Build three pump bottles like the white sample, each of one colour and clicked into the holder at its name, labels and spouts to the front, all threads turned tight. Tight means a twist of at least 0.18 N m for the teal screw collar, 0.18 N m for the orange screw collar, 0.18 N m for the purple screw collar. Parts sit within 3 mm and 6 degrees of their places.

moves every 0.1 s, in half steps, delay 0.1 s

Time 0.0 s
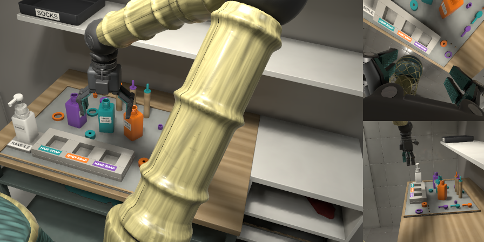C538 R465656446500600500600500500112e535536371

hold
B500500506
B500500521
R497500501 B500500538
R493500501 B500500548
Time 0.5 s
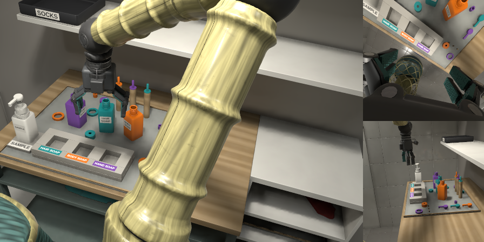C538 R456656447500600500600500506112e530536377

B500500547
B500500536
B500500518
R504500500
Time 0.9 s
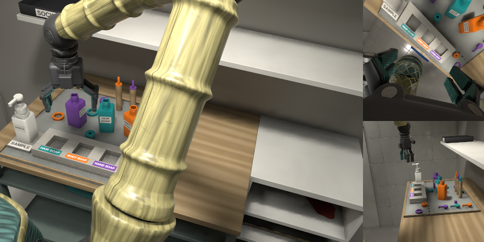C538 R438656449500600500599500517112e520536386

R504500500
hold
hold
hold
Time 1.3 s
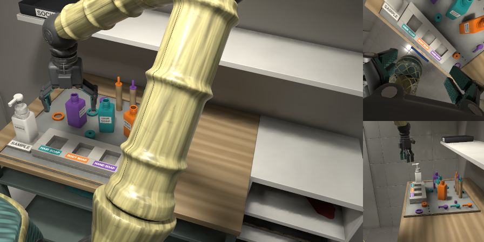C538 R439656449500600500599500516112e521536386

Re521516512
Re545536527
Re554548536
Re554552536
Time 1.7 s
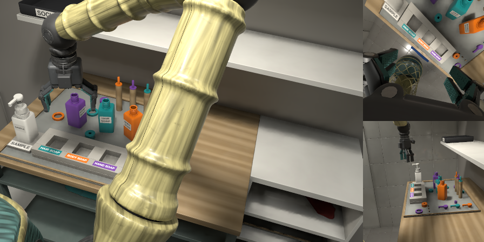C538 R439656449500600500599500516112e528542391

Re551554537
Re549556536
Re546558534
Re543560535
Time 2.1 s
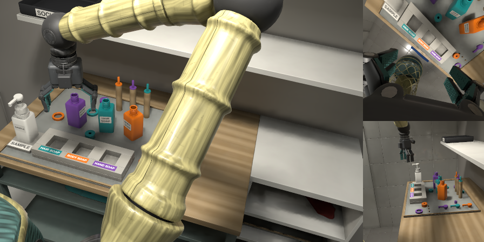C538 R439656449500600500599500516112e538554398

Re539562535
Re537562534
Re533564532
Re530564530
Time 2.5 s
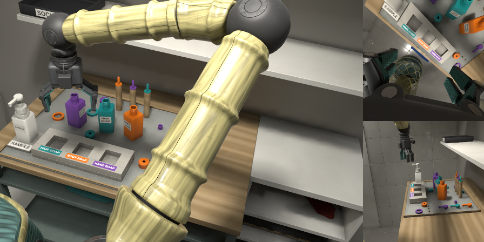C538 R439656449500600500599500516112e546567405

Re528564529
R498498499e523564529
Re522566529
Re517556524
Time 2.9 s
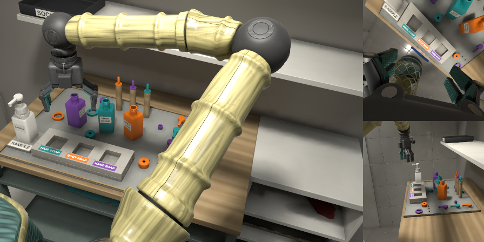C538 R439655449500600500599500516112e552581412

hold
hold
hold
R495506511500494500468
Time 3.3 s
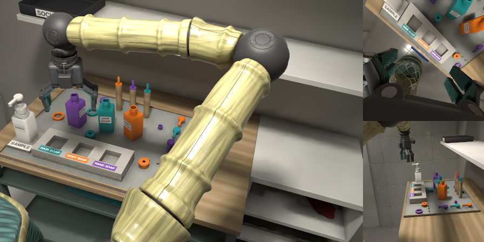C538 R439655449500600500599500516112e553584413

R494514526500486500500
R488524547500478500500e481524524
R482530563500470500500e472532533
R480534572500464500500e467530535
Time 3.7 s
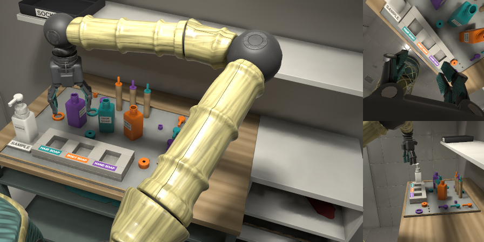C538 R436661460500600499594500535080e549589418

R478534576500462500500e465528534
R479534574502464501500e463530533
R479536574502464501500e463532533
R478536576502462501500e462530532
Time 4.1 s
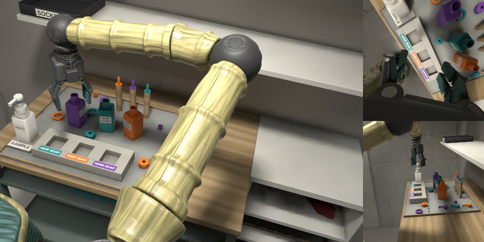C538 R432669476500600499581501559080e540595426

R478536576502462501500e458528530
R478536576502462501500e458534530
R479534574502464501500e456534530
R478534576502464501500e455532527
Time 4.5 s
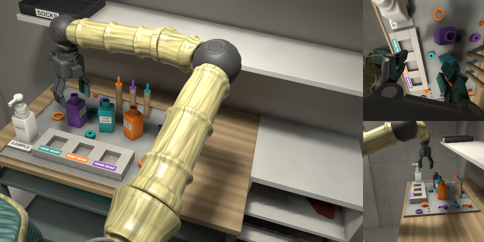C538 R428676491500600498564501577080e531603432

R479536574504462502500e454530526
R478534572504464500500e454532524
R480528566503468499500e455532522
R485522548502476501500e465522516
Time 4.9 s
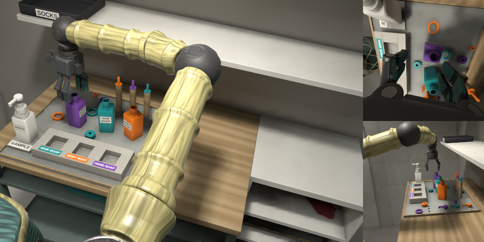C538 R424683506500600499541501591080e520610438

R490514529502486501500e480512508
R496504512
hold
hold
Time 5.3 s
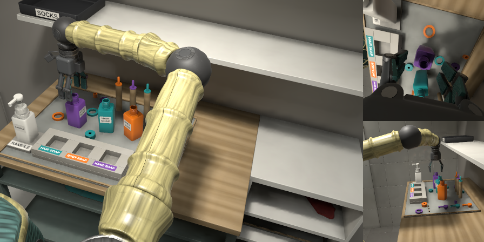C538 R423685510500600499536500593080e518611439

hold
hold
R498498499
hold
R498498499
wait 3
R500512500500498500500
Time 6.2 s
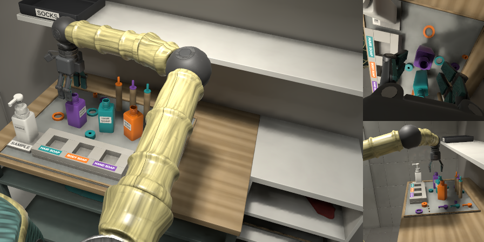C538 R423685510500600500536500593080e518611439

R500528500500496500500
R503544499500496500500
R503550499500496500500e502526505
R502550501e502530505
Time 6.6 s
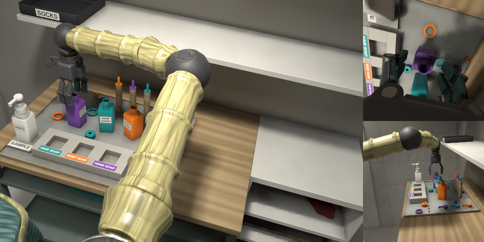C538 R423693510500600499533501594080e518615440

R500546500e500524504
R498536499e498518504
R498524499
R500510500
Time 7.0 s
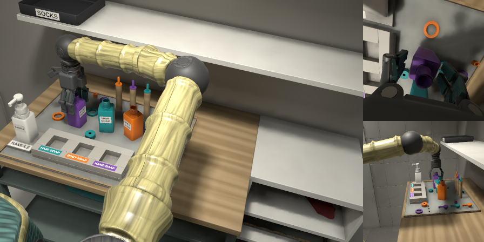C538 R423702510500600499533501595080e517619441

hold
hold
hold
R498500499500500500460
R498500499500500500460
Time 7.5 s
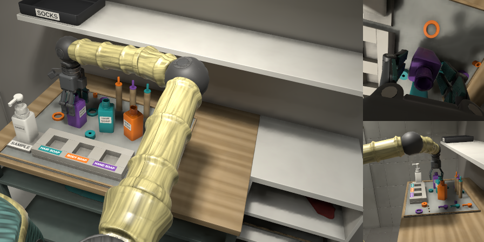C538 R423702510500600499533500595080e517619441

R500500500500500500460
R501500498500500500460
R500500500500500500490
R500500500500500500490
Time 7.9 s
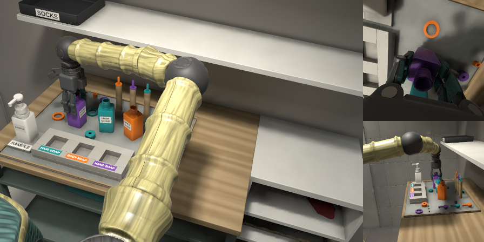C538 R423702510500600499533501595056e518619441

R500496500500500500490
R498492499
R500480496
R504468493501504498500
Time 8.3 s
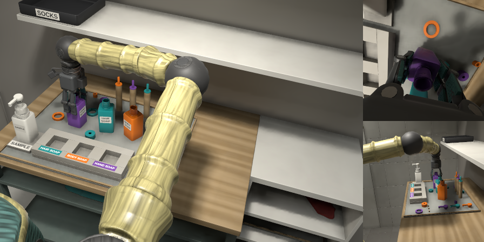C538 R423701510500600499533501595056e518618440

R510460485500512500500
R518462473500522500500e530482488
R525468463500530500500
R528472458500534500500
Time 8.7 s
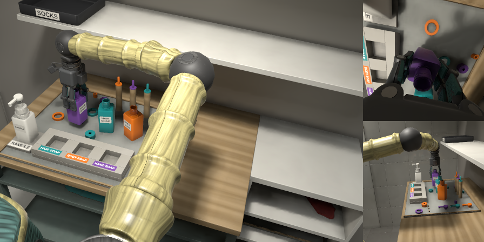C538 R426693506500600500544500590056e524613438

R530476457498536499500
R529478456498536499500
R530480457498536499500e545482478
R533484456498536499500e545486478
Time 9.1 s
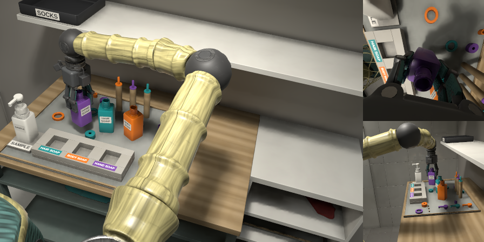C538 R433688495500600500569500573056e533608433

R533488456497536501500e545490478
R533490456500536500500e543488477
R533490456500536500500
R534492454498536499500
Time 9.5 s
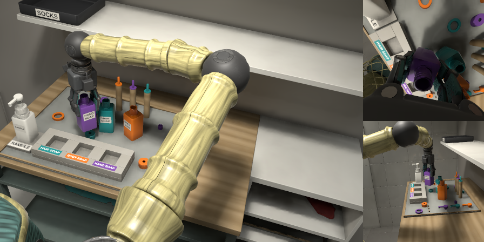C538 R440686486500600501586500552056e543605428

R535492457498536499500
R535496457498534499500e542494474
R535496457498534499500e542498474
R536498455498536499500e543498472
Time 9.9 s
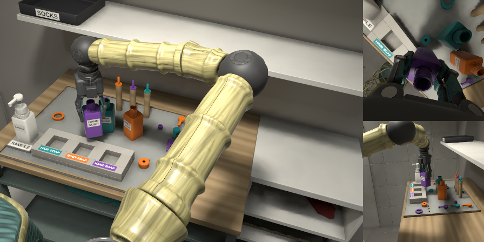C538 R448685476500600500596500527056e552603422

R535498457500536500500
R537502458500536500500
R537504458498536499500
R535506457498536499500e538504472
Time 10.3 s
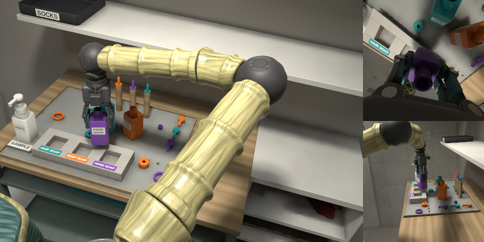C538 R456685467500600500600500500056e561602415

R534508459500534500500
R533510461500532500500
R525508468498526499500
R514506480498516499500
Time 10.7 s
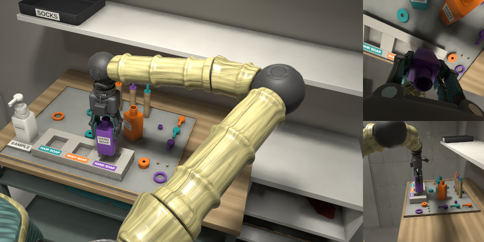C538 R463687459500600500598500478056e569603409

R506502492
R501500498500502500500
hold
hold
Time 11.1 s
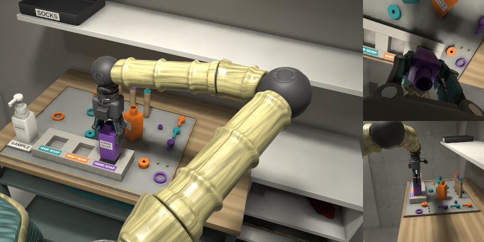C538 R464688458500600500596500473056e570603408

R498510499
R497520501502500501500
R497524501e500514504
R498524499e499516506
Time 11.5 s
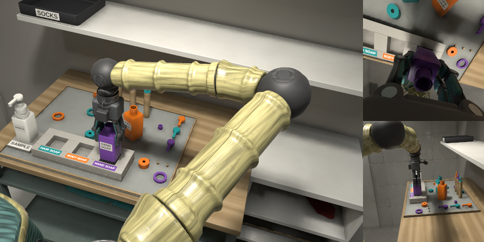C538 R464691458500600500596500473056e569604409

R501528498e499516506
R500532500
R500532500
R498528499
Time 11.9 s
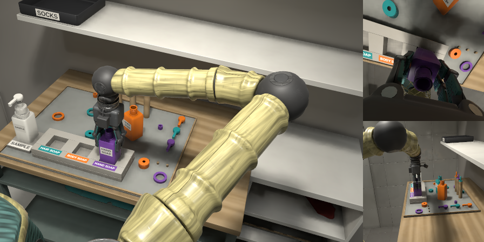C538 R464698458499600500596501473056e569607410

R500528500
R500532500
R500534500
hold
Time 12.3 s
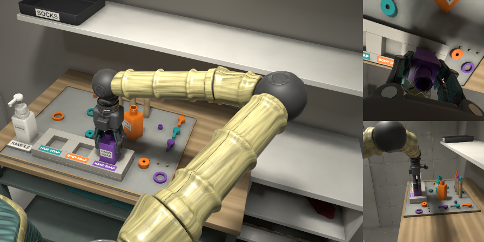C538 R464698458500600501596500473056e569607411

hold
R500522500
R500512500
R498502499e502508501
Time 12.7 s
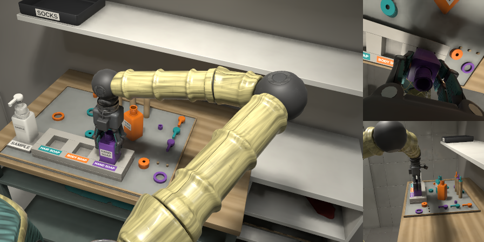C538 R464698458500600501596500473056e569606411

R500496500e503504499
R500494500
hold
hold
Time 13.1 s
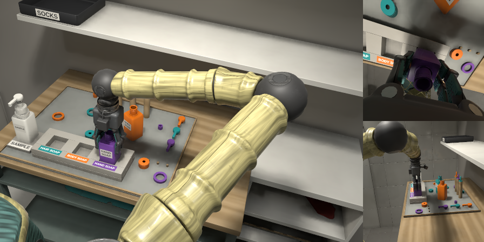C538 R464698458500600501596501473056e569607410

R500494500500500500525
hold
hold
hold
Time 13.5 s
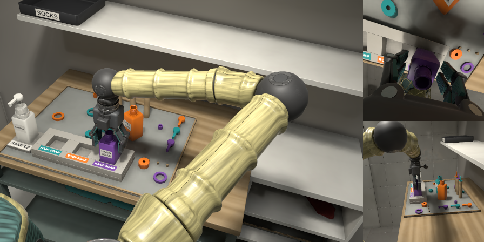C538 R464697458500600501596501473081e569607410

R498492499
R498478499
R500462500
R500452504500502500500e502486492
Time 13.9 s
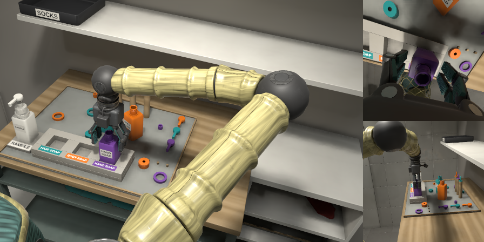C538 R464692458500600501596501473081e570605409

R505458521498508499500e500490496
R515472546498518499500e495494502
R522484572500526500500e493496505
R528490588500532500500e487498512
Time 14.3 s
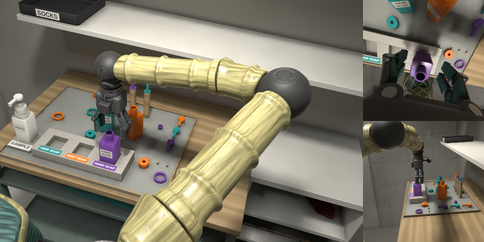C538 R468686469500600500591500459081e569603409

R531494594500536500500e484500514
R531494596500536500500e479502519
R532496592501534498500e477502520
R531500587501532498500e477502520
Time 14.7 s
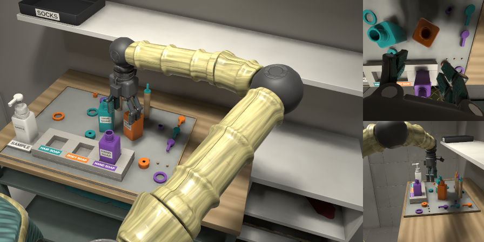C538 R474684487500600499579499439081e565603413

R525502571502526501500e480504517
R517500546502518501500e488504510
R511500523503510499500
hold
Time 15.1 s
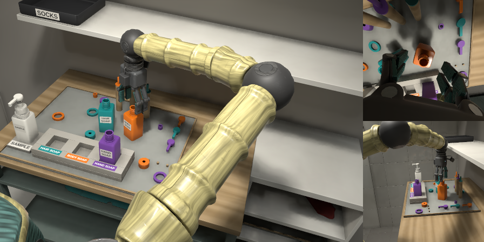C538 R478685498500600499570500428081e562604415

hold
R498500499
R498500499500500500500
R498506499
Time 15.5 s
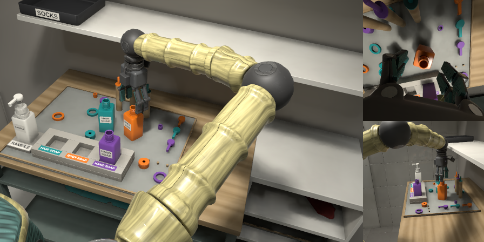C538 R478685499500600500569500428081e562604415

R498520499500498500500
R498536499500496500500
R498548499500494500500
R501550498e500524509
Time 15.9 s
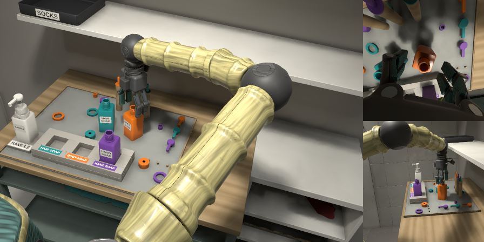C538 R478694499500600500572500430081e561606417

R500548500e501524507
R500540500e499518506
R498528499e497512505
R498516499e501510503
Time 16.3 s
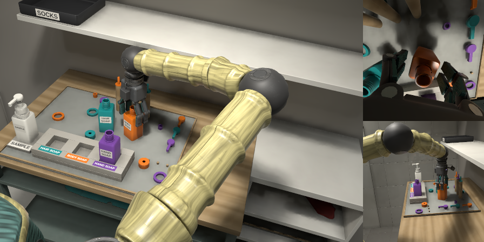C538 R478701499500600500572500430081e561610418

Re499504502
hold
R498498499
hold
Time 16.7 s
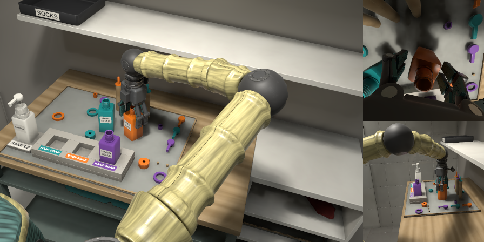C538 R478702498500600500572500430081e561611418

R501500498500500500460
R500500500500500500460
R498498499500500500460
R498498499500500500460
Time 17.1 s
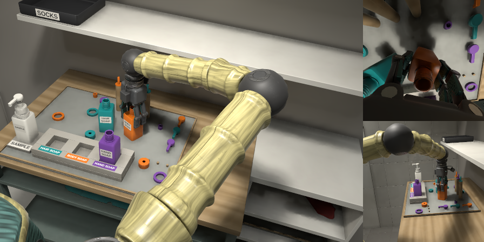C538 R478702498500600500572500430056e561610418

R498500499500500500490
R500500500500500500490
R500496500500500500490
R498492499
R496482498
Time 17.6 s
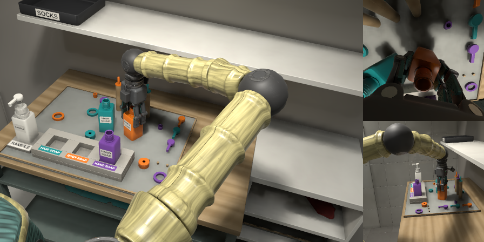C538 R478701498500600500572500430056e561610418

R494468495500498500500
R483460480500492500500
R463456462501486498500e501482494
R445456448501480498500e494482499
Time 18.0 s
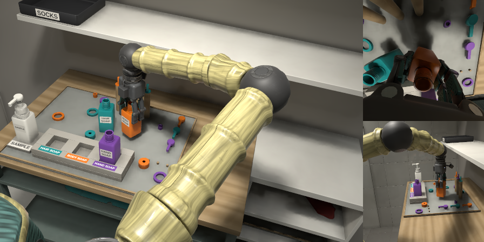C538 R475694494500600500575500434056e561607417

R432460444498476499500e484480505
R424466442497474501500e475478510
R419472444499474502500e471478513
R419480442500472500500e468482515
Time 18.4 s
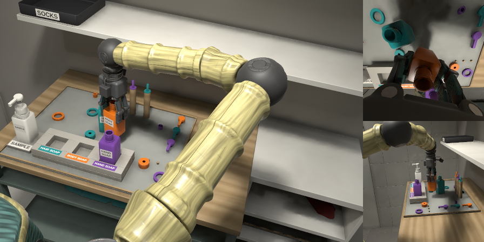C538 R457686481500600500588500452056e557602418

R424492438500472500500e467486517
R428502433498474499500e470490516
R436508435499476502500e472494515
R451512446499480502500e476496513
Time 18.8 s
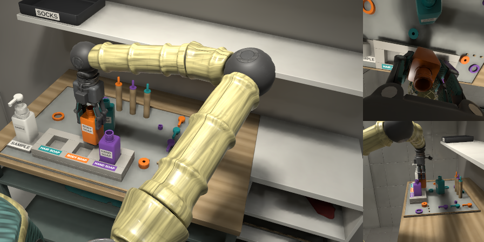C538 R443686469500600500595500467056e550599422

R470510465499488502500e487500507
R487506482498494499500e493504505
R495502493
hold
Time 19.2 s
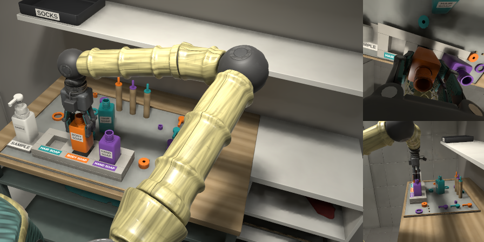C538 R439688464501600500596499473056e547599423

hold
hold
R501510503501500503500
R502520505
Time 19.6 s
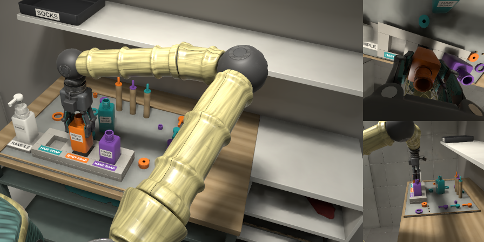C538 R439688464500600500596500473056e548600423

R503524504502500501500
R502524501
R498528499
R499534502e498518508
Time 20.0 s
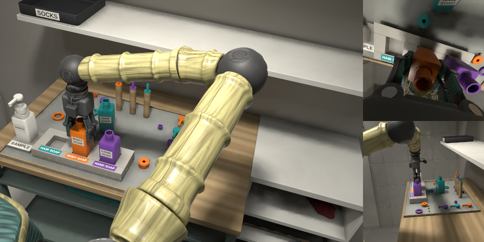C538 R440695464500600501596501473056e547602424

R499534502e498520508
R500530500e499516506
R500526500
R500532500
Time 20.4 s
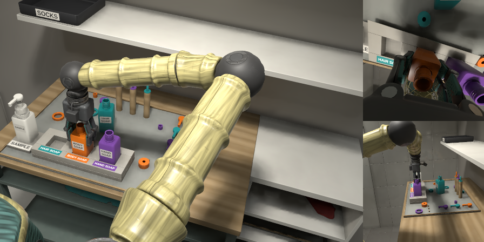C538 R439698464500600500596500473056e547604425

R500534500
hold
hold
R500522500
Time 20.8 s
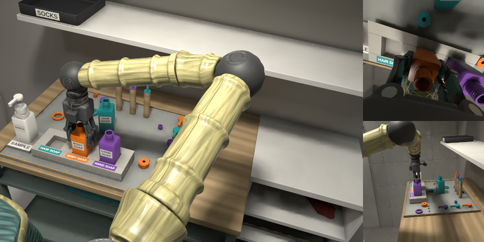C538 R439698464500600501596500473056e547604425

R500512500
R500502500
R500496500
R500494500
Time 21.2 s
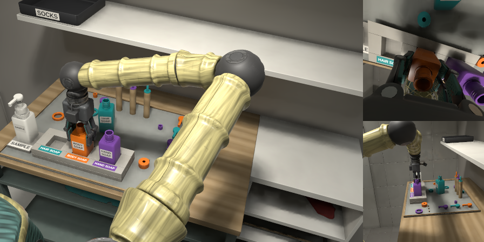C538 R439698464500600501596500473056e547603425

hold
hold
R500494500500500500525
hold
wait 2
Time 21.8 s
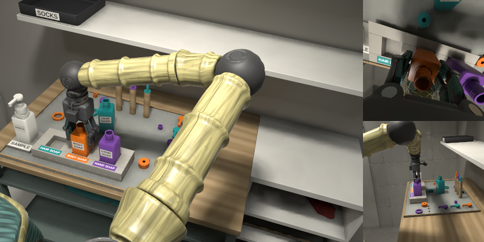C538 R440697465500600501596501473081e547603425

hold
hold
R500492500
R500478500e504500497
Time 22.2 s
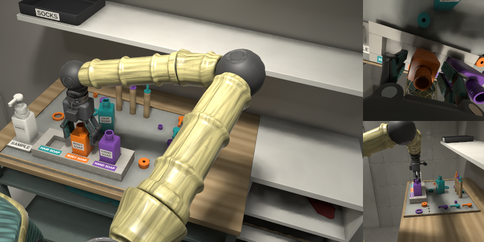C538 R440697465500600501596500473081e547602425

R499464502
R500454504
R505454518500496500500
R512468544500490500500e501498498
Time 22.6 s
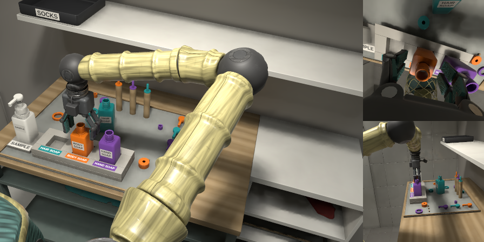C538 R440688466500600501597501474081e548599423

R519484570498484499500e497512505
R528494588498482499500e493516510
R531494596500480500500e490514511
R530494597502478501500e487516513
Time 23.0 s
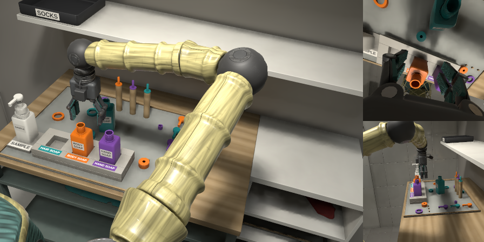C538 R446685484500600499599500487081e547602425

R529498595503480499500e483518516
R527500589501482498500e479514516
R520500572500484500500e479514514
R513500546503490499500e487508509
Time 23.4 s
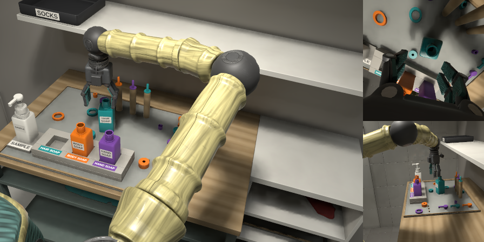C538 R452685503500600499600500501081e543606428

R506498523503496499500e493504505
R501498507
hold
hold
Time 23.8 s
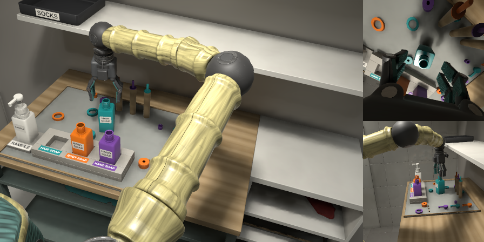C538 R452685506500600499600500503081e542606429

hold
R500514500
R500528500
R501544498
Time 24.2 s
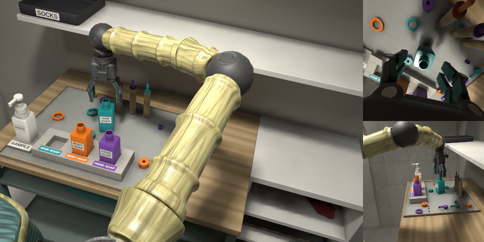C538 R453689506500600500600500503081e542607429

R501550498e498524508
R499552497e498526508
R498546499e499522506
R498536499e497516505
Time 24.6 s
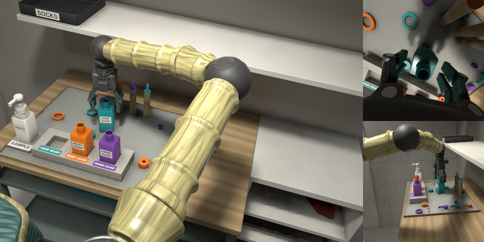C538 R453700506500600499600500503081e541612431

R500522500e502510501
R500510500
R498502499
hold
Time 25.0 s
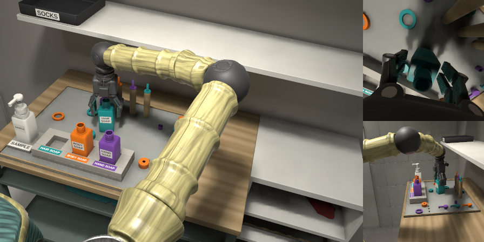C538 R453702506500600500600500503081e541614431

hold
R500500500500500500460
R500500500500500500460
R500500500500500500460
R498498499500500500460
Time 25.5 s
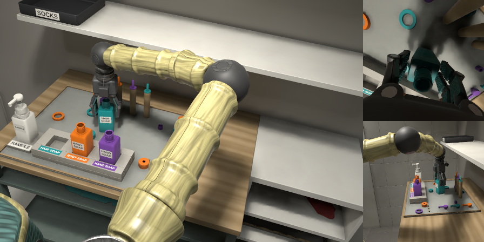C538 R453702506500600500600500503056e541614431

R498498499500500500490
R498494499500500500490
R499488497500500500490
R497470496
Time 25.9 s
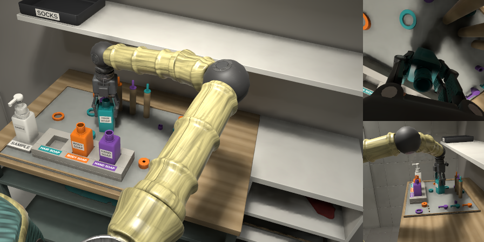C538 R453700505500600499600500503056e541613431

R492456494500502500500
R475448483500506500500e495478497
R457454470501510498500e489478499
R440462454501512498500e479474503
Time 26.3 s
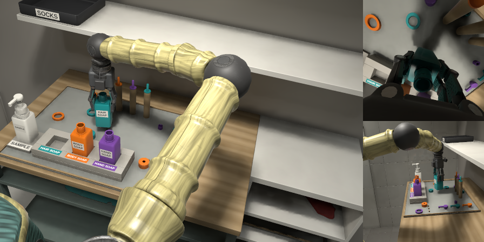C538 R448691502500600500600500499056e540608430

R427470444500514500500e473474505
R424476438500516500500e468474506
R424484433497518501500e465474507
R428490429497518501500e468478506
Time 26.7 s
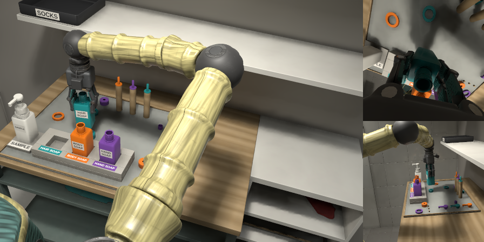C538 R432686489500600500599500487056e533602431

R432494426499516502500e468480506
R437502429500514500500e468484506
R447508436500514500500e470490507
R462512454497510501500
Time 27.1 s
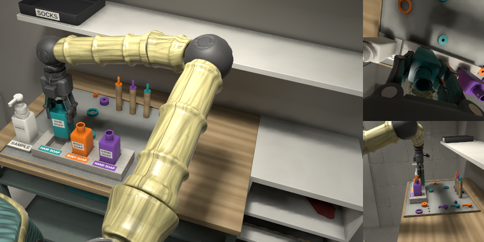C538 R417687473501600500597500475056e527598433

R479508474499506502500
R492504489
R497500496500500500500
hold
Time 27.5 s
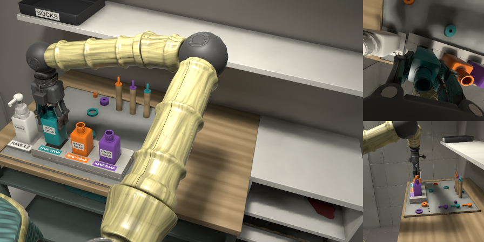C538 R416688471500600500596500473056e525598433

hold
R501508503
R500518504
R498524504
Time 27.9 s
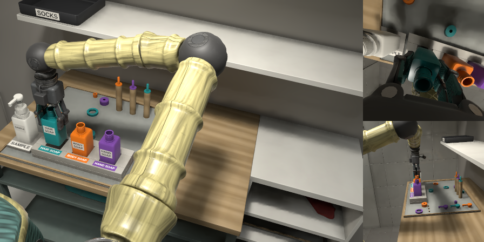C538 R416690471500600500596500473056e524599433

R499526502
R500528500e496518507
R500532500e496518507
R500532500e497514505
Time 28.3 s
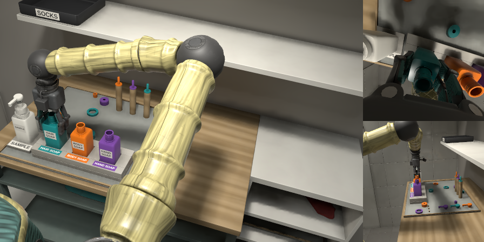C538 R416696472500600500596500473056e524602435

R500528500e497514505
R500524500e497514505
R500530500501500498500
hold
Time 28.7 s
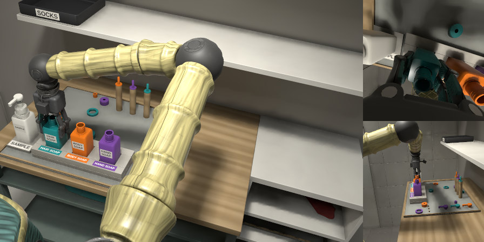C538 R415698471500600500596500473056e523603435

R500532500
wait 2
R500520500
R500510500
R500502500
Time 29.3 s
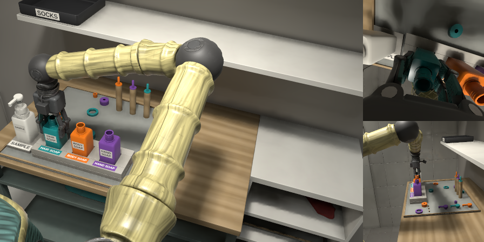C538 R415698471500600500596500473056e523602435

R500496500
R500494500
hold
hold
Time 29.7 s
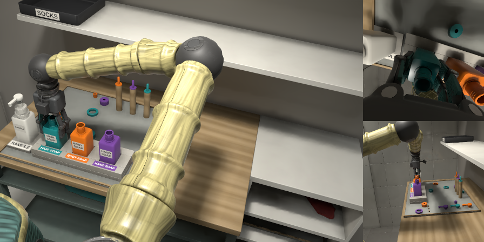C538 R415698471500600500596500473056e523602435

R500494500500500500513
hold
hold
hold
R500494500e500502500
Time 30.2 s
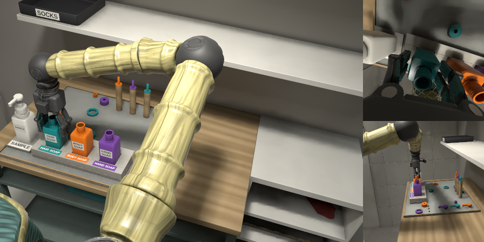C538 R416697472500600500596500473069e523602435

R500478500e504496497
R500460500e503488495
R500448504e504478491
R505454522501500498500e501482494
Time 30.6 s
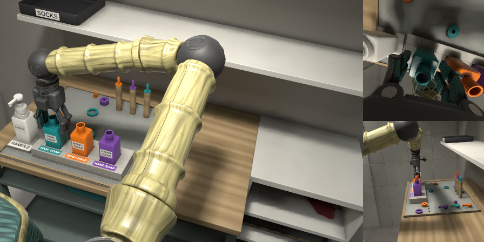C538 R416689472500600500596500473069e525599434

R514470549504500497500e499492497
R521492575505500498500e496506503
R525514589505500498500e494518508
R528534592505500498500e491530513
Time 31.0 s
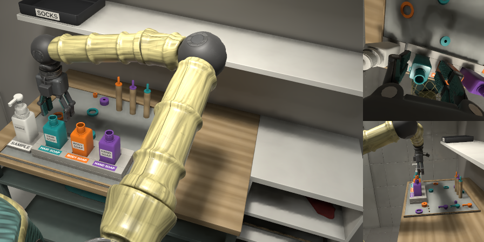C538 R419686484501600503596500473069e524600434

R528552588507500499500e490536515
R528562583507500499500e488536514
R527562580507500499500e486540515
R527560580507500499500e486542515
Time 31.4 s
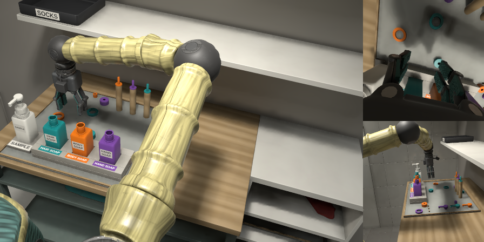C538 R426698505502600507596500473069e521608437

R528562583507500499500e481542515
R527558580505500498500e477542515
R524554572505500498500e479546514
R519542556
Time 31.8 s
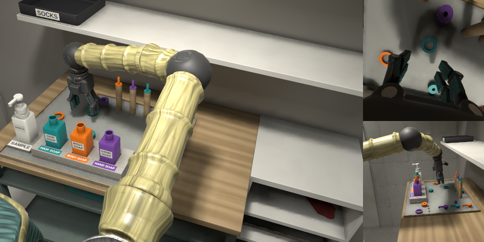C538 R432711522503599510596500473069e516617441

R512526535504500500500
R504510515
R500502504
hold
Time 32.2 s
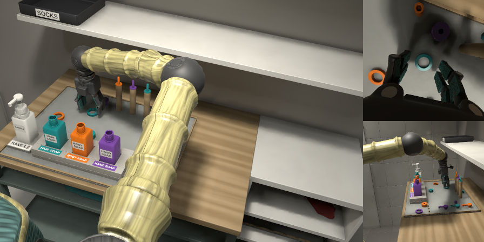C538 R434714527503599511596500473069e515620442

hold
hold
R501508498500500500497
R501518498
R500520500
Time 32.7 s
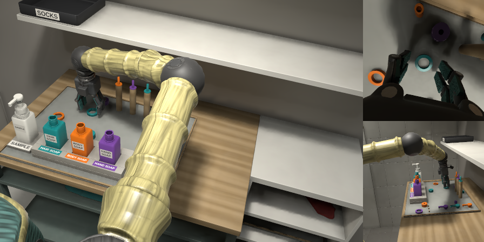C538 R434716527503599511596500473066e515621442

R502516501
hold
R500502500
hold
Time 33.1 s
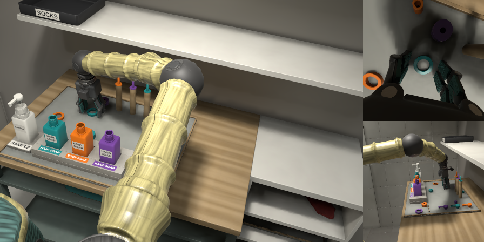C538 R434718527503599511596500473066e514622442

hold
R498500499500500500460
R499500497500500500460
R501498498500500500460
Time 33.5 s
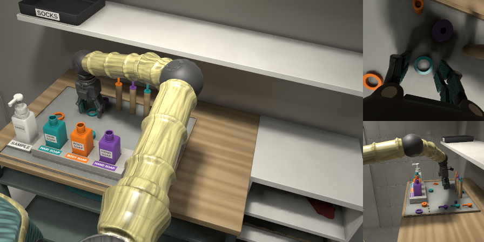C538 R434718527503599511596500473044e514622442

R500498500500500500460
R500500500500500500490
R498500499500500500490
R500498500500500500490
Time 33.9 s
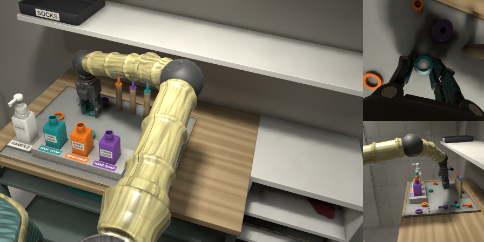C538 R434718527503599511596500473043e514622442

R500492500
R499486497
R496466489e509484496
R492448476e515472492
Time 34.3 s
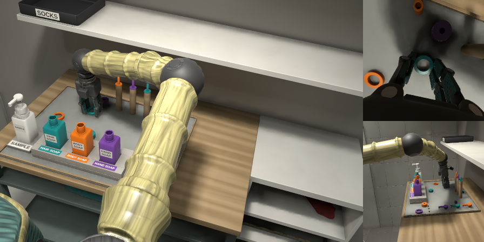C538 R434713525503599511596500473043e515620441

R485434454e520458487
R478432433e524448483
R474432422e525448481
R475432420e521448481
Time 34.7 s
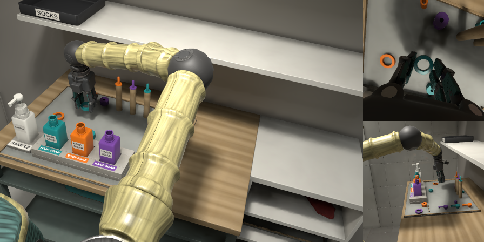C538 R429699511503599512596500473043e521609438

R475434420498500499500e518454482
R473434420e516454481
R473434420e512454481
R475436420e509456482
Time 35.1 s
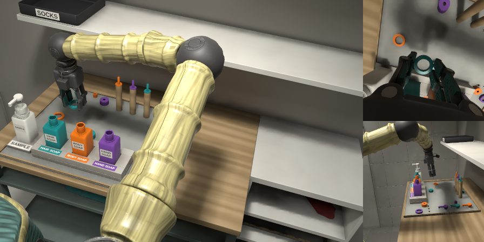C538 R424687496503599512596500473043e524599434

R474440418e506458483
R471448414e504462484
R469468413e497470487
R472490421e495480493
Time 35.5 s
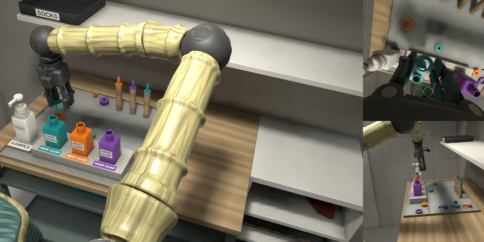C538 R418676476503599512596500473043e526591430

R481502444e495490497
R489506468
hold
hold
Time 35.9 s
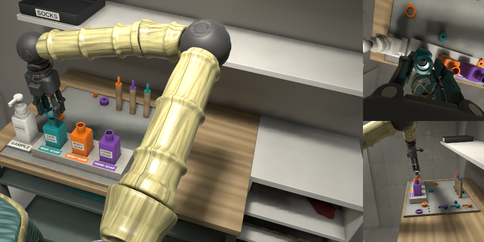C538 R416677470503599512596500473043e525589429

hold
R497510501
R496520503499500497500
R496526503
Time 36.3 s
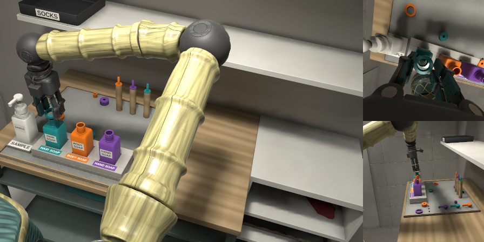C538 R415679471504599511596499473043e524590430

R497526501
R500528500e501516507
R500528500e503520508
R500526500
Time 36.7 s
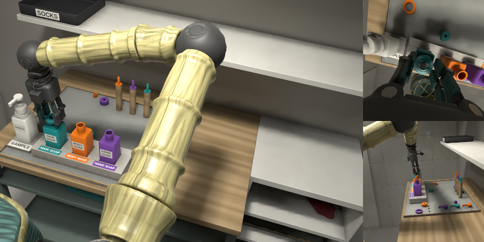C538 R415685471504599511596499473043e523593432

R498522499
hold
hold
R500504500
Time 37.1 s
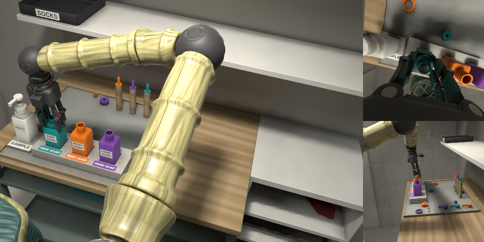C538 R415687471504599511596499473043e522594432

hold
R500504500500500500523
hold
hold
hold
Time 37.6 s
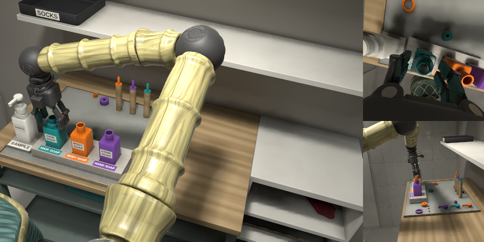C538 R415688471504599511596499473066e523594432

R498496499
R500484500
R500472504
R505468522497500501500
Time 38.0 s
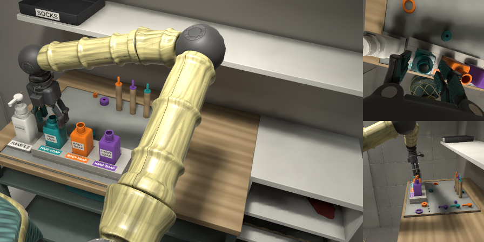C538 R415685471504599511596499473066e523592432

R509478545e504508502
R508500569495500502500e496526512
R501522583495498502500e481536520
R486544582495498502500e462542526
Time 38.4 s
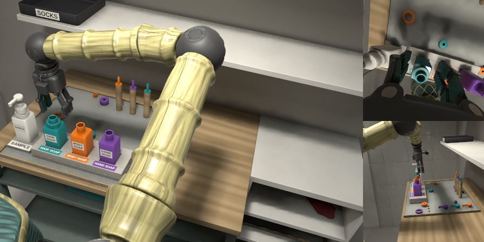C538 R417684485503600507596499474066e521597434

R473560576495500502500e449550531
R466568573e442556531
R464570572497500501500e438558530
R463572569496500503500e437560527
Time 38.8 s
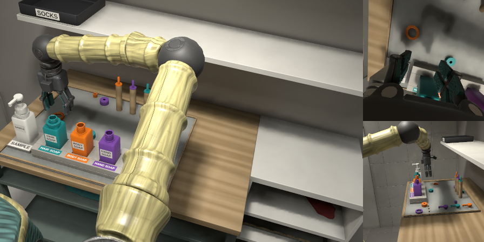C538 R410699503502600502596499474066e509608440

R464572567496502503500e435560523
R467568562e439560519
R471560553499500502500
R480542535499500502500
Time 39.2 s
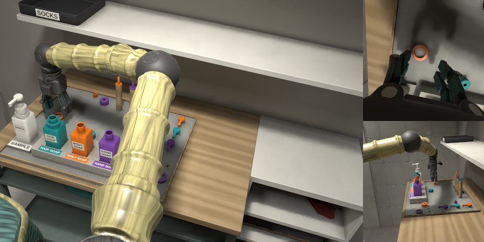C538 R404713515500600499596499473066e496621445

R488524519
R496508507
R499502502
R497500501
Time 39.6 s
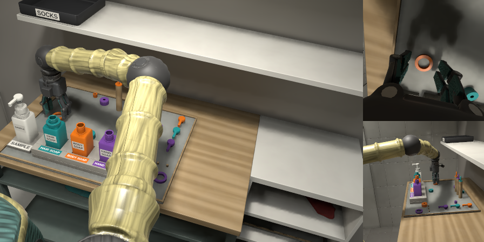C538 R403715517500600500596500473066e493624445

R498500499
hold
hold
R501508498
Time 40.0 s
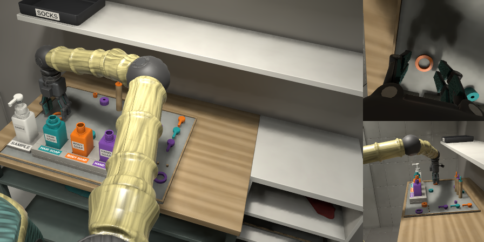C538 R403715517500600500596500473066e493624445

R502516496
R503518499
R502514501
hold
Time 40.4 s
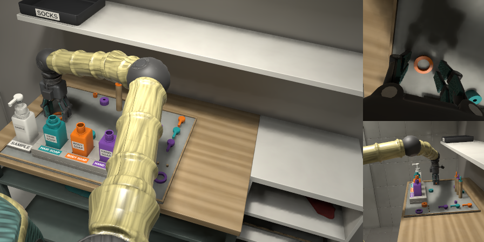C538 R403719517500600500596500473066e493625445

hold
hold
R501500498500500500460
R500500500500500500460
R498500499500500500460
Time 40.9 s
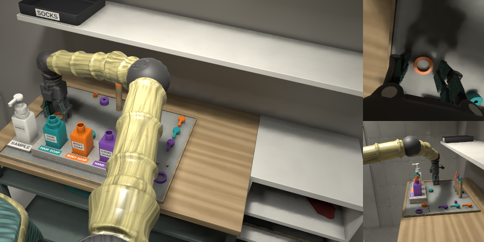C538 R403719516500600500596500473055e493625445

R498500499500500500460
R500500500500500500490
R500498500500500500490
R500496500500500500490
R500490500
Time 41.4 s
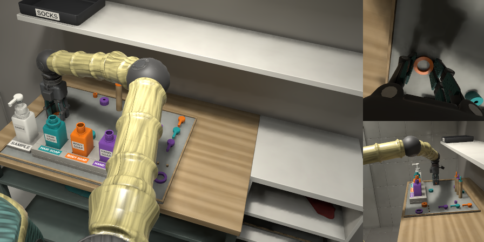C538 R403719517500600500596500473044e493625445

R504474493e512492499
R510450485
R524436470
R541428449e568448485
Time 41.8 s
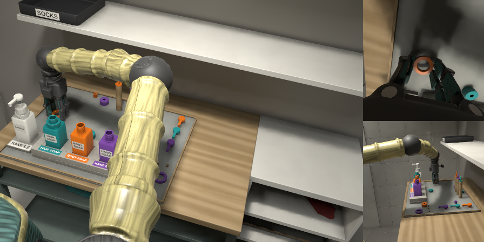C538 R406710513500600500596500473044e498619444

R551430434
R554432431
R553432430e580450470
R554432431e579456468
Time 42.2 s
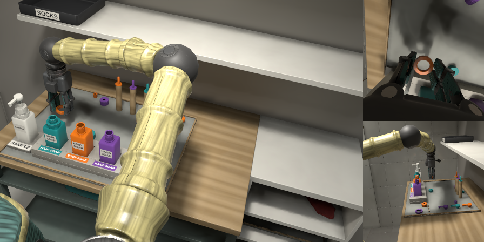C538 R415697501500600501596501473044e516607438

R555434429e578458465
R556436427e574460463
R555440425e573464461
R554446422e573466456
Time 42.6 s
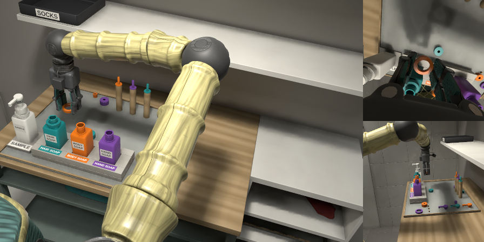C538 R428681484500600501596501473044e533598430

R552462419e571476457
R550484418e566490461
R538500432e553498470
R524506456e530502484
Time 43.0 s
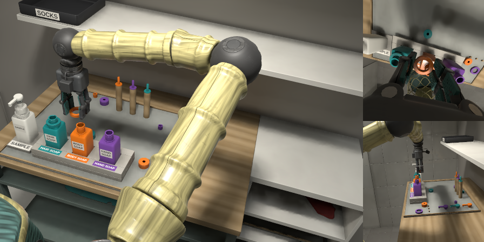C538 R438676469500600501596501473044e547595422

R511506479
hold
hold
hold
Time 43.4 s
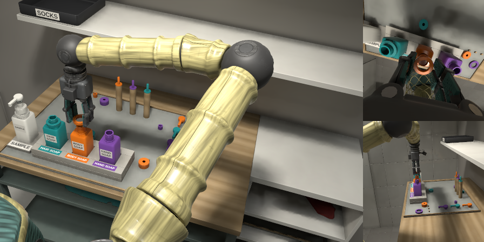C538 R440677464500600500596500473044e549595421

R498510499
R496520498499500497500
R497524501
R497524501
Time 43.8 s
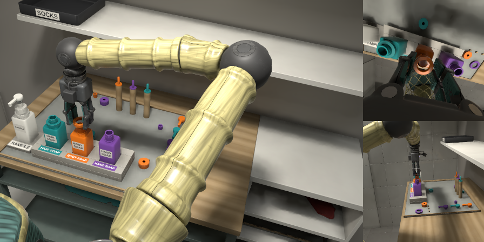C538 R440681464501600499596499473044e547596422

R500528500e502516505
R500530500502500501500e502518505
R500526500e500514504
R498518499
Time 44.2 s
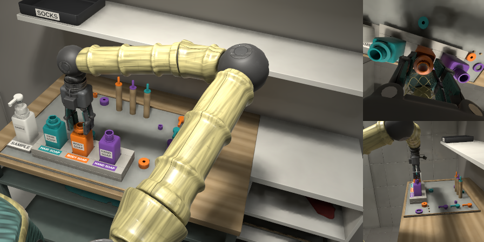C538 R440687465501600500596499473044e547599423

R499510497
hold
hold
R500502500498500499523
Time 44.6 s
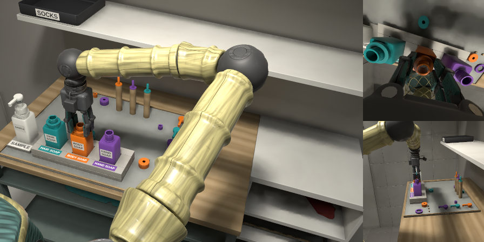C538 R440688464501600500596499473044e547599423

hold
hold
hold
R500496500
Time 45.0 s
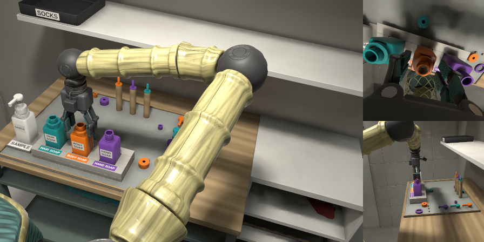C538 R440688464501600499596499473067e547599423

R500482500
R504464497
R521448493e526484479
R542444487e546488467
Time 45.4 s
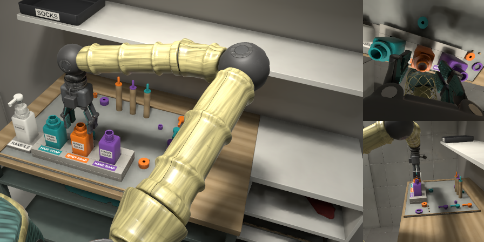C538 R442681464501600499596499473067e550596421

R570460481e568496453
R592476477e585508442
R603490473500500500500e590518435
R605500472e589526433
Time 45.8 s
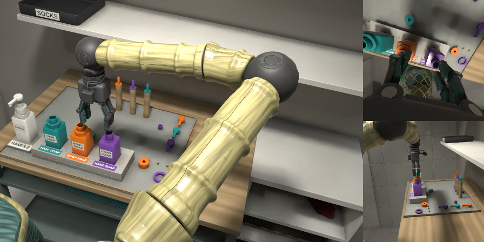C538 R463675458500600500596500473067e567598409

R604512471e588534430
R603524473e584544430
R596542474
R588558477
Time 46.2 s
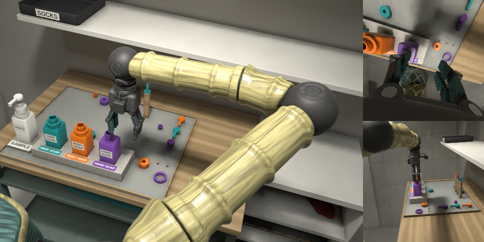C538 R484682452500600500596500473067e585607394

R576574478
R568584480
R563588482e538554459
R556588486e538554459
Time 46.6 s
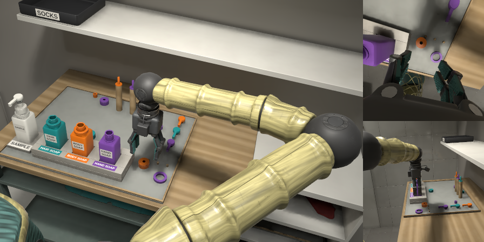C538 R499700448500600499596500473067e595618383

R549586486502500501500
R540574491
R526550493
R513526496
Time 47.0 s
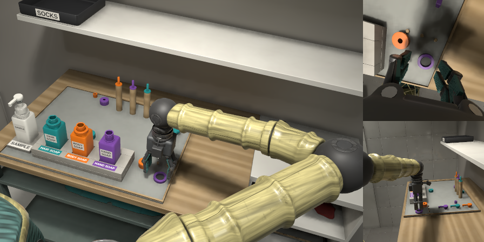C538 R507714446500600500596500473067e600626377

hold
R500502500
hold
hold
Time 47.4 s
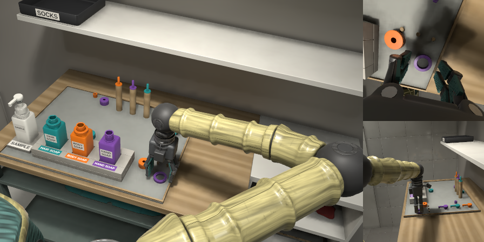C538 R507715446500600500596500473067e600626377

R498506499
R496514498
R496518498
R496514500
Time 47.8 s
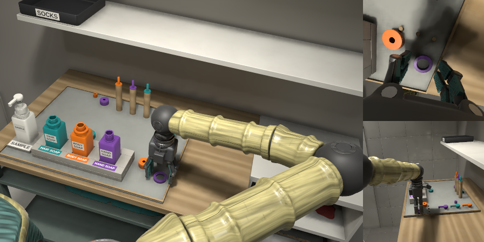C538 R507718446500600500596500473067e599626378

hold
R498502499
hold
hold
R500502500500500500460
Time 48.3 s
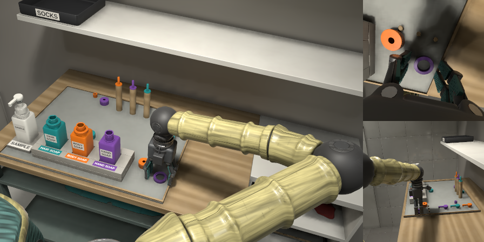C538 R506719446500600500596500473067e599626378

R500502500500500500460
R498502499500500500460
R497506501502500501460
R497506501501500503490
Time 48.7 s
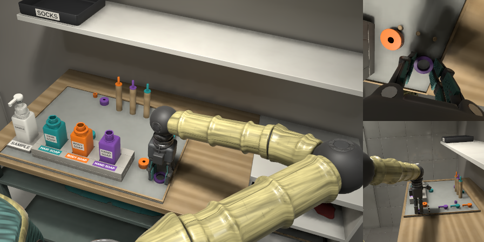C538 R507718446501600500596499473043e599626378

R497506501501500503490
R497502501499500502490
R497496501
R495478502
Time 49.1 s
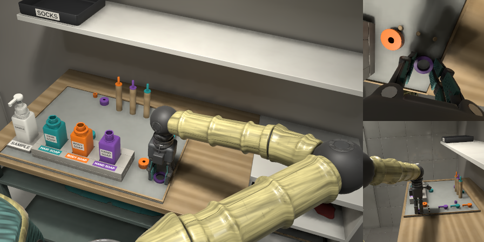C538 R506718446500600499596500473043e599626378

R491450500
R476428504e495482506
R455418509501500498500
R440416513
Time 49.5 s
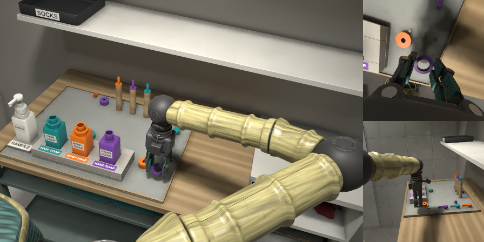C538 R502704447500600500596500473043e597622380

R432414515
R432416515
R429420516e456454547
R424426518
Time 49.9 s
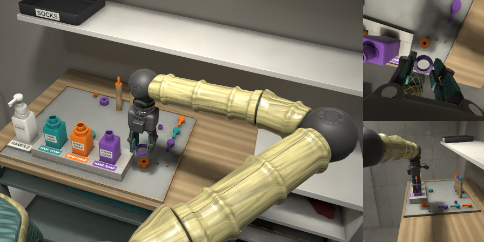C538 R485684451501600500596499473043e589610390

R419436520
R416454521
R417480519e437470556
R432500515e450486547
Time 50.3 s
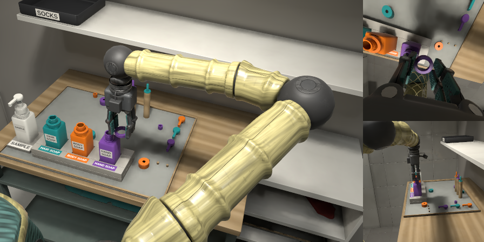C538 R469676455501600500596499473043e575601402

R459510511
R481506506
R493502501
hold
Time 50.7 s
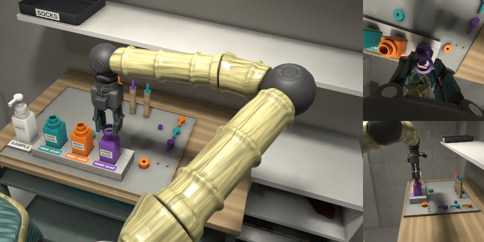C538 R464678457501600500596499473043e570600407

hold
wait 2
R501506503
R501514503
R499520502
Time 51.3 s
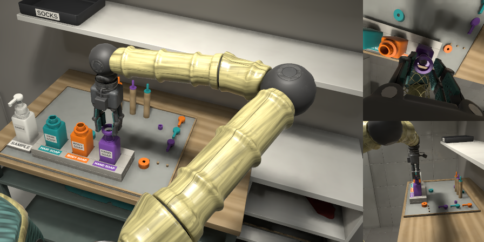C538 R464679457500600500596500473043e570600407

R500522500
R500526500
R500528500
R500524500
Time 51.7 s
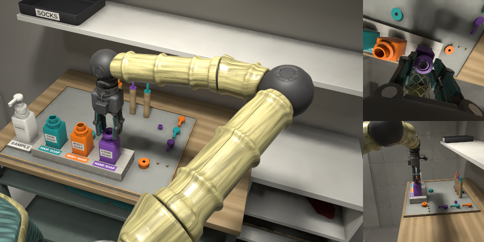C538 R464684458500600500596500473043e570602408

R498516499e500512504
R499508497
hold
hold
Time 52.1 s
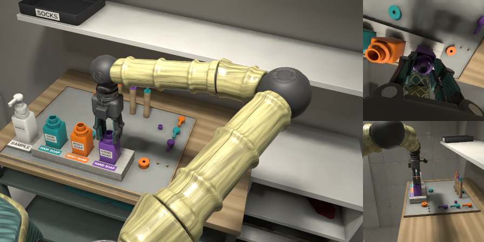C538 R464687458500600500596500473043e570603408

R500502500498500499516
hold
hold
hold
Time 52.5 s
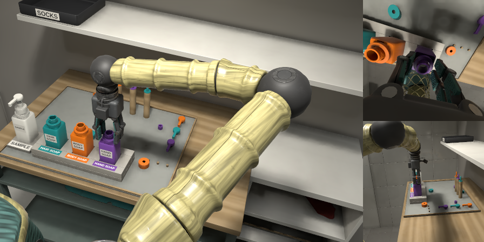C538 R464687458501600499596499473059e569603409

R498496499
R498482499
R500468504502500501500
R503458517510502498500
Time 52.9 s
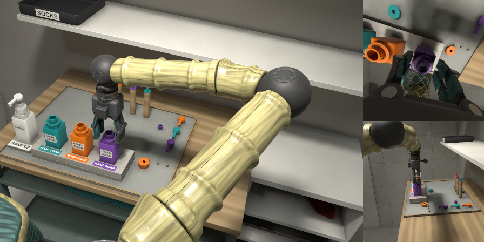C538 R464684458500600500596499473059e570602408

R505458531516504495500
R506470550523506494500e491484500
R508484564529508490500e488488505
R510492570532508489500e484488510
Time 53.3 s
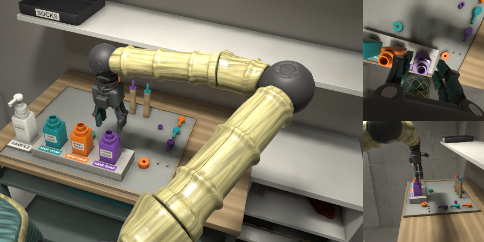C538 R466677468506599516595499469059e568598408

R508496573535508488500e479484512
R505498572535508488500e477490515
R505500572535508488500
R504502573536508487500
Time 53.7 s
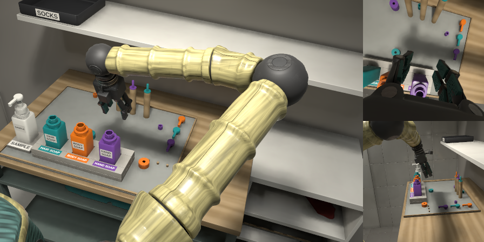C538 R467677484516591538593500463059e563595411

R504502573534508486500
R502502572534508486500e462498528
R502502572534508486500e460506531
R504504573532508485500
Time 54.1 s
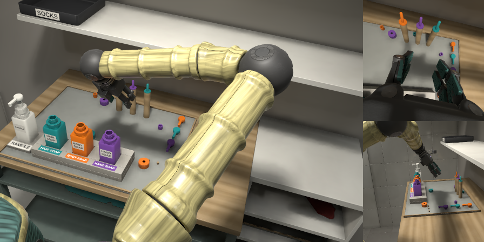C538 R468677500527577558591500458059e555594417

R504504573532508485500
R503504571533506483500
R503502571533506483500e450512533
R505502567532508485500e450516533
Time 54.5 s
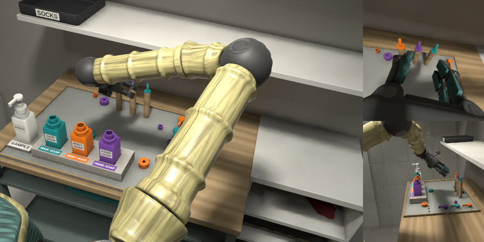C538 R469678515539558572588499453059e544595423

R503504562528508485500e451514531
R499502542520504487500
R498500521513502493500
R500498509
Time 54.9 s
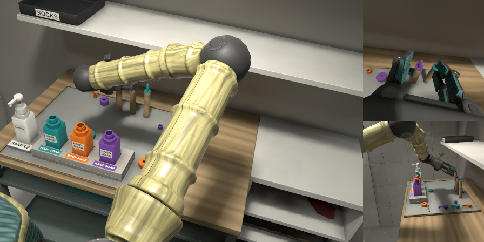C538 R470678525546543577586499449059e536597428

hold
hold
hold
R505506507500500500474
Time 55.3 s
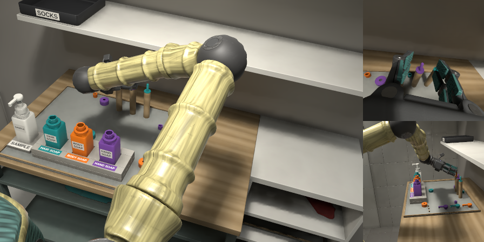C538 R470678525546543578586500449059e535597429

R510514516
R514522525
R515524528
R512516521
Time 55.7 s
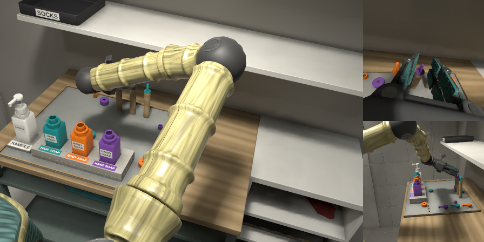C538 R472682530546543578586500449033e535600430

R507508513
hold
hold
hold
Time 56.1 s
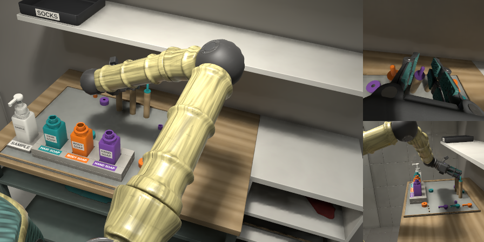C538 R474684532546543578586500449033e535600430

R500500500500500500468
hold
hold
R498498499
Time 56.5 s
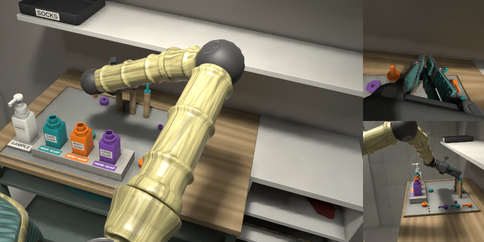C538 R474684532546543578586500449008e535600430

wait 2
R498496499
R498490499
R498472499
R500448500e511480487
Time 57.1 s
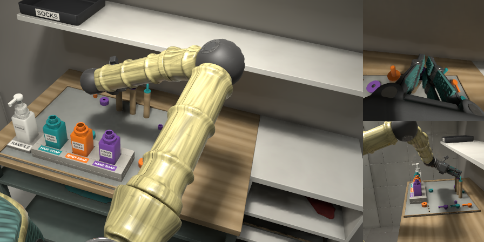C538 R474681532546543578586500449008e535599429

R498428495504500497500e512472484
R495420488509500496500e506464483
R487418480516500490500e496460485
R481420471522500487500e486462488
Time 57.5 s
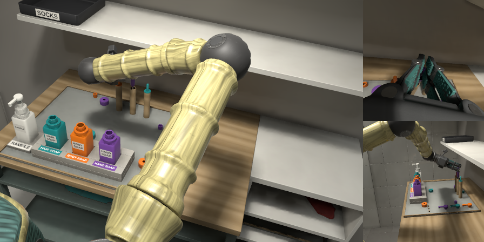C538 R473667531547538580586500449008e537592426

R479430465526502484500e481466493
R479446465522502487500
R482464460515500492500
R487476445504500497500
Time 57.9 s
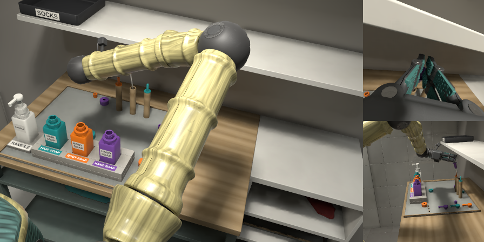C538 R468653522550519585586500449008e534585424

R490482421494500504500
R492486404488502505500e532482476
R492486395487502507500
R492484395487502507500
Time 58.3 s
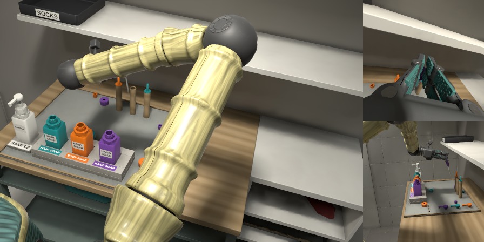C538 R467650505549525584586500449008e539581419

R494480396488502505500
R492476395488502505500e508448462
R493476394490502506500e502438456
R493476394488502505500e491426451
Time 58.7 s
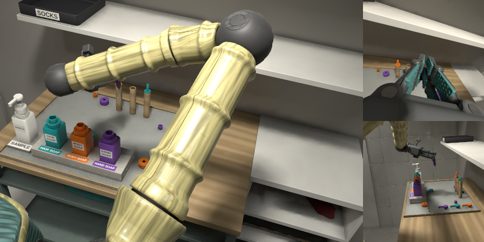C538 R465645483548533581586500450008e542571411

R493482398488500505500e487434454
R493492403488502505500e481432453
R494502421491502504500e483450467
R495502451
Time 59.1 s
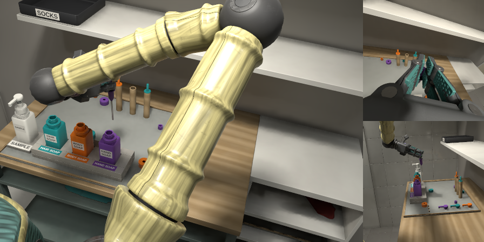C538 R463642460546541579586500449008e539558402

R498502477
R499502493497500501500
hold
hold
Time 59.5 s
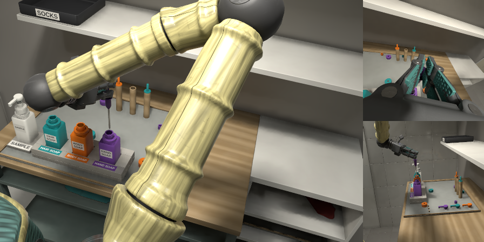C538 R463643457546542578586500449008e539557401

R500512500
R500522500497500501500
R500526500
R498528499
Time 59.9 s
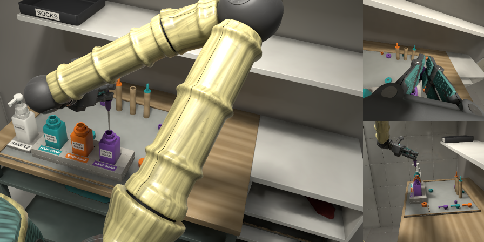C538 R463646457546543578586500449008e538558402

R498546499e484522528
R500564500e479532538
R500578500e473538545
R500578500e471540544
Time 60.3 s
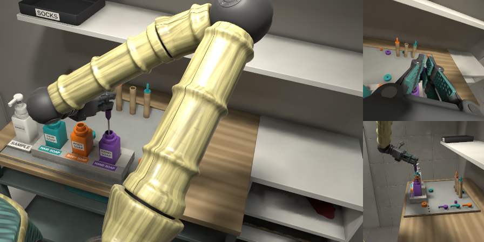C538 R463659457546543578586500449008e534564410

R498568499e474536539
R498556499e479532532
R500548500e482528527
R500544500e484526523
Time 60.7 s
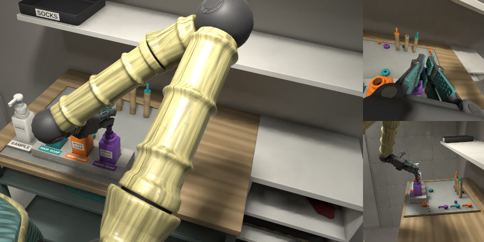C538 R463671457546543578586500449008e529571418

R498534499e487520518
R498522499e492512512
R501510498e497508505
R501504498
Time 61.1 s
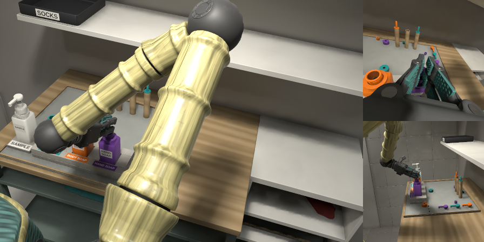C538 R463677457546543578586500449008e527574420

hold
hold
R501504498500502500524
hold
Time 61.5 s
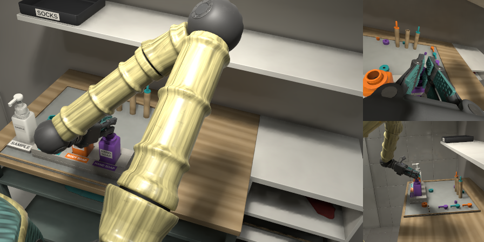C538 R463677457546543578586500449009e527574420

hold
hold
hold
hold
R500492500
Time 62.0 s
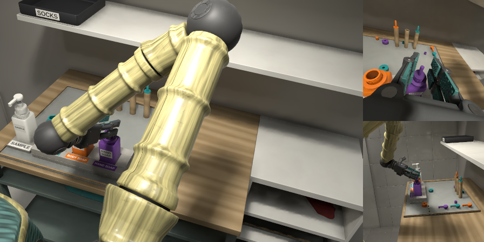C538 R463677457546543577586500449032e527574421

R500478500
R500462504
R503452513
R512456535e537482471
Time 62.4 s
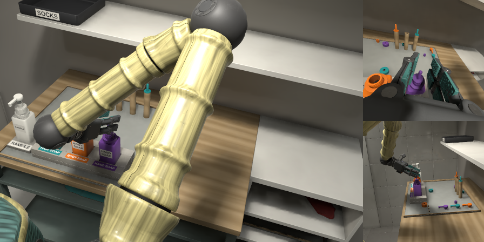C538 R464671458546543577586500449032e530570417

R520470563497500501500e543496477
R526484587e539506484
R528492597e530510493
R528498601e525516499
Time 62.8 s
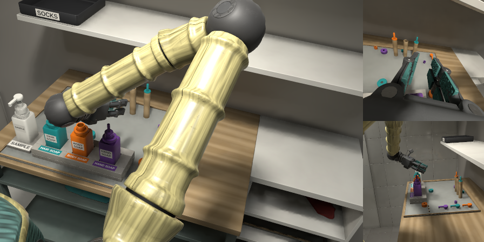C538 R469666475546544577586499448032e538570413

R528502601
R527512598
R528518597
R531526596e506534519
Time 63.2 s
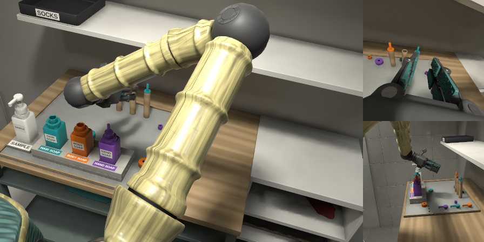C538 R476669499547544577586499448032e539574415

R531532594e505538522
R532536588503498499500e500538522
R528534579504498500500
R521526562
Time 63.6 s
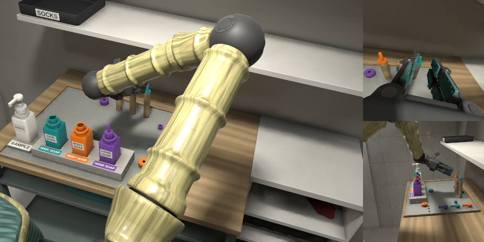C538 R483676517547543577586500448032e539582419

R514516538
R506508519
hold
hold
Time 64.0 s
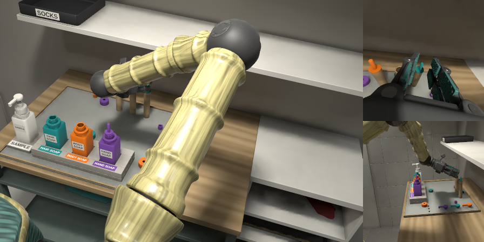C538 R484678521546543578586500449032e539584421

hold
hold
R504508509
R509514518501500498500
R513522527
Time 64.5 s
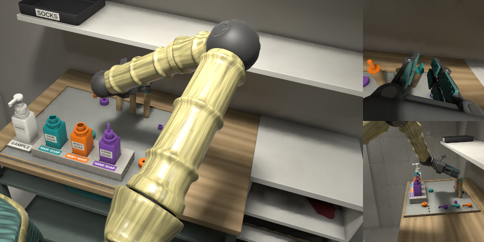C538 R486680524547542578586500449032e538585422

R517524529
R513518522
R507510513
R502502505
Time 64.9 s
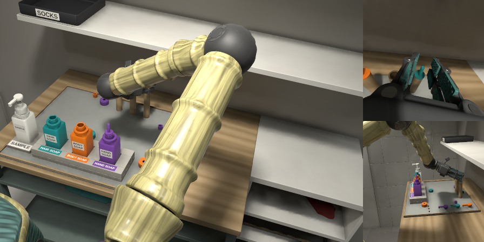C538 R488684528547542578586500449032e538588424

hold
hold
R498500499500500500468
hold
hold
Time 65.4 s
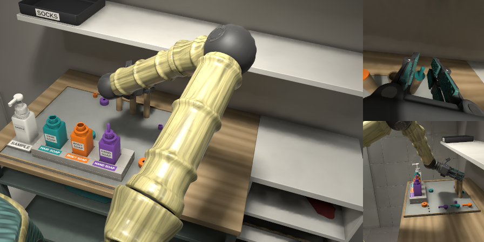C538 R488684528547542578586500449014e538588424

R500498500
hold
hold
R498496499
R498488499
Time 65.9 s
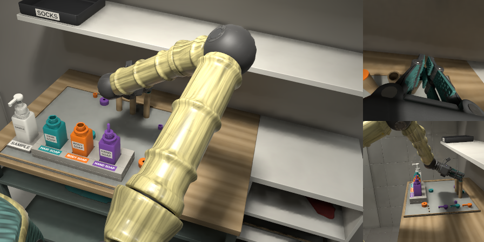C538 R489684528546542578586500449008e538588423

R498470499
R498446499e515480483
R496426494504500497500e516470477
R494416486510500494500
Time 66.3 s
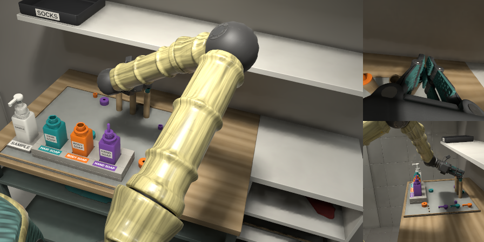C538 R488673528547541578586500449008e540584420

R487416478519500489500
R478418467525500486500
R478430464525500486500
R478450467520502487500
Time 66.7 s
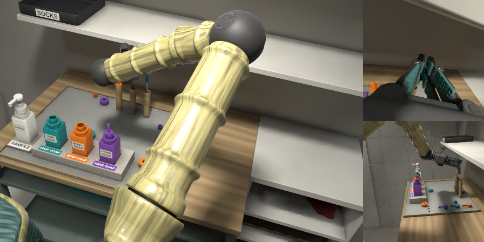C538 R484656522549525584586500450008e538574416

R469468464511500492500
R447482454501496498500e486484497
R428486442494494504500
R418492435490492506500
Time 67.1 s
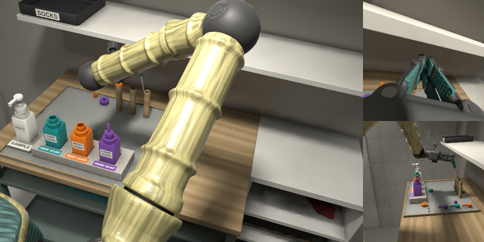C538 R474651512547521585588500452008e533570415

R412494434490490506500
R408490434491490504500e467480499
R409486437491490504500e464480500
R410482438489490504500e463476497
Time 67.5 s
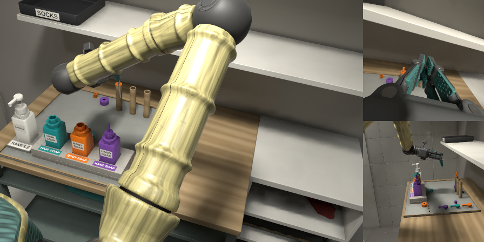C538 R457649499541528587590500457008e526565415

R409480437489490504500e459474497
R409478437491490504500e457476496
R408480438492490503500e452476498
R408482438492490503500e449478499
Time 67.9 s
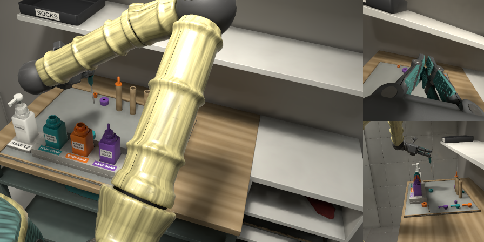C538 R438645486533535588593500464008e517560414

R411486440492490503500e451482500
R415494442490490502500e450486502
R432500453492492503500
R457502470495494502500
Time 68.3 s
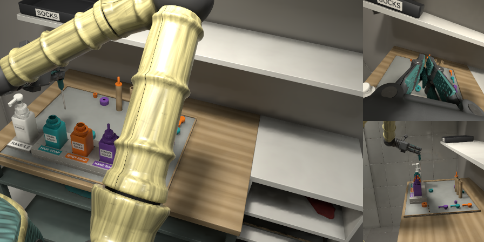C538 R418642472526541587596499471008e506557415

R479502485
hold
hold
hold
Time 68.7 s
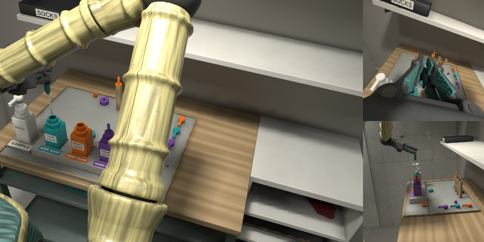C538 R415643470525542587596499473008e504556415

hold
R500510500
R500520500
R499526502
R500530500
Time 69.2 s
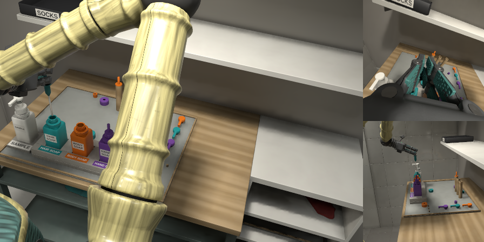C538 R415646470525542587596499473008e502558416

R498546499e488526523
R498566499e482538531
R499578502e474542534
R500578500e473540531
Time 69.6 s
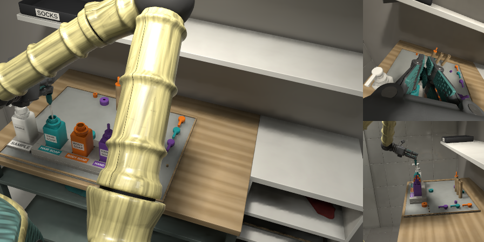C538 R415659471525542587596499473008e498565422

R499566497e478536527
R499556497
R500546500
R500542500
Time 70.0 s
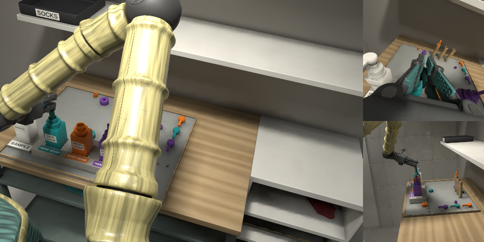C538 R415672471525542587596500473008e493572427

R501532498
R501522498
hold
R499502497
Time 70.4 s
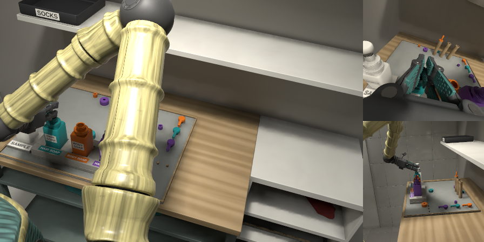C538 R415677471525542587596500473008e491574428

hold
hold
R499502497500500500525
hold
hold
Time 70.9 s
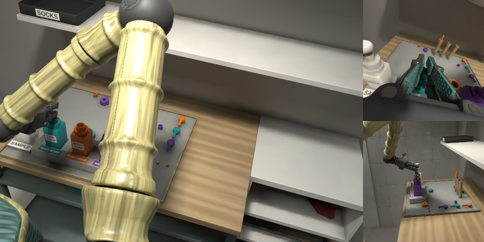C538 R415677470525541588596500473021e491574429

hold
hold
hold
R500490500
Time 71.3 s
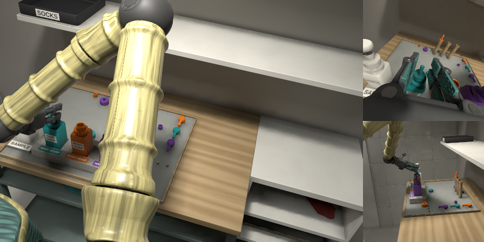C538 R415677470525542587596500473033e491574429

R500474500e514488494
R502460505
R507454513
R519462534500504500500
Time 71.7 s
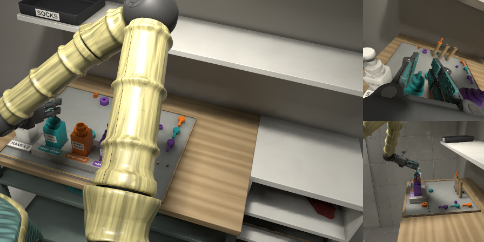C538 R416670472525542587596500473033e495570426

R532478561500508500500
R545496580500510500500e540514504
R553506587500510500500e543522508
R557514588499510502500e538524508
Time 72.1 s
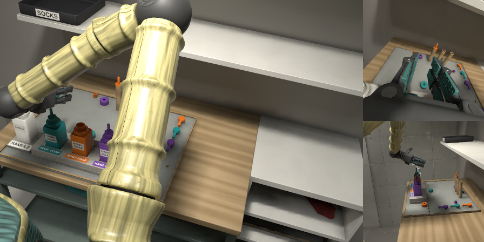C538 R425668487531542585594500466033e503572426

R560516586500512500500e533524510
R561518584500512500500e529526510
R561520584500510500500e529528510
R561520584500510500500e526530511
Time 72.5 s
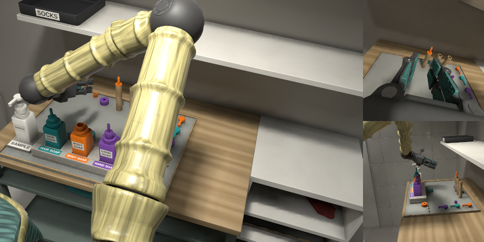C538 R438672506538543582591500458033e509578428

R561518584502510501500
R560520581502510501500
R556518577500510500500
R546514561500508500500
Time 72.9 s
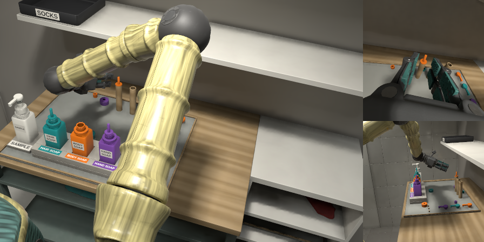C538 R453676525545543578587500450033e513583430

R528508538500504500500e507518508
R513504518
hold
hold
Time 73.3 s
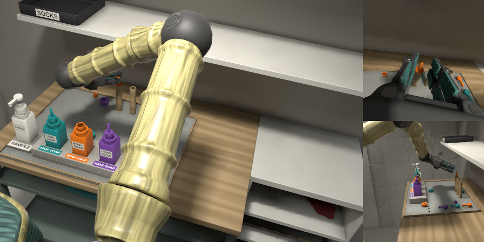C538 R456678529546543578586500450033e514586431

hold
hold
R503506508500502500500
R507514517
R512522526
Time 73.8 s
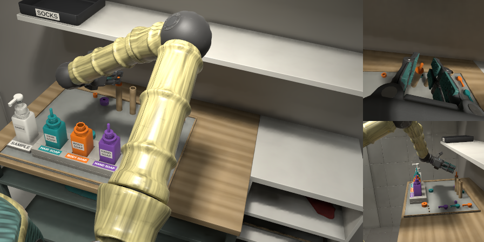C538 R456679531547543578586500449033e513587432

R514524529
R513518524
R507510513
R502504505
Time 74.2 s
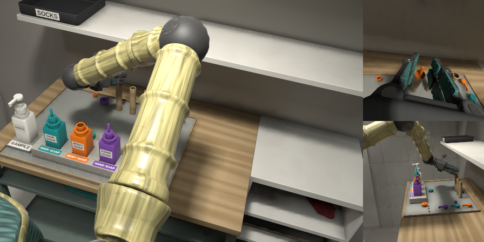C538 R459683536547543578586500449033e513590434

hold
hold
R501500498500500500467
hold
hold
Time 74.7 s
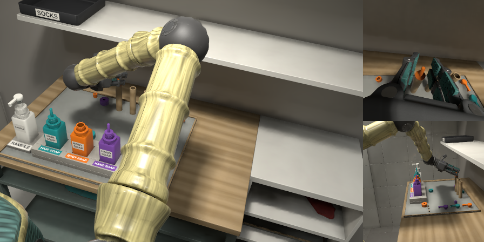C538 R459683536546543578586500449017e513590434

hold
hold
hold
R498498499
R498492499
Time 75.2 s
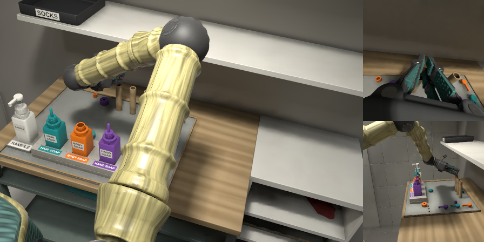C538 R459683536546543578586500449008e513590434

R498484499
R500462500e512486490
R498440499503500499500
R496422494506500496500
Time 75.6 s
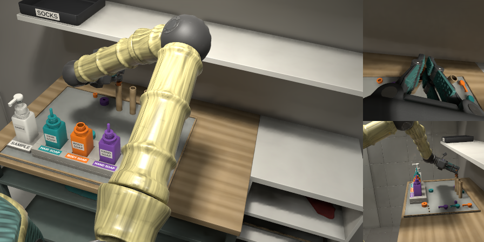C538 R459674536546541578586500449008e514587432

R492416485513500493500
R484418474519500489500e489458481
R479424465523500485500e481462484
R479440465523502485500
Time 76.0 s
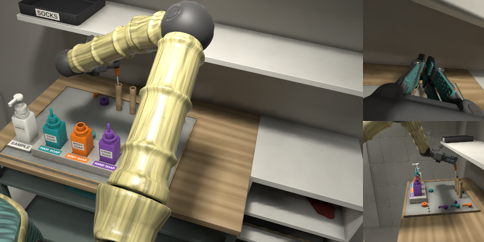C538 R456657530549526583586500449008e513577427

R481454466521502488500
R480470454510500494500
R480480437497500501500
R481486417490502506500e514474480
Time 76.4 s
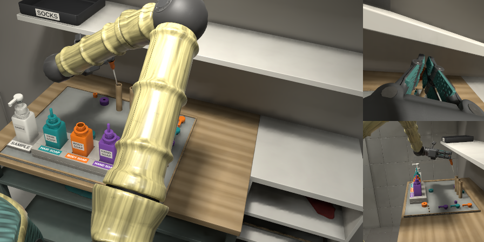C538 R452651519550521584586500449008e510571424

R479488403487502507500e520474478
R477488399488500505500e519472476
R477482399490500506500e515470474
R477476397490502506500e513468473
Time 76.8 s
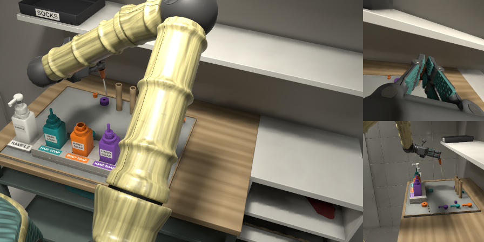C538 R447648500548529583586500450008e514565419

R479474398488502505500e512468472
R478476400488502505500e508470475
R477480402488502505500e504474478
R478488404490502506500e500478482
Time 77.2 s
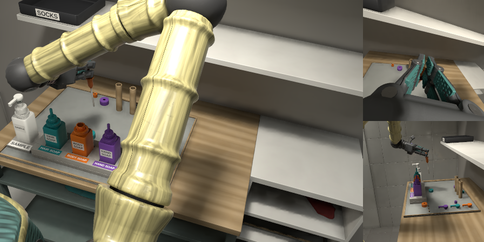C538 R442642475547538580586500449008e516558413

R481496412491502504500e496482485
R486502439492500503500e489482486
R492504467e487480487
R496502485e491486491
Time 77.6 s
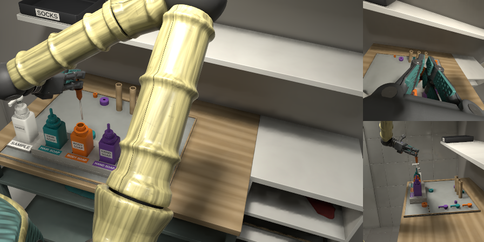C538 R440643464546542578586500449008e514554410

Re496494498
hold
hold
hold
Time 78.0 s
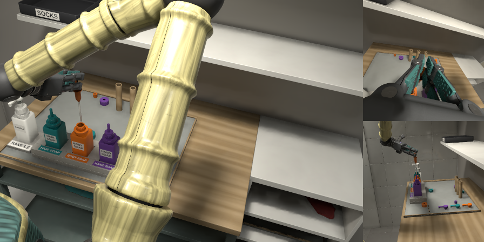C538 R440643464546542578586500449008e513553410

hold
R499508502499500502500
R501518503498500504500
R501524503
R500528500
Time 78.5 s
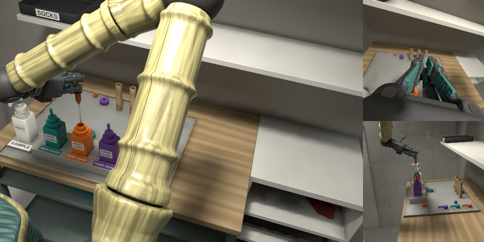C538 R440647464546543578586501449008e513555411

R498544499
R498562499e478532531
R498578499e473542540
R500580500e471544539
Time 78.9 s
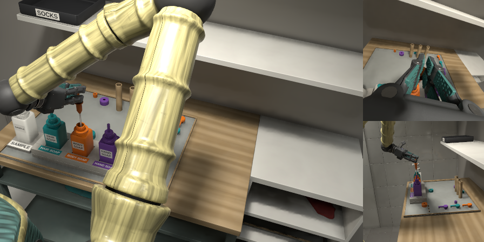C538 R440659464546543578586501449008e509561417

R498570499e475538532
R498556499e480532526
R498548499e484528523
R500544500e485526521
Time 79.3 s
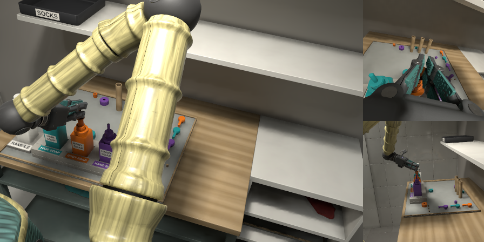C538 R439673464546543578586501449008e504568423

R501536498e488522516
R500522500
hold
hold
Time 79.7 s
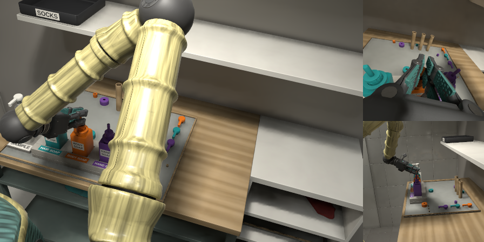C538 R439677464546543578586501449008e502571426

R500504500498500499540
R500504500500500500540
R502504501499500502540
R500500500499500502539
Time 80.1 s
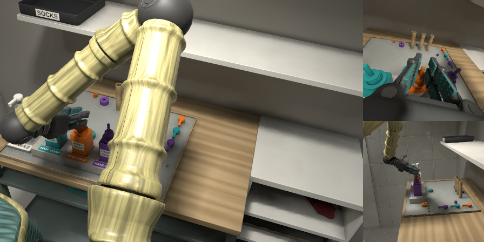C538 R440677464546543578586501449049e502571426

hold
hold
hold
hold
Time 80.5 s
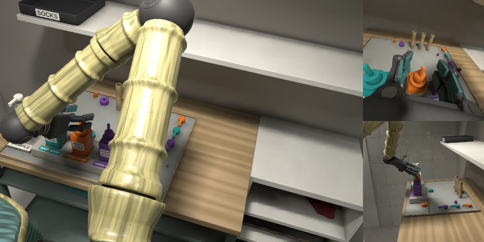C538 R439677464546543578586501449059e502571426

R500492500
R500478500
R501470503
R503474508497500501500
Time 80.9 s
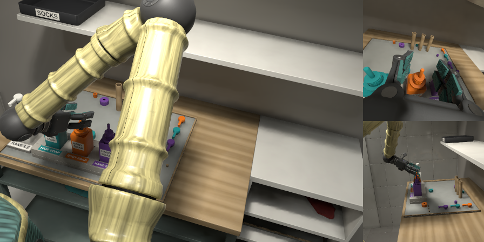C538 R440673465545544578586501449059e503569424

R505484530491498504500e540498491
R511498559485494508500e561512495
R514512580481492511500e568522498
R510522592479490512500e564530503
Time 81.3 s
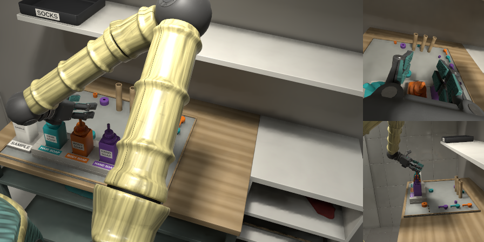C538 R442673478539555573588500453059e514570423

R500532594476490513500e547538510
R489538593476490513500e530542517
R483544592479490512500e513548522
R480548590479490512500e503550526
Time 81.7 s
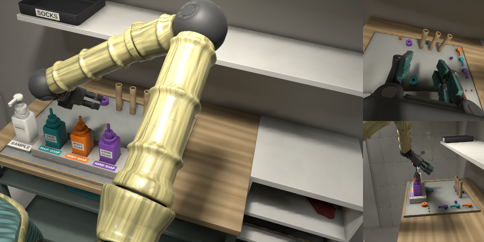C538 R440681496531569566591500458059e520579426

R479552588479490510500e497554528
R481552587479490510500e495556529
R489556586479490510500e493558528
R493556586479490510500e490560529
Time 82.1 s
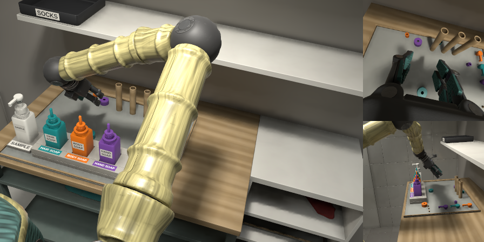C538 R437694517521582554593500464059e519591432

R498556584479490510500e488564528
R505556585479490510500e489568526
R513554582480490508500e490570524
R521550575481492506500e489566521
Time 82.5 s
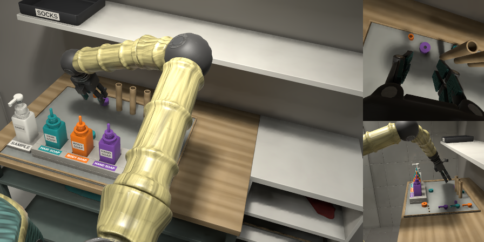C538 R439705535513590541595500470059e516605438

R520538559487494504500e489554517
R512524535492496503500
R505510516496498503500
hold
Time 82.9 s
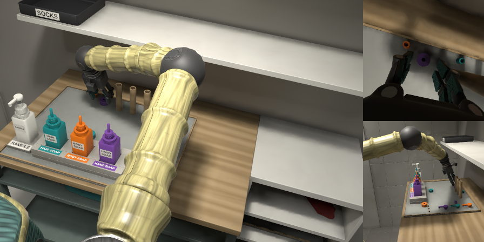C538 R442710542510593536596500472059e514613440

hold
R498500499
hold
hold
R500516504
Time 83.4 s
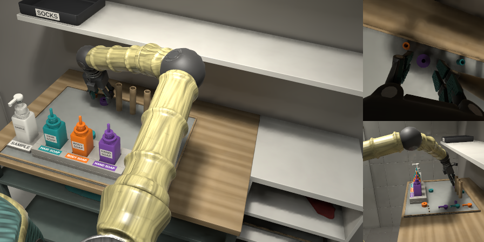C538 R442710542510593536596500472059e514613440

R502532510
R503534513
R502522510
R501510503500498500500
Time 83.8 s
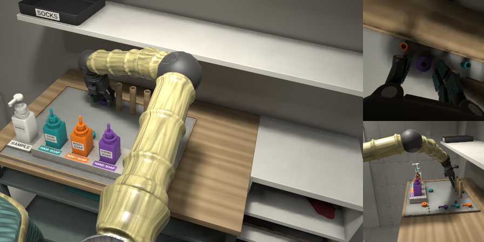C538 R442716544510593536596500472059e512617442

R500502500
hold
hold
R500500500500500500470
hold
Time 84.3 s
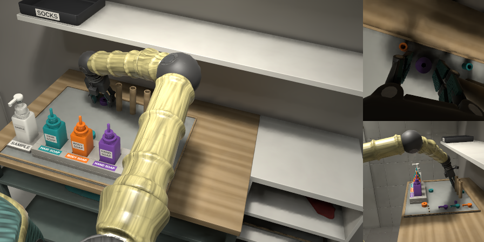C538 R443717544510593536596500473056e512617442

hold
hold
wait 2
R500498500
R500492500501500498490
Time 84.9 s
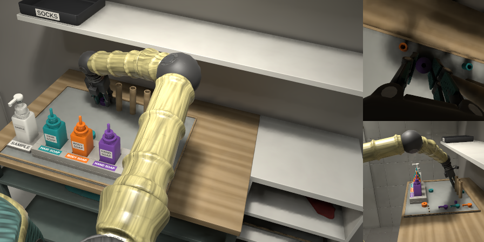C538 R443717544510593536596500473036e512617442

R500482496
R498466481500496500500e520480492
R496450462500492500500e534468486
R496442436500484500500e553452475
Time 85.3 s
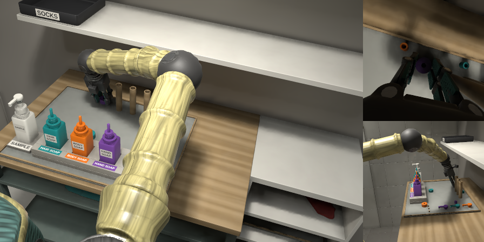C538 R442710540509593537597500476035e516613440

R498440414500478500500e565446468
R503442403498476499500e574452463
R509442402497476501500
R518442406497476501500
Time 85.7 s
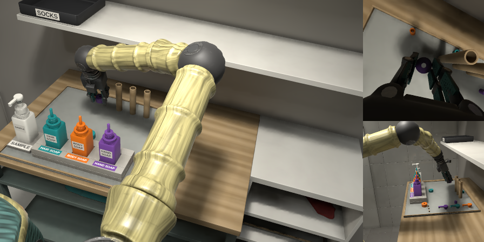C538 R443699523504592538600500491035e531602432

R524442407498474499500e579460450
R528442409498474499500e581472449
R532442409498476499500e581476444
R533440411498476499500e580480442
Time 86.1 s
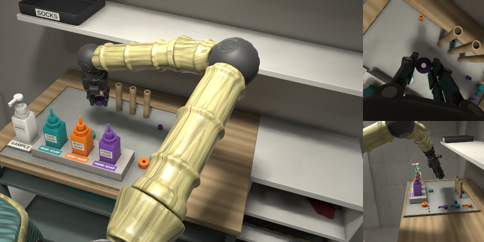C538 R449685501496592538599500511035e549594420

R533440411498476499500e577484440
R533438411498476499500e573486438
R532442409496476498500e574492436
R534450405498476499500e572500435
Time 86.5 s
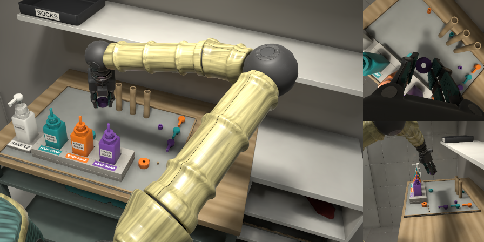C538 R455674485490592537596500527035e565591407

R534460401498476499500e573508434
R533474402498476499500e570518436
R532486409497478501500
R524496434497484501500
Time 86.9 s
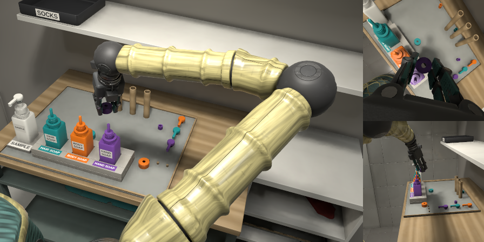C538 R462666464484592535590500543035e581595393

R512500462498490499500
R504502484
R498502495498498499500
hold
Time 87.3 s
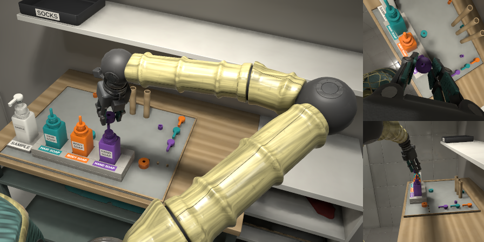C538 R464666456482593532587500549035e584596390

hold
R499508502501500498500
R498518504
R497526501
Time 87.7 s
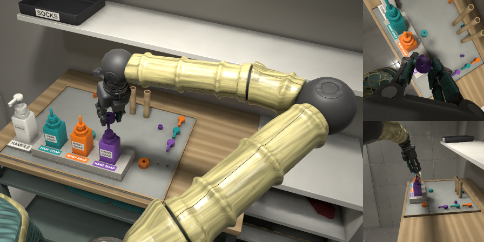C538 R464668457482593533587500549035e583596390

R498530499
R500532500e501514507
R500530500e501516507
R498530499e498512508
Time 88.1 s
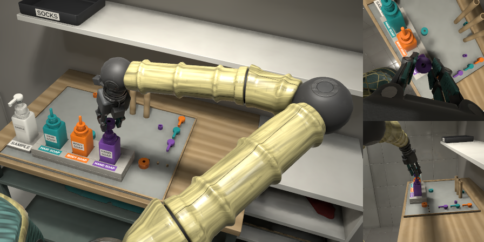C538 R464675457482593533587499549035e583599392

R498530499e498510508
R498524499e499508506
R498518499e497506505
R500512500
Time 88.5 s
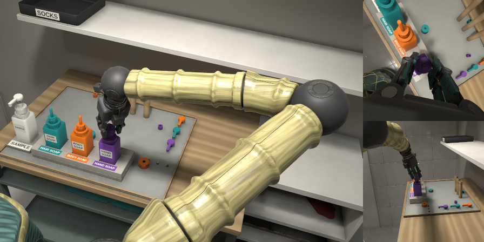C538 R464680456482593533587500549036e583600393

hold
hold
R500504500500500500516
hold
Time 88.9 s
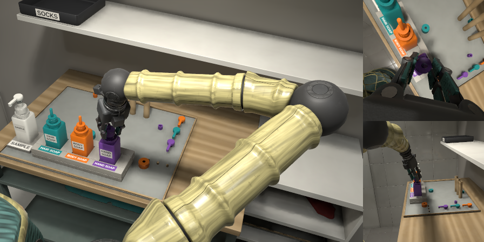C538 R464680456482593533587500549040e583601393

hold
R500498500
R498498499499500497500
R497498501496500496500
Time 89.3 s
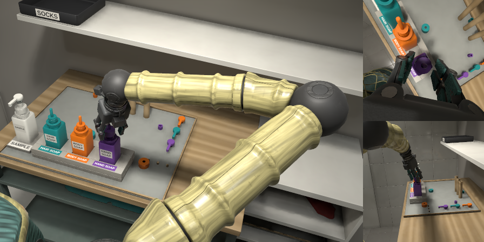C538 R464681457482593533587500549052e583600394

R496498503489500495500
R496500503480500490500
R496500503474500485500
R496502503469500482500
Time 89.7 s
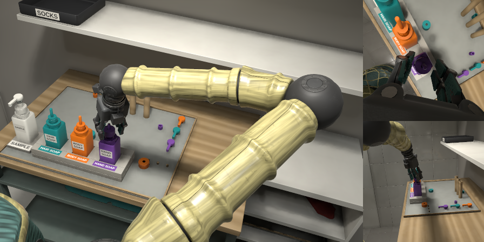C538 R464681457487597522587500549052e576596398

R496504503470500483500e451482540
R496506503476500486500
R497504501482500491500
R498502499491500496500
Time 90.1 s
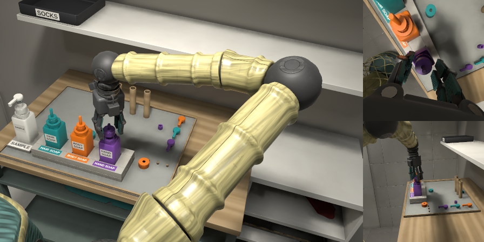C538 R463682458499600501587500549052e568593405

R500500500496500498500
R498500499
hold
R500500500
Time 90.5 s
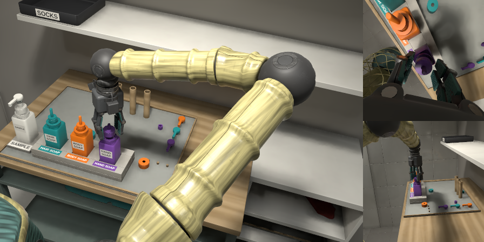C538 R463682458500600499587501549052e567593406

hold
hold
R498500499501500498477
hold
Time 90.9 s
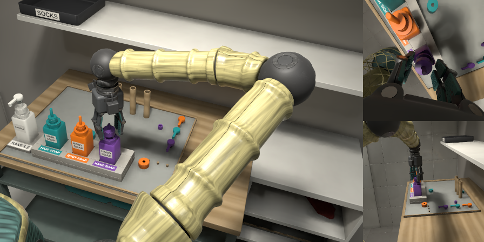C538 R463682458500600500587500549052e567592406

R498500499500500500500
hold
R498500499500504500500
R498500499500524500500
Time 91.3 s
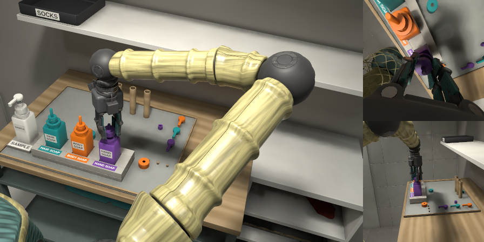C538 R463682458500600500587500548035e567592406

R498500499500546500492e501496498
R498500499500570500500
R498500499499586502500e495486497
R498500499500592500500
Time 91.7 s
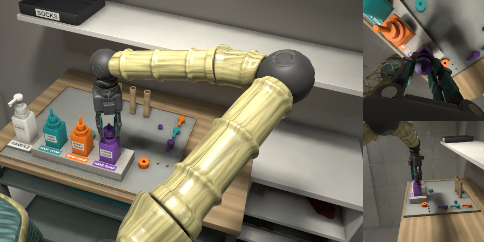C538 R463682458500600500600500502035e566590406

R498500499500592500500e493482496
R498500499499592502500
R498500499499594502500e491480496
R498500499500594500500e491480496
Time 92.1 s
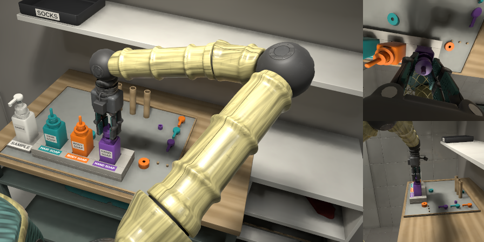C538 R463682458500600500583500445035e563585405

R498500499500594500500
R498500499500592500500e489476495
R498500499500592500500
R498500499500582500500e488480496
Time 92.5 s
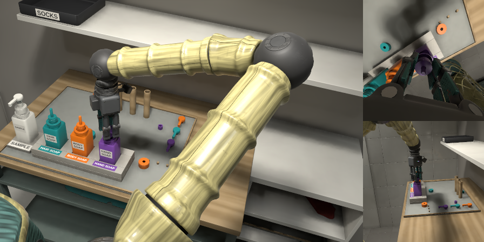C538 R463682458500600500520500402035e560579404

R498500499500566500500
R500500500500538500500
R498500499500514500500
hold
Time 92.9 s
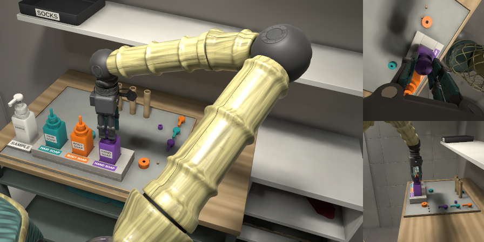C538 R463682458500600500489500401035e559577403

hold
R498500499500500500513
hold
hold
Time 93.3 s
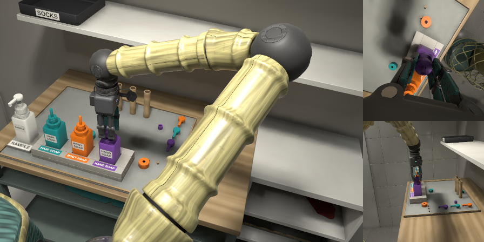C538 R463682458501600500488500401048e559577403

hold
R500498500500494500500
R500498500500472500500
R500500500500446500500e514520503
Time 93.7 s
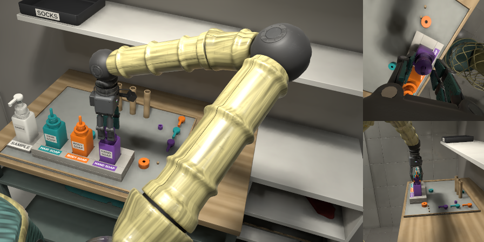C538 R463682458500600500492500400048e559577403

R500500500500422500500
R501500498500404500500e520532505
R498500499500396500500
R498500499500392500500e515530505
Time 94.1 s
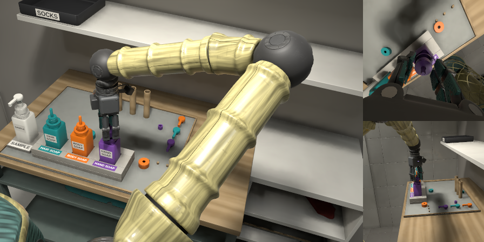C538 R464682458500600500552500414048e563583405

R498500499500392500500
R500500500500394500500e515530505
R500500500500394500500
R498500499500394500500e511526505
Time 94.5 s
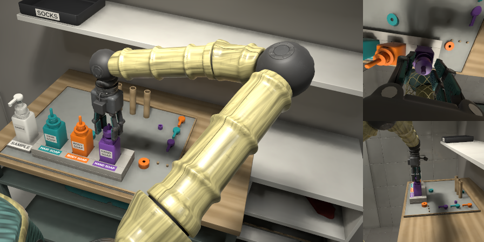C538 R463682458500600500597500477048e565589406

R498500499500392500500
R500500500500394500500e510522503
R500498500500394500500
R499500497500394500500e507520504
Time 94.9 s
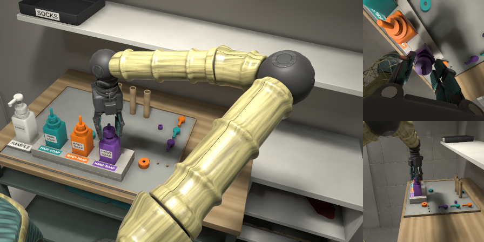C538 R464682458500600500579500562048e567593406

R498498499500396500500
R498500499500396500500e507520504
R500500500502398501500
R500500500502398501500e508520502
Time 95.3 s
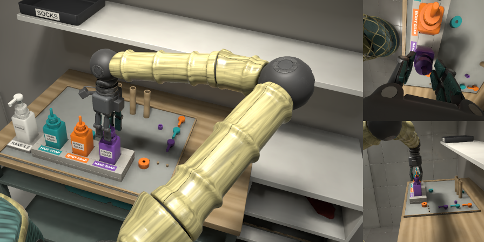C538 R463682457500600500522500598048e569597407

R498500499500398500500
R498500499500398500500e504520504
R498500499500400500500
R501500498500400500500e506516501
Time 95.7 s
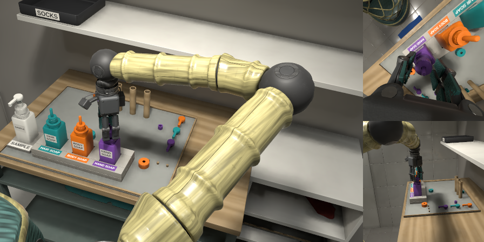C538 R463682457500600499441500581048e570601408

R500498500500400500500
R498498499500398500500e503516504
R498500499502398501500
R500502500502400501500e506516501
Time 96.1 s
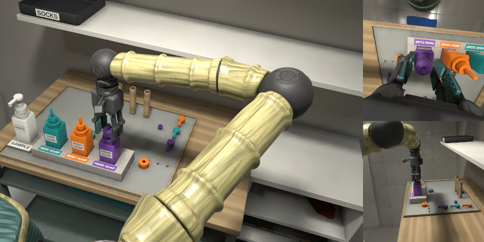C538 R463682457500600500402500518048e571604408

R500498500500398500500
R498500499500398500500e504514502
R498500499500404500500
R498500499500414500500e504512502
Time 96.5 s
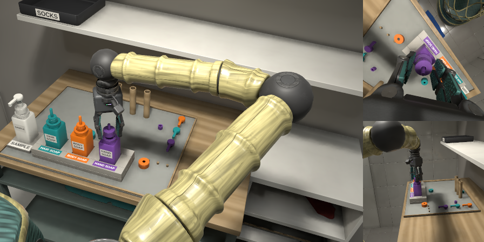C538 R463682457500600500411500454048e571607408

R498498499500434500500
R498500499500466500500
hold
hold
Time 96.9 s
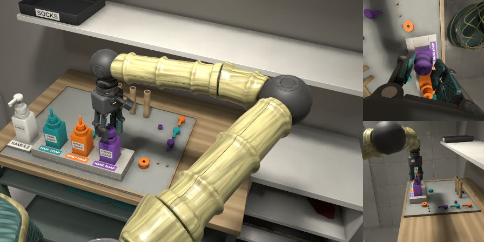C538 R463682457500600499436499423048e571608409

R500500500500500500481
hold
hold
hold
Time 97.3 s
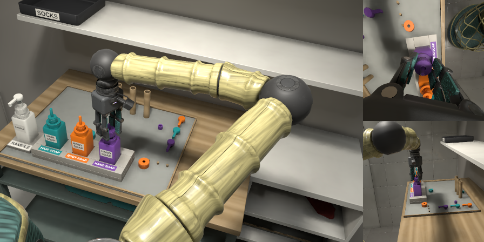C538 R464682458500600499436499423035e571608409

R498498499500502500500
R498498499500522500492
R498500499500548500500e501496498
R498500499500572500500
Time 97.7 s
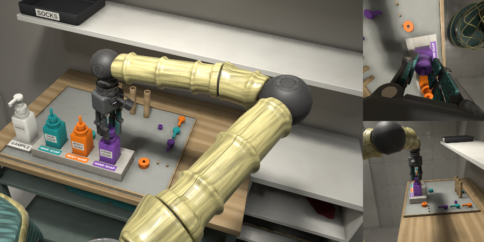C538 R464682458500600499427499431035e571607408

R498500499500590500500e498492499
R498500499500600500500
R498500499500602500500e496492500
R498500499500600500500
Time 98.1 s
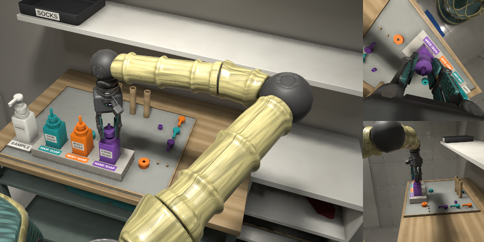C538 R463682457500600500400500501035e571605408

R500500500500600500500e496488498
R500500500498602499500
R500500500498602499500e496488498
R500500500500602500500
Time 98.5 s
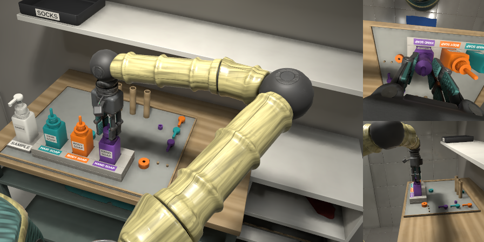C538 R463683458500600500428500570035e570602408

R500500500500602500500e494486499
R500500500498602499500
R500500500498602499500e496486498
R501500498498602499500
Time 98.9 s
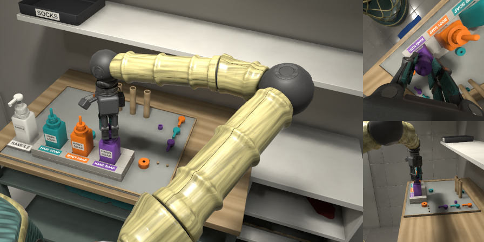C538 R463683458500600500496500600035e569599407

R501500498498602499500e494486499
R501500498498602499500
R501500498499602502500e495486497
R499500497499602502500
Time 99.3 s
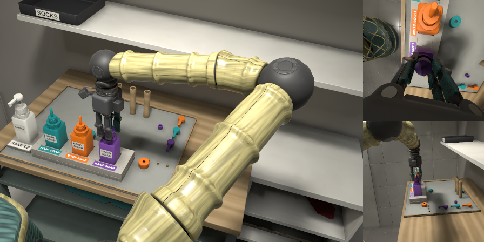C538 R463683458500600501566499575035e568595407

R499500497497604501500e495484497
R499500497497606501500
R499500497499606502500e493482496
R499500497499606502500e493484496
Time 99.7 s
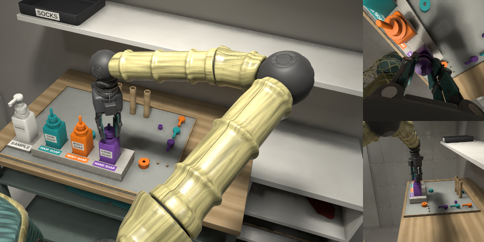C538 R463683458501600501600499507035e566590406

R499500497499606502500
R499500497499608502500e491480496
R498500499499608502500
R498500499499608502500e491478496
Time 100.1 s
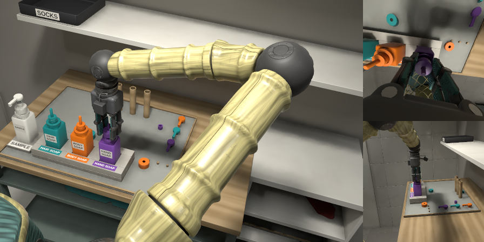C538 R464683458501600500574499433034e563585405

R498500499499606502500
R498500499501604503500e491476491
R498500499502594501500
R498500499500578500500e491482496
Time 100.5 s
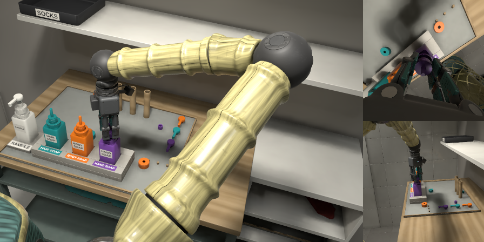C538 R464683458500600500508499400034e560579404

R498500499500544500500
R498500499502516501500
hold
hold
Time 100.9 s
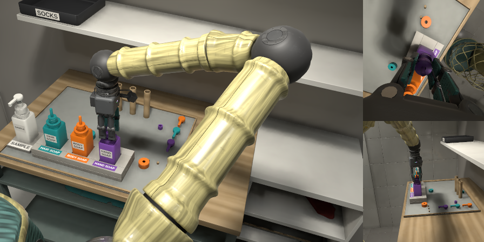C538 R464683458500600500488500401034e559578404

R497500501500498500513
hold
R498500499502500501500
hold
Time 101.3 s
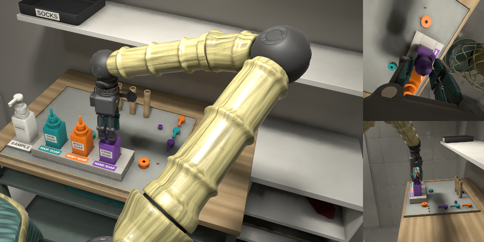C538 R463683458500600500489500401048e559578404

R500498500500496500500
R497498501500474500500
R498500499500446500500e510518503
R501500498500420500500
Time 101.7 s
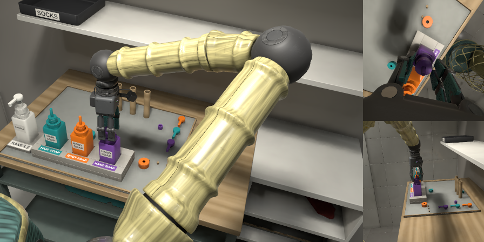C538 R463683458500600500502500400048e560580404

R503500499500404500500e517530506
R499498502500396500500
R498500499500394500500e514532507
R498500499500392500500
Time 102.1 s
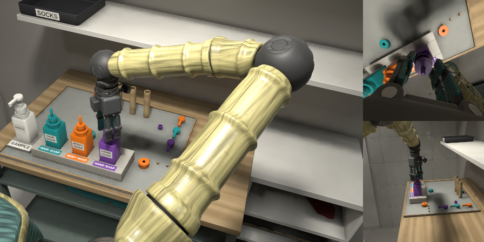C538 R463683458500600500574500433048e564586405

R501500498500392500500e513528504
R498500499500394500500
R498500499500394500500e512524504
R498498499502394501500
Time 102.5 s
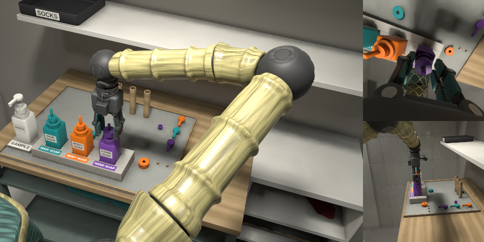C538 R463683458500600500600500507048e566591406

R500500500500394500500e512526504
R500500500500394500500
R498502499500394500500e507520504
R498500499500396500500
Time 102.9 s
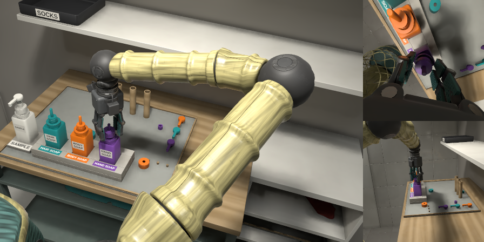C538 R463683458500600500572500569048e568595407

R500500500500398500500e505518503
R500498500502398501500
R499500497500398500500e505516503
R498498499500398500500
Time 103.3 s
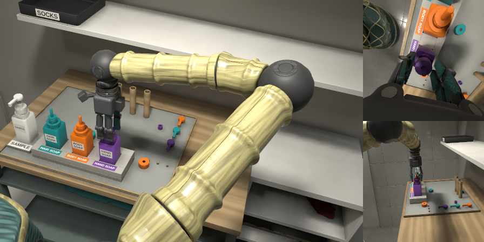C538 R464683458500600500503500600048e569599407

R498500499500400500500e505516503
R498500499500398500500
R500500500502398501500e506516501
R500498500502400501500e505522503
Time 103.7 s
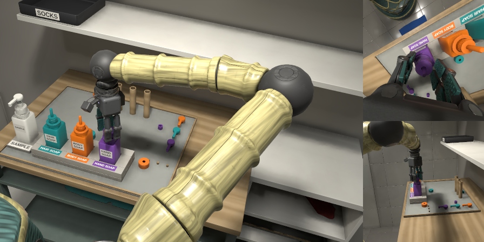C538 R463683458500600500427500568048e570602408

R499500497500398500500
R500500500500398500500
R500500500500400500500e504514502
R498500499500398500500
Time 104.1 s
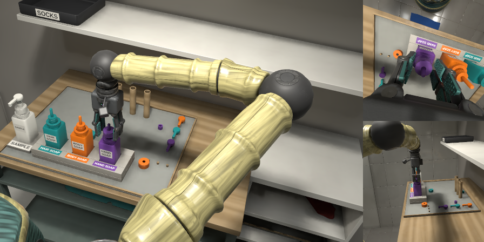C538 R464683457500600499400500500048e571605408

R498500499500398500500e503516504
R498498499502402501500
R498500499502414501500
R500500500500434500500e502508501
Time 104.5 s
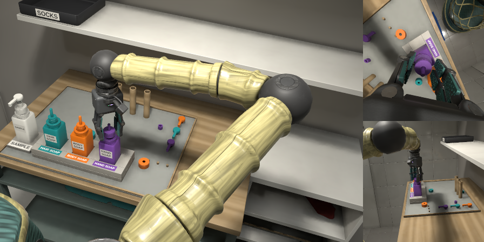C538 R463683457500600500425500434048e571607408

R500500500500464500500
hold
hold
R498498499500502500481
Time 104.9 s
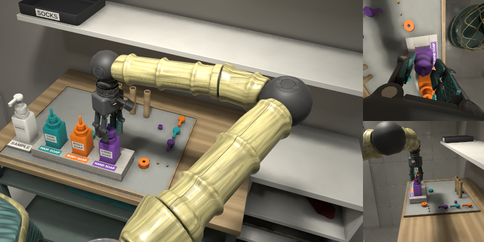C538 R464683457500600500436500423048e572608408

hold
hold
hold
hold
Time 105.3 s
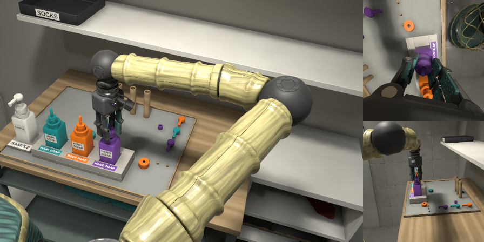C538 R464683458500600500436500423034e572608408

R499500497500520500492
R499500497500548500500
R498500499498574499500e497494501
R498500499498592499500
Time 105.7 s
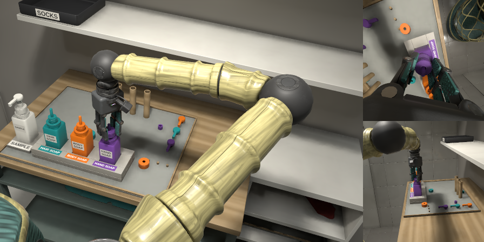C538 R464683458500600500415500448034e571607408

R498500499500600500500e496490500
R498500499498600499500
R498500499498602499500e495492502
R498500499500602500500
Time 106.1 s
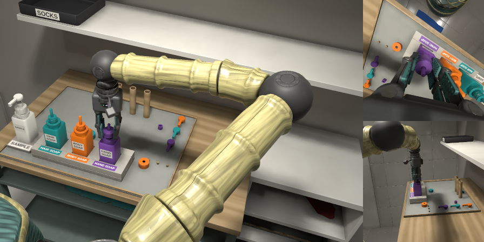C538 R463683458500600500404500529034e571605408

R500500500500602500500
R500500500498602499500e496486498
R500500500498602499500
R501500498500600500500e496490498
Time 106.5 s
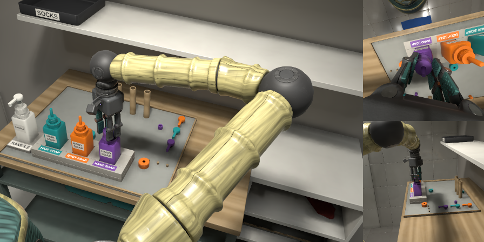C538 R463683458500600500451500587034e570601408

R501500498498602499500
R500500500498602499500e496488500
R501500498500602500500
R501500498499600502500e495486497
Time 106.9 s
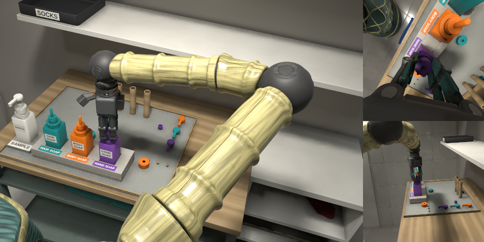C538 R463683458500600500524500597034e569598407

R501500498497602501500
R501500498497602501500e495486497
R501500498498602499500
R501500498499604502500e496484496
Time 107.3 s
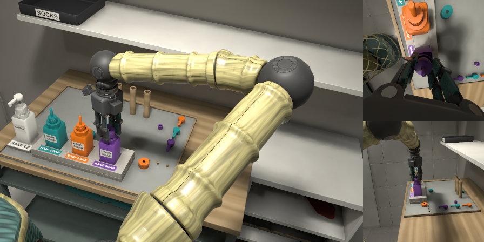C538 R463683458500600500584500554034e567594407

R499500497499606502500e495486497
R501500498497606501500
R501500498499606502500e493482496
R499500497499606502500
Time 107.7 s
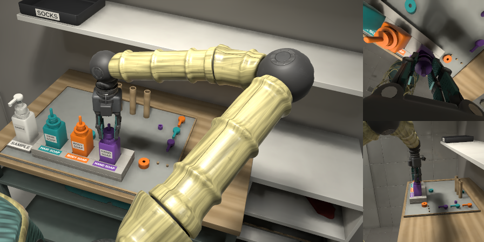C538 R463683458501600500599499487034e565590406

R499500497499606502500e493482496
R499500497499608502500
R498500499499608502500e491480496
R498500499499608502500
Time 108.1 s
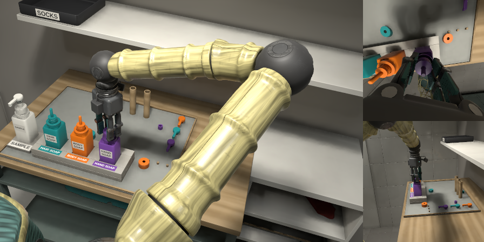C538 R464683458501600500551499414034e563585405

R498500499499604502500e490476493
R498500499500592500500
R498500499500576500500e491482496
R498500499500546500500
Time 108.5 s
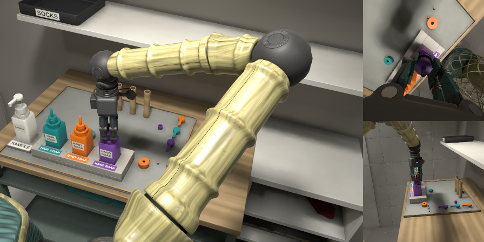C538 R464684458500600500492500400034e560579404

hold
hold
hold
R498500499500500500513
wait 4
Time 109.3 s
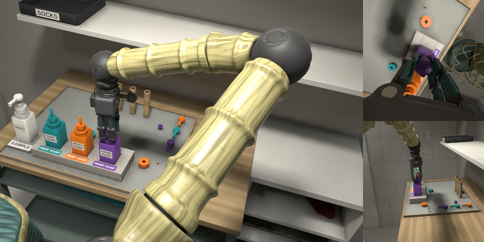C538 R464684458500600500489500401035e560579404

hold
hold
R500500500
R500500500500486500500
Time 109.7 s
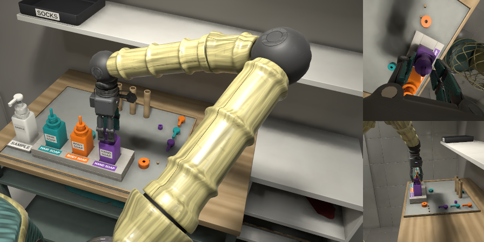C538 R463684458500600499490500401047e560579404

R500500500500460500500e511514501
R500500500502432501500
R500500500502410501500e516526504
R498498499500398500500e514530507
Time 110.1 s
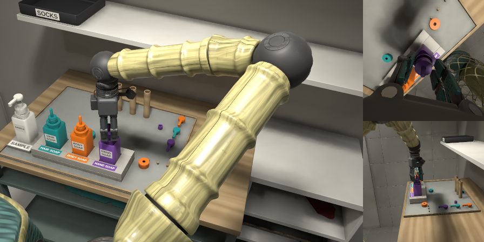C538 R464684458500600500543500410047e562583405

R498500499500394500500
R500500500500394500500e513526504
R498498499500394500500
R498500499500394500500e511526505
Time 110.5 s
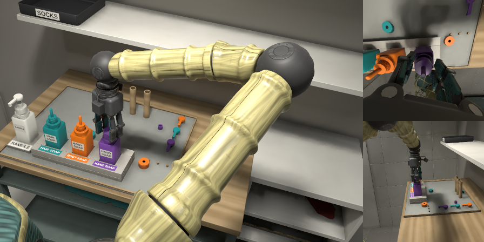C538 R463683458500600500595500468047e565588406

R498500499500392500500
R500500500500394500500e510524503
R500498500500394500500
R498500499500396500500e509522504
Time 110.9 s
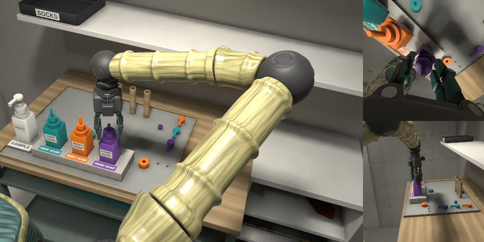C538 R464684458500600499593500536047e567593406

R498500499502396501500
R499500497500398500500e507520504
R501500498501398498500
R500500500502398501500e505520503
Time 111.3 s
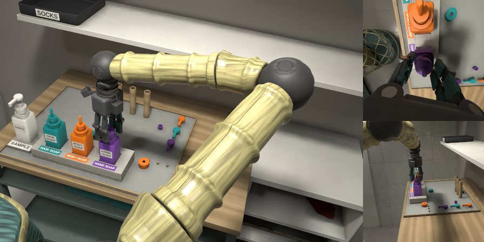C538 R464684458500600500533500594047e568597407

R498500499500398500500
R500500500500400500500e505518503
R497498501500398500500
R498500499500398500500e505518503
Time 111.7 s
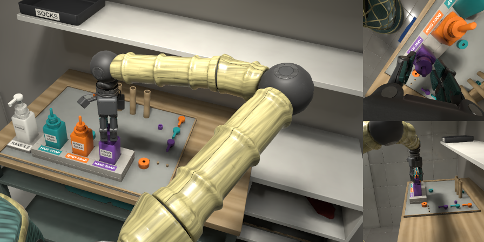C538 R464684458500600499468501595047e569601408

R498498499502398501500
R500500500502398501500e506516501
R500500500500398500500
R498500499500400500500e504514502
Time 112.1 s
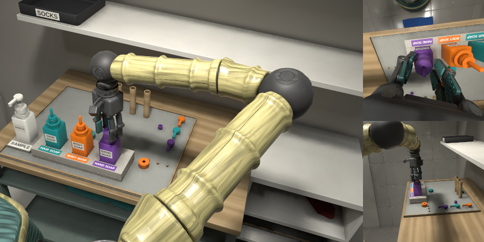C538 R463684458500600500408500538047e570604408

R498498499500400500500
R501500498500398500500e504516502
R499500497500398500500
R498500499500398500500e503516504
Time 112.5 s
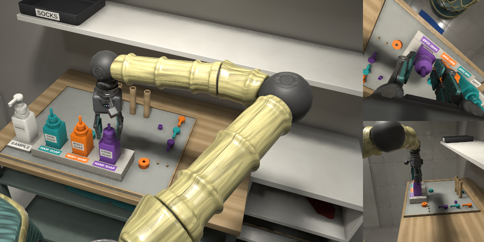C538 R464684457500600499407500464047e571606408

R497498501502408501500
R500500500502418501500
R501500498500446500500
R498500499500478500500
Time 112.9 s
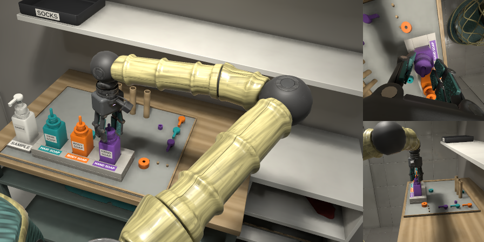C538 R464684457500600500434500425047e572608408

hold
hold
R501498498501500498481
hold
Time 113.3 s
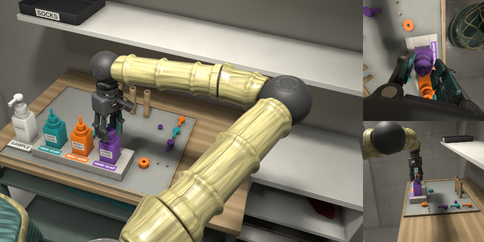C538 R464684457500600500436500423041e571608409

R498500499500500500500
R498500499
hold
R498500499500520500492e502506501
R498500499500546500500
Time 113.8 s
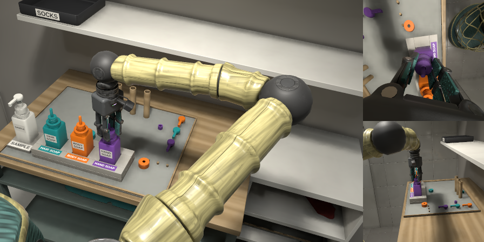C538 R464684457500600500435500424035e572608409

R498500499500572500500
R498500499500590500500e498492499
R498500499500600500500
R498500499499602502500e496490498
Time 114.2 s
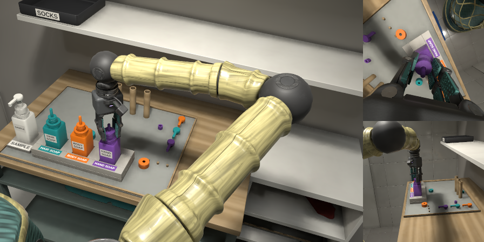C538 R464684457500600500402500481035e571606408

R498500499500602500500
R500500500500602500500e499490497
R500500500499602502500
R500500500499602502500e496490498
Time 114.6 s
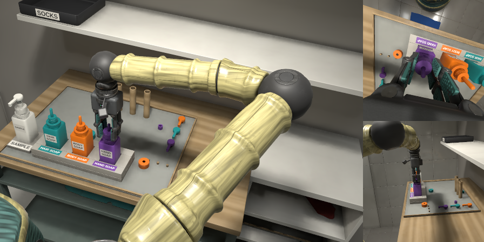C538 R463684457500600500416500554035e570603408

R500500500500602500500
R500500500500602500500e499490497
R500500500500602500500
R500500500500602500500e499488497
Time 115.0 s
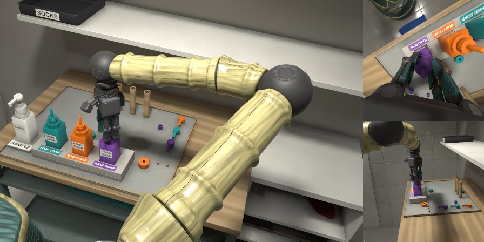C538 R463684458500600500467500595035e569600408

R501500498500602500500
R501500498500602500500e497486496
R501500498500602500500
R501500498500604500500e496482496
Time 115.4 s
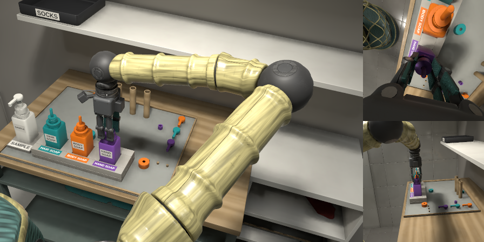C538 R463684458500600500542500591035e568597407

R501500498500602500500
R501500498500602500500e495486497
R501500498500602500500
R501500498500602500500e495484497
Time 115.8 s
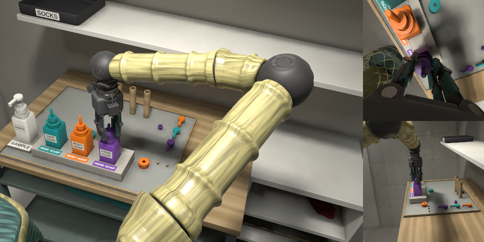C538 R463684458500600500593500536035e567593407

R499500497500602500500
R499500497499602502500e494480495
R499500497499602502500e494482495
R499500497500604500500
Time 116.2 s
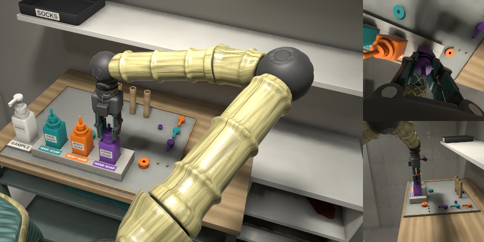C538 R464684458500600500588500453035e565589406

R496500498499606502500e488478496
R499500497499606502500e491480496
R499500497499606502500e489478495
R496500498500590500500
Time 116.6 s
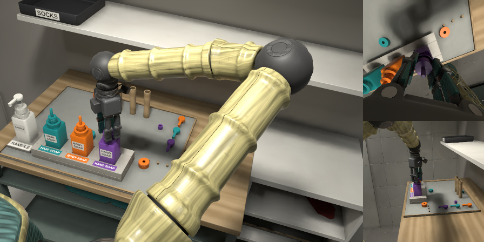C538 R464684458500600500529500404035e562583405

R496500498500562500500e492486498
R498500499500538500500
R498500499500524500500
R496500500500516500500
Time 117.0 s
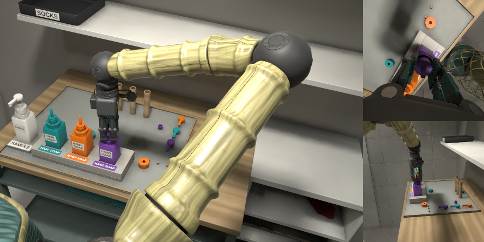C538 R464684458501600500496500400035e561580405

R498500499500516500500
R498500499499512502500
hold
hold
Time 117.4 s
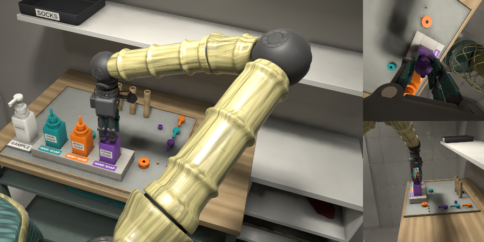C538 R464684458500600500490500401035e560580404

R498500499500502500524
hold
hold
hold
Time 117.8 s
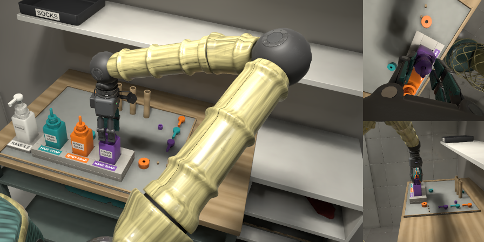C538 R463684458500600500489500401059e560580404

R500496500
R500484500
R500472500e507496490
R510464498e517498484
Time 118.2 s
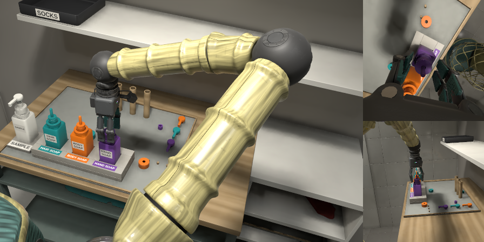C538 R464681458500600500489500401059e561579403

R526468497
R552484499500498500500
R569510501500494500500e555528465
R573538505500494500500e554542473
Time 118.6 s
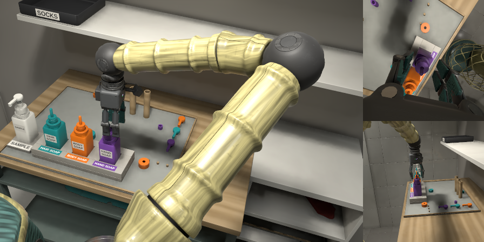C538 R471677457500600500490500400059e570581397

R568560512500496500500e544546484
R562572515500496500500e533544492
R558576518501496498500e529546496
R551580514501496498500
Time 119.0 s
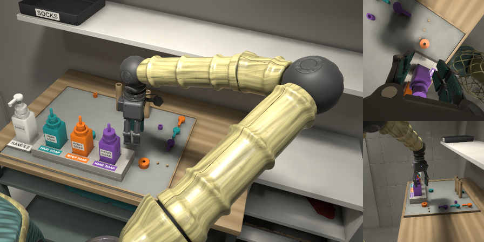C538 R486691460500600500494500400059e578591394

R539580511501494498500
R517576502500494500500e502528514
R499566493500496500500e495526520
R494544490
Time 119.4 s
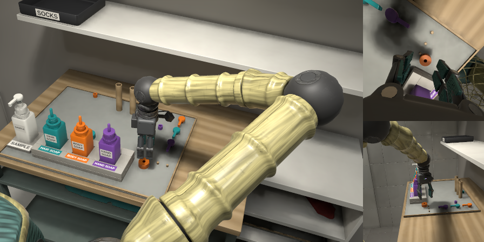C538 R493709461500600499498499400059e579598397

R495522493502498501500
R496508496
hold
hold
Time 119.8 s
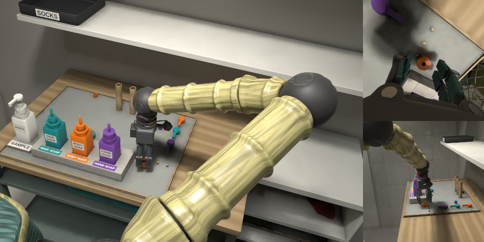C538 R492713460500600500499500400059e578599398

R499500502
R498508499
R498520499
R498528499
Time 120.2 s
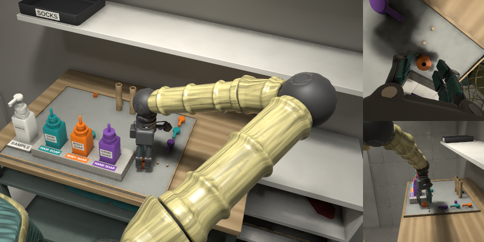C538 R492715460500600500499500400059e578599399

R498526499
R498516499
hold
hold
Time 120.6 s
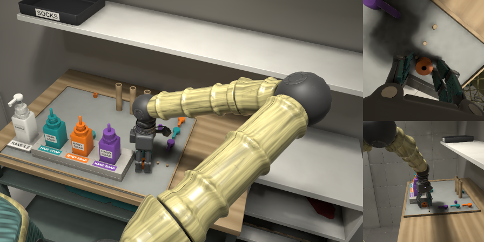C538 R492718460500600500499500400059e577600400

hold
R498500499498500499470
hold
hold
R499498497
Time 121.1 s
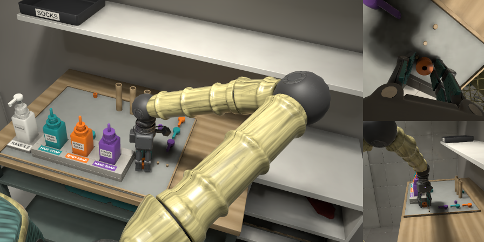C538 R492718462500600500499500400037e576600401

hold
hold
R499500488498502499500
Re505506498
hold
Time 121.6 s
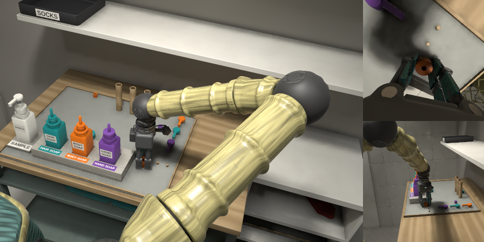C538 R492718462500600501499501400037e576600401

hold
hold
hold
hold
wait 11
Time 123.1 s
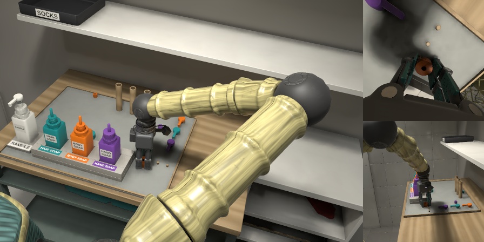C538 R492718462500600501499501400037e577601401

hold
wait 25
R500496487
R500490487
R500468487496500498500
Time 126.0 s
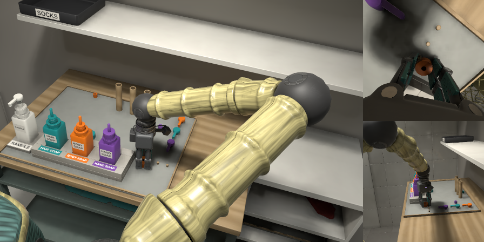C538 R492718462500600501500501400037e577601400

R497436487498498499500
R492408494501492498500e508470475
R482404505499484497500e502472483
R473414513496474498492
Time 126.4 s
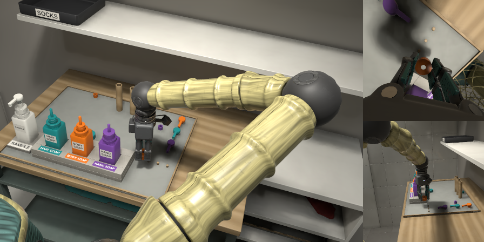C538 R489700461500600500508500400035e579595396

R466422514498466499500
R462428513500462500500
R463434511500460500500e480478508
R462436513500460500500e479482510
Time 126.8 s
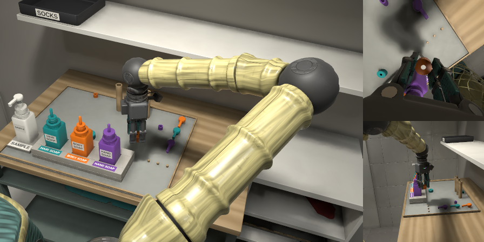C538 R482684464500600500536500407035e574589397

R460438513500462500500e476480513
R454442511500462500500
R449446508500462500500
R445454506500462500500
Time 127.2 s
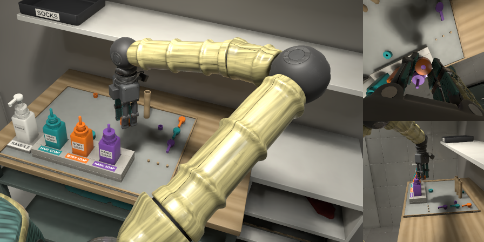C538 R472672466500600500561500421035e568584400

R442462505500462500500e463484524
R436472502500462500500e462490528
R432480497500462500500e455490531
R428488493500462500500e453490532
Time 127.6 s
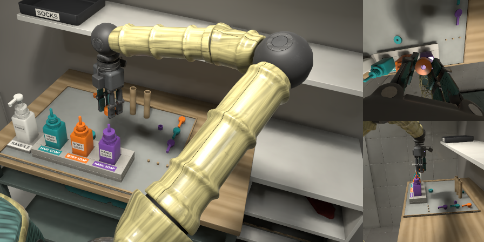C538 R458667466501600500581499442035e559580406

R427494490499460502500e453492532
R428500491499462502500e454496530
R430508492500464500500e453500532
R441510493500470500500
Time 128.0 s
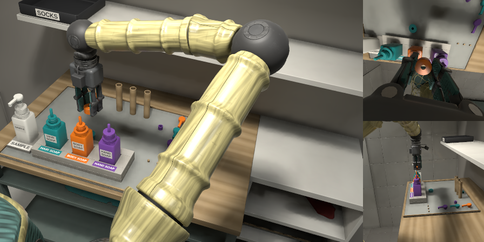C538 R443667465501600499594499467035e548579413

R461508494500482500500
R480504495501490503500
hold
R500500500
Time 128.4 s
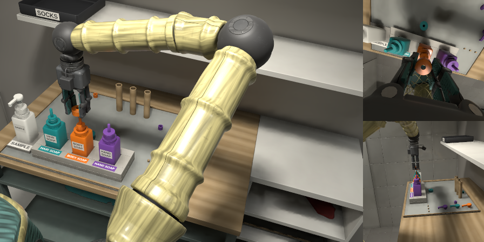C538 R439668464500600500596500473035e544579416

R497500501
R498500499
R501506498
R503518499
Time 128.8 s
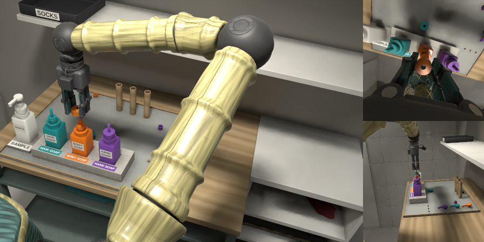C538 R439669464500600500596500473035e544579416

R502528501
R500534500e500516509
R500536500e501520512
R500536500e499516511
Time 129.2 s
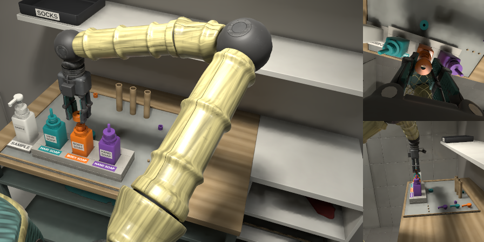C538 R439677464500600500596500473035e544582418

R500530500e498512508
R498526499
R498516499
R501508498
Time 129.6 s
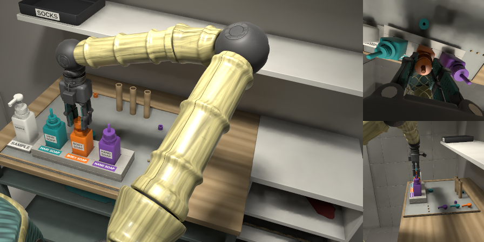C538 R439681464500600500596500473035e543584419

hold
hold
R498500499500522500500
R498500499500546500500e492488498
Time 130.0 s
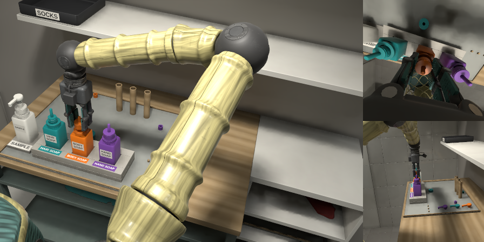C538 R439681464500600500593500462034e543584419

R498500499500566500500
R498500499500580500500e487476494
R498500499500586500500
R498500499500586500500e484474492
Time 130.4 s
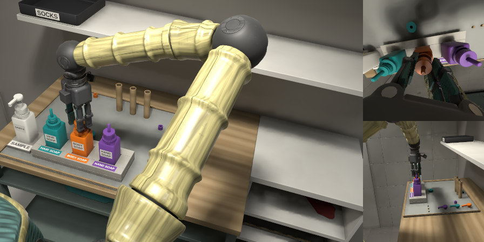C538 R440681464500600500556500417034e540579417

R498500499500586500500
R498500499500584500500e482472491
R498500499500576500500
R498500499500562500500e483478494
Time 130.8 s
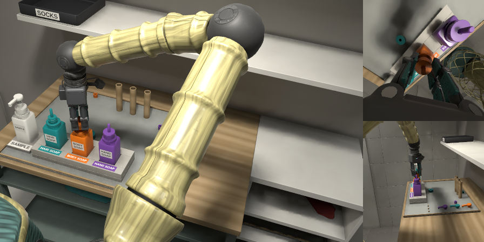C538 R440682464500600500500500400034e536572415

R498500499500536500500
hold
hold
R498500499498500499513
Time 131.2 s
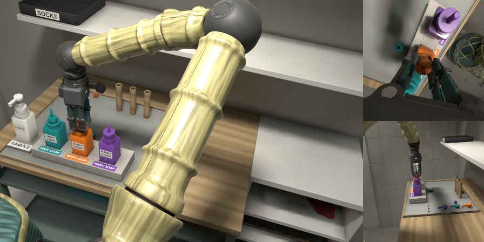C538 R440682464500600500490500401034e535571415

hold
R498500499500500500500
hold
R500498500500496500500
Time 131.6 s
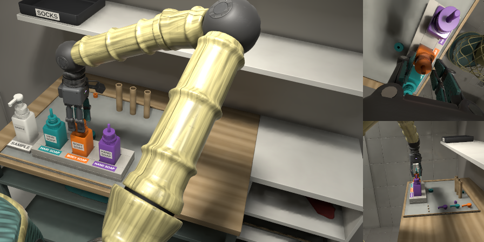C538 R439682464500600500490500401048e535571415

R500500500500472500500
R500500500500446500500e516524508
R500500500500420500500
R500500500500400500500e525540512
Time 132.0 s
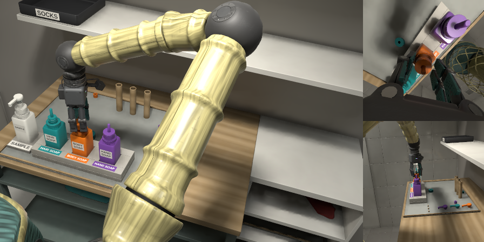C538 R439682464500600500526500404047e537574416

R498500499500392500500
R498500499500392500500e521540511
R498500499500392500500
R500502500500392500500e517536511
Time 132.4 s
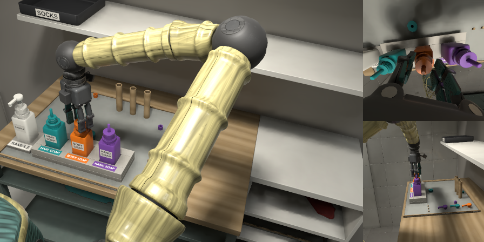C538 R439682464500600500588500452048e542583419

R497500501500394500500
R498502499500396500500e513532509
R498500499500396500500
R501500498500396500500e514530507
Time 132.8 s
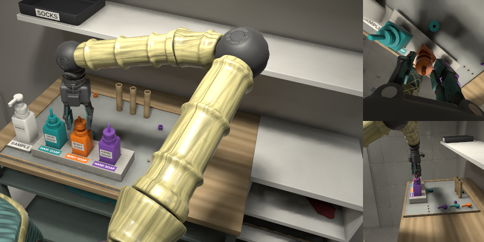C538 R439682464500600500592500538048e545589420

R500498500500396500500
R498502499500398500500e510528507
R498500499500398500500
R498502499500396500500e511528505
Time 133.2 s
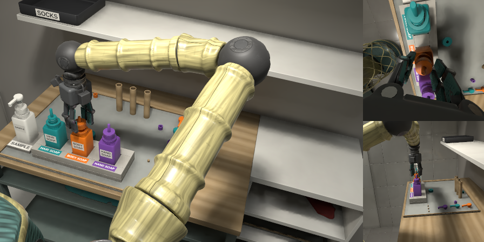C538 R439682464500600500549500587048e547595422

R500498500500398500500
R500502500500398500500e509524504
R498500499500398500500
R498500499500396500500e506522505
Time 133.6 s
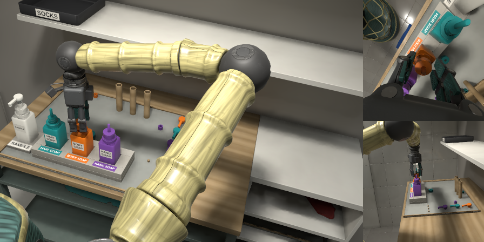C538 R439682464500600500474501597047e549599423

R498500499500396500500
R500502500500396500500e507522504
R498500499500396500500
R498500499500396500500e504522504
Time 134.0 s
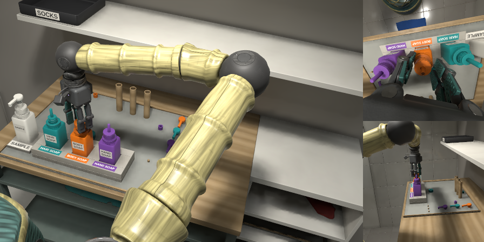C538 R439682464501600500409501542048e549604424

R498498499502398501500
R500500500500398500500e508518502
R500500500500396500500
R498500499500398500500e503518504
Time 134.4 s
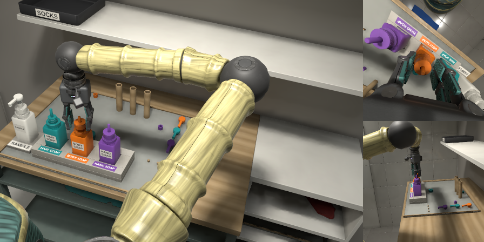C538 R439682464500600500403500476047e550607424

R498500499500400500500
R498502499500408500500e503518504
R500500500500422500500
R501500498500454500500
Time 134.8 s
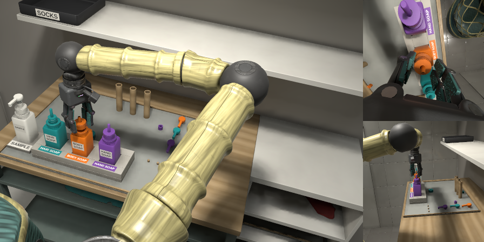C538 R439682464500600500439500421048e551610425

hold
R498500499500498500500
hold
hold
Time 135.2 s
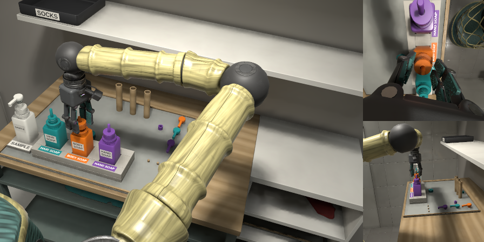C538 R439682464500600500445500416048e551610425

R500498500500500500481
hold
R498500499
hold
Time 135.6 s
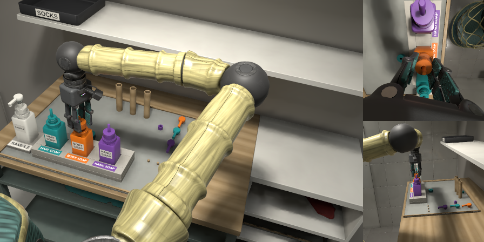C538 R439682464500600500445500416035e551610425

R497500496500506500500
R497500496500528500492
R497500496500554500500e498494499
R497500496500578500500e498494499
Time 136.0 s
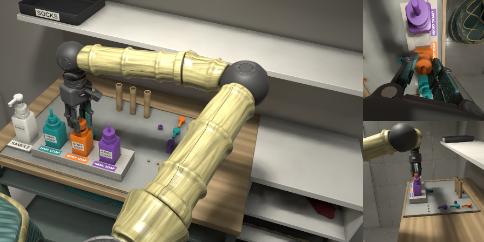C538 R439682464500600500424500435034e551609425

R497500496500596500500
R497500496500604500500e496486498
R497500496500604500500
R497500496500604500500e496486498
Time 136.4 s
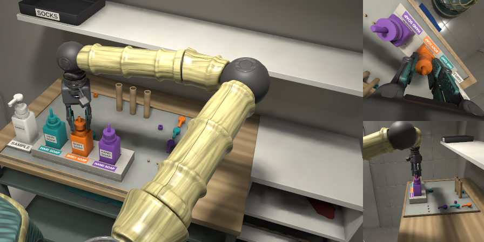C538 R439682464500600500400500495034e551606424

R497502496498606499500
R497502496498604499500e495482497
R497502496500604500500e495484497
R496502498500606500500e496488498
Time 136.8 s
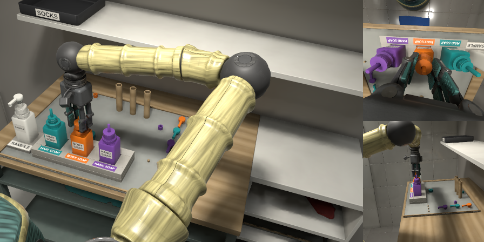C538 R440682464500600500431500573034e550603423

R496502498499606502500
R496502498499604502500e493480496
R496502498500604500500e495484497
R496502498500604500500
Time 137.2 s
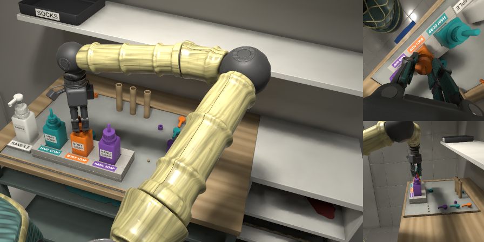C538 R440683464501600500492500600034e549599423

R496502498499604502500e493480496
R496502498499606502500
R496502498500606500500e491478496
R497502501500606500500
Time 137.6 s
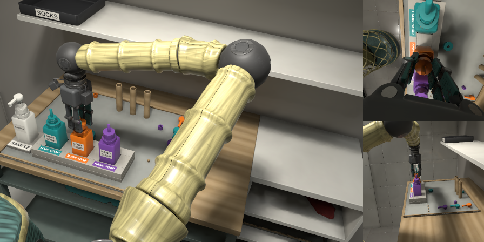C538 R440683464501600500564499577034e547594422

R497502501499604502500e494480495
R497502501500604500500e491478496
R497502501500604500500e491478496
R497502501500606500500
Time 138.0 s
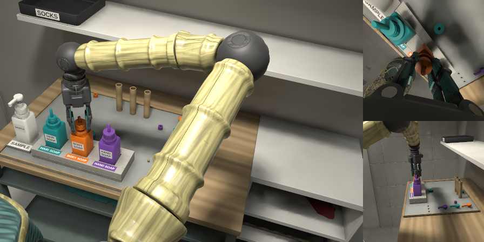C538 R439683464501600500599499511034e545589420

R499502502500606500500e488472492
R499502502500604500500
R500502500500606500500e488472492
R500502500500608500500
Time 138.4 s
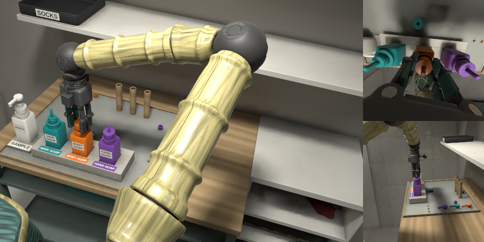C538 R439683464500600500571500430034e542582419

R500502500500608500500e482468491
R500502500500608500500e482468491
R500502500500596500500
R500502500500580500500e482472491
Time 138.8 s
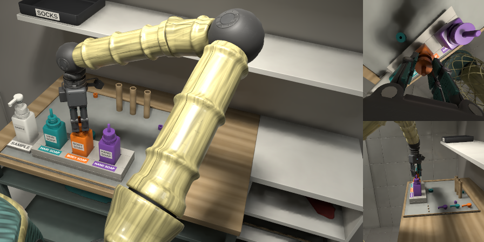C538 R439683464500600500505500400034e537575417

R500502500500548500500
R502502501500520500500
hold
hold
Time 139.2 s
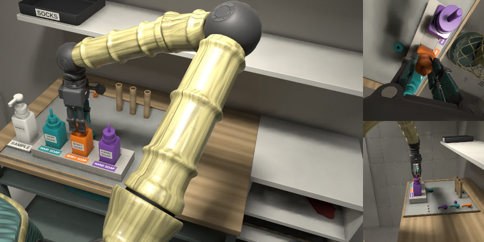C538 R439683464500600500489500401034e536573416

R500502500500498500513
hold
hold
hold
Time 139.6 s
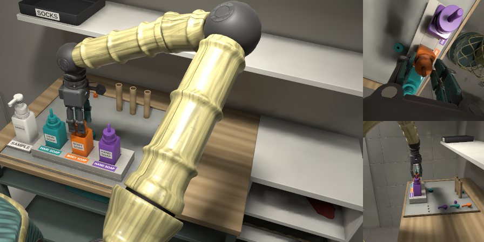C538 R439683464500600500489500401048e536573416

R501498498500496500500
R501498498500476500500
R500500500500448500500e514520507
R498500499500420500500e519534512
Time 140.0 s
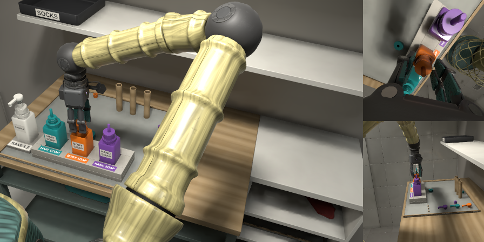C538 R440683464500600500516500401048e537575416

R498500499500402500500
R500500500500394500500e521536511
R498498499500392500500e521538511
R498500499500392500500e518534509
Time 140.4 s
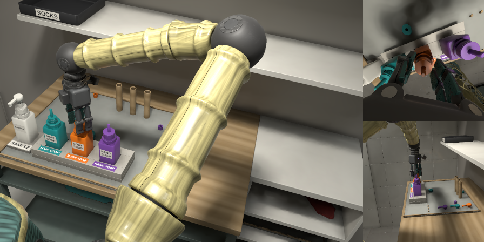C538 R439683464500600500582500442048e542582419

R500500500500392500500e516534508
R498500499500394500500
R498500499500394500500e512528508
R498500499500396500500
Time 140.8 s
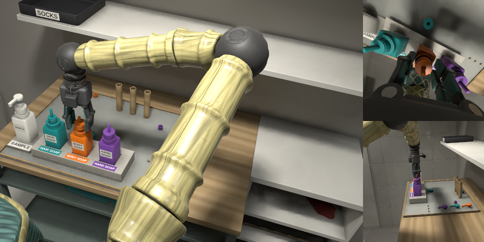C538 R439683464500600500598500518048e544589420

R500500500500398500500e513528506
R500500500500396500500
R498500499500398500500e511526505
R498500499500398500500
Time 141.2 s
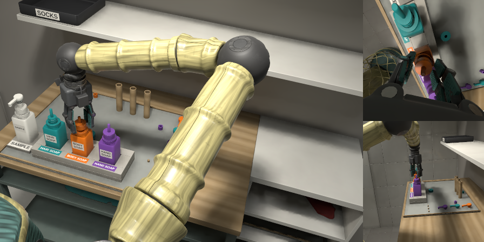C538 R439683464500600500558500581048e547594422

R500500500500398500500e508526506
R500498500500396500500
R498502499500398500500e509524504
R498500499502396501500
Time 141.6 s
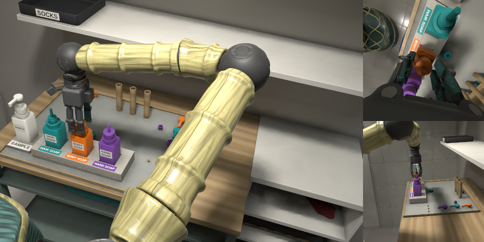C538 R439683464500600500486500599048e548599423

R498500499500396500500e507520504
R498498499500396500500
R498500499500398500500e504520504
R498500499500398500500
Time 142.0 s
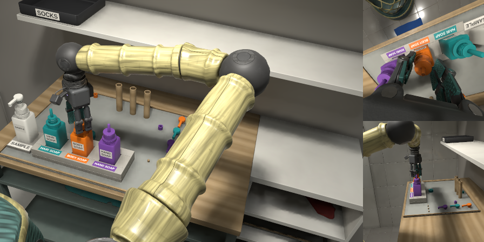C538 R439683464500600500427500568048e549603423

R501500498500396500500e507524504
R500498500500396500500
R500500500500398500500e505518503
R498500499500398500500
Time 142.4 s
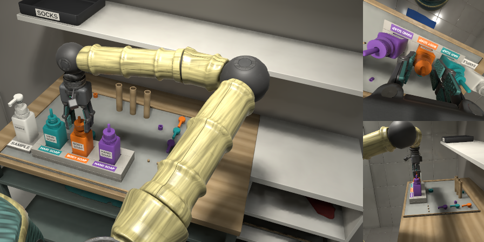C538 R439683464500600500400500497048e550607424

R498500499500398500500e503518504
R498500499500398500500
R498500499500406500500e504514502
R498500499500420500500
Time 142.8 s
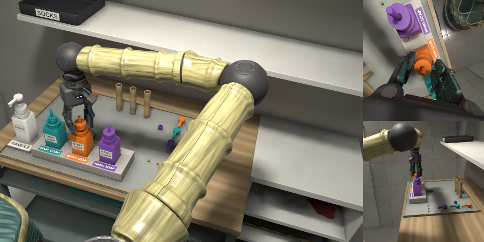C538 R439683464500600500428500430048e551610425

R500500500500452500500
hold
R498500499500498500500
R498500499
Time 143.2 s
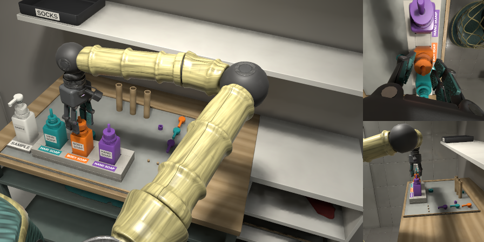C538 R439683464500600500445500417048e551611425

R498500499500500500481
hold
hold
hold
R497500496500504500500
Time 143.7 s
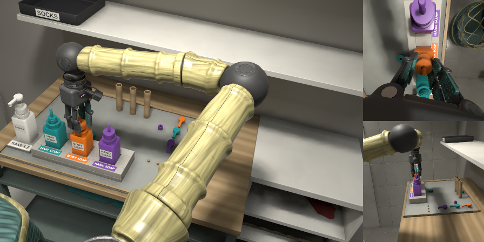C538 R439683464500600500445500417035e551610425

R497500496500524500492e502504501
R497500496500550500500
R497500496500578500500e498492499
R497500496500596500500
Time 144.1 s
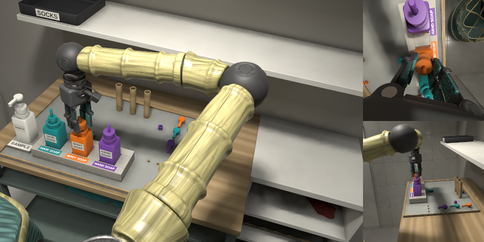C538 R439683464500600500426500433035e551610425

R497500496500604500500e499488497
R497500496500604500500
R497500496500604500500e497482496
R496500496500604500500
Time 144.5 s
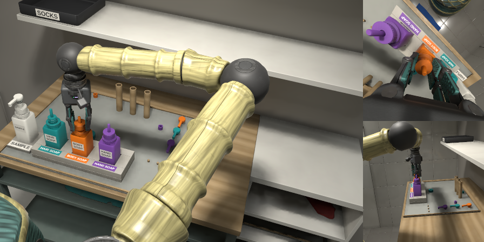C538 R439683464500600500400500502035e550606424

R496500496500606500500e496486498
R496500496499606502500
R495500497499604502500e495484497
R493500496500604500500
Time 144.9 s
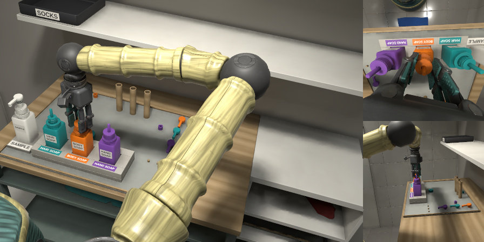C538 R440683464501600500437500578035e549603423

R493500496499606502500e495484497
R494500499499604502500e495484497
R494500499499604502500e495484497
R494500499500604500500
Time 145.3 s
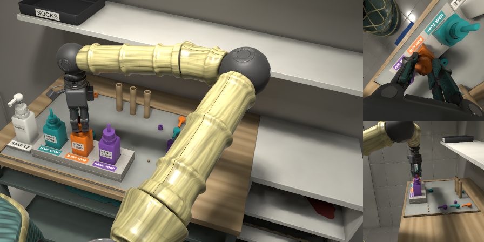C538 R440683464501600500509500600035e548598423

R494500499500604500500e493480496
R496500500499606502500
R496500500499606502500e494480495
R496500500500604500500e493480496
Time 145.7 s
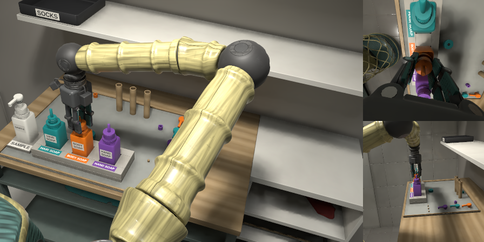C538 R440683464501600500570500572035e546594422

R495500502502604501500
R495500502502606501500e489474495
R496500503500606500500
R496500503500604500500e490474493
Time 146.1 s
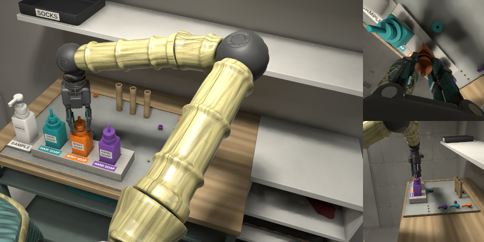C538 R439683464501600499600499502035e544588420

R497500501502604501500
R499500502502608501500e484470492
R499500502500610500500e484470492
R499500502500610500500e482468491
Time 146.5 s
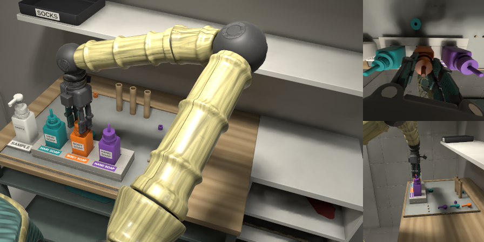C538 R439683464500600499565499424035e541582419

R499500502500608500500e480466490
R499500502501598498500e479468492
R500500500501584498500
R500500500500552500500
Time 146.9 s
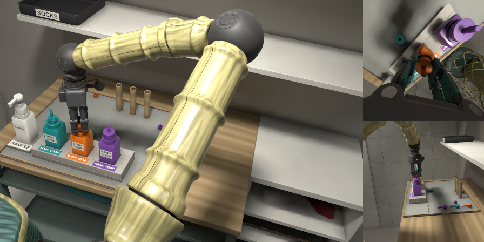C538 R439684464500600500506500400035e537575417

R500500500500520500500
hold
hold
R500500500500500500513
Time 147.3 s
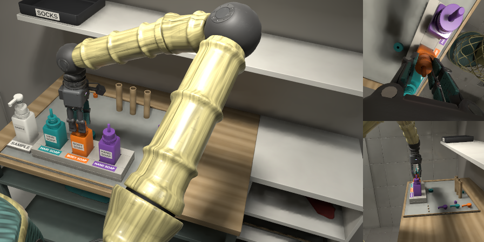C538 R439684464500600500490500401035e536574416

hold
hold
hold
R498500499500490500500
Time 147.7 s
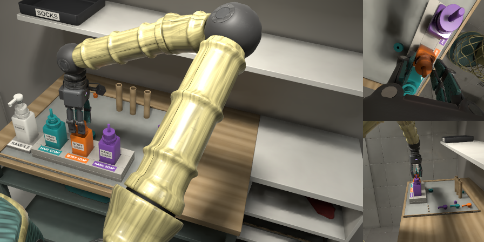C538 R439684464500600500490500401048e536574416

R498500499500464500500e511516505
R500500500500438500500e516526508
R500500500500412500500e520532510
R498500499500398500500e521536511
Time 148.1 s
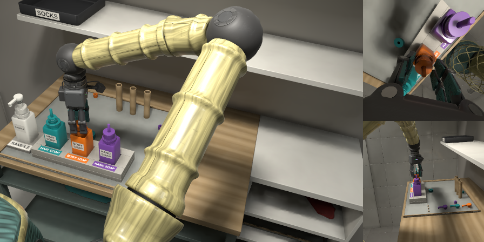C538 R439684464500600500523500403048e539578418

R498500499500392500500e520536510
R500500500500392500500e518534509
R500498500500396500500e516532508
R499500497500396500500
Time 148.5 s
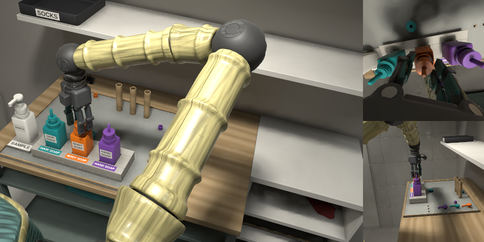C538 R439684464500600499586500449048e543586420

R498500499502396501500e513528506
R498500499500398500500
R500500500500398500500e512528508
R500500500500396500500
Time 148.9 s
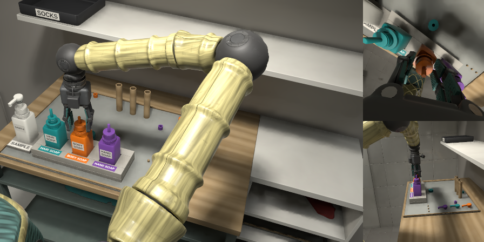C538 R439684464500600500597500522048e545591421

R498500499500396500500e510528507
R498500499500398500500
R500500500500396500500e509524504
R498498499502396501500
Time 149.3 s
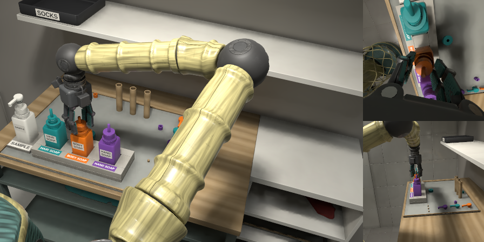C538 R439683464500600500545500589048e547597422

R499500497500398500500e509524504
R498498499500398500500
R500502500500398500500e507522504
R500500500500396500500
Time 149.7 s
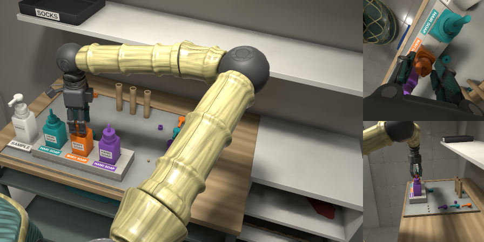C538 R439684464500600500480500598048e549601423

R498500499500396500500e507520504
R498498499500398500500
R501500498500396500500e505518503
R500500500502396501500e508522502
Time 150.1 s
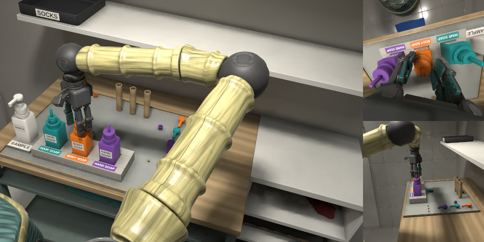C538 R439684464501600499417501556048e550605424

R498500499502396501500
R498500499500398500500e503516504
R498498499500398500500
R500500500500398500500e503518504
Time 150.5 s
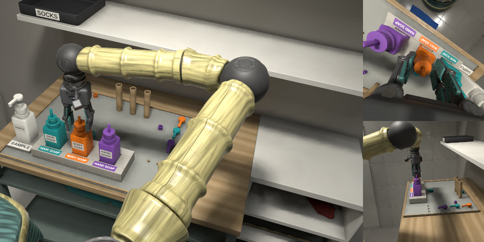C538 R439683464500600500404500473048e551608424

R500500500500400500500
R498500499500410500500e504514502
R498500499500428500500
R499500497500462500500
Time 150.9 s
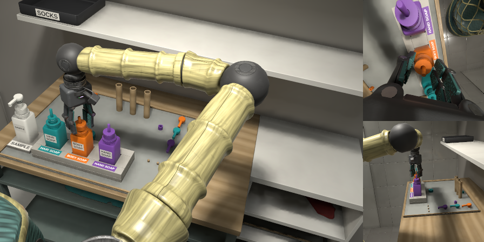C538 R439684464500600500436500423048e551611425

R500500500500488500500
R500500500
hold
R498498499500502500481
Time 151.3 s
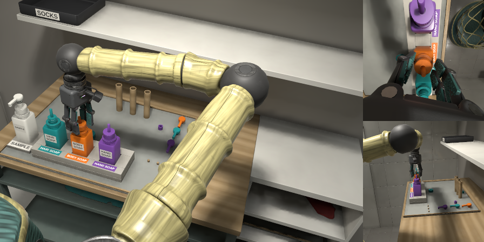C538 R439684464500600500445500416048e551611425

hold
R498500499500500500500
hold
R497500496500508500500
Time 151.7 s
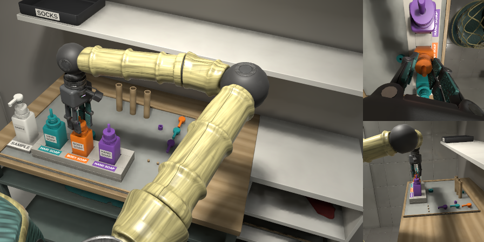C538 R439683464500600500445500417035e551611425

R497500496500532500492e500500500
R497500496500558500500
R497502496500584500500e498492499
R497502496500598500500
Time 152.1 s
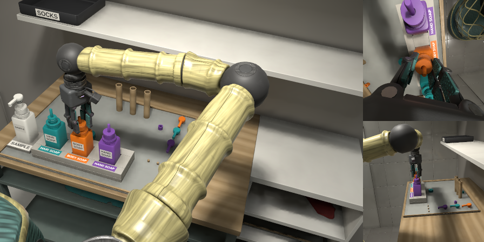C538 R439684464500600500417500445035e551610425

R497502496498604499500e496490500
R497502496498604499500
R497502496500604500500e496486498
R496502496500604500500
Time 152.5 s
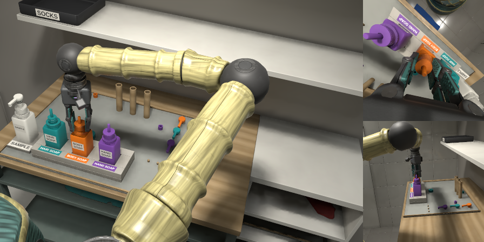C538 R439684464500600500402500518035e550607424

R496502496500604500500e494486499
R496502496499606502500
R495502497497606501500e496488498
R495502497497604501500
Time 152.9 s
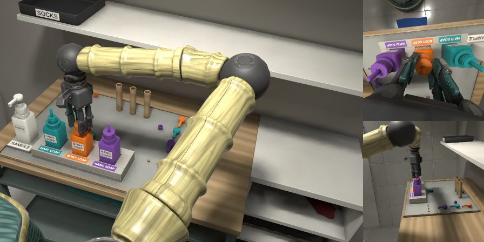C538 R440684464500600500442500582035e549603423

R495502497500604500500e492482498
R494502499500604500500
R494502499499604502500e492482498
R494502499499606502500e492484498
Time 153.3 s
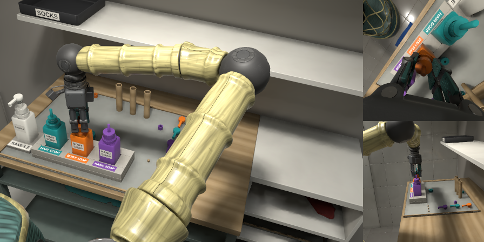C538 R440684464501600500506500600035e548599423

R494502499499604502500e493482496
R494502499499604502500e490480497
R496502500499606502500e493482496
R496502500499606502500
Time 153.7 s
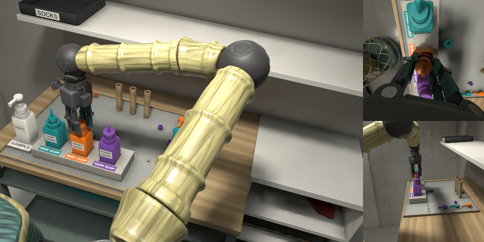C538 R439684464501600500573500568035e546594422

R496502500500606500500e488478496
R496502500500606500500
R497502501499604502500e489476495
R497502501500604500500e489476495
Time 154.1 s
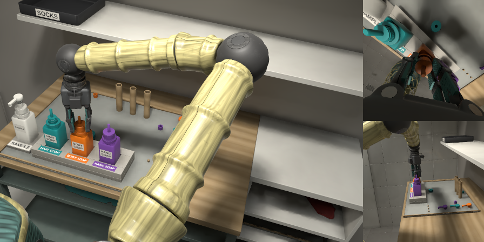C538 R439684464501600500599499487035e544588421

R497502501500606500500
R497502501500608500500e486472493
R497502501500608500500
R497502501500608500500e484470492
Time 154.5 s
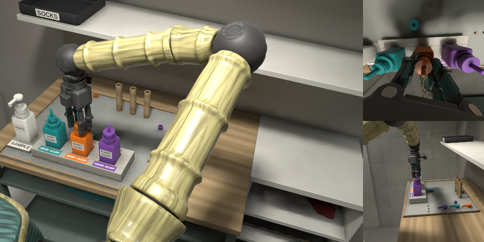C538 R439684464500600499561499421035e541582419

R497502501500606500500
R497502501500594500500e482470491
R498502499500576500500
R500502500500542500500
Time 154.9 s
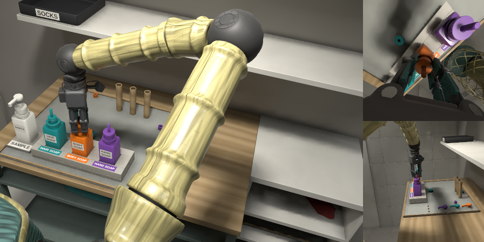C538 R439684464500600500496500400035e537576417

R498502499500514500500
hold
hold
R498502499500498500512
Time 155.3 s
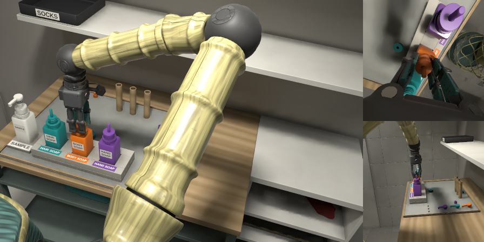C538 R439684464500600500489500401035e536575417

hold
hold
hold
R500498500500494500500e505508503
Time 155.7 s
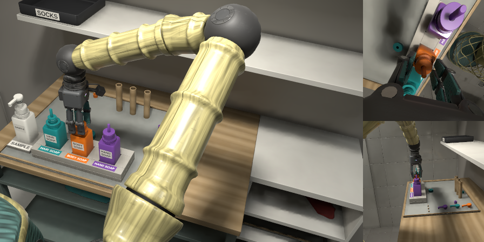C538 R439684464500600500490500401047e536575417

R500498500500474500500e511514505
R500500500500450500500
R500500500500428500500e514526507
R498500499500414500500e520534510
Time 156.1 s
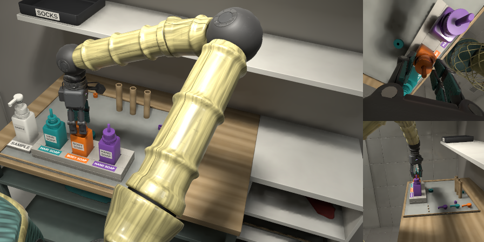C538 R439684464500600500516500401047e539579418

R500500500500406500500
R500500500500406500500e516528508
R498498499500406500500
R498500499500408500500e514530507
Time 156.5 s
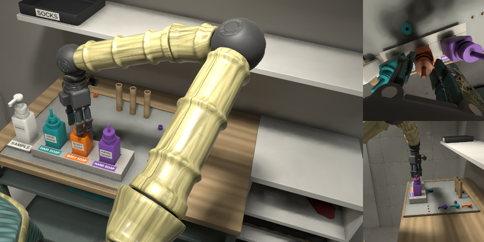C538 R439684464500600499575499434047e542585420

R500500500502418501500
R500500500500436500500e511522505
R498498499500464500500
R498500499500488500500
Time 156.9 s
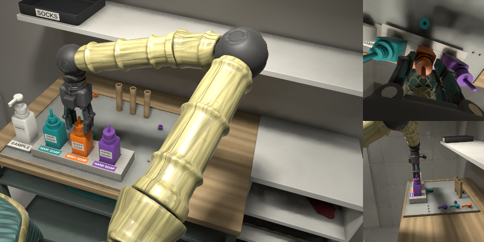C538 R439684464500600500599500484047e544589421

hold
hold
R500500500500500500482
hold
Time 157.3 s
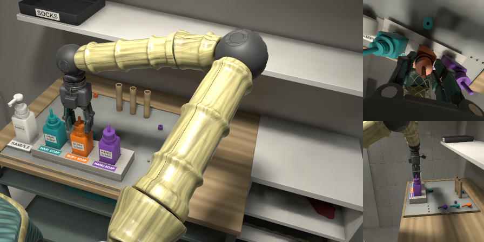C538 R439684464500600500599500485047e544589421

hold
hold
R496500498500506500500
R498500499500528500492
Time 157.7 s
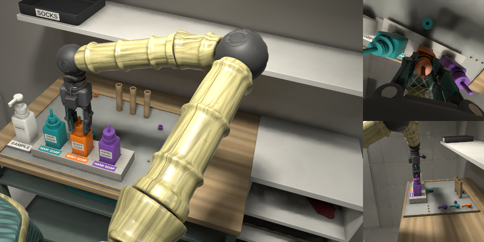C538 R439684464500600500599500485035e544589421

R496500500500552500500e493486496
R496500500500578500500
R498500499500594500500e487474494
R496500500500602500500
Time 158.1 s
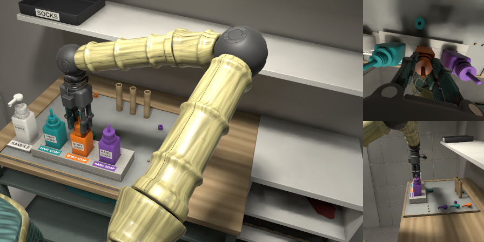C538 R439684464500600500583500444035e542585420

R497500501500598500500e486472493
R497498501500576500500
R497498501500554500500
R497498501502532501500e495490497
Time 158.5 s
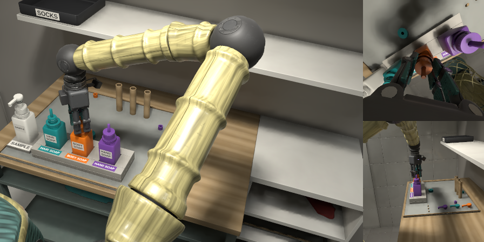C538 R439684464500600499536499407035e539579418

R496498500502520501500
R496498500500518500500
R497498501500516500500
R497498501500512500500
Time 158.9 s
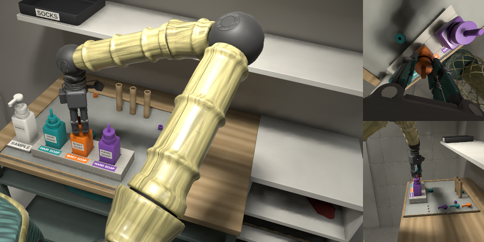C538 R439684464501600500523500403035e539578418

hold
hold
R497498501499504502524
hold
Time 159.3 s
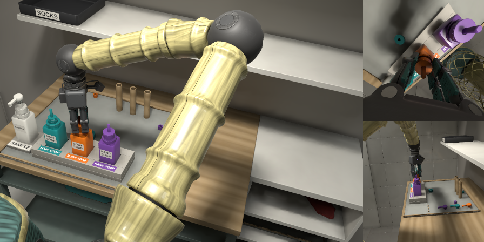C538 R439684464501600500521499402035e538578418

R498500499
hold
R498496499
R500480500
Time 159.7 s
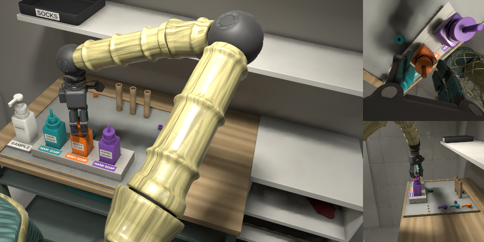C538 R439684464500600499520499402059e538578418

R502466501501498498500e507492490
R507464504503492499500
R514472507500484500500
R524482514500474500500
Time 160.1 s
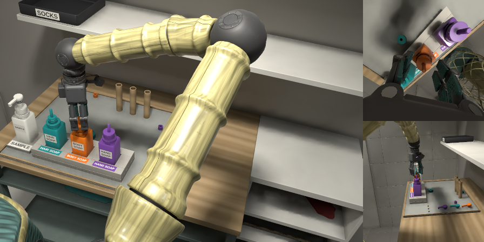C538 R441677465500600500526500403058e541577416

R531492518500466500500
R531500522500464500500e530526499
R525508526500462500500
R517518529500462500500
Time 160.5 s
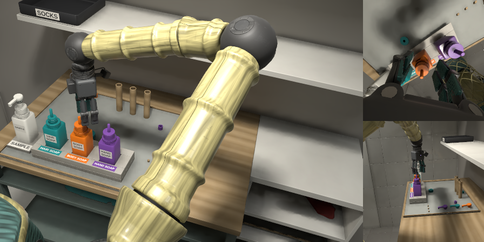C538 R447677470500600500550500414058e547581415

R511526532500462500500
R503532535500462500500e494532521
R497538537501462498500e489536526
R494542539501462498500
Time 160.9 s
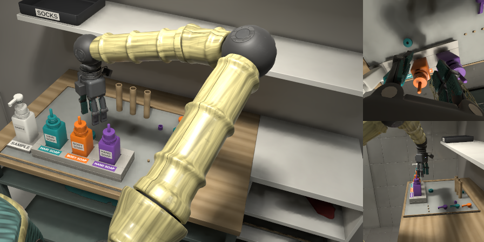C538 R448684477500600499573499431058e546588419

R489544539500462500500
R488544538502464501500
R488546538502464501500e478536527
R484548537502462501500e478538527
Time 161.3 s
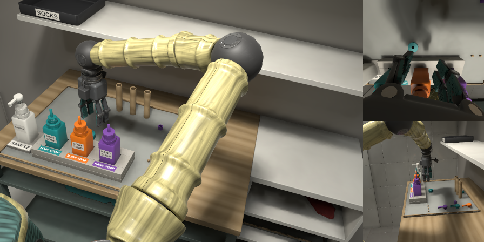C538 R447692485500600499587500451058e541595425

R482550531502462501500e476538526
R479550523502462501500e477538524
R478550513500464500500e476532522
R478550505500466500500e477530520
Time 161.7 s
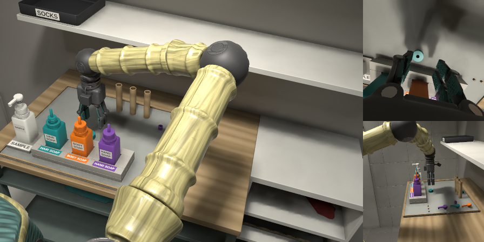C538 R443703491500600499598500478058e535603431

R482546500502470501500e486530515
R487534498502478501500
R493516496502488501500
R495506497
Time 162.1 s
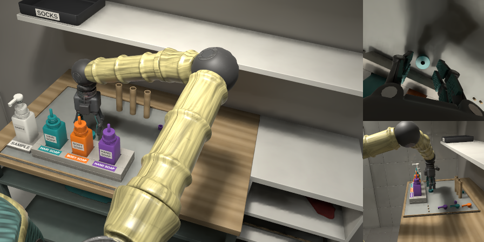C538 R439712491500600500600500498059e533607433

hold
hold
R501500498
R503510499
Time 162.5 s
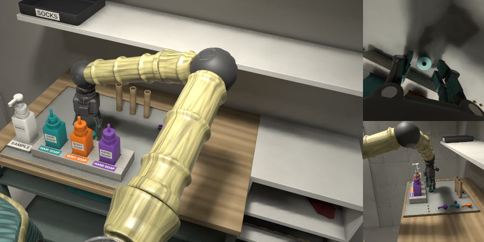C538 R439713491500600500600500499058e533608433

R503520499
R501526498
R500526500
R500516500
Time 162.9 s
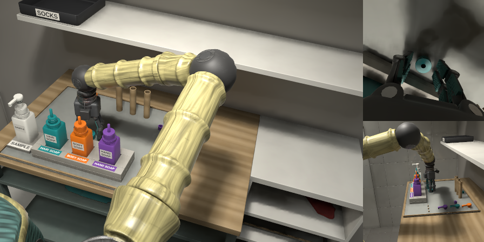C538 R440718491500600500600500499059e532609434

hold
hold
R499500497500500500470
hold
R500500500
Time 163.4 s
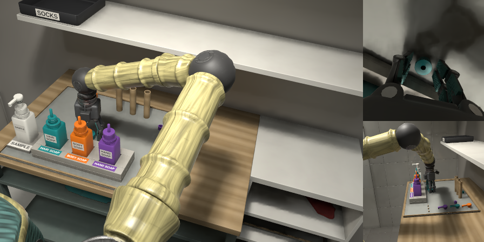C538 R440719491500600500600500499036e532610434

R500498500
hold
hold
R500498500500500500492
R500494500
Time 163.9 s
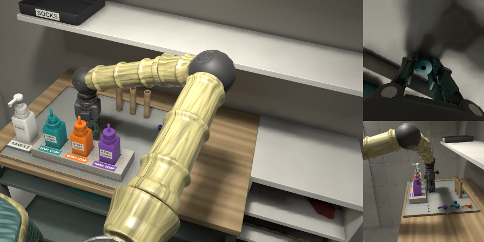C538 R440718491500600500600500499035e532610434

R498484499e503500499
R498460499500498500500e507490495
R496436498500496500500e507474490
R491414496500492500500e504460487
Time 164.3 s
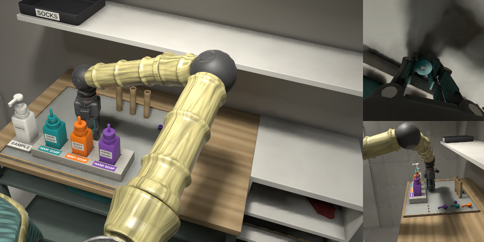C538 R439710491499600500600501500035e534607433

R485402490499484497500e500456487
R475396483499478497500e496454487
R470400476500474500500e493456487
R463404466500472500500e494458486
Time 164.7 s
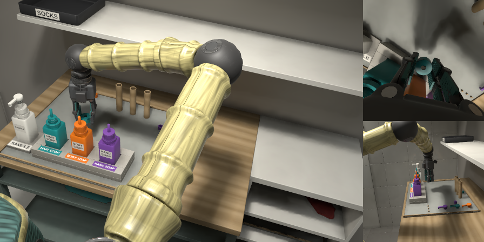C538 R436692488500600500599500512035e534597429

R462410459500472500500e490460488
R455416455498472499500e485462490
R451424455498472499500e479466494
R445450453498472499500e473476500
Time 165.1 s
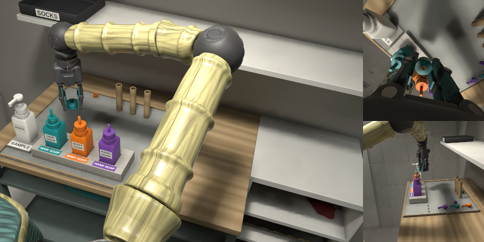C538 R425671479500600500593500535034e531589427

R444474454500474500500e469484505
R455496464500482500500e474494507
R470504479499490502500
R487504491499496502500
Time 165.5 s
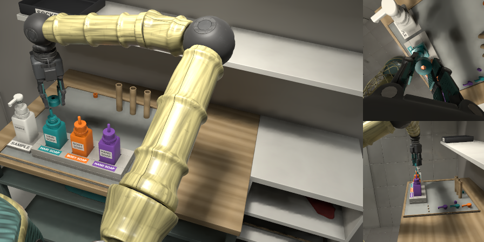C538 R416668471501600500588499548034e525586428

R497502496
hold
hold
R499510502
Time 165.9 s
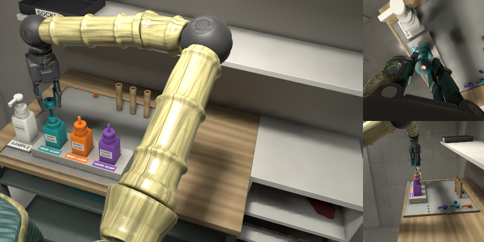C538 R415668471500600500587500549034e525586428

R500520504
R500526504
R499528502
R498530499e499516506
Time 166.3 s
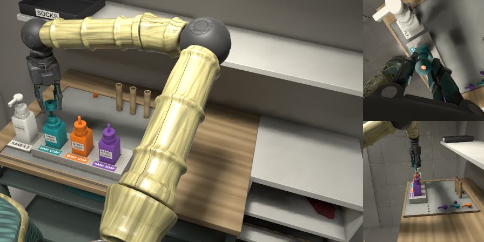C538 R415673471500600500587500549034e524588429

R501532498e501518507
R501532498e501516507
R500530500
R500524500
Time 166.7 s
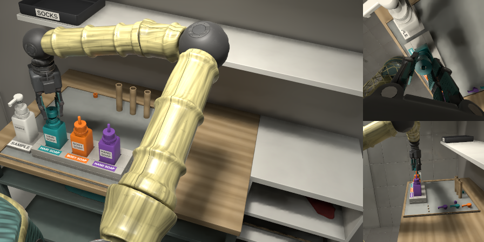C538 R416680471500600500587500549034e524592431

R498518499
hold
hold
R500506500500526500500e498498499
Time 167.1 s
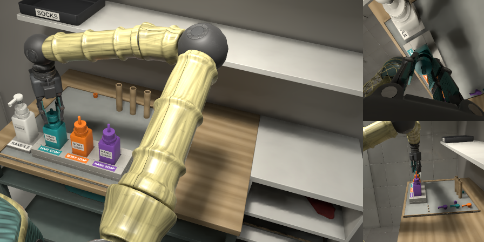C538 R415682471500600500587500549034e524592431

R500506500500556500500
R500506500498580499500e489480495
R500506500498596499500e487476494
R500506500500606500500e484472492
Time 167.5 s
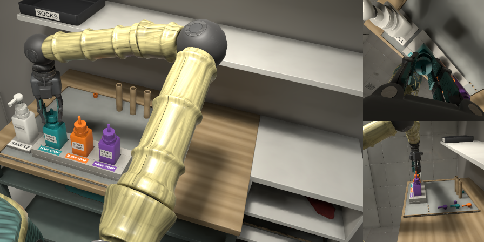C538 R415682471500600500600500506034e522588430

R500506500500608500500
R502506501498608499500e480468490
R502506501498608499500e480470490
R502506501500606500500e479466488
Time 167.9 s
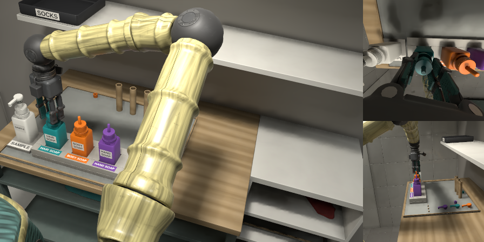C538 R415682471500600500567500426034e518580427

R502506501498604499500e475464488
R502506501498594499500e475468488
R502506501500578500500
R502506501500546500500e487484494
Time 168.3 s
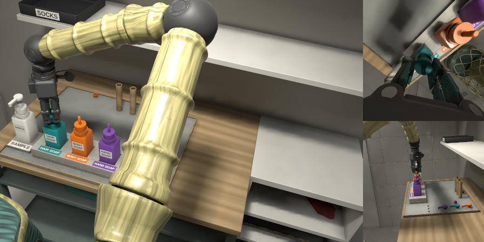C538 R415682471500600500506500400034e513573424

hold
R503506499498504499500
hold
hold
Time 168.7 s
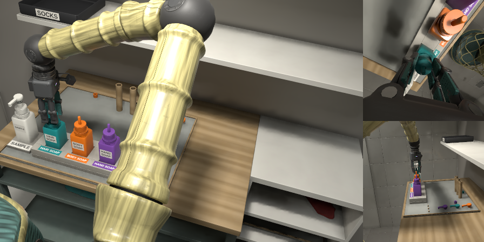C538 R415682471500600500498500400034e513572424

R503506499498500499513
hold
R500504500
hold
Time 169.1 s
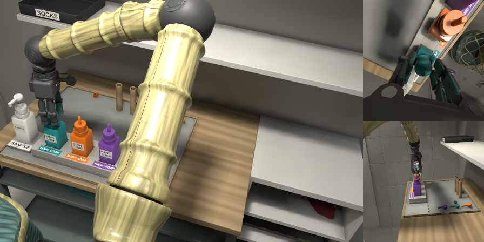C538 R416683471500600499498499400048e513573424

R498498499500496500500
R498500499500472500500
R498500499500444500500e515522510
R498500499500420500500e522534513
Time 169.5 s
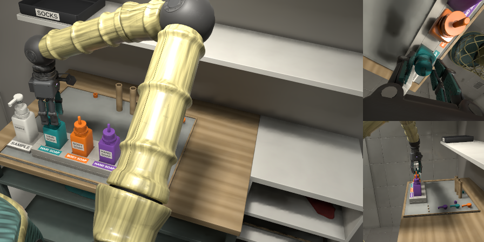C538 R415683471500600499513499401048e514575425

R502498501502402501500e527538513
R503500499500394500500e527540513
R500498500500392500500e522538513
R500500500500392500500e521536512
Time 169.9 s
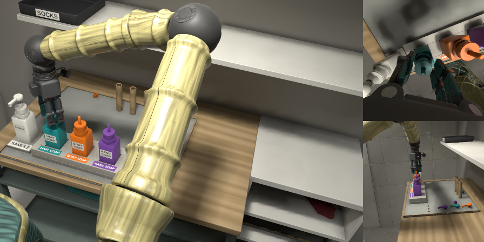C538 R416683471500600500576499435048e519583428

R500500500500392500500e519536512
R501500498500392500500
R500500500500392500500e515532510
R498498499500394500500e514534512
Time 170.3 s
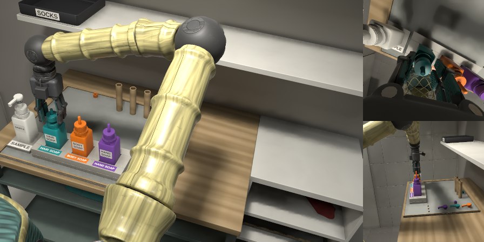C538 R416683471500600500600500509048e523590431

R498502499500396500500
R500500500500398500500e510528507
R501500498500396500500
R500500500500396500500e513530506
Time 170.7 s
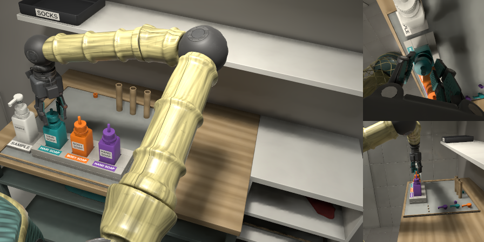C538 R416683471501600500557500582048e525596432

R498498499500396500500
R498500499500396500500e508526506
R500500500500396500500
R500502500499398502500e511526505
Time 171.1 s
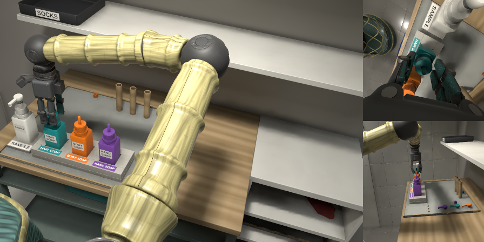C538 R416683471501600500492500600048e527602434

R500500500499398502500
R500500500500396500500e509524504
R500498500502396501500
R500498500502396501500e507522504
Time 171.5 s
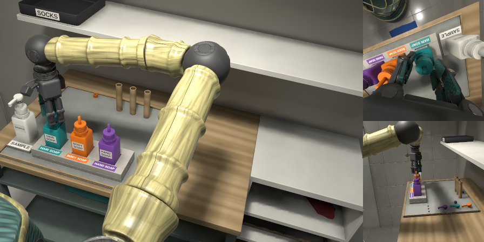C538 R416683471500600500419500558048e528606434

R501500498500396500500
R499502497500396500500e503520504
R498498499500396500500e503520504
R500500500500398500500
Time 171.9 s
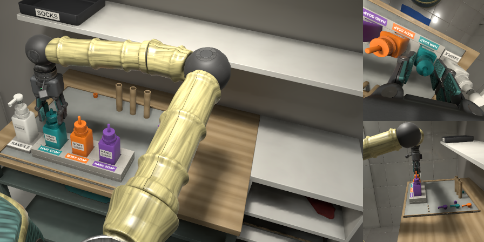C538 R416683471500600500400500494048e529611435

R500500500500398500500e503518504
R500500500502400501500
R500500500500408500500e504514502
R500498500500426500500
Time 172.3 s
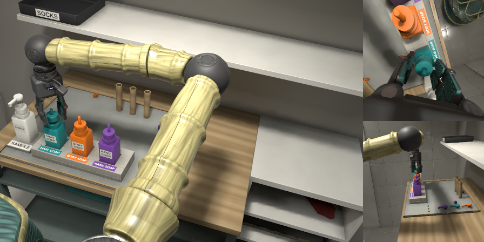C538 R416682471500600500437500423048e530613436

R498500499500458500500
hold
hold
R501500498500502500481
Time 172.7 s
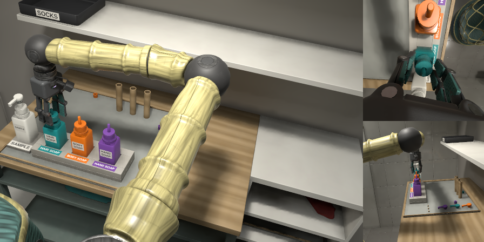C538 R416683471500600500452500412048e530614436

hold
R500500500500500500500
hold
hold
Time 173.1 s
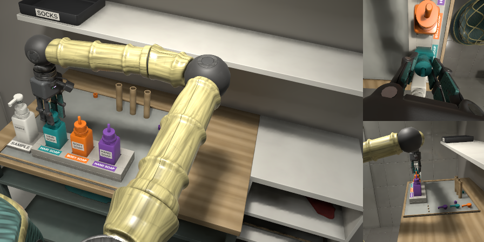C538 R416683471500600500452500412036e530614436

R499500502500516500500e502504501
R499500502500542500490
R499500502500568500500e498492499
R499500502500590500500e499490497
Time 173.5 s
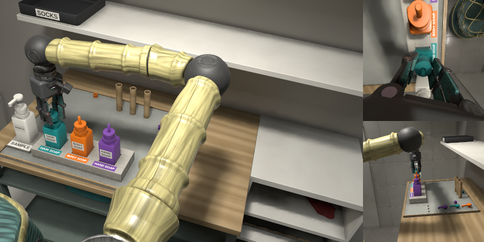C538 R416683471500600500424500435035e530613436

R501500503500602500500e499488497
R501500503500606500500
R500500504500604500500e497482496
R502500505500604500500e499488497
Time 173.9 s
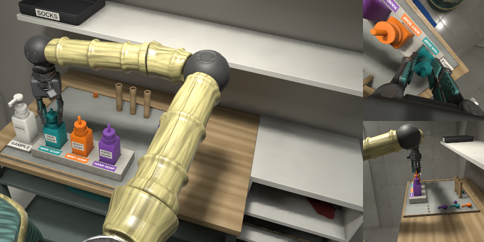C538 R415683470500600499400500496035e529610435

R502500505500606500500
R503500504501608498500e496478496
R503500504501606498500
R504500502501604498500e496480496
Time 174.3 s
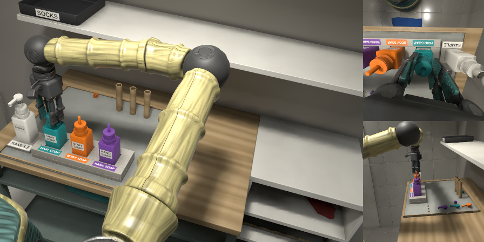C538 R415683471499600500433500574035e528606434

R504500502499606497500
R504500502499606497500e493478496
R504500500499606497500
R504500500499606497500e494478495
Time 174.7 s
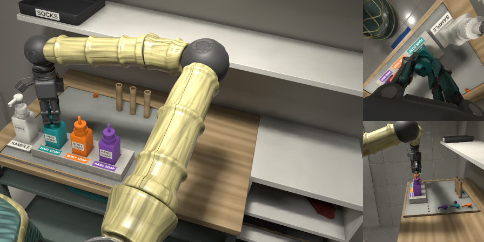C538 R415683471500600500504500600035e527601434

R504500500499606497500
R504500500498604499500e492476494
R503500499498606499500e494476495
R504500497498606499500e492474494
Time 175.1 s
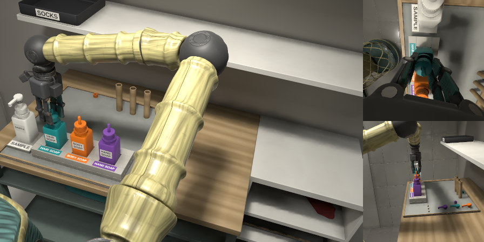C538 R415683471500600500566500575035e525596432

R504500497498604499500e490472493
R501500498498604499500e488472492
R501500498498606499500e486472493
R501500498498606499500e487470491
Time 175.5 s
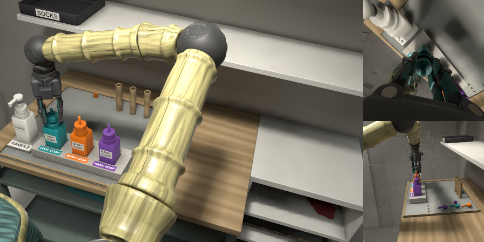C538 R415683471500600500600500508035e523590431

R499500497498606499500e482468491
R497500496498604499500e480468490
R497500496498604499500e480468490
R497500496498604499500
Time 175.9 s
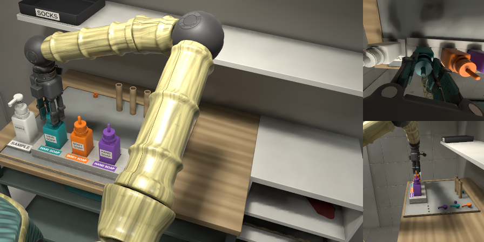C538 R416683471500600500570500429035e519583428

R496500498498606499500e475464488
R495500497498606499500
R495500497499588502500e479470489
R494500499500560500500
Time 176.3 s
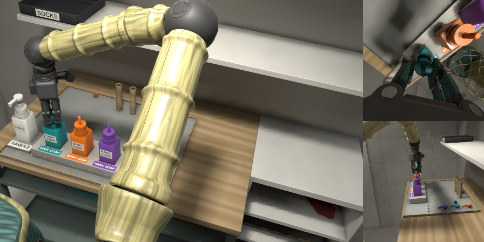C538 R416683471500600500514500401035e514575425

R496500500498538499500
R494500499499522502500
R494500499499516502500e498500499
R496500500499514502500
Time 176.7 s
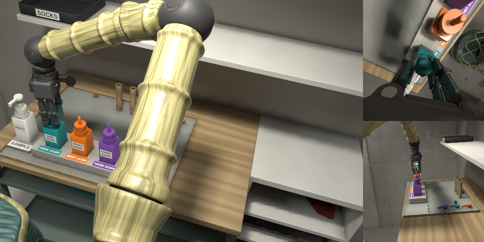C538 R416683471501600500493500400035e512572424

R496500500499510502500
hold
hold
R496500500499500502513
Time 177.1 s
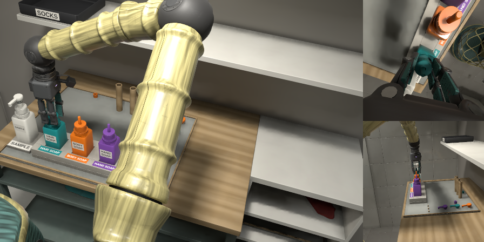C538 R416683471501600500489500401035e512572424

hold
hold
hold
R500500500500494500500
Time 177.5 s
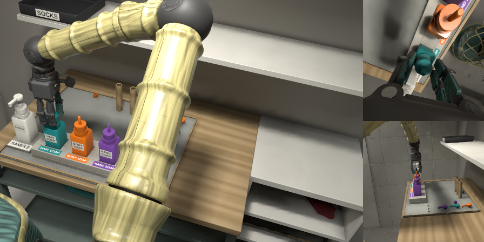C538 R415683471500600500489500401048e512572424

R500500500500472500500e510514507
R500500500500446500500
R501500498500422500500e522532513
R500498500500406500500
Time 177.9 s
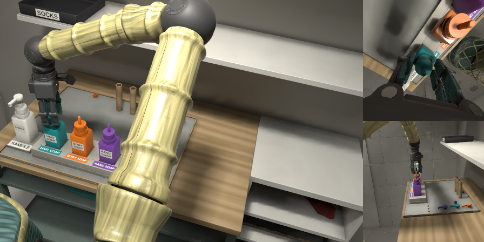C538 R415683471500600500534500406048e515576426

R500500500500398500500e524540514
R498500499500396500500e524540514
R501502498500398500500e521538512
R500500500500398500500e519534512
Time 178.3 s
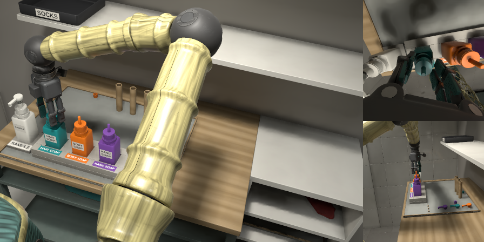C538 R415683471500600500585500448048e520585429

R498500499500398500500
R500498500500396500500e515532510
R500500500500396500500
R501500498500398500500e513532509
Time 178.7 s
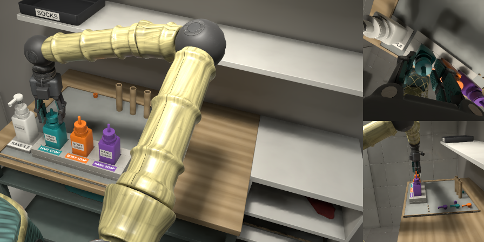C538 R416683471500600500597500522048e523591431

R498498499500398500500
R500500500500396500500e512530508
R500500500500396500500
R501500498500398500500e511526505
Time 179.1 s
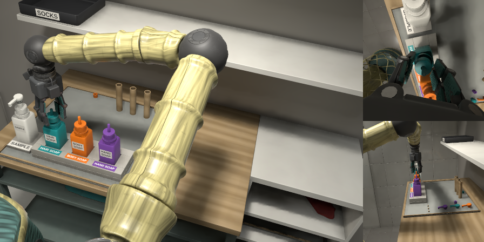C538 R416683471500600500554500584048e525597433

R501500498500398500500
R500500500500398500500e511528505
R500500500500398500500
R500502500499396502500e508528506
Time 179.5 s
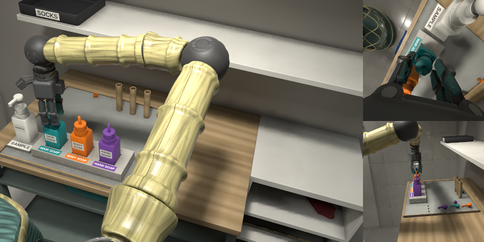C538 R416683471500600500471501596048e527602434

R500498500500396500500
R500500500500398500500e507520504
R498500499502398501500e507524504
R498500499500396500500
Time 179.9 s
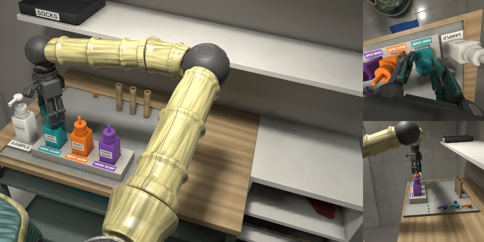C538 R416683471500600500418500557048e528607435

R501500498500396500500e505516503
R498498499500398500500e507522504
R500500500500398500500
R500502500500396500500e505518503
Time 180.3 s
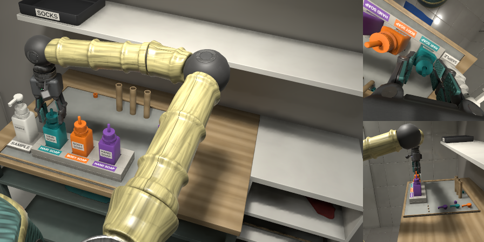C538 R416683471501600500403500474048e529611435

R500498500500396500500
R501500498500400500500e505520503
R500500500500412500500
R500502500500428500500
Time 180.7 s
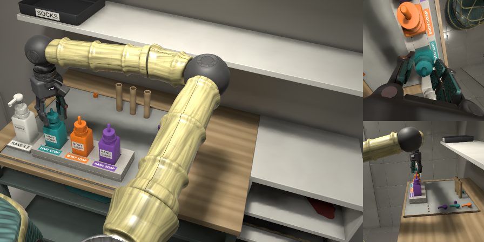C538 R416683471501600500437500422048e530614436

R500498500500460500500
Re502508501
hold
hold
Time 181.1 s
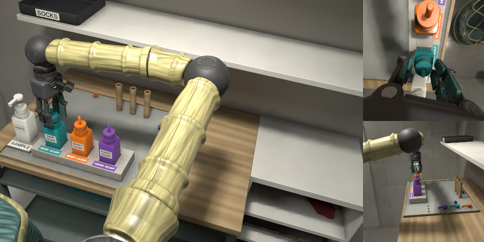C538 R416683471501600500452500412048e530615436

R498500499500500500481
hold
hold
hold
hold
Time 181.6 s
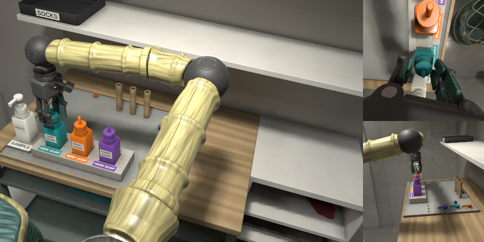C538 R416683471501600500452500412048e530615436

hold
hold
hold
R501500503500506500500
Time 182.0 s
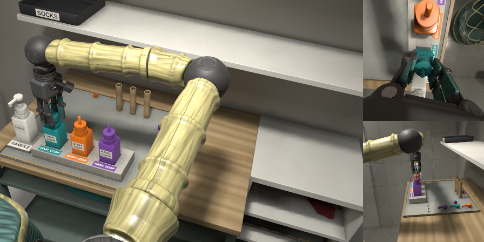C538 R416683471501600499452500412036e530615436

R501500503500530500500
R501500503500558500490e501492498
R501500503500582500500
R501500503500598500500e499486497
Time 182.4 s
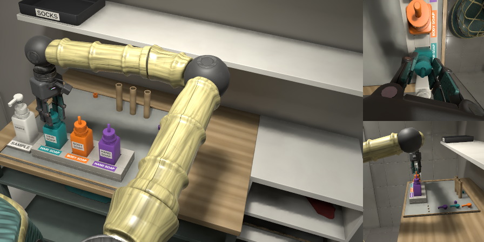C538 R416683471500600499429500429035e529613436

R501500503501606498500e499486497
R503500504501606498500
R503500504501606498500e497482496
R503500504501606498500
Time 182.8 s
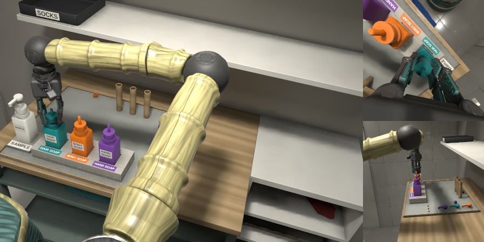C538 R415683471500600499400500498035e529610435

R503500504500606500500e497482496
R504500502501606498500e497484496
R504500502501604498500
R504500502501606498500e496478496
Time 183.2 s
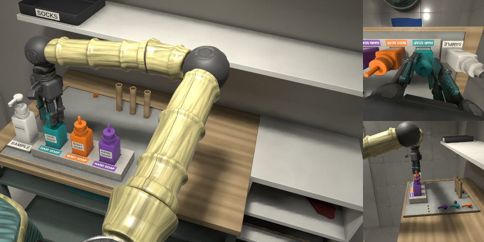C538 R415683471499600500435500576035e528606434

R504500502499606497500
R504500500499606497500e496478496
R504500500499606497500
R504500500499606497500e494476495
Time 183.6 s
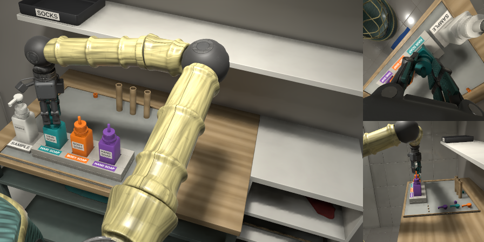C538 R415684471499600500497500600035e527601434

R504500500499606497500
R504500500498606499500e492476494
R504500497498604499500e492478494
R504500497498604499500e490474493
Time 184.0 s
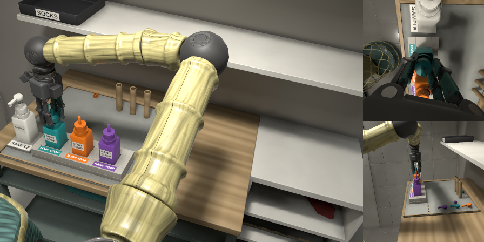C538 R415684471500600501568500573035e525596432

R504500497498606499500e490474493
R504500497497606501500
R501500498497606501500e488472492
R501500498497606501500
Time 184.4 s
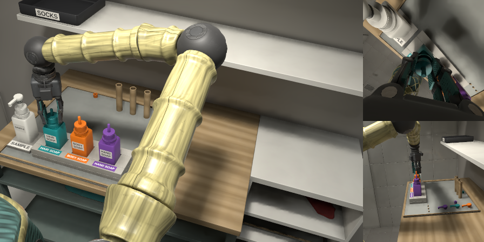C538 R415684471500600501600500494035e522590431

R501500498497604501500e487472491
R501500498498606499500e487472491
R499500497500610500500
R498500499500610500500e479462488
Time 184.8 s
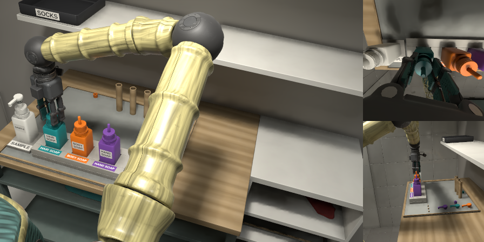C538 R416684471500600500573500432035e518582428

R496500498500604500500
R498500499499580502500e485474490
R496500498499550502500
R496500498500528500500
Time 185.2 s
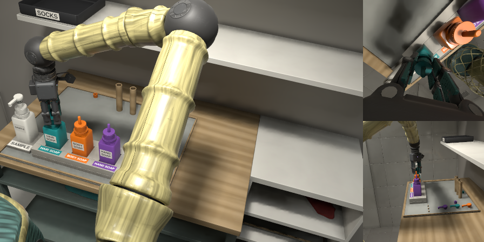C538 R416684471500600500515500401035e515576426

R496500500500518500500
R496500500499514502500e500502500
R497500501499512502500
R497500501500508500500
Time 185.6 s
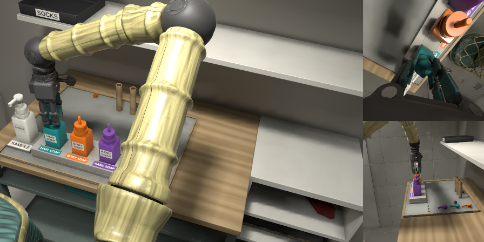C538 R416684471501600500500500400035e514575425

hold
R497500501
hold
R498500499499498502513
hold
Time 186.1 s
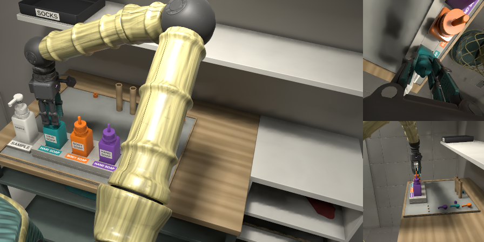C538 R416684471501600500498500400035e514575425

hold
hold
R500500500500496500500
R500500500500472500500e508512506
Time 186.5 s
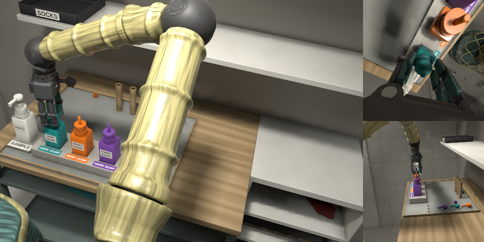C538 R415684471500600499499499400048e514575425

R500500500500446500500
R500500500500420500500e521532512
R500500500500400500500e524540514
R500500500500392500500e524540514
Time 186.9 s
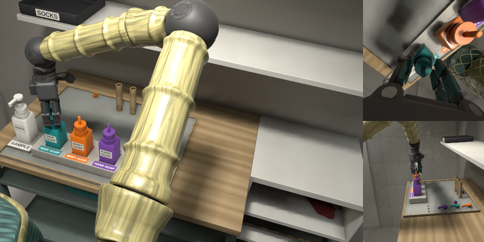C538 R416684471500600499543499410048e518581428

R500500500500392500500e521538512
R498500499500392500500e519536512
R498500499500392500500
R500500500500394500500e518532509
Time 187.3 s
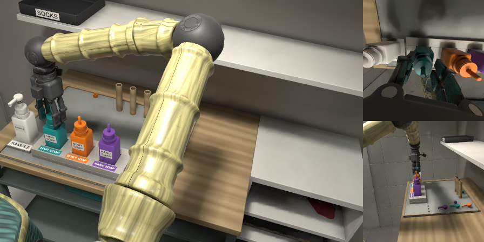C538 R416684471501600499598499479048e521588430

R500498500502396501500
R501500498500398500500e516532508
R498498499500396500500
R500502500500396500500e512530508
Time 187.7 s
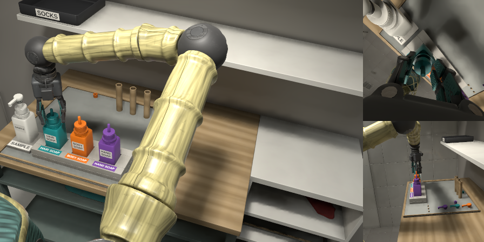C538 R416684471500600500584500554048e524595432

R500500500500396500500
R501500498500398500500e508528506
R500500500500398500500
R498500499500398500500e508526506
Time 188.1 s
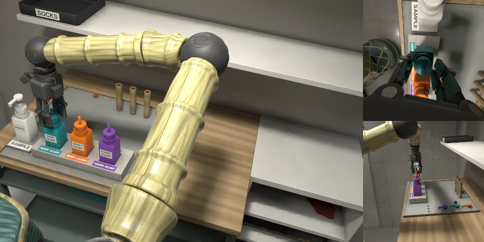C538 R416684471500600500532500595048e526601433

R500500500500398500500
R500500500500396500500e509524504
R500500500500396500500
R500500500500396500500e507522504
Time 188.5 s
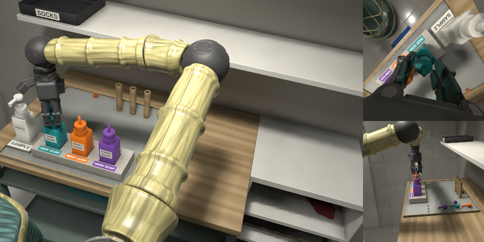C538 R416684471501600500448501586048e528605434

R498498499500396500500
R499500497500398500500e507522504
R500500500500396500500
R500500500499396502500e505520503
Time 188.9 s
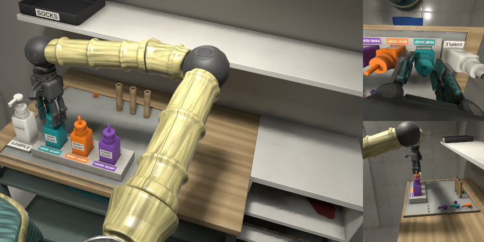C538 R416684471501600500406501534048e529609435

R498500499499398502500e505520503
R501500498500398500500e505520503
R500498500502396501500
R500500500502398501500e504514502
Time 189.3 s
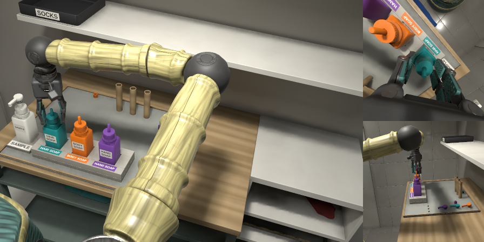C538 R416684471500600499409500460048e530613436

R500500500500408500500
R500500500500424500500e501514503
R498500499500456500500
R501500498500484500500
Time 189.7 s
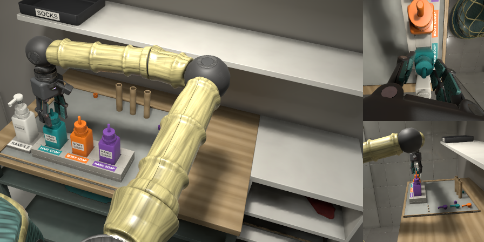C538 R416684471500600500451500413048e530616436

hold
hold
R498500499500500500481
hold
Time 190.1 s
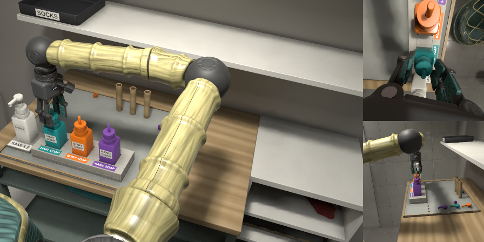C538 R416684471500600500452500412048e530615436

hold
hold
R501500503500506500500
R501500503500528500500
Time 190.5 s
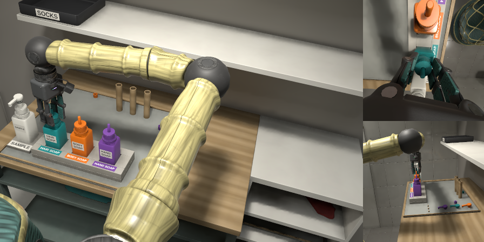C538 R416684471500600499452500412035e530615436

R501500503500554500490e498494499
R501500503500580500500e498494499
R501500503500598500500e496486498
R501500503501604498500e496484498
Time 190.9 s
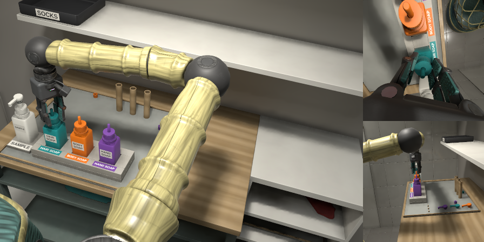C538 R416684471500600500414500450035e530613436

R501500503501606498500
R503500504500606500500e497482496
R503500504500606500500e499488497
R503500504500608500500
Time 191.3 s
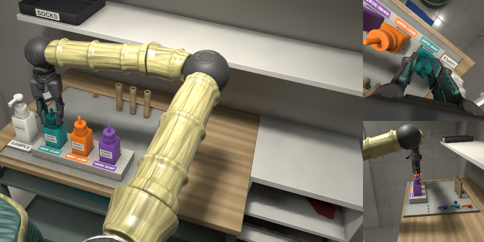C538 R415684471500600500401500515035e529610435

R504500502501608498500e496478496
R504500502499606497500
R504500502499604497500e496478496
R504500500499606497500e495482497
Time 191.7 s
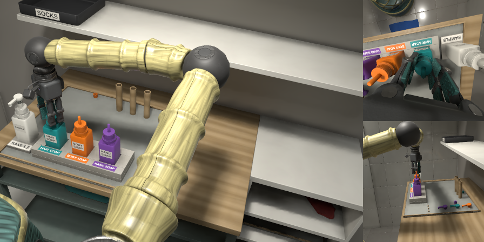C538 R415684471499600500449500586035e528606434

R504500500499606497500
R504500500499606497500e491476496
R504500500498606499500
R504500500498606499500e491478496
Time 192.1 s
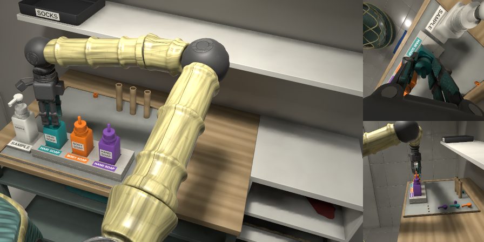C538 R415684471499600501515499599035e527601433

R504500500496604498500
R504500500496606498500e491478496
R503500499498606499500
R503500499498606499500e492476494
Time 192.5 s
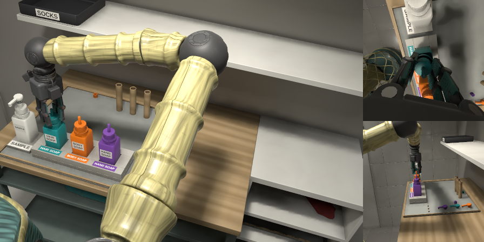C538 R415684471500600501585500552034e524595432

R504500497498606499500
R504500497497606501500e490474493
R501500498497606501500e490476493
R501500498497606501500
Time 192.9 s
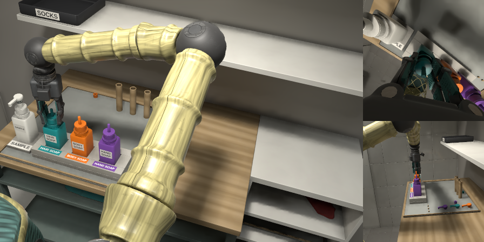C538 R415684471501600500597500477034e522589431

R501500498497608501500e485470490
R501500498500608500500e487470489
R499500497500608500500
R498502499500606500500e477464488
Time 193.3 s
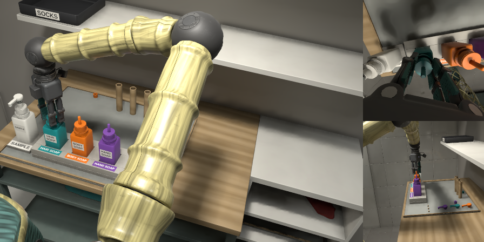C538 R416684471500600500551500414034e518582428

R498500499500582500500
R498500499500556500500
R498500499500534500500e491490496
R498500499500522500500
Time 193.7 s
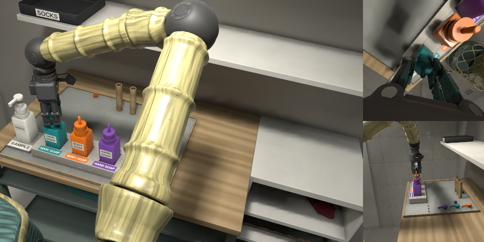C538 R415684471500600500510500400034e515577426

R500500500500518500500
R502500501500518500500
R500500500500514500500
R500500500500510500500
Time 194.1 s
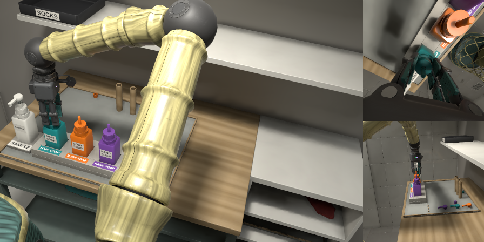C538 R415684471500600500502500400034e515576426

hold
hold
R500500500500506500522
hold
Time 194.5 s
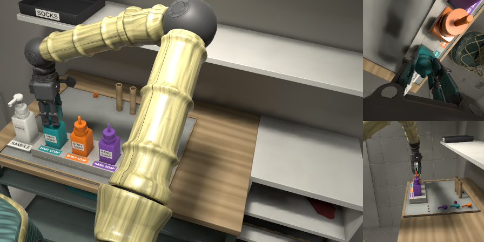C538 R415684471500600500500500400039e515576426

R500500500
hold
R500492500
R500476500
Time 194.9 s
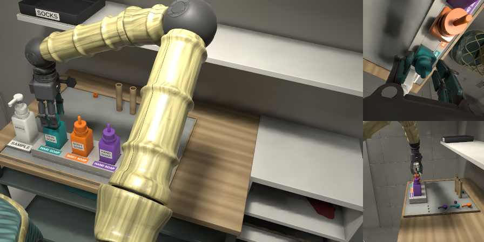C538 R416684471500600500498500400056e514576426

R505460498500496500500e513488491
R514450498500488500500e527490487
R528452498500478500500e537492485
R539460497500468500500e546498483
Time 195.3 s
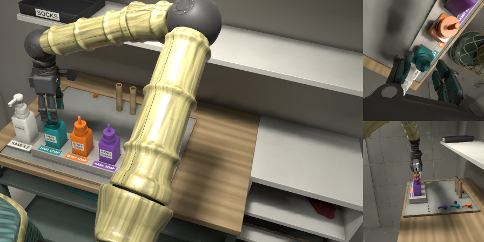C538 R419675471500600500507500400056e520573423

R545468495500464500500e553504484
R546474492500462500500e553508484
R546478492500462500500e553508484
R548484488499462497500e551510483
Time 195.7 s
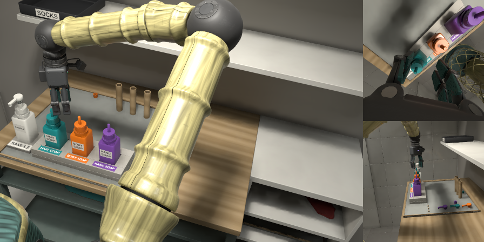C538 R428669470500600500531500405056e532575419

R548490488499462497500e551512483
R549494486500462500500e554514482
R548496484500462500500e555516480
R549498482500462500500e552518481
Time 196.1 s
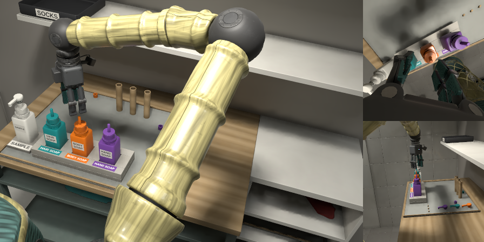C538 R440667467500600500560500420056e543578415

R548500484498464499500e550518480
R548500484498464499500e548518479
R548500484500462500500e549520478
R548500484501462498500e547520477
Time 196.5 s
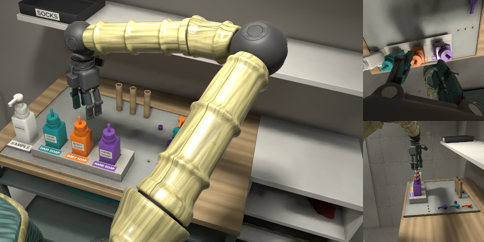C538 R450667463500600500580500440056e555582410

R546504485501462498500e545522478
R541510485500462500500e541524480
R536514487498462499500e537524485
R530522488498462499500
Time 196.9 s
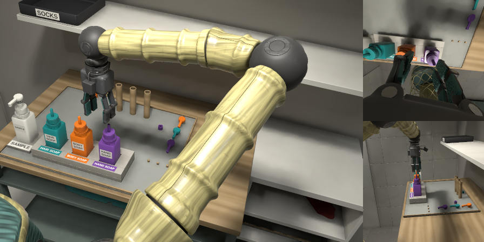C538 R460669460500600500594500465056e564587406

R523530489500464500500
R515534492500466500500
R508528493501472498500
R503520495501482498500
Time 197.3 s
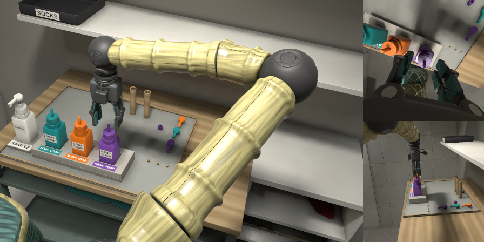C538 R463675458500600500599500490056e567591405

R501512498500492500500
R500504500e504510502
R500500500500500500500
hold
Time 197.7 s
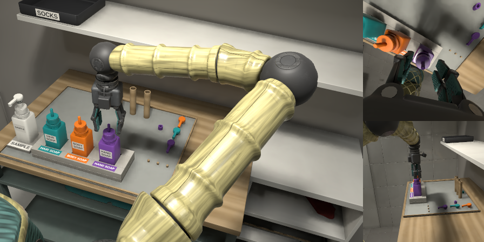C538 R464677458500600500600500494056e568593405

hold
R496506498500500500491
R496516498
R498526499
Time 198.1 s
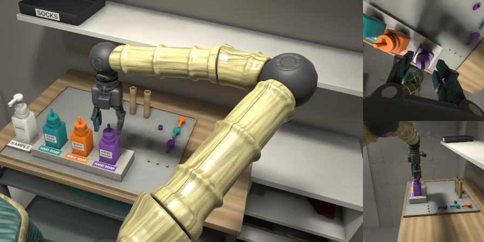C538 R463679457500600500600500494047e568593406

R499530497
R499524497
R498514499
hold
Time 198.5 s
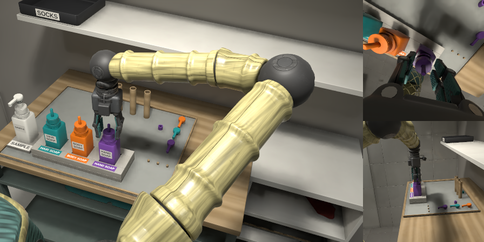C538 R463684457500600500600500494047e567594407

hold
R498500499
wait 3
R501498498500500500481
hold
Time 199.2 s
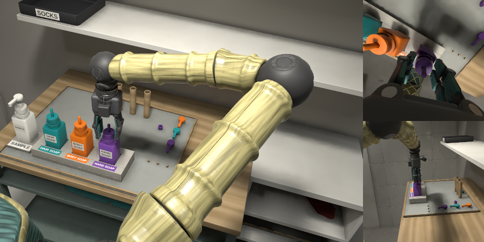C538 R463684457500600500600500494045e567594407

R498500499
hold
R498500499500514500500e502504501
R498500499500538500492
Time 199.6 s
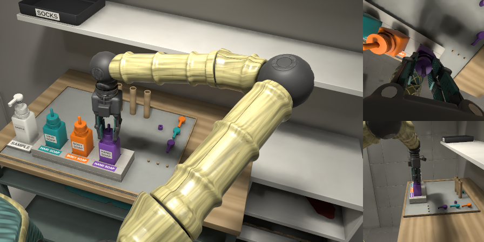C538 R463684457500600500600500490035e567595407

R498500499500566500500e494488499
R498500499500592500500e492484498
R498500499500592500490
R498500499500570500490e496490498
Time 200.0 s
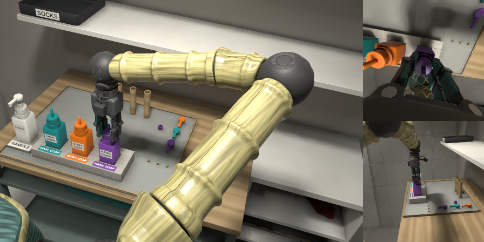C538 R463684457500600500580500440035e566591406

R498500499500544500500
R498500499500526500500
R498500499500520500500
R498500499500518500500
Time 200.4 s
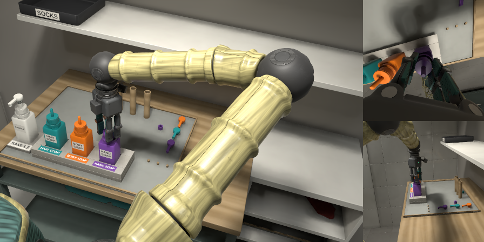C538 R463684457501600500565500424035e565590406

R498500499499516502500
hold
hold
R498500499500506500515
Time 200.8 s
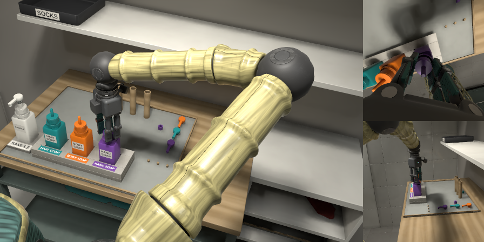C538 R463684457500600500562500421035e565590406

hold
R498500499500506500500
R500498500
R500496500
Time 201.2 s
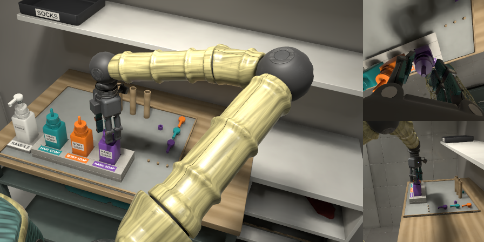C538 R463684457500600500559500420050e565590406

R500482500
R502468501
R509460509501498498500e508492488
R523464521502494496500
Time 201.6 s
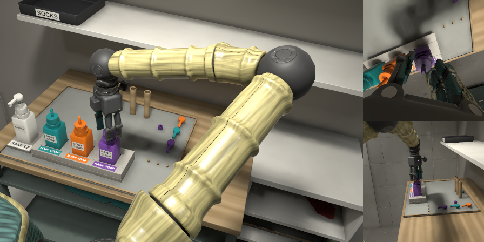C538 R464678458500600500560500420050e566588404

R547484541503488495500
R565508559505484494500e521516490
R568532570508484493500e516526499
R562546573509484491500e507528508
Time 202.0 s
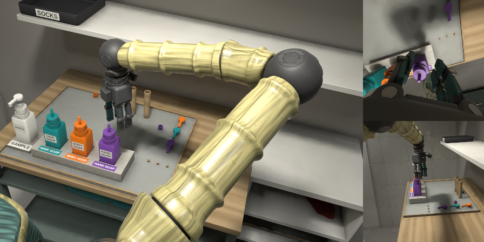C538 R475678467504600503567500425050e570591402

R552558575509482491500e499528515
R548562575509484491500e495528520
R545564576511484492500e491528522
R547564577511484492500e492528521
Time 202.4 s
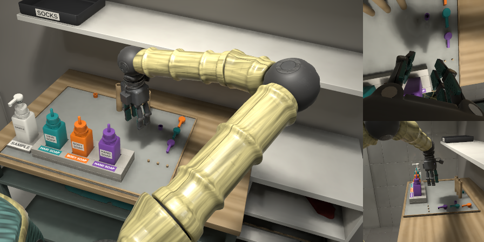C538 R488692486509599510576499435050e569597406

R548564575511484492500e492530521
R546562574510484494500e492530521
R543560571510484494500e489530521
R539556564510486494500e491528518
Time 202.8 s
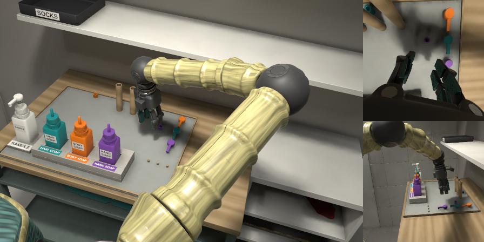C538 R497704500512598516582499443050e567604411

R528540547509490496500
R515522528505494498500
R504508511
R498500504503498499500
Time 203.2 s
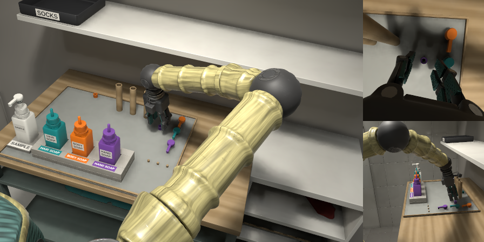C538 R503712509513597521586499449050e566607413

hold
hold
R501510498500500500490
R502522501
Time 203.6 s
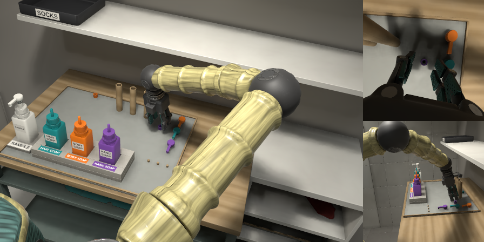C538 R503712509514597522586499449049e566607413

R503528504
R504526504
R502516501
R500504500
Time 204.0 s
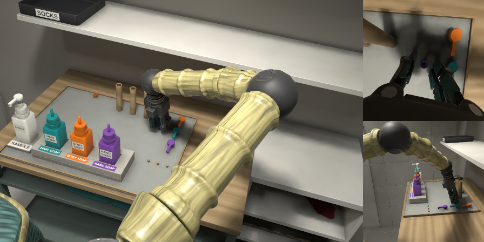C538 R503718509514597522586499449040e565609415

hold
hold
R500498500500500500460
hold
hold
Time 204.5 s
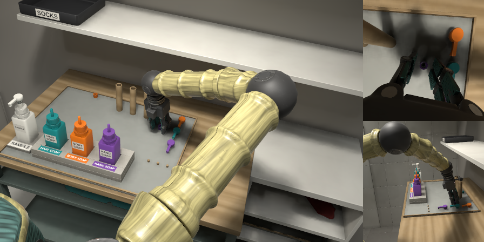C538 R503718510513597522586499449024e565609415

R498500499
hold
hold
R498498499
R498494499
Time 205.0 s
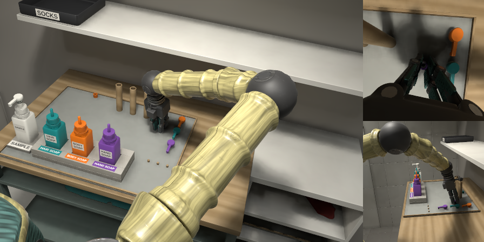C538 R503717509513597522586499449015e565609415

R499486497e507502495
R495466493
R488446483500498500500
R472432466500496500500
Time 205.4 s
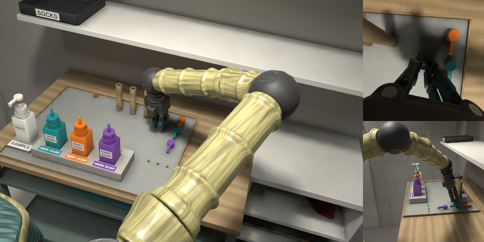C538 R502711508513597522586500450015e567606412

R459428448500492500500e514468476
R452430438500492500500e517474475
R452434434500492500500
R451436433498490499500
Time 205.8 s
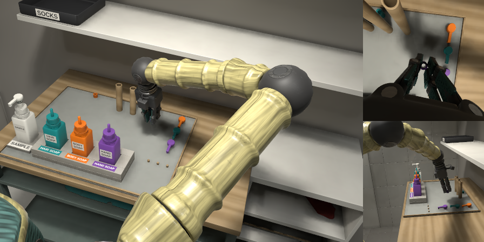C538 R493696496512596524589500455015e570599407

R450434435498490499500
R450434435498490499500e503470481
R450434435497490501500e503472481
R450434435497492501500e499470484
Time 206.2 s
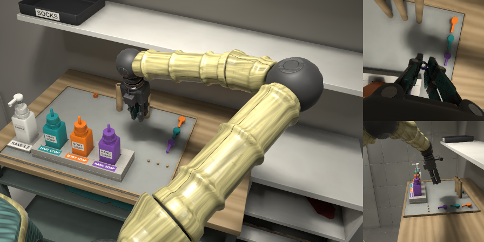C538 R482682482510597524592500462015e571592402

R448434434500492500500e496466485
R445440430500490500500e493466487
R444448428498490499500e488468492
R447466427498490499500
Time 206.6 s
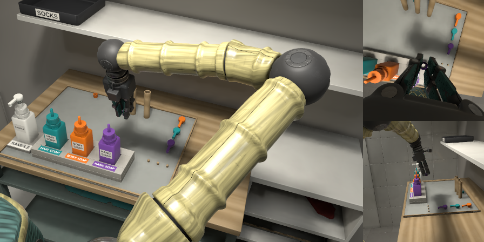C538 R470668465508596525595500469015e570585399

R452484434497492501500
R465496449497494501500
R479502470
R490502488500498500500
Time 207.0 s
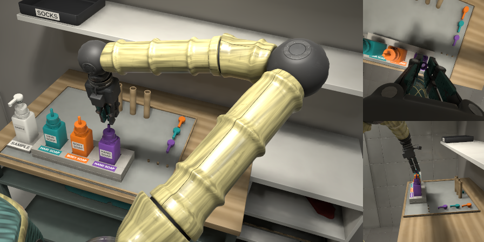C538 R464667456507597525596500472015e567581399

hold
hold
hold
R499510502
R498520504e497512510
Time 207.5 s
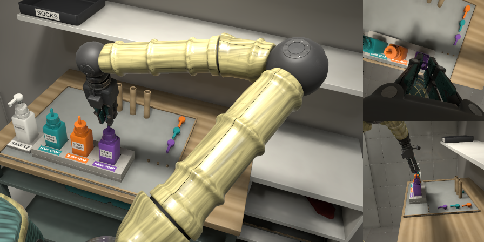C538 R463668456507597525596500473015e567581399

R498524504
R499526502
R498528499
R498532499
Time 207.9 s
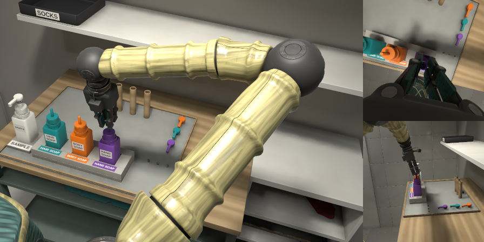C538 R463674456507597525596500473015e566583401

R498528499
R500522500
hold
R499502497
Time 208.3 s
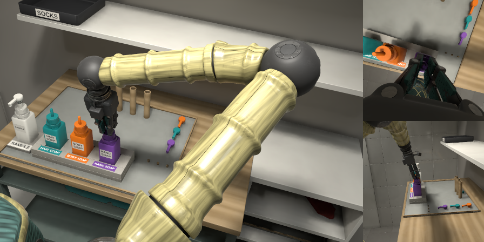C538 R463678457507597525596500473015e566585403

Re504508502
hold
hold
R498502499500500500525
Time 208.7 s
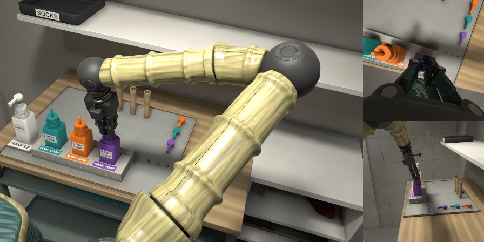C538 R463678456507597525596500473015e566586403

hold
hold
R500498500
R500494500
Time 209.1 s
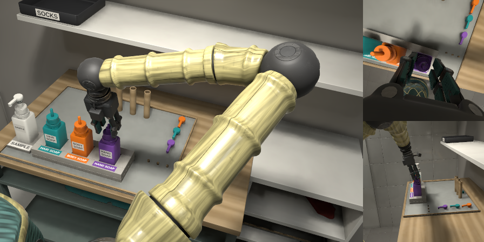C538 R463679456507597525596500473040e566586403

R500480500
R498466504
R495452515
R490452533503500499500e488484501
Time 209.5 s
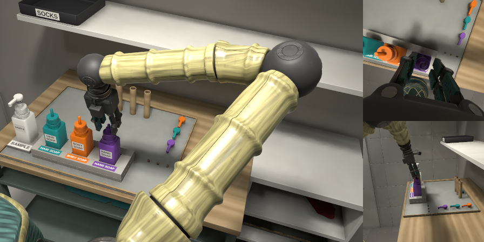C538 R463672458507597525596500473040e566583401

R484470564505500498500e473490518
R479498588505500498500e458496535
R472518600508500497500e446502545
R469530603508500497500e441510551
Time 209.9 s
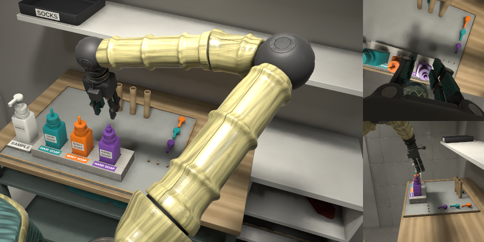C538 R459670475509595529596499473040e558582408

R467536598510500498500e440516553
R465542597510500498500e440520553
R464548594510498498500e438524552
R464552594510498498500e437528549
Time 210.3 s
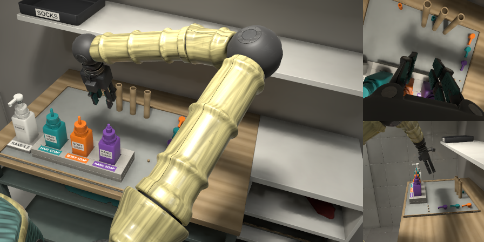C538 R452679496510594534596499473040e544586419

R463552591509500500500e434530548
R463552593509500500500e432534547
R463552591510500498500e432540547
R463552591510500498500e431542544
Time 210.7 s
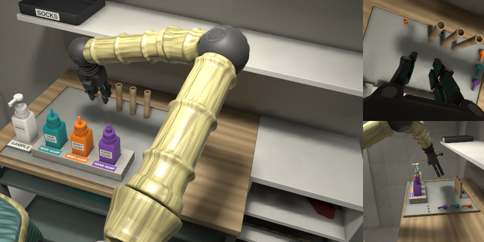C538 R444690516512592539596499473040e529593430

R464552594510500498500e430546541
R464552594509500500500e429550539
R465552592509498500500e429552536
R465550592510498498500e425556534
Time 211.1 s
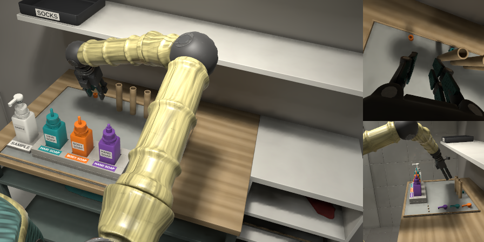C538 R438699534512590542596500473040e514604438

R465548588508500497500e425560530
R468546578507500499500e429558525
R479532556507500499500e450542515
R488516532
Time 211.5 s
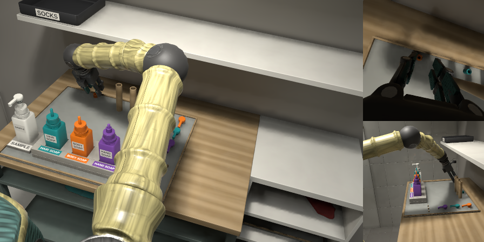C538 R431710552514588546596499473040e499616443

R496504512
R499502502
R498502499
R496500500
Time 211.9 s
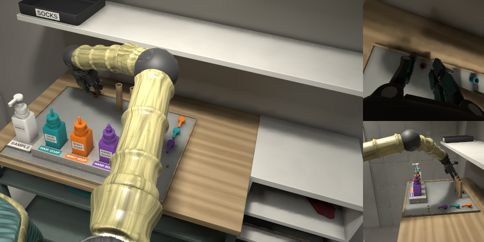C538 R431711554514587548596500473040e498617444

R500502500
R504510506
R507520513
R506526514
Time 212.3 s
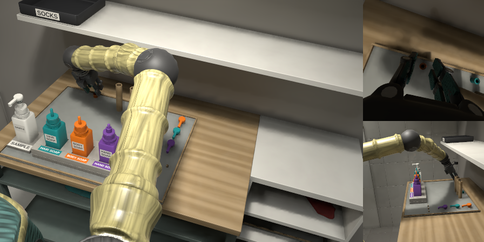C538 R431712555514587548596500473040e497618444

R504524513
hold
R502502501
hold
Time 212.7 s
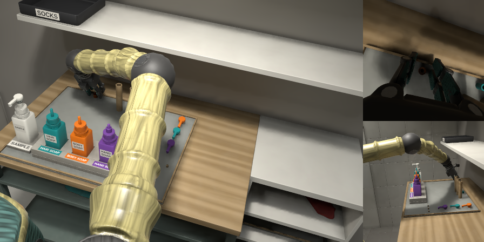C538 R432716557514587548596500473040e496621445

hold
R500500500500500500460
hold
hold
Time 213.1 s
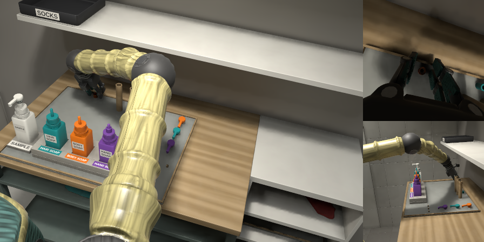C538 R432716557514587548596500473032e496621445

hold
R498498499
R498492499
R499484497
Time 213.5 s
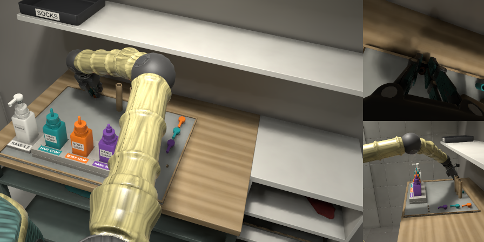C538 R432716557514587548596500473018e496621445

R503466481e521476495
R504450462e540458487
R506440434e552438481
R508440412500500500500e562430475
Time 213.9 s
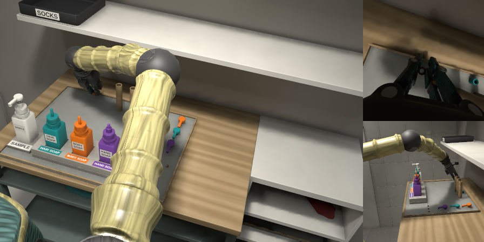C538 R433707549513587548596500473018e503612442

R509444402
R510446400
R509446402e552438468
R510444400e553446466
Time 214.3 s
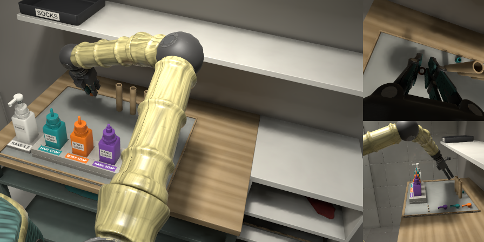C538 R434696531513586549596501473018e516597435

R509444402e549446464
R511442402e546446462
R511440402e544448461
R511440402e542452461
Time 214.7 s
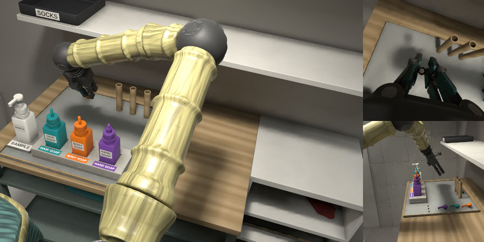C538 R437684510513586549596501473018e526585427

R511442402e540454460
R509446402e537456458
R511452398e536460460
R510460395e532464462
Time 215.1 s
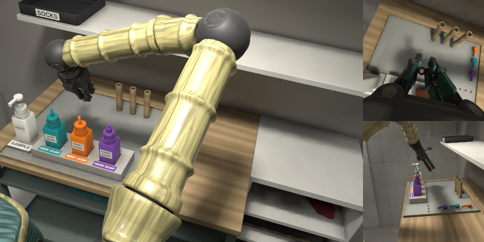C538 R439671486513586549596501473018e535576418

R508472399e528470467
R505484409e520478474
R503492436e511486483
R502496465e504492491
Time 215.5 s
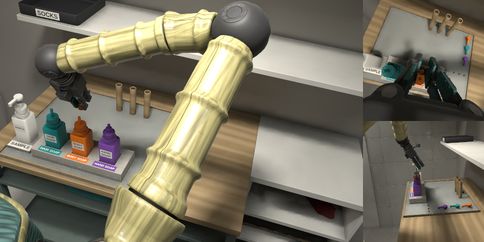C538 R440666467513586549596501473018e540570412

R500500487
hold
R498500499
hold
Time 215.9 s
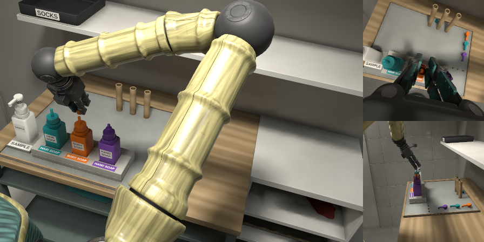C538 R440666466513587548596500473018e540570412

R498502499
R496510500499500497500
R494518499
R496524500
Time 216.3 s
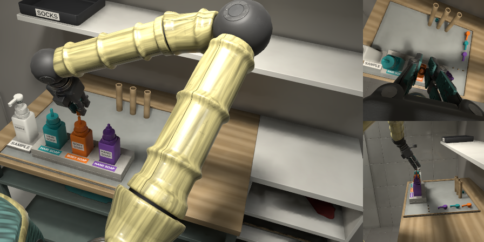C538 R440668466514587548596499473018e538570413

R498526499
R501528498
R500530500e498518513
R500528500
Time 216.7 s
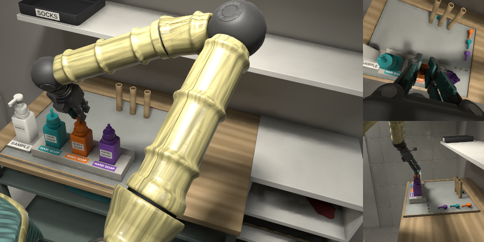C538 R440674466514587548596499473018e537573415

R500522500
R498510499
hold
hold
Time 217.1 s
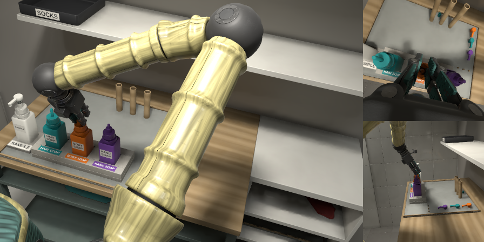C538 R440677465514587548596499473018e537574416

R500502500
R500502500500500500514
hold
hold
hold
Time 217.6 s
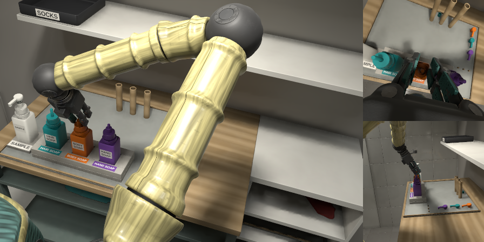C538 R440677466514587548596499473032e537574416

R498494499
R498480499
R502466501
R507456504496504500500e517488484
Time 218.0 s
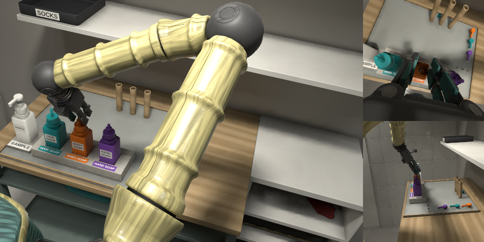C538 R440673466514587548596499473032e537572415

R516454508489508504500
R530472517483514507500
R538496521478520509500
R544518524473522509500e534534504
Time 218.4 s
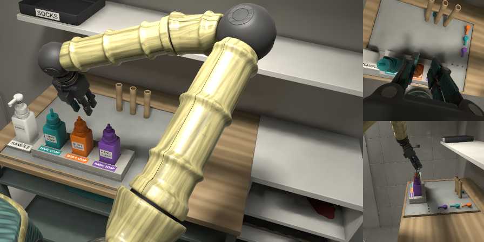C538 R446668469514592536593500463032e544573412

R545532527474524512500e537544507
R546538525474524512500e537548507
R547542521475524514500
R546542520477522515500
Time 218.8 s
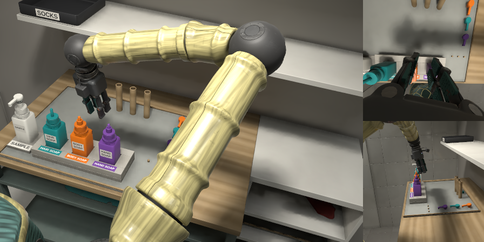C538 R457677474508599512584499446032e552583413

R547544519477522515500
R547546517476524517500e544556497
R548548515477524520500e547560495
R549550513479522521500e545556491
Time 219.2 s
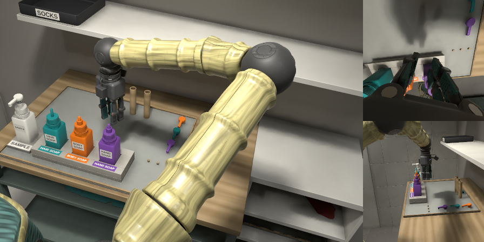C538 R466686478498600496575499434032e561595412

R547552512479522521500e546558487
R548552511480522522500e545562487
R551552510482522522500e547560481
R549550513481522524500e544558479
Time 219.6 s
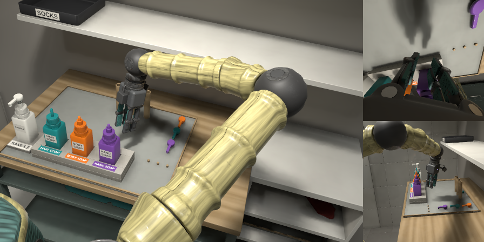C538 R478699480477596481561499421032e571607409

R548550520483522525500e538560483
R549546531483522525500
R551538541485522526500
R551532554487522527500
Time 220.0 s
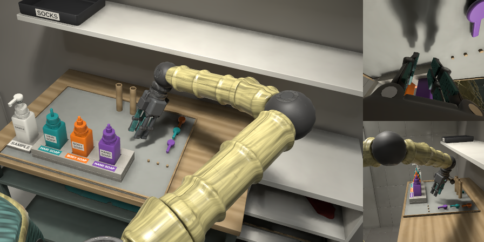C538 R488707486459588476549499413032e577619407

R551528568487522527500
R548520582488522528500e490554520
R546512592489520526500e476552530
R543506597493518523500e462546541
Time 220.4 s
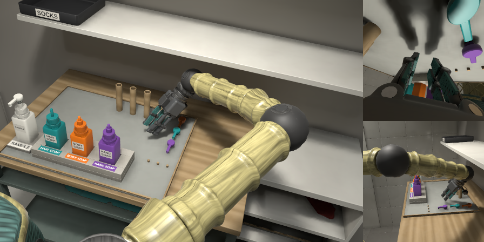C538 R499712503438575476535499406032e575630411

R537500601494516521500e453548546
R529494604494516521500
R518494603496516522500
R497498599496516522500
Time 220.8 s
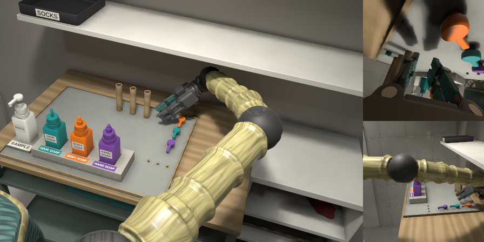C538 R507711528422560482523499403032e561641422

R479494597496516522500
R451494581497516523500e403562552
R423496565498516521500e419552538
R410498542498512517500e447536521
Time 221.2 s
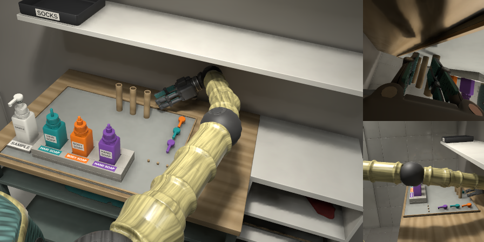C538 R496711544412546489512500401032e540653434

R406496523498510513500e478512509
R428496509500506509500e496502498
R454494502
R476500499499502502500
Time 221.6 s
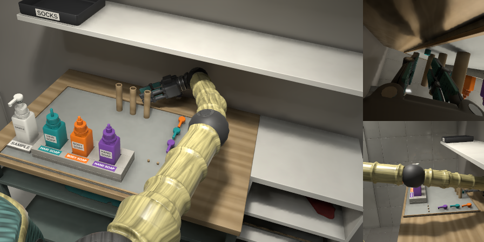C538 R483710547409541492508500400032e536656435

hold
hold
hold
R497500496501498498500
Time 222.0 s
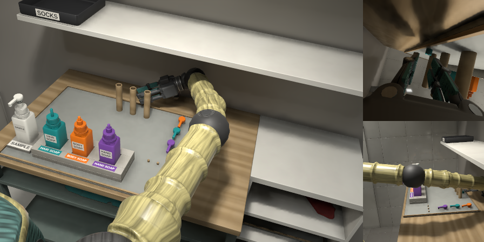C538 R483710547409540493508499400032e537655435

R491504496501494498500
R479508492500488500500
R468514488500484500500
R462518488500486500500
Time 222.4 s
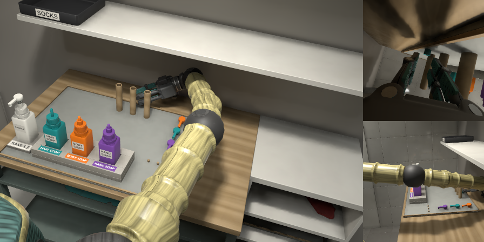C538 R478713545410541485517500401032e531657437

R461516489500490500500
R470512494
R479508496
R490504497
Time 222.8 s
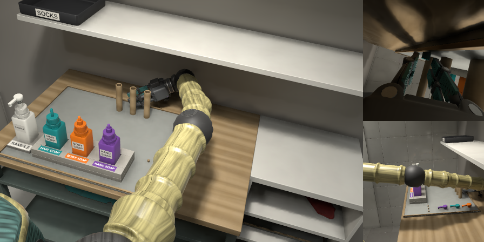C538 R473715544410541482519500402032e526659438

R492504498
hold
hold
R496502498500498500468
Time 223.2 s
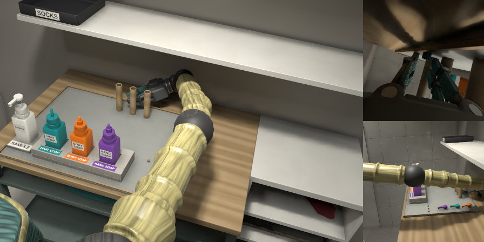C538 R472715544410541482519500402032e526659438

hold
hold
R501500498
hold
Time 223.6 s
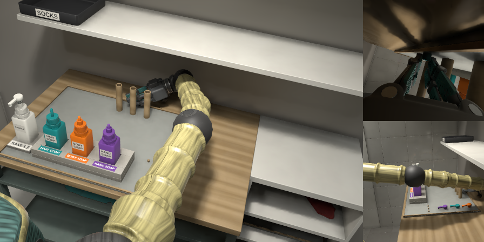C538 R472716544411541481520500402018e526659439

hold
R500498500
R500492500
R503484499
R517466502500502500500
R536450504500506500500
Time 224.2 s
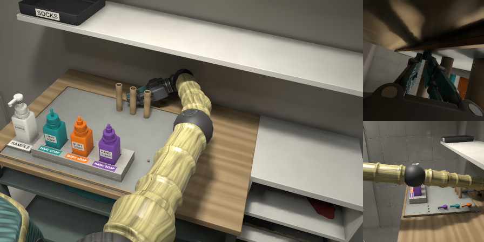C538 R474712544410541482520500402018e528657438

R565444508500508500500
R588448508500510500500
R595454503500510500500
R590456489500510500500
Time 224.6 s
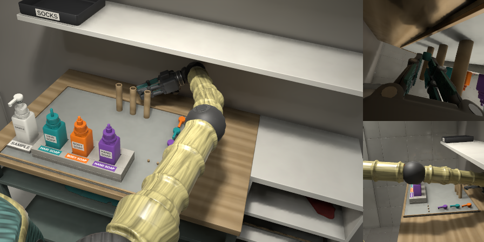C538 R491701545409541488513500401018e538651435

R574456463500508500500
R555462434500506500500
R528468409500504500500
R503474394500502500500
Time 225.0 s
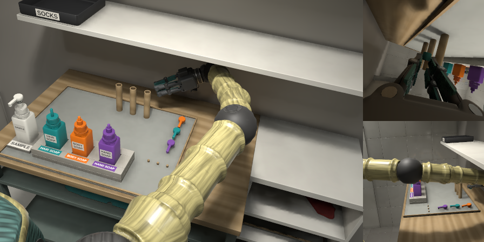C538 R503694533409541494507500400018e564640420

R478476391
R460476395
R443476404
R431474414500496500500e540484455
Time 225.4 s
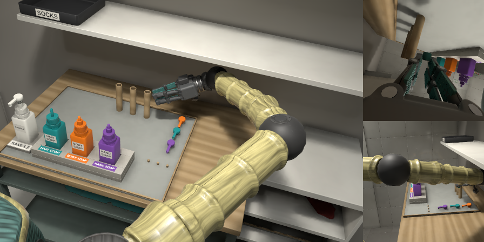C538 R495689511409541494506500400018e582633404

R419474424e527490469
R410476435498496499500e512490484
R402474445
R399472452500496500500
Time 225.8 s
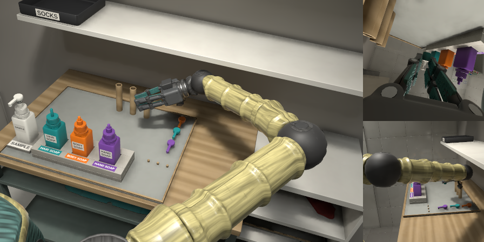C538 R480684498409541492508500400018e585630399

R396472453
R397474455500496500500e481486520
R398472458e477486524
R398472458500498500500e473484527
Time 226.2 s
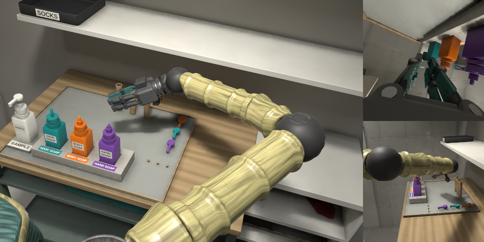C538 R455678487409541490511500401018e582626403

R399470456500498500500
R400470455499496502500
R402468455
R404468459500498500500e462476530
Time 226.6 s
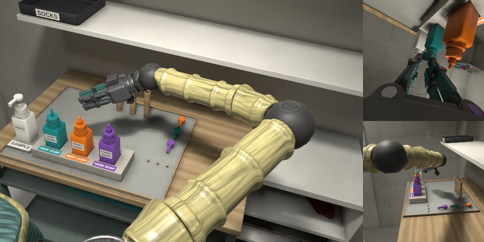C538 R434671478409541488513500401018e575621409

R410470460500498500500e463478529
R420472463e464478527
R447480476502498501500e476484517
R471490486e487490509
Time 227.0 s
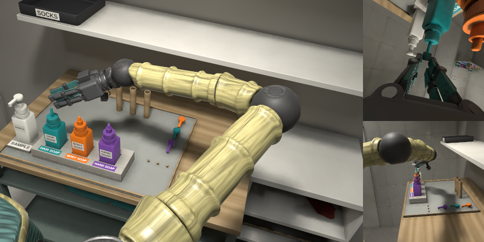C538 R417666471410541487514500401018e567616415

Re496498503
R496498500
hold
hold
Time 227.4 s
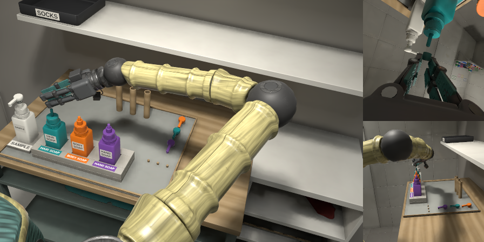C538 R416665470410541487515500401018e566616415

R501508503498500499500
R500518504
R498524504
R498526499
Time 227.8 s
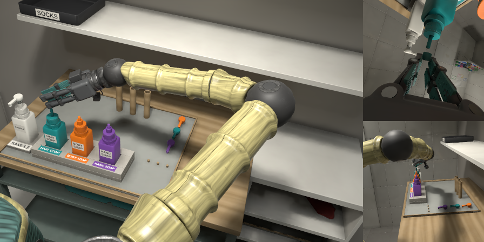C538 R416668471410541486515499401018e566617416

R501528498
R501532498e500524504
R501530498e504522502
R501522498e498514504
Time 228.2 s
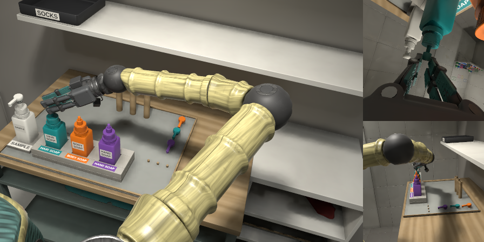C538 R416675471410541486515500401018e566621417

R501512498e499504502
Re500498500
hold
hold
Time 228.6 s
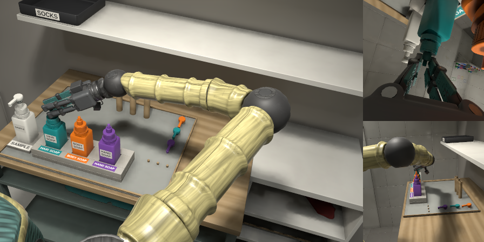C538 R416676471410541486515500401018e566622417

R501500498500500500533
hold
hold
hold
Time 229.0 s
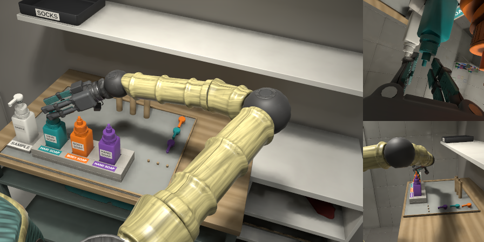C538 R416676471410540486515500401051e566622417

hold
hold
R500490500
R500478500
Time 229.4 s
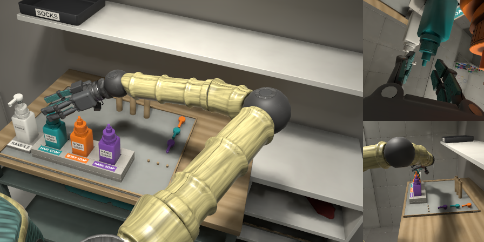C538 R416676471410540486515500401051e566622417

R507470504500496496500
R520474510501492489500
R534480517504486482500
R548492524505482476500
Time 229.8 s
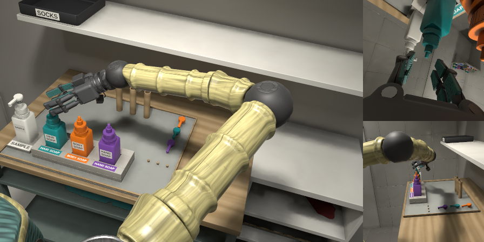C538 R422670474415549481522500402051e565615416

R556498526507478472500e480458504
R559506525508476470500e479466505
R564512520510476471500
R566516515512476472500
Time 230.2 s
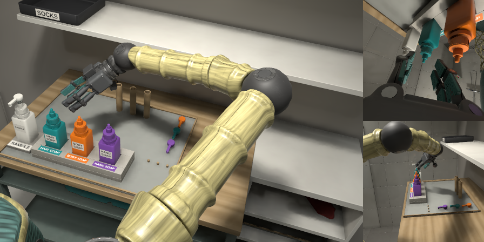C538 R434672478429564472536499407051e562607416

R566520511513474473500
R567524504513474473500e493476496
R570532499513476473500e498482495
R573536496515476474500e502482492
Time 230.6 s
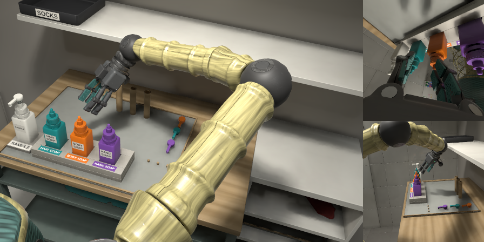C538 R449677479448579468552500415051e561602415

R573538496517474475500e508486488
R577540498519472476500e511490487
R580542500518472478500e513492487
R581542503517472479500e516496486
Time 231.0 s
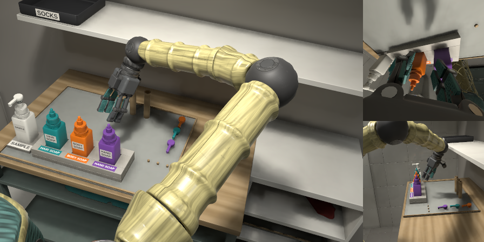C538 R468686479470591471570500428051e563600413

R584544506519472480500e519500485
R587544510520472483500e522504482
R589546513519470485500e526506479
R591548514521470486500e529512478
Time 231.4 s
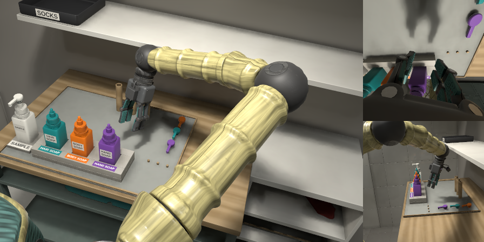C538 R487696482486597479583500444051e568601409

R590548516521470486500e535516475
R592550517522470487500e536520473
R589550518521470490500e537520471
R583550517520472492500e538524470
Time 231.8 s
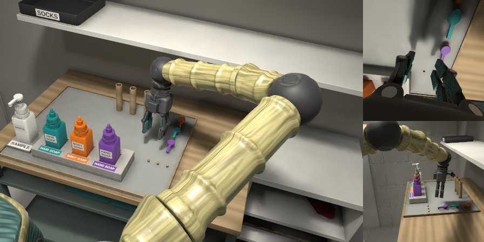C538 R504705485496599491592500461051e576605403

R566540515517478493500e534522472
R545528509512484495500
R521512504508492497500
R506504501
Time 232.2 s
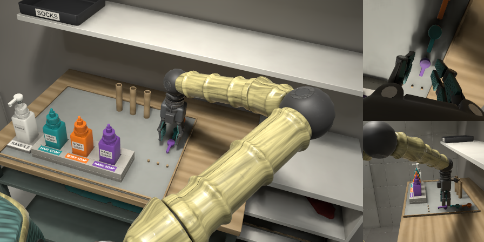C538 R515712487500600500596500473051e581608398

hold
hold
R498500499
R497504496500498500500
R498514495500496500500
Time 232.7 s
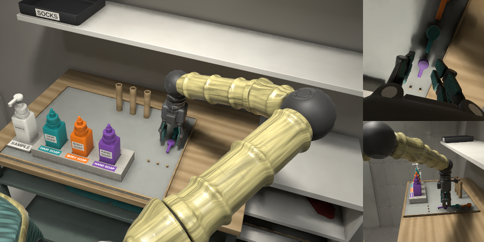C538 R515712487500600500596500473051e582609398

R499524493
R498528495500498500500
R497522496
R498510499
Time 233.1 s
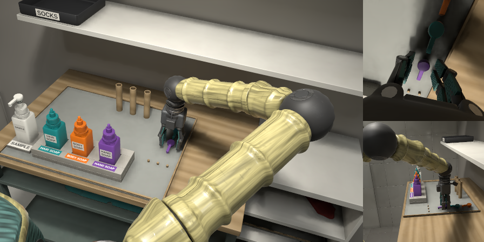C538 R515717486500600500597500475051e581610399

hold
hold
R501498498500500500460
R498500499500500500460
R498500499500500500460
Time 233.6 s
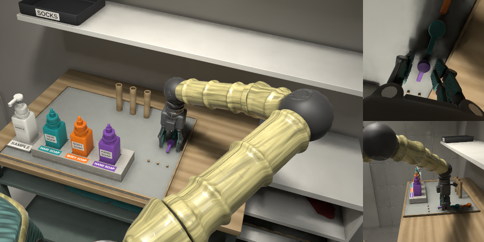C538 R515718486500600500597500475037e581610399

R498498499500500500463
hold
hold
hold
R500494500
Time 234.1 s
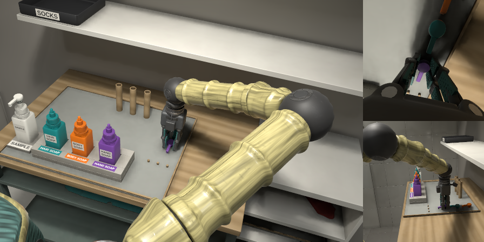C538 R515718486500600500597500475026e581610399

R498486499
R495468497e504494493
R489448495e502486492
R469434487e500476491
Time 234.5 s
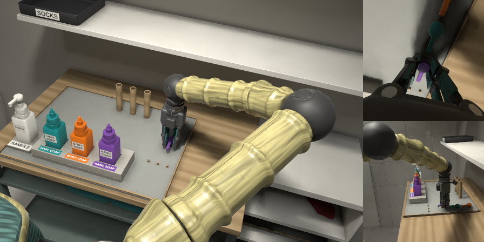C538 R514711485500600500597500475026e582608398

R446426478e493470496
R430428470e482464505
R425428467e479460505
R426430465498502499500e479462507
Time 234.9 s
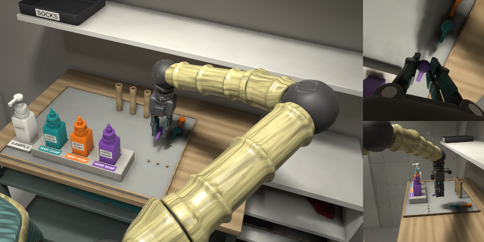C538 R498694479500600500597500475026e579601397

R425430467e475462510
R425432467e473460509
R425432467e469458509
R425432467e466458510
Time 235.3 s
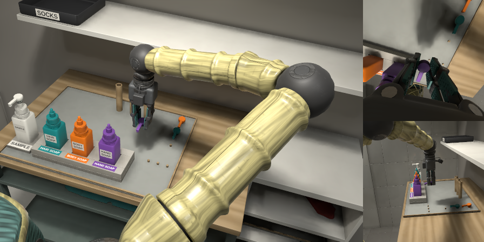C538 R482679472500600500597500474026e574592399

R425434467e463458511
R427438471500502500500e466460510
R436448472e466466510
R454466480
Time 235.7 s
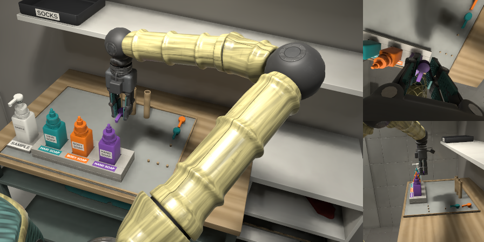C538 R469668466501600500596499473026e566583401

R476482490
R490492497
hold
hold
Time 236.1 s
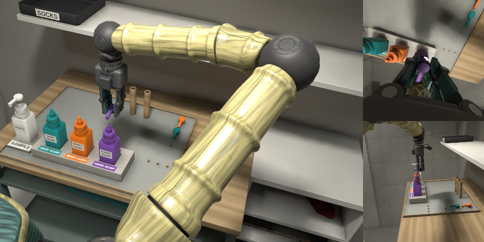C538 R466665465500600500596500473026e564581402

R496504487
R491508473
R489514463499502502500
R489518463497502501500
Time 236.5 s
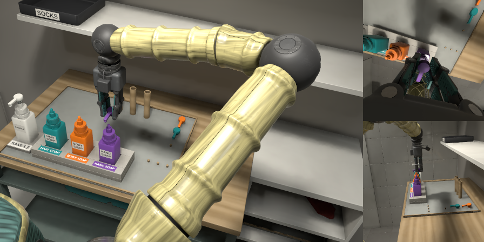C538 R464667461500600500596500473026e564581401

R494520477e503508504
R496520491e501512507
R499524497
R500524500
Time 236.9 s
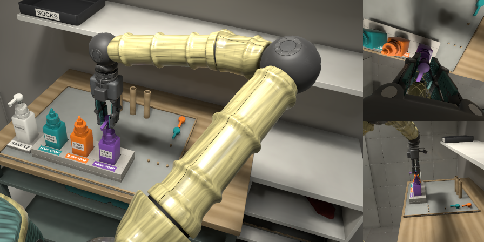C538 R463671458500600499596500472026e565582402

R500530500
R500540500
R500546496
R500546491
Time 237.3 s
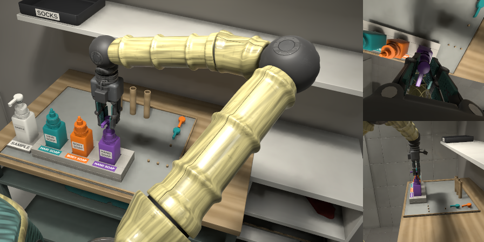C538 R464674458500600500596500472027e564583403

hold
R499526497
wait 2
R499514497
R499506497e503508504
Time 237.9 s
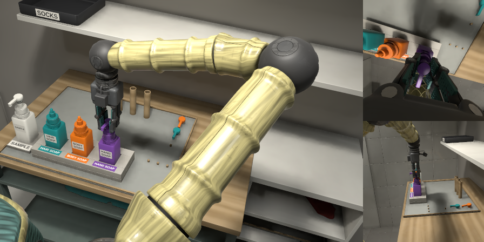C538 R463675458500600500596500472026e564583403

R499500497
R499496497
R499494497
hold
hold
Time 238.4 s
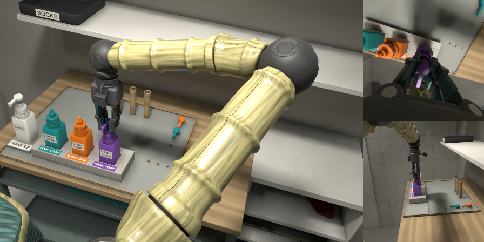C538 R464675458500600499596500472026e564583403

R499494497500500500525
hold
hold
hold
hold
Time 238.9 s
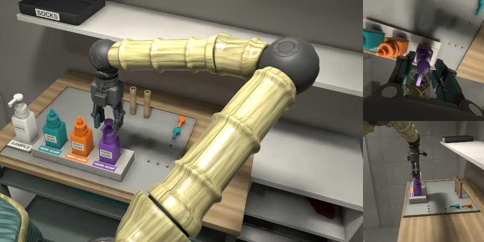C538 R464675457500600500596500472051e565583403

hold
R498492499
R498476499
R504462506
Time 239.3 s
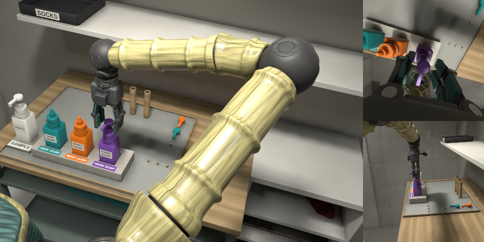C538 R464673457500600499596500472051e565582402

R513454515503500499500e507490486
R528466534508500497500e513498487
R545488558513500496500e516508490
R560508572516500495500e520516492
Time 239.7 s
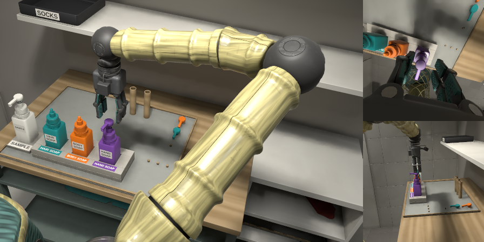C538 R469666465502600505596500472051e567582399

R565524575516500495500e521522493
R568536574518500495500e521524495
R567548571518500495500e522528495
R565554566518500495500e521532497
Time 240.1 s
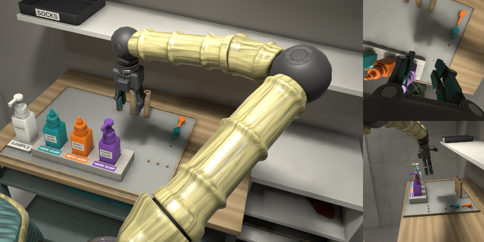C538 R484673481505599517596500472051e572587398

R565558562519500494500e521532497
R565560562519500494500e518532500
R564562561518500495500e517534502
R564560561518500495500e514534503
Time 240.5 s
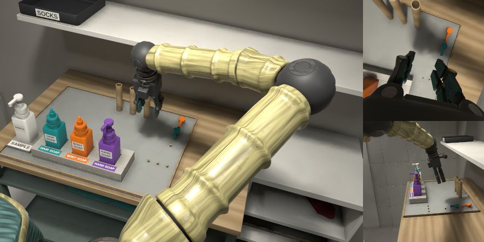C538 R496684492508596527596500473051e576594398

R565562559516500495500e514534503
R564560561516500495500
R564564561518500495500
R560560559518498495500
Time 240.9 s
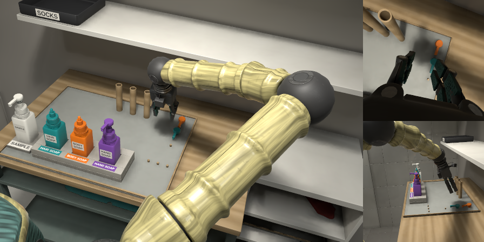C538 R511697506511592538596500472051e577601400

R559554556515498496500e508534506
R549544545513500497500e505532507
R530528529510500498500
R513514513
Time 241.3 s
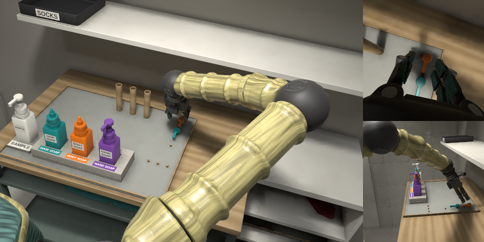C538 R523709517513587547596500473051e578607401

R503504504503500499500
hold
hold
R501508503
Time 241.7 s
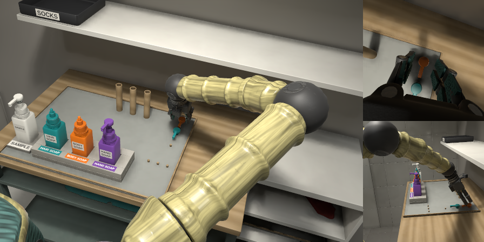C538 R523709518513587548596500473051e578607402

R503518508
R504528513500498500500
R504532515
R503524513
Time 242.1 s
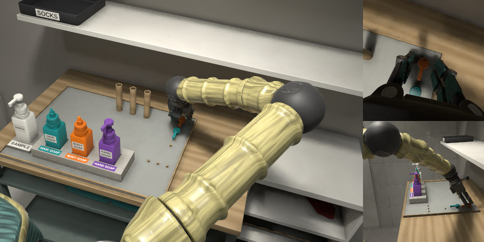C538 R524714520513587548597500474051e576609404

R501514507
hold
hold
hold
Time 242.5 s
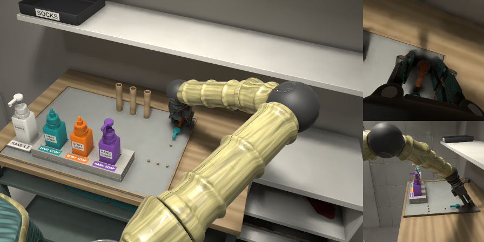C538 R525717521513587548597500474051e575609405

hold
R498500499501500498460
R498500499501500498460
R498498499500500500460
R500500500500500500472
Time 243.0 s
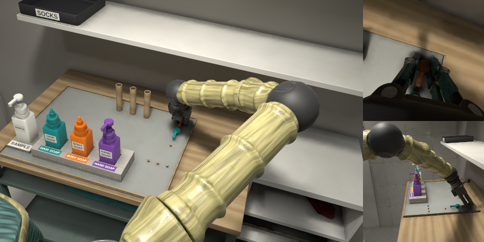C538 R525717521513587548597500474027e575609405

R500500500
hold
R500496500
R500492500
R496478498
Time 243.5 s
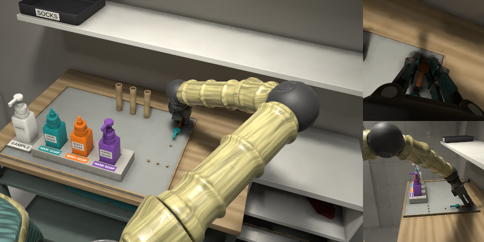C538 R525716521513587548597499474027e575609405

R491460496e508490488
R475446483e510484485
R449442468
R427444457500500500500
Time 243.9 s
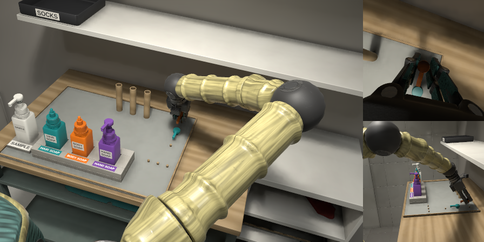C538 R519706518513587548597500474027e577605403

R418450450
R414454448e486470502
R413454446e482472505
R413456446e476468508
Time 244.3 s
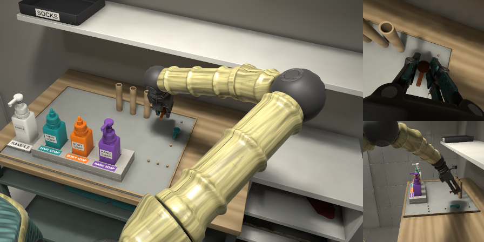C538 R499695505513586548597500474027e573598403

R412454447e471464510
R412454447e467464513
R412456447e464462513
R412454447e459460515
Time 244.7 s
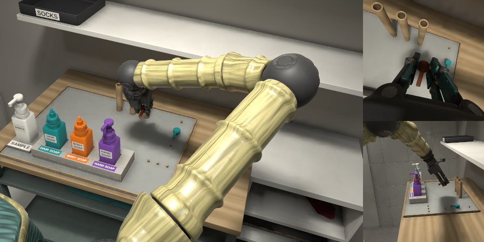C538 R481685494513586548597500474027e567590405

R412456447e456460516
R414456448e453460514
R414454448e448458514
R413454446e446458514
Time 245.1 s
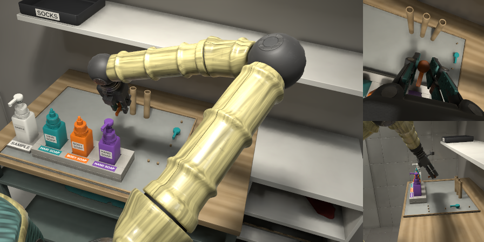C538 R462675483513586549597500474027e557581408

R412454447500502500500e444458514
R416458449e442460514
R423460453e444462510
R440468463497500501500
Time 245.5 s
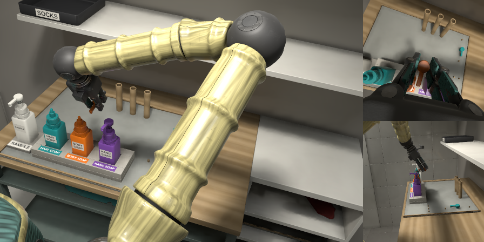C538 R446667474514586549596500473027e544572411

R462482477
R483492489
hold
hold
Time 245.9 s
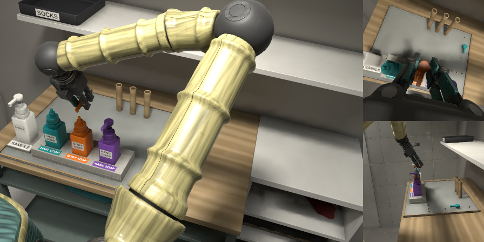C538 R441664470514587548596500473027e540570411

hold
R495502488
R492508476501502498500
R490512466501504498500
R488514465500504500500e487500507
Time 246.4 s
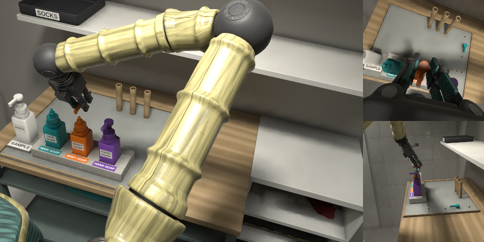C538 R440666467514587548596499472027e538568411

R493518479e494506508
R497522492e493508510
R498522499e496510509
R498522499e496510509
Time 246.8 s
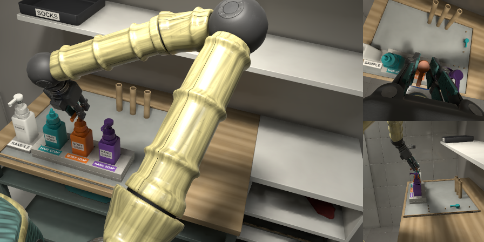C538 R439670463515587548596500471027e537570413

R500524500e493512510
R501534503e496516513
R502542505e495520515
R502544505496500500500e495520515
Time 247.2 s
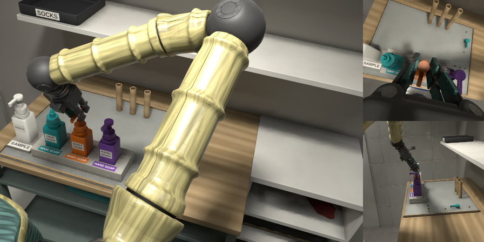C538 R439672464515586550596500471027e536570414

R500538500
hold
R503522499
hold
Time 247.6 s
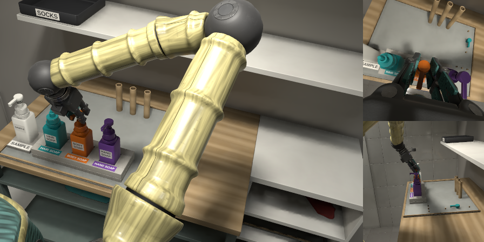C538 R439674464515586549596500471026e536571415

R503520499
R502514496
R501506494
R499502493
R500496491
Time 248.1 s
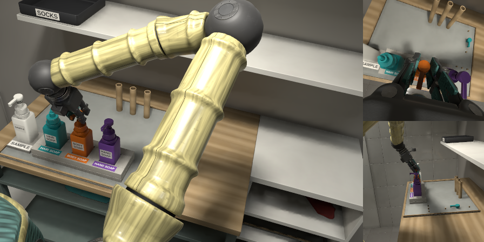C538 R439674464515586548596500471026e536571415

hold
hold
hold
R501498494501500498500
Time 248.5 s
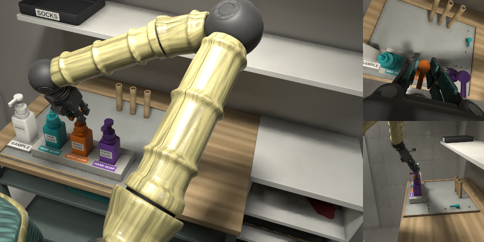C538 R439673464515586548596500471026e536571414

R501498494505500498500
R498500495513498497500
R498500495518498495500e486494502
R500502496521496495500
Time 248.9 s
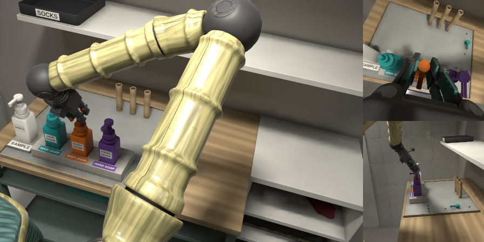C538 R439673463516580558596501472026e534569414

R499504497521496495500
R499508497515498496500
R501510498
hold
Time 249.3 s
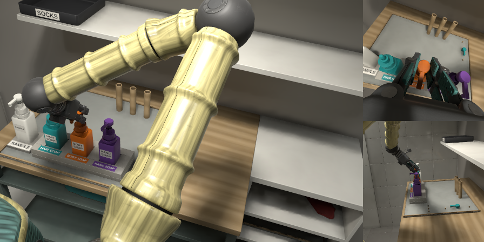C538 R439673463517574566596501474026e531568415

R502510501
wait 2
R501512503
R500514504
R500516504
R502520505
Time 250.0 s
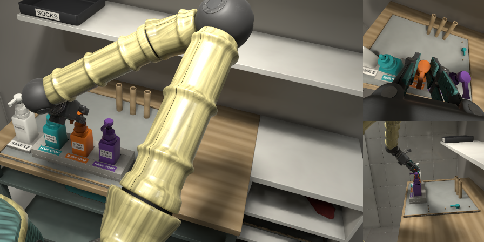C538 R439674463517574565596501474026e530568415

R501524507
R501526507
R502520505
hold
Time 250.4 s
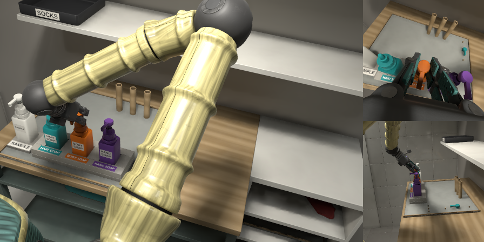C538 R439675463517573566596501474026e530569416

hold
R501512503
R499506502
R498500499
R498496499
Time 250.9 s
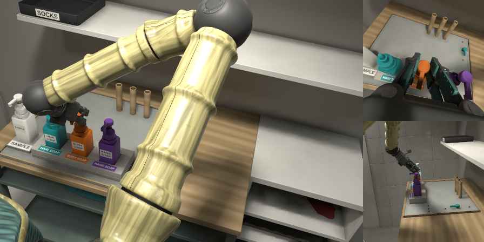C538 R439675463517574565596501474026e530568415

R498496499500500500500
hold
hold
R498496499500500500524
hold
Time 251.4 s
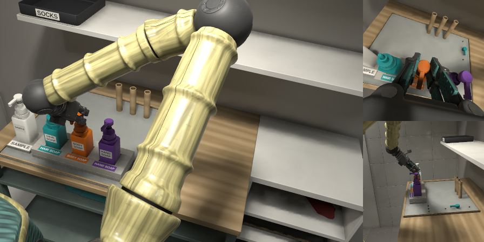C538 R439675463517574565596501474028e530568415

hold
hold
R501492498e504502500
R501478498e508494493
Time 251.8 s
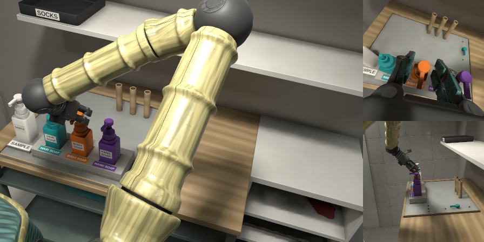C538 R438673463517574565596501473051e531568415

R504460502e518486482
R513446509e530482470
R533450519495500502500e551492465
R555472529490500502500e567510469
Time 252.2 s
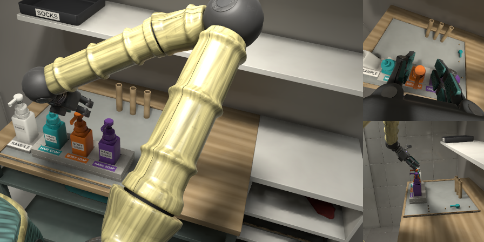C538 R443663466516576563596501474051e537565409

R573496543487500503500e579526472
R581518547487500504500e577538476
R584530546487502504500e575546479
R584540542486500502500e569550483
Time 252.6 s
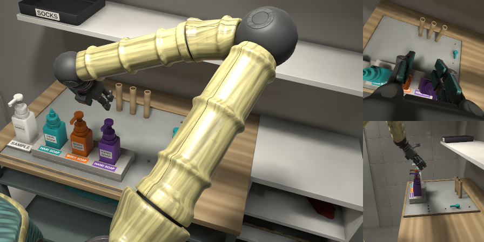C538 R461667475514583555596501473051e554573404

R582548541487500503500e561550486
R579556539487500503500e555550487
R578558537487500503500e548548488
R576558536487500503500e544548488
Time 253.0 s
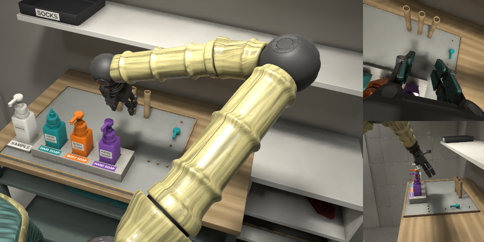C538 R479680484512588546596500473051e567584401

R578558537487500503500e541546489
R575556537487502503500e536544491
R577556538487502503500
R577558538489500504500
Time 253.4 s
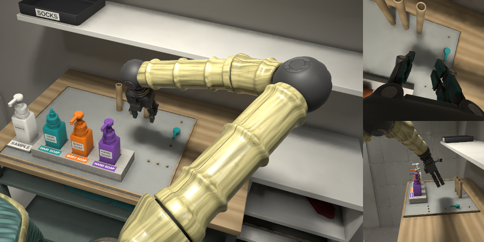C538 R494691491511592538596500473051e574593399

R578556537489500504500
R578556537487500503500e521540499
R573554537487500503500e513540504
R568552534490500502500e509532504
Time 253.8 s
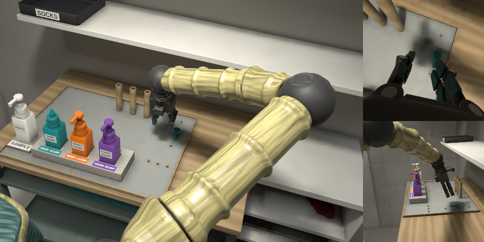C538 R512705500508596528596500473051e578602399

R556542526493500501500e507526504
R534524517496500500500
R514510507
R504502502500500500500
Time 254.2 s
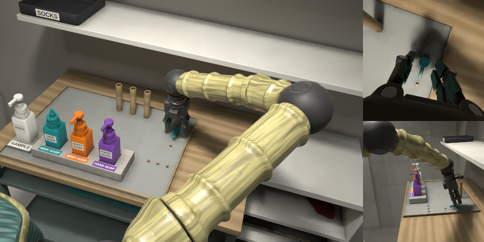C538 R519710503507597525596500473051e579605400

hold
hold
hold
hold
hold
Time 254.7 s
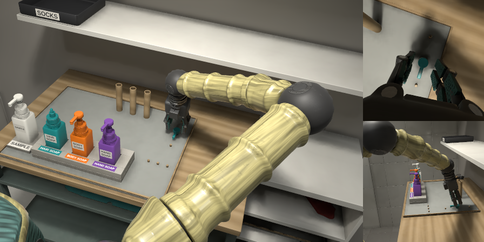C538 R519710503507597525596500473051e579605400

R497498501
hold
hold
hold
R499508497
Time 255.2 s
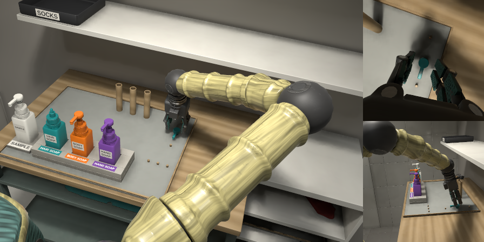C538 R519710503507597525596500473051e579605400

R499520497
R502530501
R502532505
R500524504
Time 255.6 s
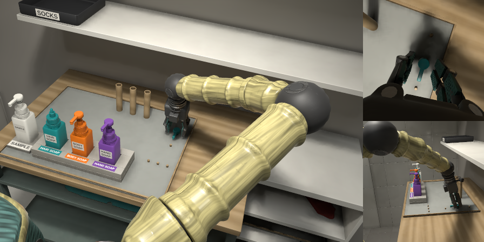C538 R519716504507597525596500473051e578607402

R499514502
hold
hold
hold
R500498500500502500460
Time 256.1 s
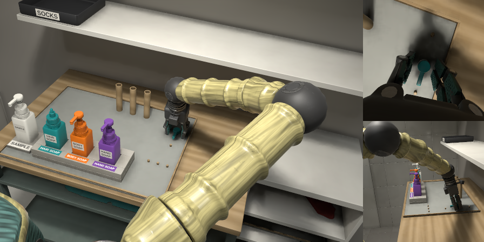C538 R519718504507597525596500473051e578607402

R500498500500502500460
R498498499500500500460
R498500499500500500474
hold
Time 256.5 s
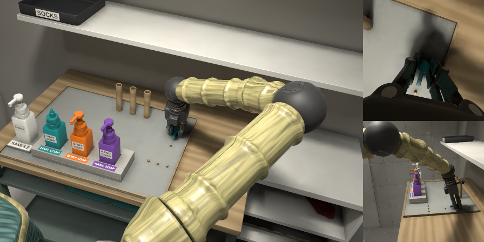C538 R519717504507597525596500472026e577607402

hold
R500496500
R500492500
R496480498e505500494
R493464496
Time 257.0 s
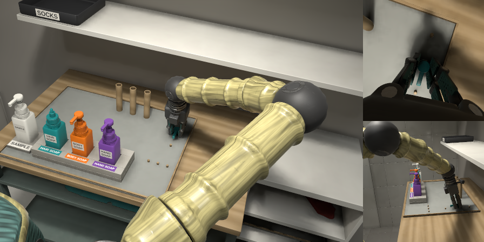C538 R519716504507597525596500472026e578607402

R475452492
R446446487
R420448480e476468513
R409452477e468468520
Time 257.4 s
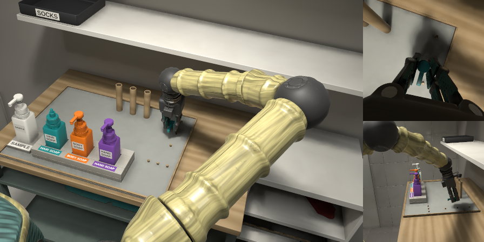C538 R509705502507597525596500472026e575602402

R405458475e462466523
R404460477e456466525
R405460475498498499500e454468526
R403458474e452466525
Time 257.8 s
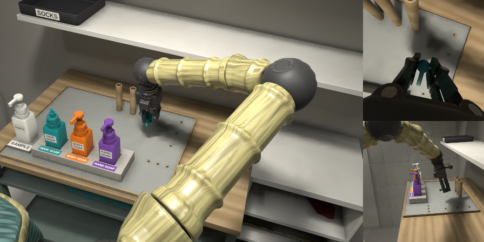C538 R487695496508597525596499473026e566594407

R402458476e450464524
R405460475e448466523
R405460475e446466522
R404458477e442466522
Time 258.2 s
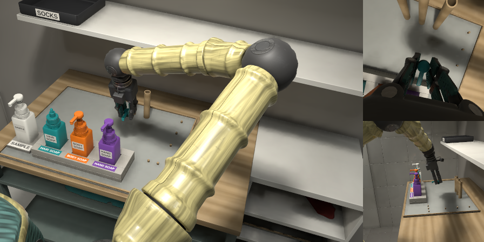C538 R466686491508597525596499473026e555586413

R402458476e440468522
R405460475e438468521
R405460475e437468520
R405460475e436470517
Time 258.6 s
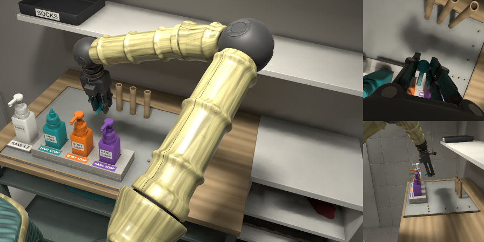C538 R448679486508597525596499473026e541579417

R404460477e432472515
R404460477e430472514
R409460477e434472512
R418464477e437476509
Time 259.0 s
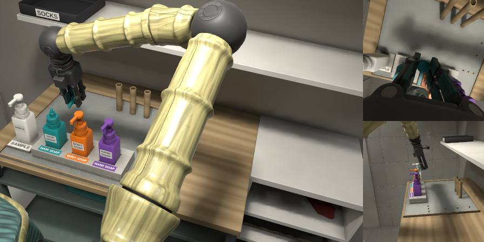C538 R425669481508597525596499473026e526573421

R435472483e451482505
R460484491e471490504
R480492495
hold
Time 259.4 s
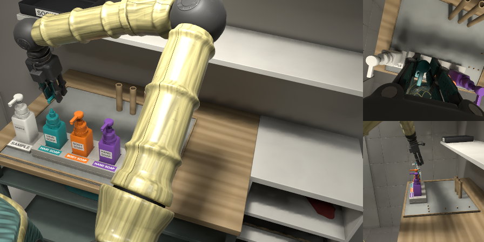C538 R417666479508597525596499473026e518570421

hold
hold
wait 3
R503502499
hold
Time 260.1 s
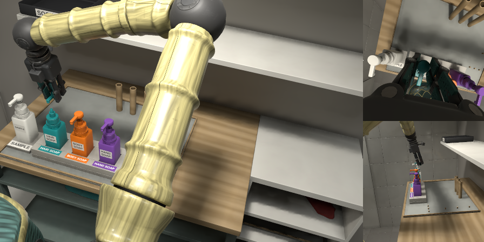C538 R418666479507597525596500473026e518570421

hold
hold
R496500487
R491502473
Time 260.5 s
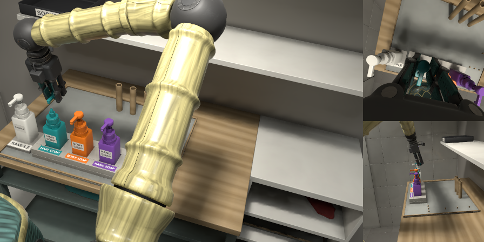C538 R417666477507597525596500473026e518570421

R489506463500502500500
R487508462e492494498
R491514473e492502503
R496520489e493506505
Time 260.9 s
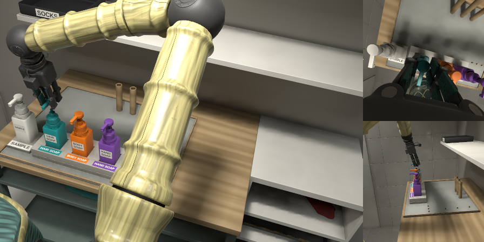C538 R415668471508597525596500472026e517568421

R499522497e495510506
R498522499e496510507
R500522500e496510509
R501526503e496512509
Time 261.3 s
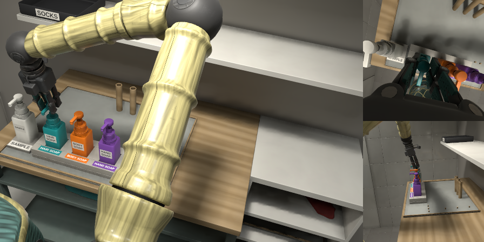C538 R415672471508597525596500472026e516570422

R501530503e496514509
R501534503498500499500e493514510
Re496512509
hold
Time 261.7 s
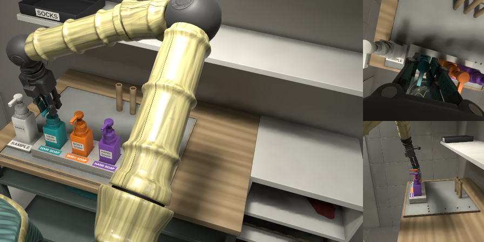C538 R415673471508596526596500472026e515570422

hold
R501518503
R500510500
R500502500
R500498500
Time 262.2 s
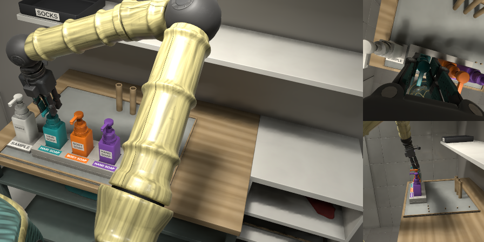C538 R415673471508597525596499472026e515570422

R500496500
hold
hold
R499496497500500500534
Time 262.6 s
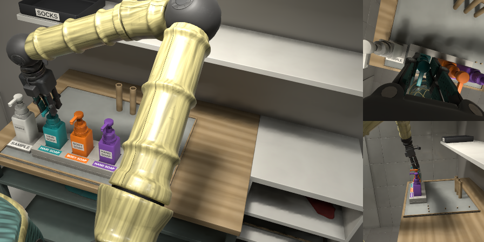C538 R415673471508597524596499472026e515570422

hold
hold
hold
hold
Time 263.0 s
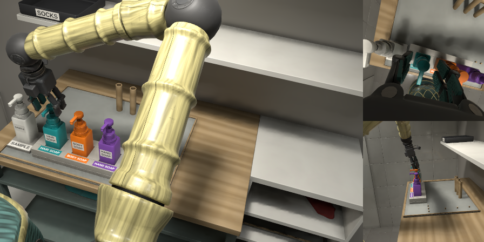C538 R415673470508597524596499472060e516570422

hold
R500492500
R500476500
R504464493e513488488
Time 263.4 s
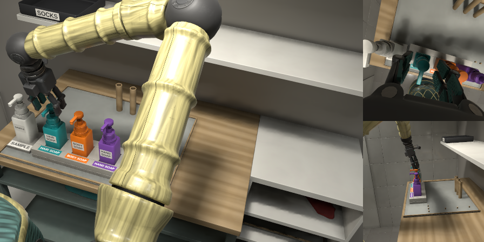C538 R415669471508597524596499472060e516569421

R513458478e525484481
R530458457e539478470
R547462436e556474459
R557466421e568474453
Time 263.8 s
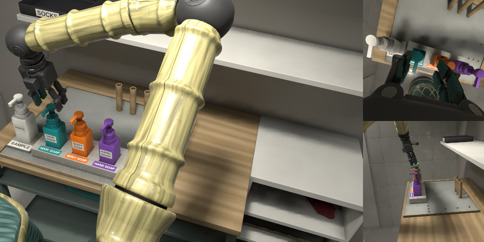C538 R421662462508597525596500472060e524564415

R562468417e571478451
R560470420e570482450
R555474425e564488452
R544478439e551492461
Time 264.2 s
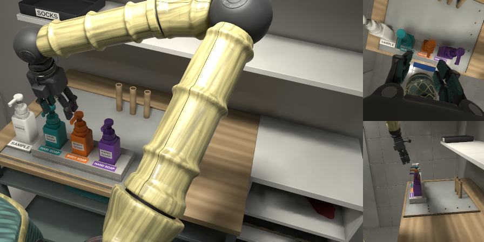C538 R435655443507597525596500472060e540560404

R528486462e530494475
R511496483e512498490
R503500495e501500498
Re497500501
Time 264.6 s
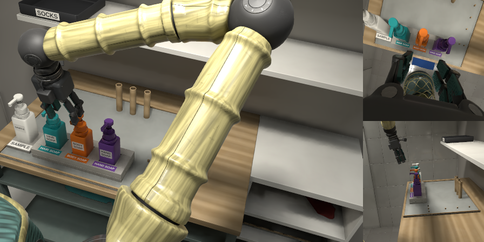C538 R437654440508597524596500472060e544560400

hold
hold
hold
hold
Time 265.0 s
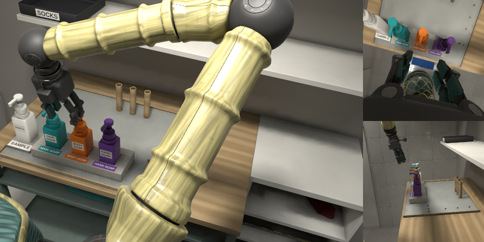C538 R438654440508597524596499472060e544559400

hold
hold
hold
hold
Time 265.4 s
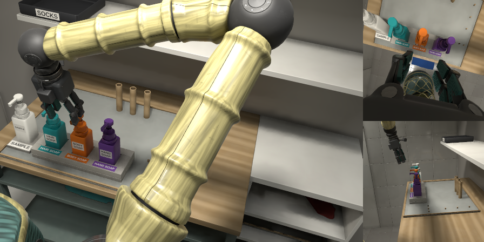C538 R438654440508597524596499472060e544559400

hold
hold
hold
hold
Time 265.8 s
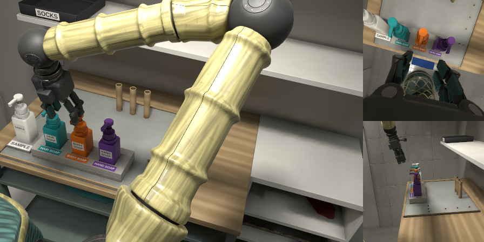C538 R438654440508597524596499472060e544559400

done
